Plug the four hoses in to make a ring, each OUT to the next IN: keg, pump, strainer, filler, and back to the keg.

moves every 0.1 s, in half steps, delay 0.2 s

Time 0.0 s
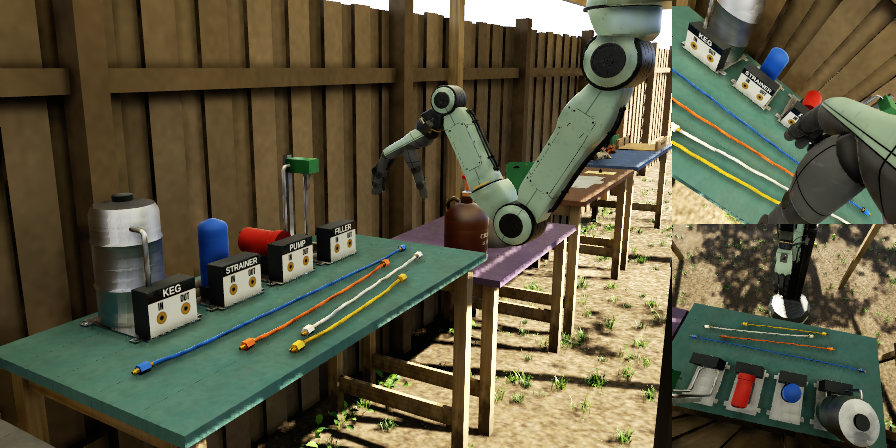C513 R537573662500600500416500554115t519487648i527625649m505626650r484626645e603586617

hold
B503500500
B510500500
B520500500
B530500500
B538500500
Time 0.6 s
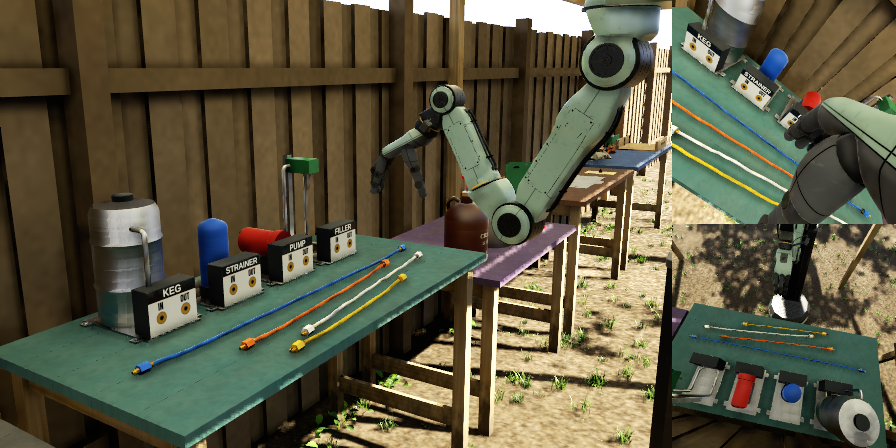C513 R535573663500600500416500554115t519487648i527625649m505626650r484626645e601586618

B545500500
B551500500
B556500500
B558500499
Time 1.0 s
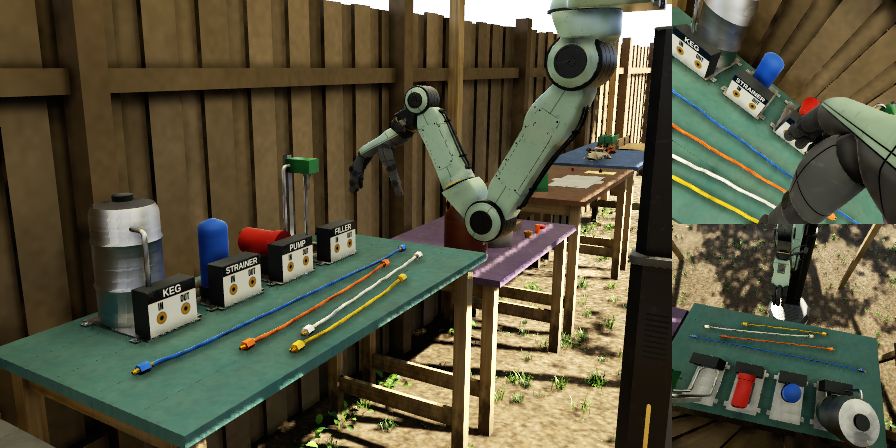C513 R519573673500600500416500554115t519487648i527625649m505626650r484626645e588586627

B558500499
B557500500
B554500500
B550500500
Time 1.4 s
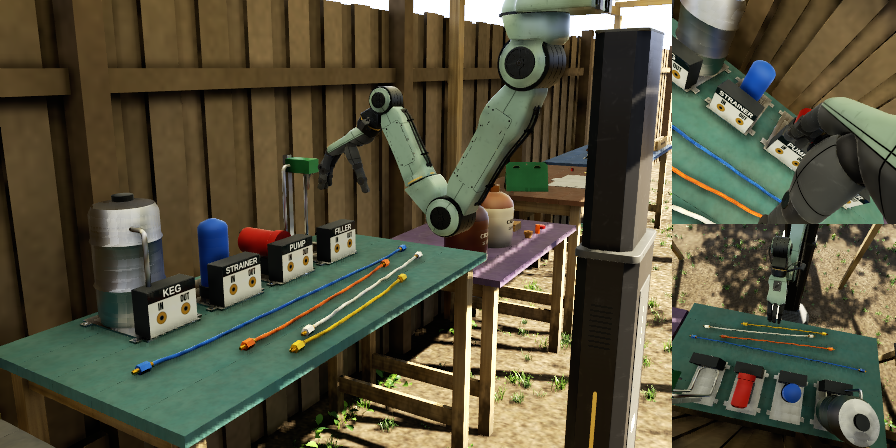C513 R498573687500600500416500554115t519487648i527625649m505626650r484626645e567586640

B544500500
B536500500
B527500500
B518500500
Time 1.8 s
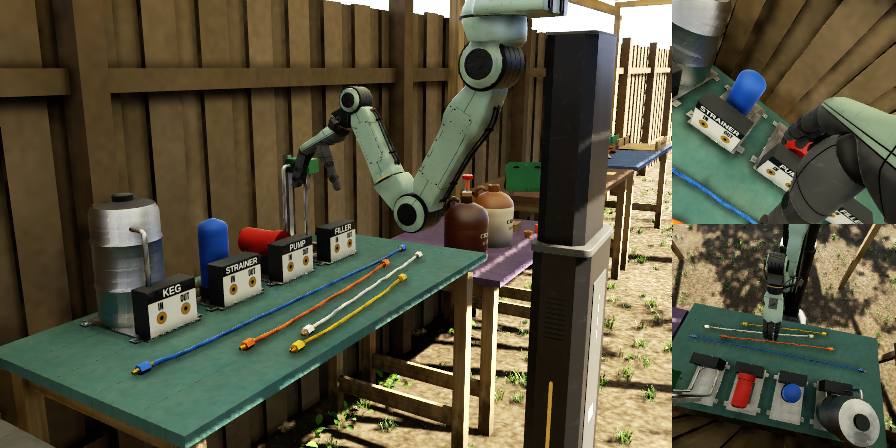C513 R480574699500600500416500554115t519487648i527625649m505626650r484626645e548586652

B508500500
hold
hold
hold
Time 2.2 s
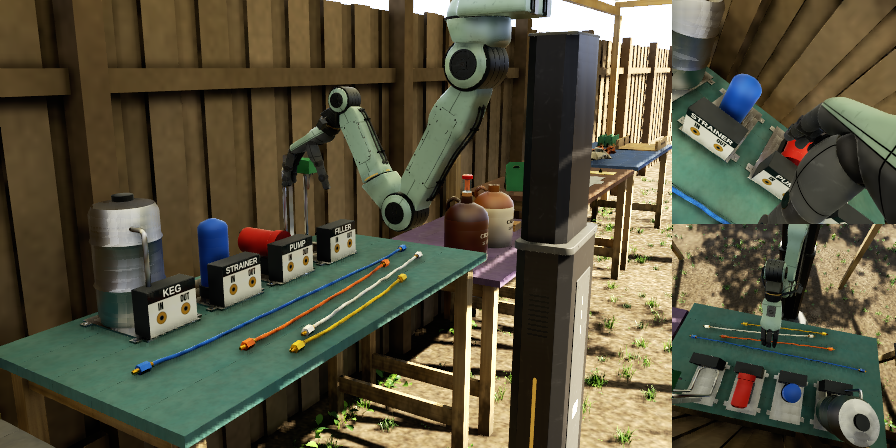C513 R474574702500600500416500554115t519487648i527625649m505626650r484626645e540586657

hold
hold
hold
hold
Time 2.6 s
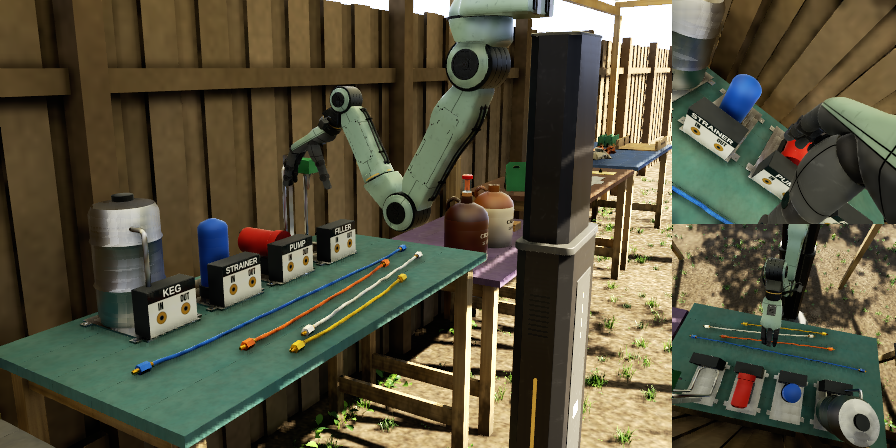C513 R475573702500600500416500554115t519487648i527625649m505626650r484626645e541586657

hold
R500504500
R498516501e500516500
R500530500e498532501
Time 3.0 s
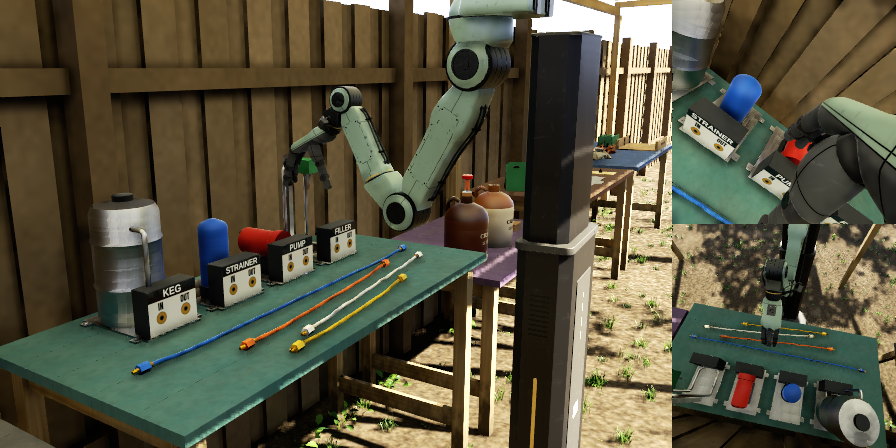C513 R475573702500600500416500554115t519487648i527625649m505626650r484626645e541586657

R500540500e500542500
R500548500e505544496
R500550500e506544495
R500544500e503542498
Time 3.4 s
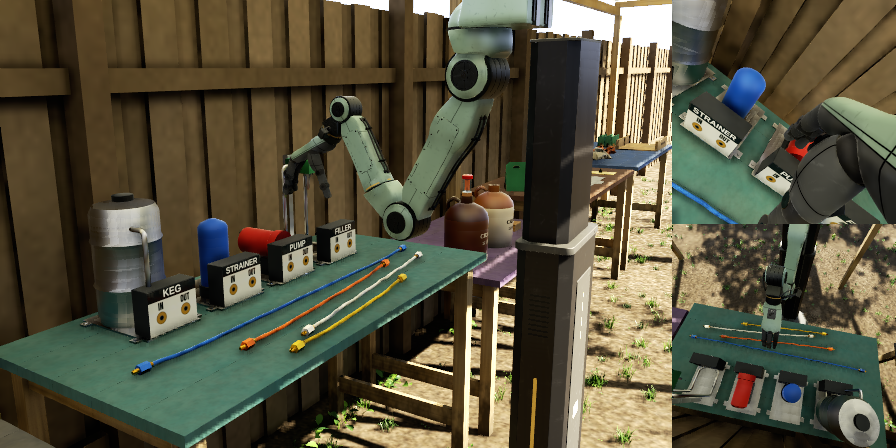C513 R475581702500600500416500554115t519487648i527625649m505626650r484626645e541592657

R500540500e500540500
R500540500e500540500
R500538500e498540501
R502540499e500540500
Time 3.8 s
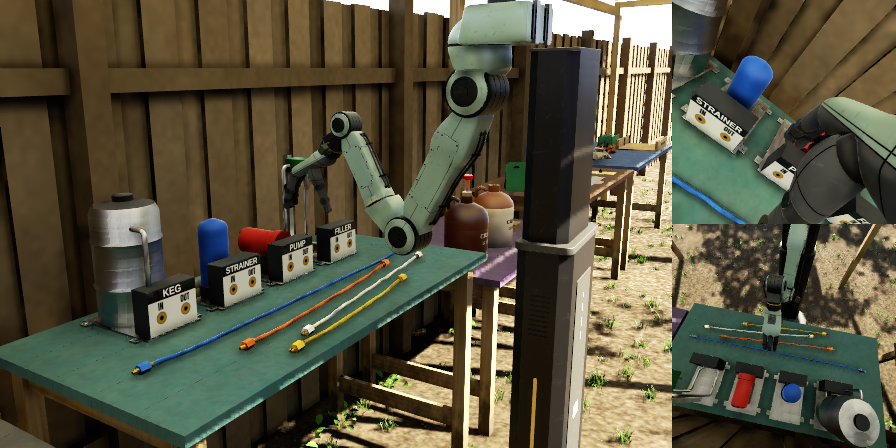C513 R475591702500600500416500554115t519487648i527625649m505626650r484626645e542601656

R502540499e500540500
R500538500e498540501
R500540500e498540501
R500540500e500540500
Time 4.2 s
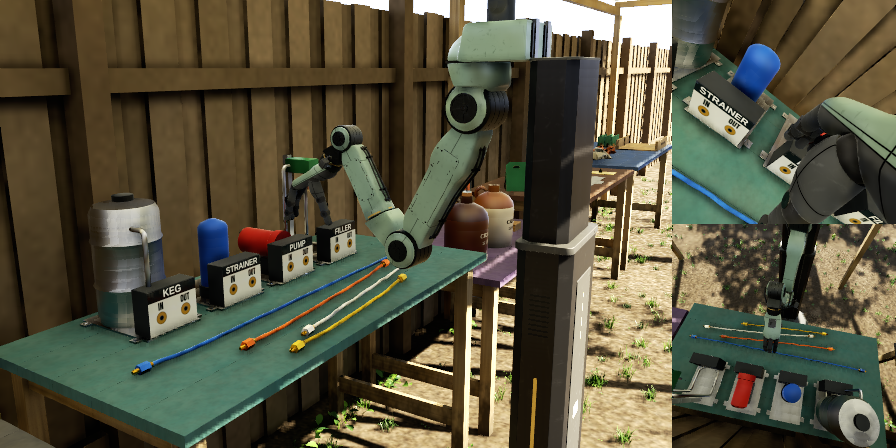C513 R475600702500600500416500554115t519487648i527625649m505626650r484626645e542610656

R500538500e500540500
R500534500e497538502
R500526500e490534507
R500512500
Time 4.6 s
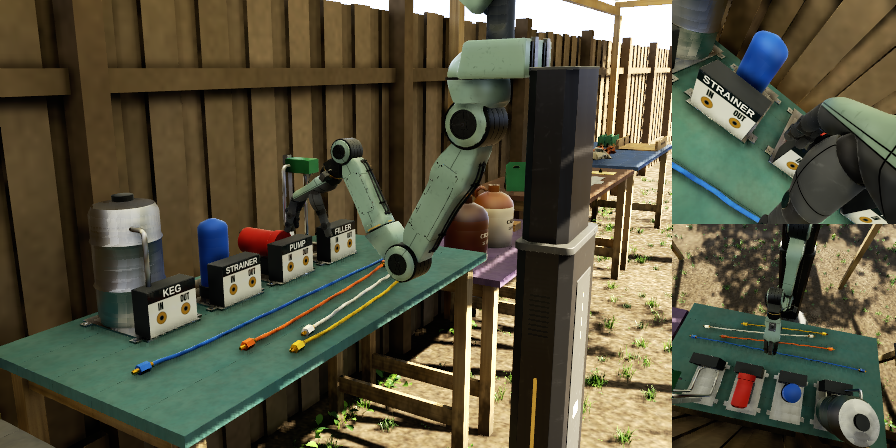C513 R475608702500600500416500554115t519487648i527625649m505626650r484626645e542619656

hold
hold
hold
hold
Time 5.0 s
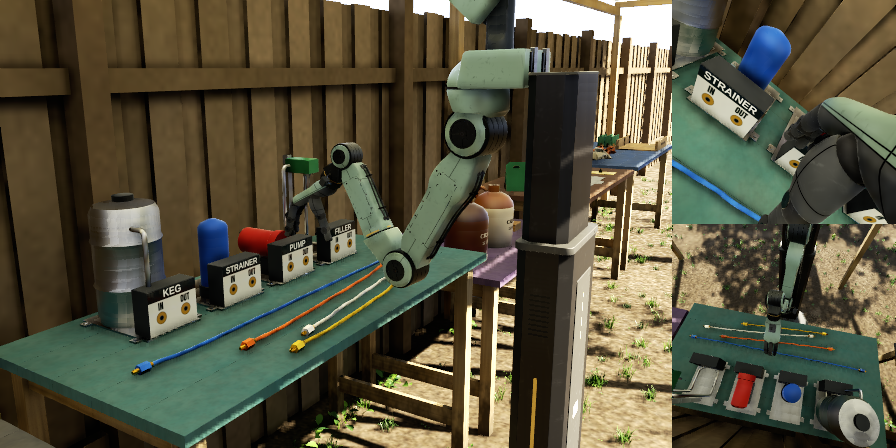C513 R475611702500600500416500554115t519487648i527625649m505626650r484626645e541623657

hold
Ri499500500m500497500
Ri497500500m500477497r500485501
Ri495500500m501444479r500454492
Ri494500499m502435451r502428461
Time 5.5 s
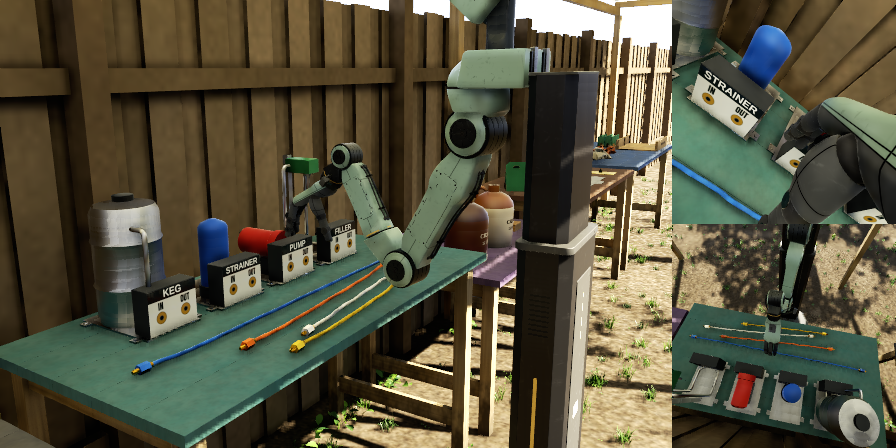C513 R475611702500600500416500554115t519487648i527625649m505625650r484626645e541623657

Rm502455447r503441442
Rm502483463r503472449
Rm501497486
Rm500500495r500499492
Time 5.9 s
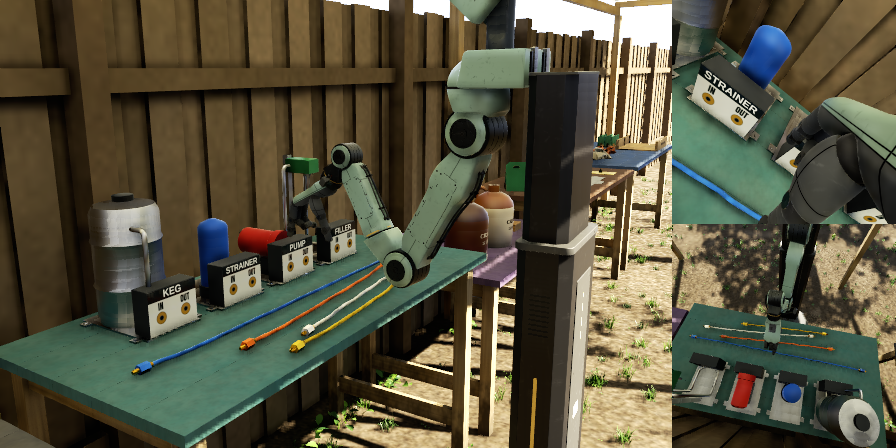C513 R475611702500600500416500554082t519487647i521621650m507556605r485553609e541623657

Rt500501500i499501500r500500495
R500508483500500503500t500504501i499497500m500500499r500501496
R500520457499500508500t500507501i499494500
R503532430500500513500t500509501i500491500
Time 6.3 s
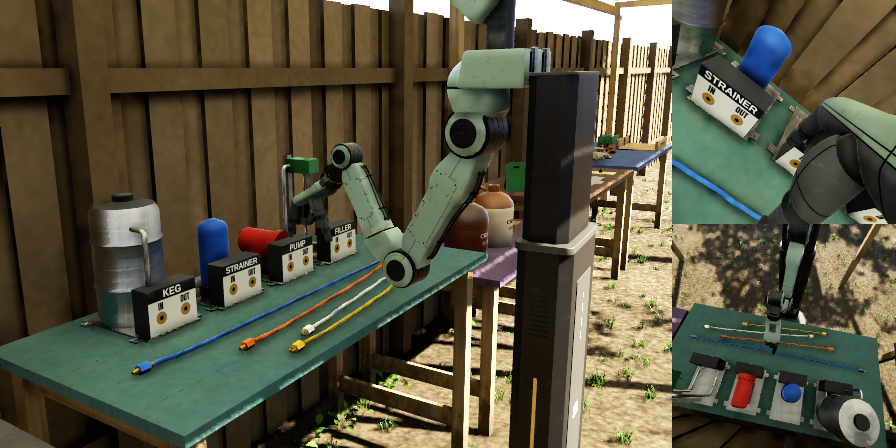C513 R475611702500600500416500554080t520487648i520620650m508553590r487547583e541623657

R504540412496498515500t500510501i500491500
R503546403490498510500t500510500i500490500
R501546404487498502500t500511500i500490497
R499546406484498499500t500510499i500489491
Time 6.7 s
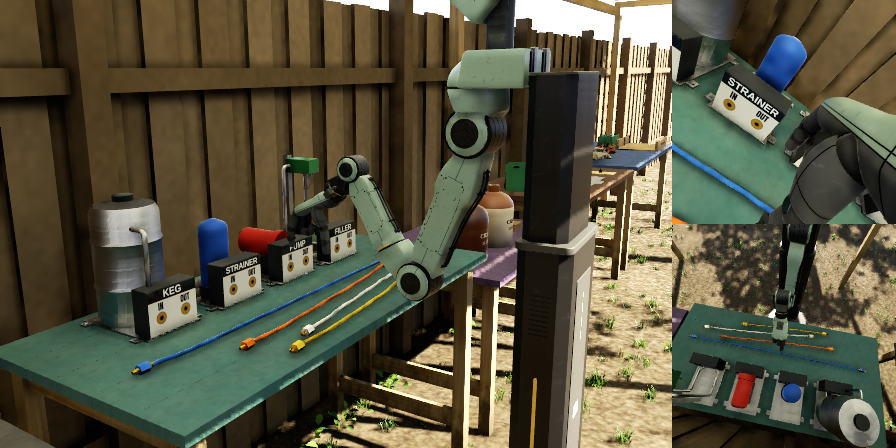C513 R475618688492600499416493554065t520497649i520610650m508553590r487549580e551630645

R498546404483498498500t500508497i501490486
R500546403486496501500t500509491i502491484
R501546402486496505500t501511483i502492489
R503546403488498507500t502509483i502491495
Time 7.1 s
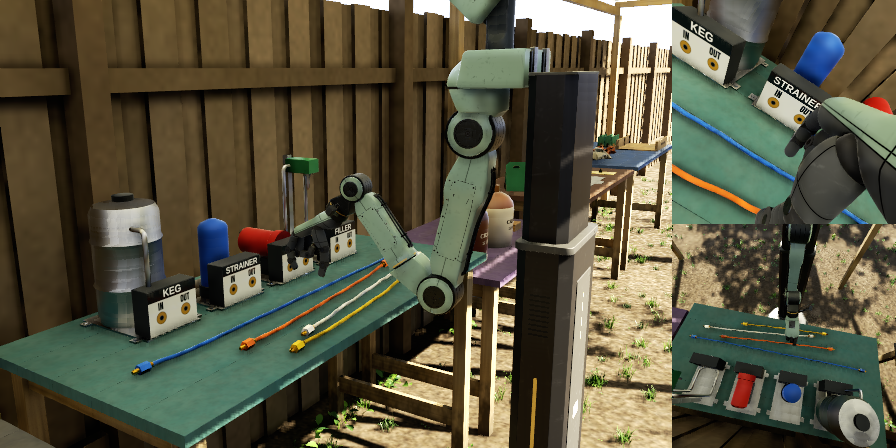C513 R475628666491599488415499553044t520510648i520595641m508553590r487549580e561634634

R503546403488498507500t502508489i501496499
R501546402488498507500t501508496i501496500
R501548402488500507500t499502501i500499499
R503546410489500506500t499505500i501492497m500500498r500500498
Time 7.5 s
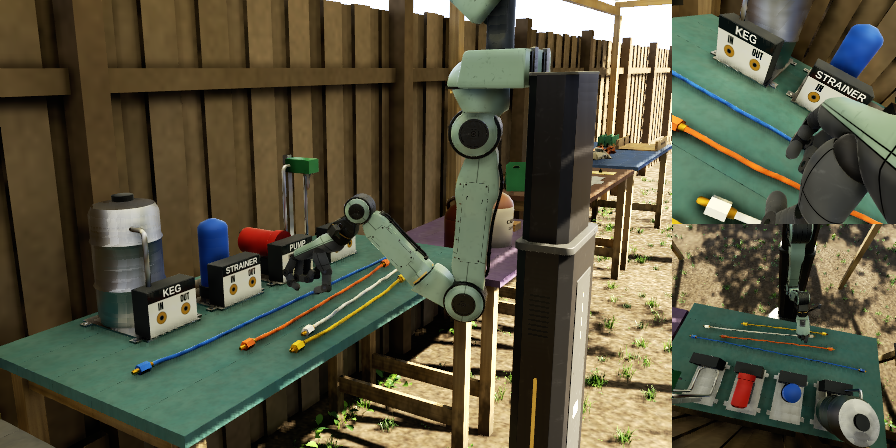C513 R475638644488597480414500551027t522523630i523585631m508553590r487549580e576636626

R501544422492498506500t500497499i500498500m500499500r500499500
R500538440494498505500t501500499m500500501
R499530458t501503499m500500501r500500501
R499516478
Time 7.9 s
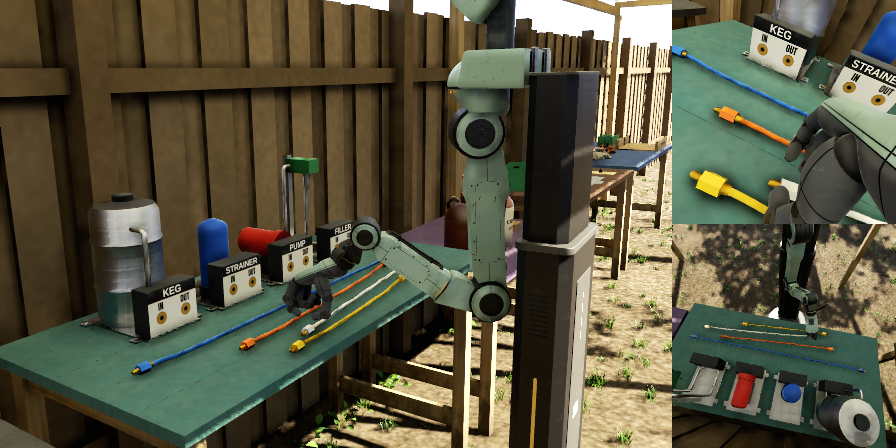C513 R475648623484595473414500551019t521528629i523580629m508553588r487548579e589635625

R500506493498500501500t500504499i500496499r500501499
Rt500499500i500501500r500500499
Rt500501500i500501500r500499500
Rr500500501
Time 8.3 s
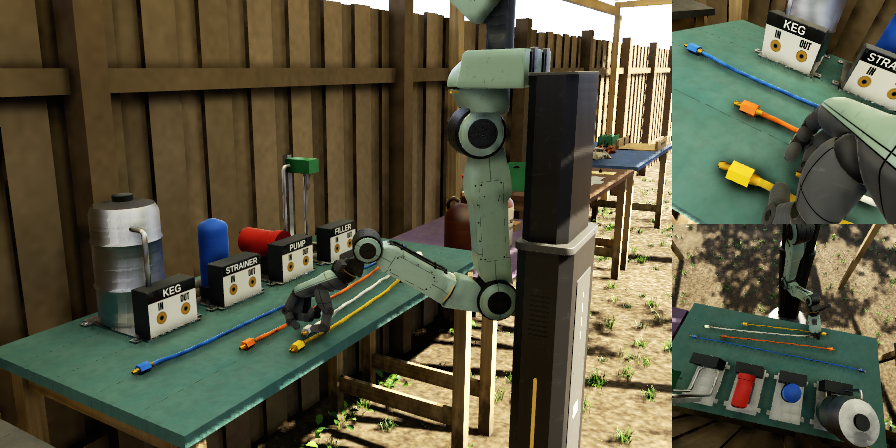C513 R475652617483594471414500551017t522531628i523581630m508553590r487548580e592635626

Rt500501500
hold
hold
R494506482
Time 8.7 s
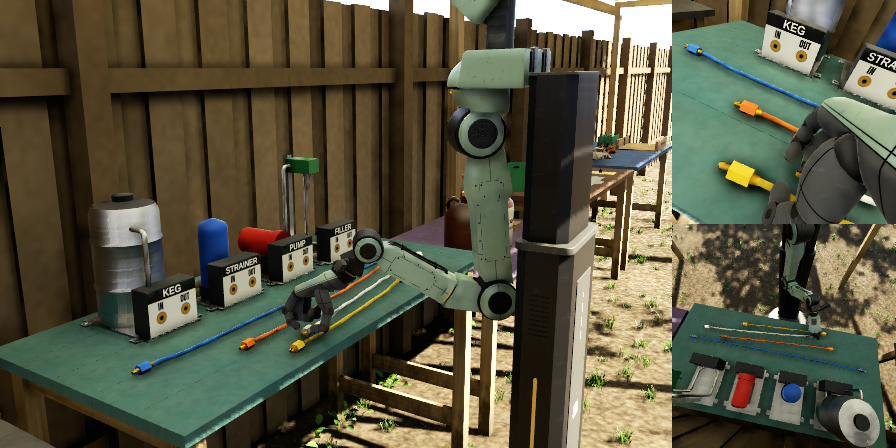C513 R475652617483594471414500551016t522531628i523582630m508552589r487548580e592635626

R486512465
R483518458
R486522461499500498500
R491524472
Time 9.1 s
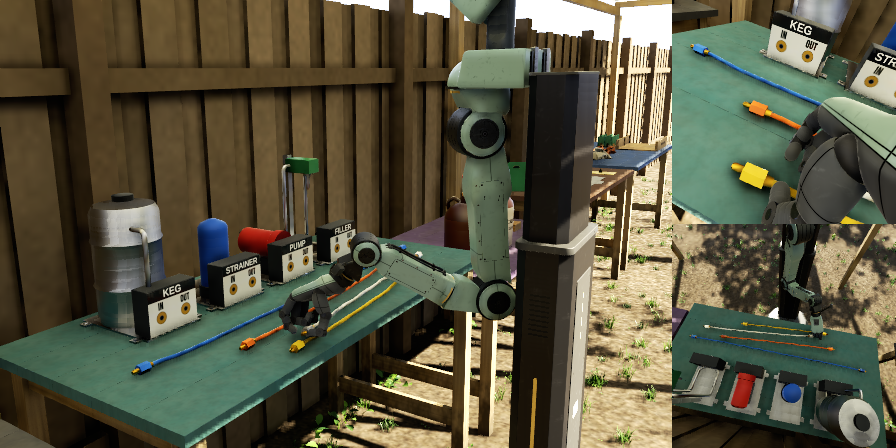C513 R473654613483594471414500551017t522531628i523582630m508552589r487549580e590635627

R495524486
R498522494
R499518498
R500512500
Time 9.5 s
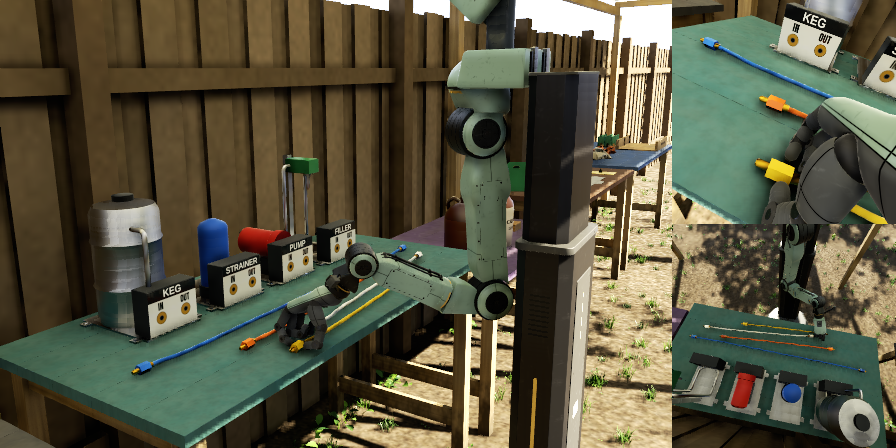C513 R471659607483594471414501551017t522531628i523582630m508552589r487549580e588635628

hold
hold
R492510503t499500501
R486508508i499500501m500500501
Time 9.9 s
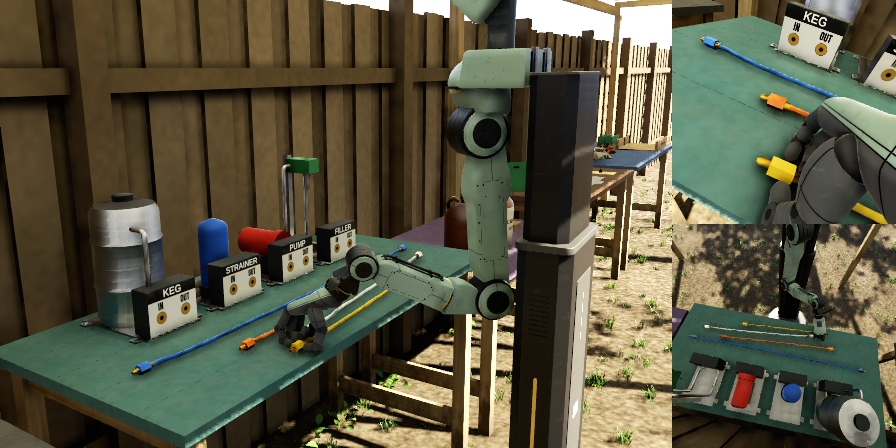C513 R471660607483594470414500551016t523531628i523582630m508553589r487549580e589635628

R489510506t499500502i499501502
R498510501
R502512499
R502512499
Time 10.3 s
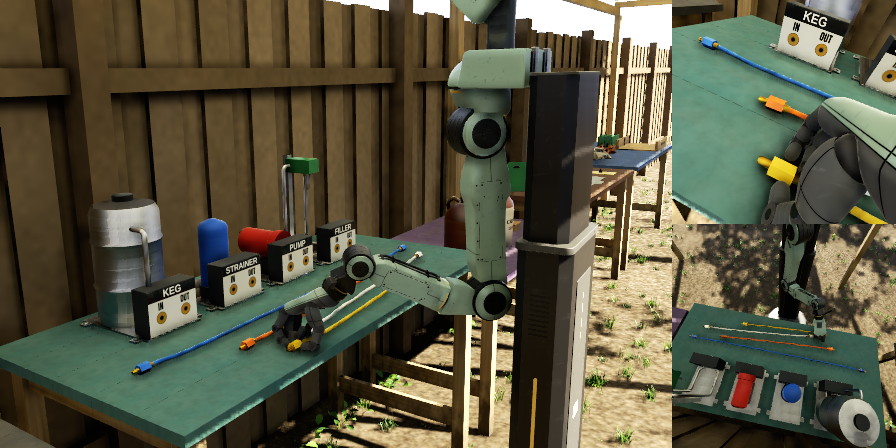C513 R469660608483594470414500551016t523531628i523580630m508552590r487549580e587635627

hold
Rt498499501i499502501
Rt499501501i500499501
Rt499504500i500496500
hold
Rt499504500i500495500
Rt499499501i500496501
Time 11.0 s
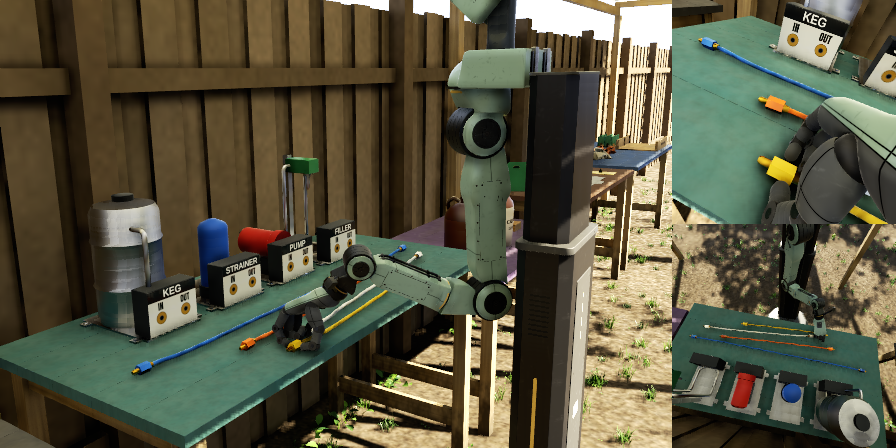C513 R470660608483594471414500551015t523532628i523580630m508552590r487549580e587635627

Ri500496501
Ri500496501
Ri500495500
Rt499503499i500498499m500500499r500500499
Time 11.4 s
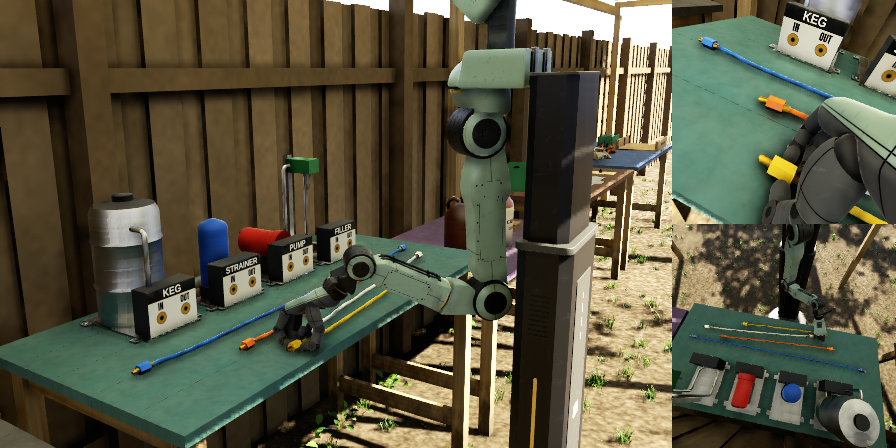C513 R470660608483594471414500551012t523533628i524575630m508552590r487549580e587635627

Rt500509497i501494496m500500496r500500497
Rt501514495i502489494r500500496
Rt500513495i502488494m500500496
R500506500t500513496i502487495m500500496r500500496
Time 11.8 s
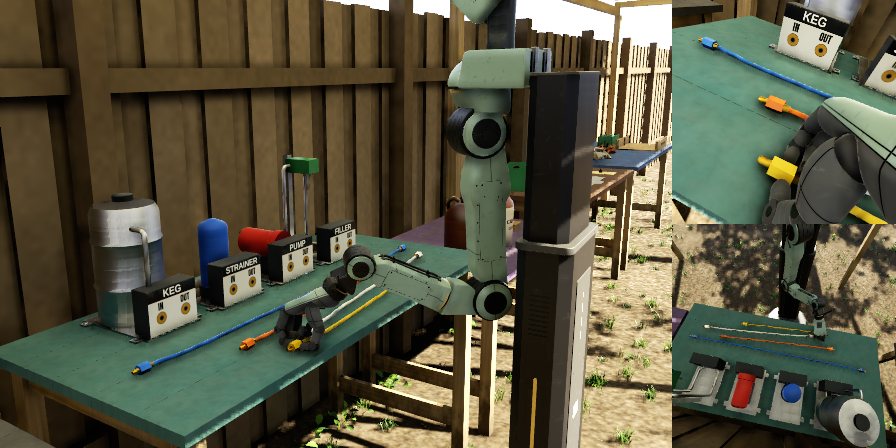C513 R470660608483594471414500551009t523534628i524573630m508553589r487549579e588635627

R498492501500502500500m500500496
R496474505500504500500m500500496r500500497
R492458516500508500500t501511495i502488495m500500496r500501497
R488450527500514500500t501506497i501493498m500500496r500501497
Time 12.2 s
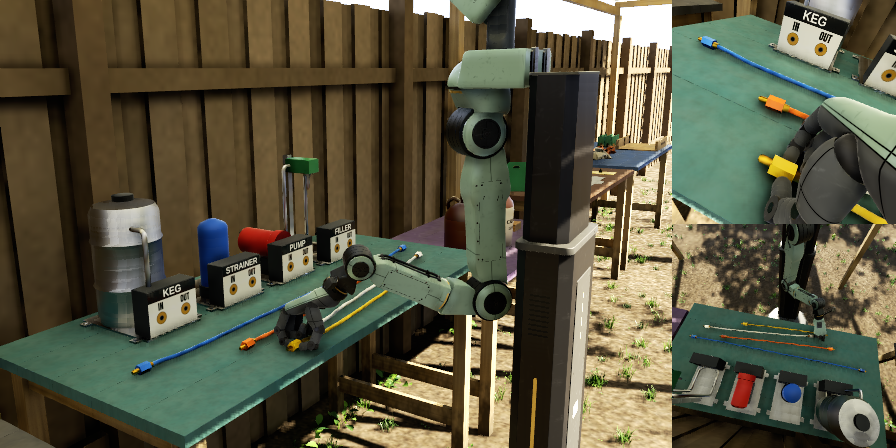C513 R470659608483594471414501551007t522536628i524572630m508553583r487549574e587635627

R480446540500522500500t502505497i501495498m500500497r500501497
R474446549502528499500m500501497r500501497
R471464552502534499500i501493497r500501497
R471486549502536499500t501507496i502492497m500501498r500501498
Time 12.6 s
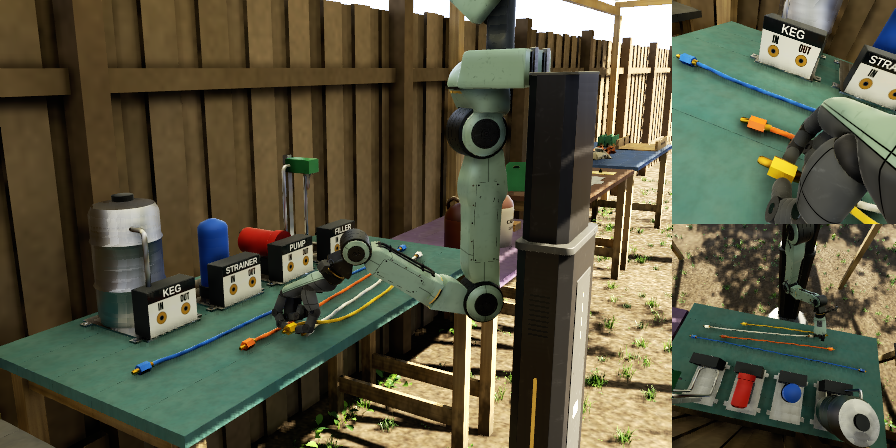C513 R467649614480594472420500561007t522536629i524572630m508553578r487550571e581635626

R476498548502536499500t501509495i502490496r500501499
R476502548502536499500t500508496i501491497
R475504546502536499500t500506497i500493498r500501499
R474502545500536500500t501507496i501492497
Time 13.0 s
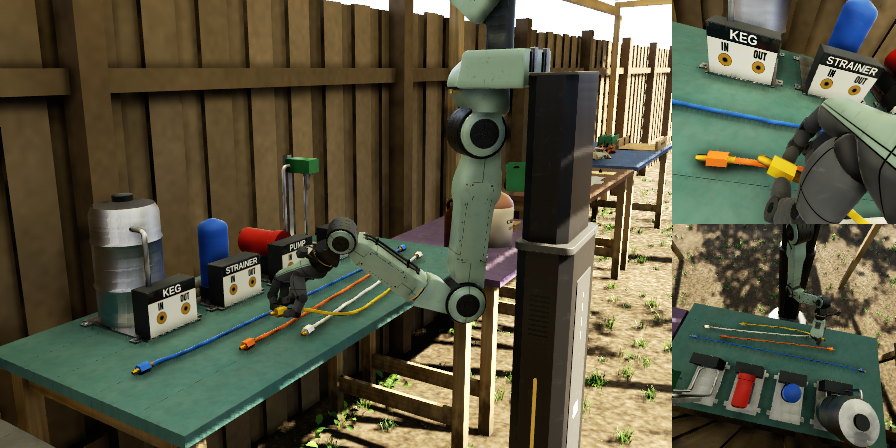C513 R460644625474594479439501579008t523536629i525573630m508554576r487551568e570635625

R474502545502536499500t502509496i502491496
R475502546502536499500t501510495i502489495
R475502546502536499500t501512494i502488494
R475502546502536499500t501513494i502487494
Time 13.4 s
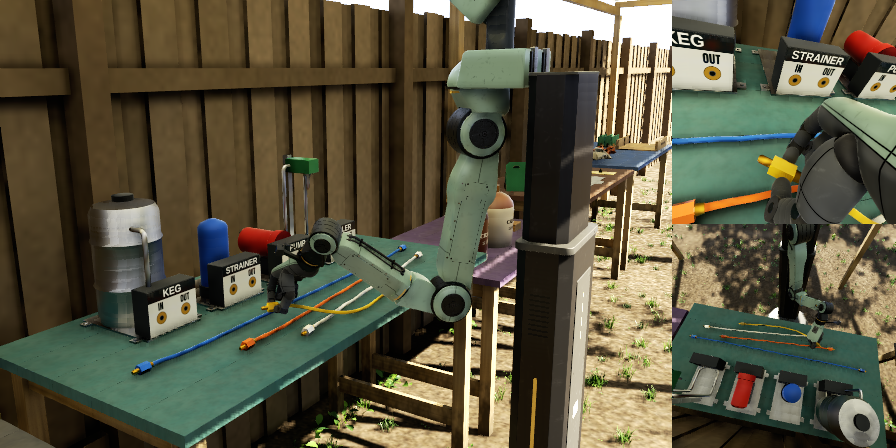C513 R454645636470594487463501593008t523536629i524573630m508554576r487552567e561634624

R476502545502534499500t502513493
R475502546502534499500
R474502545502536499500
R474504545500536500500
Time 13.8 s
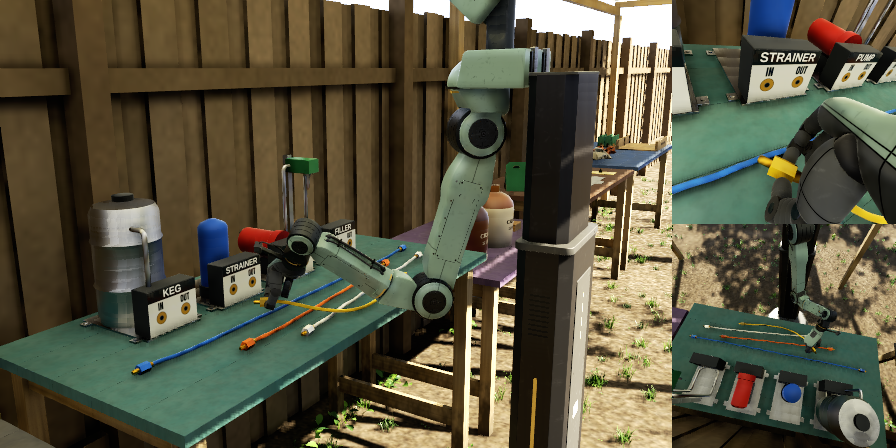C513 R449645646468595496490501599007t522536629i524572630m508554576r487552567e550632624

R473504548501536502500
R473502550502536503500
R471502552504534505500
R472506553502534506500
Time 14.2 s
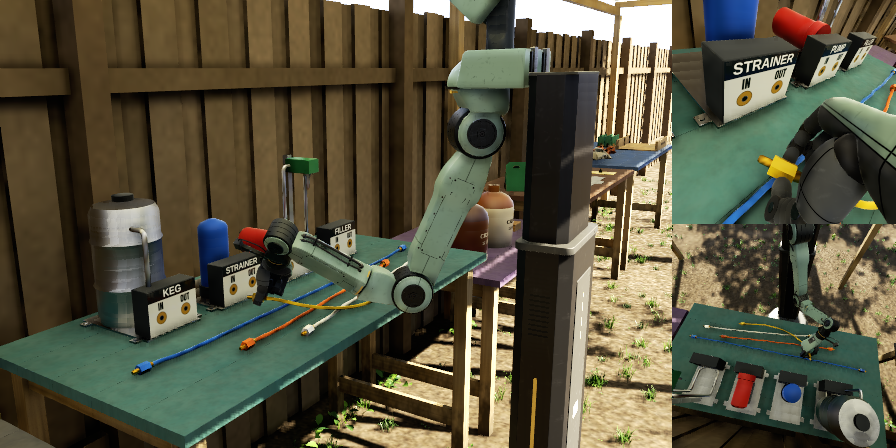C513 R443646657468595505518501598007t522536629i524572630m508554576r487552567e538628625

R474510552501532504500
R476512548501528502500
R482510536499522498500
R490508523498516494500
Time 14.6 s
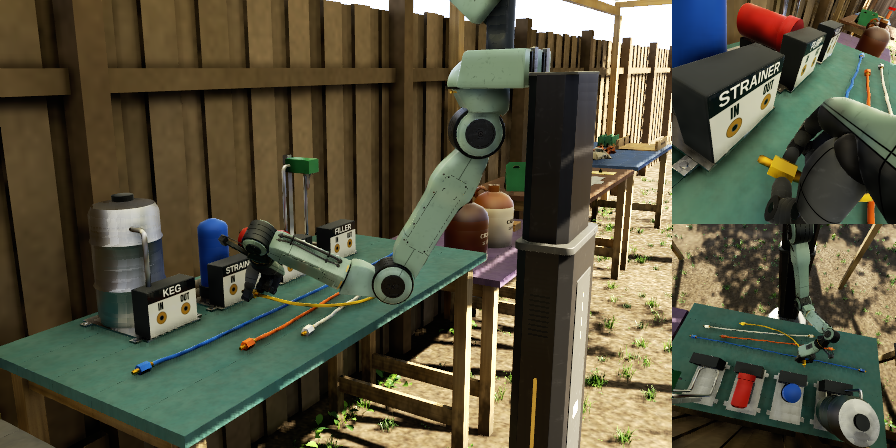C513 R436648669467593515542501591007t522536629i524572630m508554576r487552567e527623628

R492506513498512494500
R494504509498510494500t502509495i501492497
R498502507498506497500t502508496i501493498
R500498503t502505497i501496499
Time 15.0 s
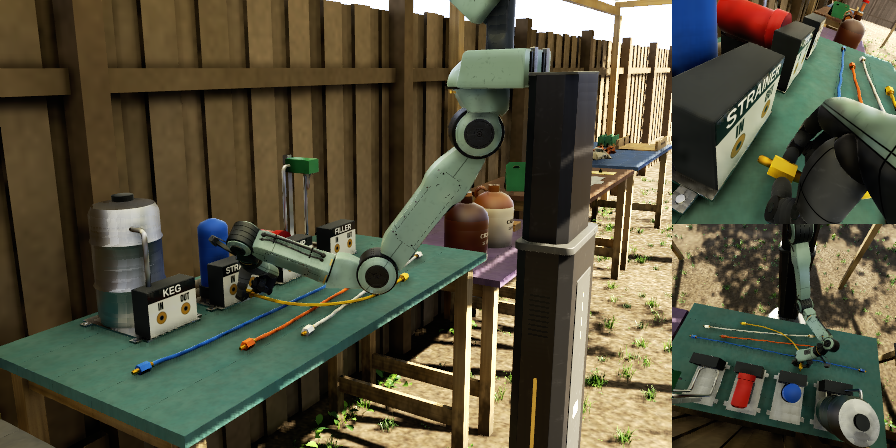C513 R434650675472594518555500584007t522536629i524572630m508554576r487552567e519617630

Rt501505497
Ri501494498
R498500501
R489500508500496500500
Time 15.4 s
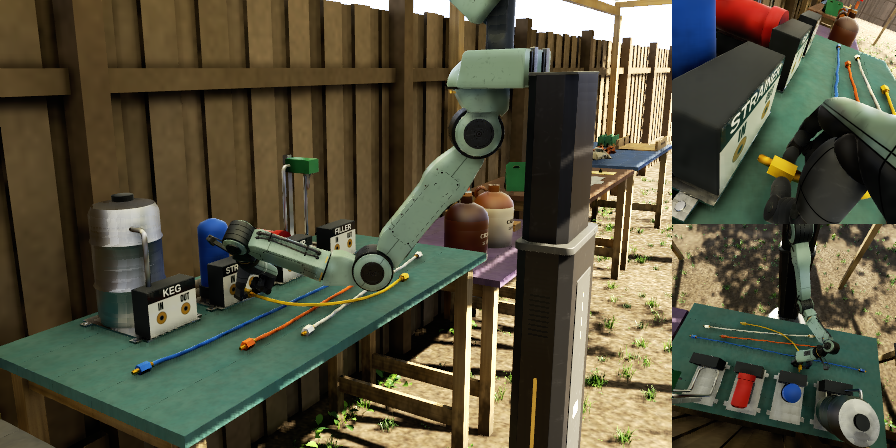C513 R433650676474595518557500582008t523536629i524573631m508554576r487552567e517616631

R479500518500492500500
R477500520500494500500
R480498517500496500500i501493497
R482498513
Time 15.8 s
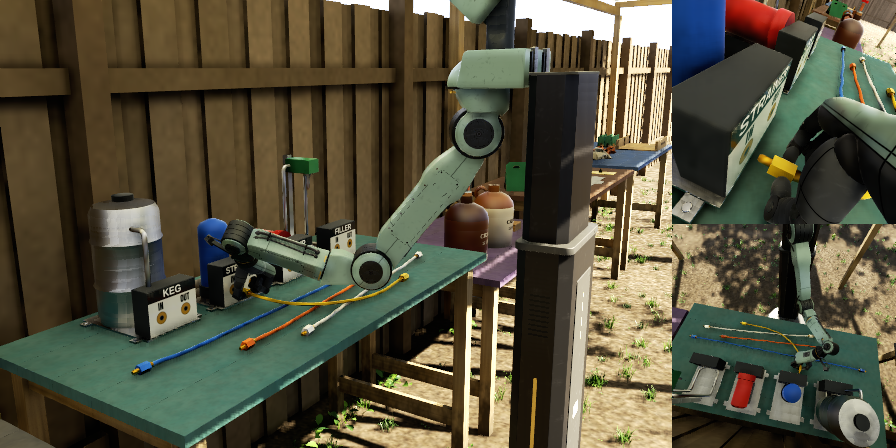C513 R431650678474595517554500584008t523536628i524573631m508554576r487552567e516615632

R486498508500502500500
R492498506
Rt502507497i501492497
Rt503508496i502490496
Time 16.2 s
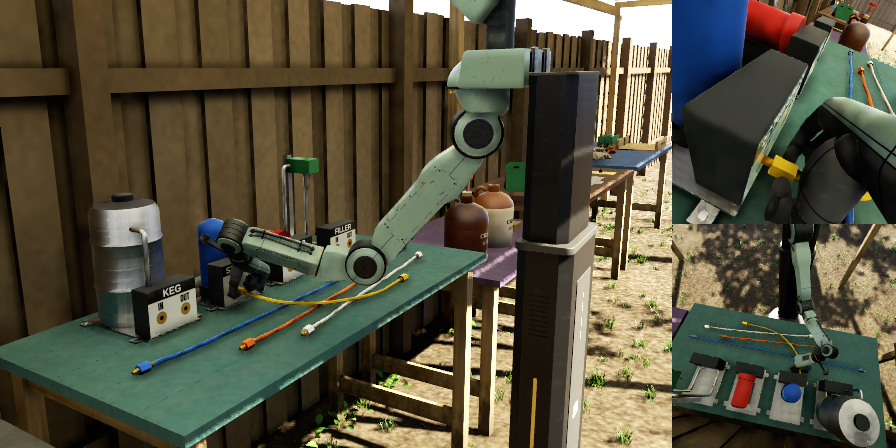C513 R427650681474595516553500584008t522537628i524573631m508554576r487552567e513612633

Rt503510495i502489495
Rt503513494i503486493r500500501
R494498502498506497500t504521489i504479488m500500501
R490498503496510495500i504478488
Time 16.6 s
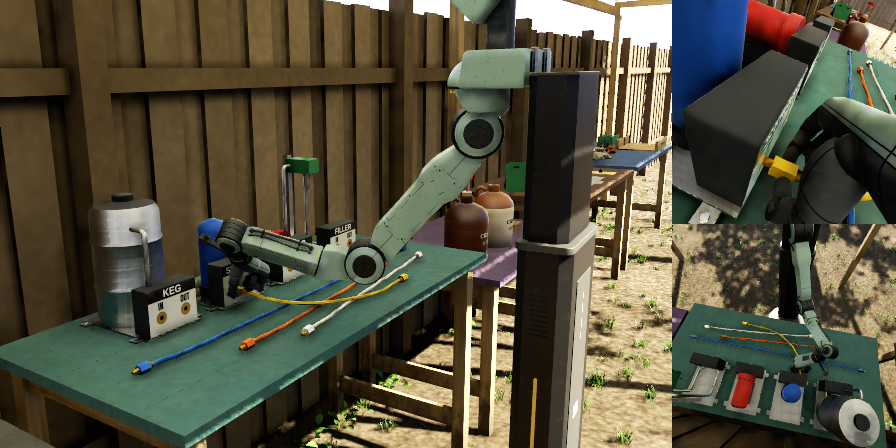C513 R427650681474595517554500584007t522537628i524573630m508554576r487552567e513612633

R485496506496510495500t504523488i504477487
R485496506498508497500i503478488m500500499
R482496509499504498500t505523488
R478498511
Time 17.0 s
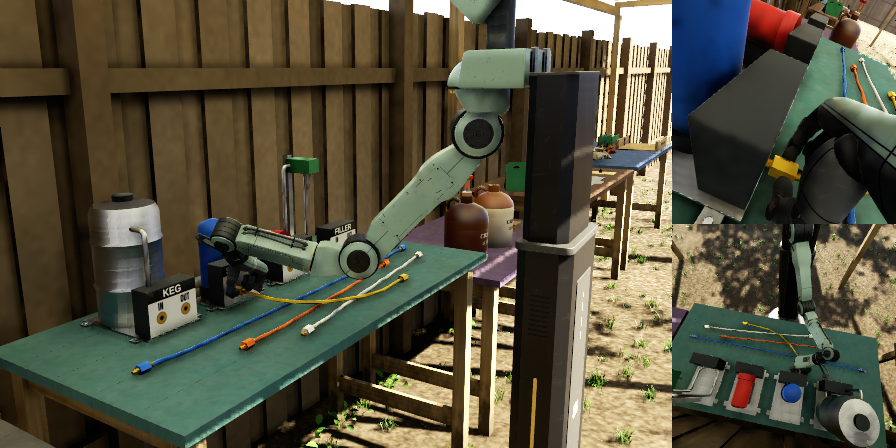C513 R426650682477596516559500581006t521538628i525571630m508554576r487552568e509609634

R474498515500500500500t505522488i504478487
R474498515
R483498508
R492498503
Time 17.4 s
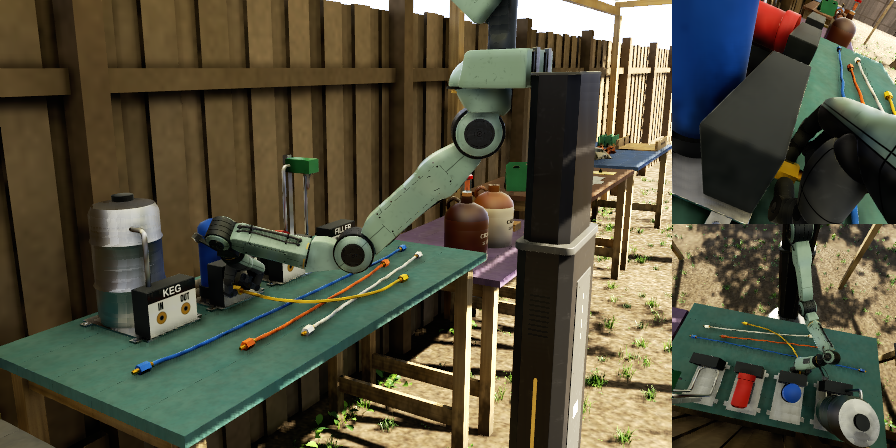C513 R425650683479596516560500580005t520538628i525571630m508554575r487552568e505605635

R499498498498496501500
R505498496500494500500
hold
hold
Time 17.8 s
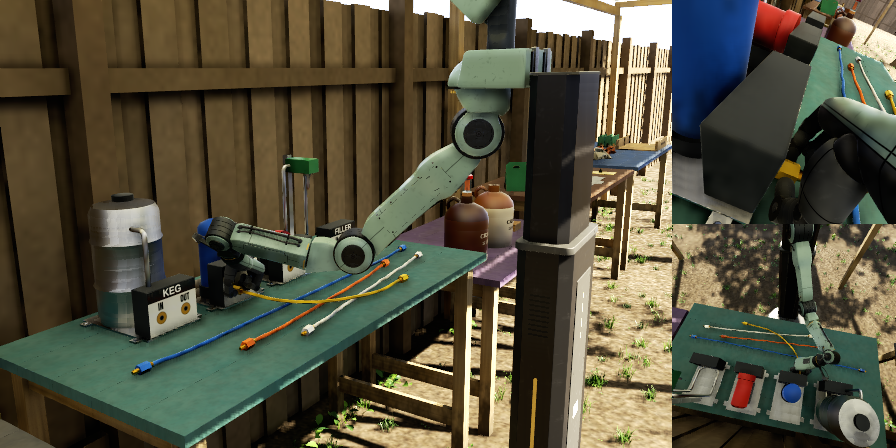C513 R425650682478596516560500580005t520538628i525571630m508554575r487552568e507607635

hold
R502498499
Rt502512495i502488495
R499498498t499500500i500499500
Rt500499500i499500500
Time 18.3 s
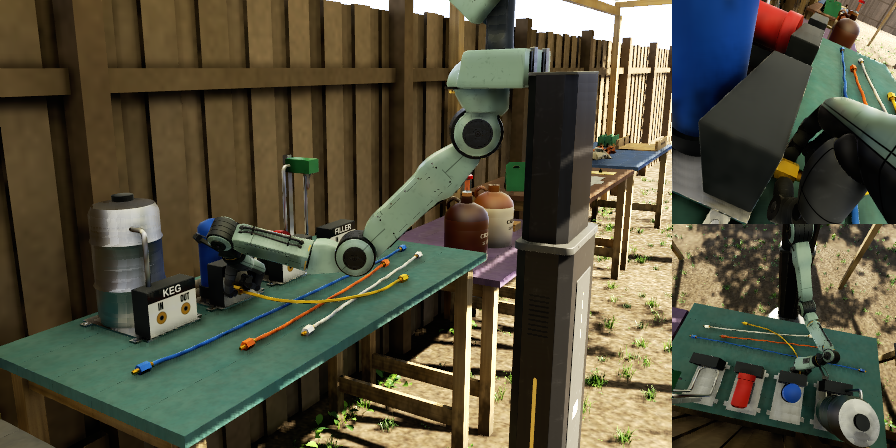C513 R425650682478596516559500581005t521538628i525571630m508554575r487552568e508608635

R500498500
R500498500t500499499i500499499
R503496498i501500499
R505492496501498504500t500495500i500504499m500500501
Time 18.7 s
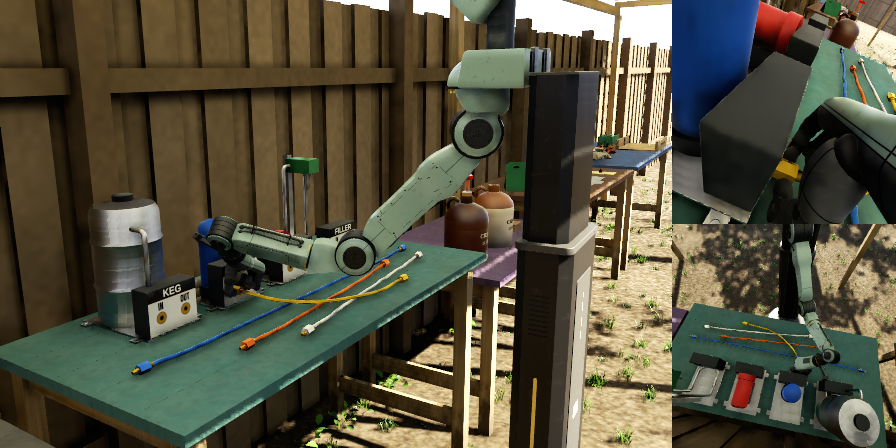C513 R425650682478596516559500581008t520536629i524574631m508554575r487552568e507607635

R506486495503492508500t501492500i499508499m500499506r500498505
R514480495506488508500t502495500i499509499m500498509r500497508
R522474496506486508500t502499500i499505500m500498509r500497508
R530470497507484502500i500501501m500500507r500499506
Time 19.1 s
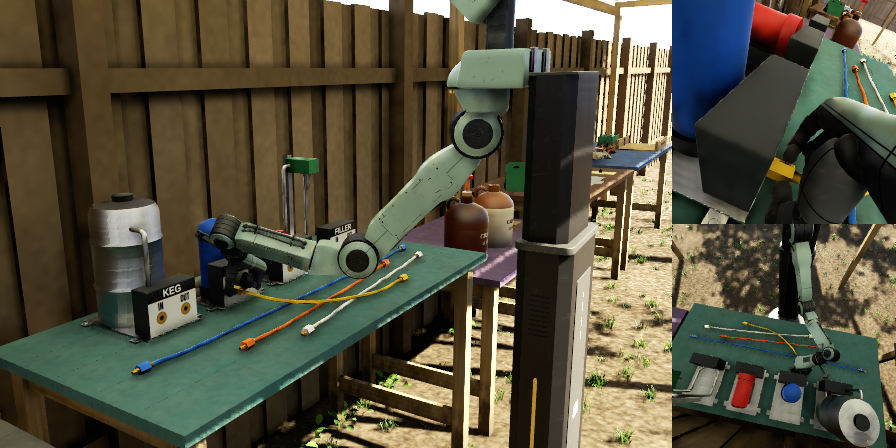C513 R426648682475595516556501583015t520531628i524578630m508554577r487551569e510610634

R540472500508482497500m500501505r500500504
R552476503510478490500t500501500i500499500r500500503
R567480513511476484500m500500502
R574488522509476478500
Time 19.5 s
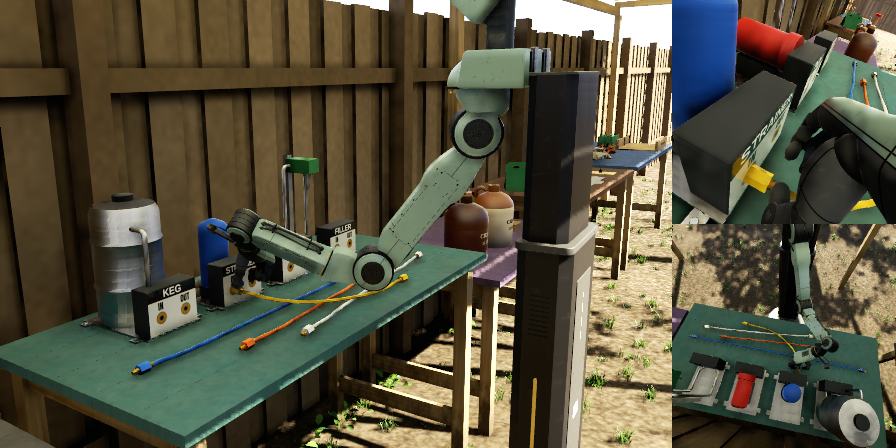C513 R432642681470594517546498589018t522530628i523582630m508552588r487549578e519617632

R577498533506476475500
R579502539504478472500
R578504541502480469500
R577504540500480470500
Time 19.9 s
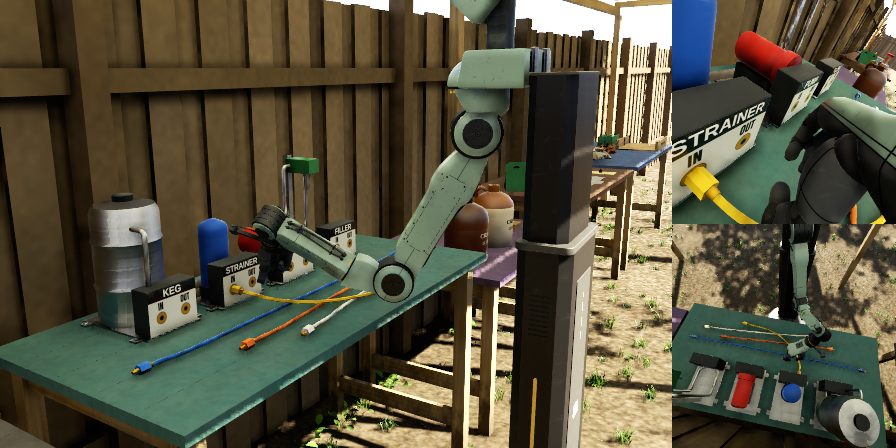C513 R448639686481596519527487595017t522531628i523582630m508552589r487549580e532625633

R577504540497480472500
R580504540498478474500
R580504540502474476500
R579504539503472478500
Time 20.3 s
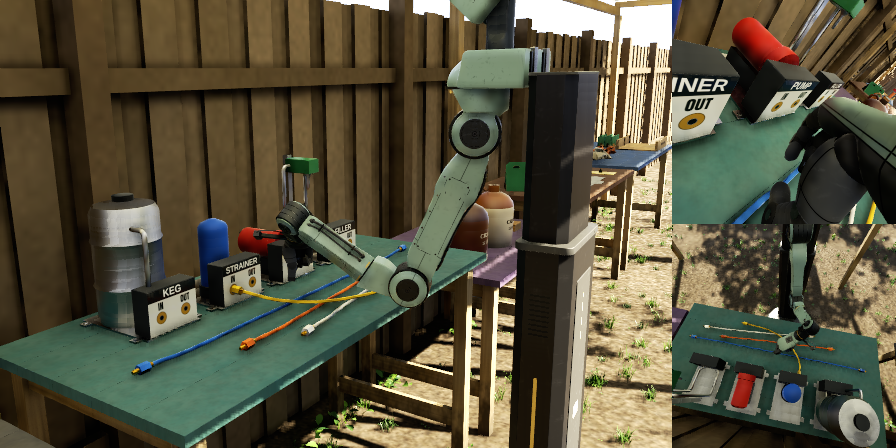C513 R467640694500599517507483598017t522531628i523582630m508552589r487549580e542629635

R578504537503472480500
R578506537503472480500
R580506537504470479500
R580504537506470481500
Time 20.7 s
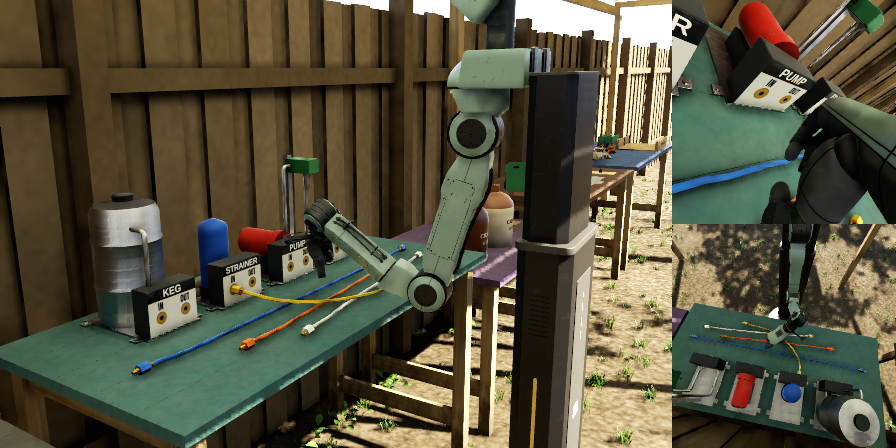C513 R485640703512597519484483597017t522531628i523582630m508552589r487549580e555633635

R579504536504472482500
R579504536503472480500
R578504537503470480500
R579506539504470482500
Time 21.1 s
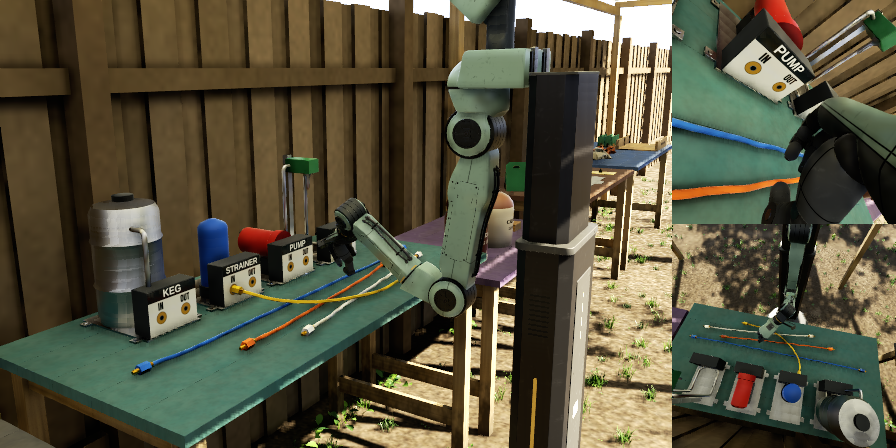C513 R503641712522594525459485590017t522531628i523582630m508552589r487549580e568635631

R580506537506470481500
R582506536504472479500
R582508536504474482500
R581512535504476485500
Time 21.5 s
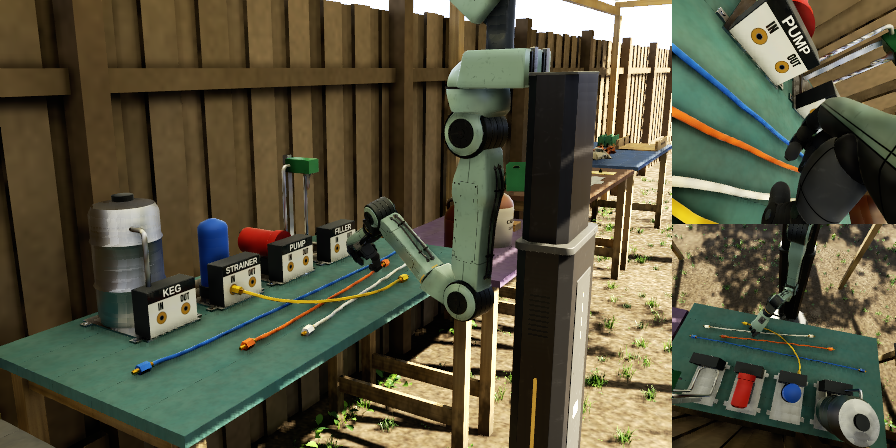C513 R521642721528590534438491578017t522531628i523582630m508552589r487549580e577636626

R574512532502480486500
R563512528502486489500
R546512518502492493500
R528508511502494496500
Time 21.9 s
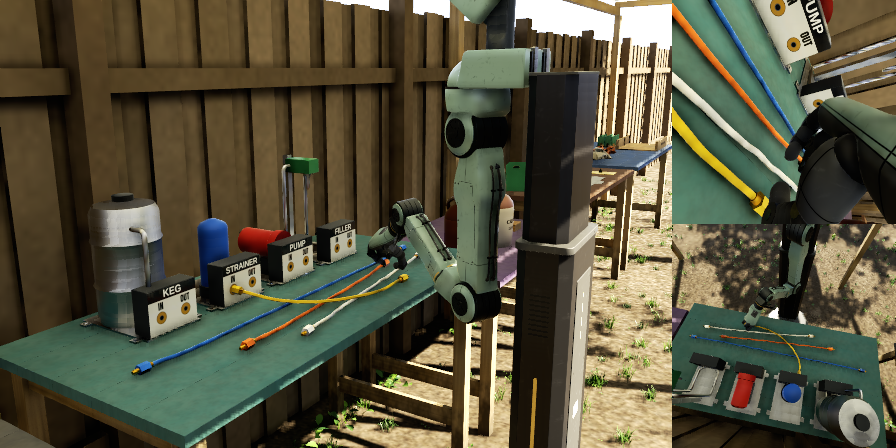C513 R539645729532586541424498565017t522531628i523582630m508552589r487549580e579635622

R511502504500498497500
hold
hold
hold
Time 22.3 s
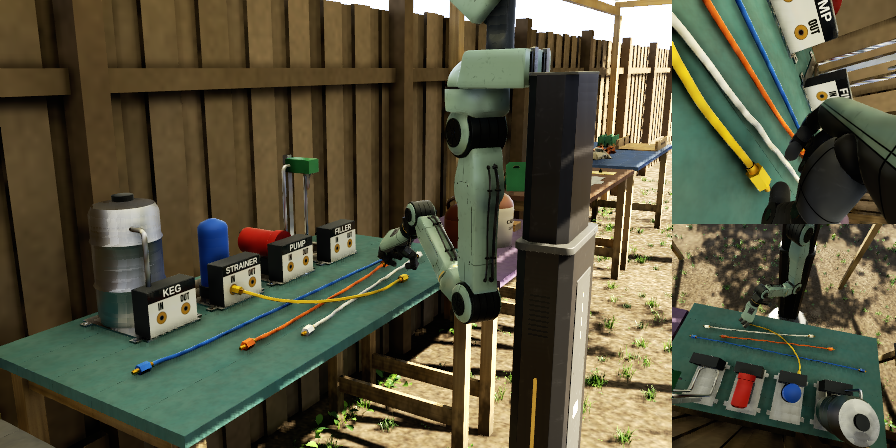C513 R546646732533584543421500561017t522531628i523582630m508552589r487549580e579635620

R500508500506500495500
R500518500513500490500
R500522500518500487500
R498520501519500486500
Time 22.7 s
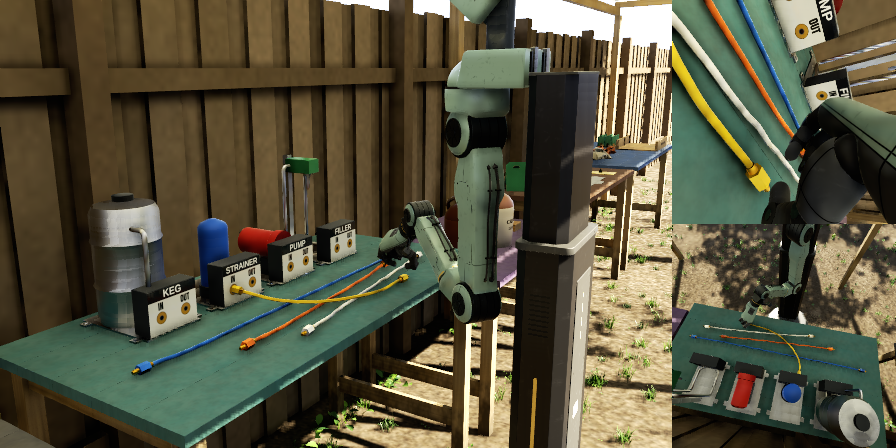C513 R546647732534583544421500561017t522531628i523582630m508552589r487549580e580635619

R500522500518498487500
R501524502516498488500
R501528502513500490500
R501532502510500493500
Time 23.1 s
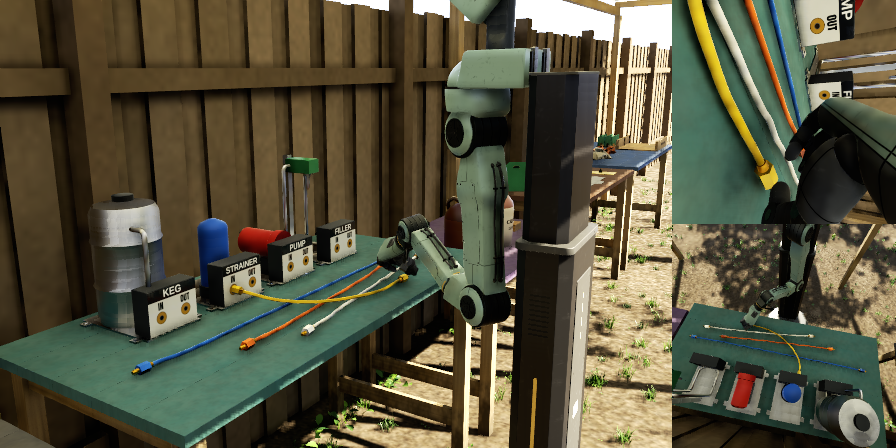C513 R546651732542572555421500561017t522531628i523582630m508552589r487549580e584635613

R502530503
R502524503
R501514502
Ri500500501
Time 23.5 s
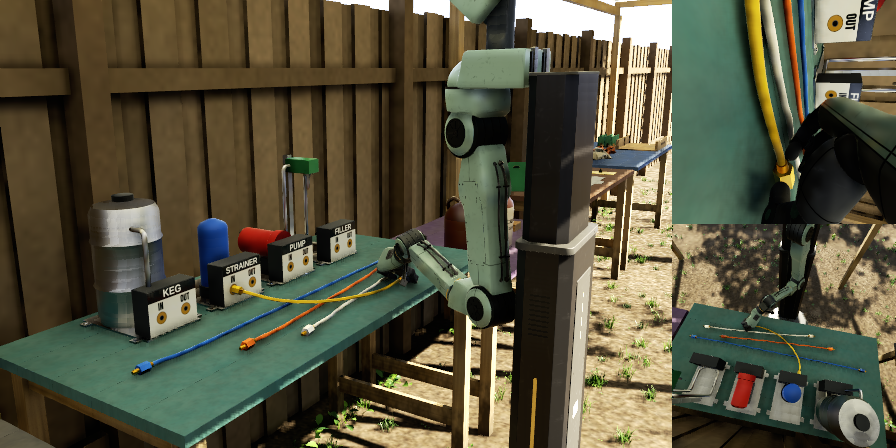C513 R547657733546566560421500561017t522531628i523582630m508552589r487549580e586634609

Rt501501500
Rt501503500i500497500m500500497r500500498
R500508500t501505499i500495499m500500496r500500496
R495508504
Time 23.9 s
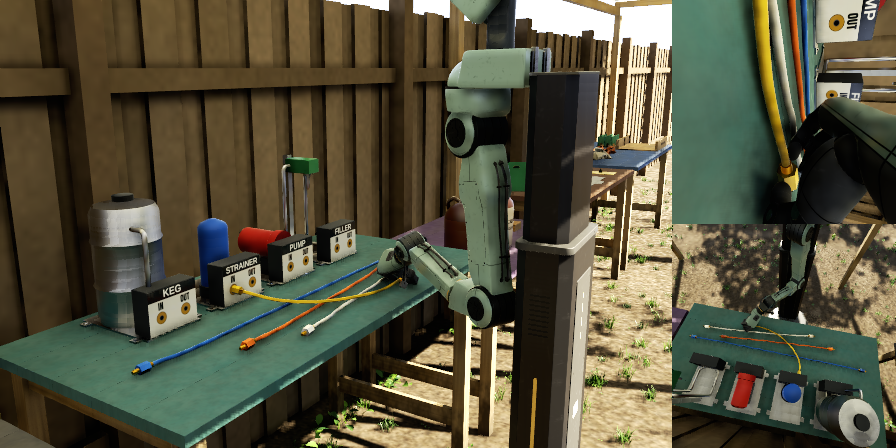C513 R547658734545566560420499561016t521532628i523581629m508552589r487549580e586634609

R492506506t501502500i500497500m500500496r500500496
R488506507t501499501i500500501m500500496r500500497
R488504507t500498501m500500496r500500497
R495506504m500500499r500501499
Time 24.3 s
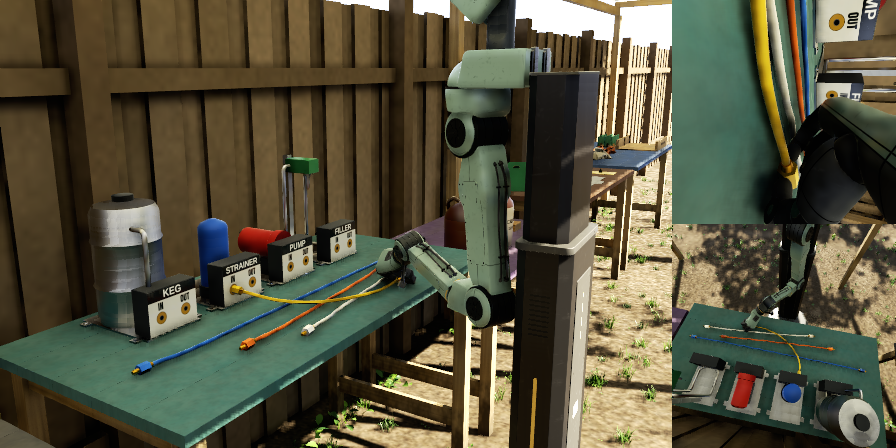C513 R546658734545566560421499561010t522536627i524577629m508552585r487549575e586634610

R503508498t501500501m500500503r500500502
R505508496m500500504r500500504
hold
Rm500500503r500500502
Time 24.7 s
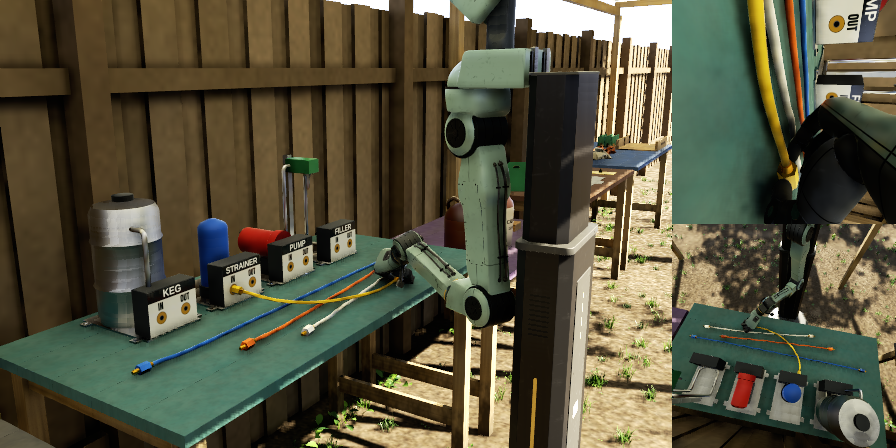C513 R544658735545566560420499561011t521534628i524577629m508552583r487549573e585634611

hold
Rt501500500i500500501r500500501
Rt501505499i500496500m500500499r500500499
Rt502510497i502491497m500500497r500501497
Rt502514495i502487495m500500496r500500497
R504506499m500500496r500500497
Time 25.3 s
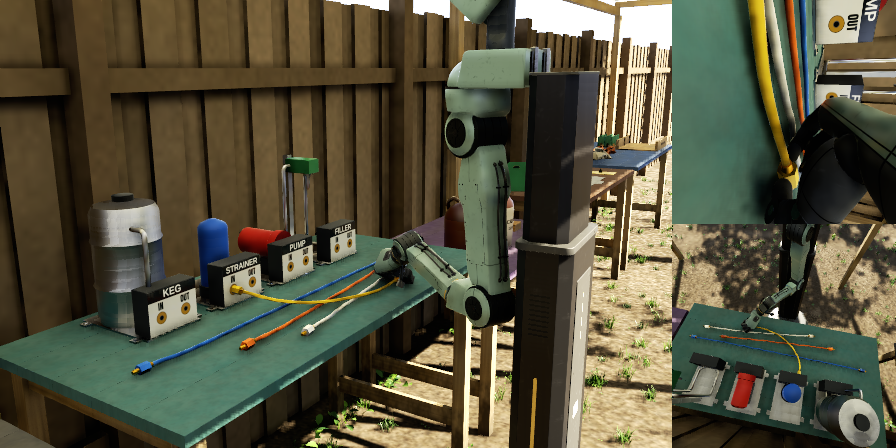C513 R544658735545566560420499560010t521536628i523578629m508552587r487549577e585634611

R502490499i502488496m500500496r500500497
R497472500499498498500m500500496r500501497
R482456503500490500500i502487495m500500496r500501497
R469450506500484500500t501507497i502491497m500500496r500501497
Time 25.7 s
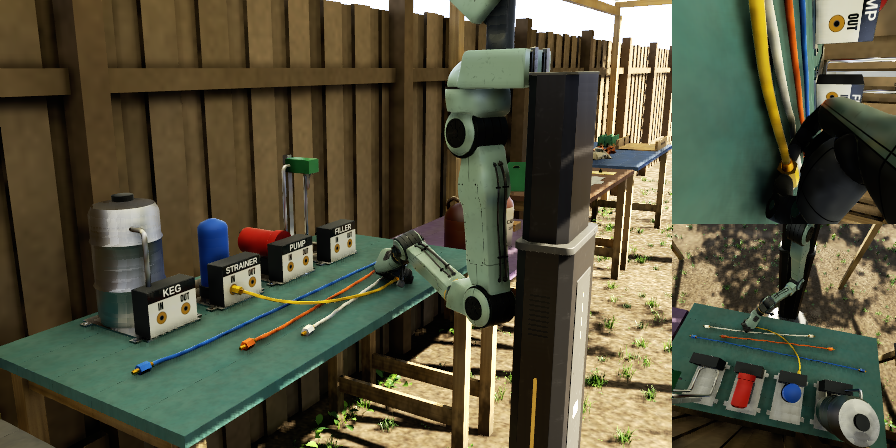C513 R545657735545566560421500561006t522539627i524576629m508552582r487549573e585634611

R456448511500478500500t500505498i501493498m500501497r500501497
R447450512500470500500t500507497i501492497
R450466510500466500500t500509496i501491496m500502499r500501498
R456488508498464501500t501511495i502490495m500501499
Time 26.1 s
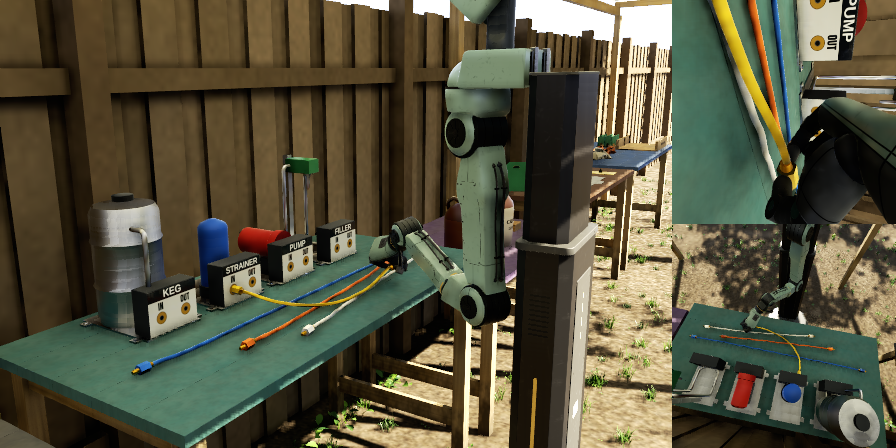C513 R538647736538566565414500551007t523538628i524575630m508553577r487551569e583635616

R460498507498462501500t501512494i502488494
R462502506498462501500
R460504507498464501500t501513494i502487494
R462504509500464500500t501513495
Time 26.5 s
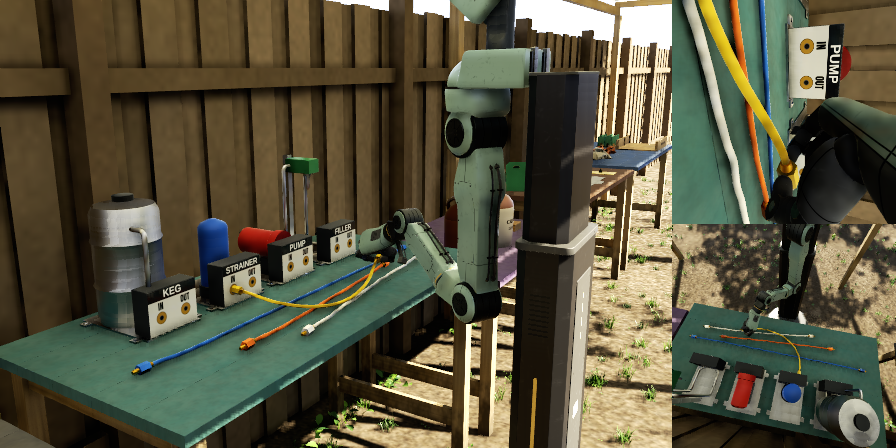C513 R527642738519566573403500526007t522538628i524575629m508554576r487552567e579635621

R462504509500464500500
R462504509498464501500
R460502510498464501500
R460502510497464500500
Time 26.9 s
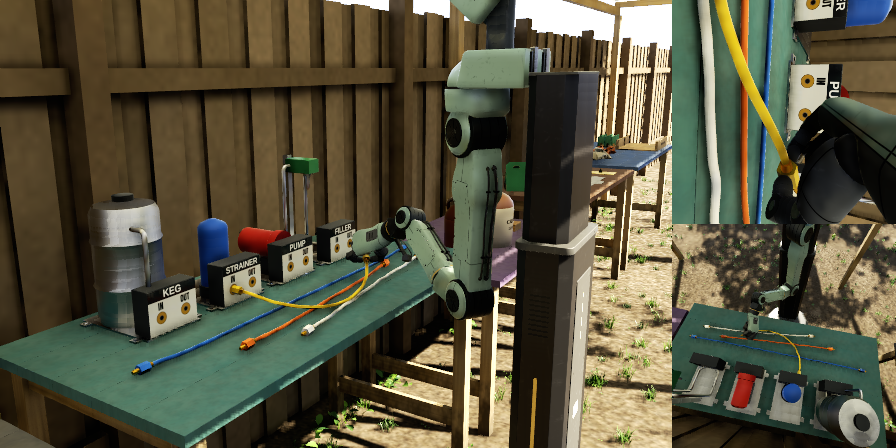C513 R517643740499566575400501498007t522539628i524575629m508554576r487552567e576635628

R462502509497462500500
R462502509498462501500
R460502510500464500500
R460502510500464500500
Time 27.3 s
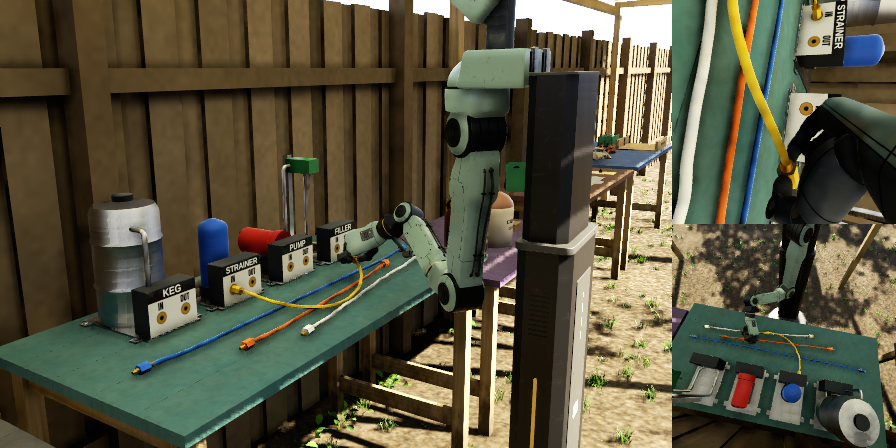C513 R507644742478567571405501470007t522539628i524575629m508554576r487552567e573635639

R460504510498464501500
R461504512497464500500
R460504513499464498500
R457504512500464500500
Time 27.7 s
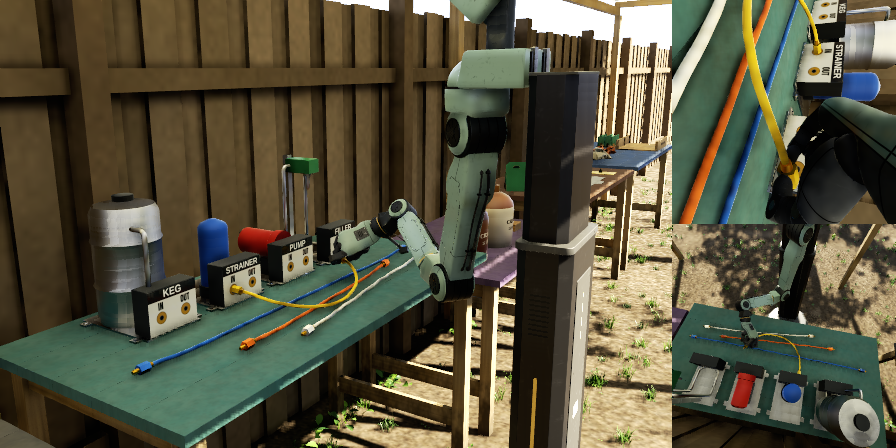C513 R497644744459567562417500445007t522539628i524575629m508554576r487552567e569632651

R456508511498468501500
R457512510497474500500
R465512506499480498500
R474510505500486500500
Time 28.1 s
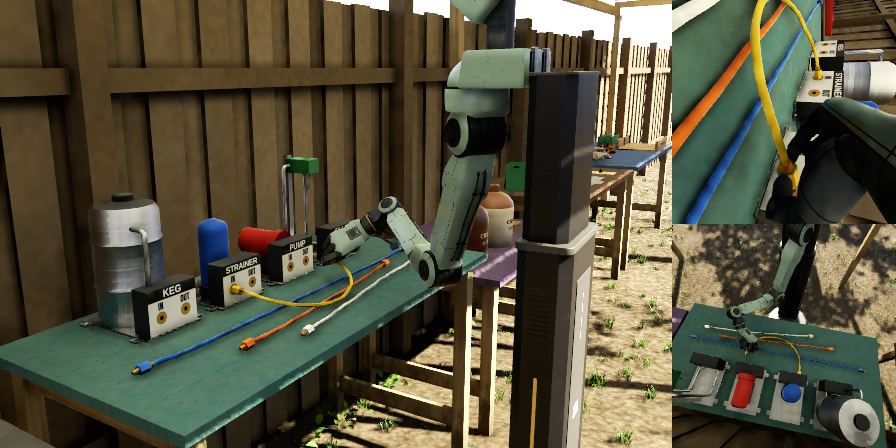C513 R487646746444567549434500425007t522539628i524575629m508554576r487552567e564626665

R487506502t501511495i502489495
Rt500507497i501493497
Rt500505498i501494498
hold
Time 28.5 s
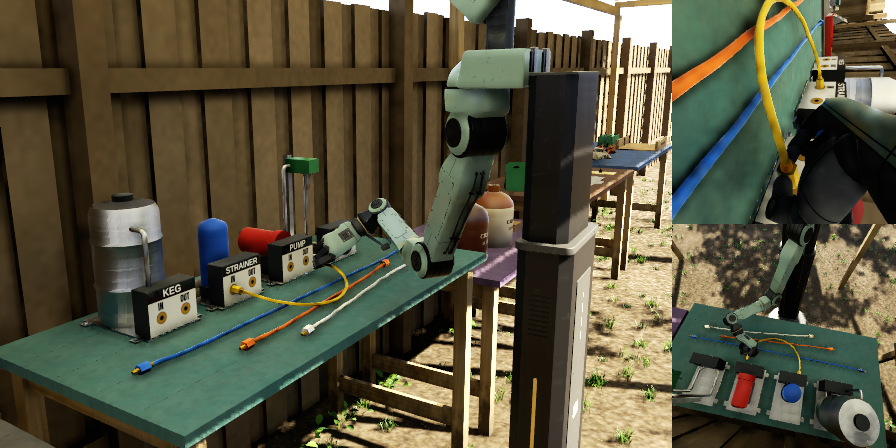C513 R481648747439567542443500418007t522539628i524575629m508554576r487552567e560623672

R498500501
R489500508499500498500
R478498517499502498500
R473498518499502498500
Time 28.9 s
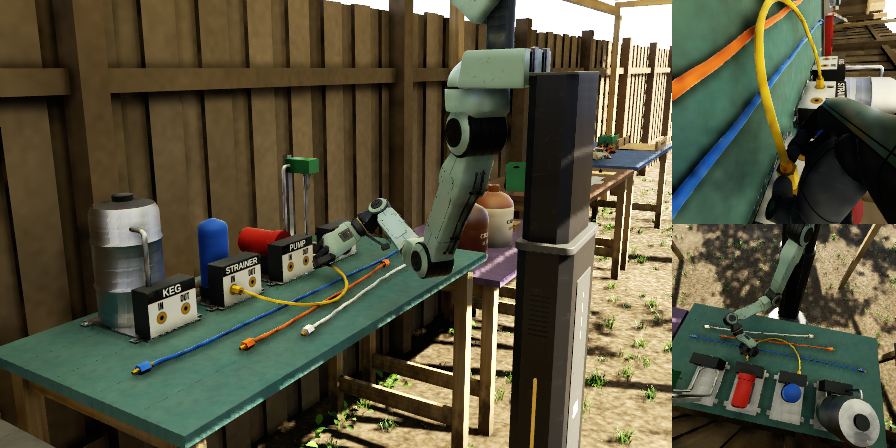C513 R481648747439567542443500418008t522538628i524575630m508554576r487552567e560623672

R476500515
R482500513499500498500
R487498510
R494498505
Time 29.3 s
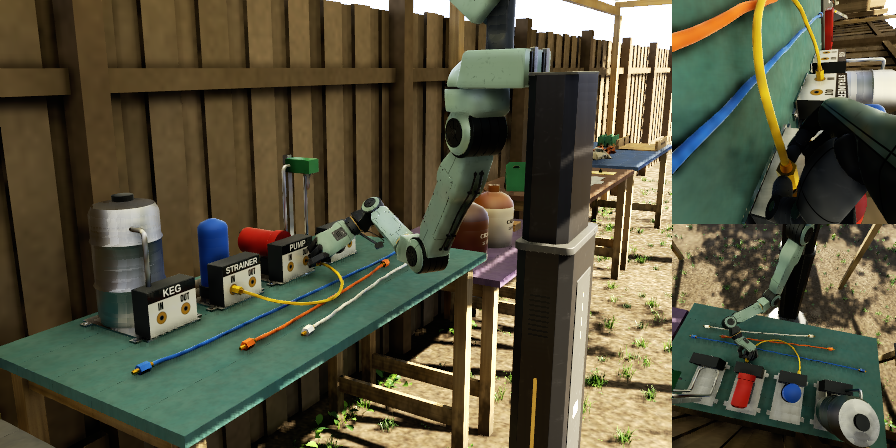C513 R476648751440568542442500418008t522538628i524575630m508554576r487552567e557620676

Rt500507497i501493497
Rt500509497i501492497
Rt500510496i501490496
Rt501514494i503487494r500500501
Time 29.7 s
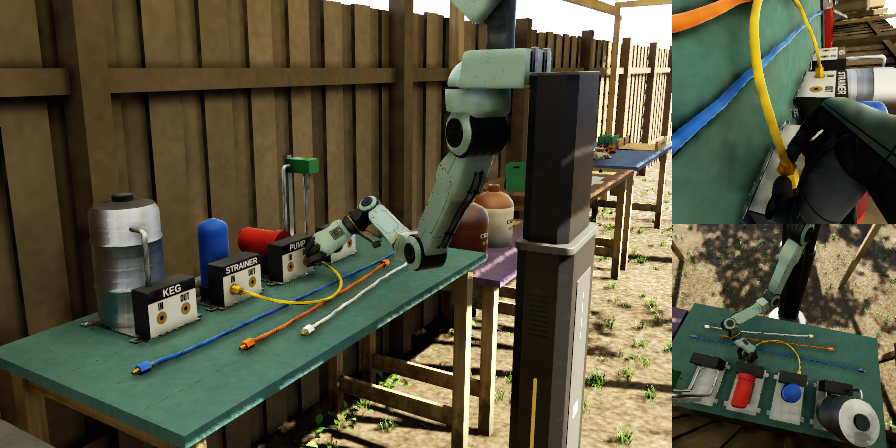C513 R474648752441569542442500418007t522538628i524575629m508554576r487552567e556619677

R496500505499500498500t502521490i504480490m500500501
R493500508t502523489i504479489
R490498510500496497500
R485496514500494497500i504478488
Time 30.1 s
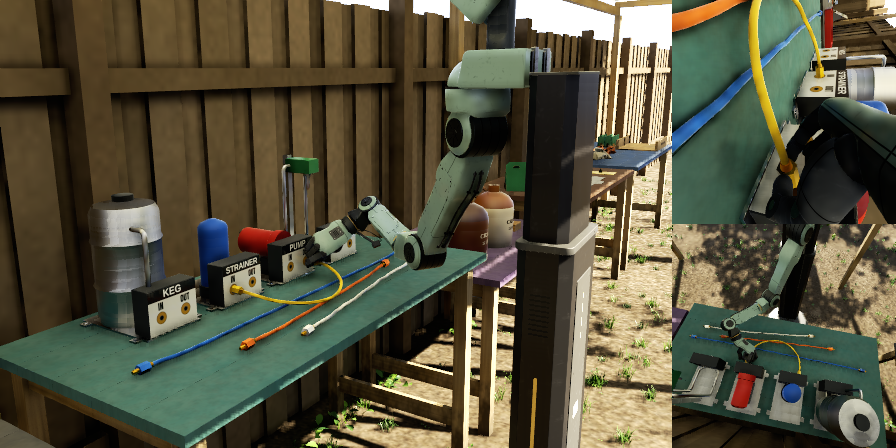C513 R474648752441570541442500418006t523539628i525575629m508554576r487552568e556619677

R482498513498496497500i503478488m500500499r500500499
R481496514499498498500
R477496520500498500500
R477496520
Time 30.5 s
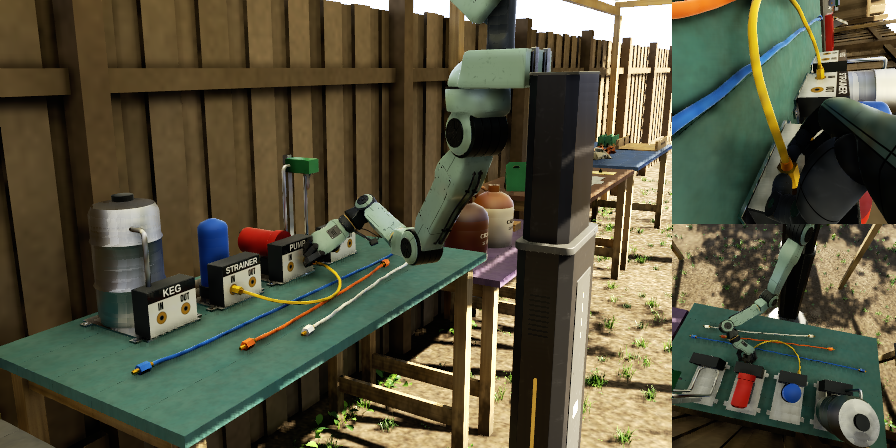C513 R472648753441571538445500416005t524540627i524575629m508554576r487552567e554616681

R488498514
R498496507
R503496500503506500500
R508498497502508503500
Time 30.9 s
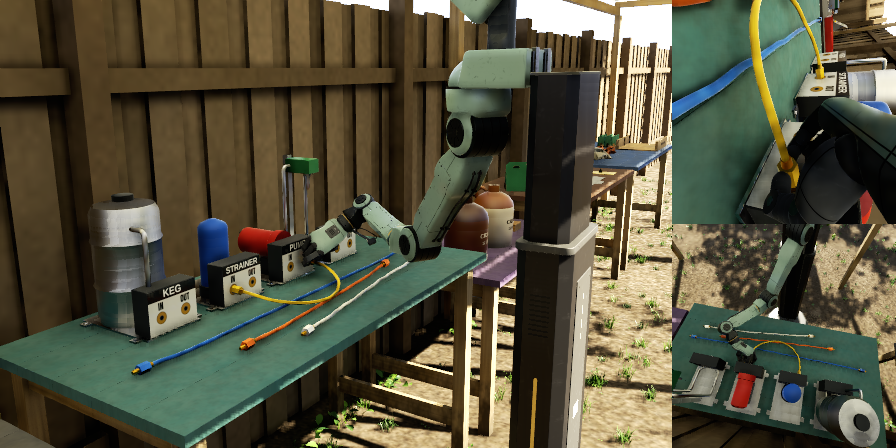C513 R471648753441571537447500415005t525541627i524575630m508554576r487552567e552614683

Rt501521489
R505498496
hold
hold
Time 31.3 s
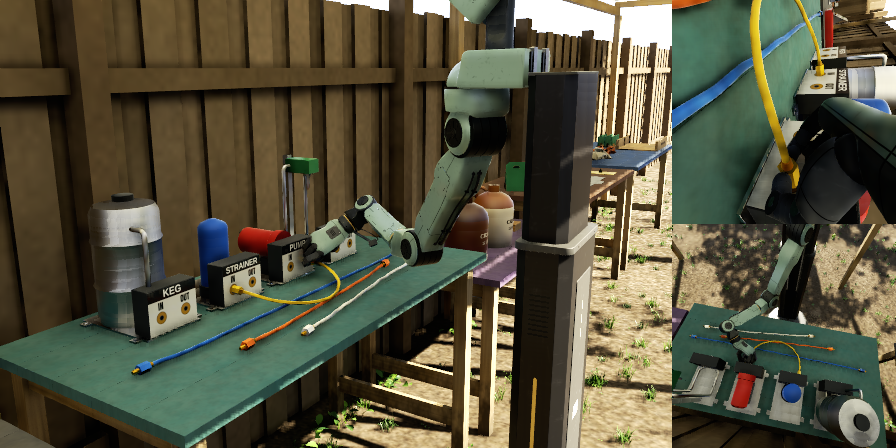C513 R472648753441570540444500417005t524541628i524575630m508554576r487552567e554617680

R502498499t500511494i502488494
Rt500499500i500499500
R503496500i500501500
R503496500
R504496499t500500499
R506496495t500499499i500500499
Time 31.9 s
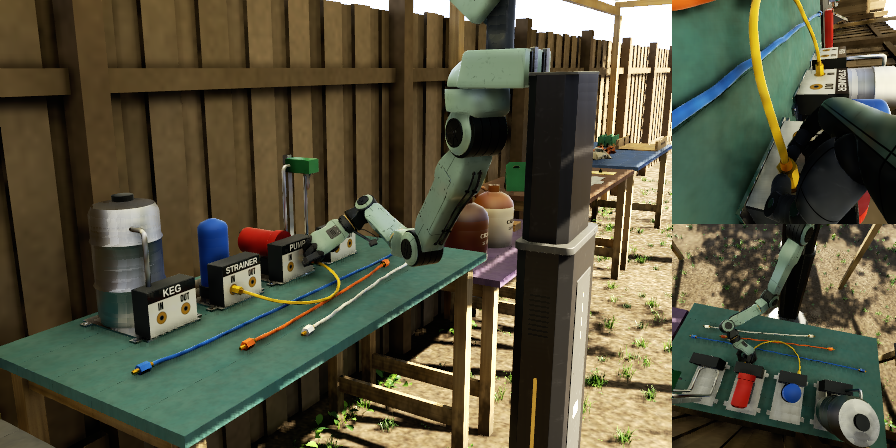C513 R472648753441570540444500417006t524539628i523576631m508554576r487552567e554617680

R516486491500502500500t500494501i499504499m500500501r500500501
R525472486500506500500t499493501i499505499m500499506r500498506
R534466485499510498500t499494501i500505499m500499507r500497508
R539464488497516500500t499497500i500501500m500500507r500497508
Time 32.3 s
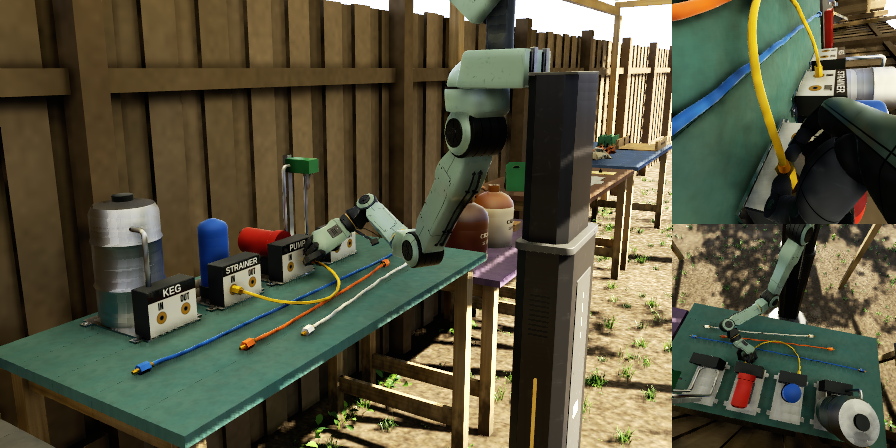C513 R474646752441570541443500418010t524538628i523579631m508554576r487552567e555618679

R542468496494524499500m500500507r500499506
R545476504494530499500t499499500m500499506r500500504
R546490511494534499500i500499500m500499505r500500503
R543500518494536499500
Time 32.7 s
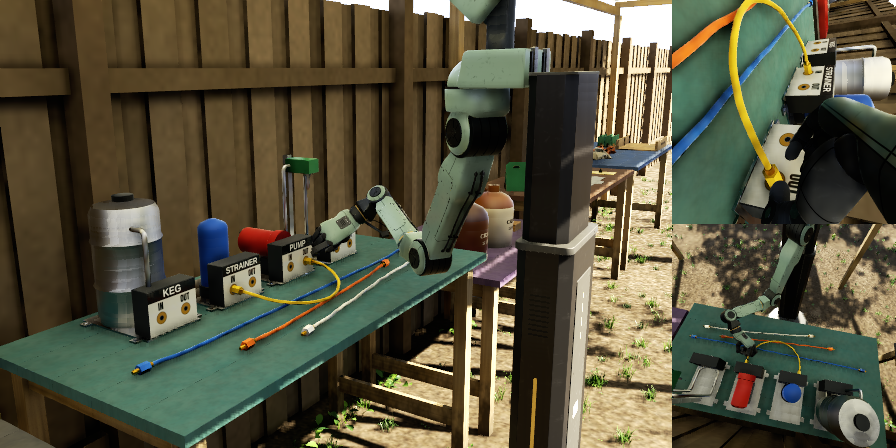C513 R483639750448571546433499426017t523532629i523583630m508553585r487548577e559622673

R540504520494536499500r500500501
R540506520496536498500
R541506522496536498500
R541506522494534499500
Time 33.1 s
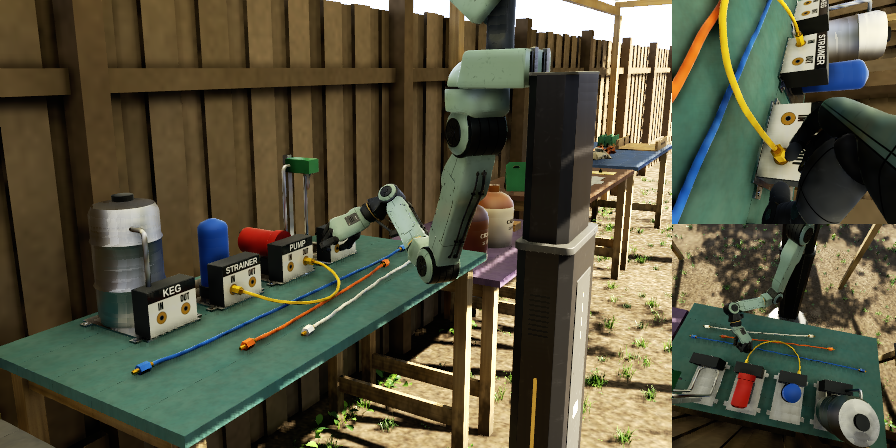C513 R493638754462574555415496447016t522531629i523582630m508552589r487548579e564626667

R541506522494534499500
R540504523495536496500
R540504523495536496500
R541506522496536498500
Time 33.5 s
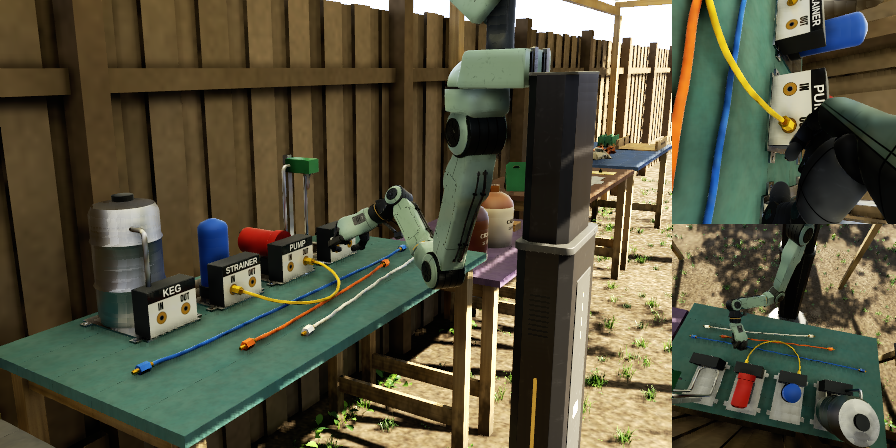C513 R503639759478577560404495471016t522531629i523582630m508552589r487548580e566628662

R542506523496536498500
R540504523494536499500
R540504523494536499500
R541506522496536498500
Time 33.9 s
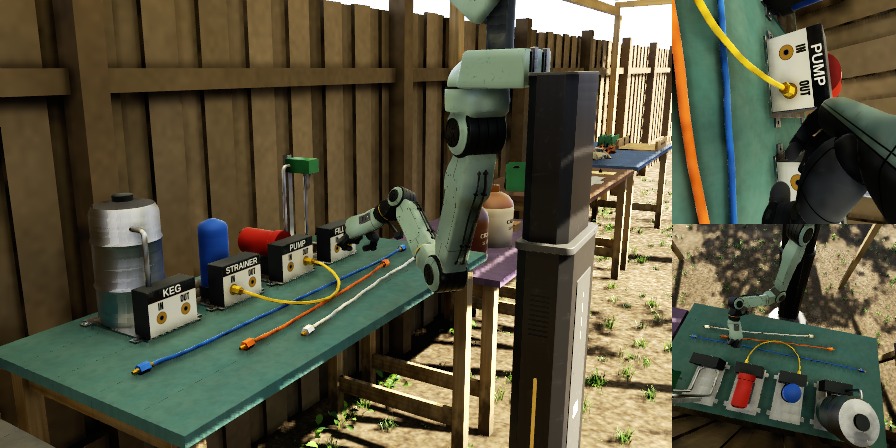C513 R512641764494579561400496496016t522531629i523582630m508552589r487548580e567629660

R541506524495536496500
R541506524495536496500
R542510523496532498500
R544514522496528498500
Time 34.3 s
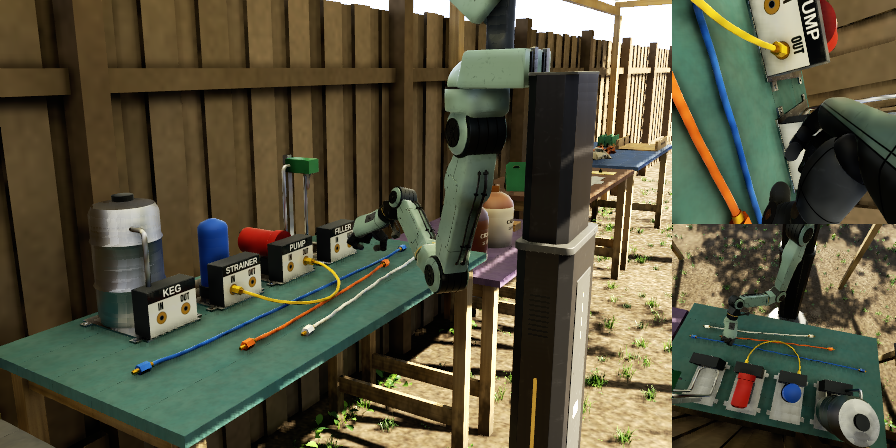C513 R522642769511582556403497523016t522531629i523582630m508552589r487548580e567629659

R540516517499520498500
R530514510499512498500
R515510504499506498500
R504502502
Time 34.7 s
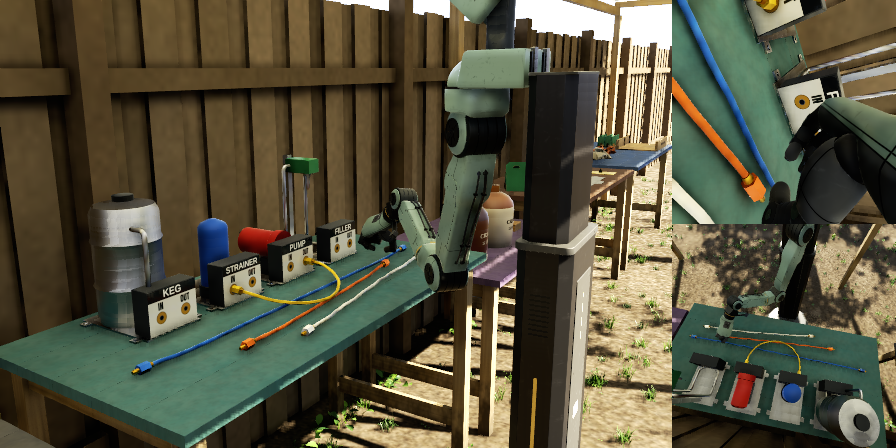C513 R533645774525584549411500547016t522531629i523582630m508552589r487548580e568629660

hold
hold
R500506500508500497500
R500514500516500491500
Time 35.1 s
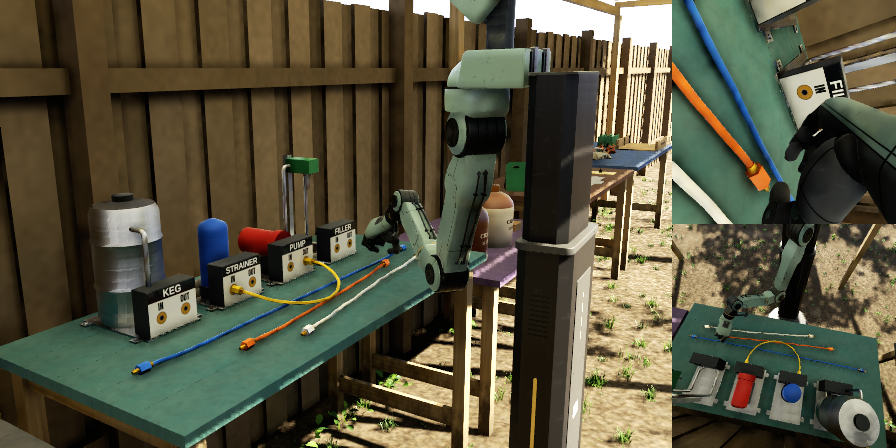C513 R535646775527584547413500549016t522531629i523582630m508552589r487548580e568629660

R500520500519500488500
R500520500522500489500
R500520500522500489500
R500520500520500490500
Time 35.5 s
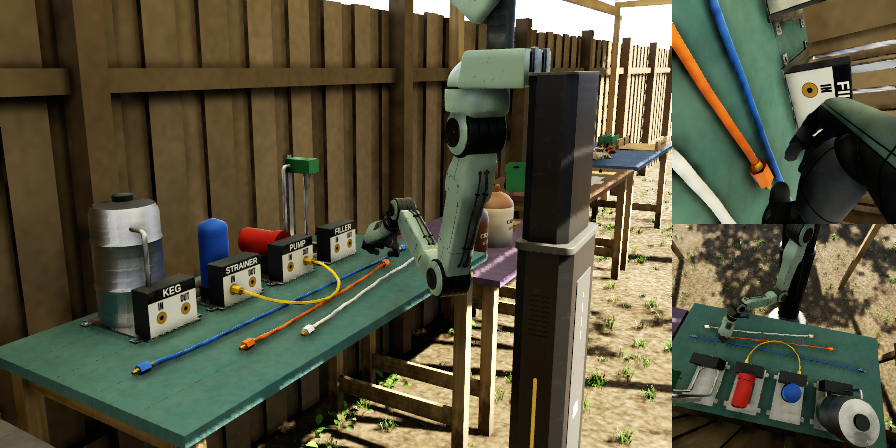C513 R535649775532576556413500549016t522531629i523582630m508552589r487548580e569631655

R501526502514500492500
R504532502508502497500
R509524498504504499500
R512516493502506499500
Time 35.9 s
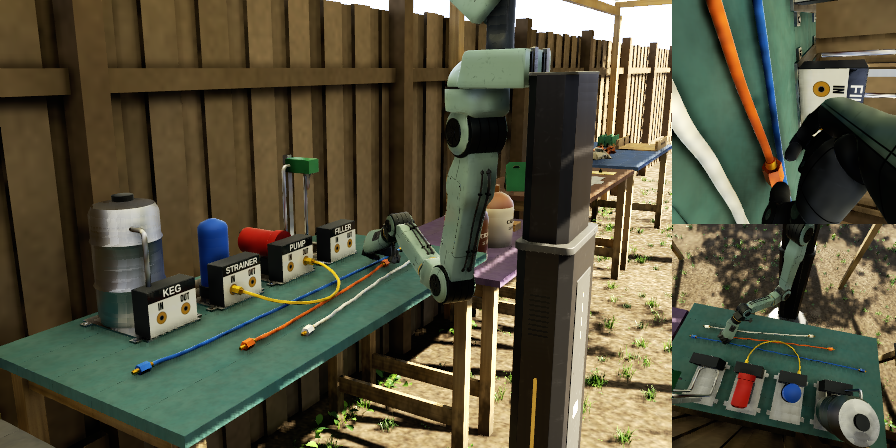C513 R536654776537566565413500550016t522531629i523582630m508552589r487548580e570633648

R513512490500506500500
R508510491500504500500
R503510498
R497512502
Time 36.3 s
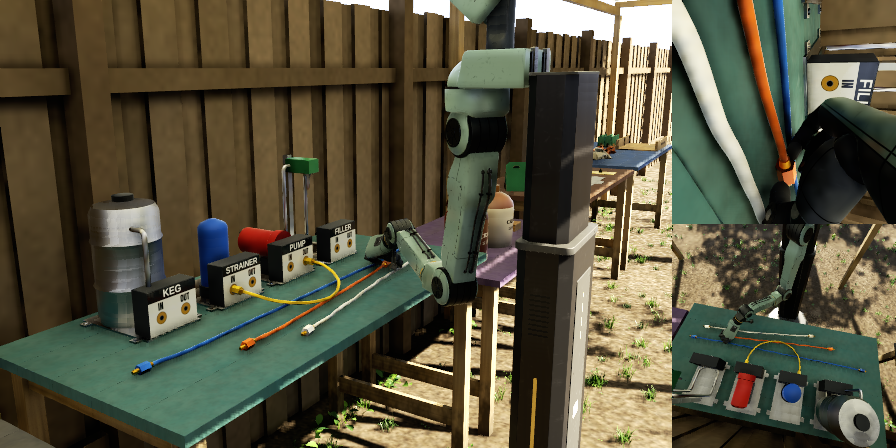C513 R538657775540565565415499553017t522531629i523583630m508552589r487548580e570633645

R495510504t501500500i500498500
R497510502
Rt502501500
hold
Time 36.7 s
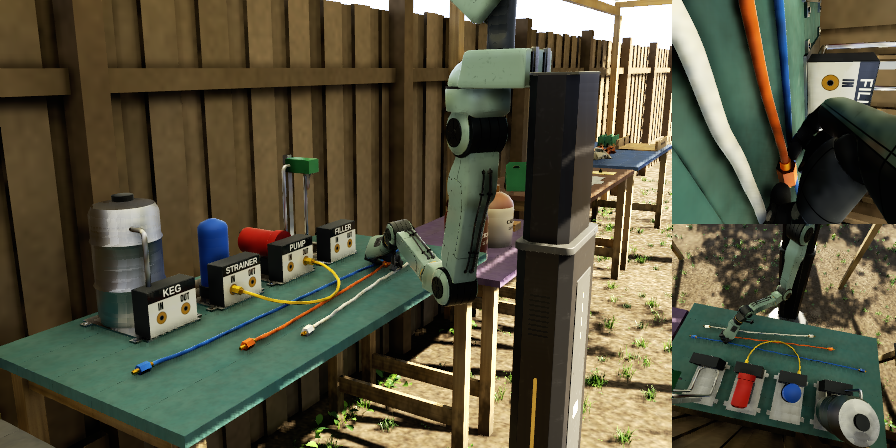C513 R538657775540565565416499553017t521530629i523581630m508552589r487548580e570633645

R500510500
R505510496
R508508494t503501499
R505510496
R500512500
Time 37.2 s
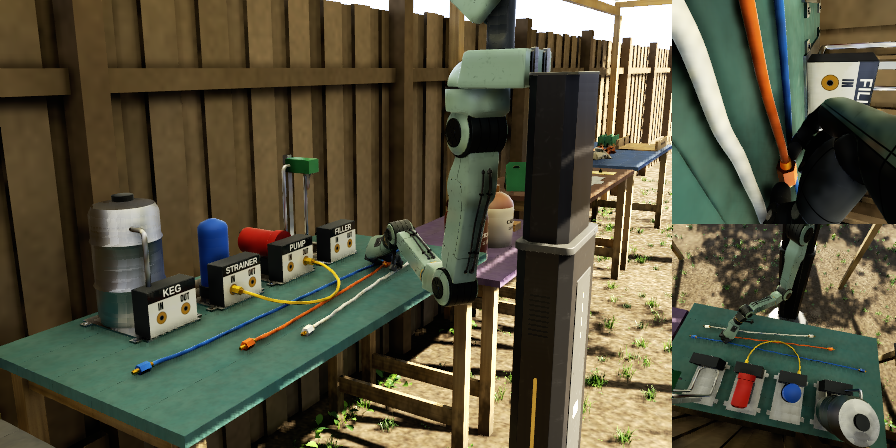C513 R538657775540565565415499553016t521532629i523583631m508552589r487548580e571633645

R498510501
Ri500497500
Rt503500501
R500512500499502498500
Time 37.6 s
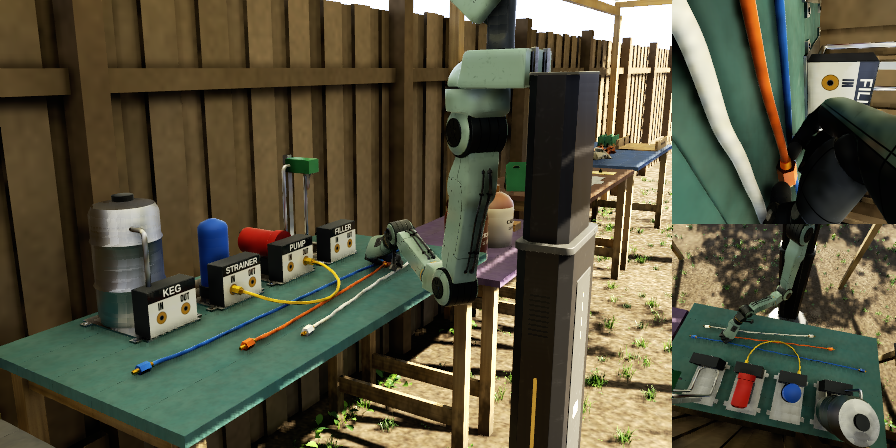C513 R538657775540565565415499553017t522531628i523582631m508552589r487548580e571633645

hold
Rt504501500
Rt502502500i500497500
R498510501t501502499i500498499
R497512502t501507498i501493498m500500498r500500498
R497512502t501503500i500497500m500501500r500500501
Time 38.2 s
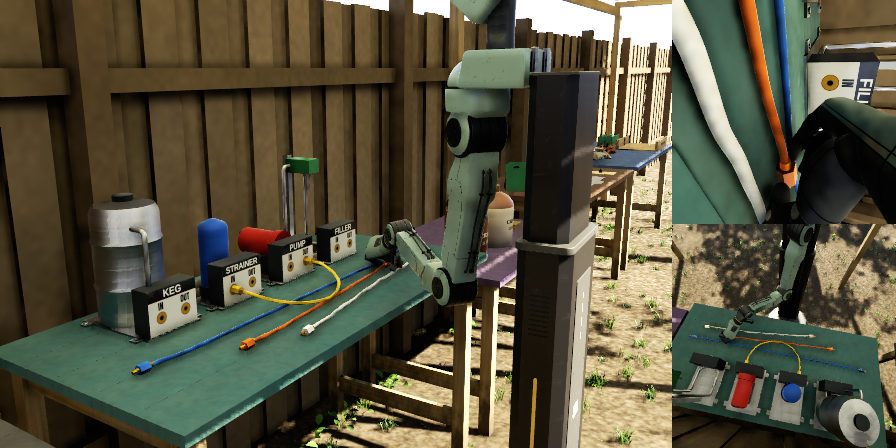C513 R538657775540565565416499553017t521531629i523581631m508552589r487548580e570633645

Rt502504499i501496499m500500499r500500499
Rt501499500i500499500m500500501r500500501
Rt501500500i500498500
Rt502502499i501496499m499500500r500500499
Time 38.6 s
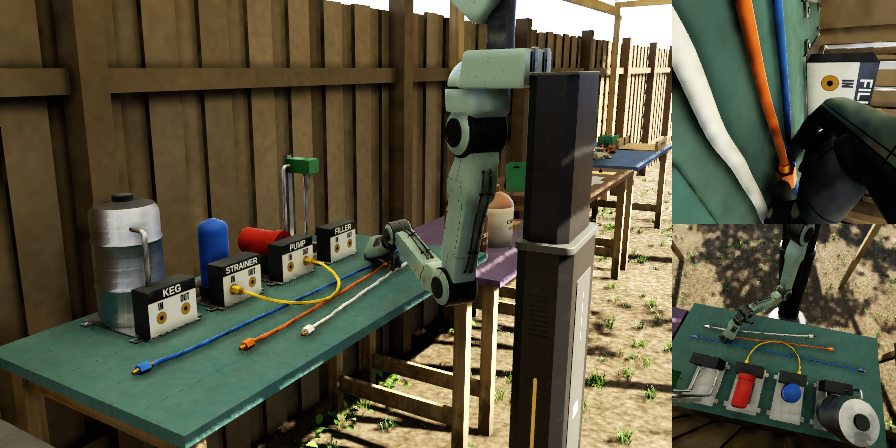C513 R537657775540565565416499554013t521534628i523579630m508553589r487548579e570633646

R509510496i500498499m500500499r500500499
R514508492t501500500i500501500m500500501r500501500
R514502492t501497501i500502500m500500501r500500501
R509496496
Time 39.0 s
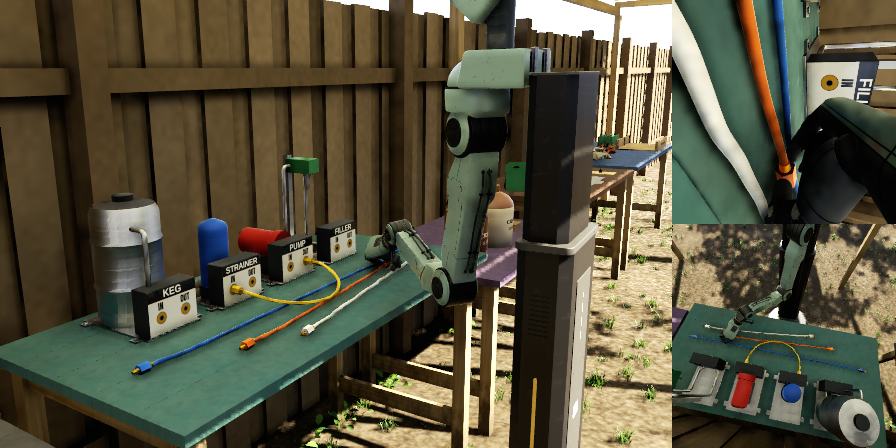C513 R538657775540565565416499554011t521535627i523579630m508552588r487548579e570633645

R501494502t501497501
R493494508i500499500
R489500508t500500501
R489506508t500501500
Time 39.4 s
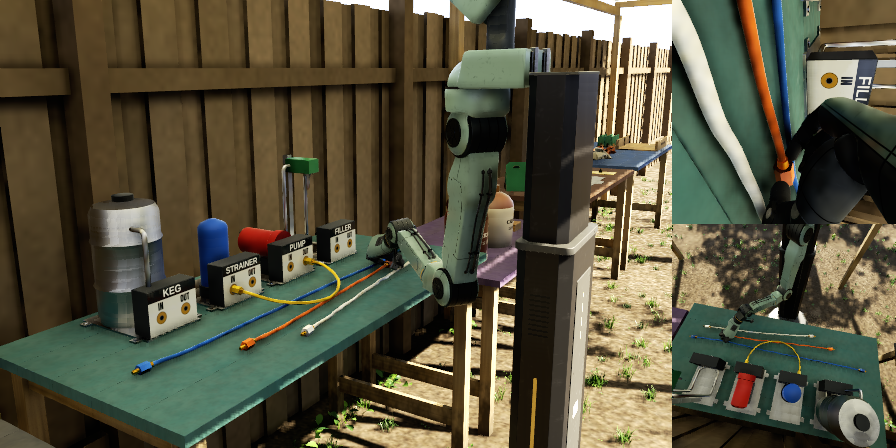C513 R539656774541565564416500554015t522532629i523581630m508552590r487548580e571634645

R495512504
R500514500
hold
R502512499
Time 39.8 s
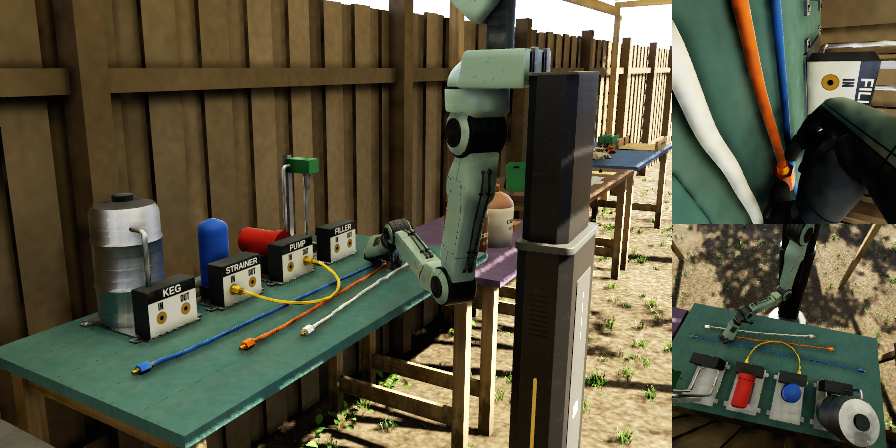C513 R538657776541565564416499554015t522532629i523580630m508552590r487548580e570633646

hold
hold
Rt500503500i500497501
Rt500504500i501496501
Rt500504500i501495500
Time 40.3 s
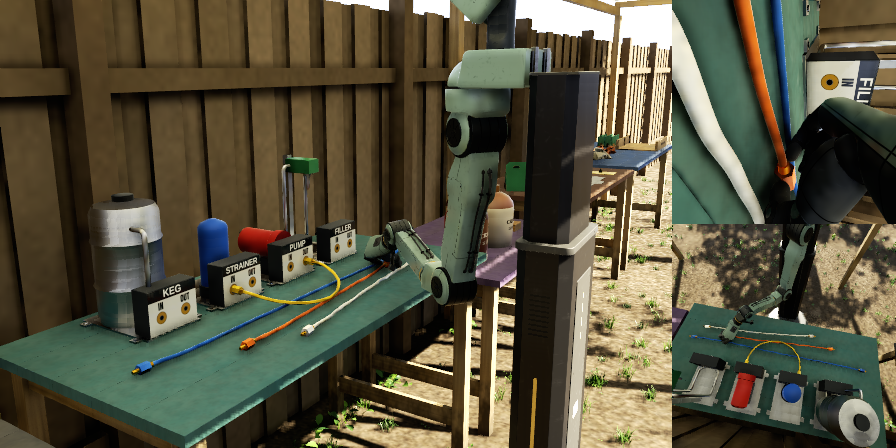C513 R538657776540565565416498554015t522532629i523580630m508552590r487548580e570633646

Ri501494499
Rt500502499i501494499
Ri500499499
Rt500502500
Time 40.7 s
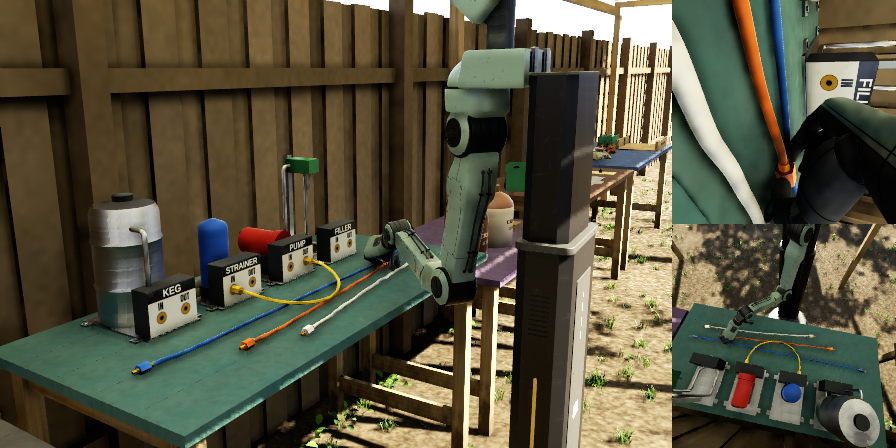C513 R537657776540565565416498554010t522536629i523578631m508552590r487548580e570633646

Rt500500499i501496498
Rt501505497i502490496m500500497r500500497
Rt501510495i503485494m500500496r500500496
R503502498t501511495i503484493
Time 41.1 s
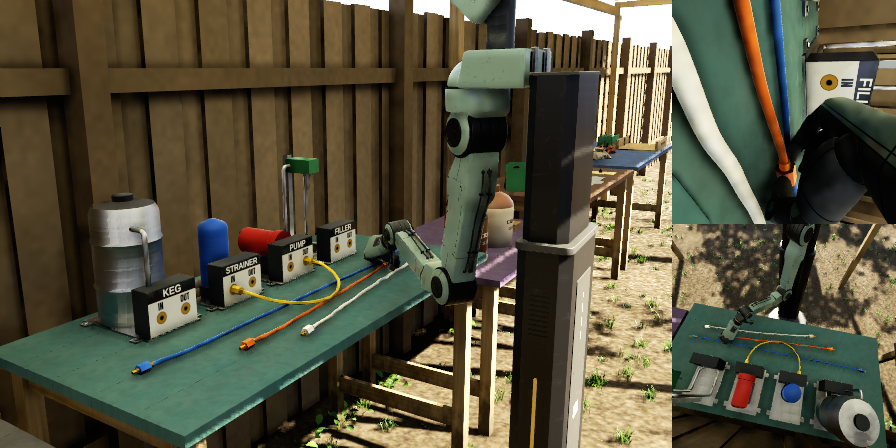C513 R537657776540565565416498554009t522538629i523579631m508552590r487548580e570633646

R503484498498498497500m500500496r500500497
R494466502498492497500m500500496r500500497
R482452506499484496500t501512495r500500497
R476456508500476493500m500500496r500501497
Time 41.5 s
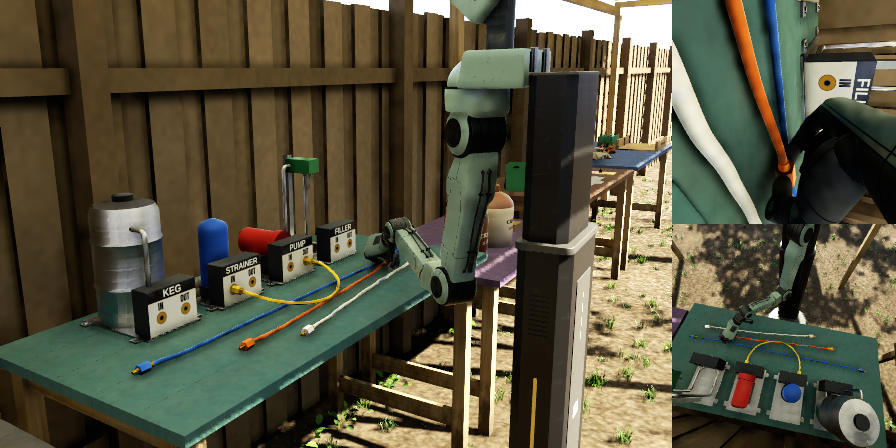C513 R537656776540565564416499554007t523538628i524576630m508552585r487548575e570633646

R473464508500470493500r500501497
R475476506501466494500m500500496r500501497
R481488504502464493500
R485498504501462492500m500501497r500501498
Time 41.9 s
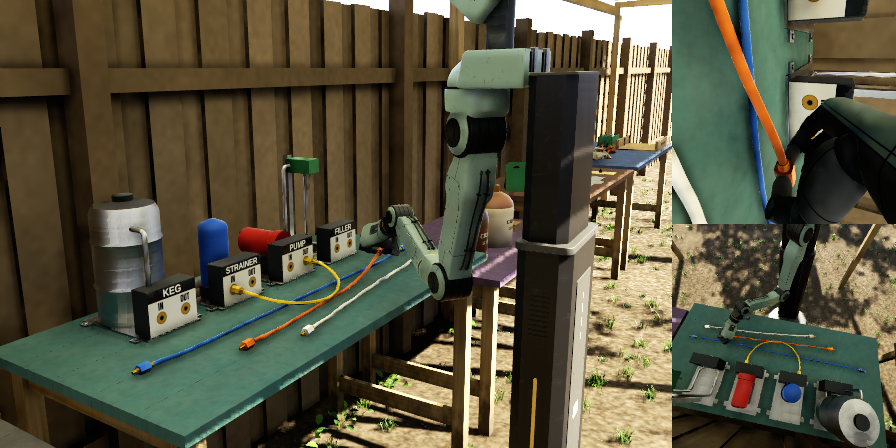C513 R531646777529564571406504535007t523538628i524576630m508553580r487549571e569632651

R485504504500462493500
R485504504501464494500
R486502505501464494500r500502499
R485502504500464493500
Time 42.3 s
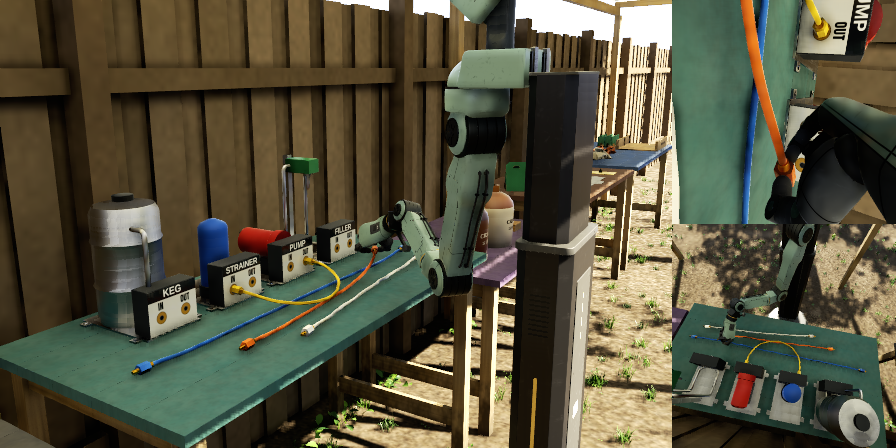C513 R527646779512562578401509507007t523538628i524576630m508553576r487550569e570631655

R485502504500464493500
R484502505500462493500t501514494i502486494
R485500506500464493500
R485502506500464493500
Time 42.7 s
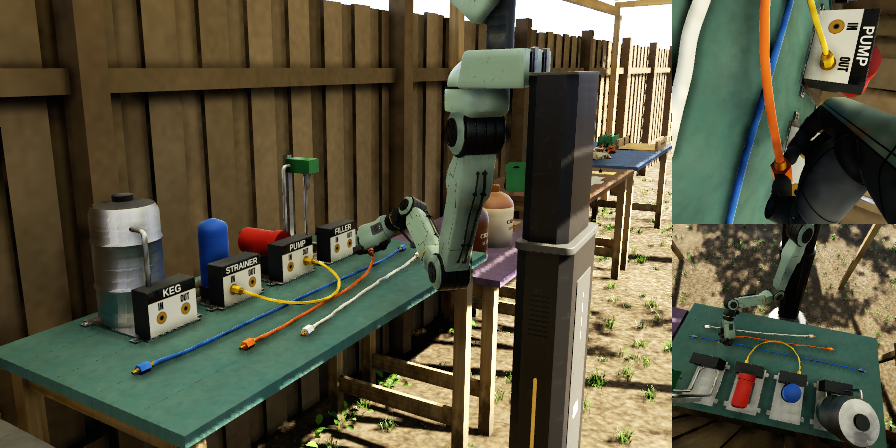C513 R522646779493561579403515480006t523538628i524574629m508553576r487552568e570629662

R484502505500464493500
R485502506500464493500
R485502506500462493500
R485500506501462492500
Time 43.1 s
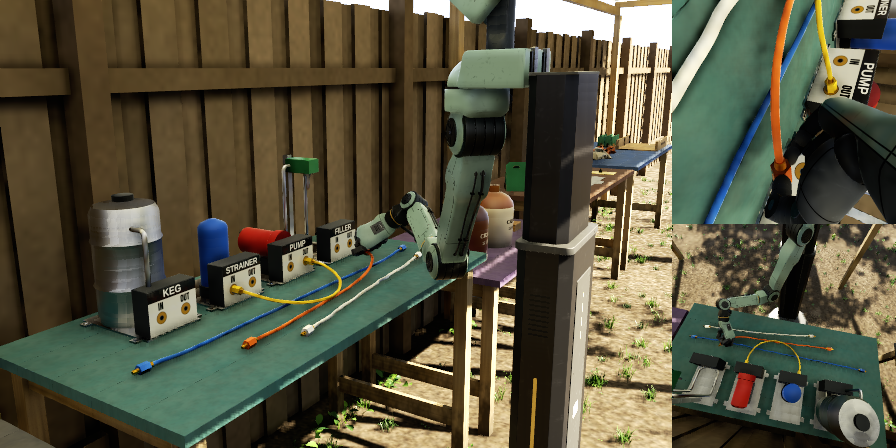C513 R518646780474561575414520454006t523539629i524574630m508553576r487552568e570624671

R483500508501464492500
R477502510500466493500
R472504513500470493500
R471504514499476496500
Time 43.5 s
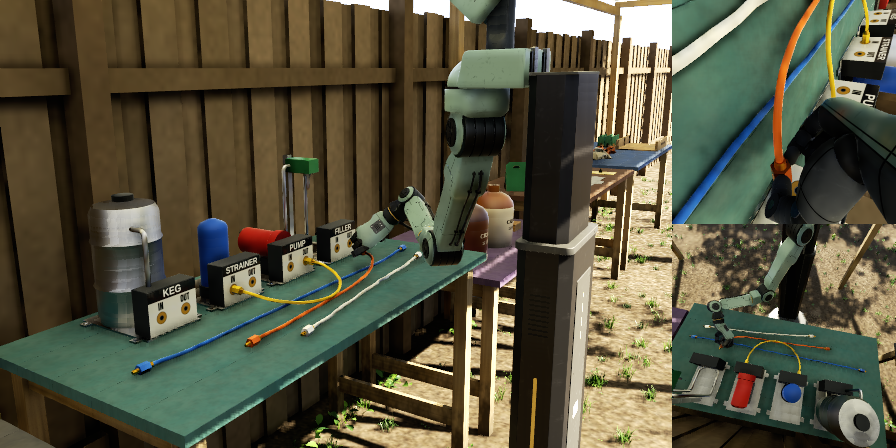C513 R514647781460562567429525434006t523539629i524574630m508553576r487552568e569618682

R474504512500484497500
R482502509500490497500
hold
hold
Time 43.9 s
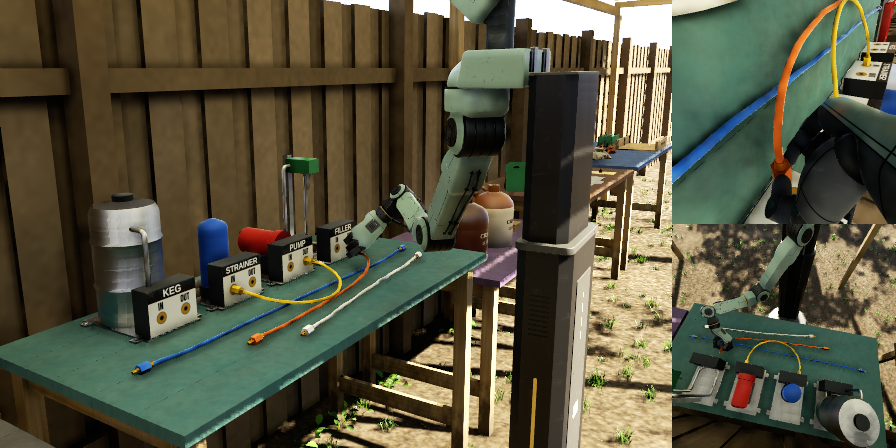C513 R507648784450564558444528422006t523539629i524574630m508553576r487552568e565610692

hold
hold
R490494503502496503500
R476488508505492506500
R471490514
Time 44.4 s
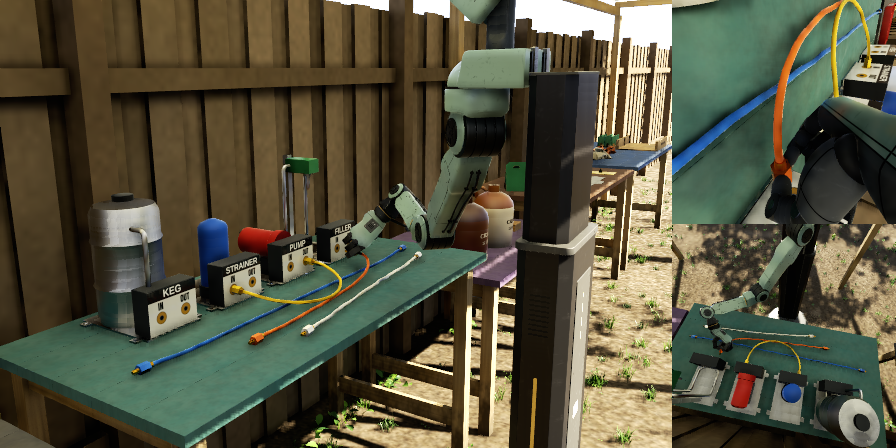C513 R507648784450564558445528421006t523539629i524574630m508553576r487552568e565609693

R470496517500496500500
R476498515
R484498512499498498500
R492498506
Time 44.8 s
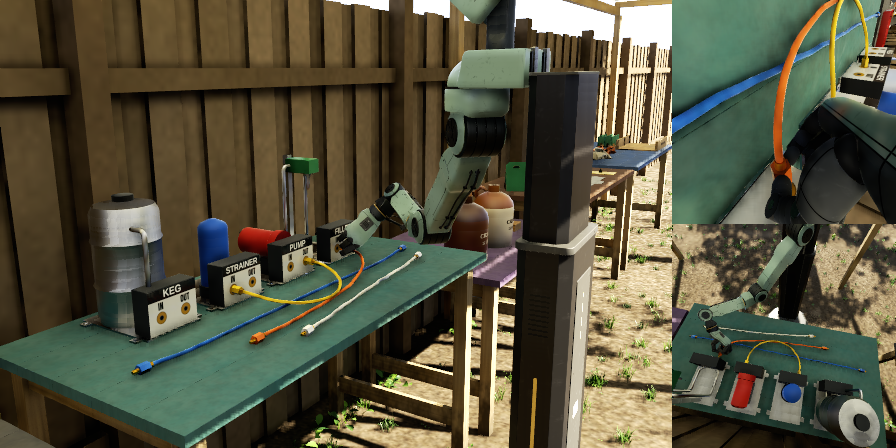C513 R501646787445562557448528419006t523539629i524574630m508553576r487552568e562605697

R495498504
hold
hold
R493500508500498500500t501520489i504481490r500499500
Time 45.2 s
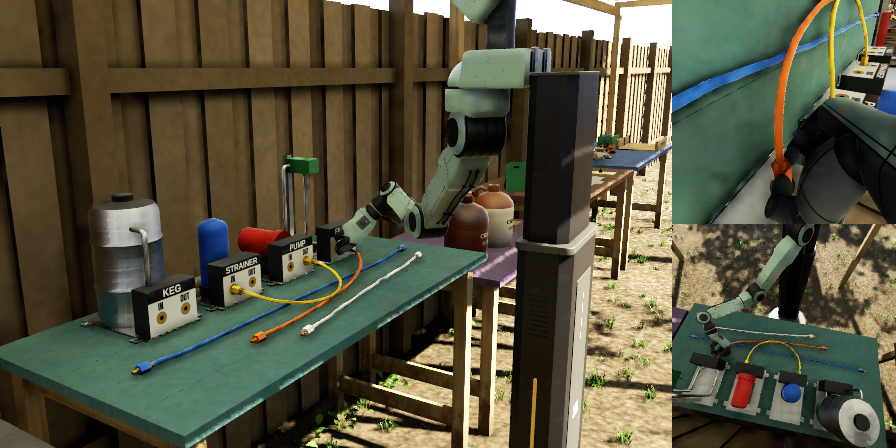C513 R499646788445563556449528419006t523539628i524574630m508553576r487552568e561602699

R488500511499496498500t501522487i504479488
R487500512499494498500t502524487i505478488
R488500511499494498500
R490500510
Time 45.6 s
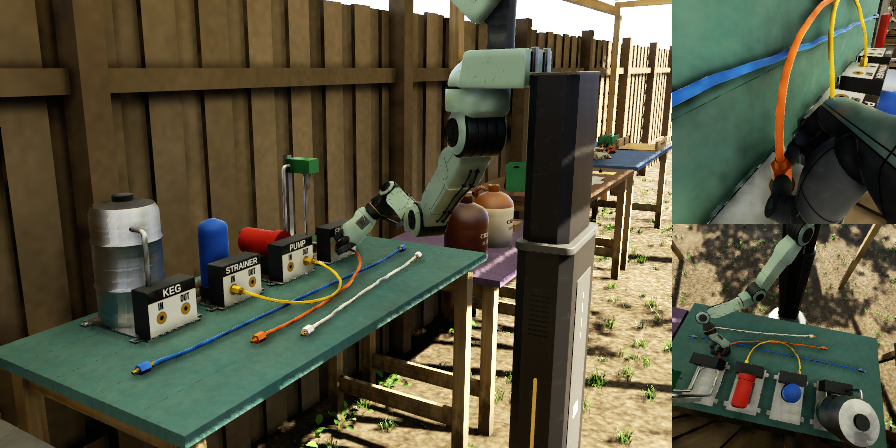C513 R498646789445563555450528418005t524539628i524574630m508553576r487552568e560601701

hold
hold
Rt500512494i502488495
Rt499500500i500499500
Rt500499500i500501500
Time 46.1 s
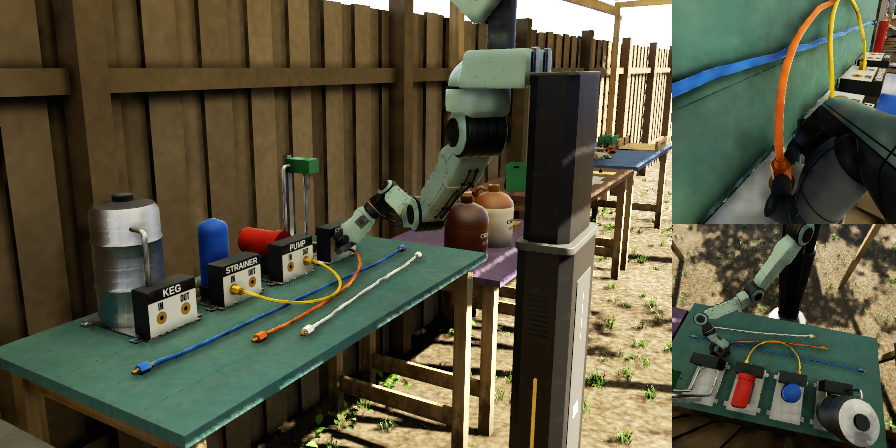C513 R497646789444564553453527416005t524539628i524574630m508553576r487551568e560598703

hold
Rt500498500i500501500
Rt500498500i500501500
Rt500497500i499503500
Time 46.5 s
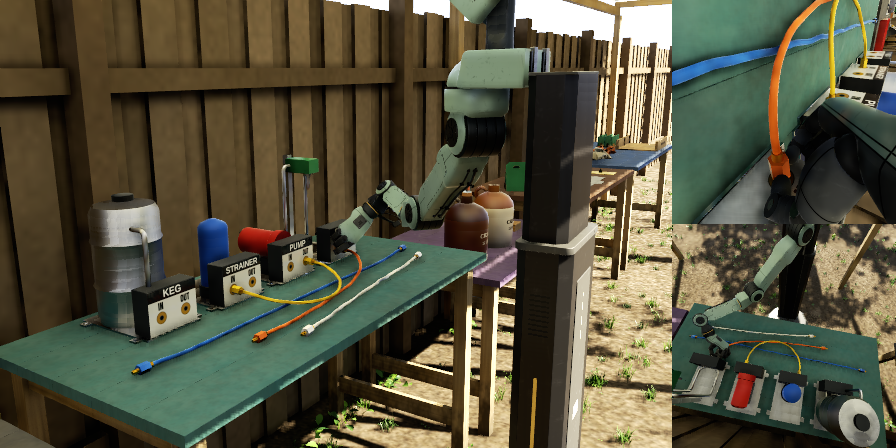C513 R496646791444564553453527416007t524538628i524575630m508553576r487551568e559597703

hold
hold
Rm500500501r500499501
R505502496500502500500t499499500m500499506r500498506
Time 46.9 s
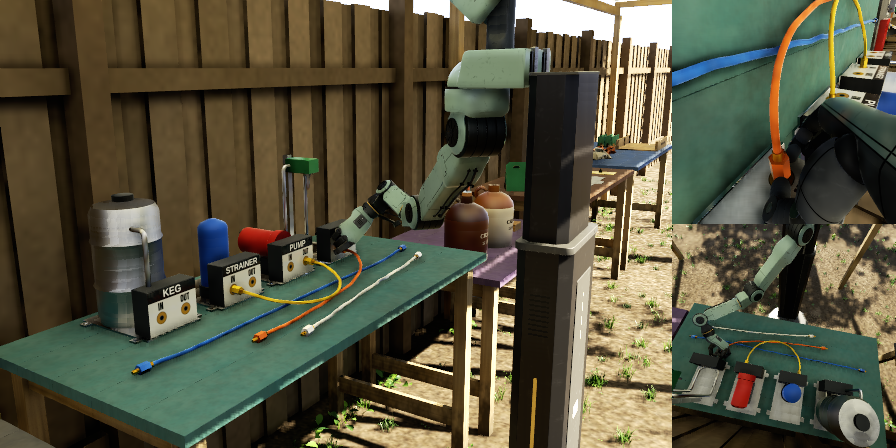C513 R496646791444564553452528416011t524535628i523578630m508553576r487551568e559597703

R511504492m500500507r500497508
R514504489501504502500m500500507r500498507
R516506488502504503500m500500507r500500505
R517506490502504503500
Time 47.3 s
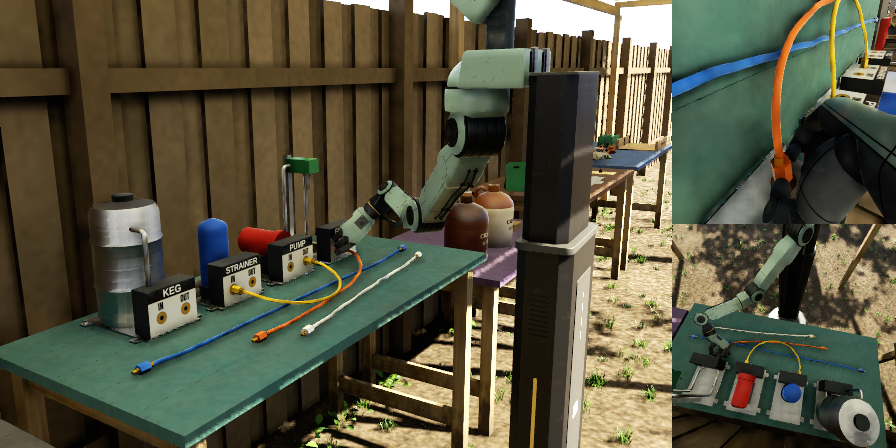C513 R498646790444563554451528417012t523535628i523579630m508553582r487548574e560599702

R517506490501504502500m500500504r500500503
R511504492501504502500m500500502
hold
hold
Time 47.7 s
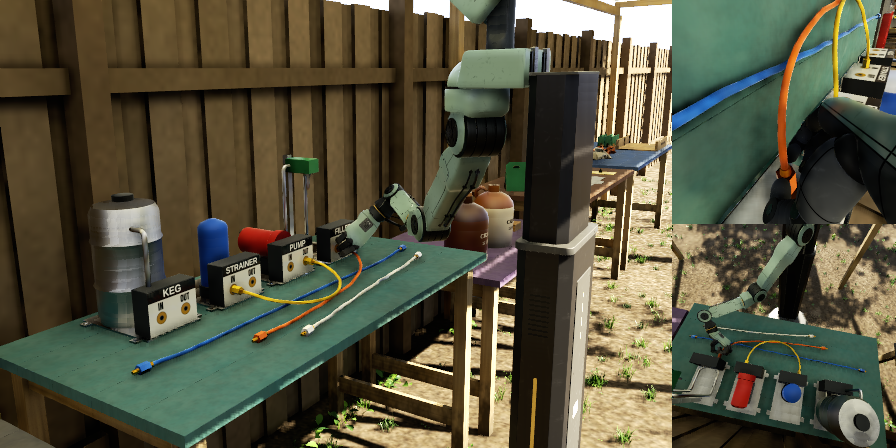C513 R501648787445562556448528419012t523535628i523579630m508553589r487548579e562604698

hold
hold
Rt499503500i500497500
Rt499504500i500495500
hold
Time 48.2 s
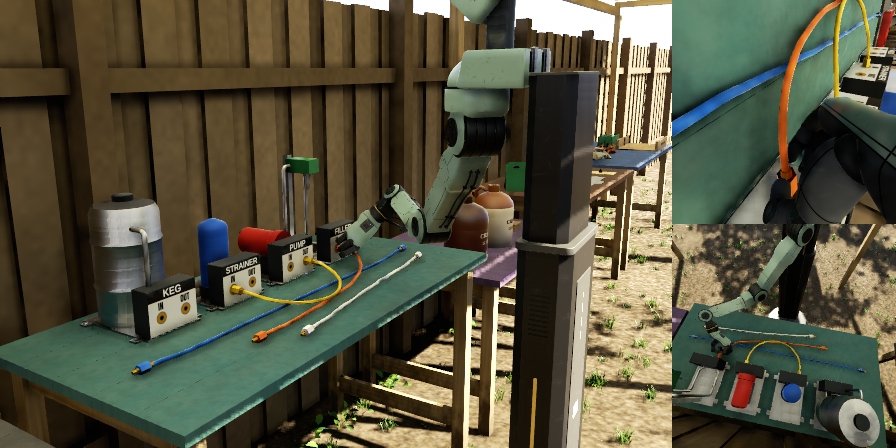C513 R502648787445561557447528420012t523535628i523579630m508552589r487548579e563605697

Ri501495500
Ri500495500
Rt500501500i500495500
Rt500502501i499500500
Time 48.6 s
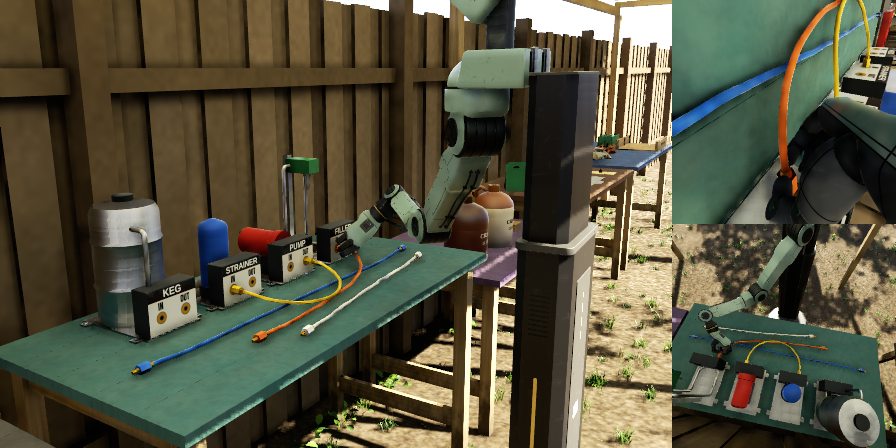C513 R501648787445561557447528420006t522538628i524574630m508552589r487548579e563605697

Rt500503501i500501500
Rt501501499i501497498
Rt501506496i502490496m500500497r500501497
Rt501510494i502486493m500500496r500500496
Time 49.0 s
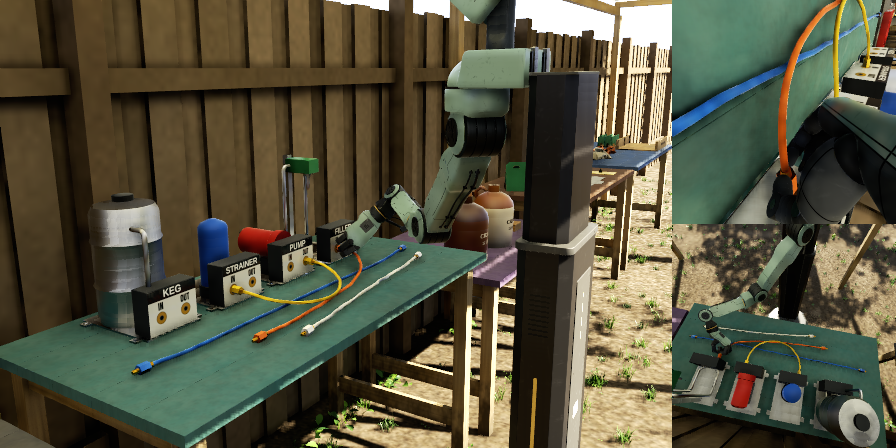C513 R502648787445561557447528420003t522540629i524572631m508553589r487548579e563606696

Rt501507496i501492496
R498500501t501506497i501494497m500500496r500500497
R494498505m500500496r500500497
R490498507t501507497m500500496r500500497
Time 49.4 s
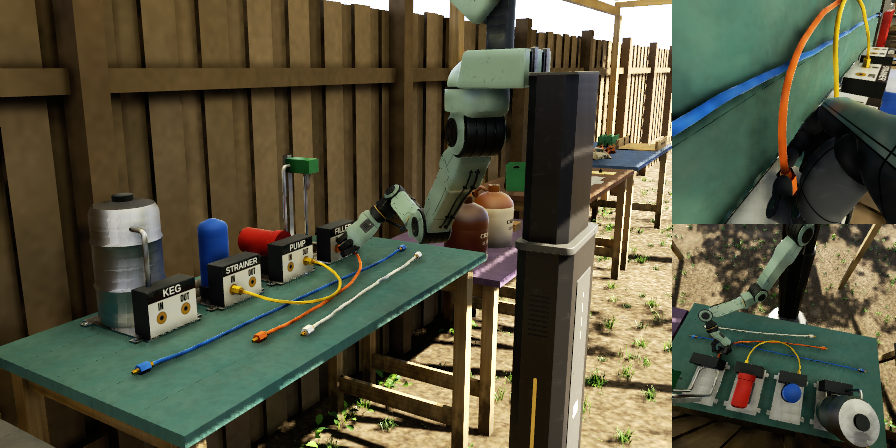C513 R501648787445561557447528420003t522539629i524570630m508553586r487548576e563606696

R487498510t500509496i501493497m500500496r500501497
R486498511t501510496i502491497m500500496r500501497
Rt501512494i502490496r500501497
Rt501514494i502489496m500501497r500501497
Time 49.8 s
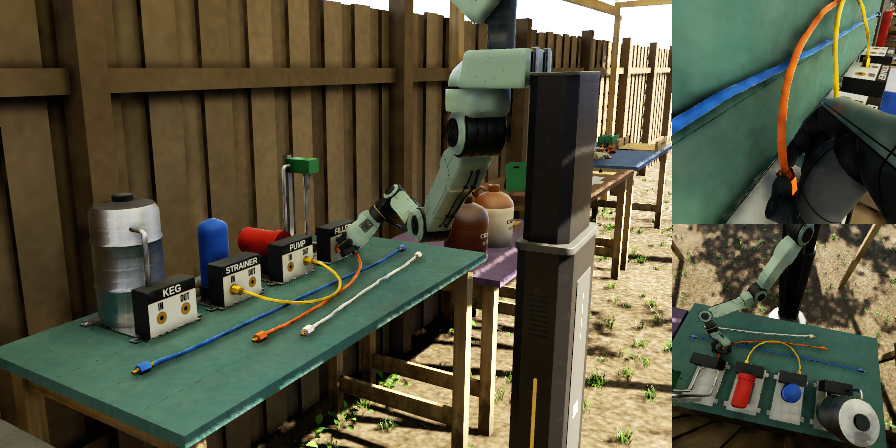C513 R501648787445562557448528419004t523538628i524570629m508553581r487549572e562605697

Rt501515493i502488495
Ri501488495m500501498r500501498
R487500510r500501499
R481500512
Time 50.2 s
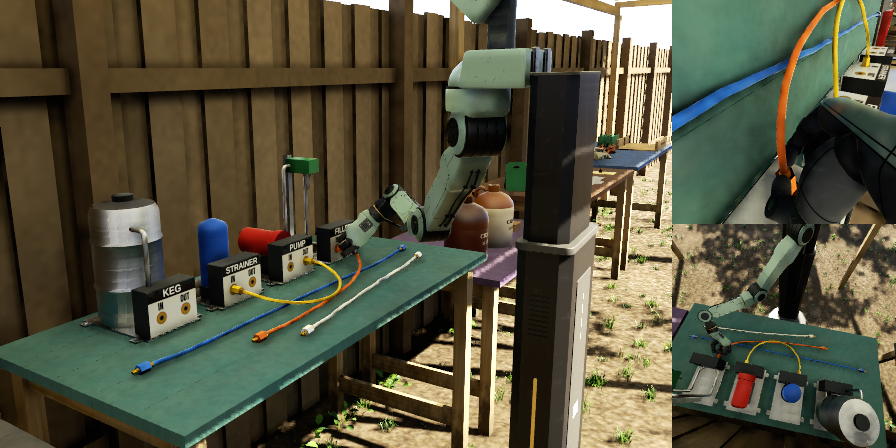C513 R501647788445562557448528419004t524539629i526570629m508554577r487550568e562604697

R476500515
R473498520
hold
R490500510
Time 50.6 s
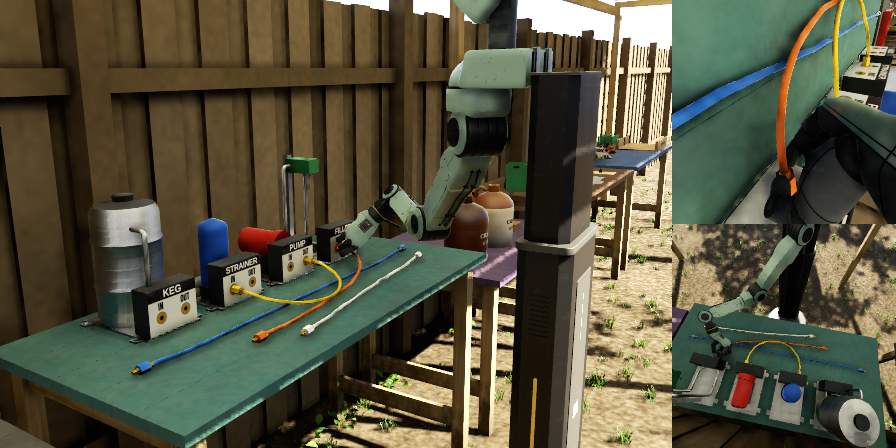C513 R500648788445562556448527419004t524538629i525569628m508554576r487551567e562604698

R498502507
R504502502
R507502500
hold
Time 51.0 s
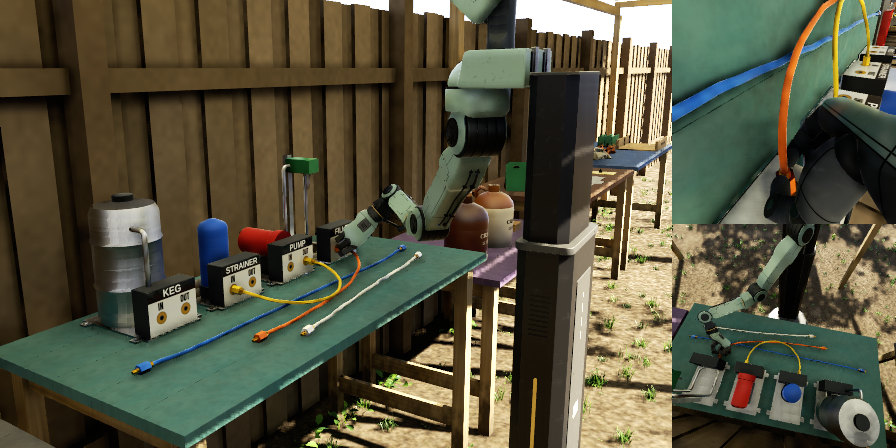C513 R499647788445561557448528419004t524538630i525569628m508554576r487551567e562604698

Ri503487494
R503502500
hold
Rt501514493
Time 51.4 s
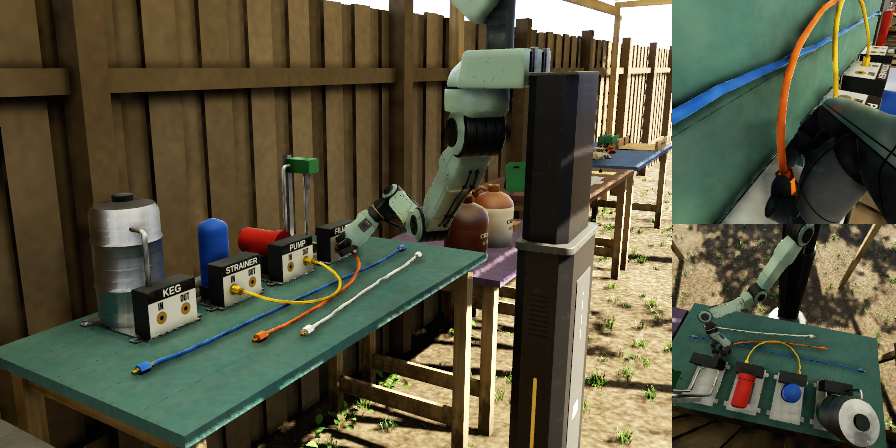C513 R500647788445561557448528420004t523538629i526569630m508554576r487551567e562604697

R502502499t501510494i499491494m500499502r500500502
Rt500501499i498501498m500498508r500499506
Rt500494499i498511500m500500510r500500508
Rt501492500i498513501m500501509r500497509
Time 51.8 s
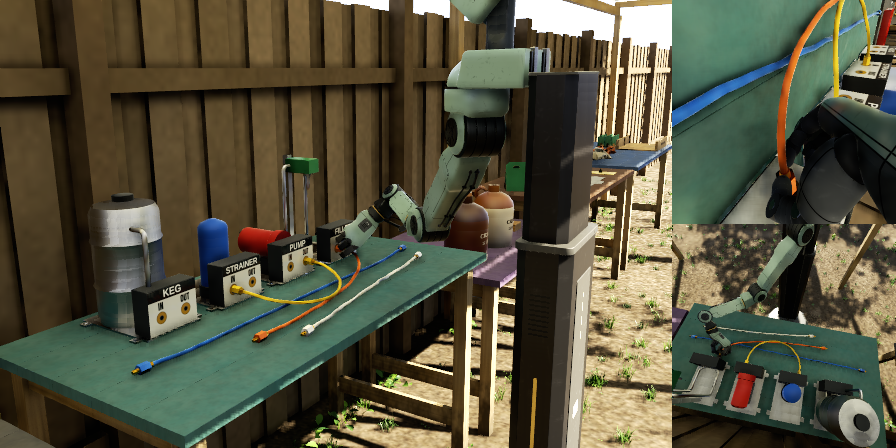C513 R500648788445561557447528420003t522538629i526569630m508553577r487551569e562605697

R502500499i497512501m500500507r500498507
Rt500497500i498504500
hold
Ri500499500
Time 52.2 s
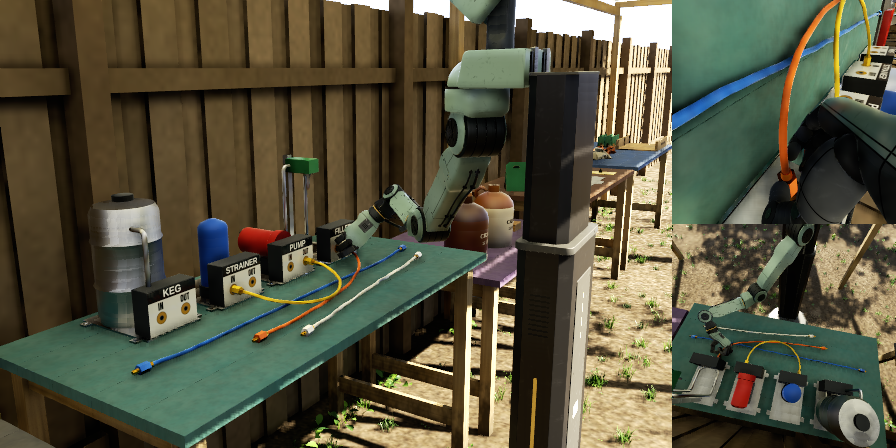C513 R501648788445561557447528420016t523532629i524581630m508553588r487548578e562605697

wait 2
R494500505
R489500508
R490500507
hold
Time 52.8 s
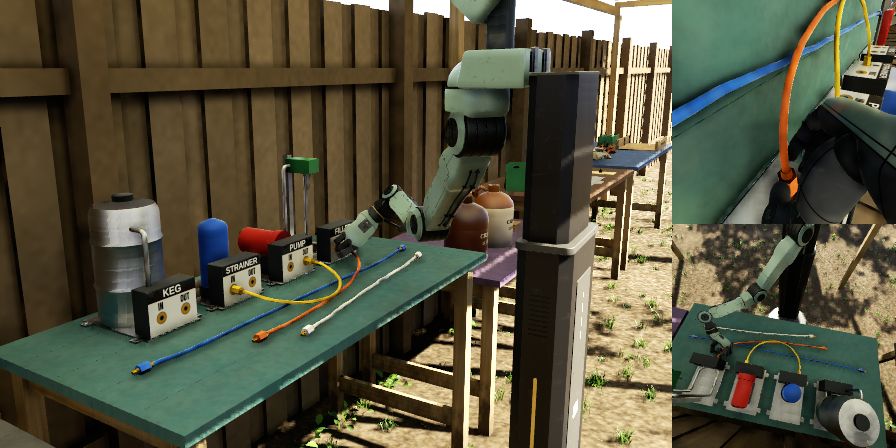C513 R500648789445561557448528420016t522531628i523582630m508552590r487548580e562604698

hold
hold
R500500500
R498500501
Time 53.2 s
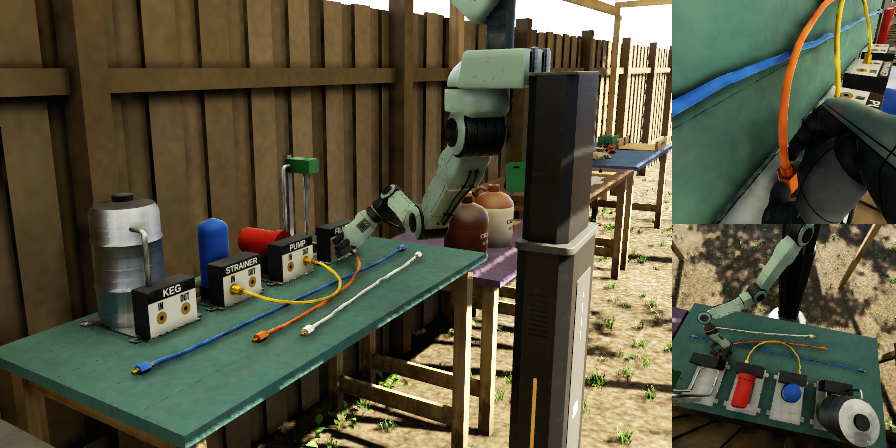C513 R499648789445561557448528420016t522531628i523582630m508552590r487548580e561603699

R498498501
hold
R503496498
R505496494
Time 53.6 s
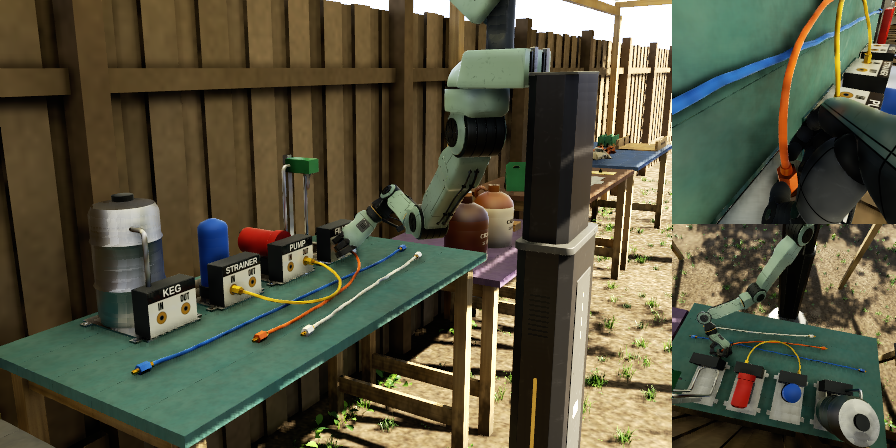C513 R499648789445561557448528420016t522531628i523582630m508552590r487548580e561603699

R511488484497502500500
R516478475
R515470466493506500500
R509468458487514500500
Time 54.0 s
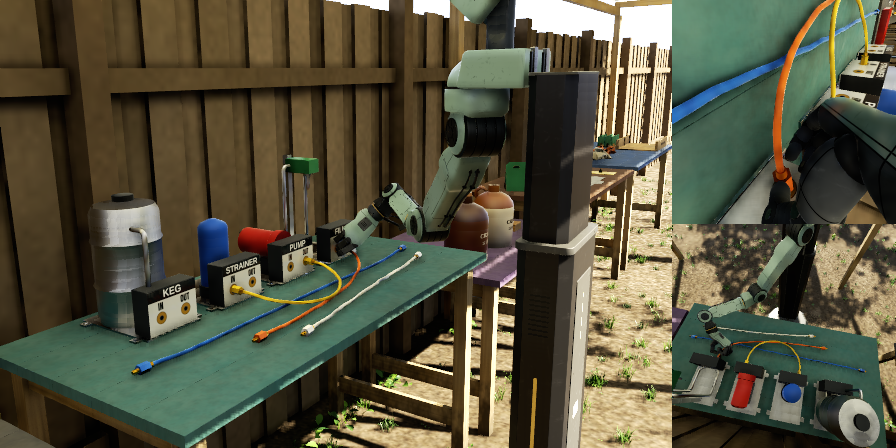C513 R500646787446562557447527420016t522531628i523582630m508552590r487548580e562605697

R502466449483518500500
R493470438480522500500
R481480424477524500500
R471492414474526499500
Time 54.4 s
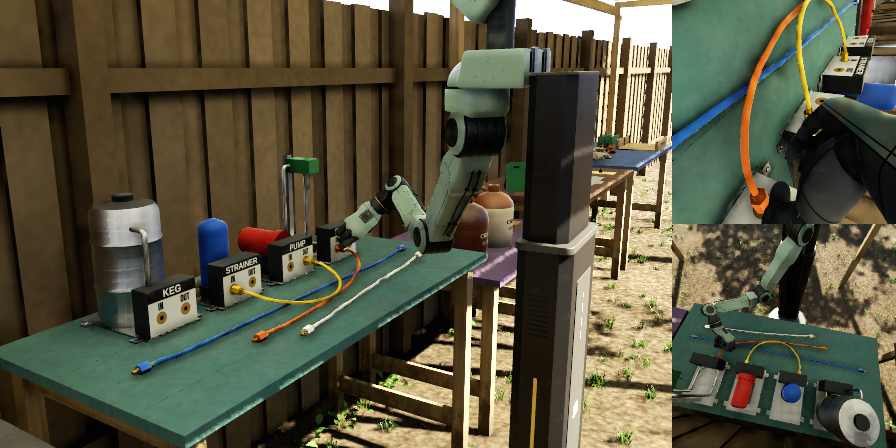C513 R503639777452568556438519424016t522531628i523582630m508552590r487548580e563611690

R467500410474526499500
R466502411476526501500
R465504409476526501500
R465504409476524501500
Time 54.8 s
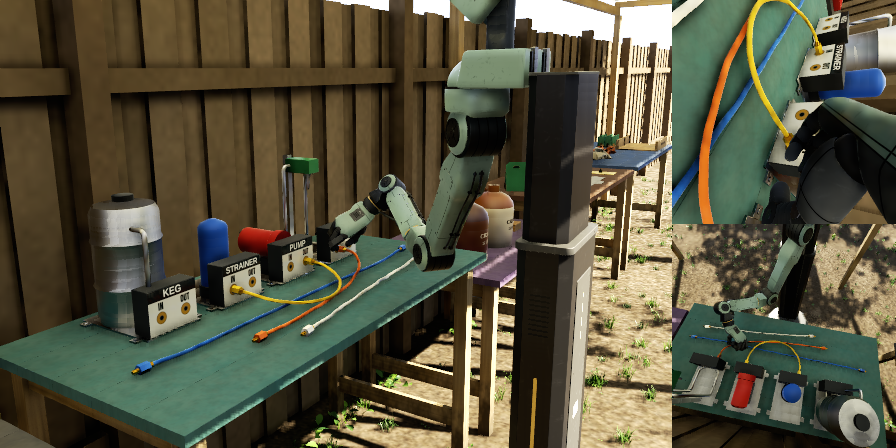C513 R498637760463577552425508434016t522531628i523582630m508552590r487548580e562620677

R465504409476524501500
R465502409473526500500
R466504411474526499500
R466504411476524501500
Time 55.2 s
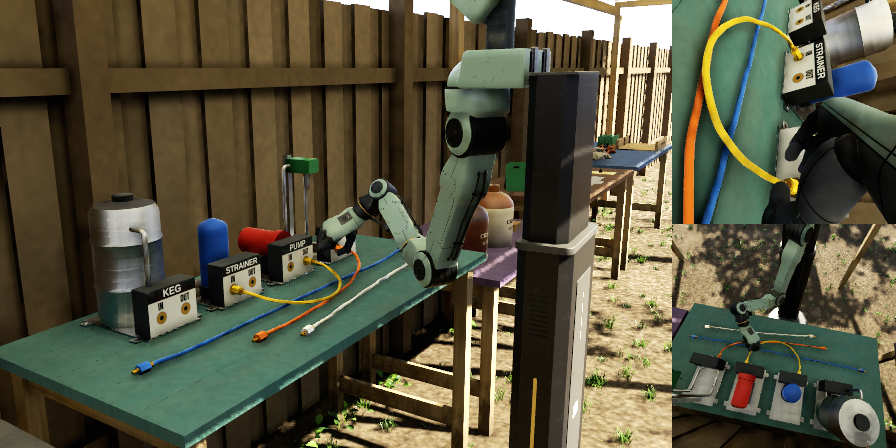C513 R490638739472586544413498450016t522531628i523582630m508552590r487548580e561627664

R466504411476524501500
R466504411476526501500
R466504411476526501500
R467504410474526499500
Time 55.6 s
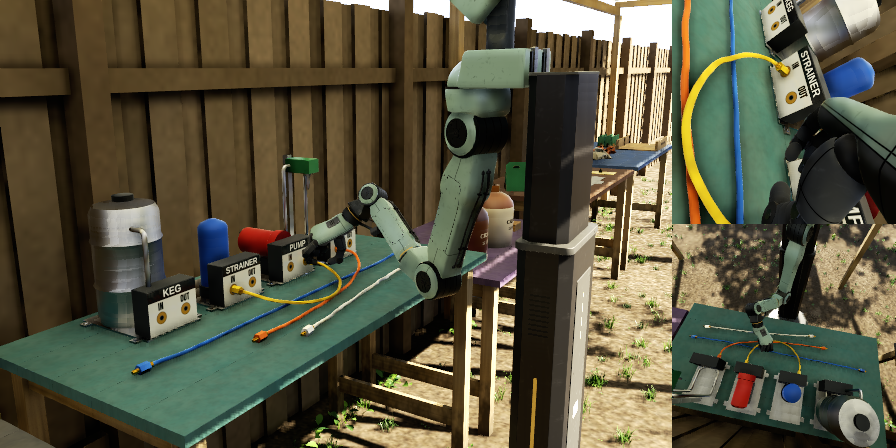C513 R482640716481594530404490472016t522531628i523582630m508552590r487548580e561631652

R467504412474526499500
R467504412476524501500
R469504411476524501500
R469504411476526501500
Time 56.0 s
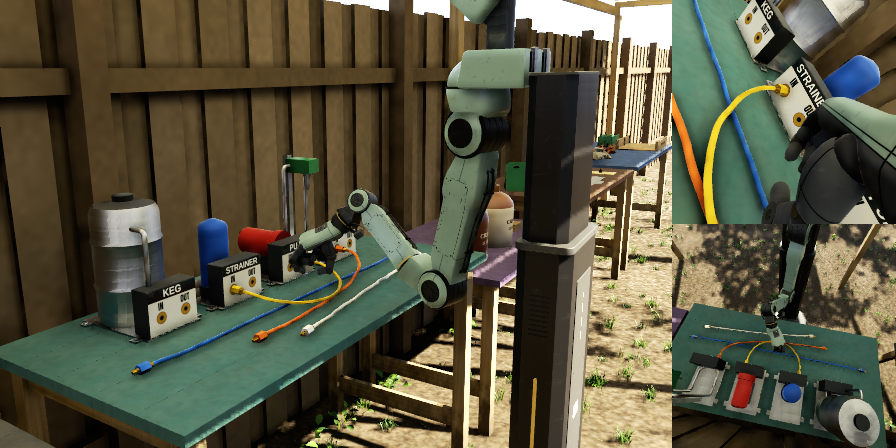C513 R475641696487598515401487495016t522531628i523582630m508552590r487548580e562633642

R469506411474526502500
R466506411474526502500
R467506412474526499500
R469504411474526499500
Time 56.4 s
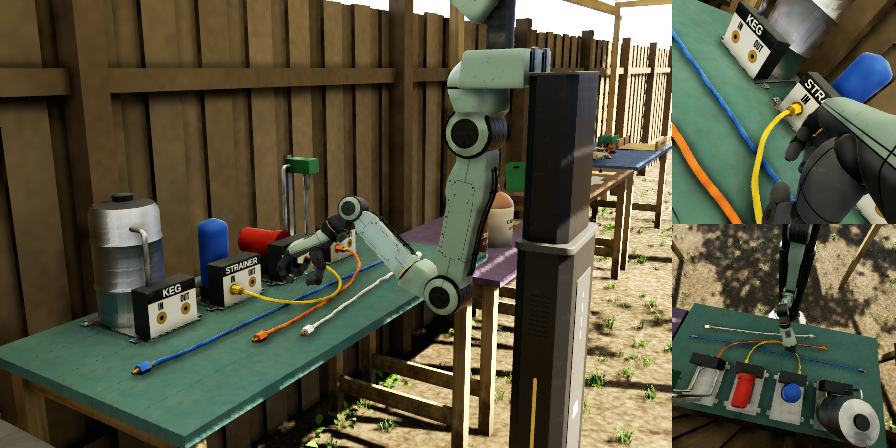C513 R468642675487599499402488517016t522531628i523582630m508552590r487548580e565634635

R469506408476526501500
R469510408477524500500
R470514413480520500500
R473518420483518500500
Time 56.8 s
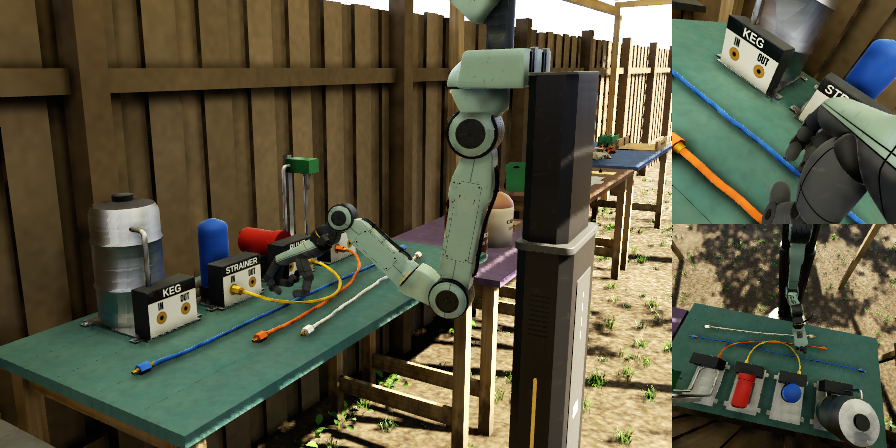C513 R461643654486598484408494538016t522531628i523582630m508552590r487548580e566635630

R477520430486514501500
R483518440490510503500
R488516454493506500500
R490512467496504501500
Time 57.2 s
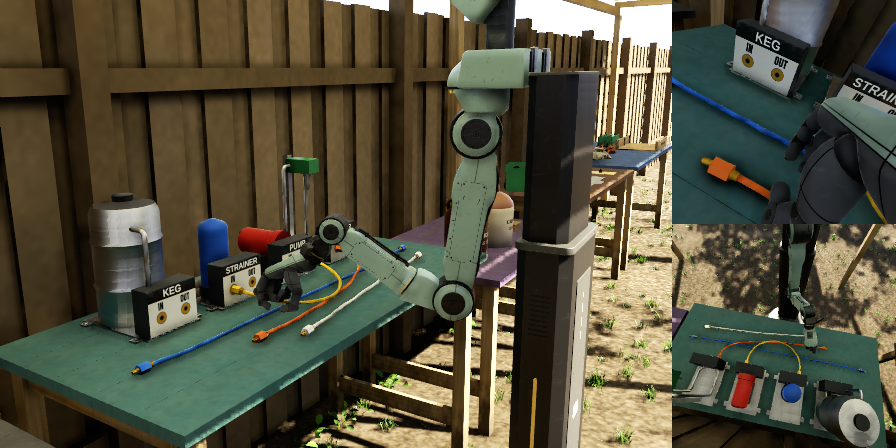C513 R455647639484595475413499549016t522531628i523582630m508552590r487548580e567635628

R494506482
hold
hold
hold
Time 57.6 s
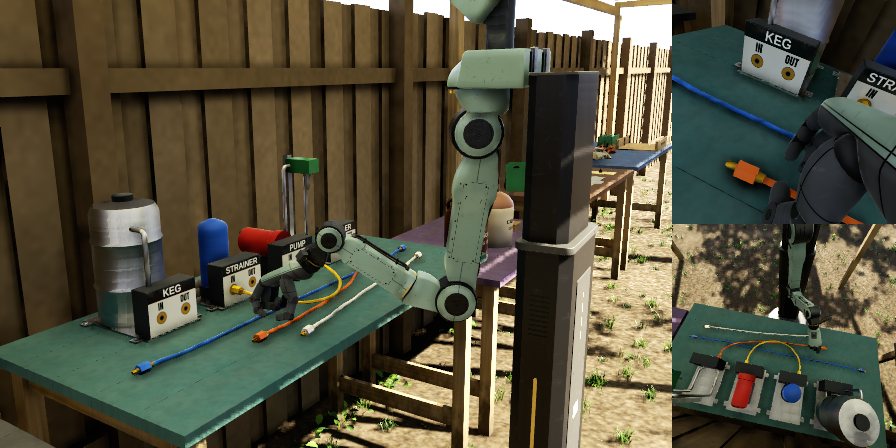C513 R453649631482594472415500552016t522531628i523582630m508552590r487548580e568635627

R490510487
R481522472499500498500
R479528466
R482530469
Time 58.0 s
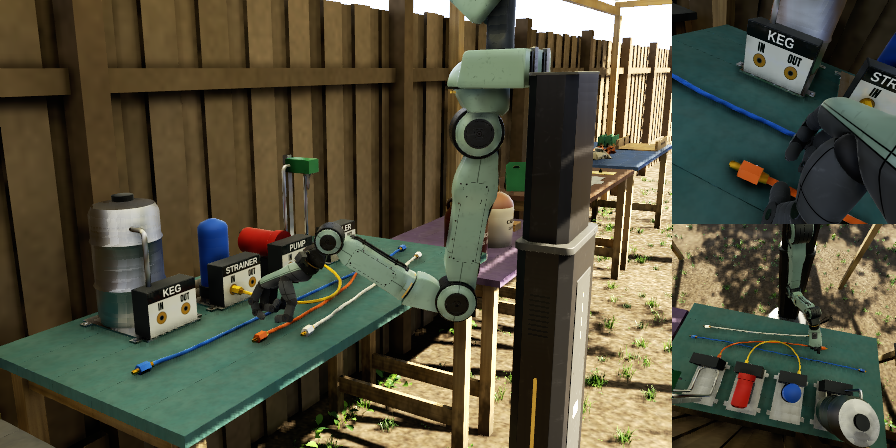C513 R452651629483594472415500552016t522531628i523582630m508552590r487548580e568635626

R487528480
R493524488
R496522495
R499518498
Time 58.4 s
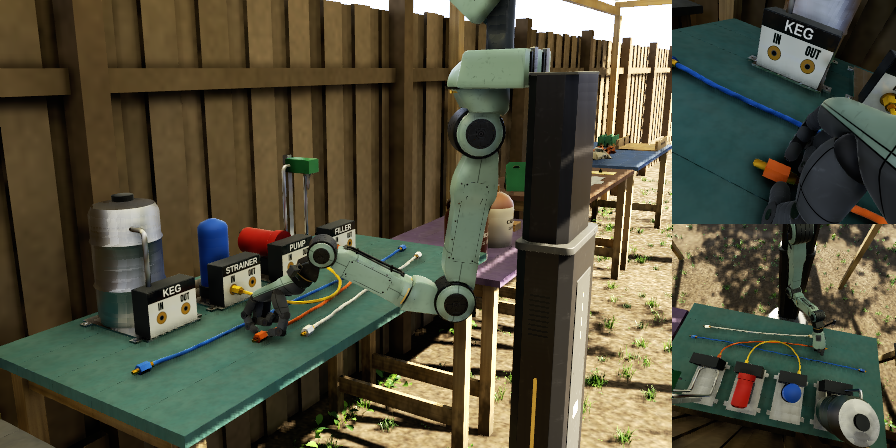C513 R448657623483594472415501552016t522531628i523582630m508552590r487548580e566635626

R500510500
hold
hold
hold
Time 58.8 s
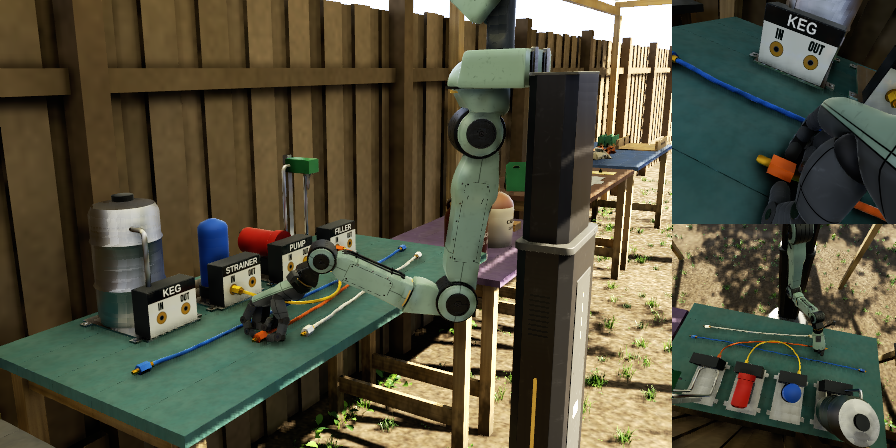C513 R448660623483594472415500552016t523531628i523581630m508552589r487548580e567635626

Rt499504501i500496501
hold
Rt500504500i501496500
Rt500503500i501495500
Ri501495500
Rt500502500i500498500
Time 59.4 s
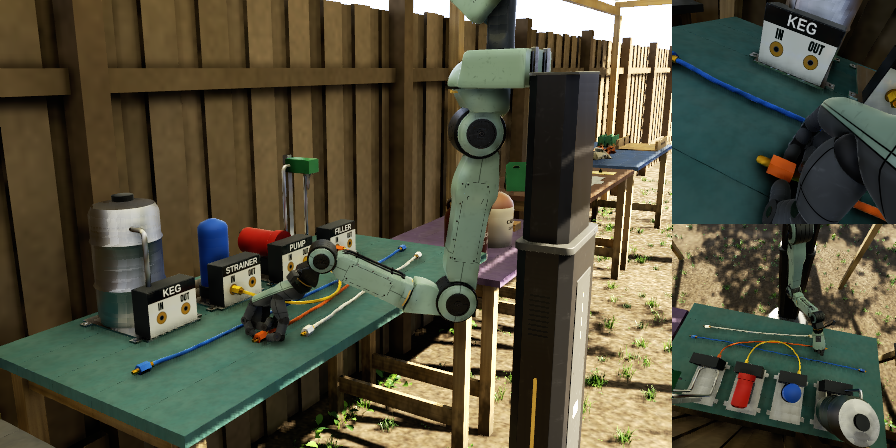C513 R448659623483594472415500552012t523533629i523578631m508552590r487548580e567635626

Rt500502499i500497498m500500499r500500499
Rt500508497i501492496m500500496r500500496
Rt501513495i502488494
R500504500m500500496r500500496
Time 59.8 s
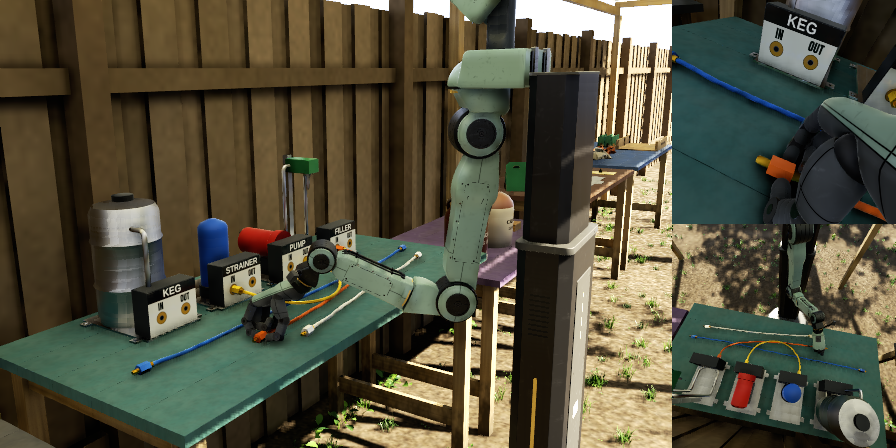C513 R448660623483594472415500552009t523535628i524575631m508552590r487548580e567635626

R498490501t501514495i502487495m500500496r500500497
R498472504500502500500m500500496r500500497
R500456513500506500500t501511495i501491497m500500496r500500497
R500448523500510500500t501507497i501496499m500500496r500501497
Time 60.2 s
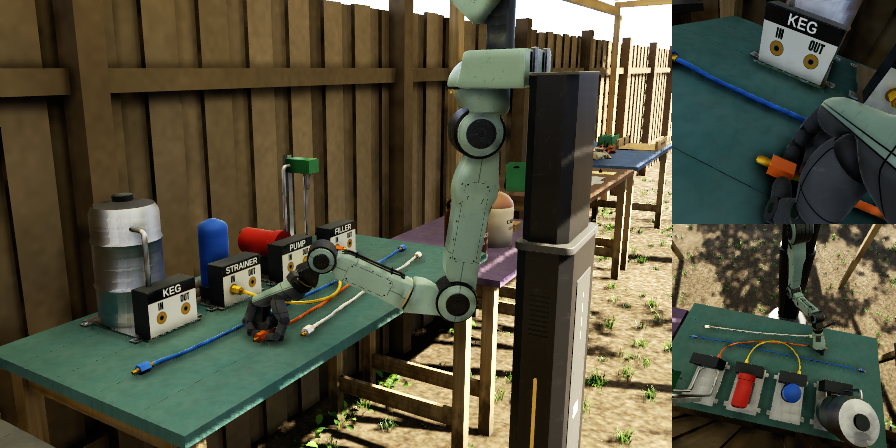C513 R448659623483594472415501552007t522536628i524572629m508552584r487549575e567635626

R500440537500518500500m500500496r500501497
R500434550499524498500m500500497r500501497
R498448554499530498500t501508496i500494498m500501497r500501497
R498470551502534499500t502509495i501492497
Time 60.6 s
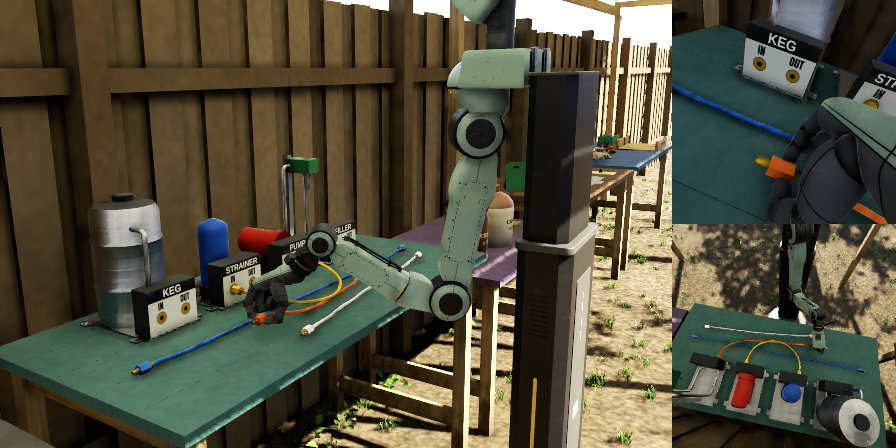C513 R448648628480594473420500560007t522536629i524573630m508552579r487549571e562634626

R500488547502536499500t502511495i502491497m500501499r500502499
R502498546502536499500t502512494i502490496
R499502546502536499500t502514493i502489495
R499504546502536499500i501488495
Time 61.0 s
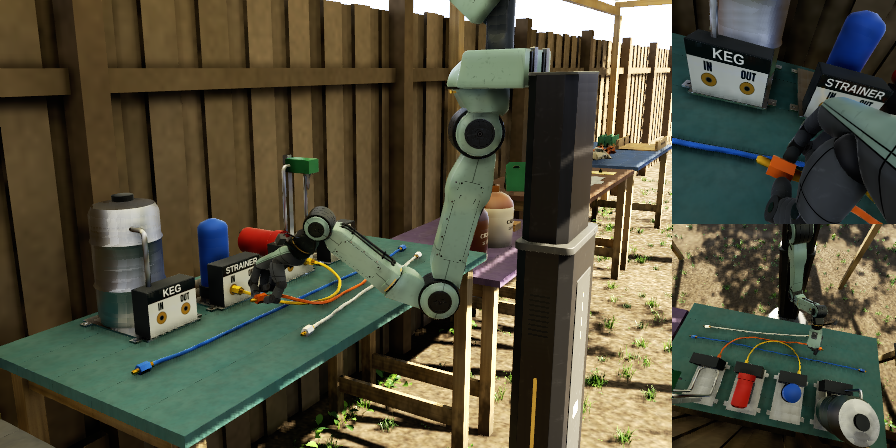C513 R447640639475594478437501578007t523536629i524573630m508553576r487551568e557633627

R499504546502536499500t502515493i502487495
R501504544500536497500
R499502546500536497500
R499502546502536499500t501514493i501489495r500500499
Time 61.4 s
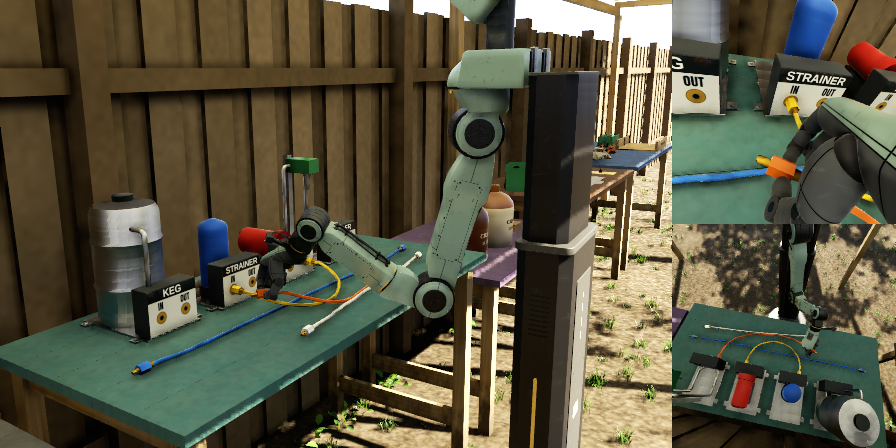C513 R447641650470594486461501592007t523537628i524572630m508554576r487552568e553633627

R501504544502536499500m500501499
R501504544502536499500
R498502544502536499500t502513494i502490496
R498502544502534499500t502514493i502489495
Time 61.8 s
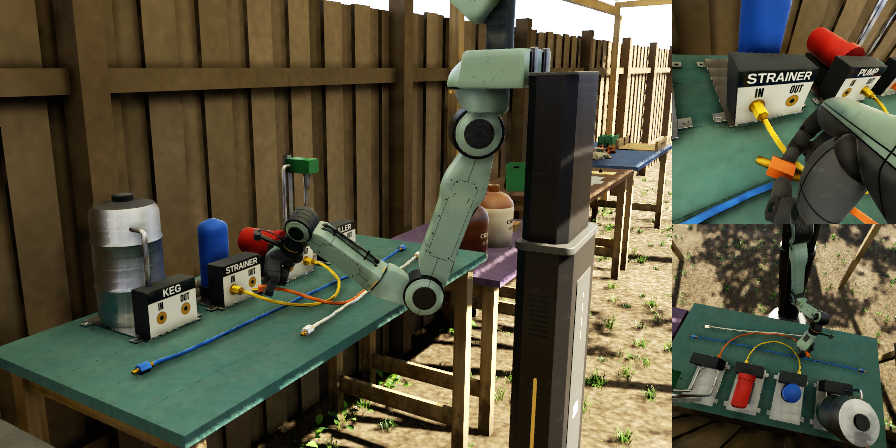C513 R447642660468595495488502599007t522537629i524572630m508554576r487552567e547631628

R499502546502534499500t502513494i502490496
R499504546502536499500t502511495i501492497
R499504548501536502500t502513494i501490496
R498506551504534505500t502514493i502489495
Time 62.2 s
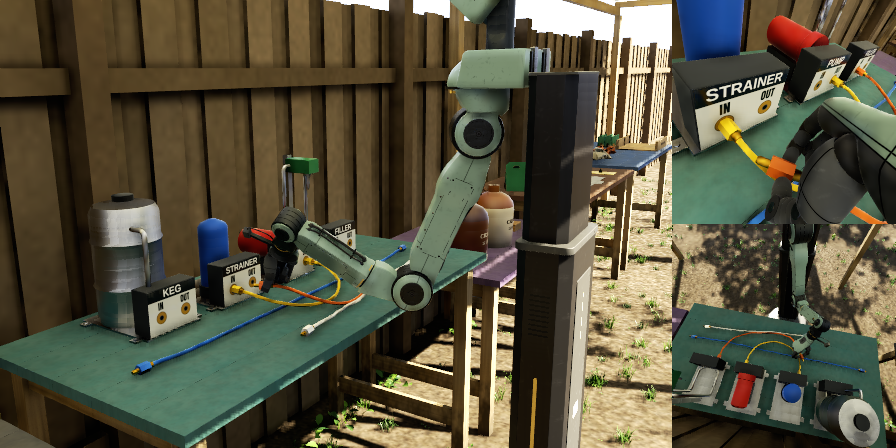C513 R447642671469595504515501599007t522537629i524572630m508555575r487552567e540629630

R498512554504532505500t502516492i502487494
R495520554501530502500
R496526548499524498500i502488495
R493524538498518497500
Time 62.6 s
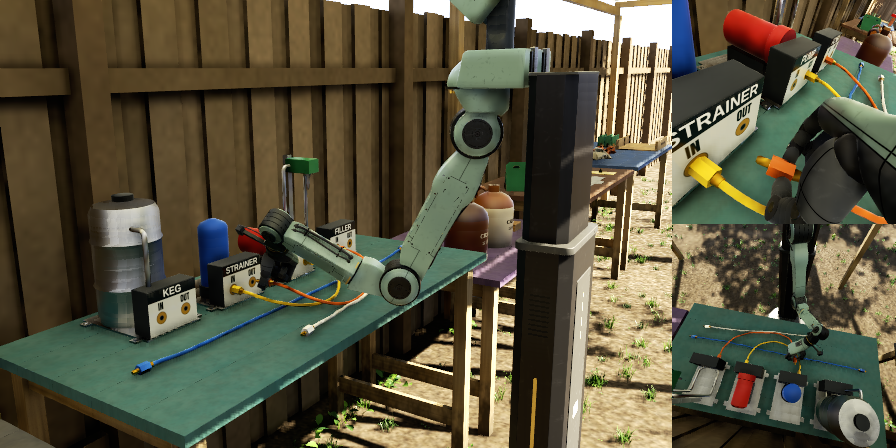C513 R446644682468594514540500592007t522537629i524572630m508555575r487552567e534626632

R495518526498514497500
R496510518498512497500
R500506510t502515493
R500502503500502497500t502510495i501493497
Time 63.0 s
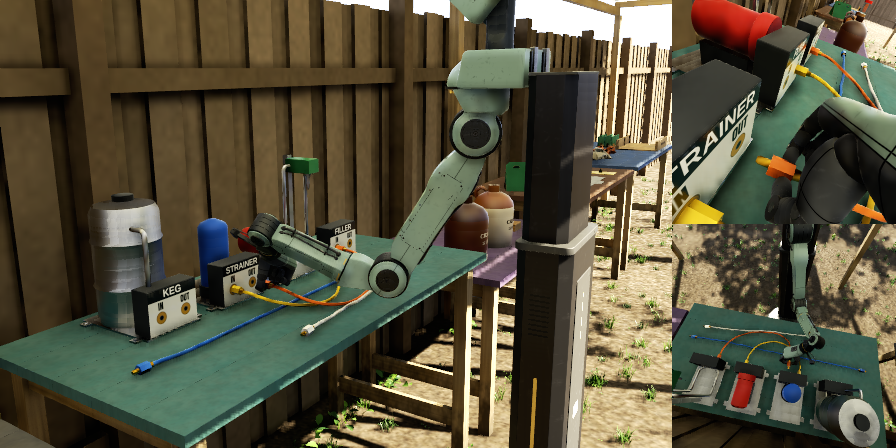C513 R445649691472595517553501585007t522537629i524572630m508555575r487552567e528622636

Rt502508497i501495499
hold
R500498500
R490498507500502500500t501508496
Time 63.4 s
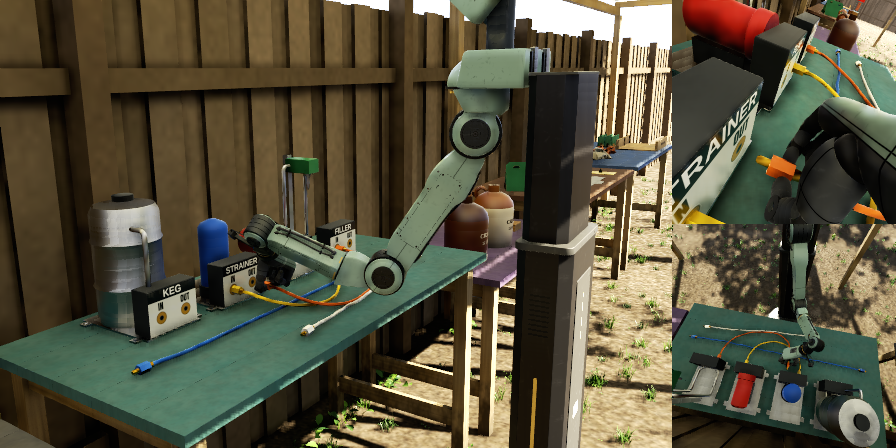C513 R445650693475595517557500582008t523537629i524573630m508555575r487552567e526621637

R478498514500504500500
R475496516498504501500
R478498514
R481498512500502500500
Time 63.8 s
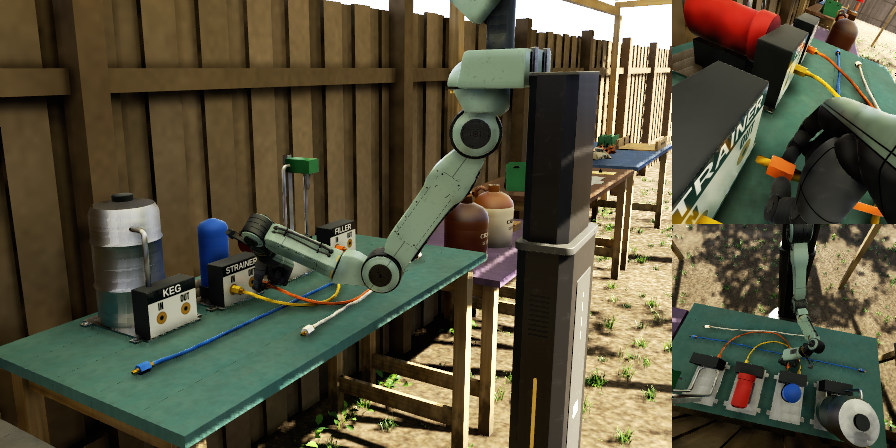C513 R443650694475595518558500581008t523537629i524573631m508555575r487552567e523619638

R486498511
R490498507500502500500
Rt502509497i501492497
Rt502510496i501491496
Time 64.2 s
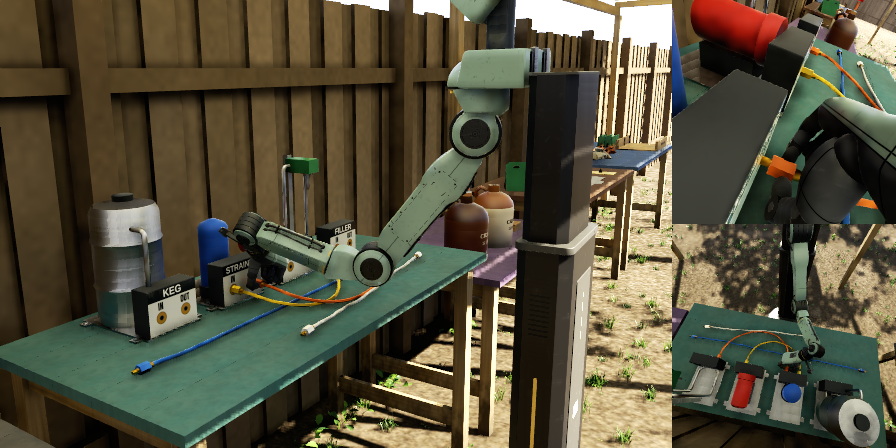C513 R439650697476595518560500580008t522537628i524573631m508555575r487552567e519616640

Rt503512495i502489495
Rt503514494i502487494m500499501
R496500501499502498500t504521490i504481490r500500501
R494498502499506498500t505524487i505478487
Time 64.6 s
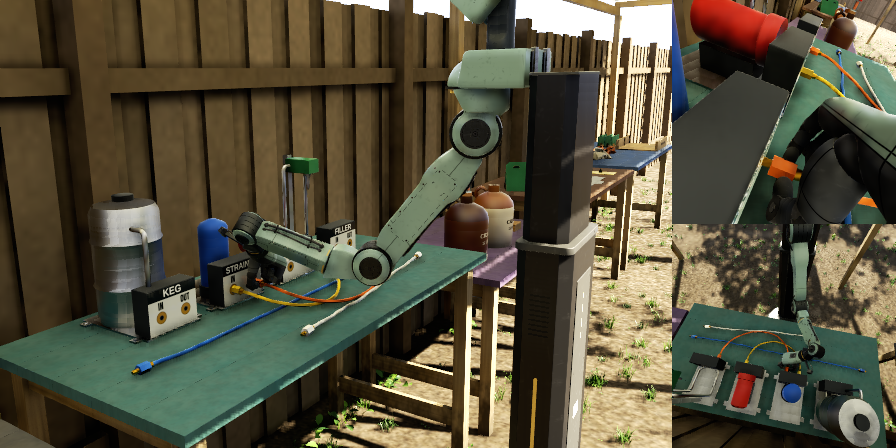C513 R438650697476595518560500580007t522537628i524573631m508555575r487552567e518616640

R489498506499506498500t505524487i505478487
R486498508499506498500t505524487
R483498510499504498500
R478498514499502498500
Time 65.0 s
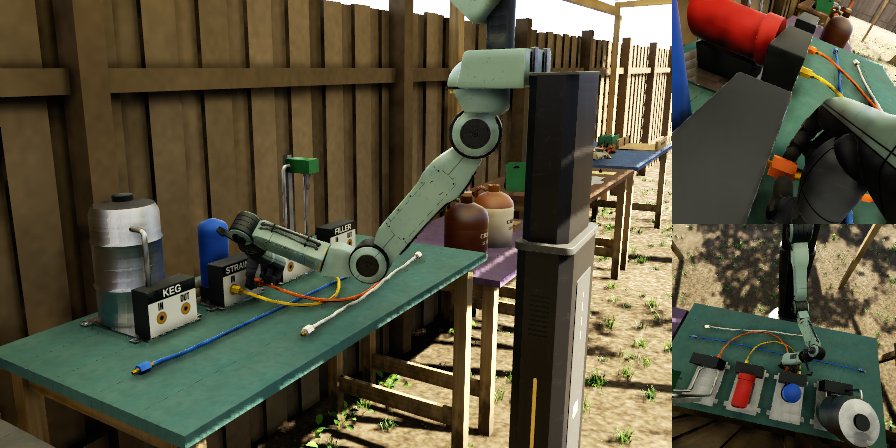C513 R438650697477596518562500578005t522538628i524572630m508554576r487552568e516614641

R474498515t505523489i505477487r500500499
R475498514
R482496509
R489496506
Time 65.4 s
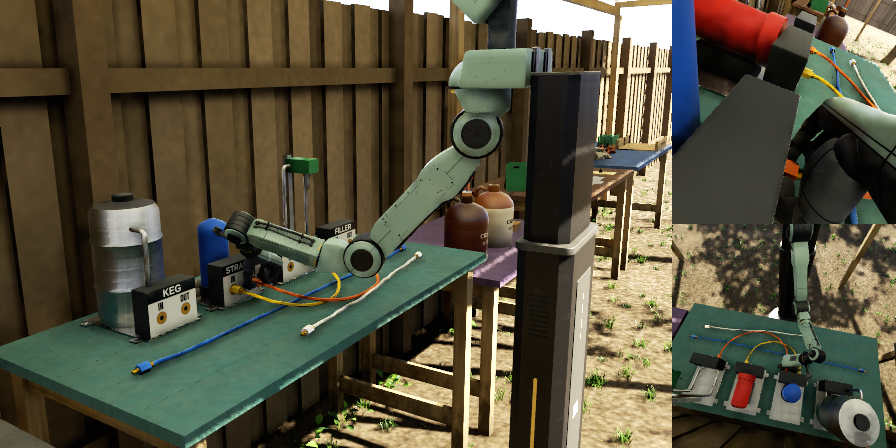C513 R436650699479596518565500576005t519539627i524572630m508554576r487552568e513611642

R497498500501496502500
R503498498501494502500
R505496496
hold
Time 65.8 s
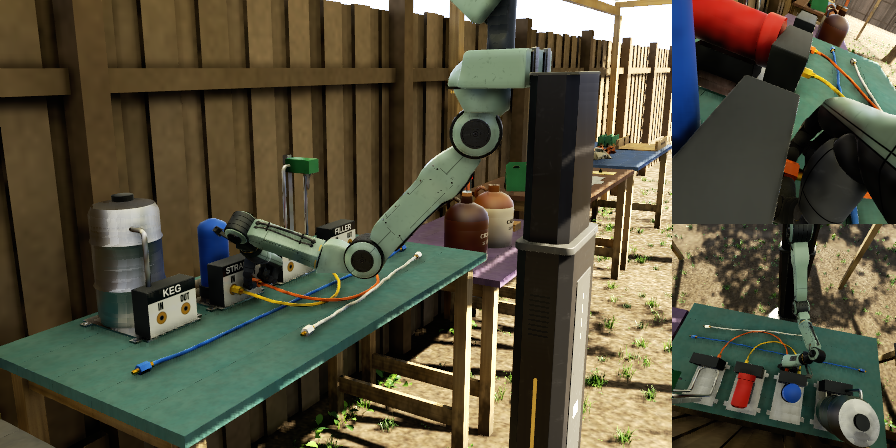C513 R436650699478596518565500576005t519539628i524572630m508554576r487552567e514612641

hold
R499498498t503515493i503486493
Rt500503499i500497499
R499496498t500499500i500499500
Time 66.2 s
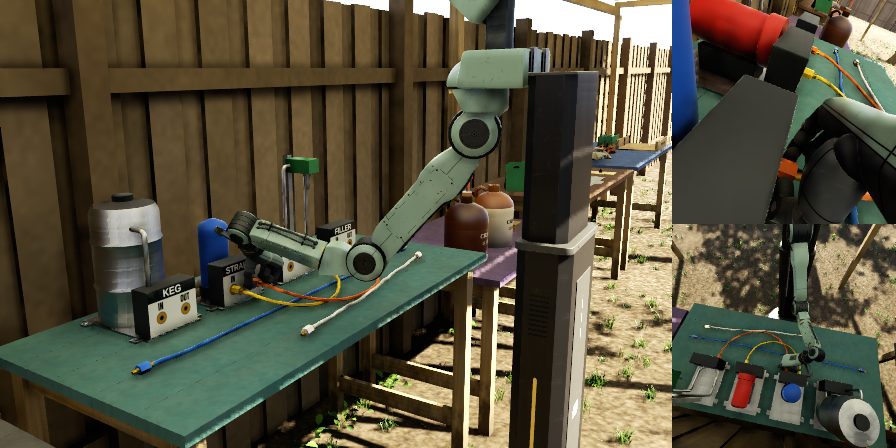C513 R436650698477596518563500578005t520539628i524572630m508554576r487552567e515613641

Ri499500500
R500496497t500499499i500500499
R504494495i500500499
R508486494502494503500t500495501i500502499
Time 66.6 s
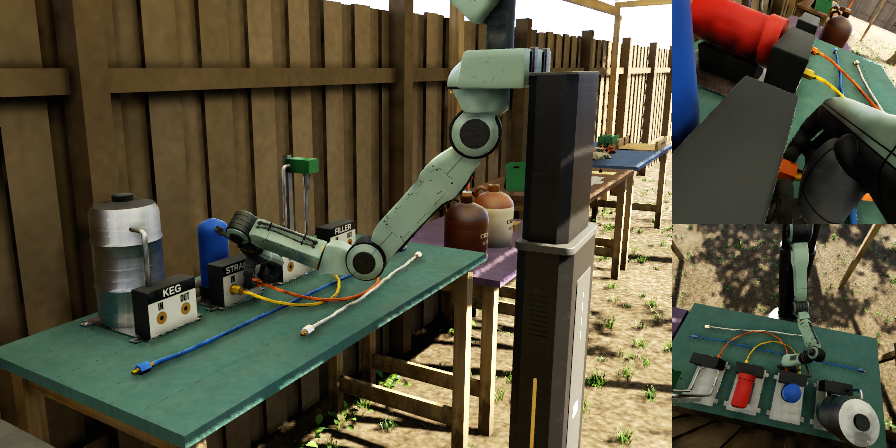C513 R436649698477596518563500578007t520537629i524574631m508554576r487552567e515613641

R511476492506490508500t501493501i499507498m500499505r500498505
R519470486506486508500t502495500i500507498m500500507r500498506
R524470479505482506500t502499500i500505500m500500507r500499506
R531470472504478502500i500501501m500500507r500499507
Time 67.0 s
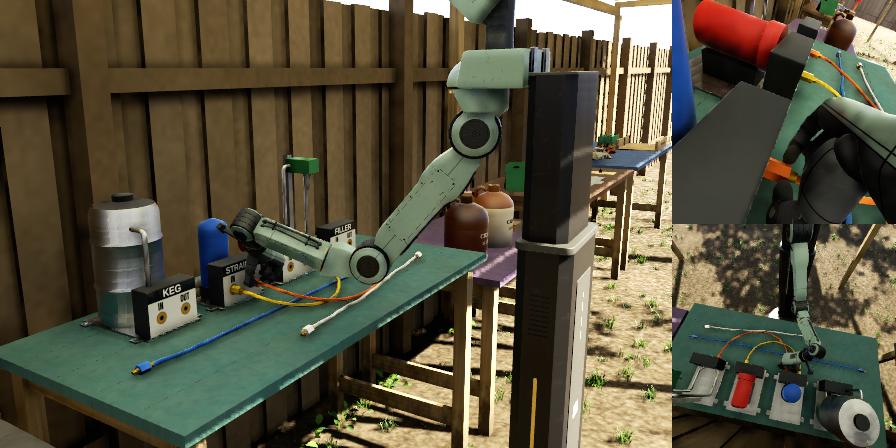C513 R437646697474595519560501580014t520533629i523578631m508553577r487551568e518615640

R538474467502472499500m500499506r500499506
R538484461498468497500i500499500m500499505r500499505
R536494458495466494500
R532502459495466494500m500500501
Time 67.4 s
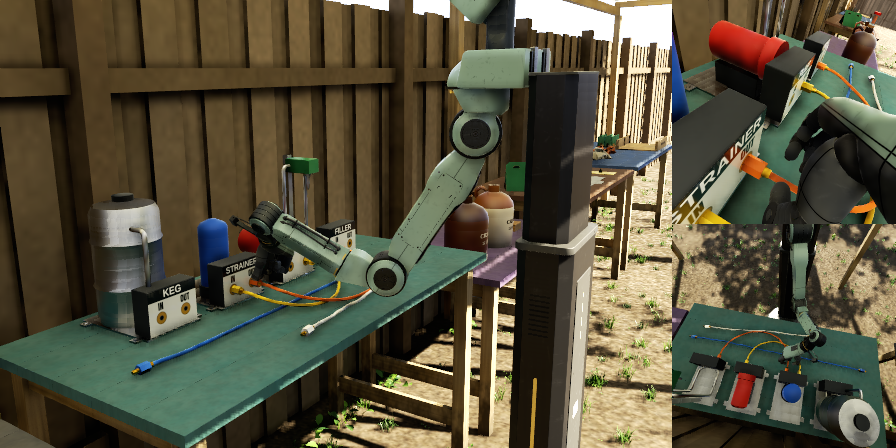C513 R444640691468594516545500589017t522531629i523582631m508553587r487549577e529623636

R528504461496466495500
R527506462499464498500
R526506465498464501500
R528506464498464501500
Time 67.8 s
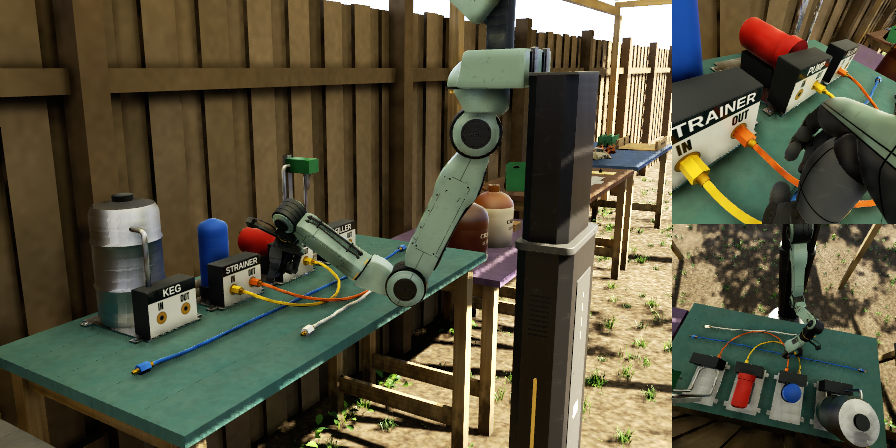C513 R451639682470595505520501598016t522532629i523582631m508552589r487549579e540628633

R528504464498464501500
R526504465500464503500
R526504465500464503500
R526506465498466501500
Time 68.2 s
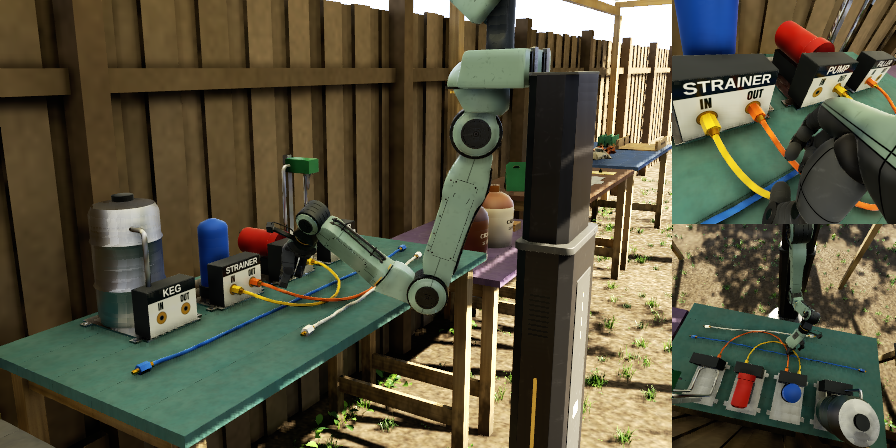C513 R458640673469595496492502600016t522532629i523582630m508552589r487549579e553633631

R526506465498466501500
R526506465500464503500
R526504465500464503500
R525504464498464501500
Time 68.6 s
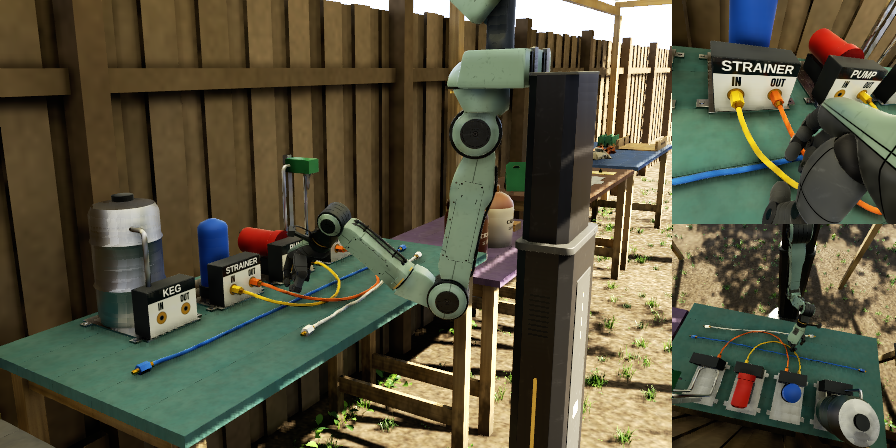C513 R463641665470595487465502594016t522532629i523582630m508552589r487549579e565635628

R525504464498464501500
R525504464500464503500
R526506465500464503500
R526506465498464501500
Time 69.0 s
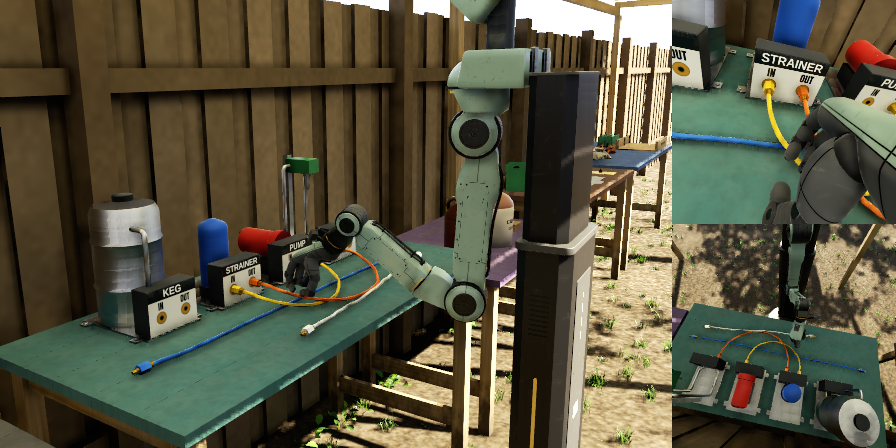C513 R469642656474594479440501580016t522532629i523582630m508552589r487549579e576636626

R525508464498464501500
R527518460498468501500
R530526460498472501500
R526526465498480501500
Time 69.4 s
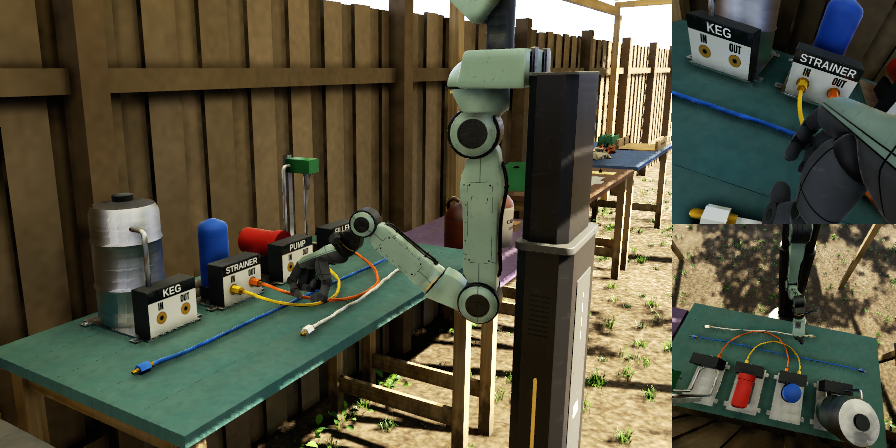C513 R475644648479594473420500560016t522532629i523582630m508552589r487549579e583635623

R519522476498488501500
R510514487
hold
hold
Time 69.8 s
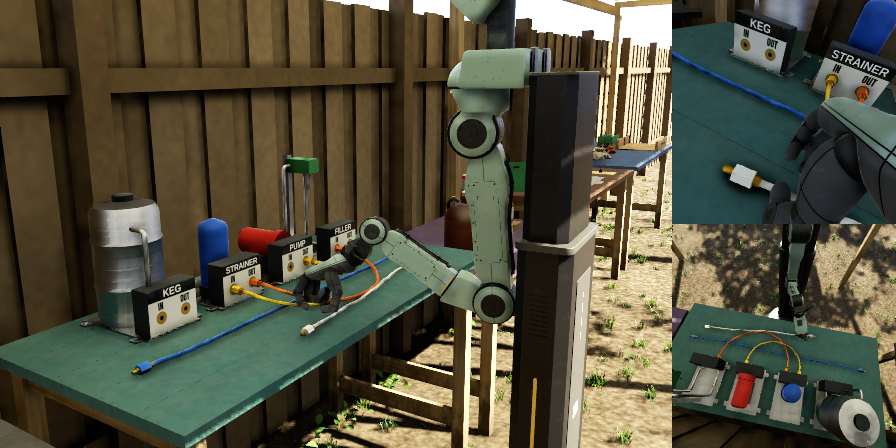C513 R481649640483594469412499547016t522532629i523582630m508552589r487549579e592634620

hold
R491510484
R483520470
R481526464
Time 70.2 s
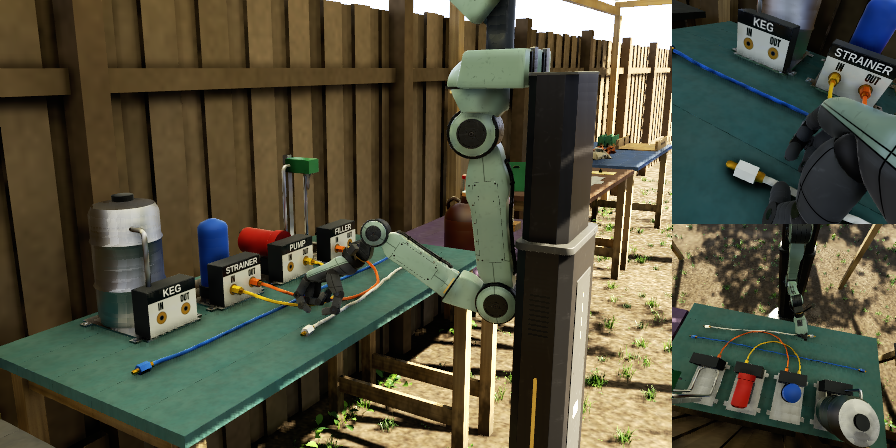C513 R481650640483593469412500547016t522532629i523582630m508552589r487549579e593634620

R482526466
R488528477499502498500
R493526488
R498522494500500500500
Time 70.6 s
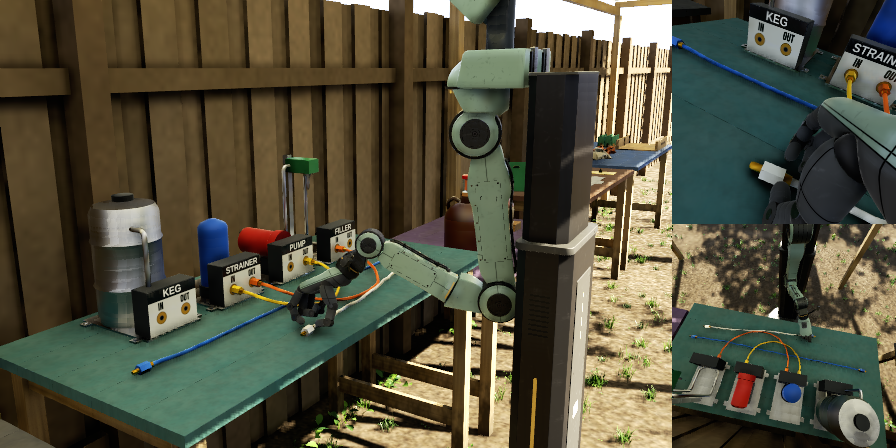C513 R477656632484594469412500547016t522532629i523582630m508552589r487549579e594634622

R500518497
R499510498
hold
Rt500499500
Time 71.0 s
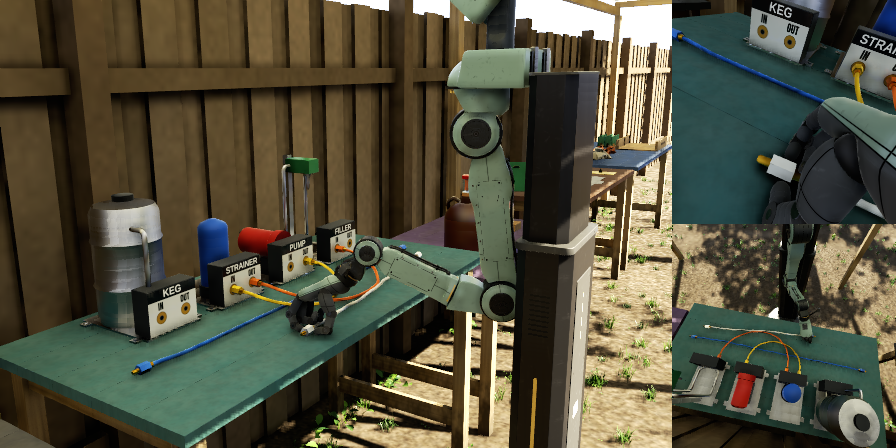C513 R477660631484594469412500547016t522532628i523582630m508552589r487549579e595634622

Rm500501501
Rt500501501i499499501
Rt500504501i500496501
Rm500500501
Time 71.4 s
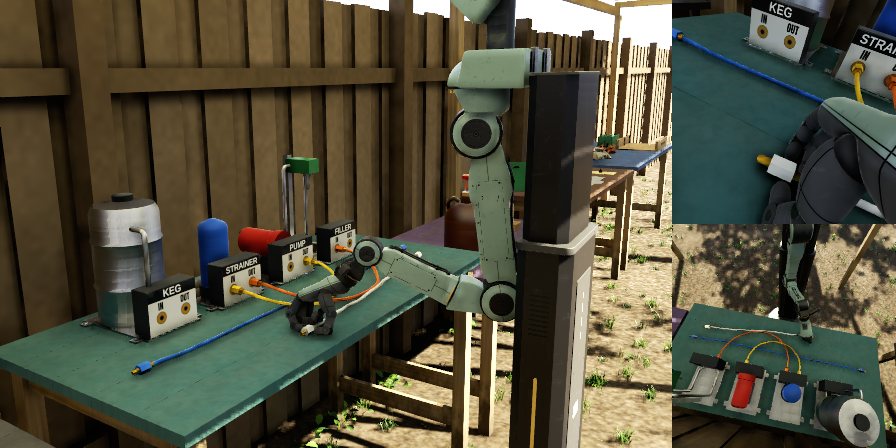C513 R477660631484594469412500547017t522531628i523581630m508552589r487549579e595634622

Rt500504500i501495500
Ri501495500
Rt500503500i501495500
Rt500501500i500501500
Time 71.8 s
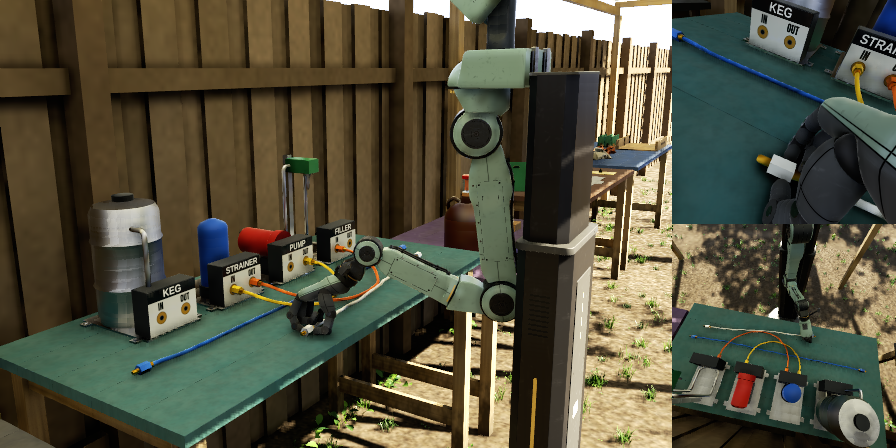C513 R477660631484594469412500547011t523534628i524577630m508553589r487549579e595634622

Rt500503499i500496498m500500499r500500499
Rt500509497i501491496m500500496r500500496
R500506500t501513495i502487494
R500502500m500500496r500500496
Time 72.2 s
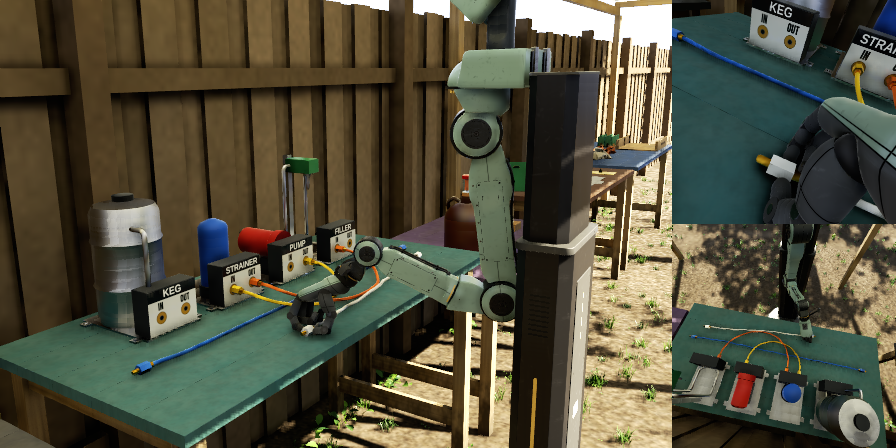C513 R477660631484594469412500547009t523536628i524575630m508553589r487549579e595634622

R498488501t501514495i502487495m500500496r500500497
R491468502500502500500m500500496r500500497
R481454502498508501500t501510496i502492497m500500496r500501497
R471452502496514498500t501506497i501496499m500500496r500501497
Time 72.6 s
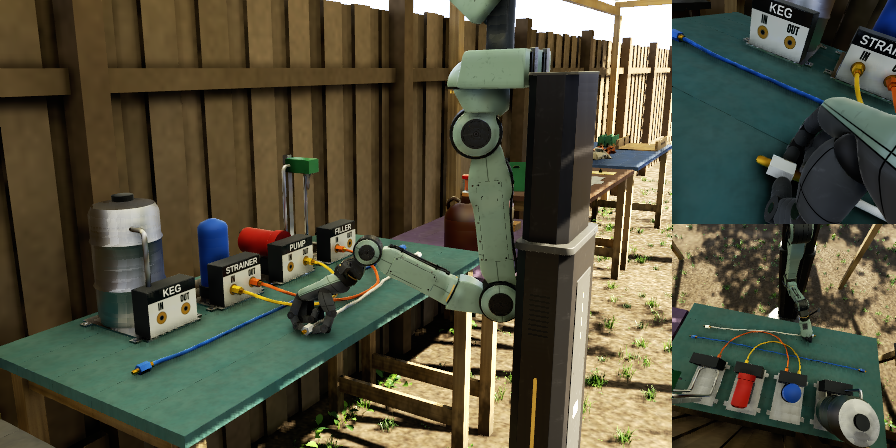C513 R476658631484594469412501547007t522536628i524572629m508553583r487549574e594634622

R456448505493522498500t501507497i501495499m500500496r500501497
R446450508493530498500t501508496i501493497m500500497r500501497
R446468505492532496500t501510495i501491496m500501497
R452486503490534497500t501511494i501490495r500501498
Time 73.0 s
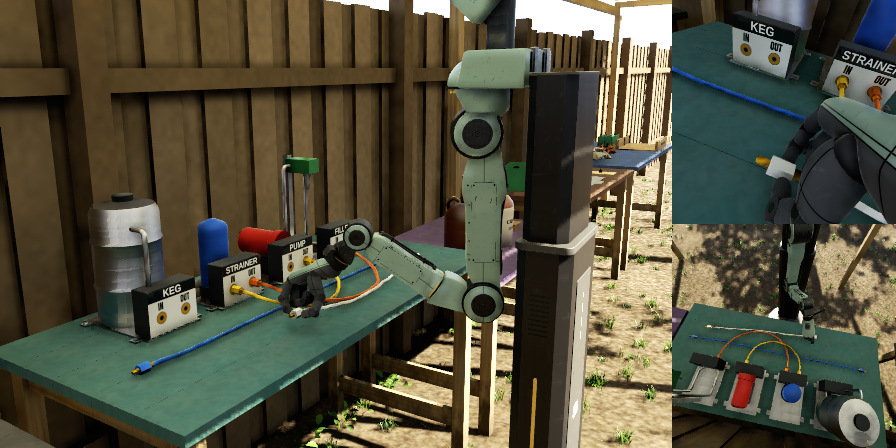C513 R468647632480592468419503559007t522536629i524573630m508553578r487550570e584635625

R456496505490534497500t502513494i502489495
R456502505490534497500t502514494i502487495
R456504505493534498500
R456504505493534498500t502515494r499501500
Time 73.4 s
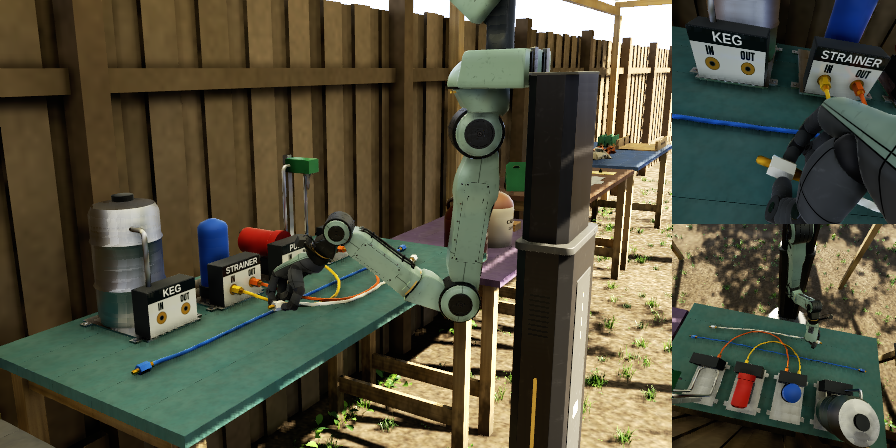C513 R458644633474591467438510578007t522537628i524573629m508554576r487551568e569635626

R458502504490534497500t502515493
R458502504490534497500
R456502505492534496500
R456502505492534496500
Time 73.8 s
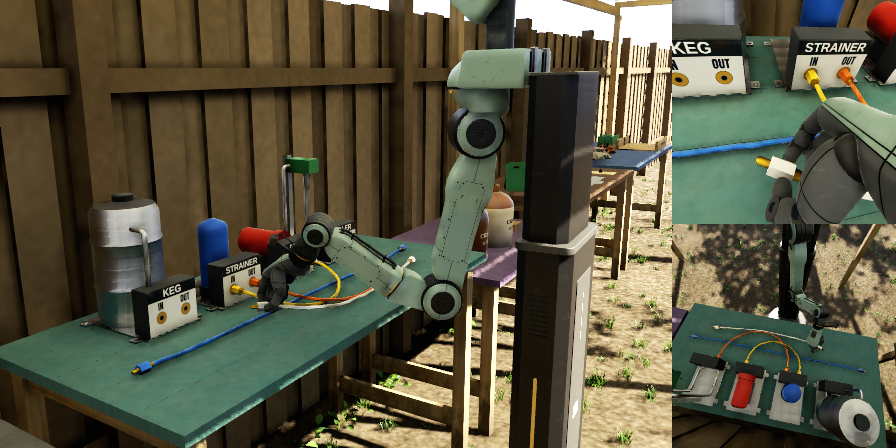C513 R447645634467589468461517590007t522537629i524572630m508554576r486552567e558634626

R458502504492534499500
R457502502492534499500
R458502504492534496500
R456502505490534497500
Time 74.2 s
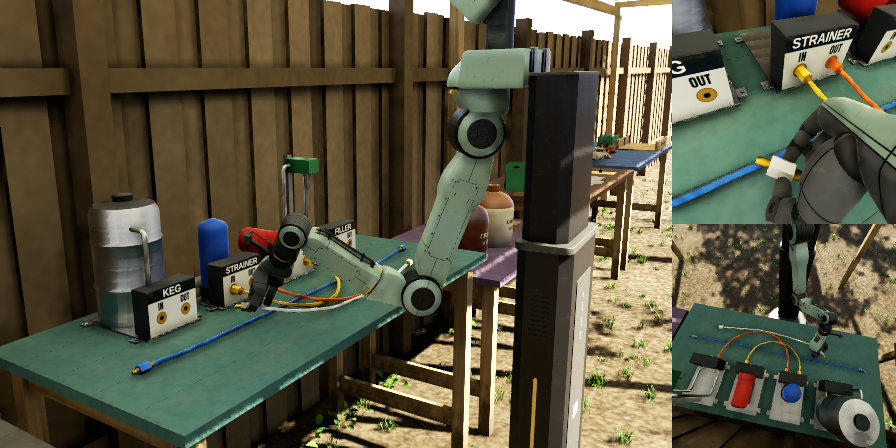C513 R438645635461588472486524596007t522537629i524572630m508554576r486552568e546630625

R455502504490534497500
R457502502492532496500
R458500504492532496500
R456502505490534497500
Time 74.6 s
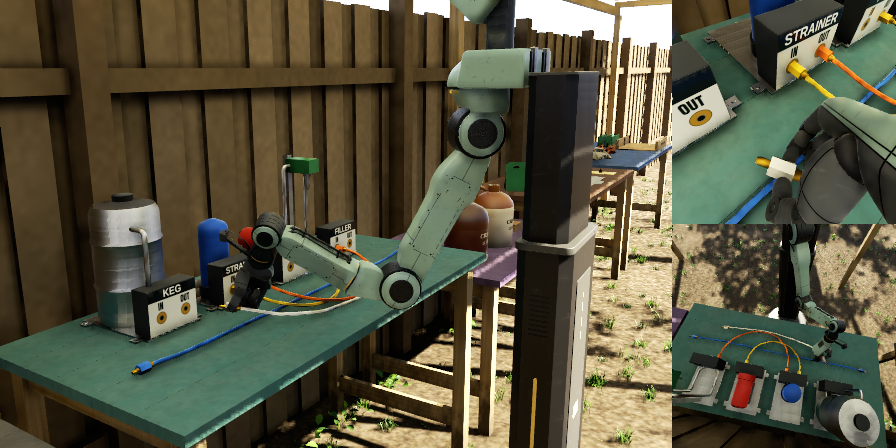C513 R427646636456587477512531594007t522537629i524572630m508554576r486552568e532625623

R452504503490534500500
R452506503492534499500
R455508504493530498500
R460510503493524498500
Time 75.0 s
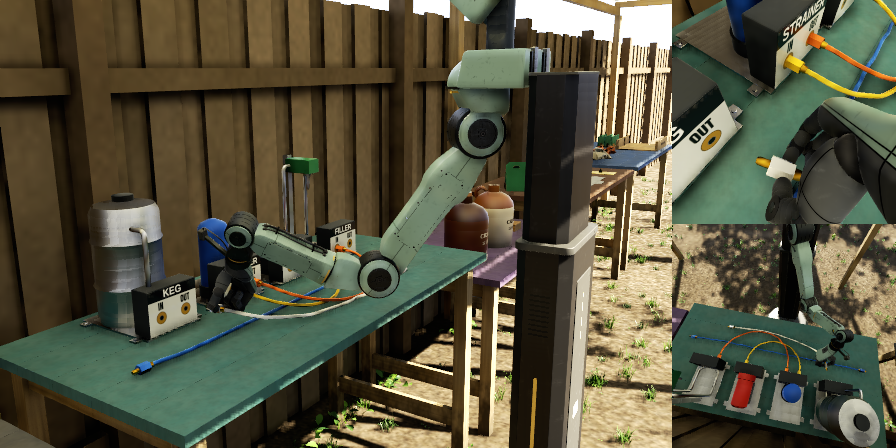C513 R417647637452586482536538585007t522537629i524572630m508554576r486552568e519617623

R467512502493516498500
R474508502496512498500
R486504501
hold
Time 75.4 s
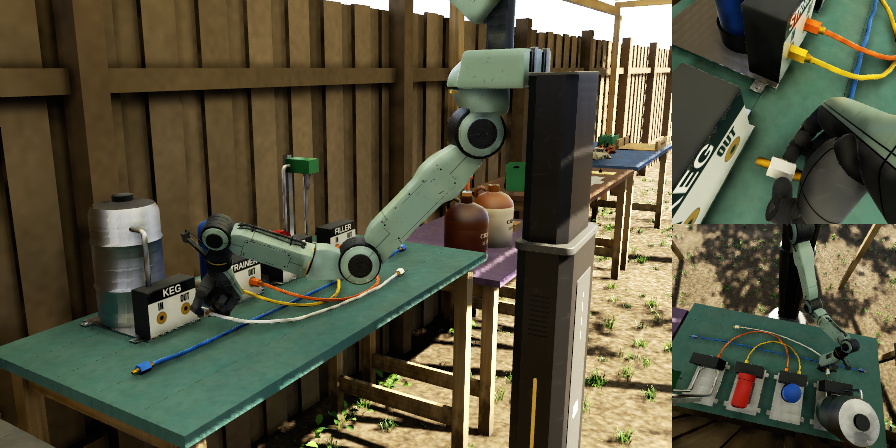C513 R409649638451586486549540577007t522537629i524572630m508554576r486552568e508609623

Rt503511495i501491497
Rt503507497i501495499r500500499
R498500501500502500500
R487500510499504498500
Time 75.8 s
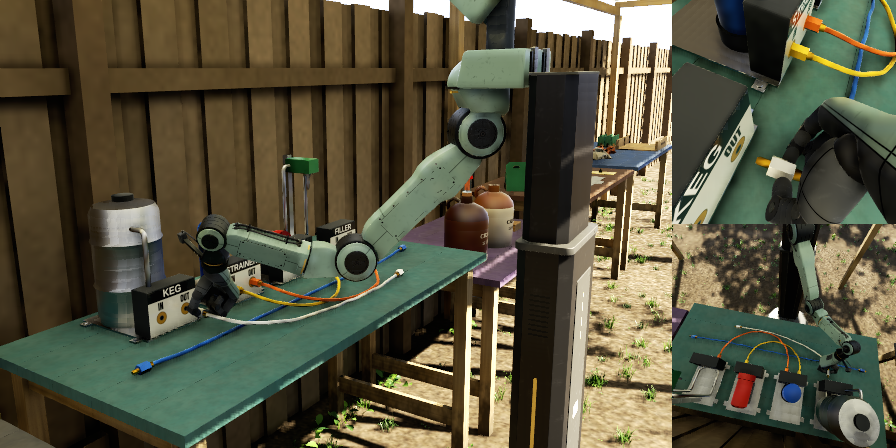C513 R407650638451586487552540575007t522537629i524572630m508554576r486552568e506607623

R478498517498508497500i501494497
R477498520498506497500t501508496i501493497r500500501
R480498517499504498500
R484498512499502498500t501507497i501494498
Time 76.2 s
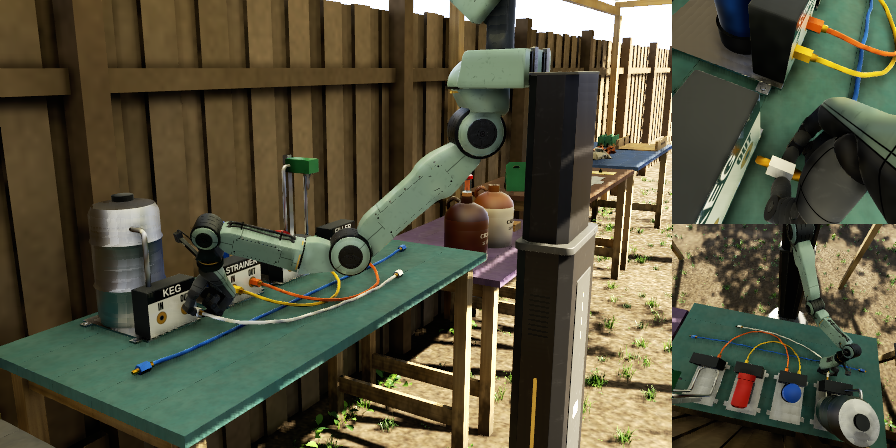C513 R404650640452587488555541573008t523537629i524573631m508554576r486552567e503603623

R486498508499502498500
R492498506t502508497i501493497
Rt503509496i501491496
Rt503510495i501490495
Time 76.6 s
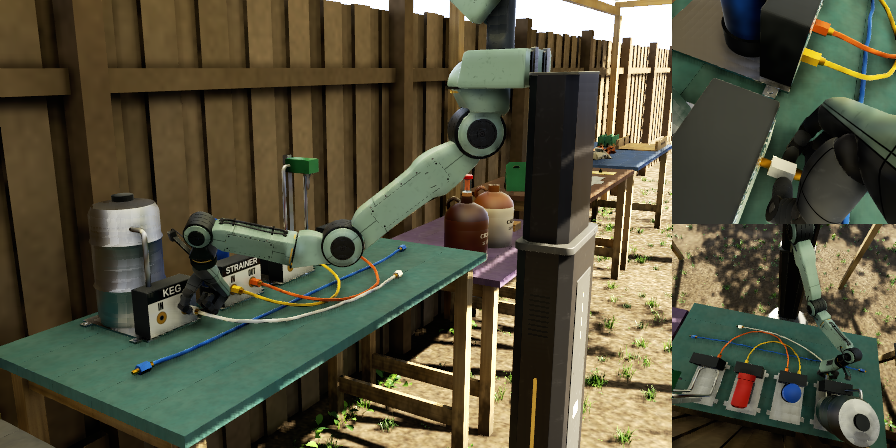C513 R401650642453588488557540572007t521537628i524573631m508554576r486552568e499598625

Rt504512495i502489495
R495498504t504515493i503485493
R494498505499502498500t505523489i505479488
R491498504496504495500t505523488i505478487
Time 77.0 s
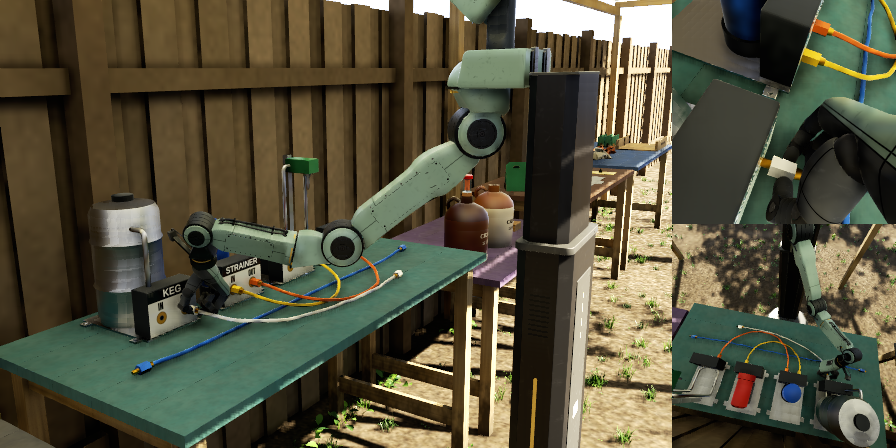C513 R401650642453588488557540572007t521537628i524573631m508554576r486552568e498598625

R486496508496506495500t504523489i505477487
R481496512498506497500
R482496513
R480496513497502500500
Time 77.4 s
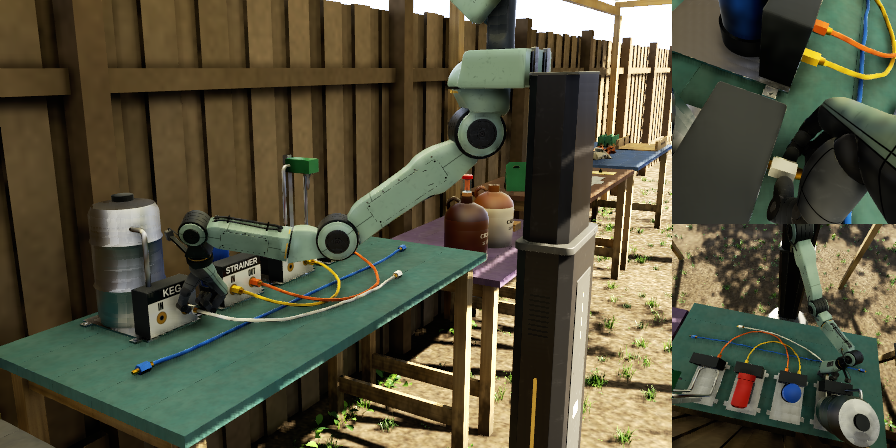C513 R400650643455589488561540569005t520538628i524572630m508554576r486552568e496595625

R474496515
R472496516
R483496510t507523488i505477487
R494494505501498502500
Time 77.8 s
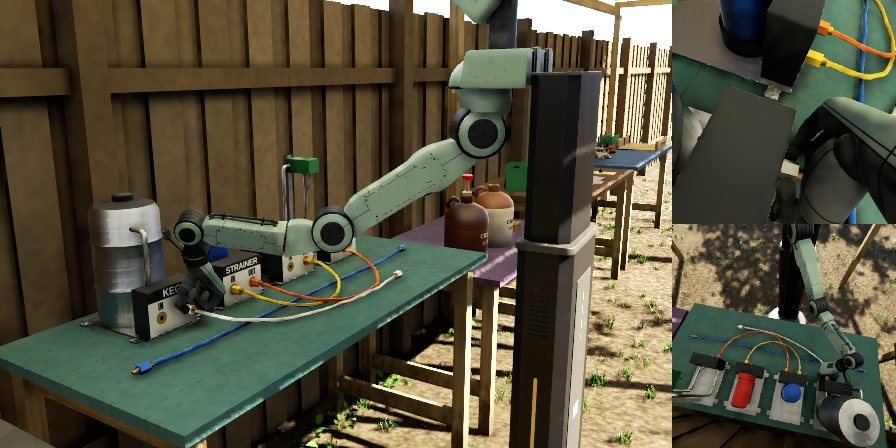C513 R398650644456589488562540567005t518539628i524572630m508554576r486552568e492590626

R500496500501496502500
R505496496501494502500
R506496498501496502500
hold
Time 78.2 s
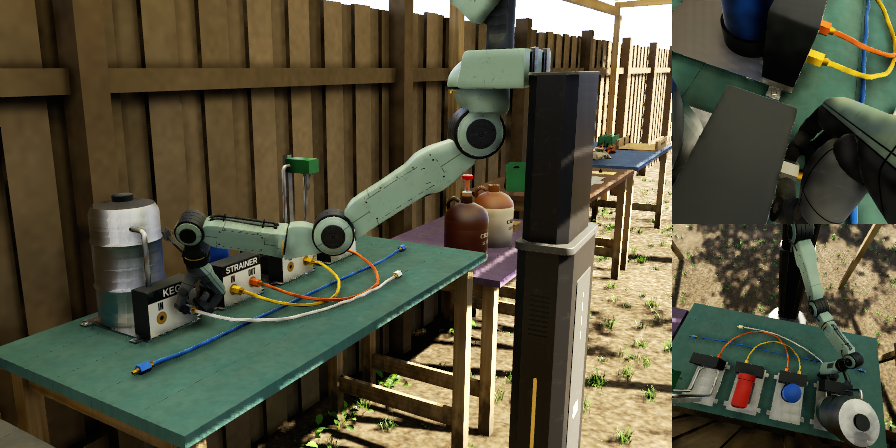C513 R398650644455589488561540568005t519539628i524572630m508554576r486552568e493592626

hold
R503496500t504518491i503483491
R501496502t501506497i501493497
Rt500499500i500499500
R502494499i500501500
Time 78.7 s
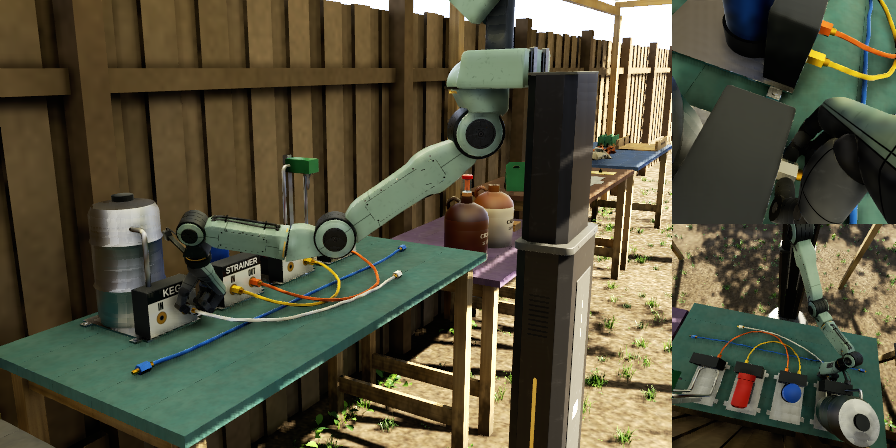C513 R398650644455588488560540569005t519538628i524571630m508554576r486552568e495593626

R503494498t500499499
R506492498i500500499
R516482501502498499500t500497500i500501499
R524470502502496499500t501494500i499506498m500499504r500498503
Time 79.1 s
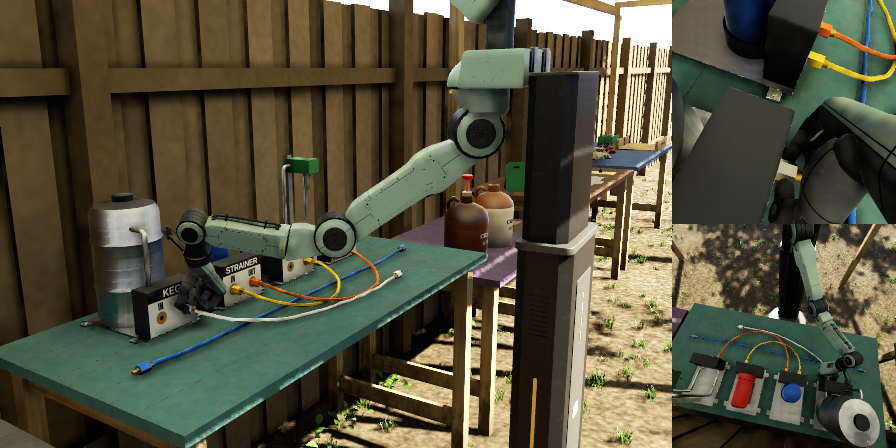C513 R399649644455588488560540569008t519537628i524574632m508554576r486552568e495593626

R525472504502492503500t502495501i499508499m500498508r501497507
R525482504504488509500t503497501i500506500m500498509r501497508
R531486504508482514500m500500507r500499507
R541484504512478513500m500501506r500500505
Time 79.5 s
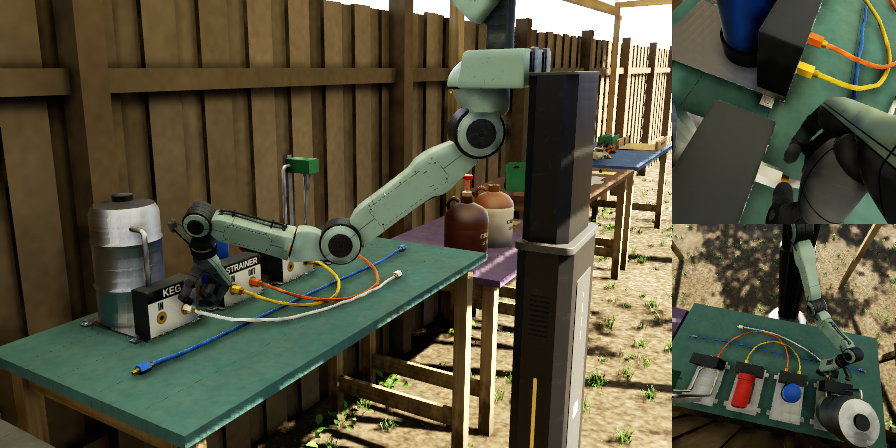C513 R403644644455588487557540572015t520531628i523580630m508552580r486550571e499598626

R553482511514474509500i500499500
R562484519518470504500r500500502
R565490534522470499500
R566498545522472493500
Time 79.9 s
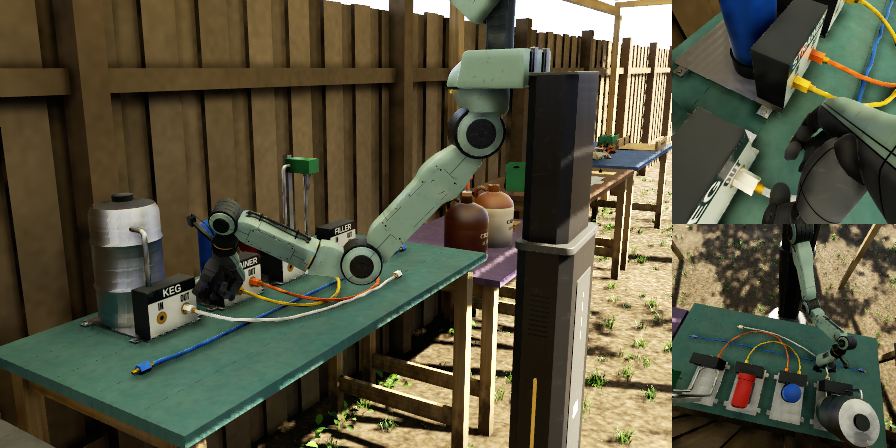C513 R412640646449585486541538583017t522530629i523582630m508552589r486549578e512612626

R568502551522474486500
R571502555522476483500
R571502555521476482500
R572504556519476478500
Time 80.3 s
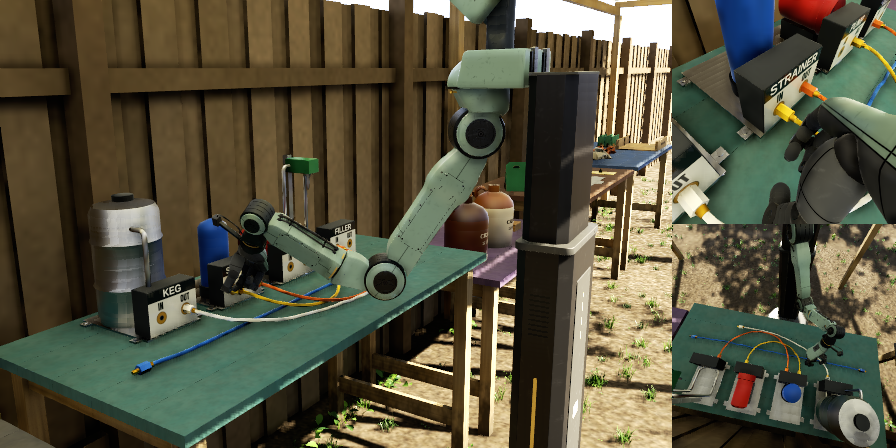C513 R427639655456589489522522595017t522530629i523581630m508553589r486549579e525621628

R572504556518478477500
R573502558516480475500
R573502558515478474500
R574504559514478472500
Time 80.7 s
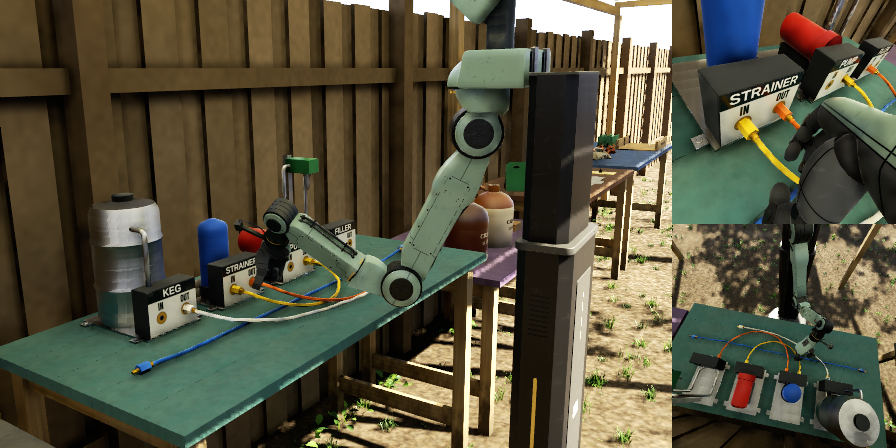C513 R444639668472596496506506600017t522530629i523581630m508553589r486549579e536627630

R577504560511478472500
R578504561508480471500
R579504563506480471500
R579504563504478469500
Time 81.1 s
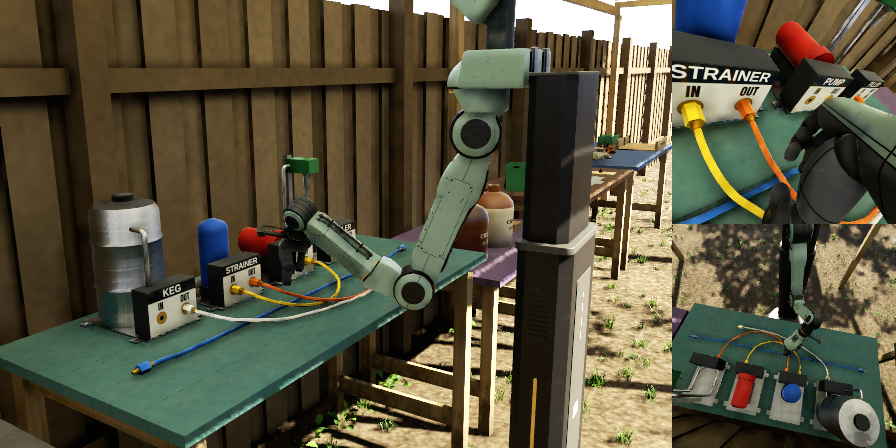C513 R461640681492600503489496599017t522530629i523581630m508553589r486549579e545630633

R579504563505474474500
R579504563507472480500
R583504561510470483500
R583504561512468483500
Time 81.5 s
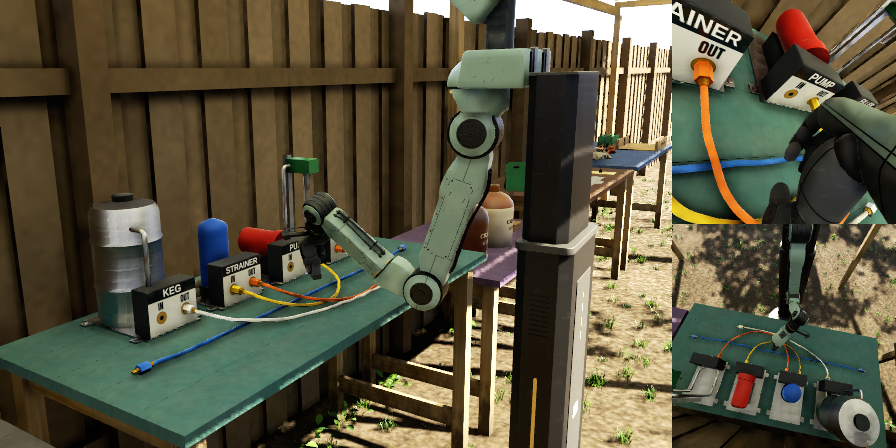C513 R480641695512599507471497596017t522530629i523581630m508553589r486549579e552632636

R581506559512468483500
R581506559512470483500
R583504561512470486500
R584504559512468486500
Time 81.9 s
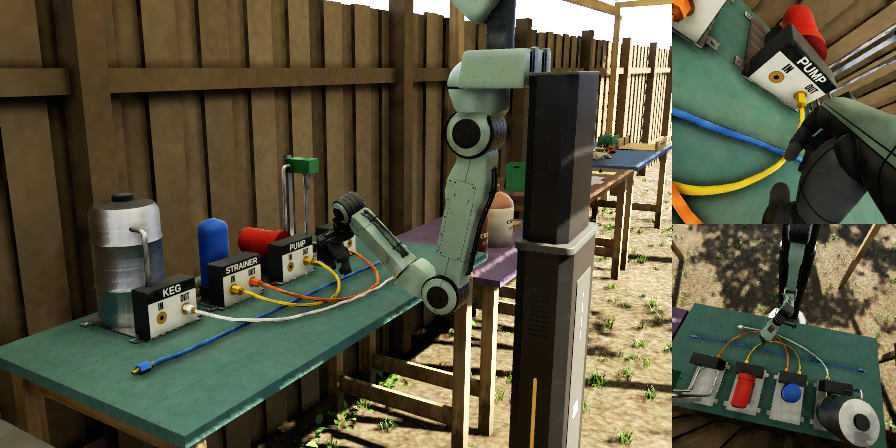C513 R499642709522596519448495585017t522530629i523581630m508553589r486549579e565634634

R584506559512468483500
R584506559512470483500
R581510559510474487500
R578512554509478488500
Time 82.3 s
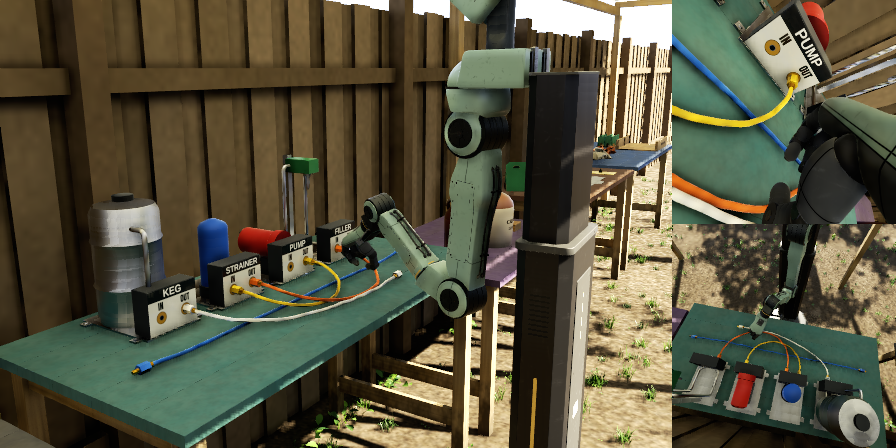C513 R515643722526592531431496572017t522530629i523581630m508553589r486549579e573635630

R569512546507482490500
R559510539507488492500
R546510531504492495500
R531508522502494496500
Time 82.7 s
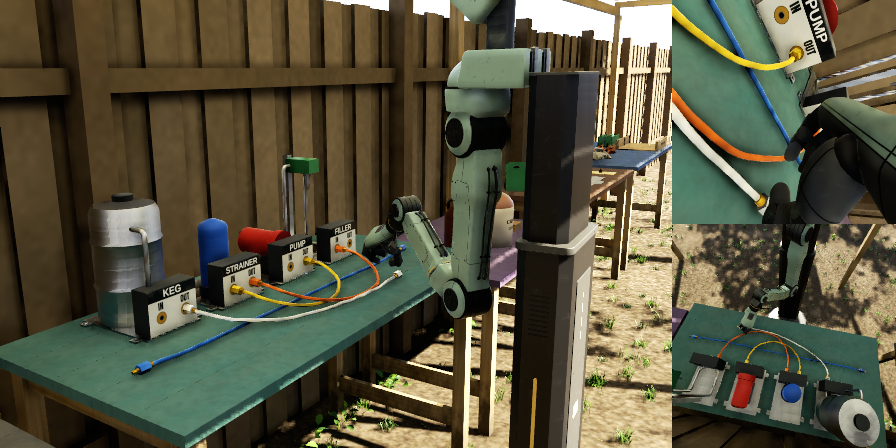C513 R535645736527586543417499556017t522530629i523581630m508553589r486549579e576635629

R517504512
hold
hold
hold
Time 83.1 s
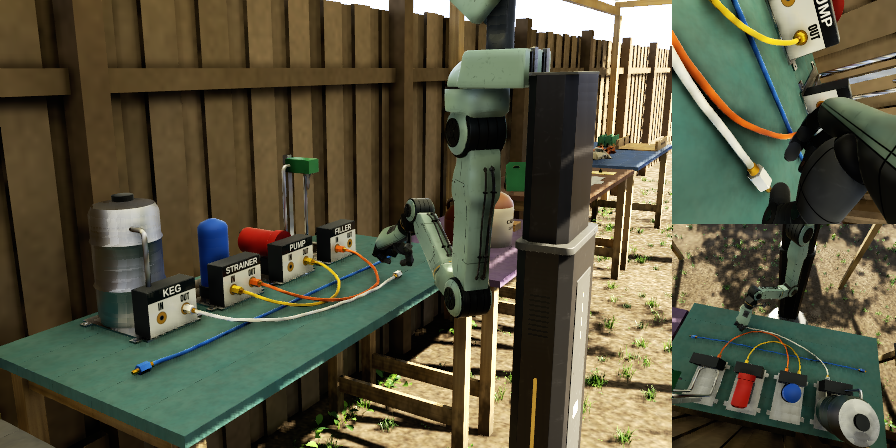C513 R542646741527585546414500552017t522530629i523581630m508553589r486549579e576635630

R500508500506500495500
R500516500516498491500
R500518500519498488500
R499518498519500488500
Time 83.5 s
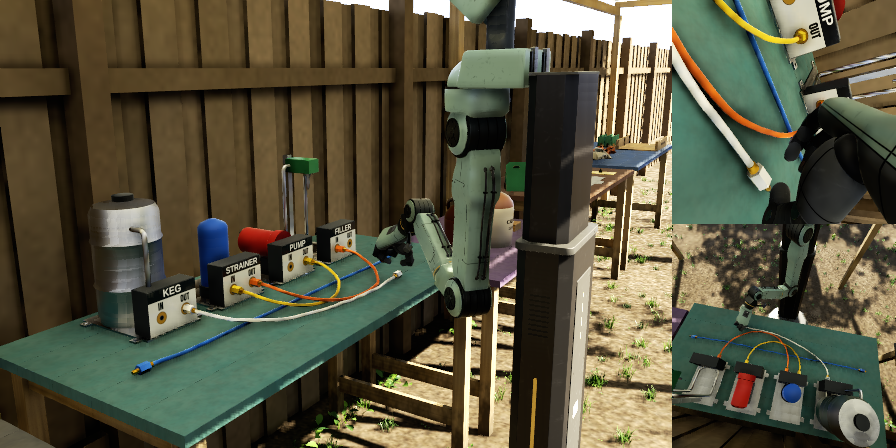C513 R542647741529583547415500552017t522530629i523581630m508553589r486549579e576635629

R500520500519500488500
R500522503519498488500
R500528503516498491500
R501532502511500494500
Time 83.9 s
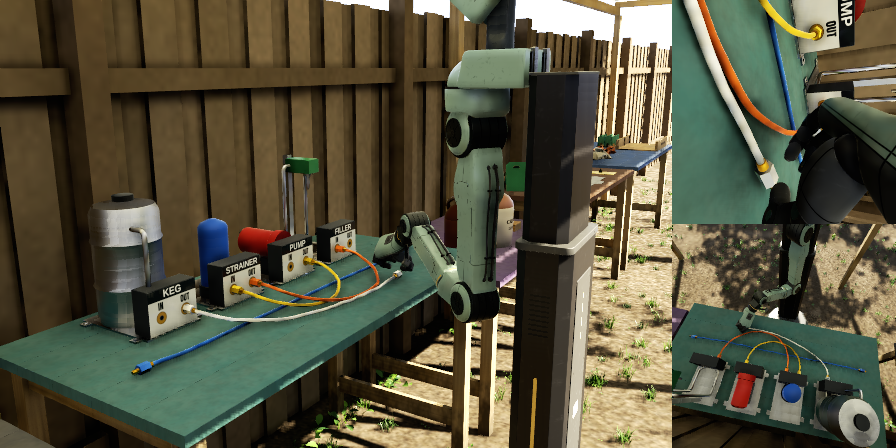C513 R543651742535573559414500551017t522530629i523581630m508553589r486549579e579635621

R501530502
R501524502
R501512502
Rt501501500i499501501
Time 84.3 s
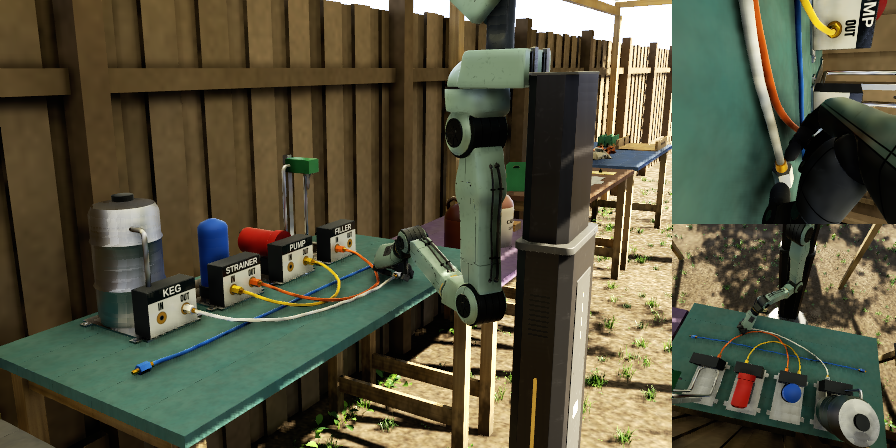C513 R543657743539566564414500551017t522530629i523581630m508553589r486549579e581635616

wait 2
Rt501503500i500497501
Rt501505500i500496501
hold
R503508500i501495500
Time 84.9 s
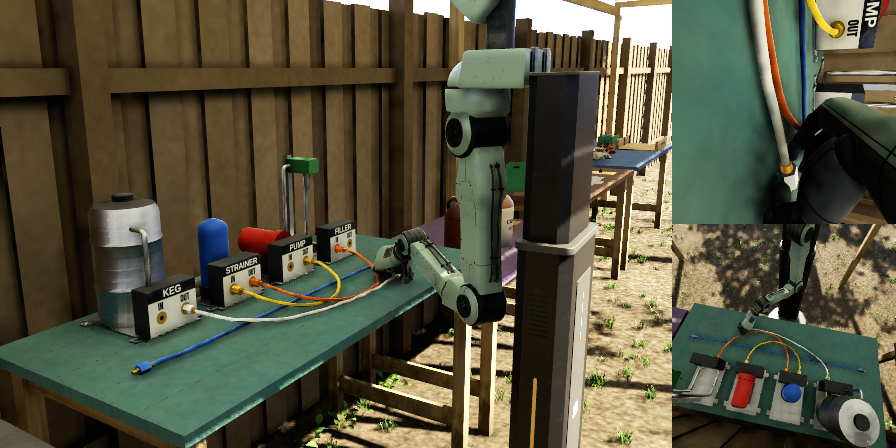C513 R543658743538566565414500551016t521531629i523581630m508553589r486549579e581635616

Ri501495500
Rt501502500i501495500
Rt500499500i500499500
Rt501503498i501495498m500500499r500500499
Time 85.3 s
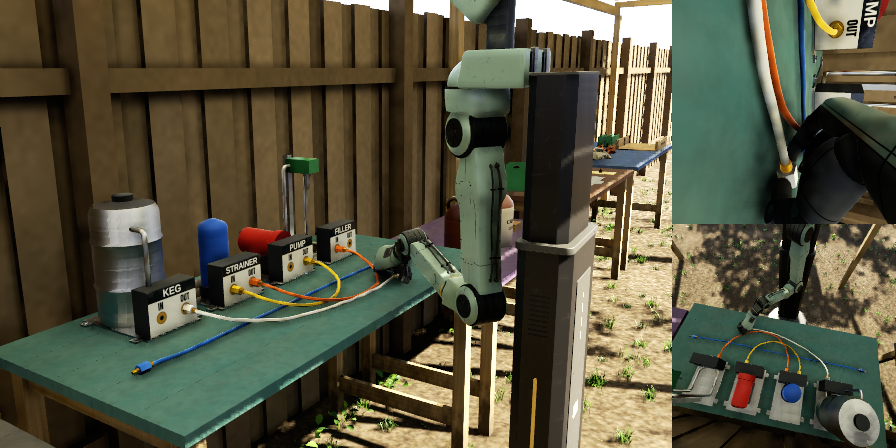C513 R543658743538566565414499551010t522536629i523577631m508553589r486549579e581635616

Rt501508496i502490495m500500496r500500496
Rt502513494i503486493
R500498497t501511495i502487494m500500496r500500496
R498480497499498498500t501512495i502487495m500500496r500500497
R492462499500496500500t501510496i502489496m500500496r500500497
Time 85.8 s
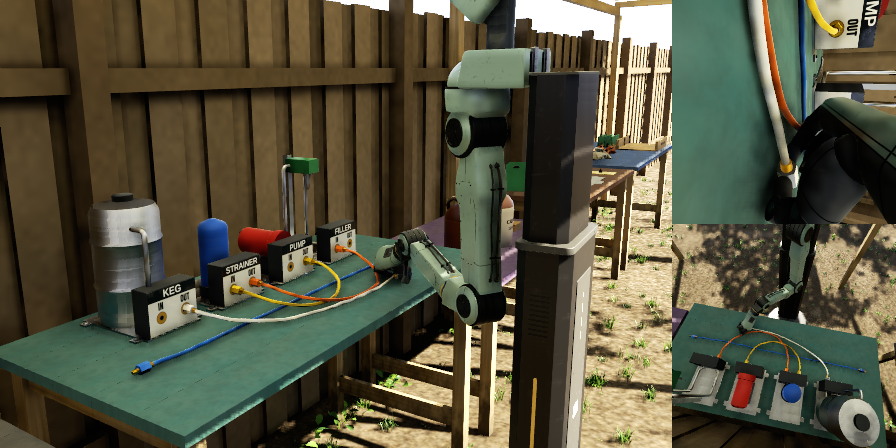C513 R543658743538566565414499551007t522538627i524575629m508553586r486549576e581635616

R482452499500492500500t500506498i501493498m500500496r500501497
R468444494499486498500t500504499i501495499m500500496r500501497
R454434492500478500500i501495498r500501497
R447440489500472500500t500505498i501494498m500500497r500501497
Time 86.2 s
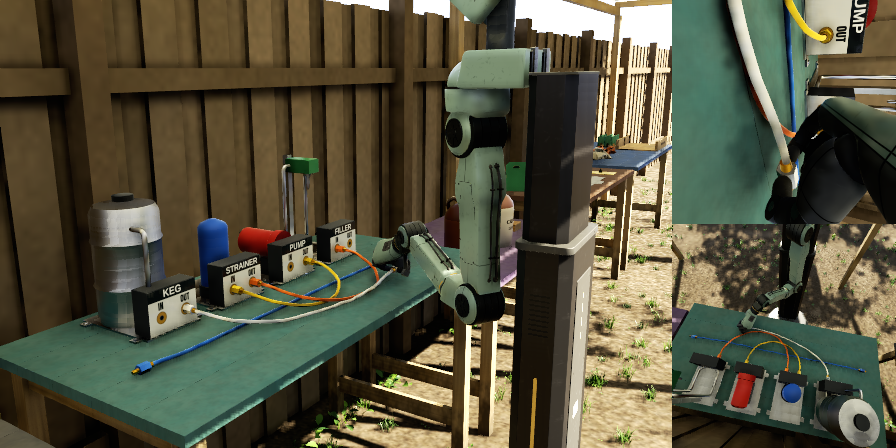C513 R541651743536566566412500548007t522537628i524575630m508553581r486549572e581635618

R444462489498468501500t501507497i501492497m500501497r500501497
R447482489498464501500t501509496i502491496r500501498
R450496490500464500500t501510496i502490495r500501499
R450502490498464501500t501512495i502489494
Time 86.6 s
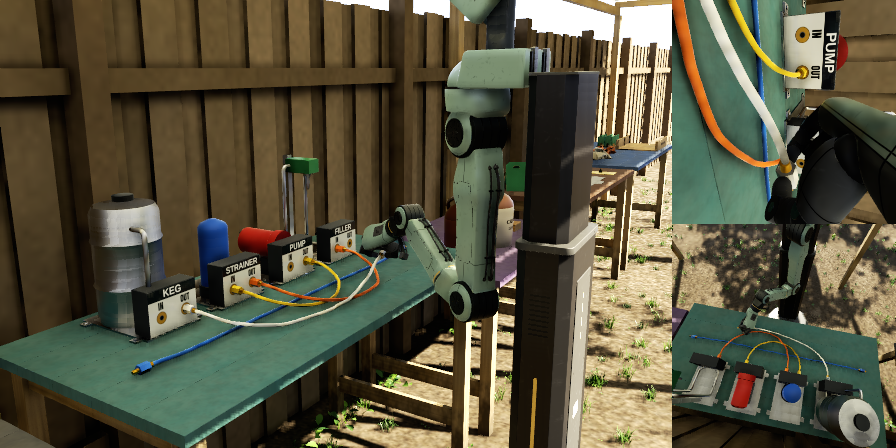C513 R529639741523566572404500530008t522537628i524575630m508553577r486551568e578636624

R450504490497464500500t501513494i502488494
R451504491498464501500
R450504493498464501500t501514494i502487494
R451504491498464501500
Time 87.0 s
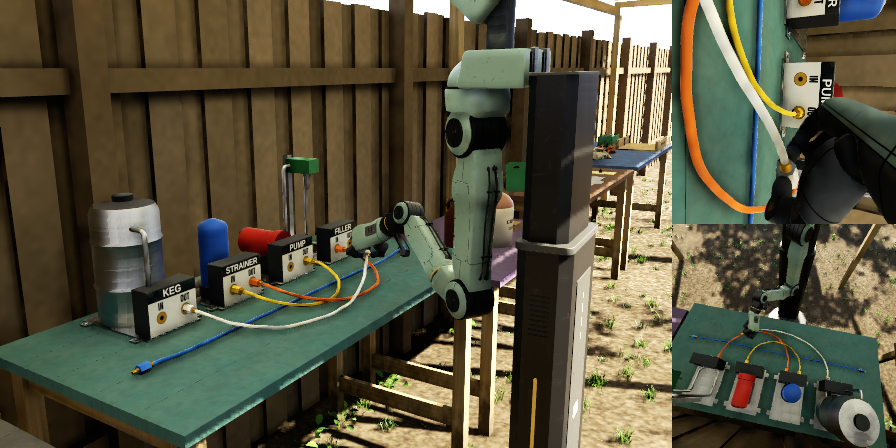C513 R517639738503566575400501502007t523537628i524574630m508554576r486552567e576635628

R451504491498464501500
R451504491498464501500
R450502493497464500500
R450502493497464500500
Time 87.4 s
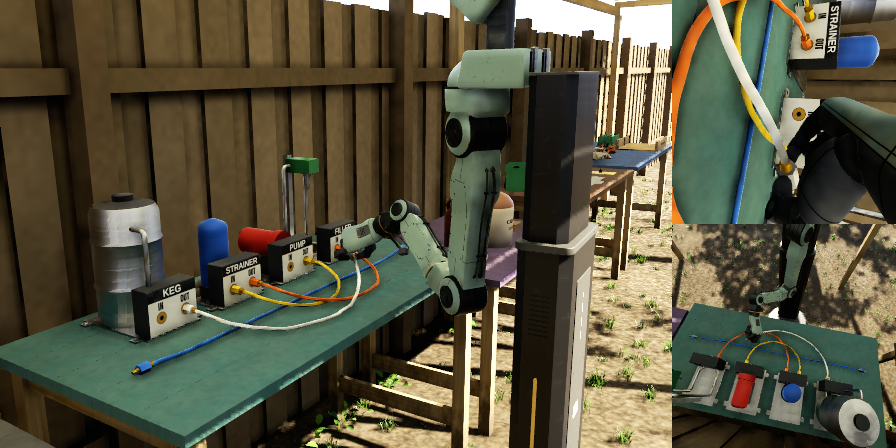C513 R505640736482567572403501475007t523538628i524574630m508554576r486552567e574635635

R450504493498464501500
R450504493498464501500
R450502493500466500500
R450504493500466500500
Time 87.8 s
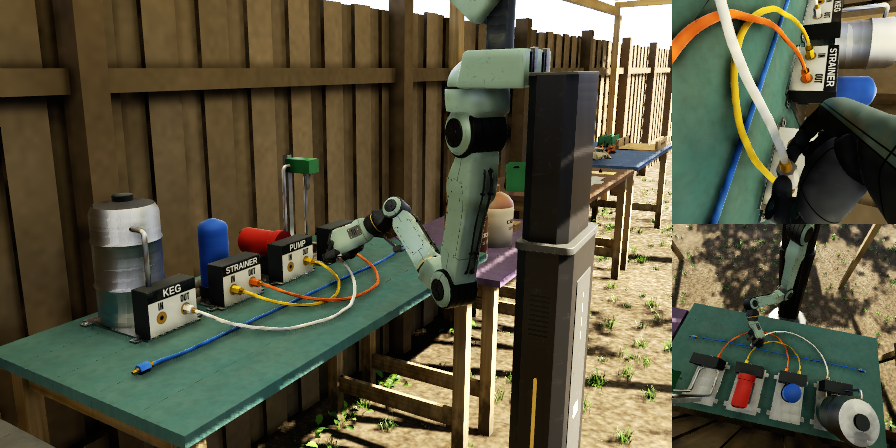C513 R493641734463567564414501450007t523538628i524574630m508554576r486552567e569634644

R447510492497466500500
R447516492497468500500
R450524493500474500500
R456526495500482500500
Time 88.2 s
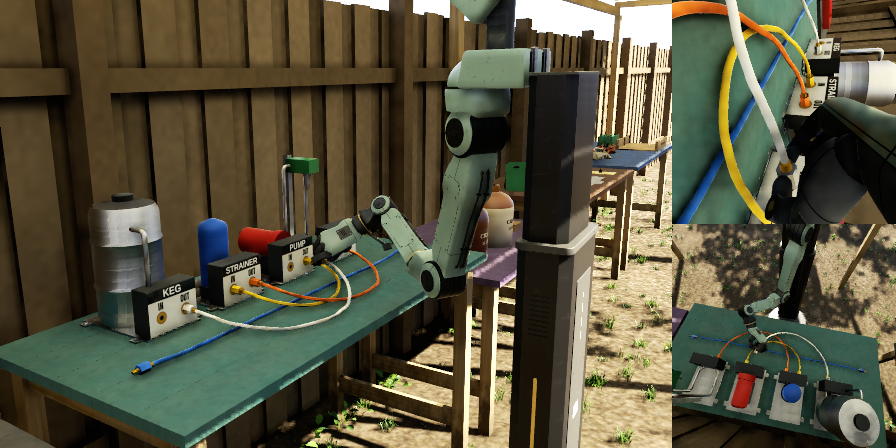C513 R481642732448568552430501429007t523538628i524574630m508554576r486552567e564630654

R466522495498486501500
R480516497
R492508499500498500500t501512495i502488495
Rt500507498i501492498
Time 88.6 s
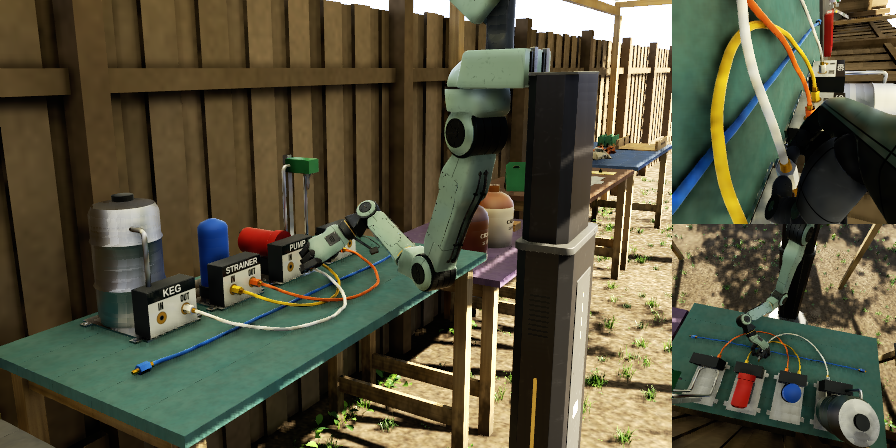C513 R470647730440568543442500418007t523538628i524574630m508554576r486552567e559628660

R502498499t500505498i501494498
hold
R494500505499500498500
R481498514
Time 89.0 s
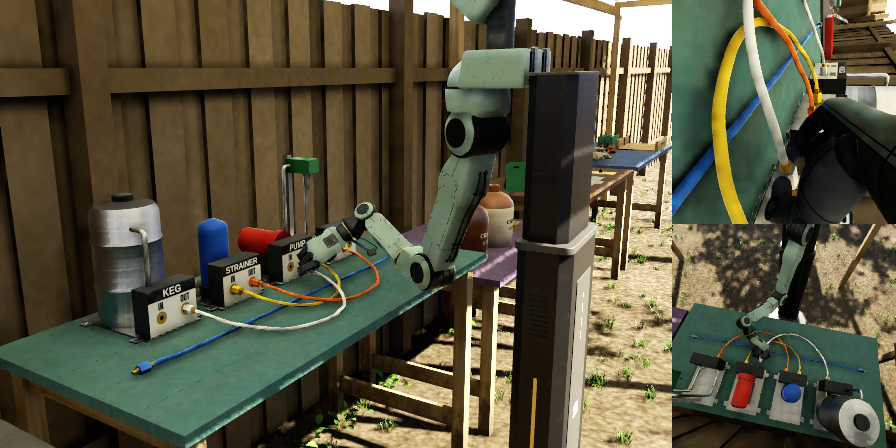C513 R469648730440568542443500418007t523537628i524574630m508554576r486552567e558627661

R474498519499502498500
R474498519499502498500
R478498514499500498500
R483496510
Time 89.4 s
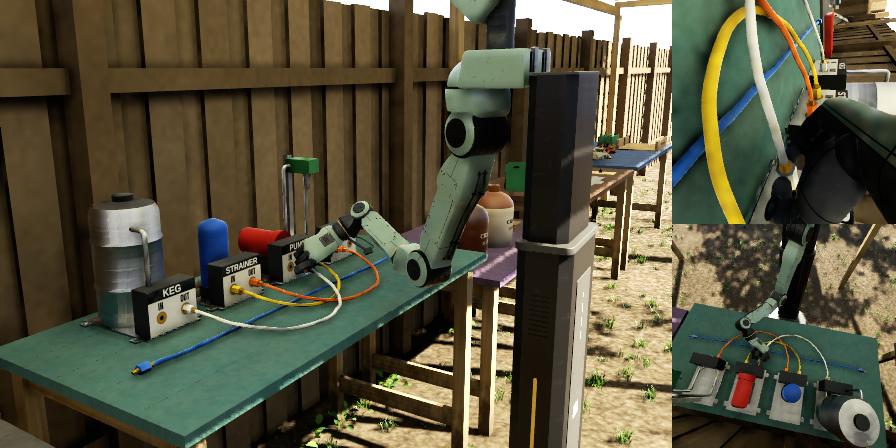C513 R466648733440569542443500418008t523537628i524574630m508554576r486552567e556626664

R490498507499498498500
Rt500507498
Rt499509497i501492497
R495500504t500510496i502491496
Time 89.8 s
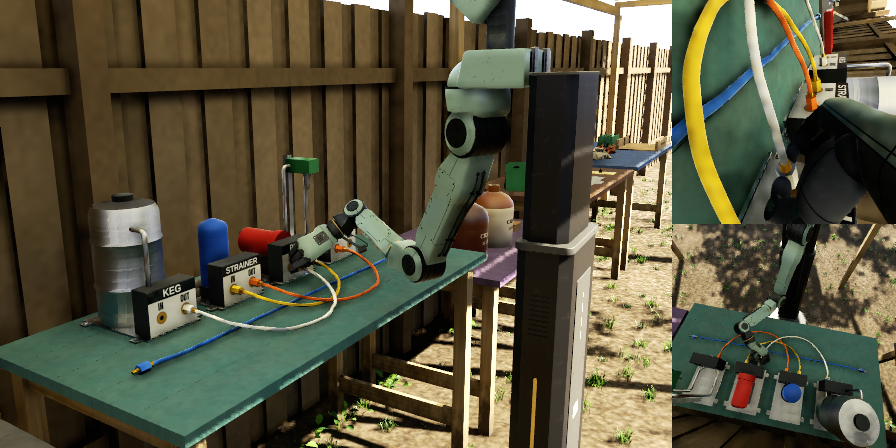C513 R462648735441570541443500418008t523537628i524574630m508554576r486552567e553623667

Rt500512495i502490496
Rt501518492i503484492m500500501
R495500506t502523489i504479489
R492500509t502523488i504479488
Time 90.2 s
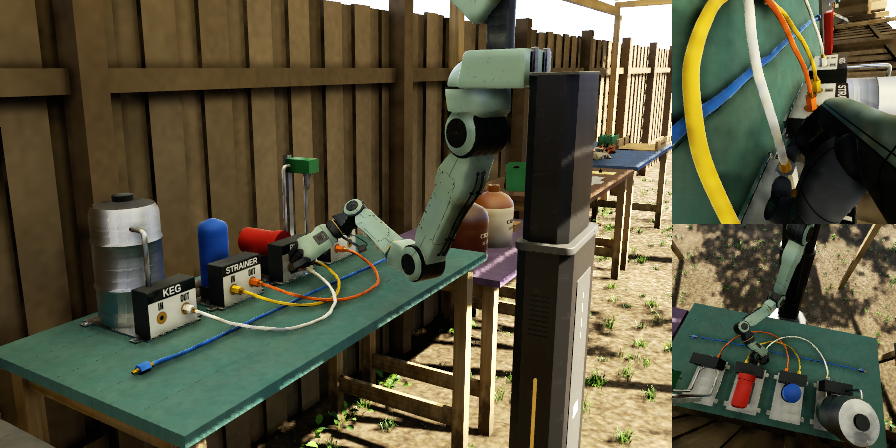C513 R462648735441570541443500418007t523537628i524574630m508554576r486552567e553623667

R487498512500496500500i504478488m500500499
R483496518499494498500
R482498516i504478488
R480496517500498500500
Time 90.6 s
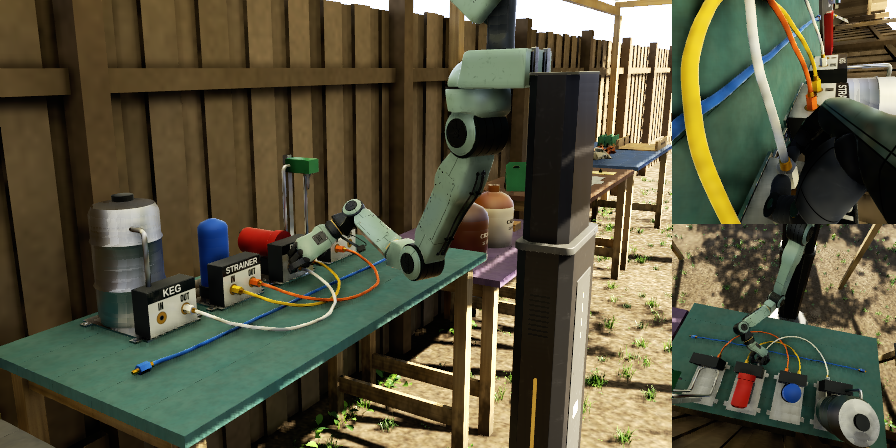C513 R461648736441570540445500417006t525539628i524574630m508554576r486552567e552622669

R477498520502498499500
hold
R490496513501502502500
R499496506501506502500
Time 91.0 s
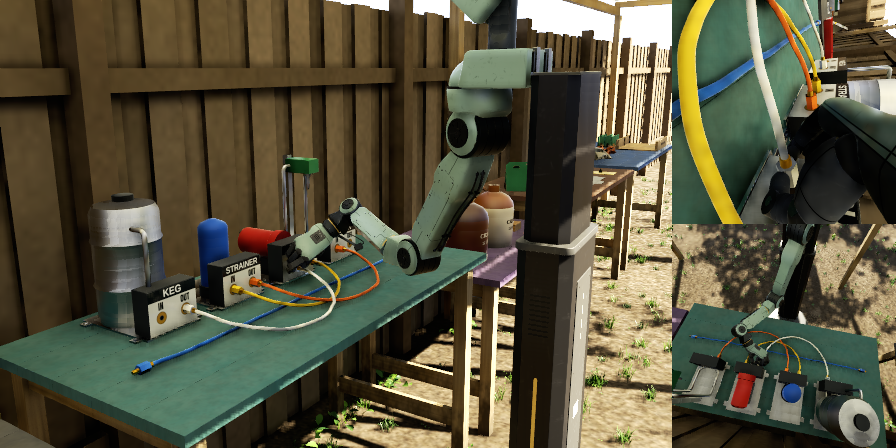C513 R460648736440571537447500415005t527540627i524574630m508554576r486552567e550620672

R504496499501508502500
R506496498501506502500
R506496498
hold
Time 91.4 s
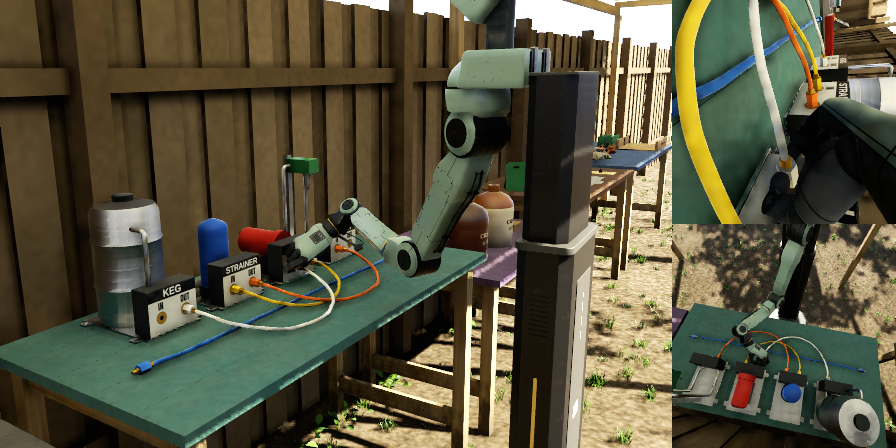C513 R460648737441570539446501416005t527540627i524574630m508554576r486552567e551622670

hold
R503498500t500511495i503488494
R501498502t501500500i500499500
R501496502t500499500i500501500
hold
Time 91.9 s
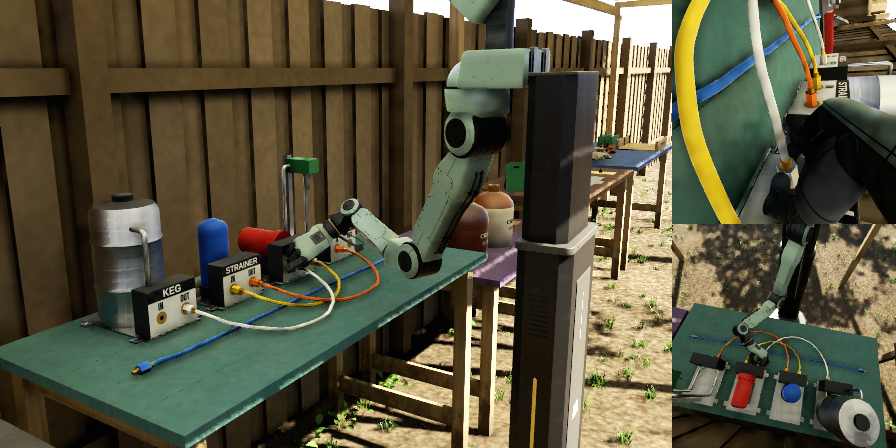C513 R460648737441570540445500417005t526540628i524574631m508554576r486552567e551622669

R503498498t500499499i500500499
R508494497i500500499
R517484492500502500500t500495501i499504499m500500501r500500501
R527474490500504500500t498493501i499506499m500499506r500498505
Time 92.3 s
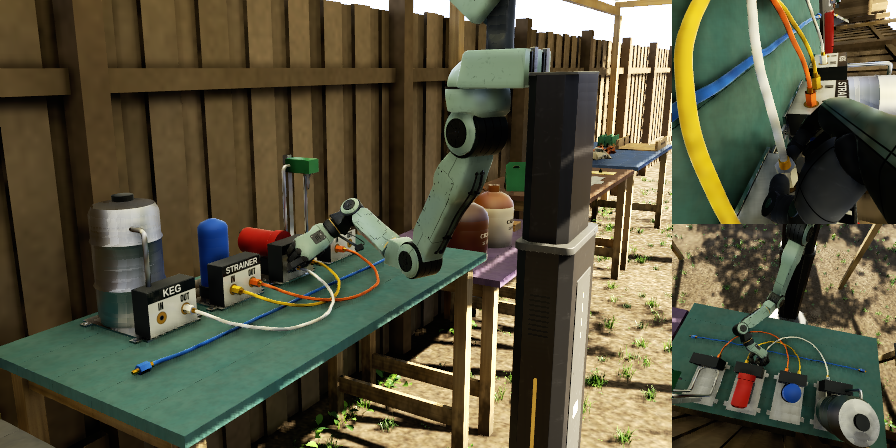C513 R460648737441570540444500417008t526538628i524576631m508554576r486552567e551622669

R538470494497510500500t497495501i499506499m500498509r500497508
R544468502497516500500i500502500m500498509r500497508
R553468518497522500500t498499500m500500507r500499506
R562474533494528499500m500501505r500500504
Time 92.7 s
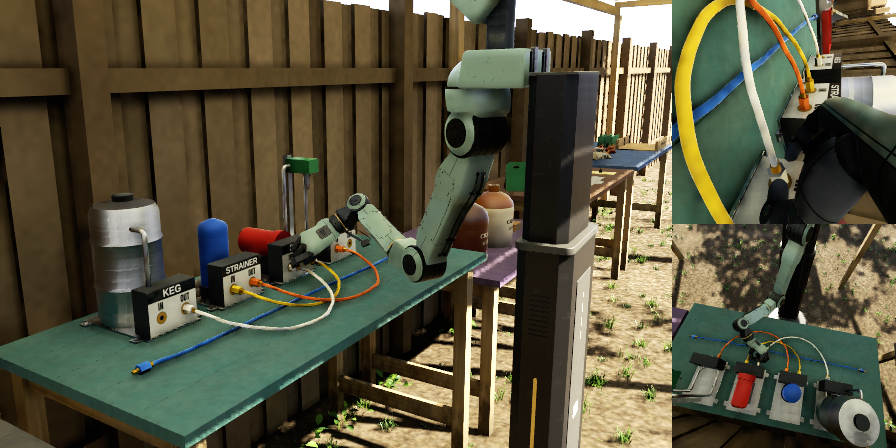C513 R466643735443570542441500419016t524532628i523582630m508552581r486549572e554624667

R565486551494534499500i500499500
R565500564494536499500r500500502
R564504572494536499500
R562506573496536498500
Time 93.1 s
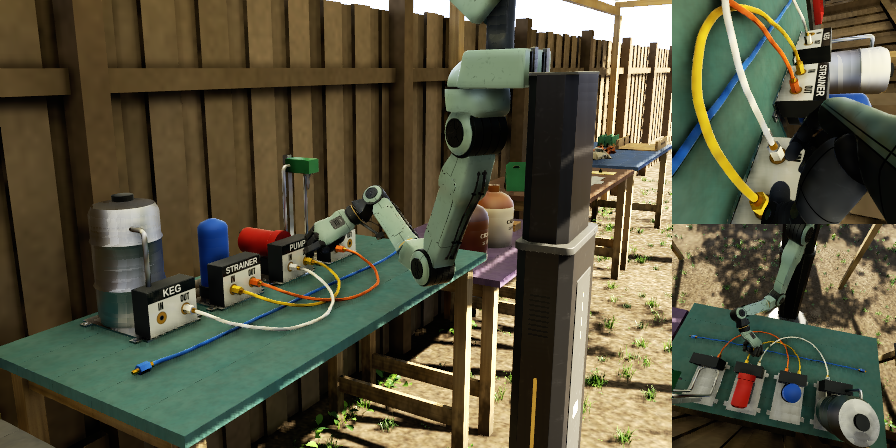C513 R480637743453572551425498434017t523531628i523582630m508552589r486548579e560626665

R564506572496536498500
R564504572496536498500
R564504572496536498500
R564506572494536499500
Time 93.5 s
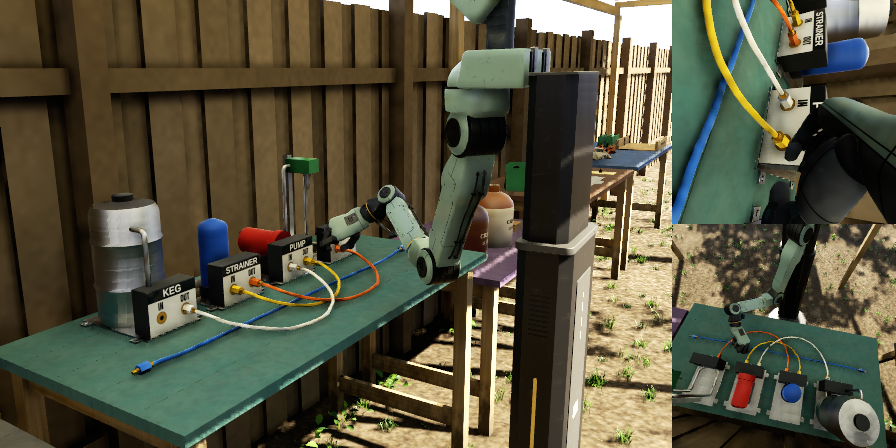C513 R495639759468575558410496457017t523531628i523582630m508553589r486548580e564626667

R562504573496536498500
R562504573495536496500
R562504573496536498500
R563504575496536498500
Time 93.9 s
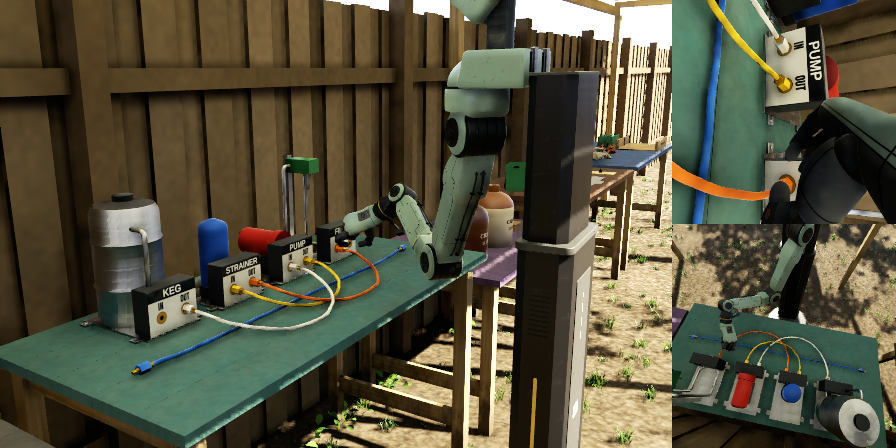C513 R510640776486578561402495483017t523531628i523582630m508553589r486548580e566624672

R562506573496536498500
R562504573496536498500
R563504575496536498500
R563504575496536498500
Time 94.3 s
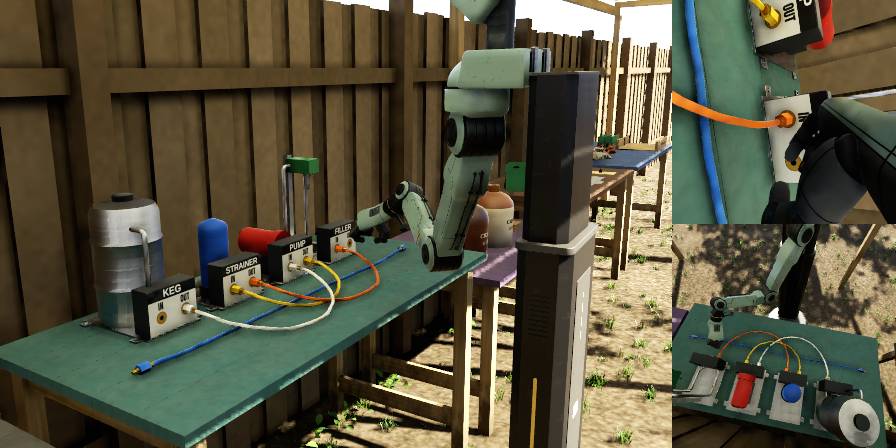C513 R525641792503580559401496511017t523531628i523582630m508553589r486548580e568620679

R563506575496534498500
R563510575496530498500
R560512567496526498500
R553514555499520498500
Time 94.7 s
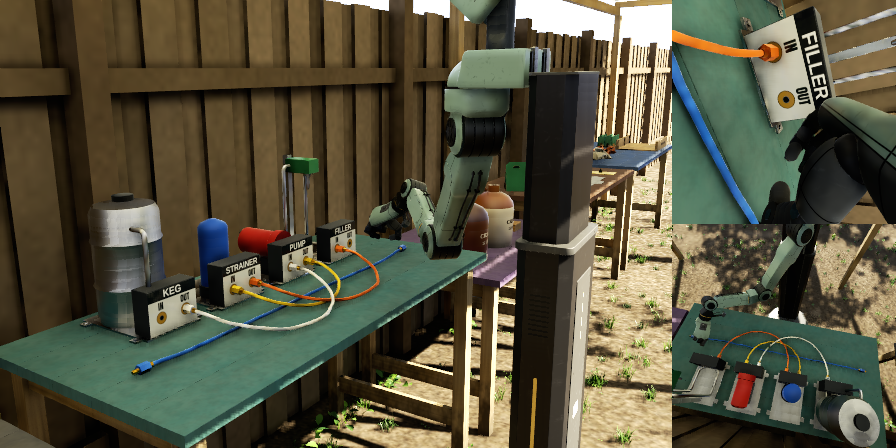C513 R540643808519583553407498537017t523531628i523582630m508553589r486548580e569614688

R540512540500512497500
R525508526500508500500
R511504512500504500500
hold
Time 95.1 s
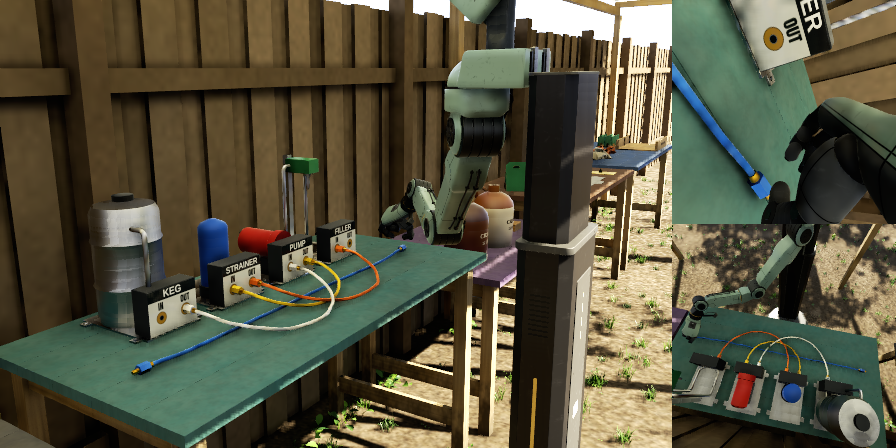C513 R553646821528584547414500551017t523531628i523582630m508553589r486548580e572606697

hold
hold
R498506501509500496500
R498514501516498491500
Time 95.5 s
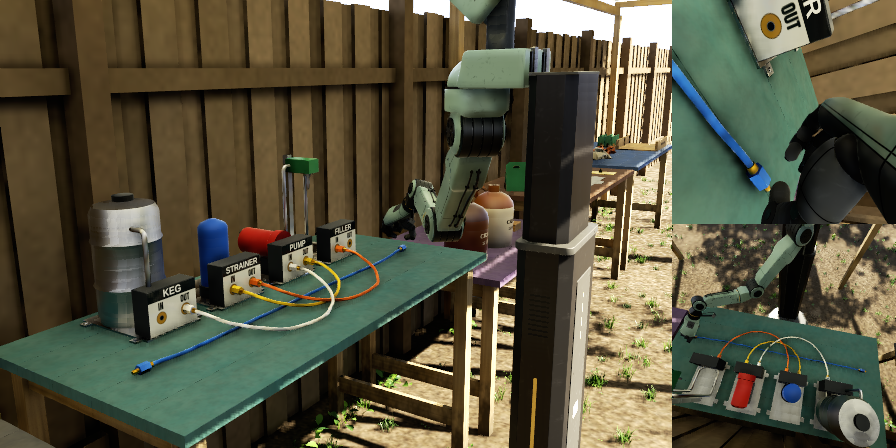C513 R554646822529584546415500552017t523531628i523582630m508553589r486548580e572605698

R499520498517498490500
R498520501519500488500
R498524501520500487500
R500522500520500487500
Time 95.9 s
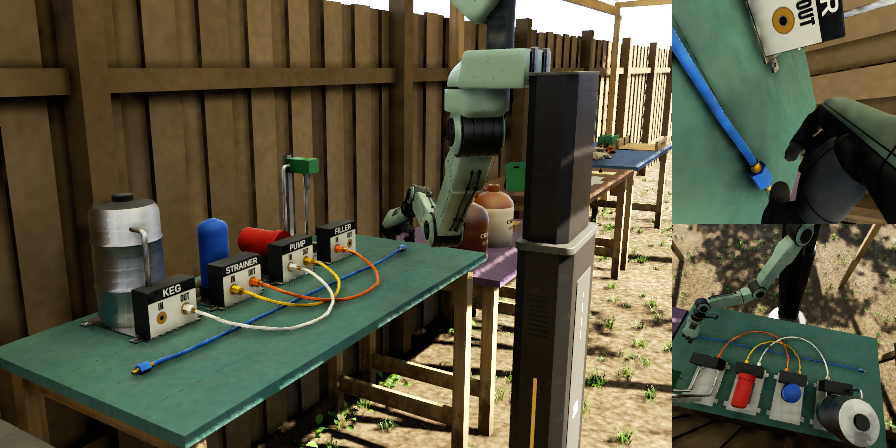C513 R554648823532578554414500552017t523531628i523582630m508553589r486548580e571609694

R501526502516500491500
R501530502509500496500
R501530502
R501524502502498499500
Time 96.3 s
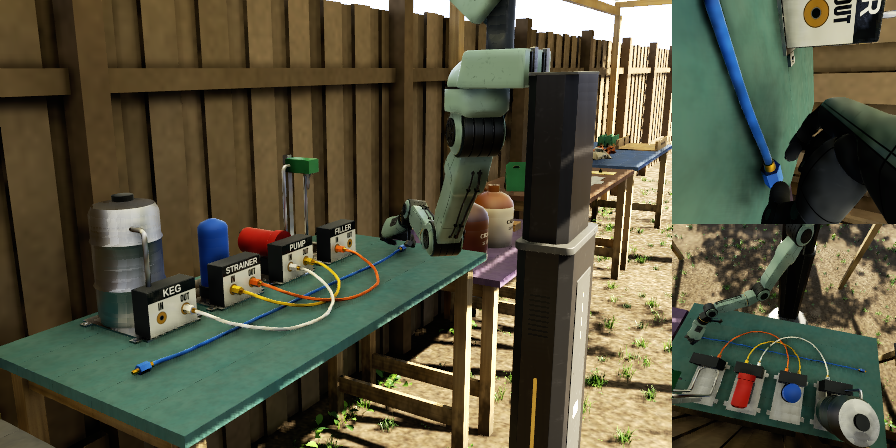C513 R554653824539567564414500552017t523531628i523582630m508553589r486548580e570613689

R501512502
R500506500500500500500
hold
hold
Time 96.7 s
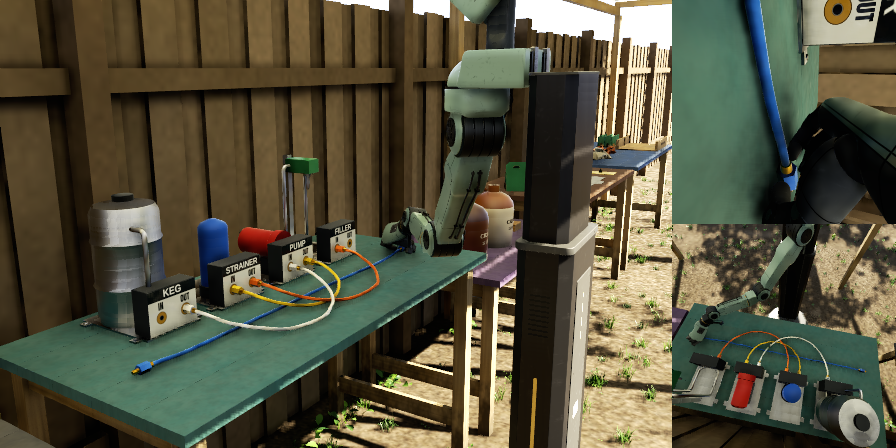C513 R555658824539565566414500551016t522531628i523581630m508553589r486548580e570613689

R492504506
R486504508t501500501
R489504506i500501501
R497506500
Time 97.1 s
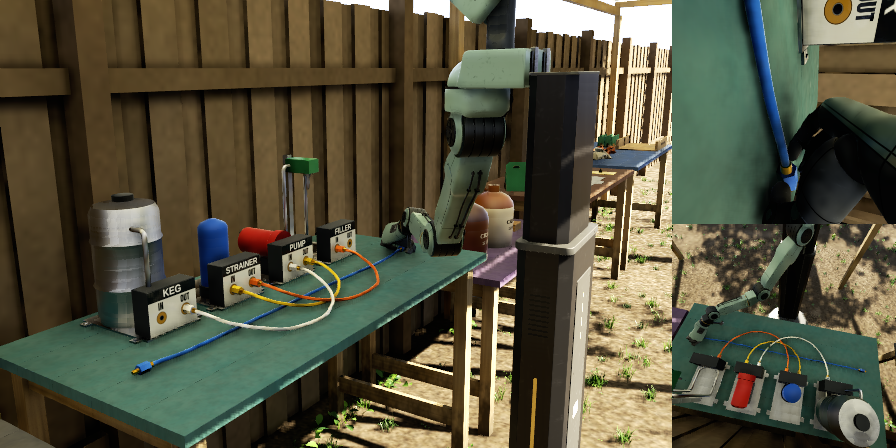C513 R554658825539565566414500551016t522531628i523581630m508553589r486548580e570613689

Rt501500501
R502506499
hold
hold
Rt501503500i500496500
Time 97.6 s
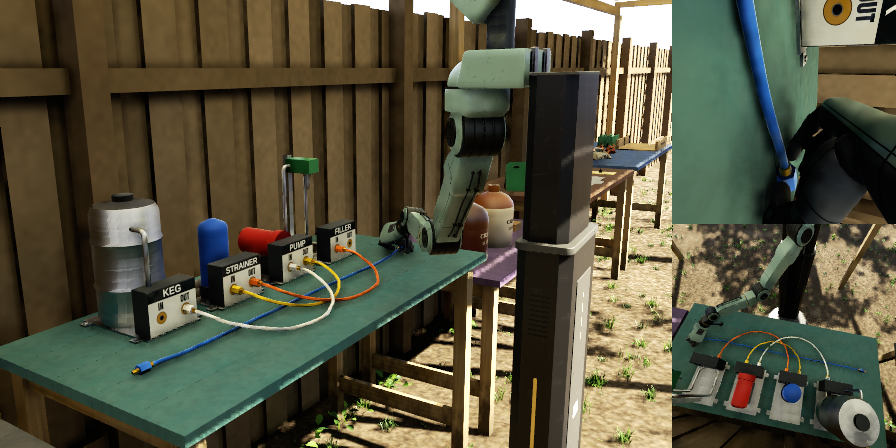C513 R553658825539565566414500551016t522531629i523582631m508553589r486548580e569612690

Rt501505500i501495500
Ri501495500
Ri501495500
Ri500495500
Rt500498500i500498500
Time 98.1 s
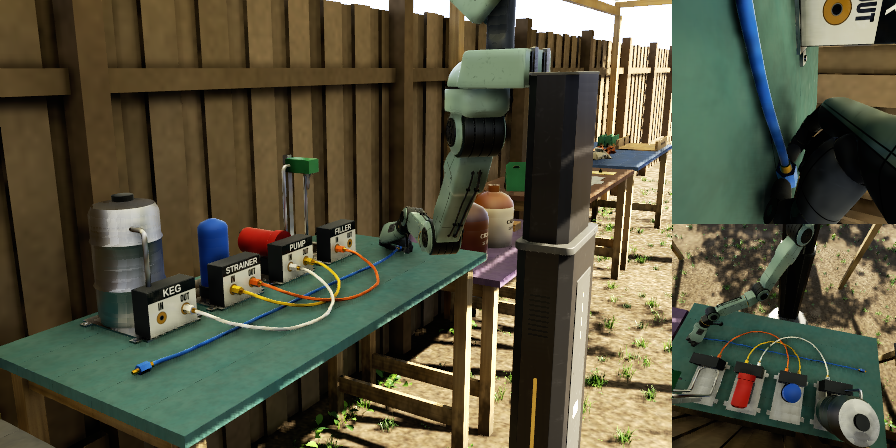C513 R553658825539565566414500551011t522535629i523578631m508553589r486548580e569612690

Rt501502498i501495498m500500499r500500499
Rt501508496i502491495m500500496r500500496
Rt502513494i503487493
Rt501512495i502488494m500500496r500500496
R500496497t501513495i502487494m500500496r500500497
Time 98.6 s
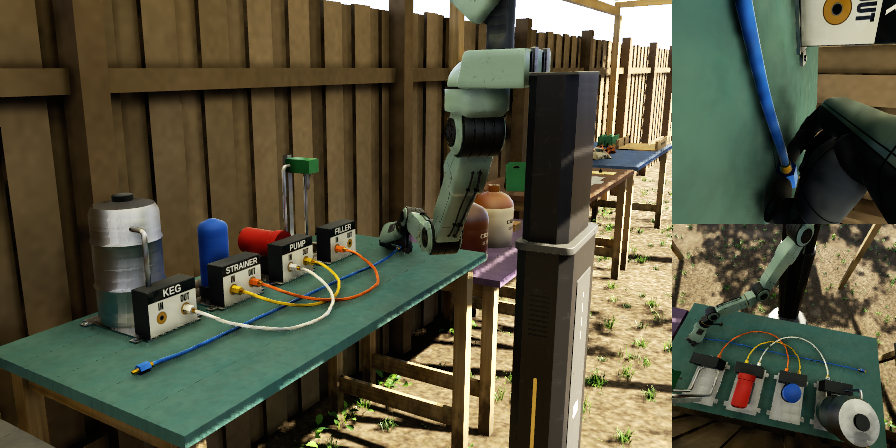C513 R553658826539565566414499551008t522536628i524575630m508553586r486548577e569612690

R499480496499498498500t501512496m500500496r500500497
R491462492500494497500t501510496i502488495m500500496r500501497
R481454484501488494500t500506498i501492497m500500496r500501497
R473454478501482492500t500504499i501494498r500501497
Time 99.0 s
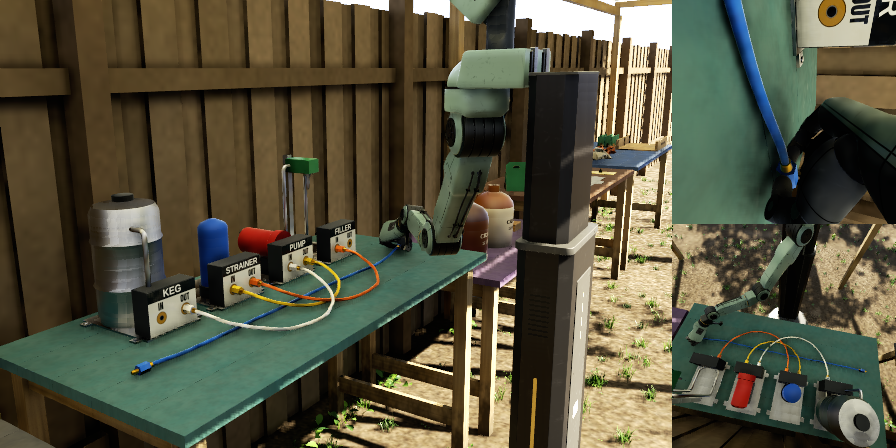C513 R553655825539564566414500550007t523538628i524574630m508553582r486548573e569613690

R469456476503474490500t500505498i501493497m500500497r500501497
R472468476502470489500t500507497i501492497m500501497r500501497
R479486478502468486500t500509496i502490496r500501498
R483500480502468486500t500510496i502489495r500502498
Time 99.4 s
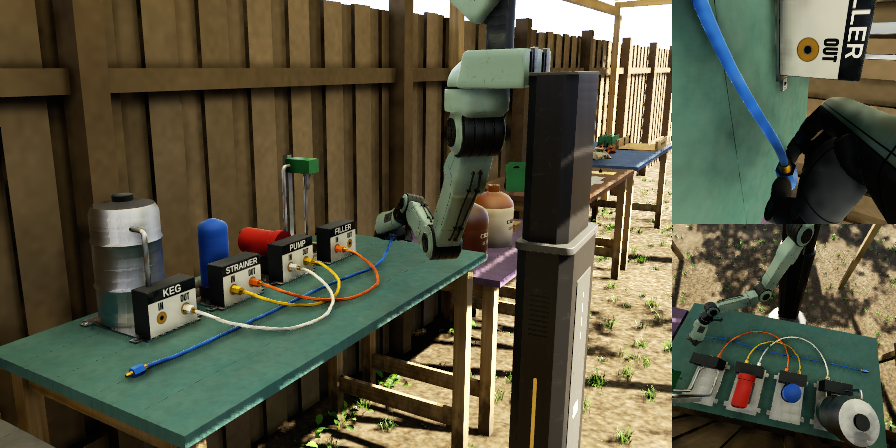C513 R546645820531561573407506536008t523537628i524574630m508553577r486550569e569615687

R484504479502468486500t501512495i502488494
R486502481502468486500t501513495i502487494
R484504482500466487500
R484504482502466489500t501514494i503486493
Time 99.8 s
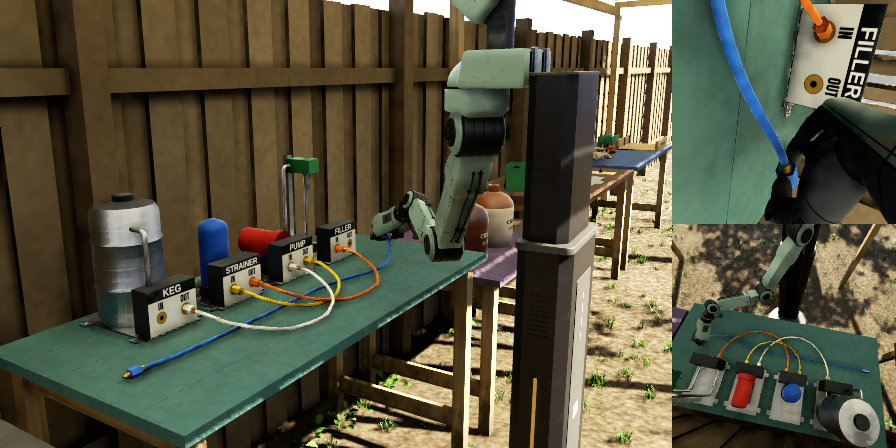C513 R542644816521557579402515515008t523537628i524574630m508554576r486552567e570616685

R484504482502468489500
R486504481502468486500
R486502481502468486500
R484502482502468486500
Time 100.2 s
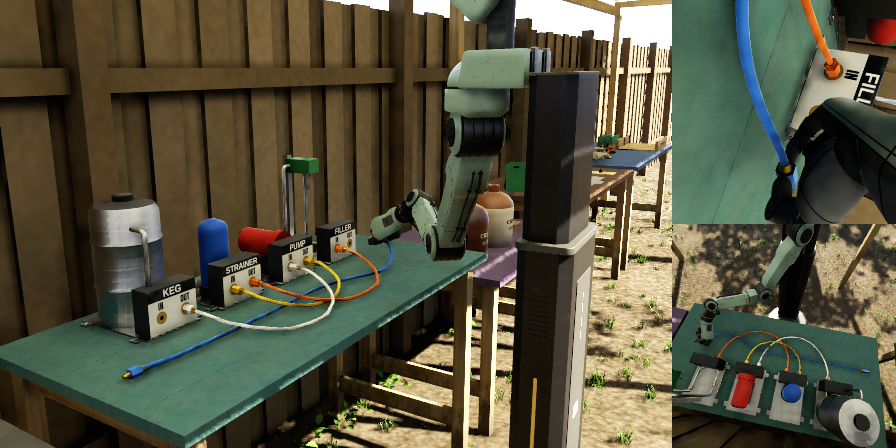C513 R538645812505554584403524490007t523537628i525574630m508554576r486552567e571616686

R484502485502468486500
R482502483500468487500
R484502482500468487500
R484502482502468486500
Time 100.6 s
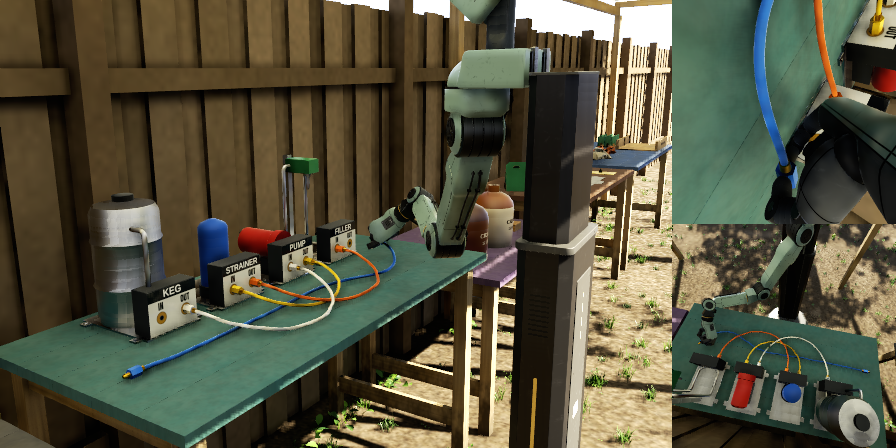C513 R534646808490553584412535468007t523537628i525574630m508554576r486552567e572614688

R485502484502468486500
R482502483500468487500
R479502486500468487500
R474502489502470486500
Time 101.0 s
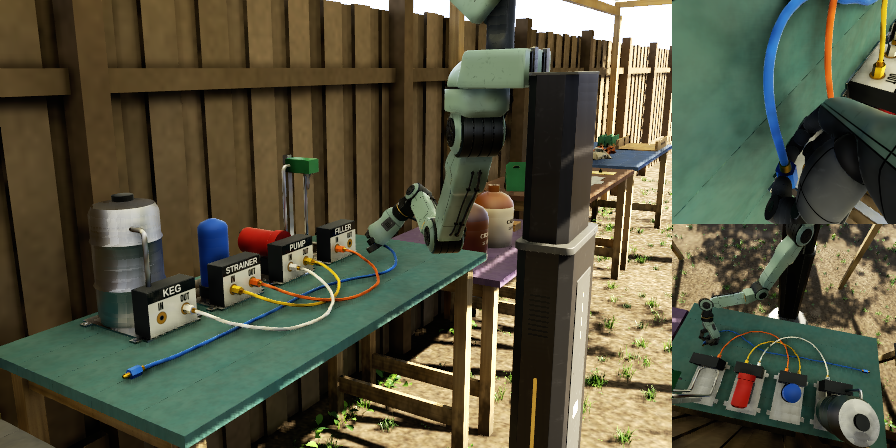C513 R529646804473553580429546446007t523537628i525574630m508554576r486552567e571612691

R467504492502474489500
R464504495501480492500t501512495i501487494
R468504497500486493500t501510496i501489495
R479502498499490496500t501506498i501493497
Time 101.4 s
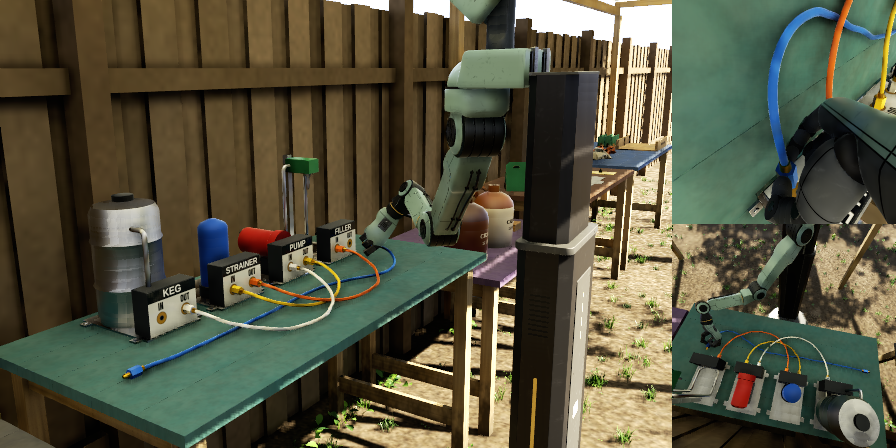C513 R522647801461555574447552433007t523537628i525574630m508554576r486552567e569607695

Rt500506498
R499500498
hold
hold
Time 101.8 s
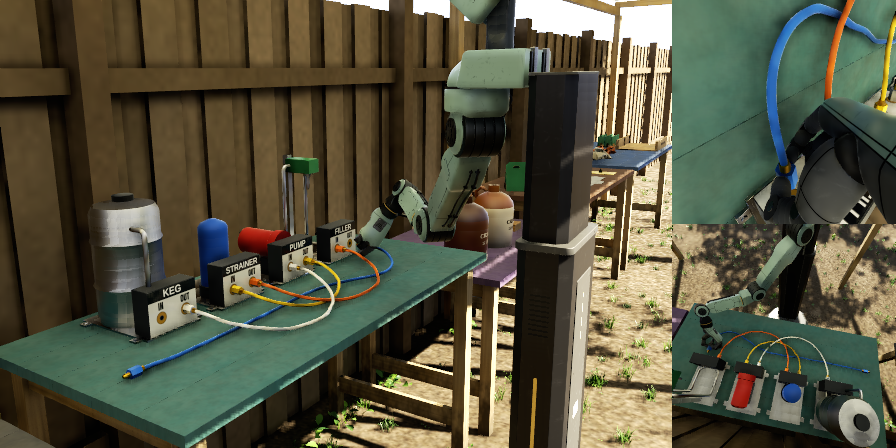C513 R518648801458556571452553430008t523537628i524574630m508554576r486552567e566605698

R486498508501504502500
R472498516501508502500
R469498518501506502500
R475498516501504502500t500508497i501492497
R481498512500502500500t500510496i501491496
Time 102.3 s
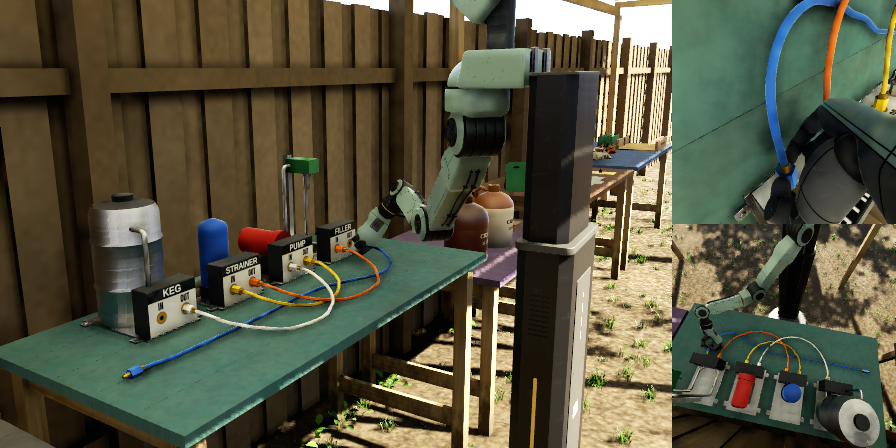C513 R515648803460556573450553432008t523537629i524574630m508554576r486552567e564604699

R486498508t500508497
R492498506t500506498i501493497
Rt500507498i502492497
Rt500509497i502491496
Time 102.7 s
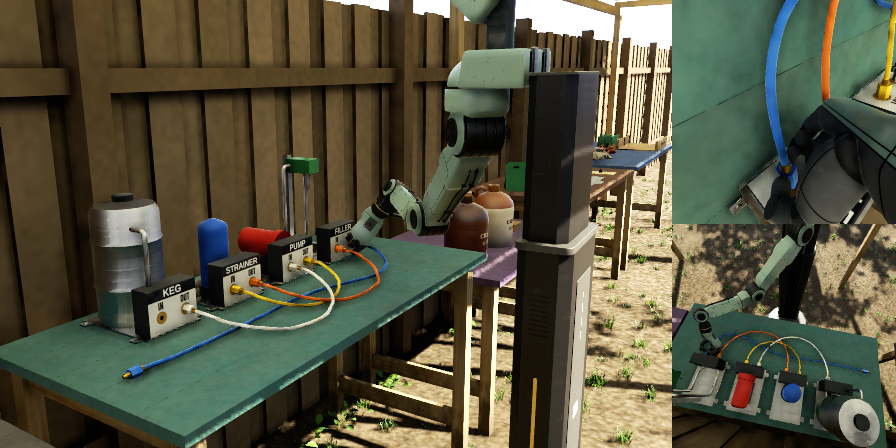C513 R511648805461556573449553433007t523537628i524574630m508554576r486552567e562601701

Rt500511496i502489495
Rt500514494i502486493r500499501
R495498504499498498500t501522489i503479488m500500501
R493498508t501523488i504478487
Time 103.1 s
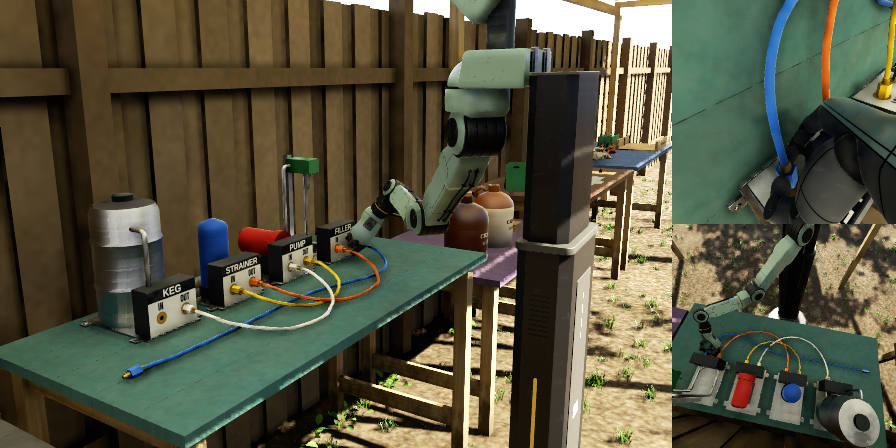C513 R511648806461556573449553433007t524537628i525574630m508554576r486552567e562601701

R488498511498498497500i503477487
R484496512498496494500m500500499
R480494513499496496500t501522489r500501499
R480494513499498498500
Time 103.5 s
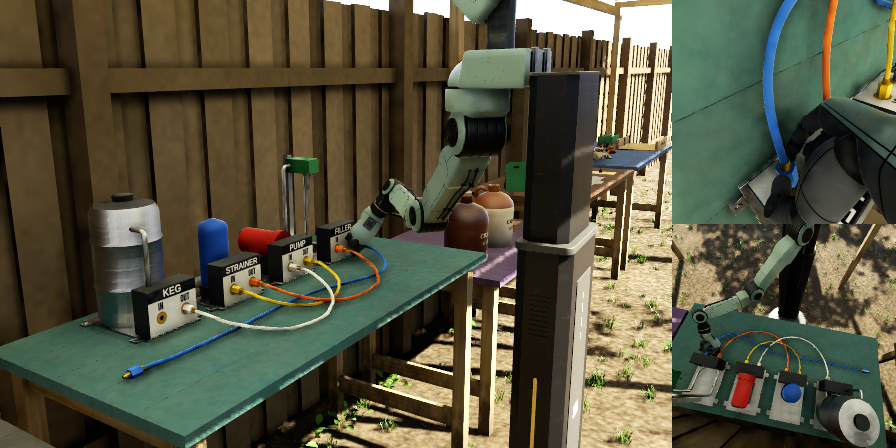C513 R510648806461557572450553431006t524538627i526573630m508554576r486551568e561598703

R475494516499498498500
R473494518
R480494513
R486494505504502502500
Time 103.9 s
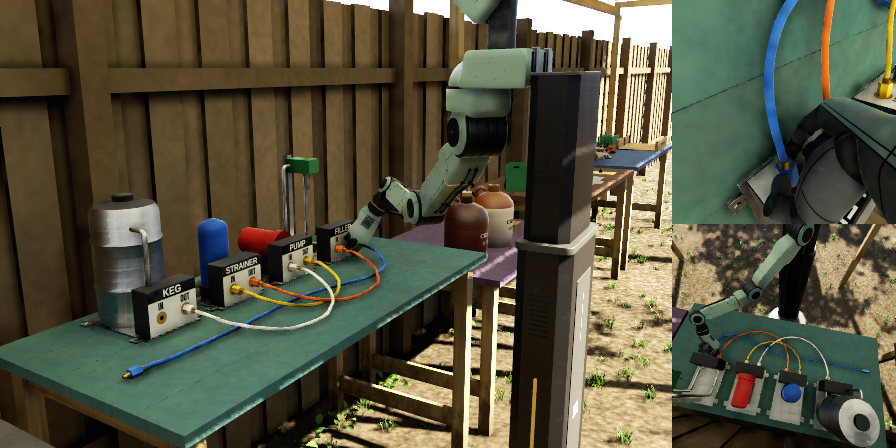C513 R509648807461560570453553429005t525539627i526573630m508554575r486552567e560593706

R493494500505502504500
R499496498504502505500
R502496499502502503500
R497496500501502502500
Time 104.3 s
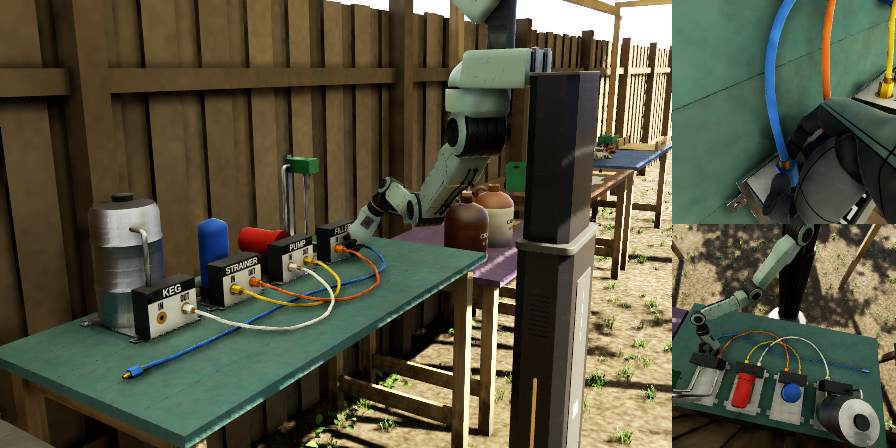C513 R509648807461558571453554430005t525539627i526573630m508554575r486552567e560596705

hold
hold
R502496499501500502500
R504496495
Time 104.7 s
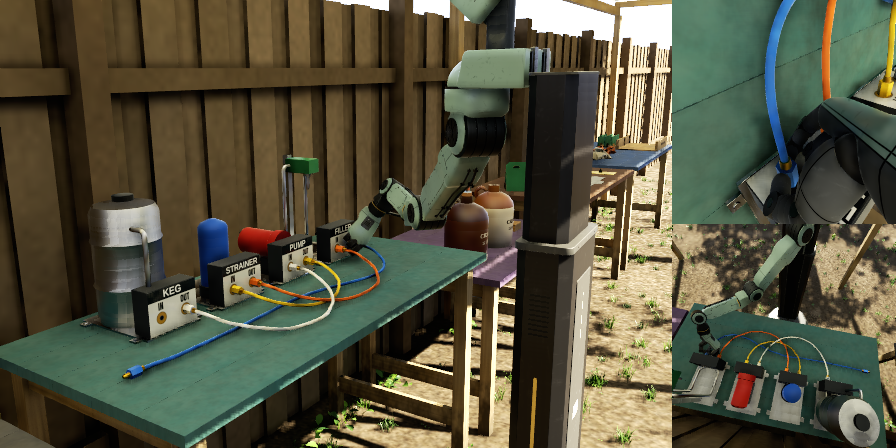C513 R509648807461557572451553431005t525539627i526573631m508554575r486552567e561597704

R497496500500498500500
R492496506498496497500
R483494510498496494500
R476494515
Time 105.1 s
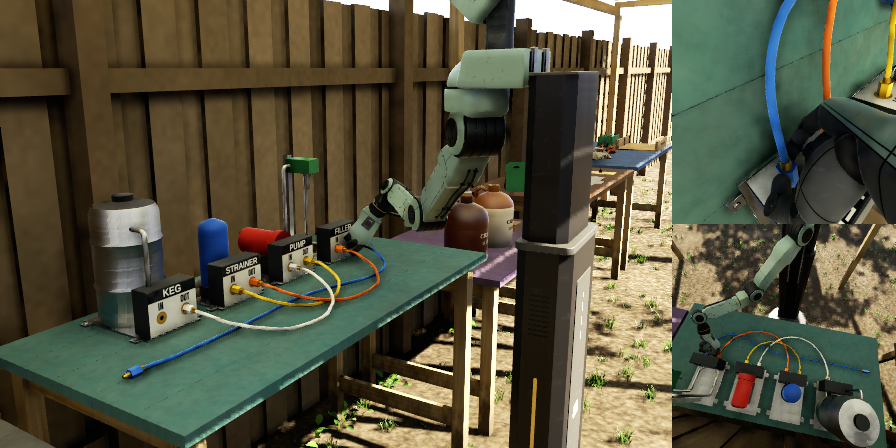C513 R509648807461557572451553431005t524539627i526573631m508554575r486552567e561597703

R470494520500498500500
R468494521
R476492515
R488494507
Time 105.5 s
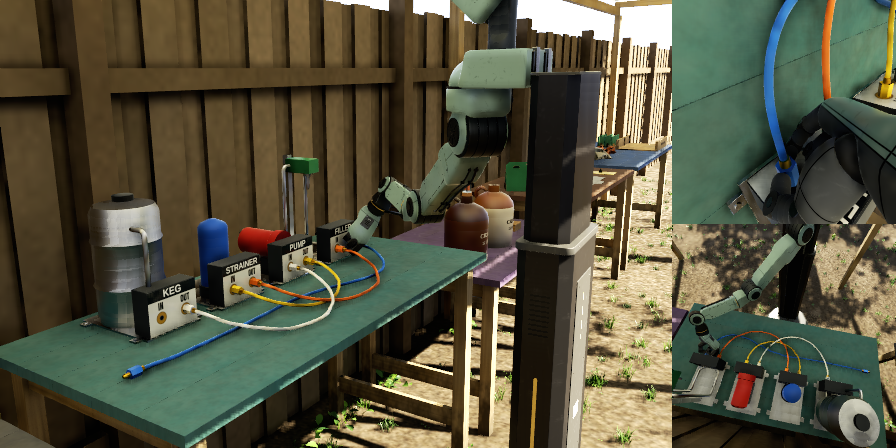C513 R509648808461560570454553429005t526540626i526573630m508554575r486552567e559593707

R496496501501504502500
R502496496504506505500
R504496495
hold
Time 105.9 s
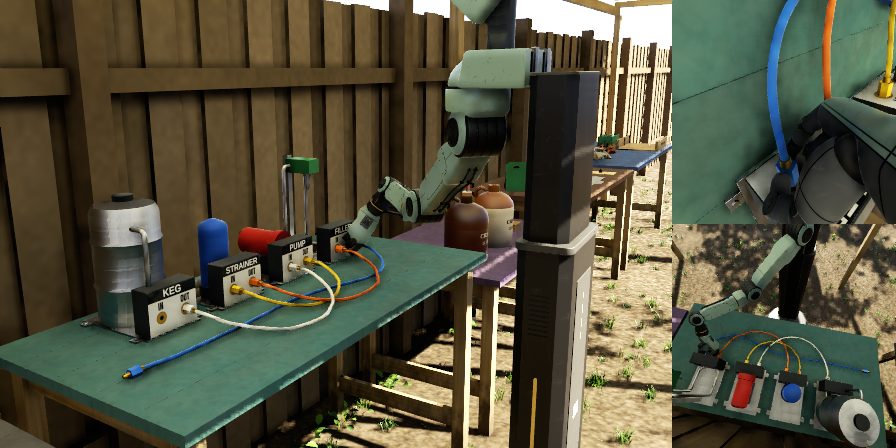C513 R508648808460559570454553429005t526540626i526573631m508554575r486552567e560594706

hold
R499496498t500517492i502482489
Rt500506498i500493497
Rt500499500i501500500
R500494500i501500500
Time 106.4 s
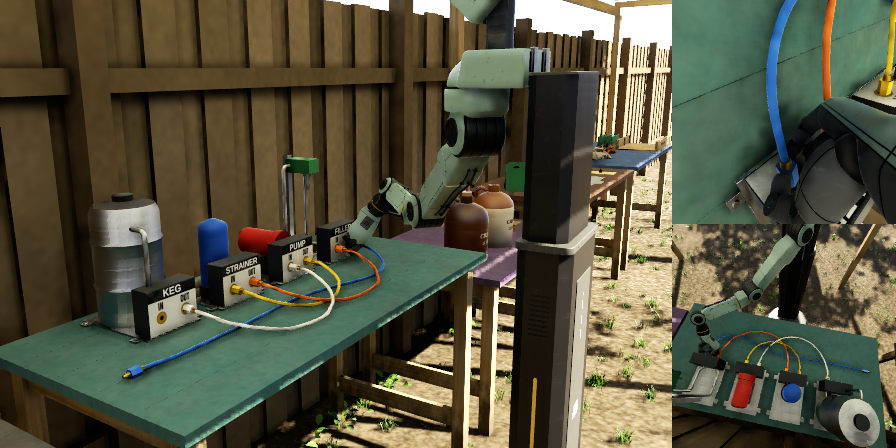C513 R508648808460558572451553431005t525539627i525573631m508554575r486552567e560596705

R500496497t500499500i501500500
R504496492i500500499
R507488480500502500500t500497500i499502499
R510478467497504500500t500492501i499507499m500499504r500498504
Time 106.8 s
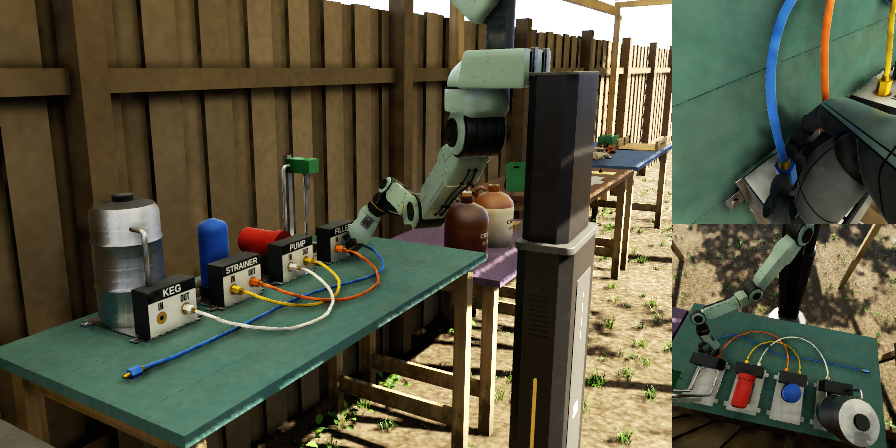C513 R508647807460557572451553431008t525538628i526576632m508554575r486552567e560596704

R508472457492508503500t499493501i498507498m500499507r500497507
R499470448488514504500t498497501i498505499m500501508r500497508
R488468427481518504500t498500500i497505500m500500507r500498507
R475466409476522505500i497504500m499500507r500499506
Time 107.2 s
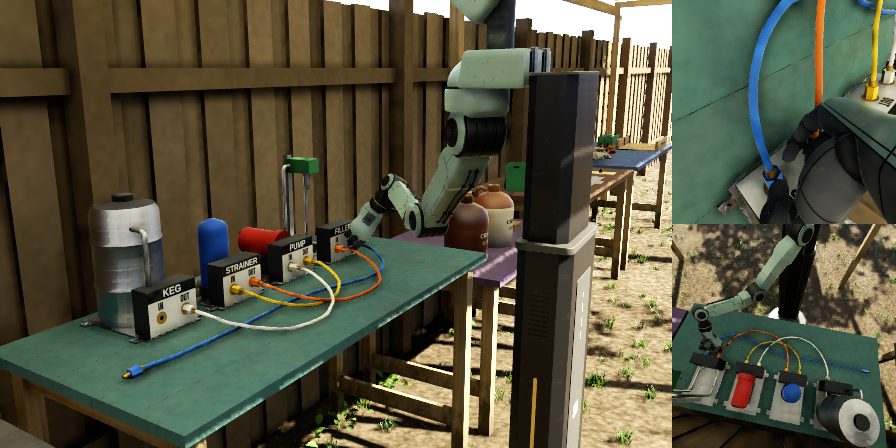C513 R510643802463558572448552432015t525531628i525578630m508553579r486550571e562603699

R462480406478524504500i499500500r500500504
R451494407479524506500i500499500
R443502407479522506500i500498500m500500501
R441502407481520504500
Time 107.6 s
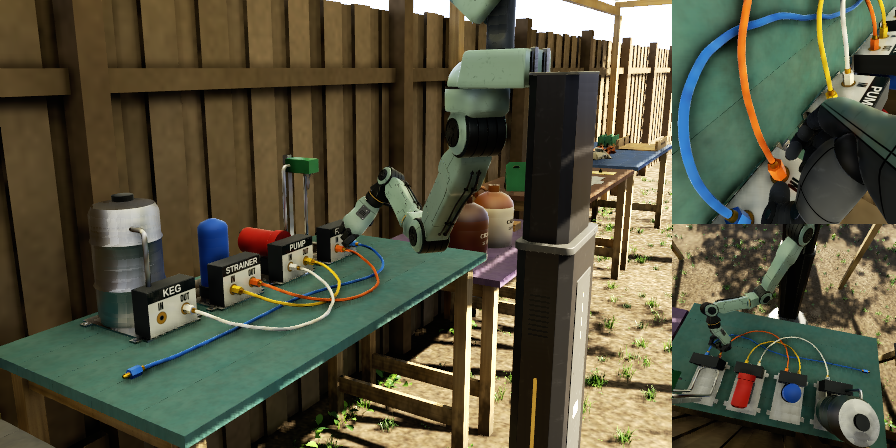C513 R506637783472567568436540434018t523531629i523583630m508553588r486548579e560612689

R441502407481520504500
R443502407481520504500m500500501
R442502409481520504500
R442504409481520504500
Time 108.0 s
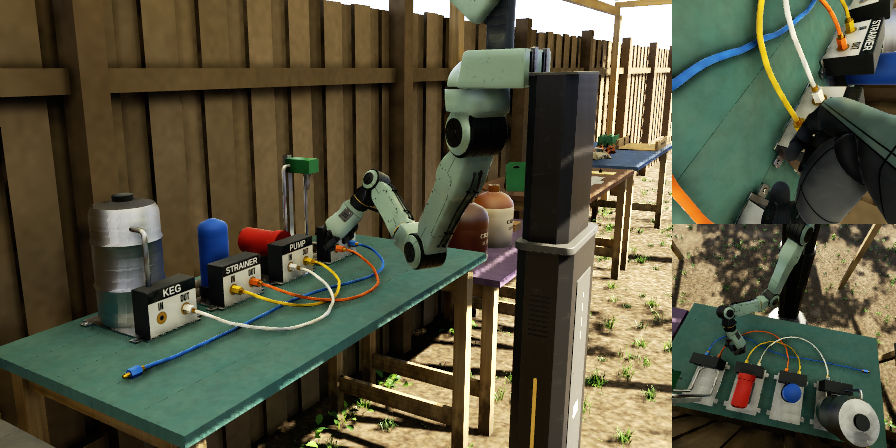C513 R495637765480575563425530440017t523531628i523582630m508553589r486548579e555619677

R442504409481520504500
R445502409482520506500
R443502407482520506500
R445504409481520504500
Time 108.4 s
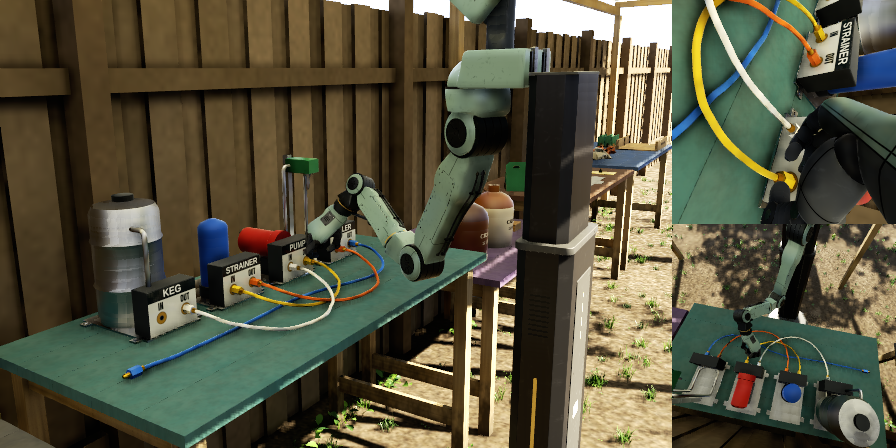C513 R481638742488584553415519451017t523531628i523582630m508553590r486548579e552624666

R443502410481520504500
R443502410481520504500
R443502410482520506500
R445504409482520506500
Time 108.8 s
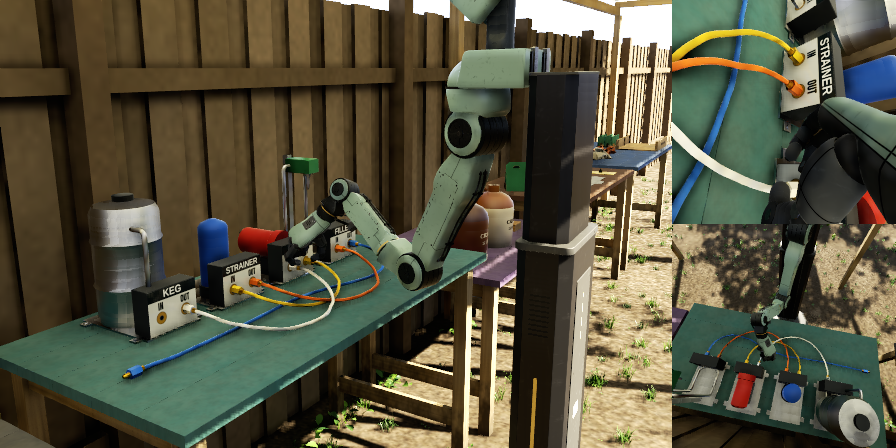C513 R469639721493590543407510464017t523531628i523582630m508553590r486548579e549626657

R446504408481520504500
R445502409481520504500
R443502410482520506500
R443504410482522506500
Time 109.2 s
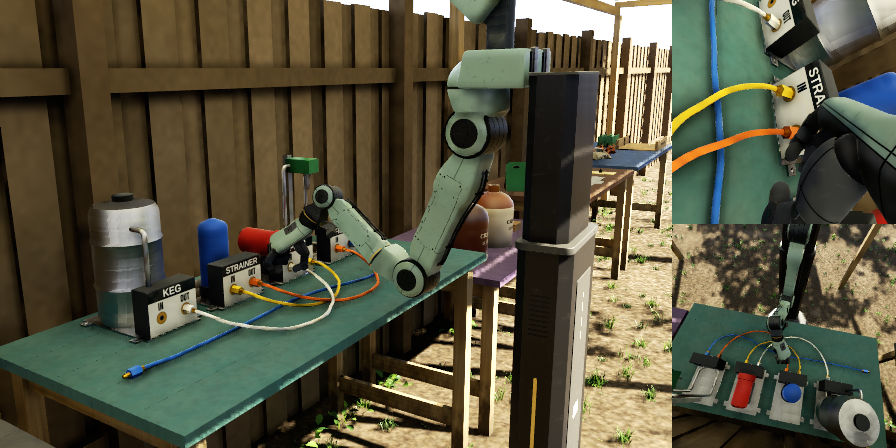C513 R457640700496595531402502479017t523531628i523582630m508553590r486548579e546628649

R445504409482522506500
R446502411482520506500
R446502411481520504500
R445504409481520504500
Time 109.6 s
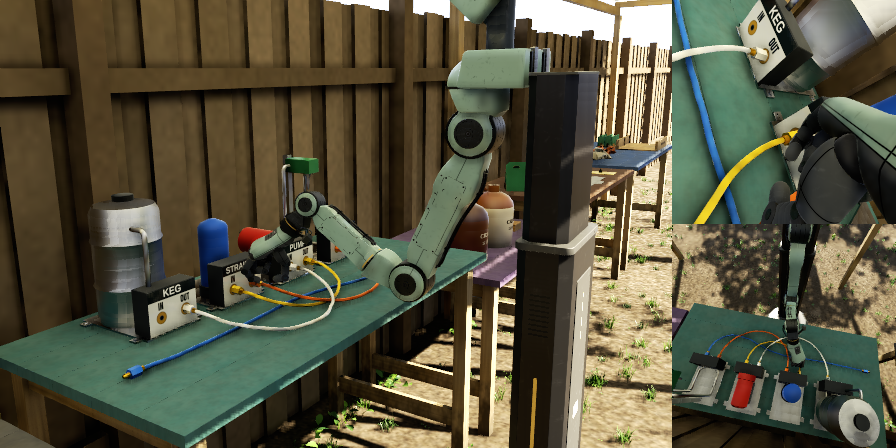C513 R444641679496598518400497495017t523531628i523582630m508553590r486548579e543628643

R445504409482520506500
R447504409482520506500
R447504409482520506500
R446502411482520506500
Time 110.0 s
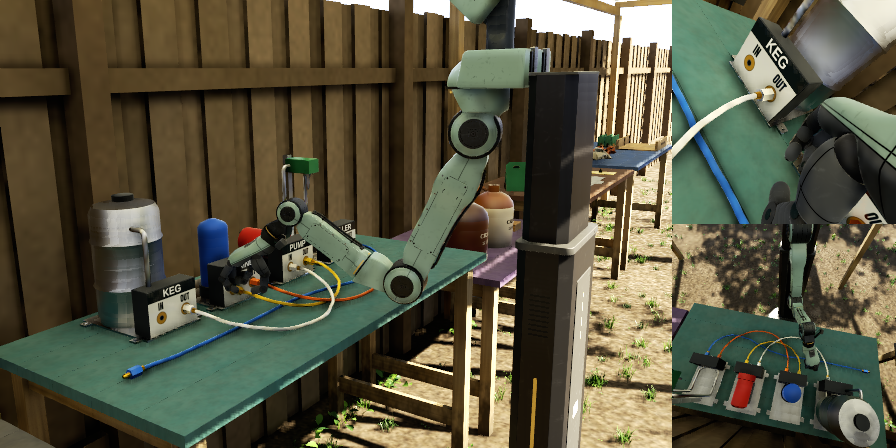C513 R431642658495600505401495512017t523531628i523582630m508553590r486548579e538627637

R445502409482520506500
R447504409482520503500
R447504409481522504500
R447504409482522506500
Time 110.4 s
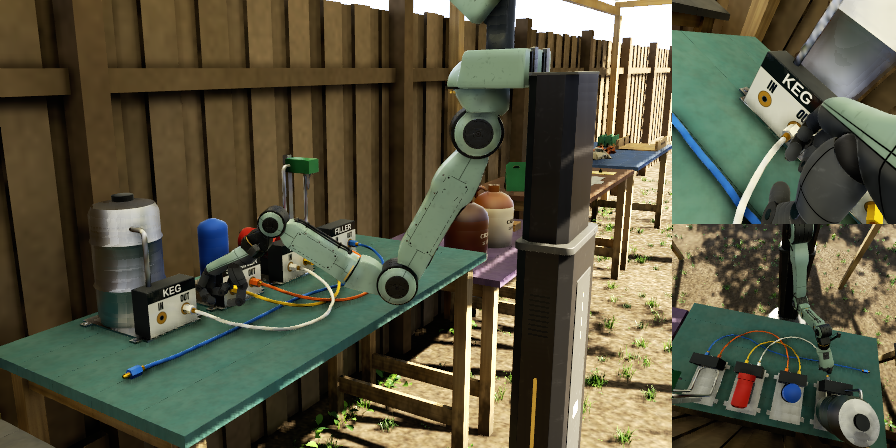C513 R419643638491599493404494528017t523531628i523582630m508553590r486548579e532625630

R447504409482520506500
R447506409484518505500
R449510415486516505500
R454512422488514504500
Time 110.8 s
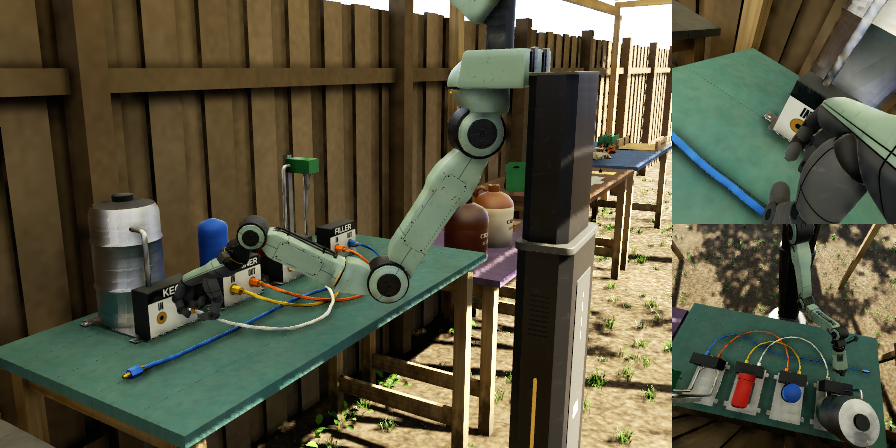C513 R407644617486597481410496544017t523531628i523582630m508553590r486548579e524621623

R463514430490510503500
R469514441494508502500
R471514447495506504500
R471512447495506504500
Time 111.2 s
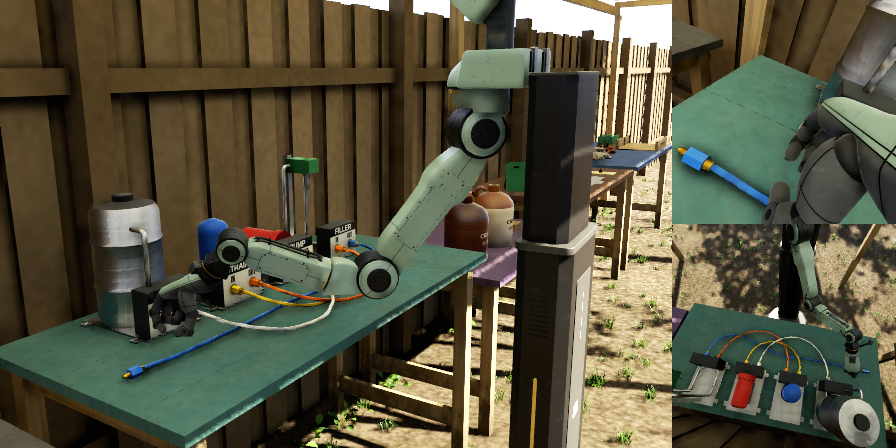C513 R397646599482595473416499554017t523531628i523582630m508553590r486548579e517615615

R476512455496506501500
R483510468496504501500
R491504484
R498500497
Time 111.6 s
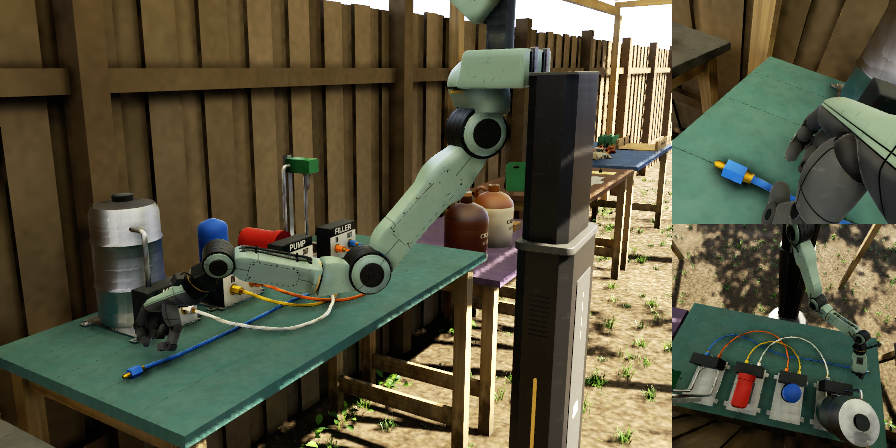C513 R390649587480594471418500558017t523531628i523582630m508553590r486548579e512610610

R500498500
hold
R499502498
R492508486
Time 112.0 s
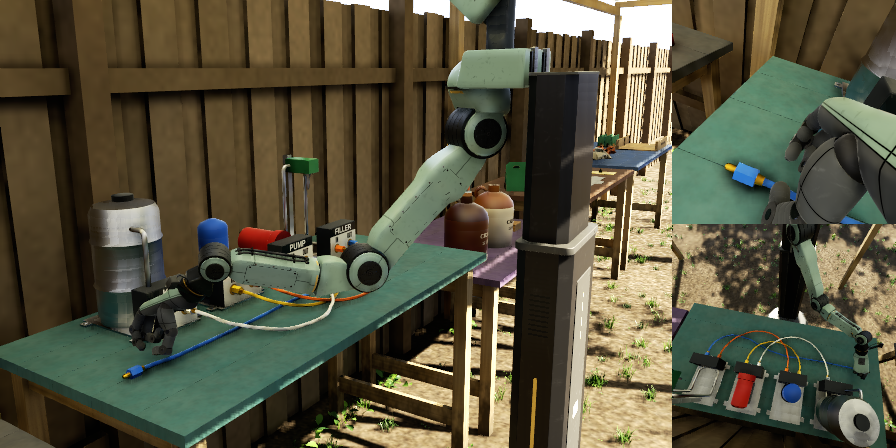C513 R389650585479593470419500558017t523531628i523582630m508553590r486548579e511609609

R484516472
R480524467
R482528469
R486526478
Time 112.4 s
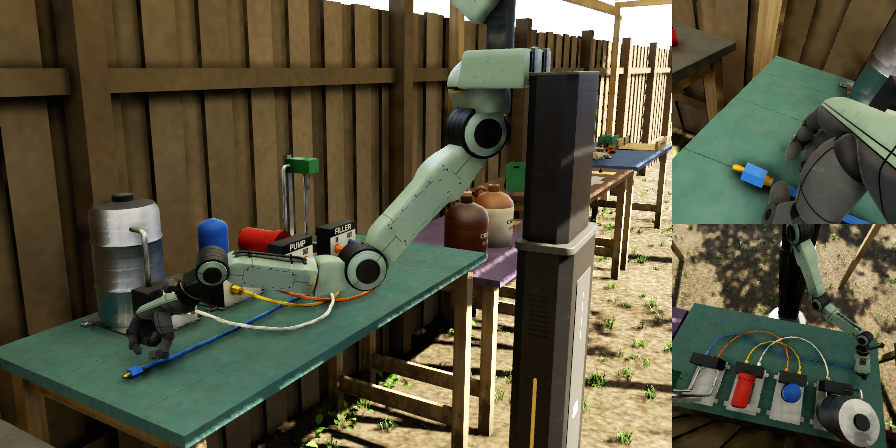C513 R387652582479593470419500558017t523531628i523582630m508553590r486548579e509607607

R494524489
R499522496
R499518498
R498508501501500502500
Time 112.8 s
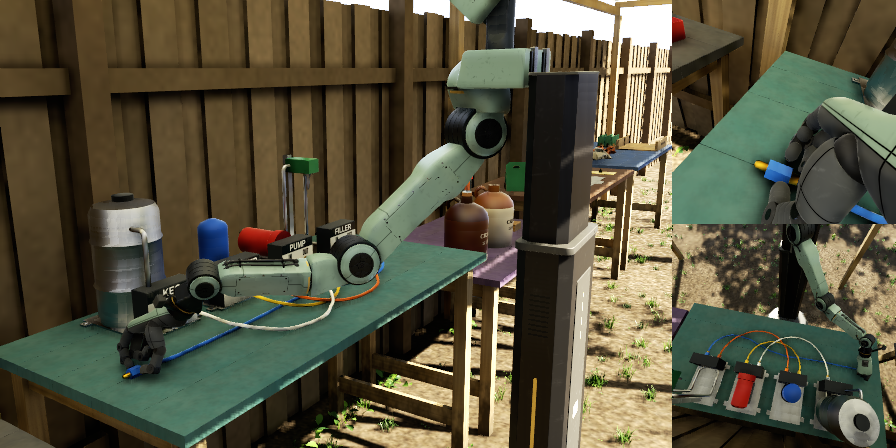C513 R384658577479593470419500558017t523531628i523582630m508553590r486548579e505603604

R500506500
R500506500
Rt499500501
Rt499501501i500499501
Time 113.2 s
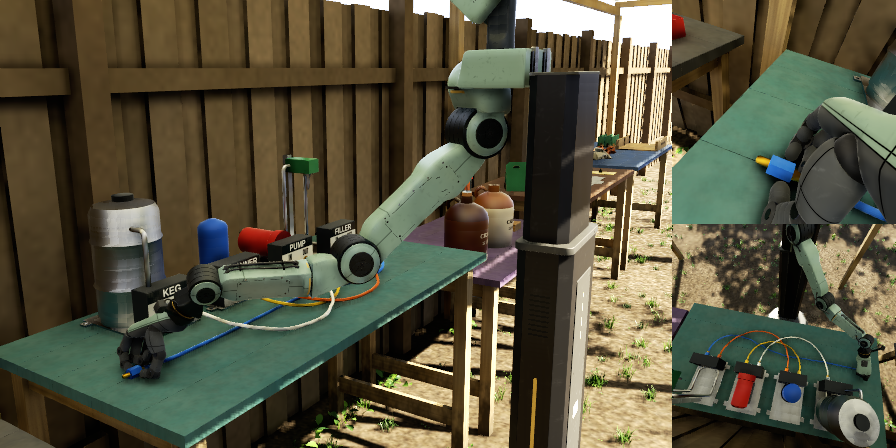C513 R384660576478593471419499558016t523531628i523581630m508553590r486548579e505602604

Rt499505501i500496501
Ri501495500
Rt500504500i501495500
Ri501495500
Ri500495500
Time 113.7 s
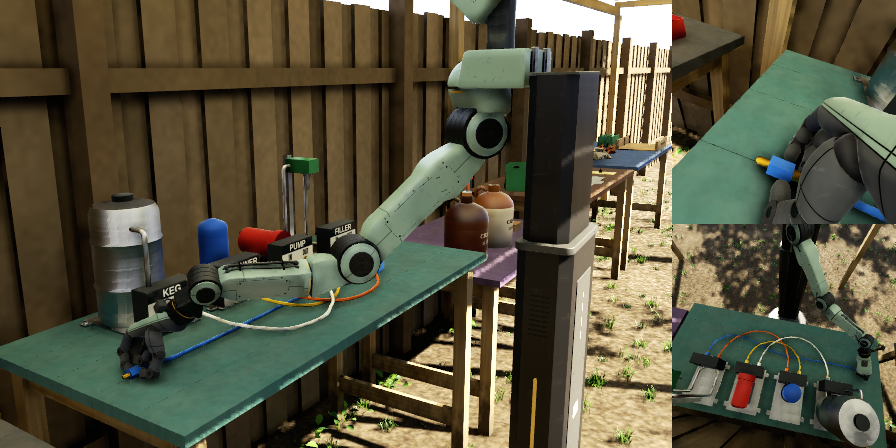C513 R384659576478593471419499558012t523534629i523578631m508553590r486548579e505602604

Rt500501499i500497498
Rt500508497i501492496m500500497r500500497
Rt501514495i503487494m500500496r500500496
Rt501514495i503486494
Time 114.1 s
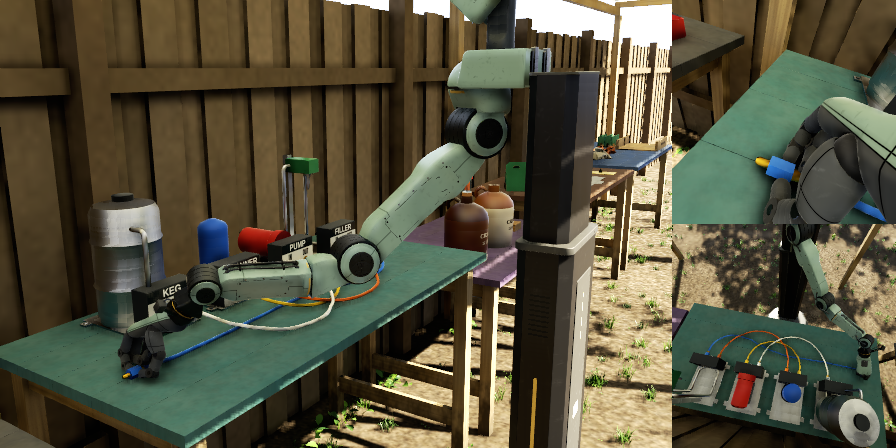C513 R384660576478593471419499558010t523535628i524574631m508553590r486548579e505602604

R501502502t501514495m500500496r500500497
R501486504i501487494m500500496r500500497
R502470509499502498500r500500497
R504456519496508501500t501511495i501491496m500500496r500501497
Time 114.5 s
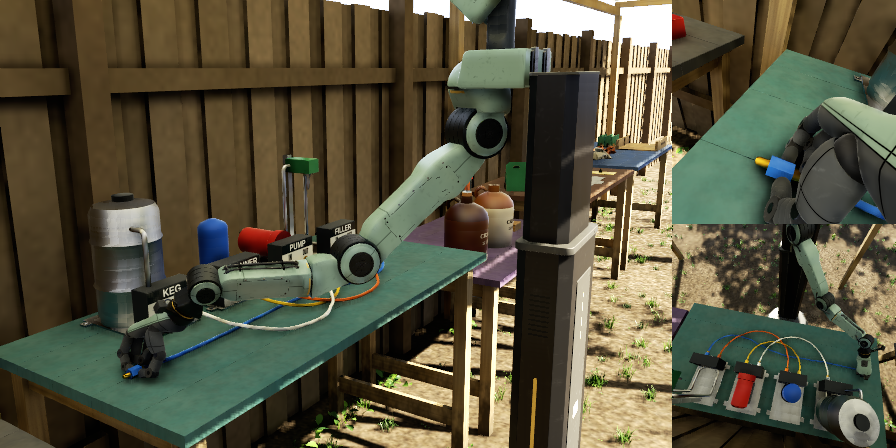C513 R384660576478593471419499558007t523536628i525572629m508553585r486548575e505602604

R511450532494516499500t501507497i501496499r500501497
R515452544490524497500i501495498m500500496r500501497
R515456546488530497500t501509496i501493498m500500497r500501497
R514476539488532497500t501511495i501491497m500501497
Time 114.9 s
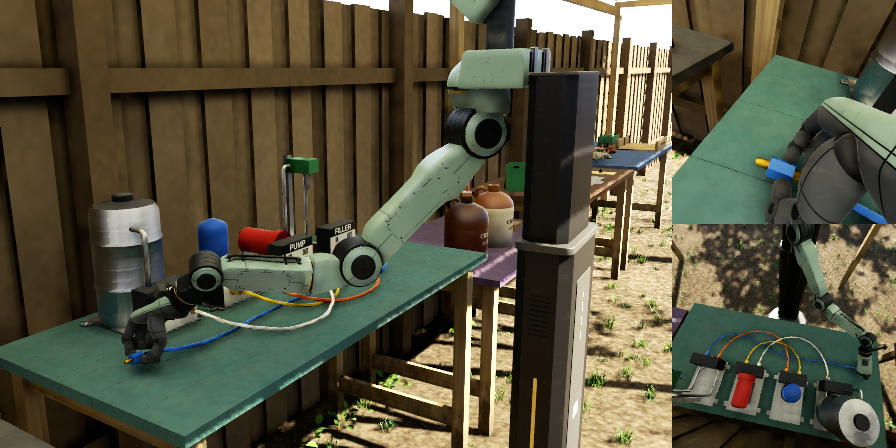C513 R385653579477593470421501562007t522536629i524571629m508553581r486549572e507605605

R513494530488532497500t502512494i502490496r500501498
R513502528486534495500t502514493i502489495r500502499
R512502526486534495500t501510495i501493497m500501499
R512502526488534497500t501507496i500495498r500501499
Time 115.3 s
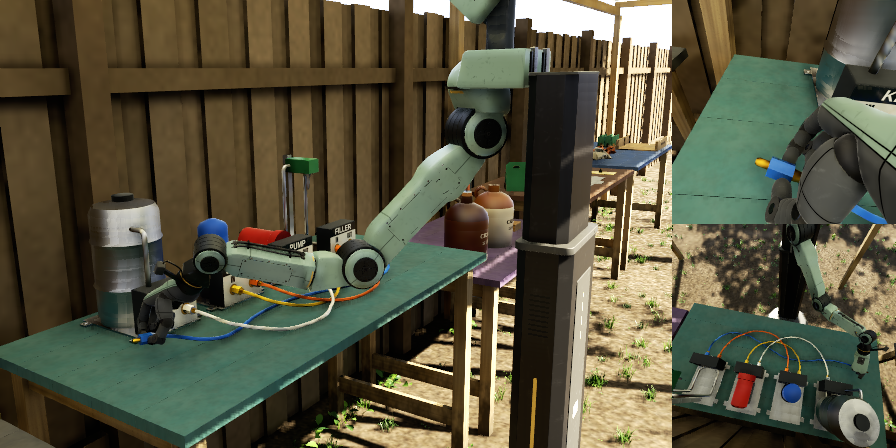C513 R388645589471590467440510579008t522536629i524572630m508554576r486550568e508607608

R512502526488534497500t501509496i501493498
R512502526488532497500t501507496i501494498
R512502526488532497500i501495498
R512502526486534495500
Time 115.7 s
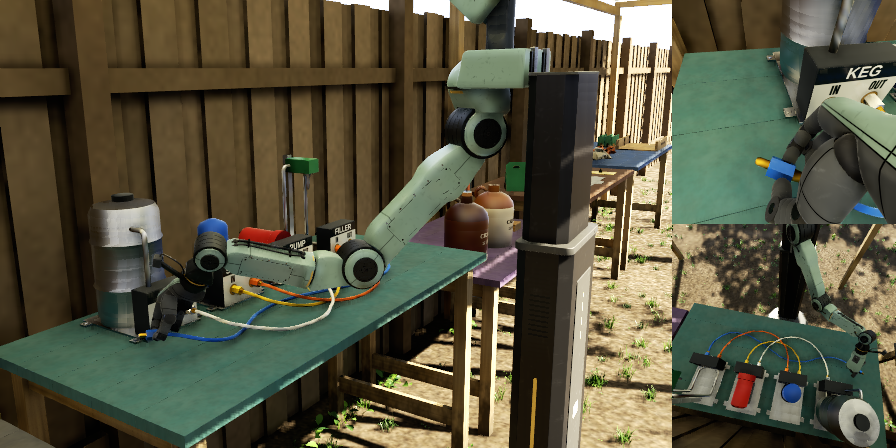C513 R390646595464587466463520591008t522536629i524572630m508555576r486552567e508607608

R512502526486534495500i501494498
R514504525488532497500
R514504525488532497500t501509496i501492497r500500501
R512502526488534497500t501506497i501494498
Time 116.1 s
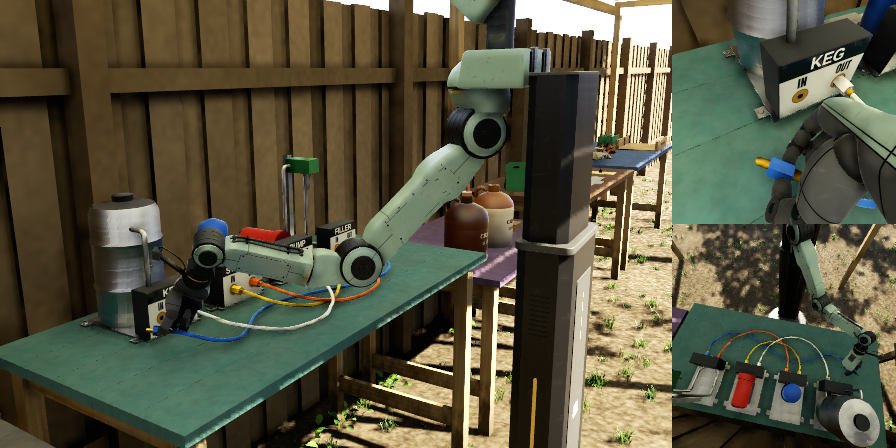C513 R393646601457584467488531594008t522536629i524573630m508555576r486552567e507606609

R512502526486534498500
R514504525485532496500
R512502526486532495500
R510502527488534497500t501507497
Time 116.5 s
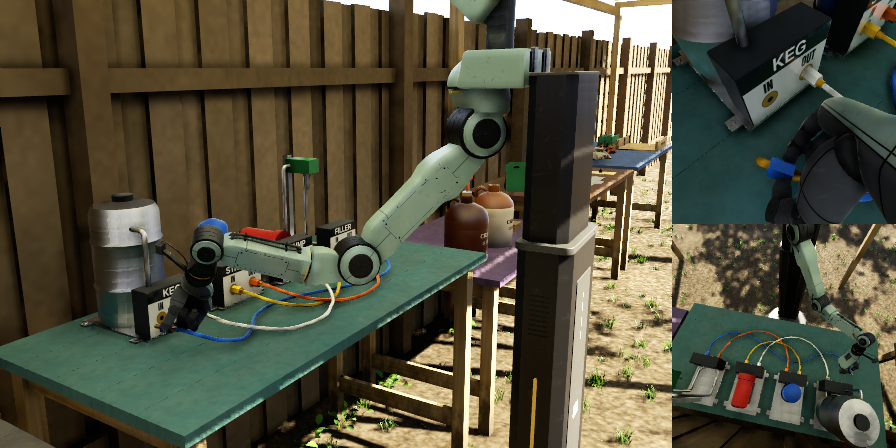C513 R395647606450582470512540591008t522536629i524572630m508555576r486552568e506605611

R507504530488532497500t501506497
R502504536489528496500t501508496i501493497
R496506541490524497500t501506497i501494498
R493508538493518498500
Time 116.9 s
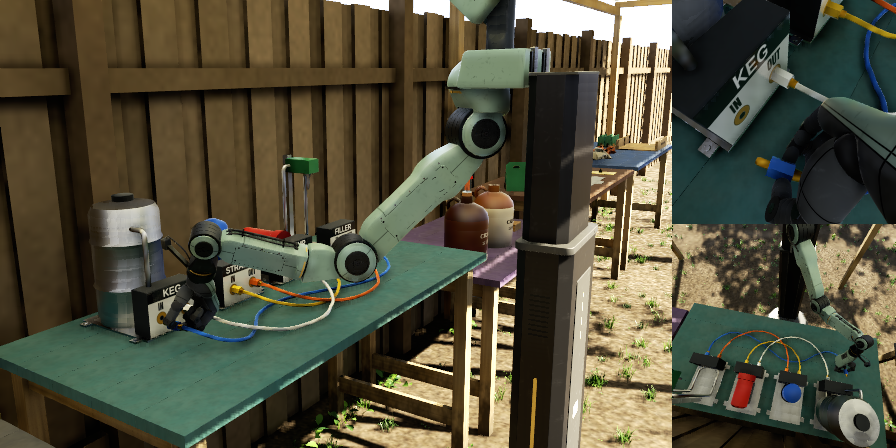C513 R397648613445580475535549580008t522536629i524573630m508555576r486552568e504604613

R493506530494512499500
R496502515497506500500
R501500504
R500498500
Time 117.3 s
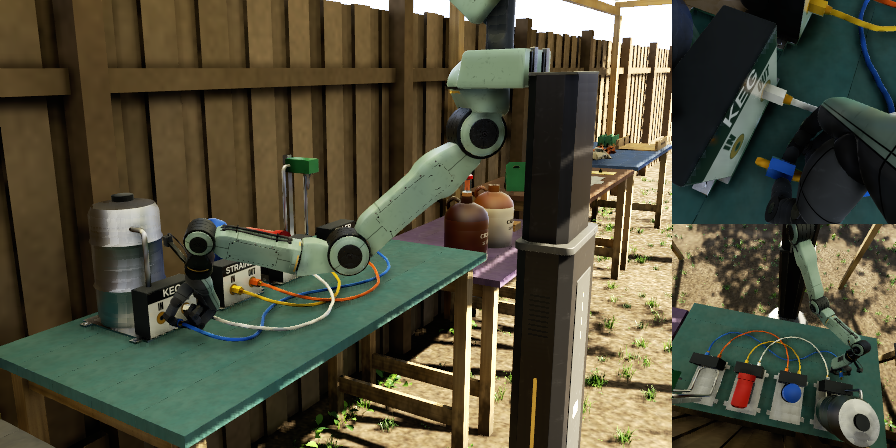C513 R396649621443579479547553571008t522536629i524573630m508555576r486552568e501601617

hold
R498500501
R489500508498504497500
R478500517496506495500
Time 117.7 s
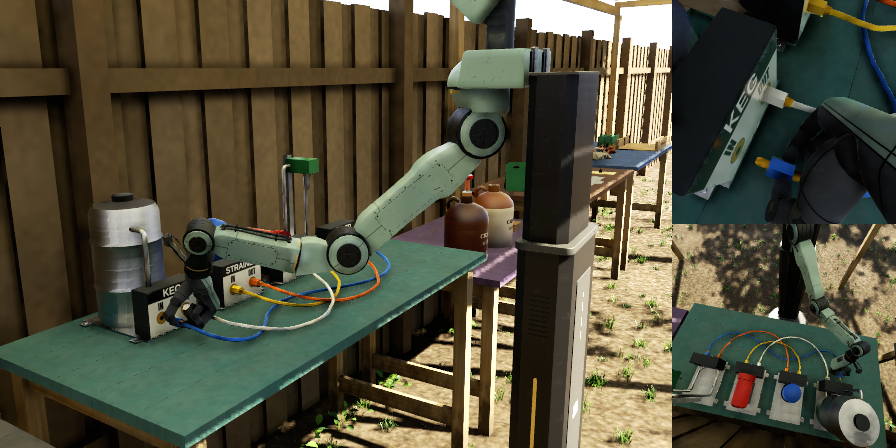C513 R396649621443580479548553570008t522536629i524573630m508555576r486552568e501601617

R474498519496506495500t501507496
R479500516t500509496i501492497
R484498512499502498500t501510495i502491496
R487498510t501506497i501494498r500500499
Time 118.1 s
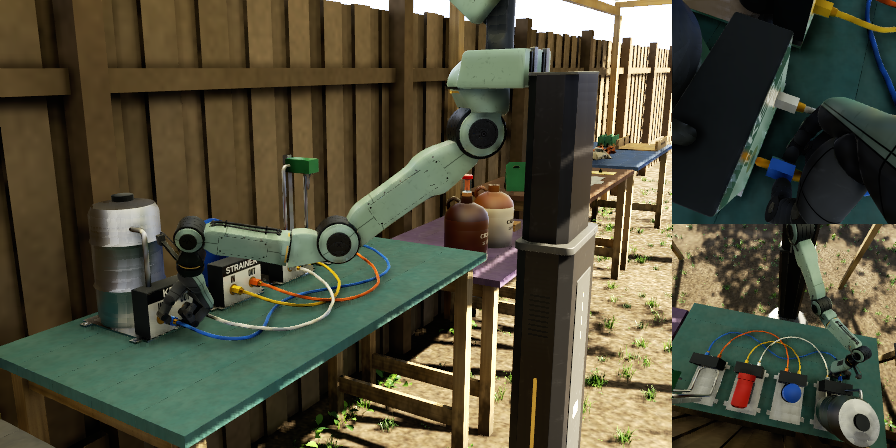C513 R391649625445581479552553567008t522536629i524573630m508555576r486552568e496595619

R492496506
R495498504500500500500t502507496i501493497
Rt502509496i501491497
Rt502510495i502490496r500500501
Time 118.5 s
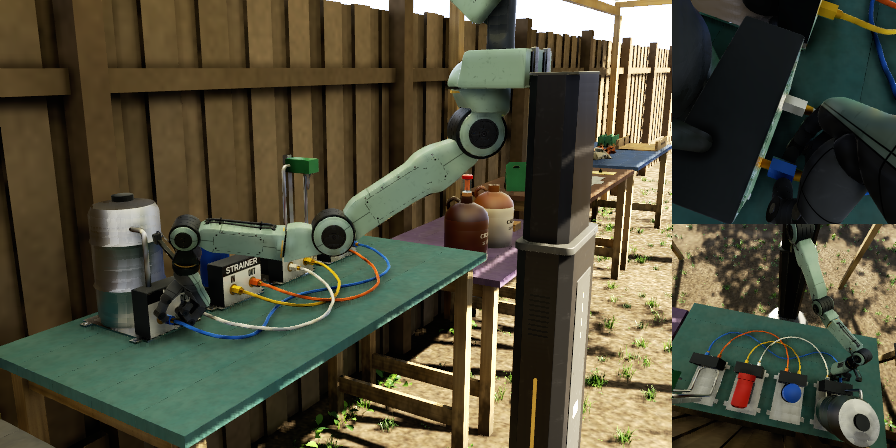C513 R389649626445581479553553567008t521536629i524573630m508555576r486552567e493590620

Rt502512494i502489495
R495498504t503517492i503484492m500499501
R494498505500502500500t504523488i504479488
R489498506500504500500
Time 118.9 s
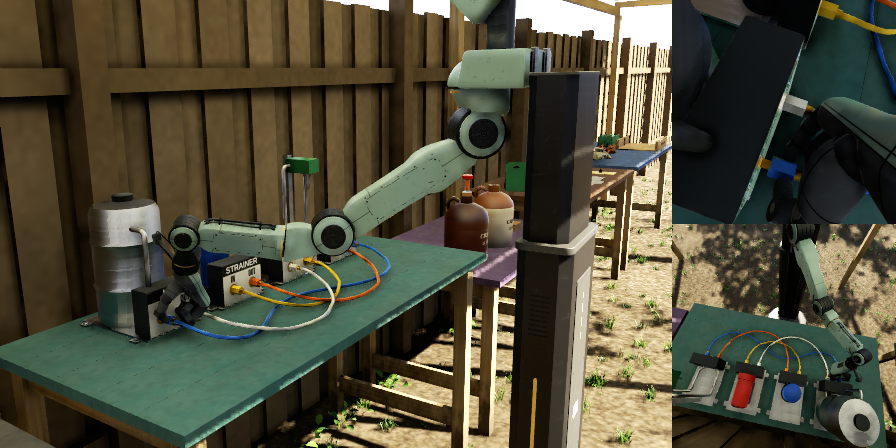C513 R389649626446581479553552567007t521537628i525572630m508555576r486552568e493590620

R486496508499504498500t504524487i504478488
R484496509498504497500i504479489m500500499
R481496512t505524488
R476494515497500500500
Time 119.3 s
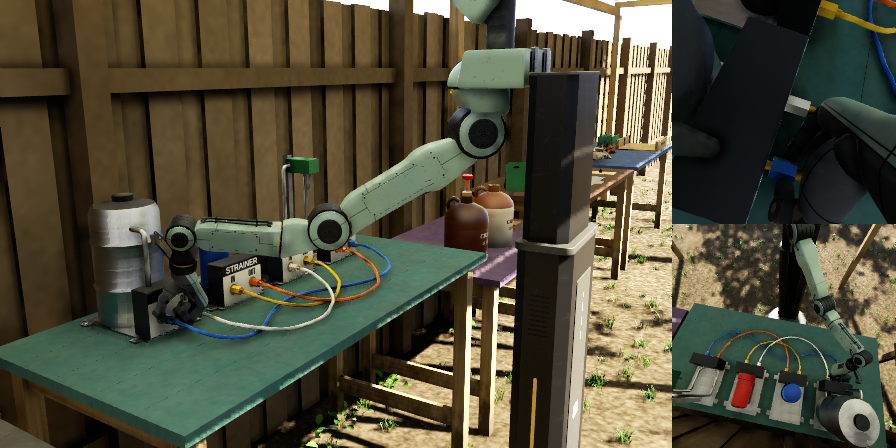C513 R388650627446582480556552565005t519538628i525571629m508554576r486552568e491587620

R472494516
R476496515500500500500
R487496510
R495496506501496502500
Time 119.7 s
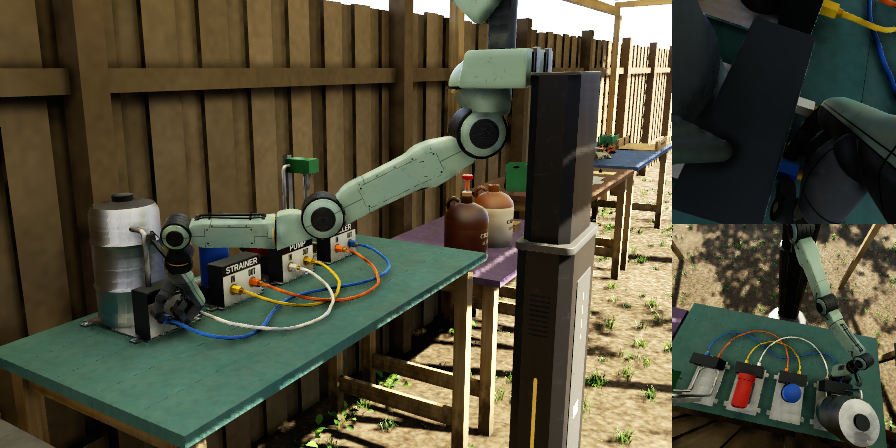C513 R386650627447582480558552563004t518539628i524572629m508554576r486552568e487580621

R501496502502494503500
R506496501502494503500
R503496500
R501496502500496500500
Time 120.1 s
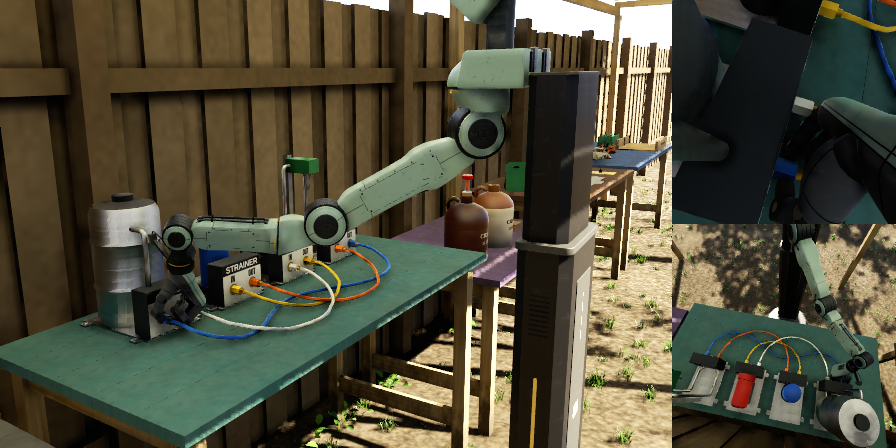C513 R387649627446582481556552564005t520538628i525572630m508554576r486552568e489584620

hold
hold
Rt503515493i502486493
R500496503t500503499i500497499
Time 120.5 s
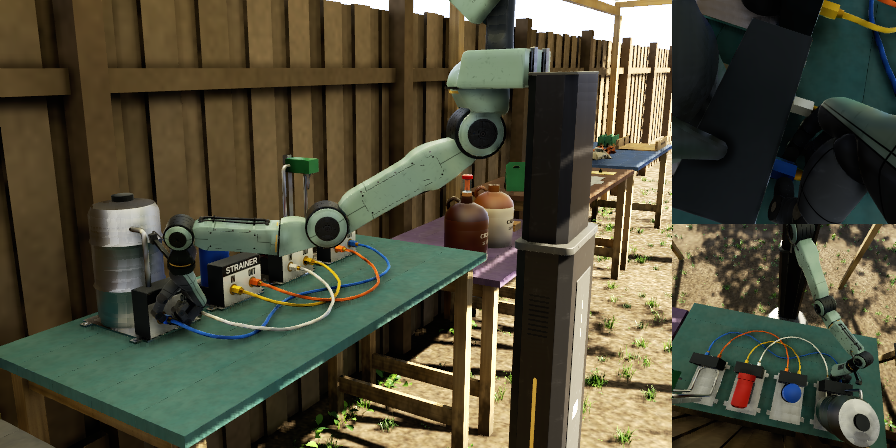C513 R387649627446582481556552564005t520538628i525571630m508554576r486552568e489585620

R500496503t500499500i500499500
R501496502i501500500
R504496502t501499499i501500499
R507492502i500500499
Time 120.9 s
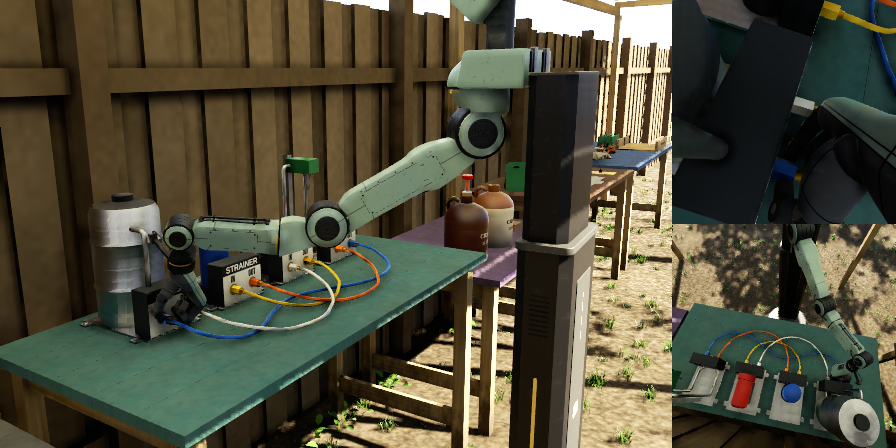C513 R387649627446582480555552565007t520537629i524573631m508554576r486552568e489585620

R514480502t500496500i500503499
R524468499501496502500t501493500i499509499m500499506r500498505
R529462488502494503500t501495500i499509499m500498509r500499506
R532464476504492502500m500498509r500499506
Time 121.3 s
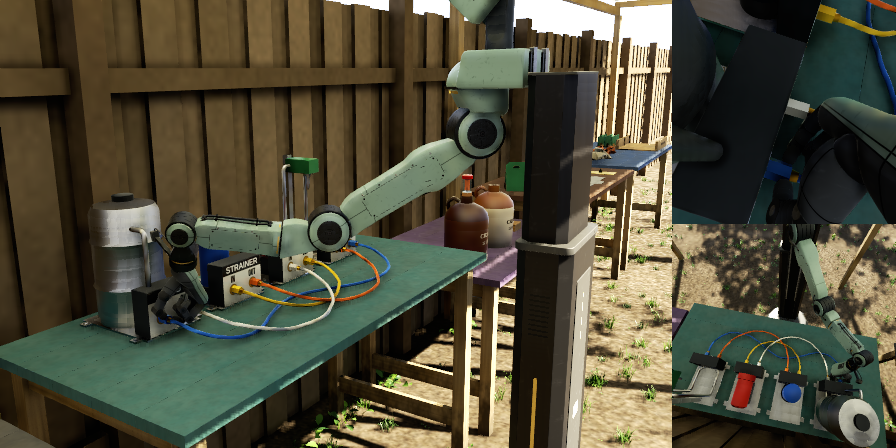C513 R389646627445581480555553565011t520534628i524576630m508554576r486552568e491588620

R536462465507486502500t501501500i499501500m500500507r500499506
R540462460510480507500i500498501m500501505r500498505
R539464466513474510500r500498504
R538466474514470509500
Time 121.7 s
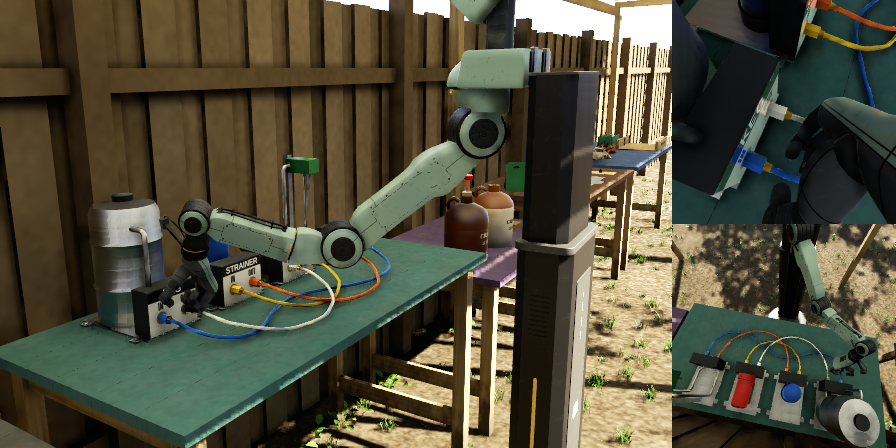C513 R396638622445581479548551571017t522531628i523583630m508552587r486550576e498597618

R534468479514470509500m500500501r500500501
R532470479516470511500r500500501
R532470479516472511500
R532470479514472512500
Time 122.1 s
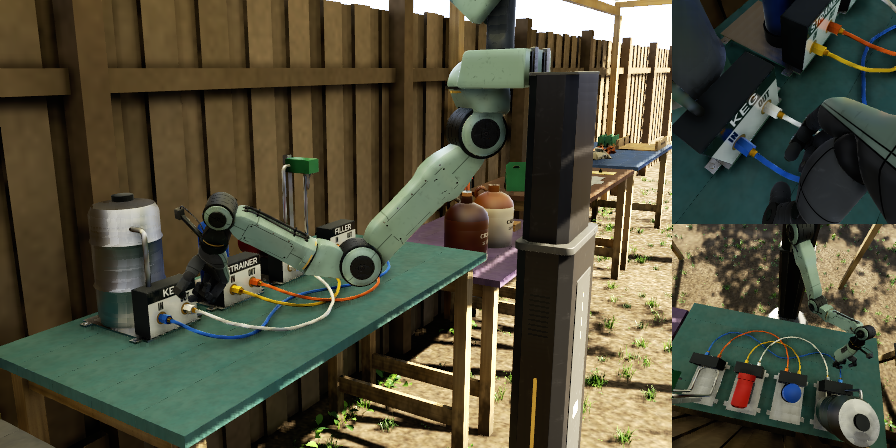C513 R404630616443579475526546585016t522531628i523582631m508552589r486548579e508607615

R530472480513474510500
R527478482512478509500
R525488484508484507500
R522496483505490504500
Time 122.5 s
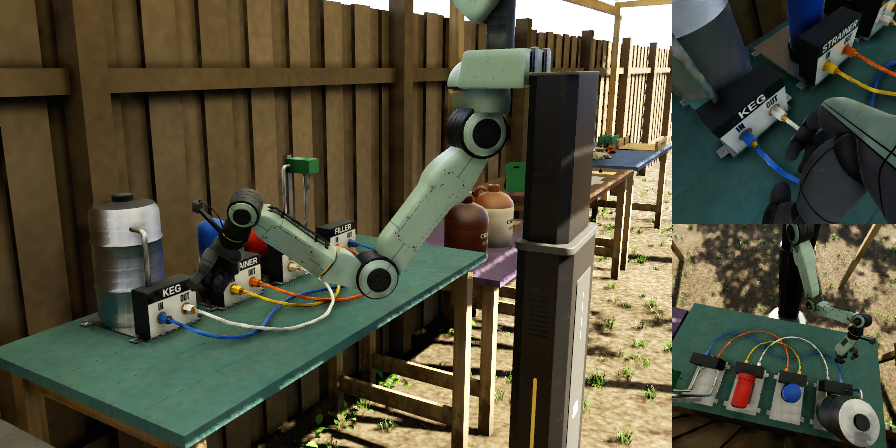C513 R411623612442577472505537593016t522531628i523582631m508552589r486548580e517615613

R513498490504494502500
hold
hold
hold
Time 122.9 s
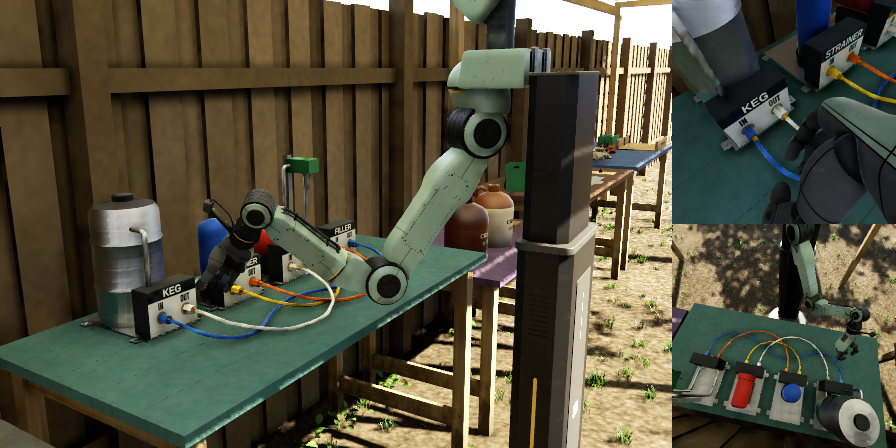C513 R415622609442576471497534594016t522531628i523582631m508552589r486548580e522618612

R500500500
hold
hold
hold
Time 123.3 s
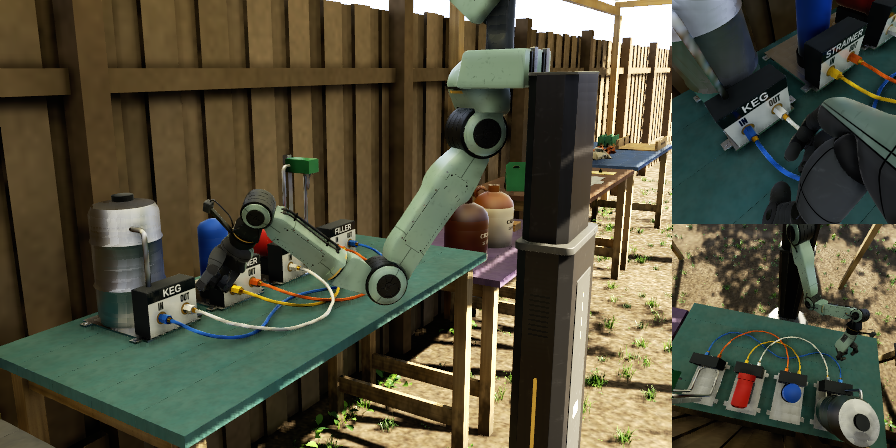C513 R415622609442576471497534594016t522531628i523582631m508552589r486548580e522618612

hold
hold
hold
hold
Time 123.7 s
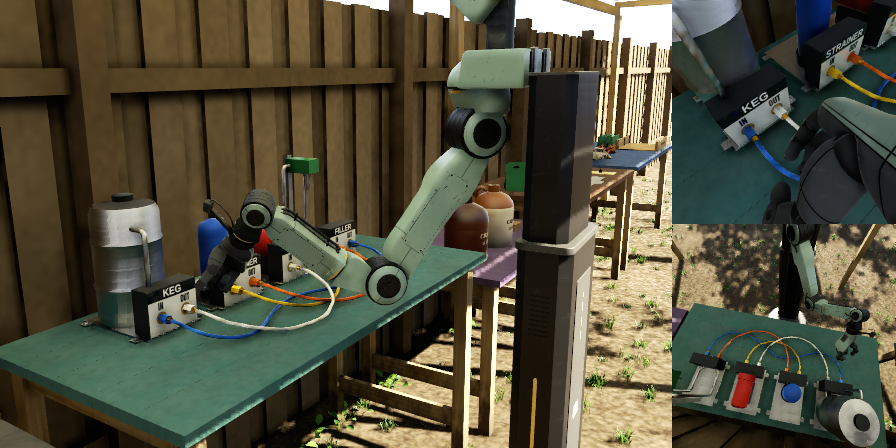C513 R415622609442576471497534594016t522531628i523582631m508552589r486548580e522618612

done
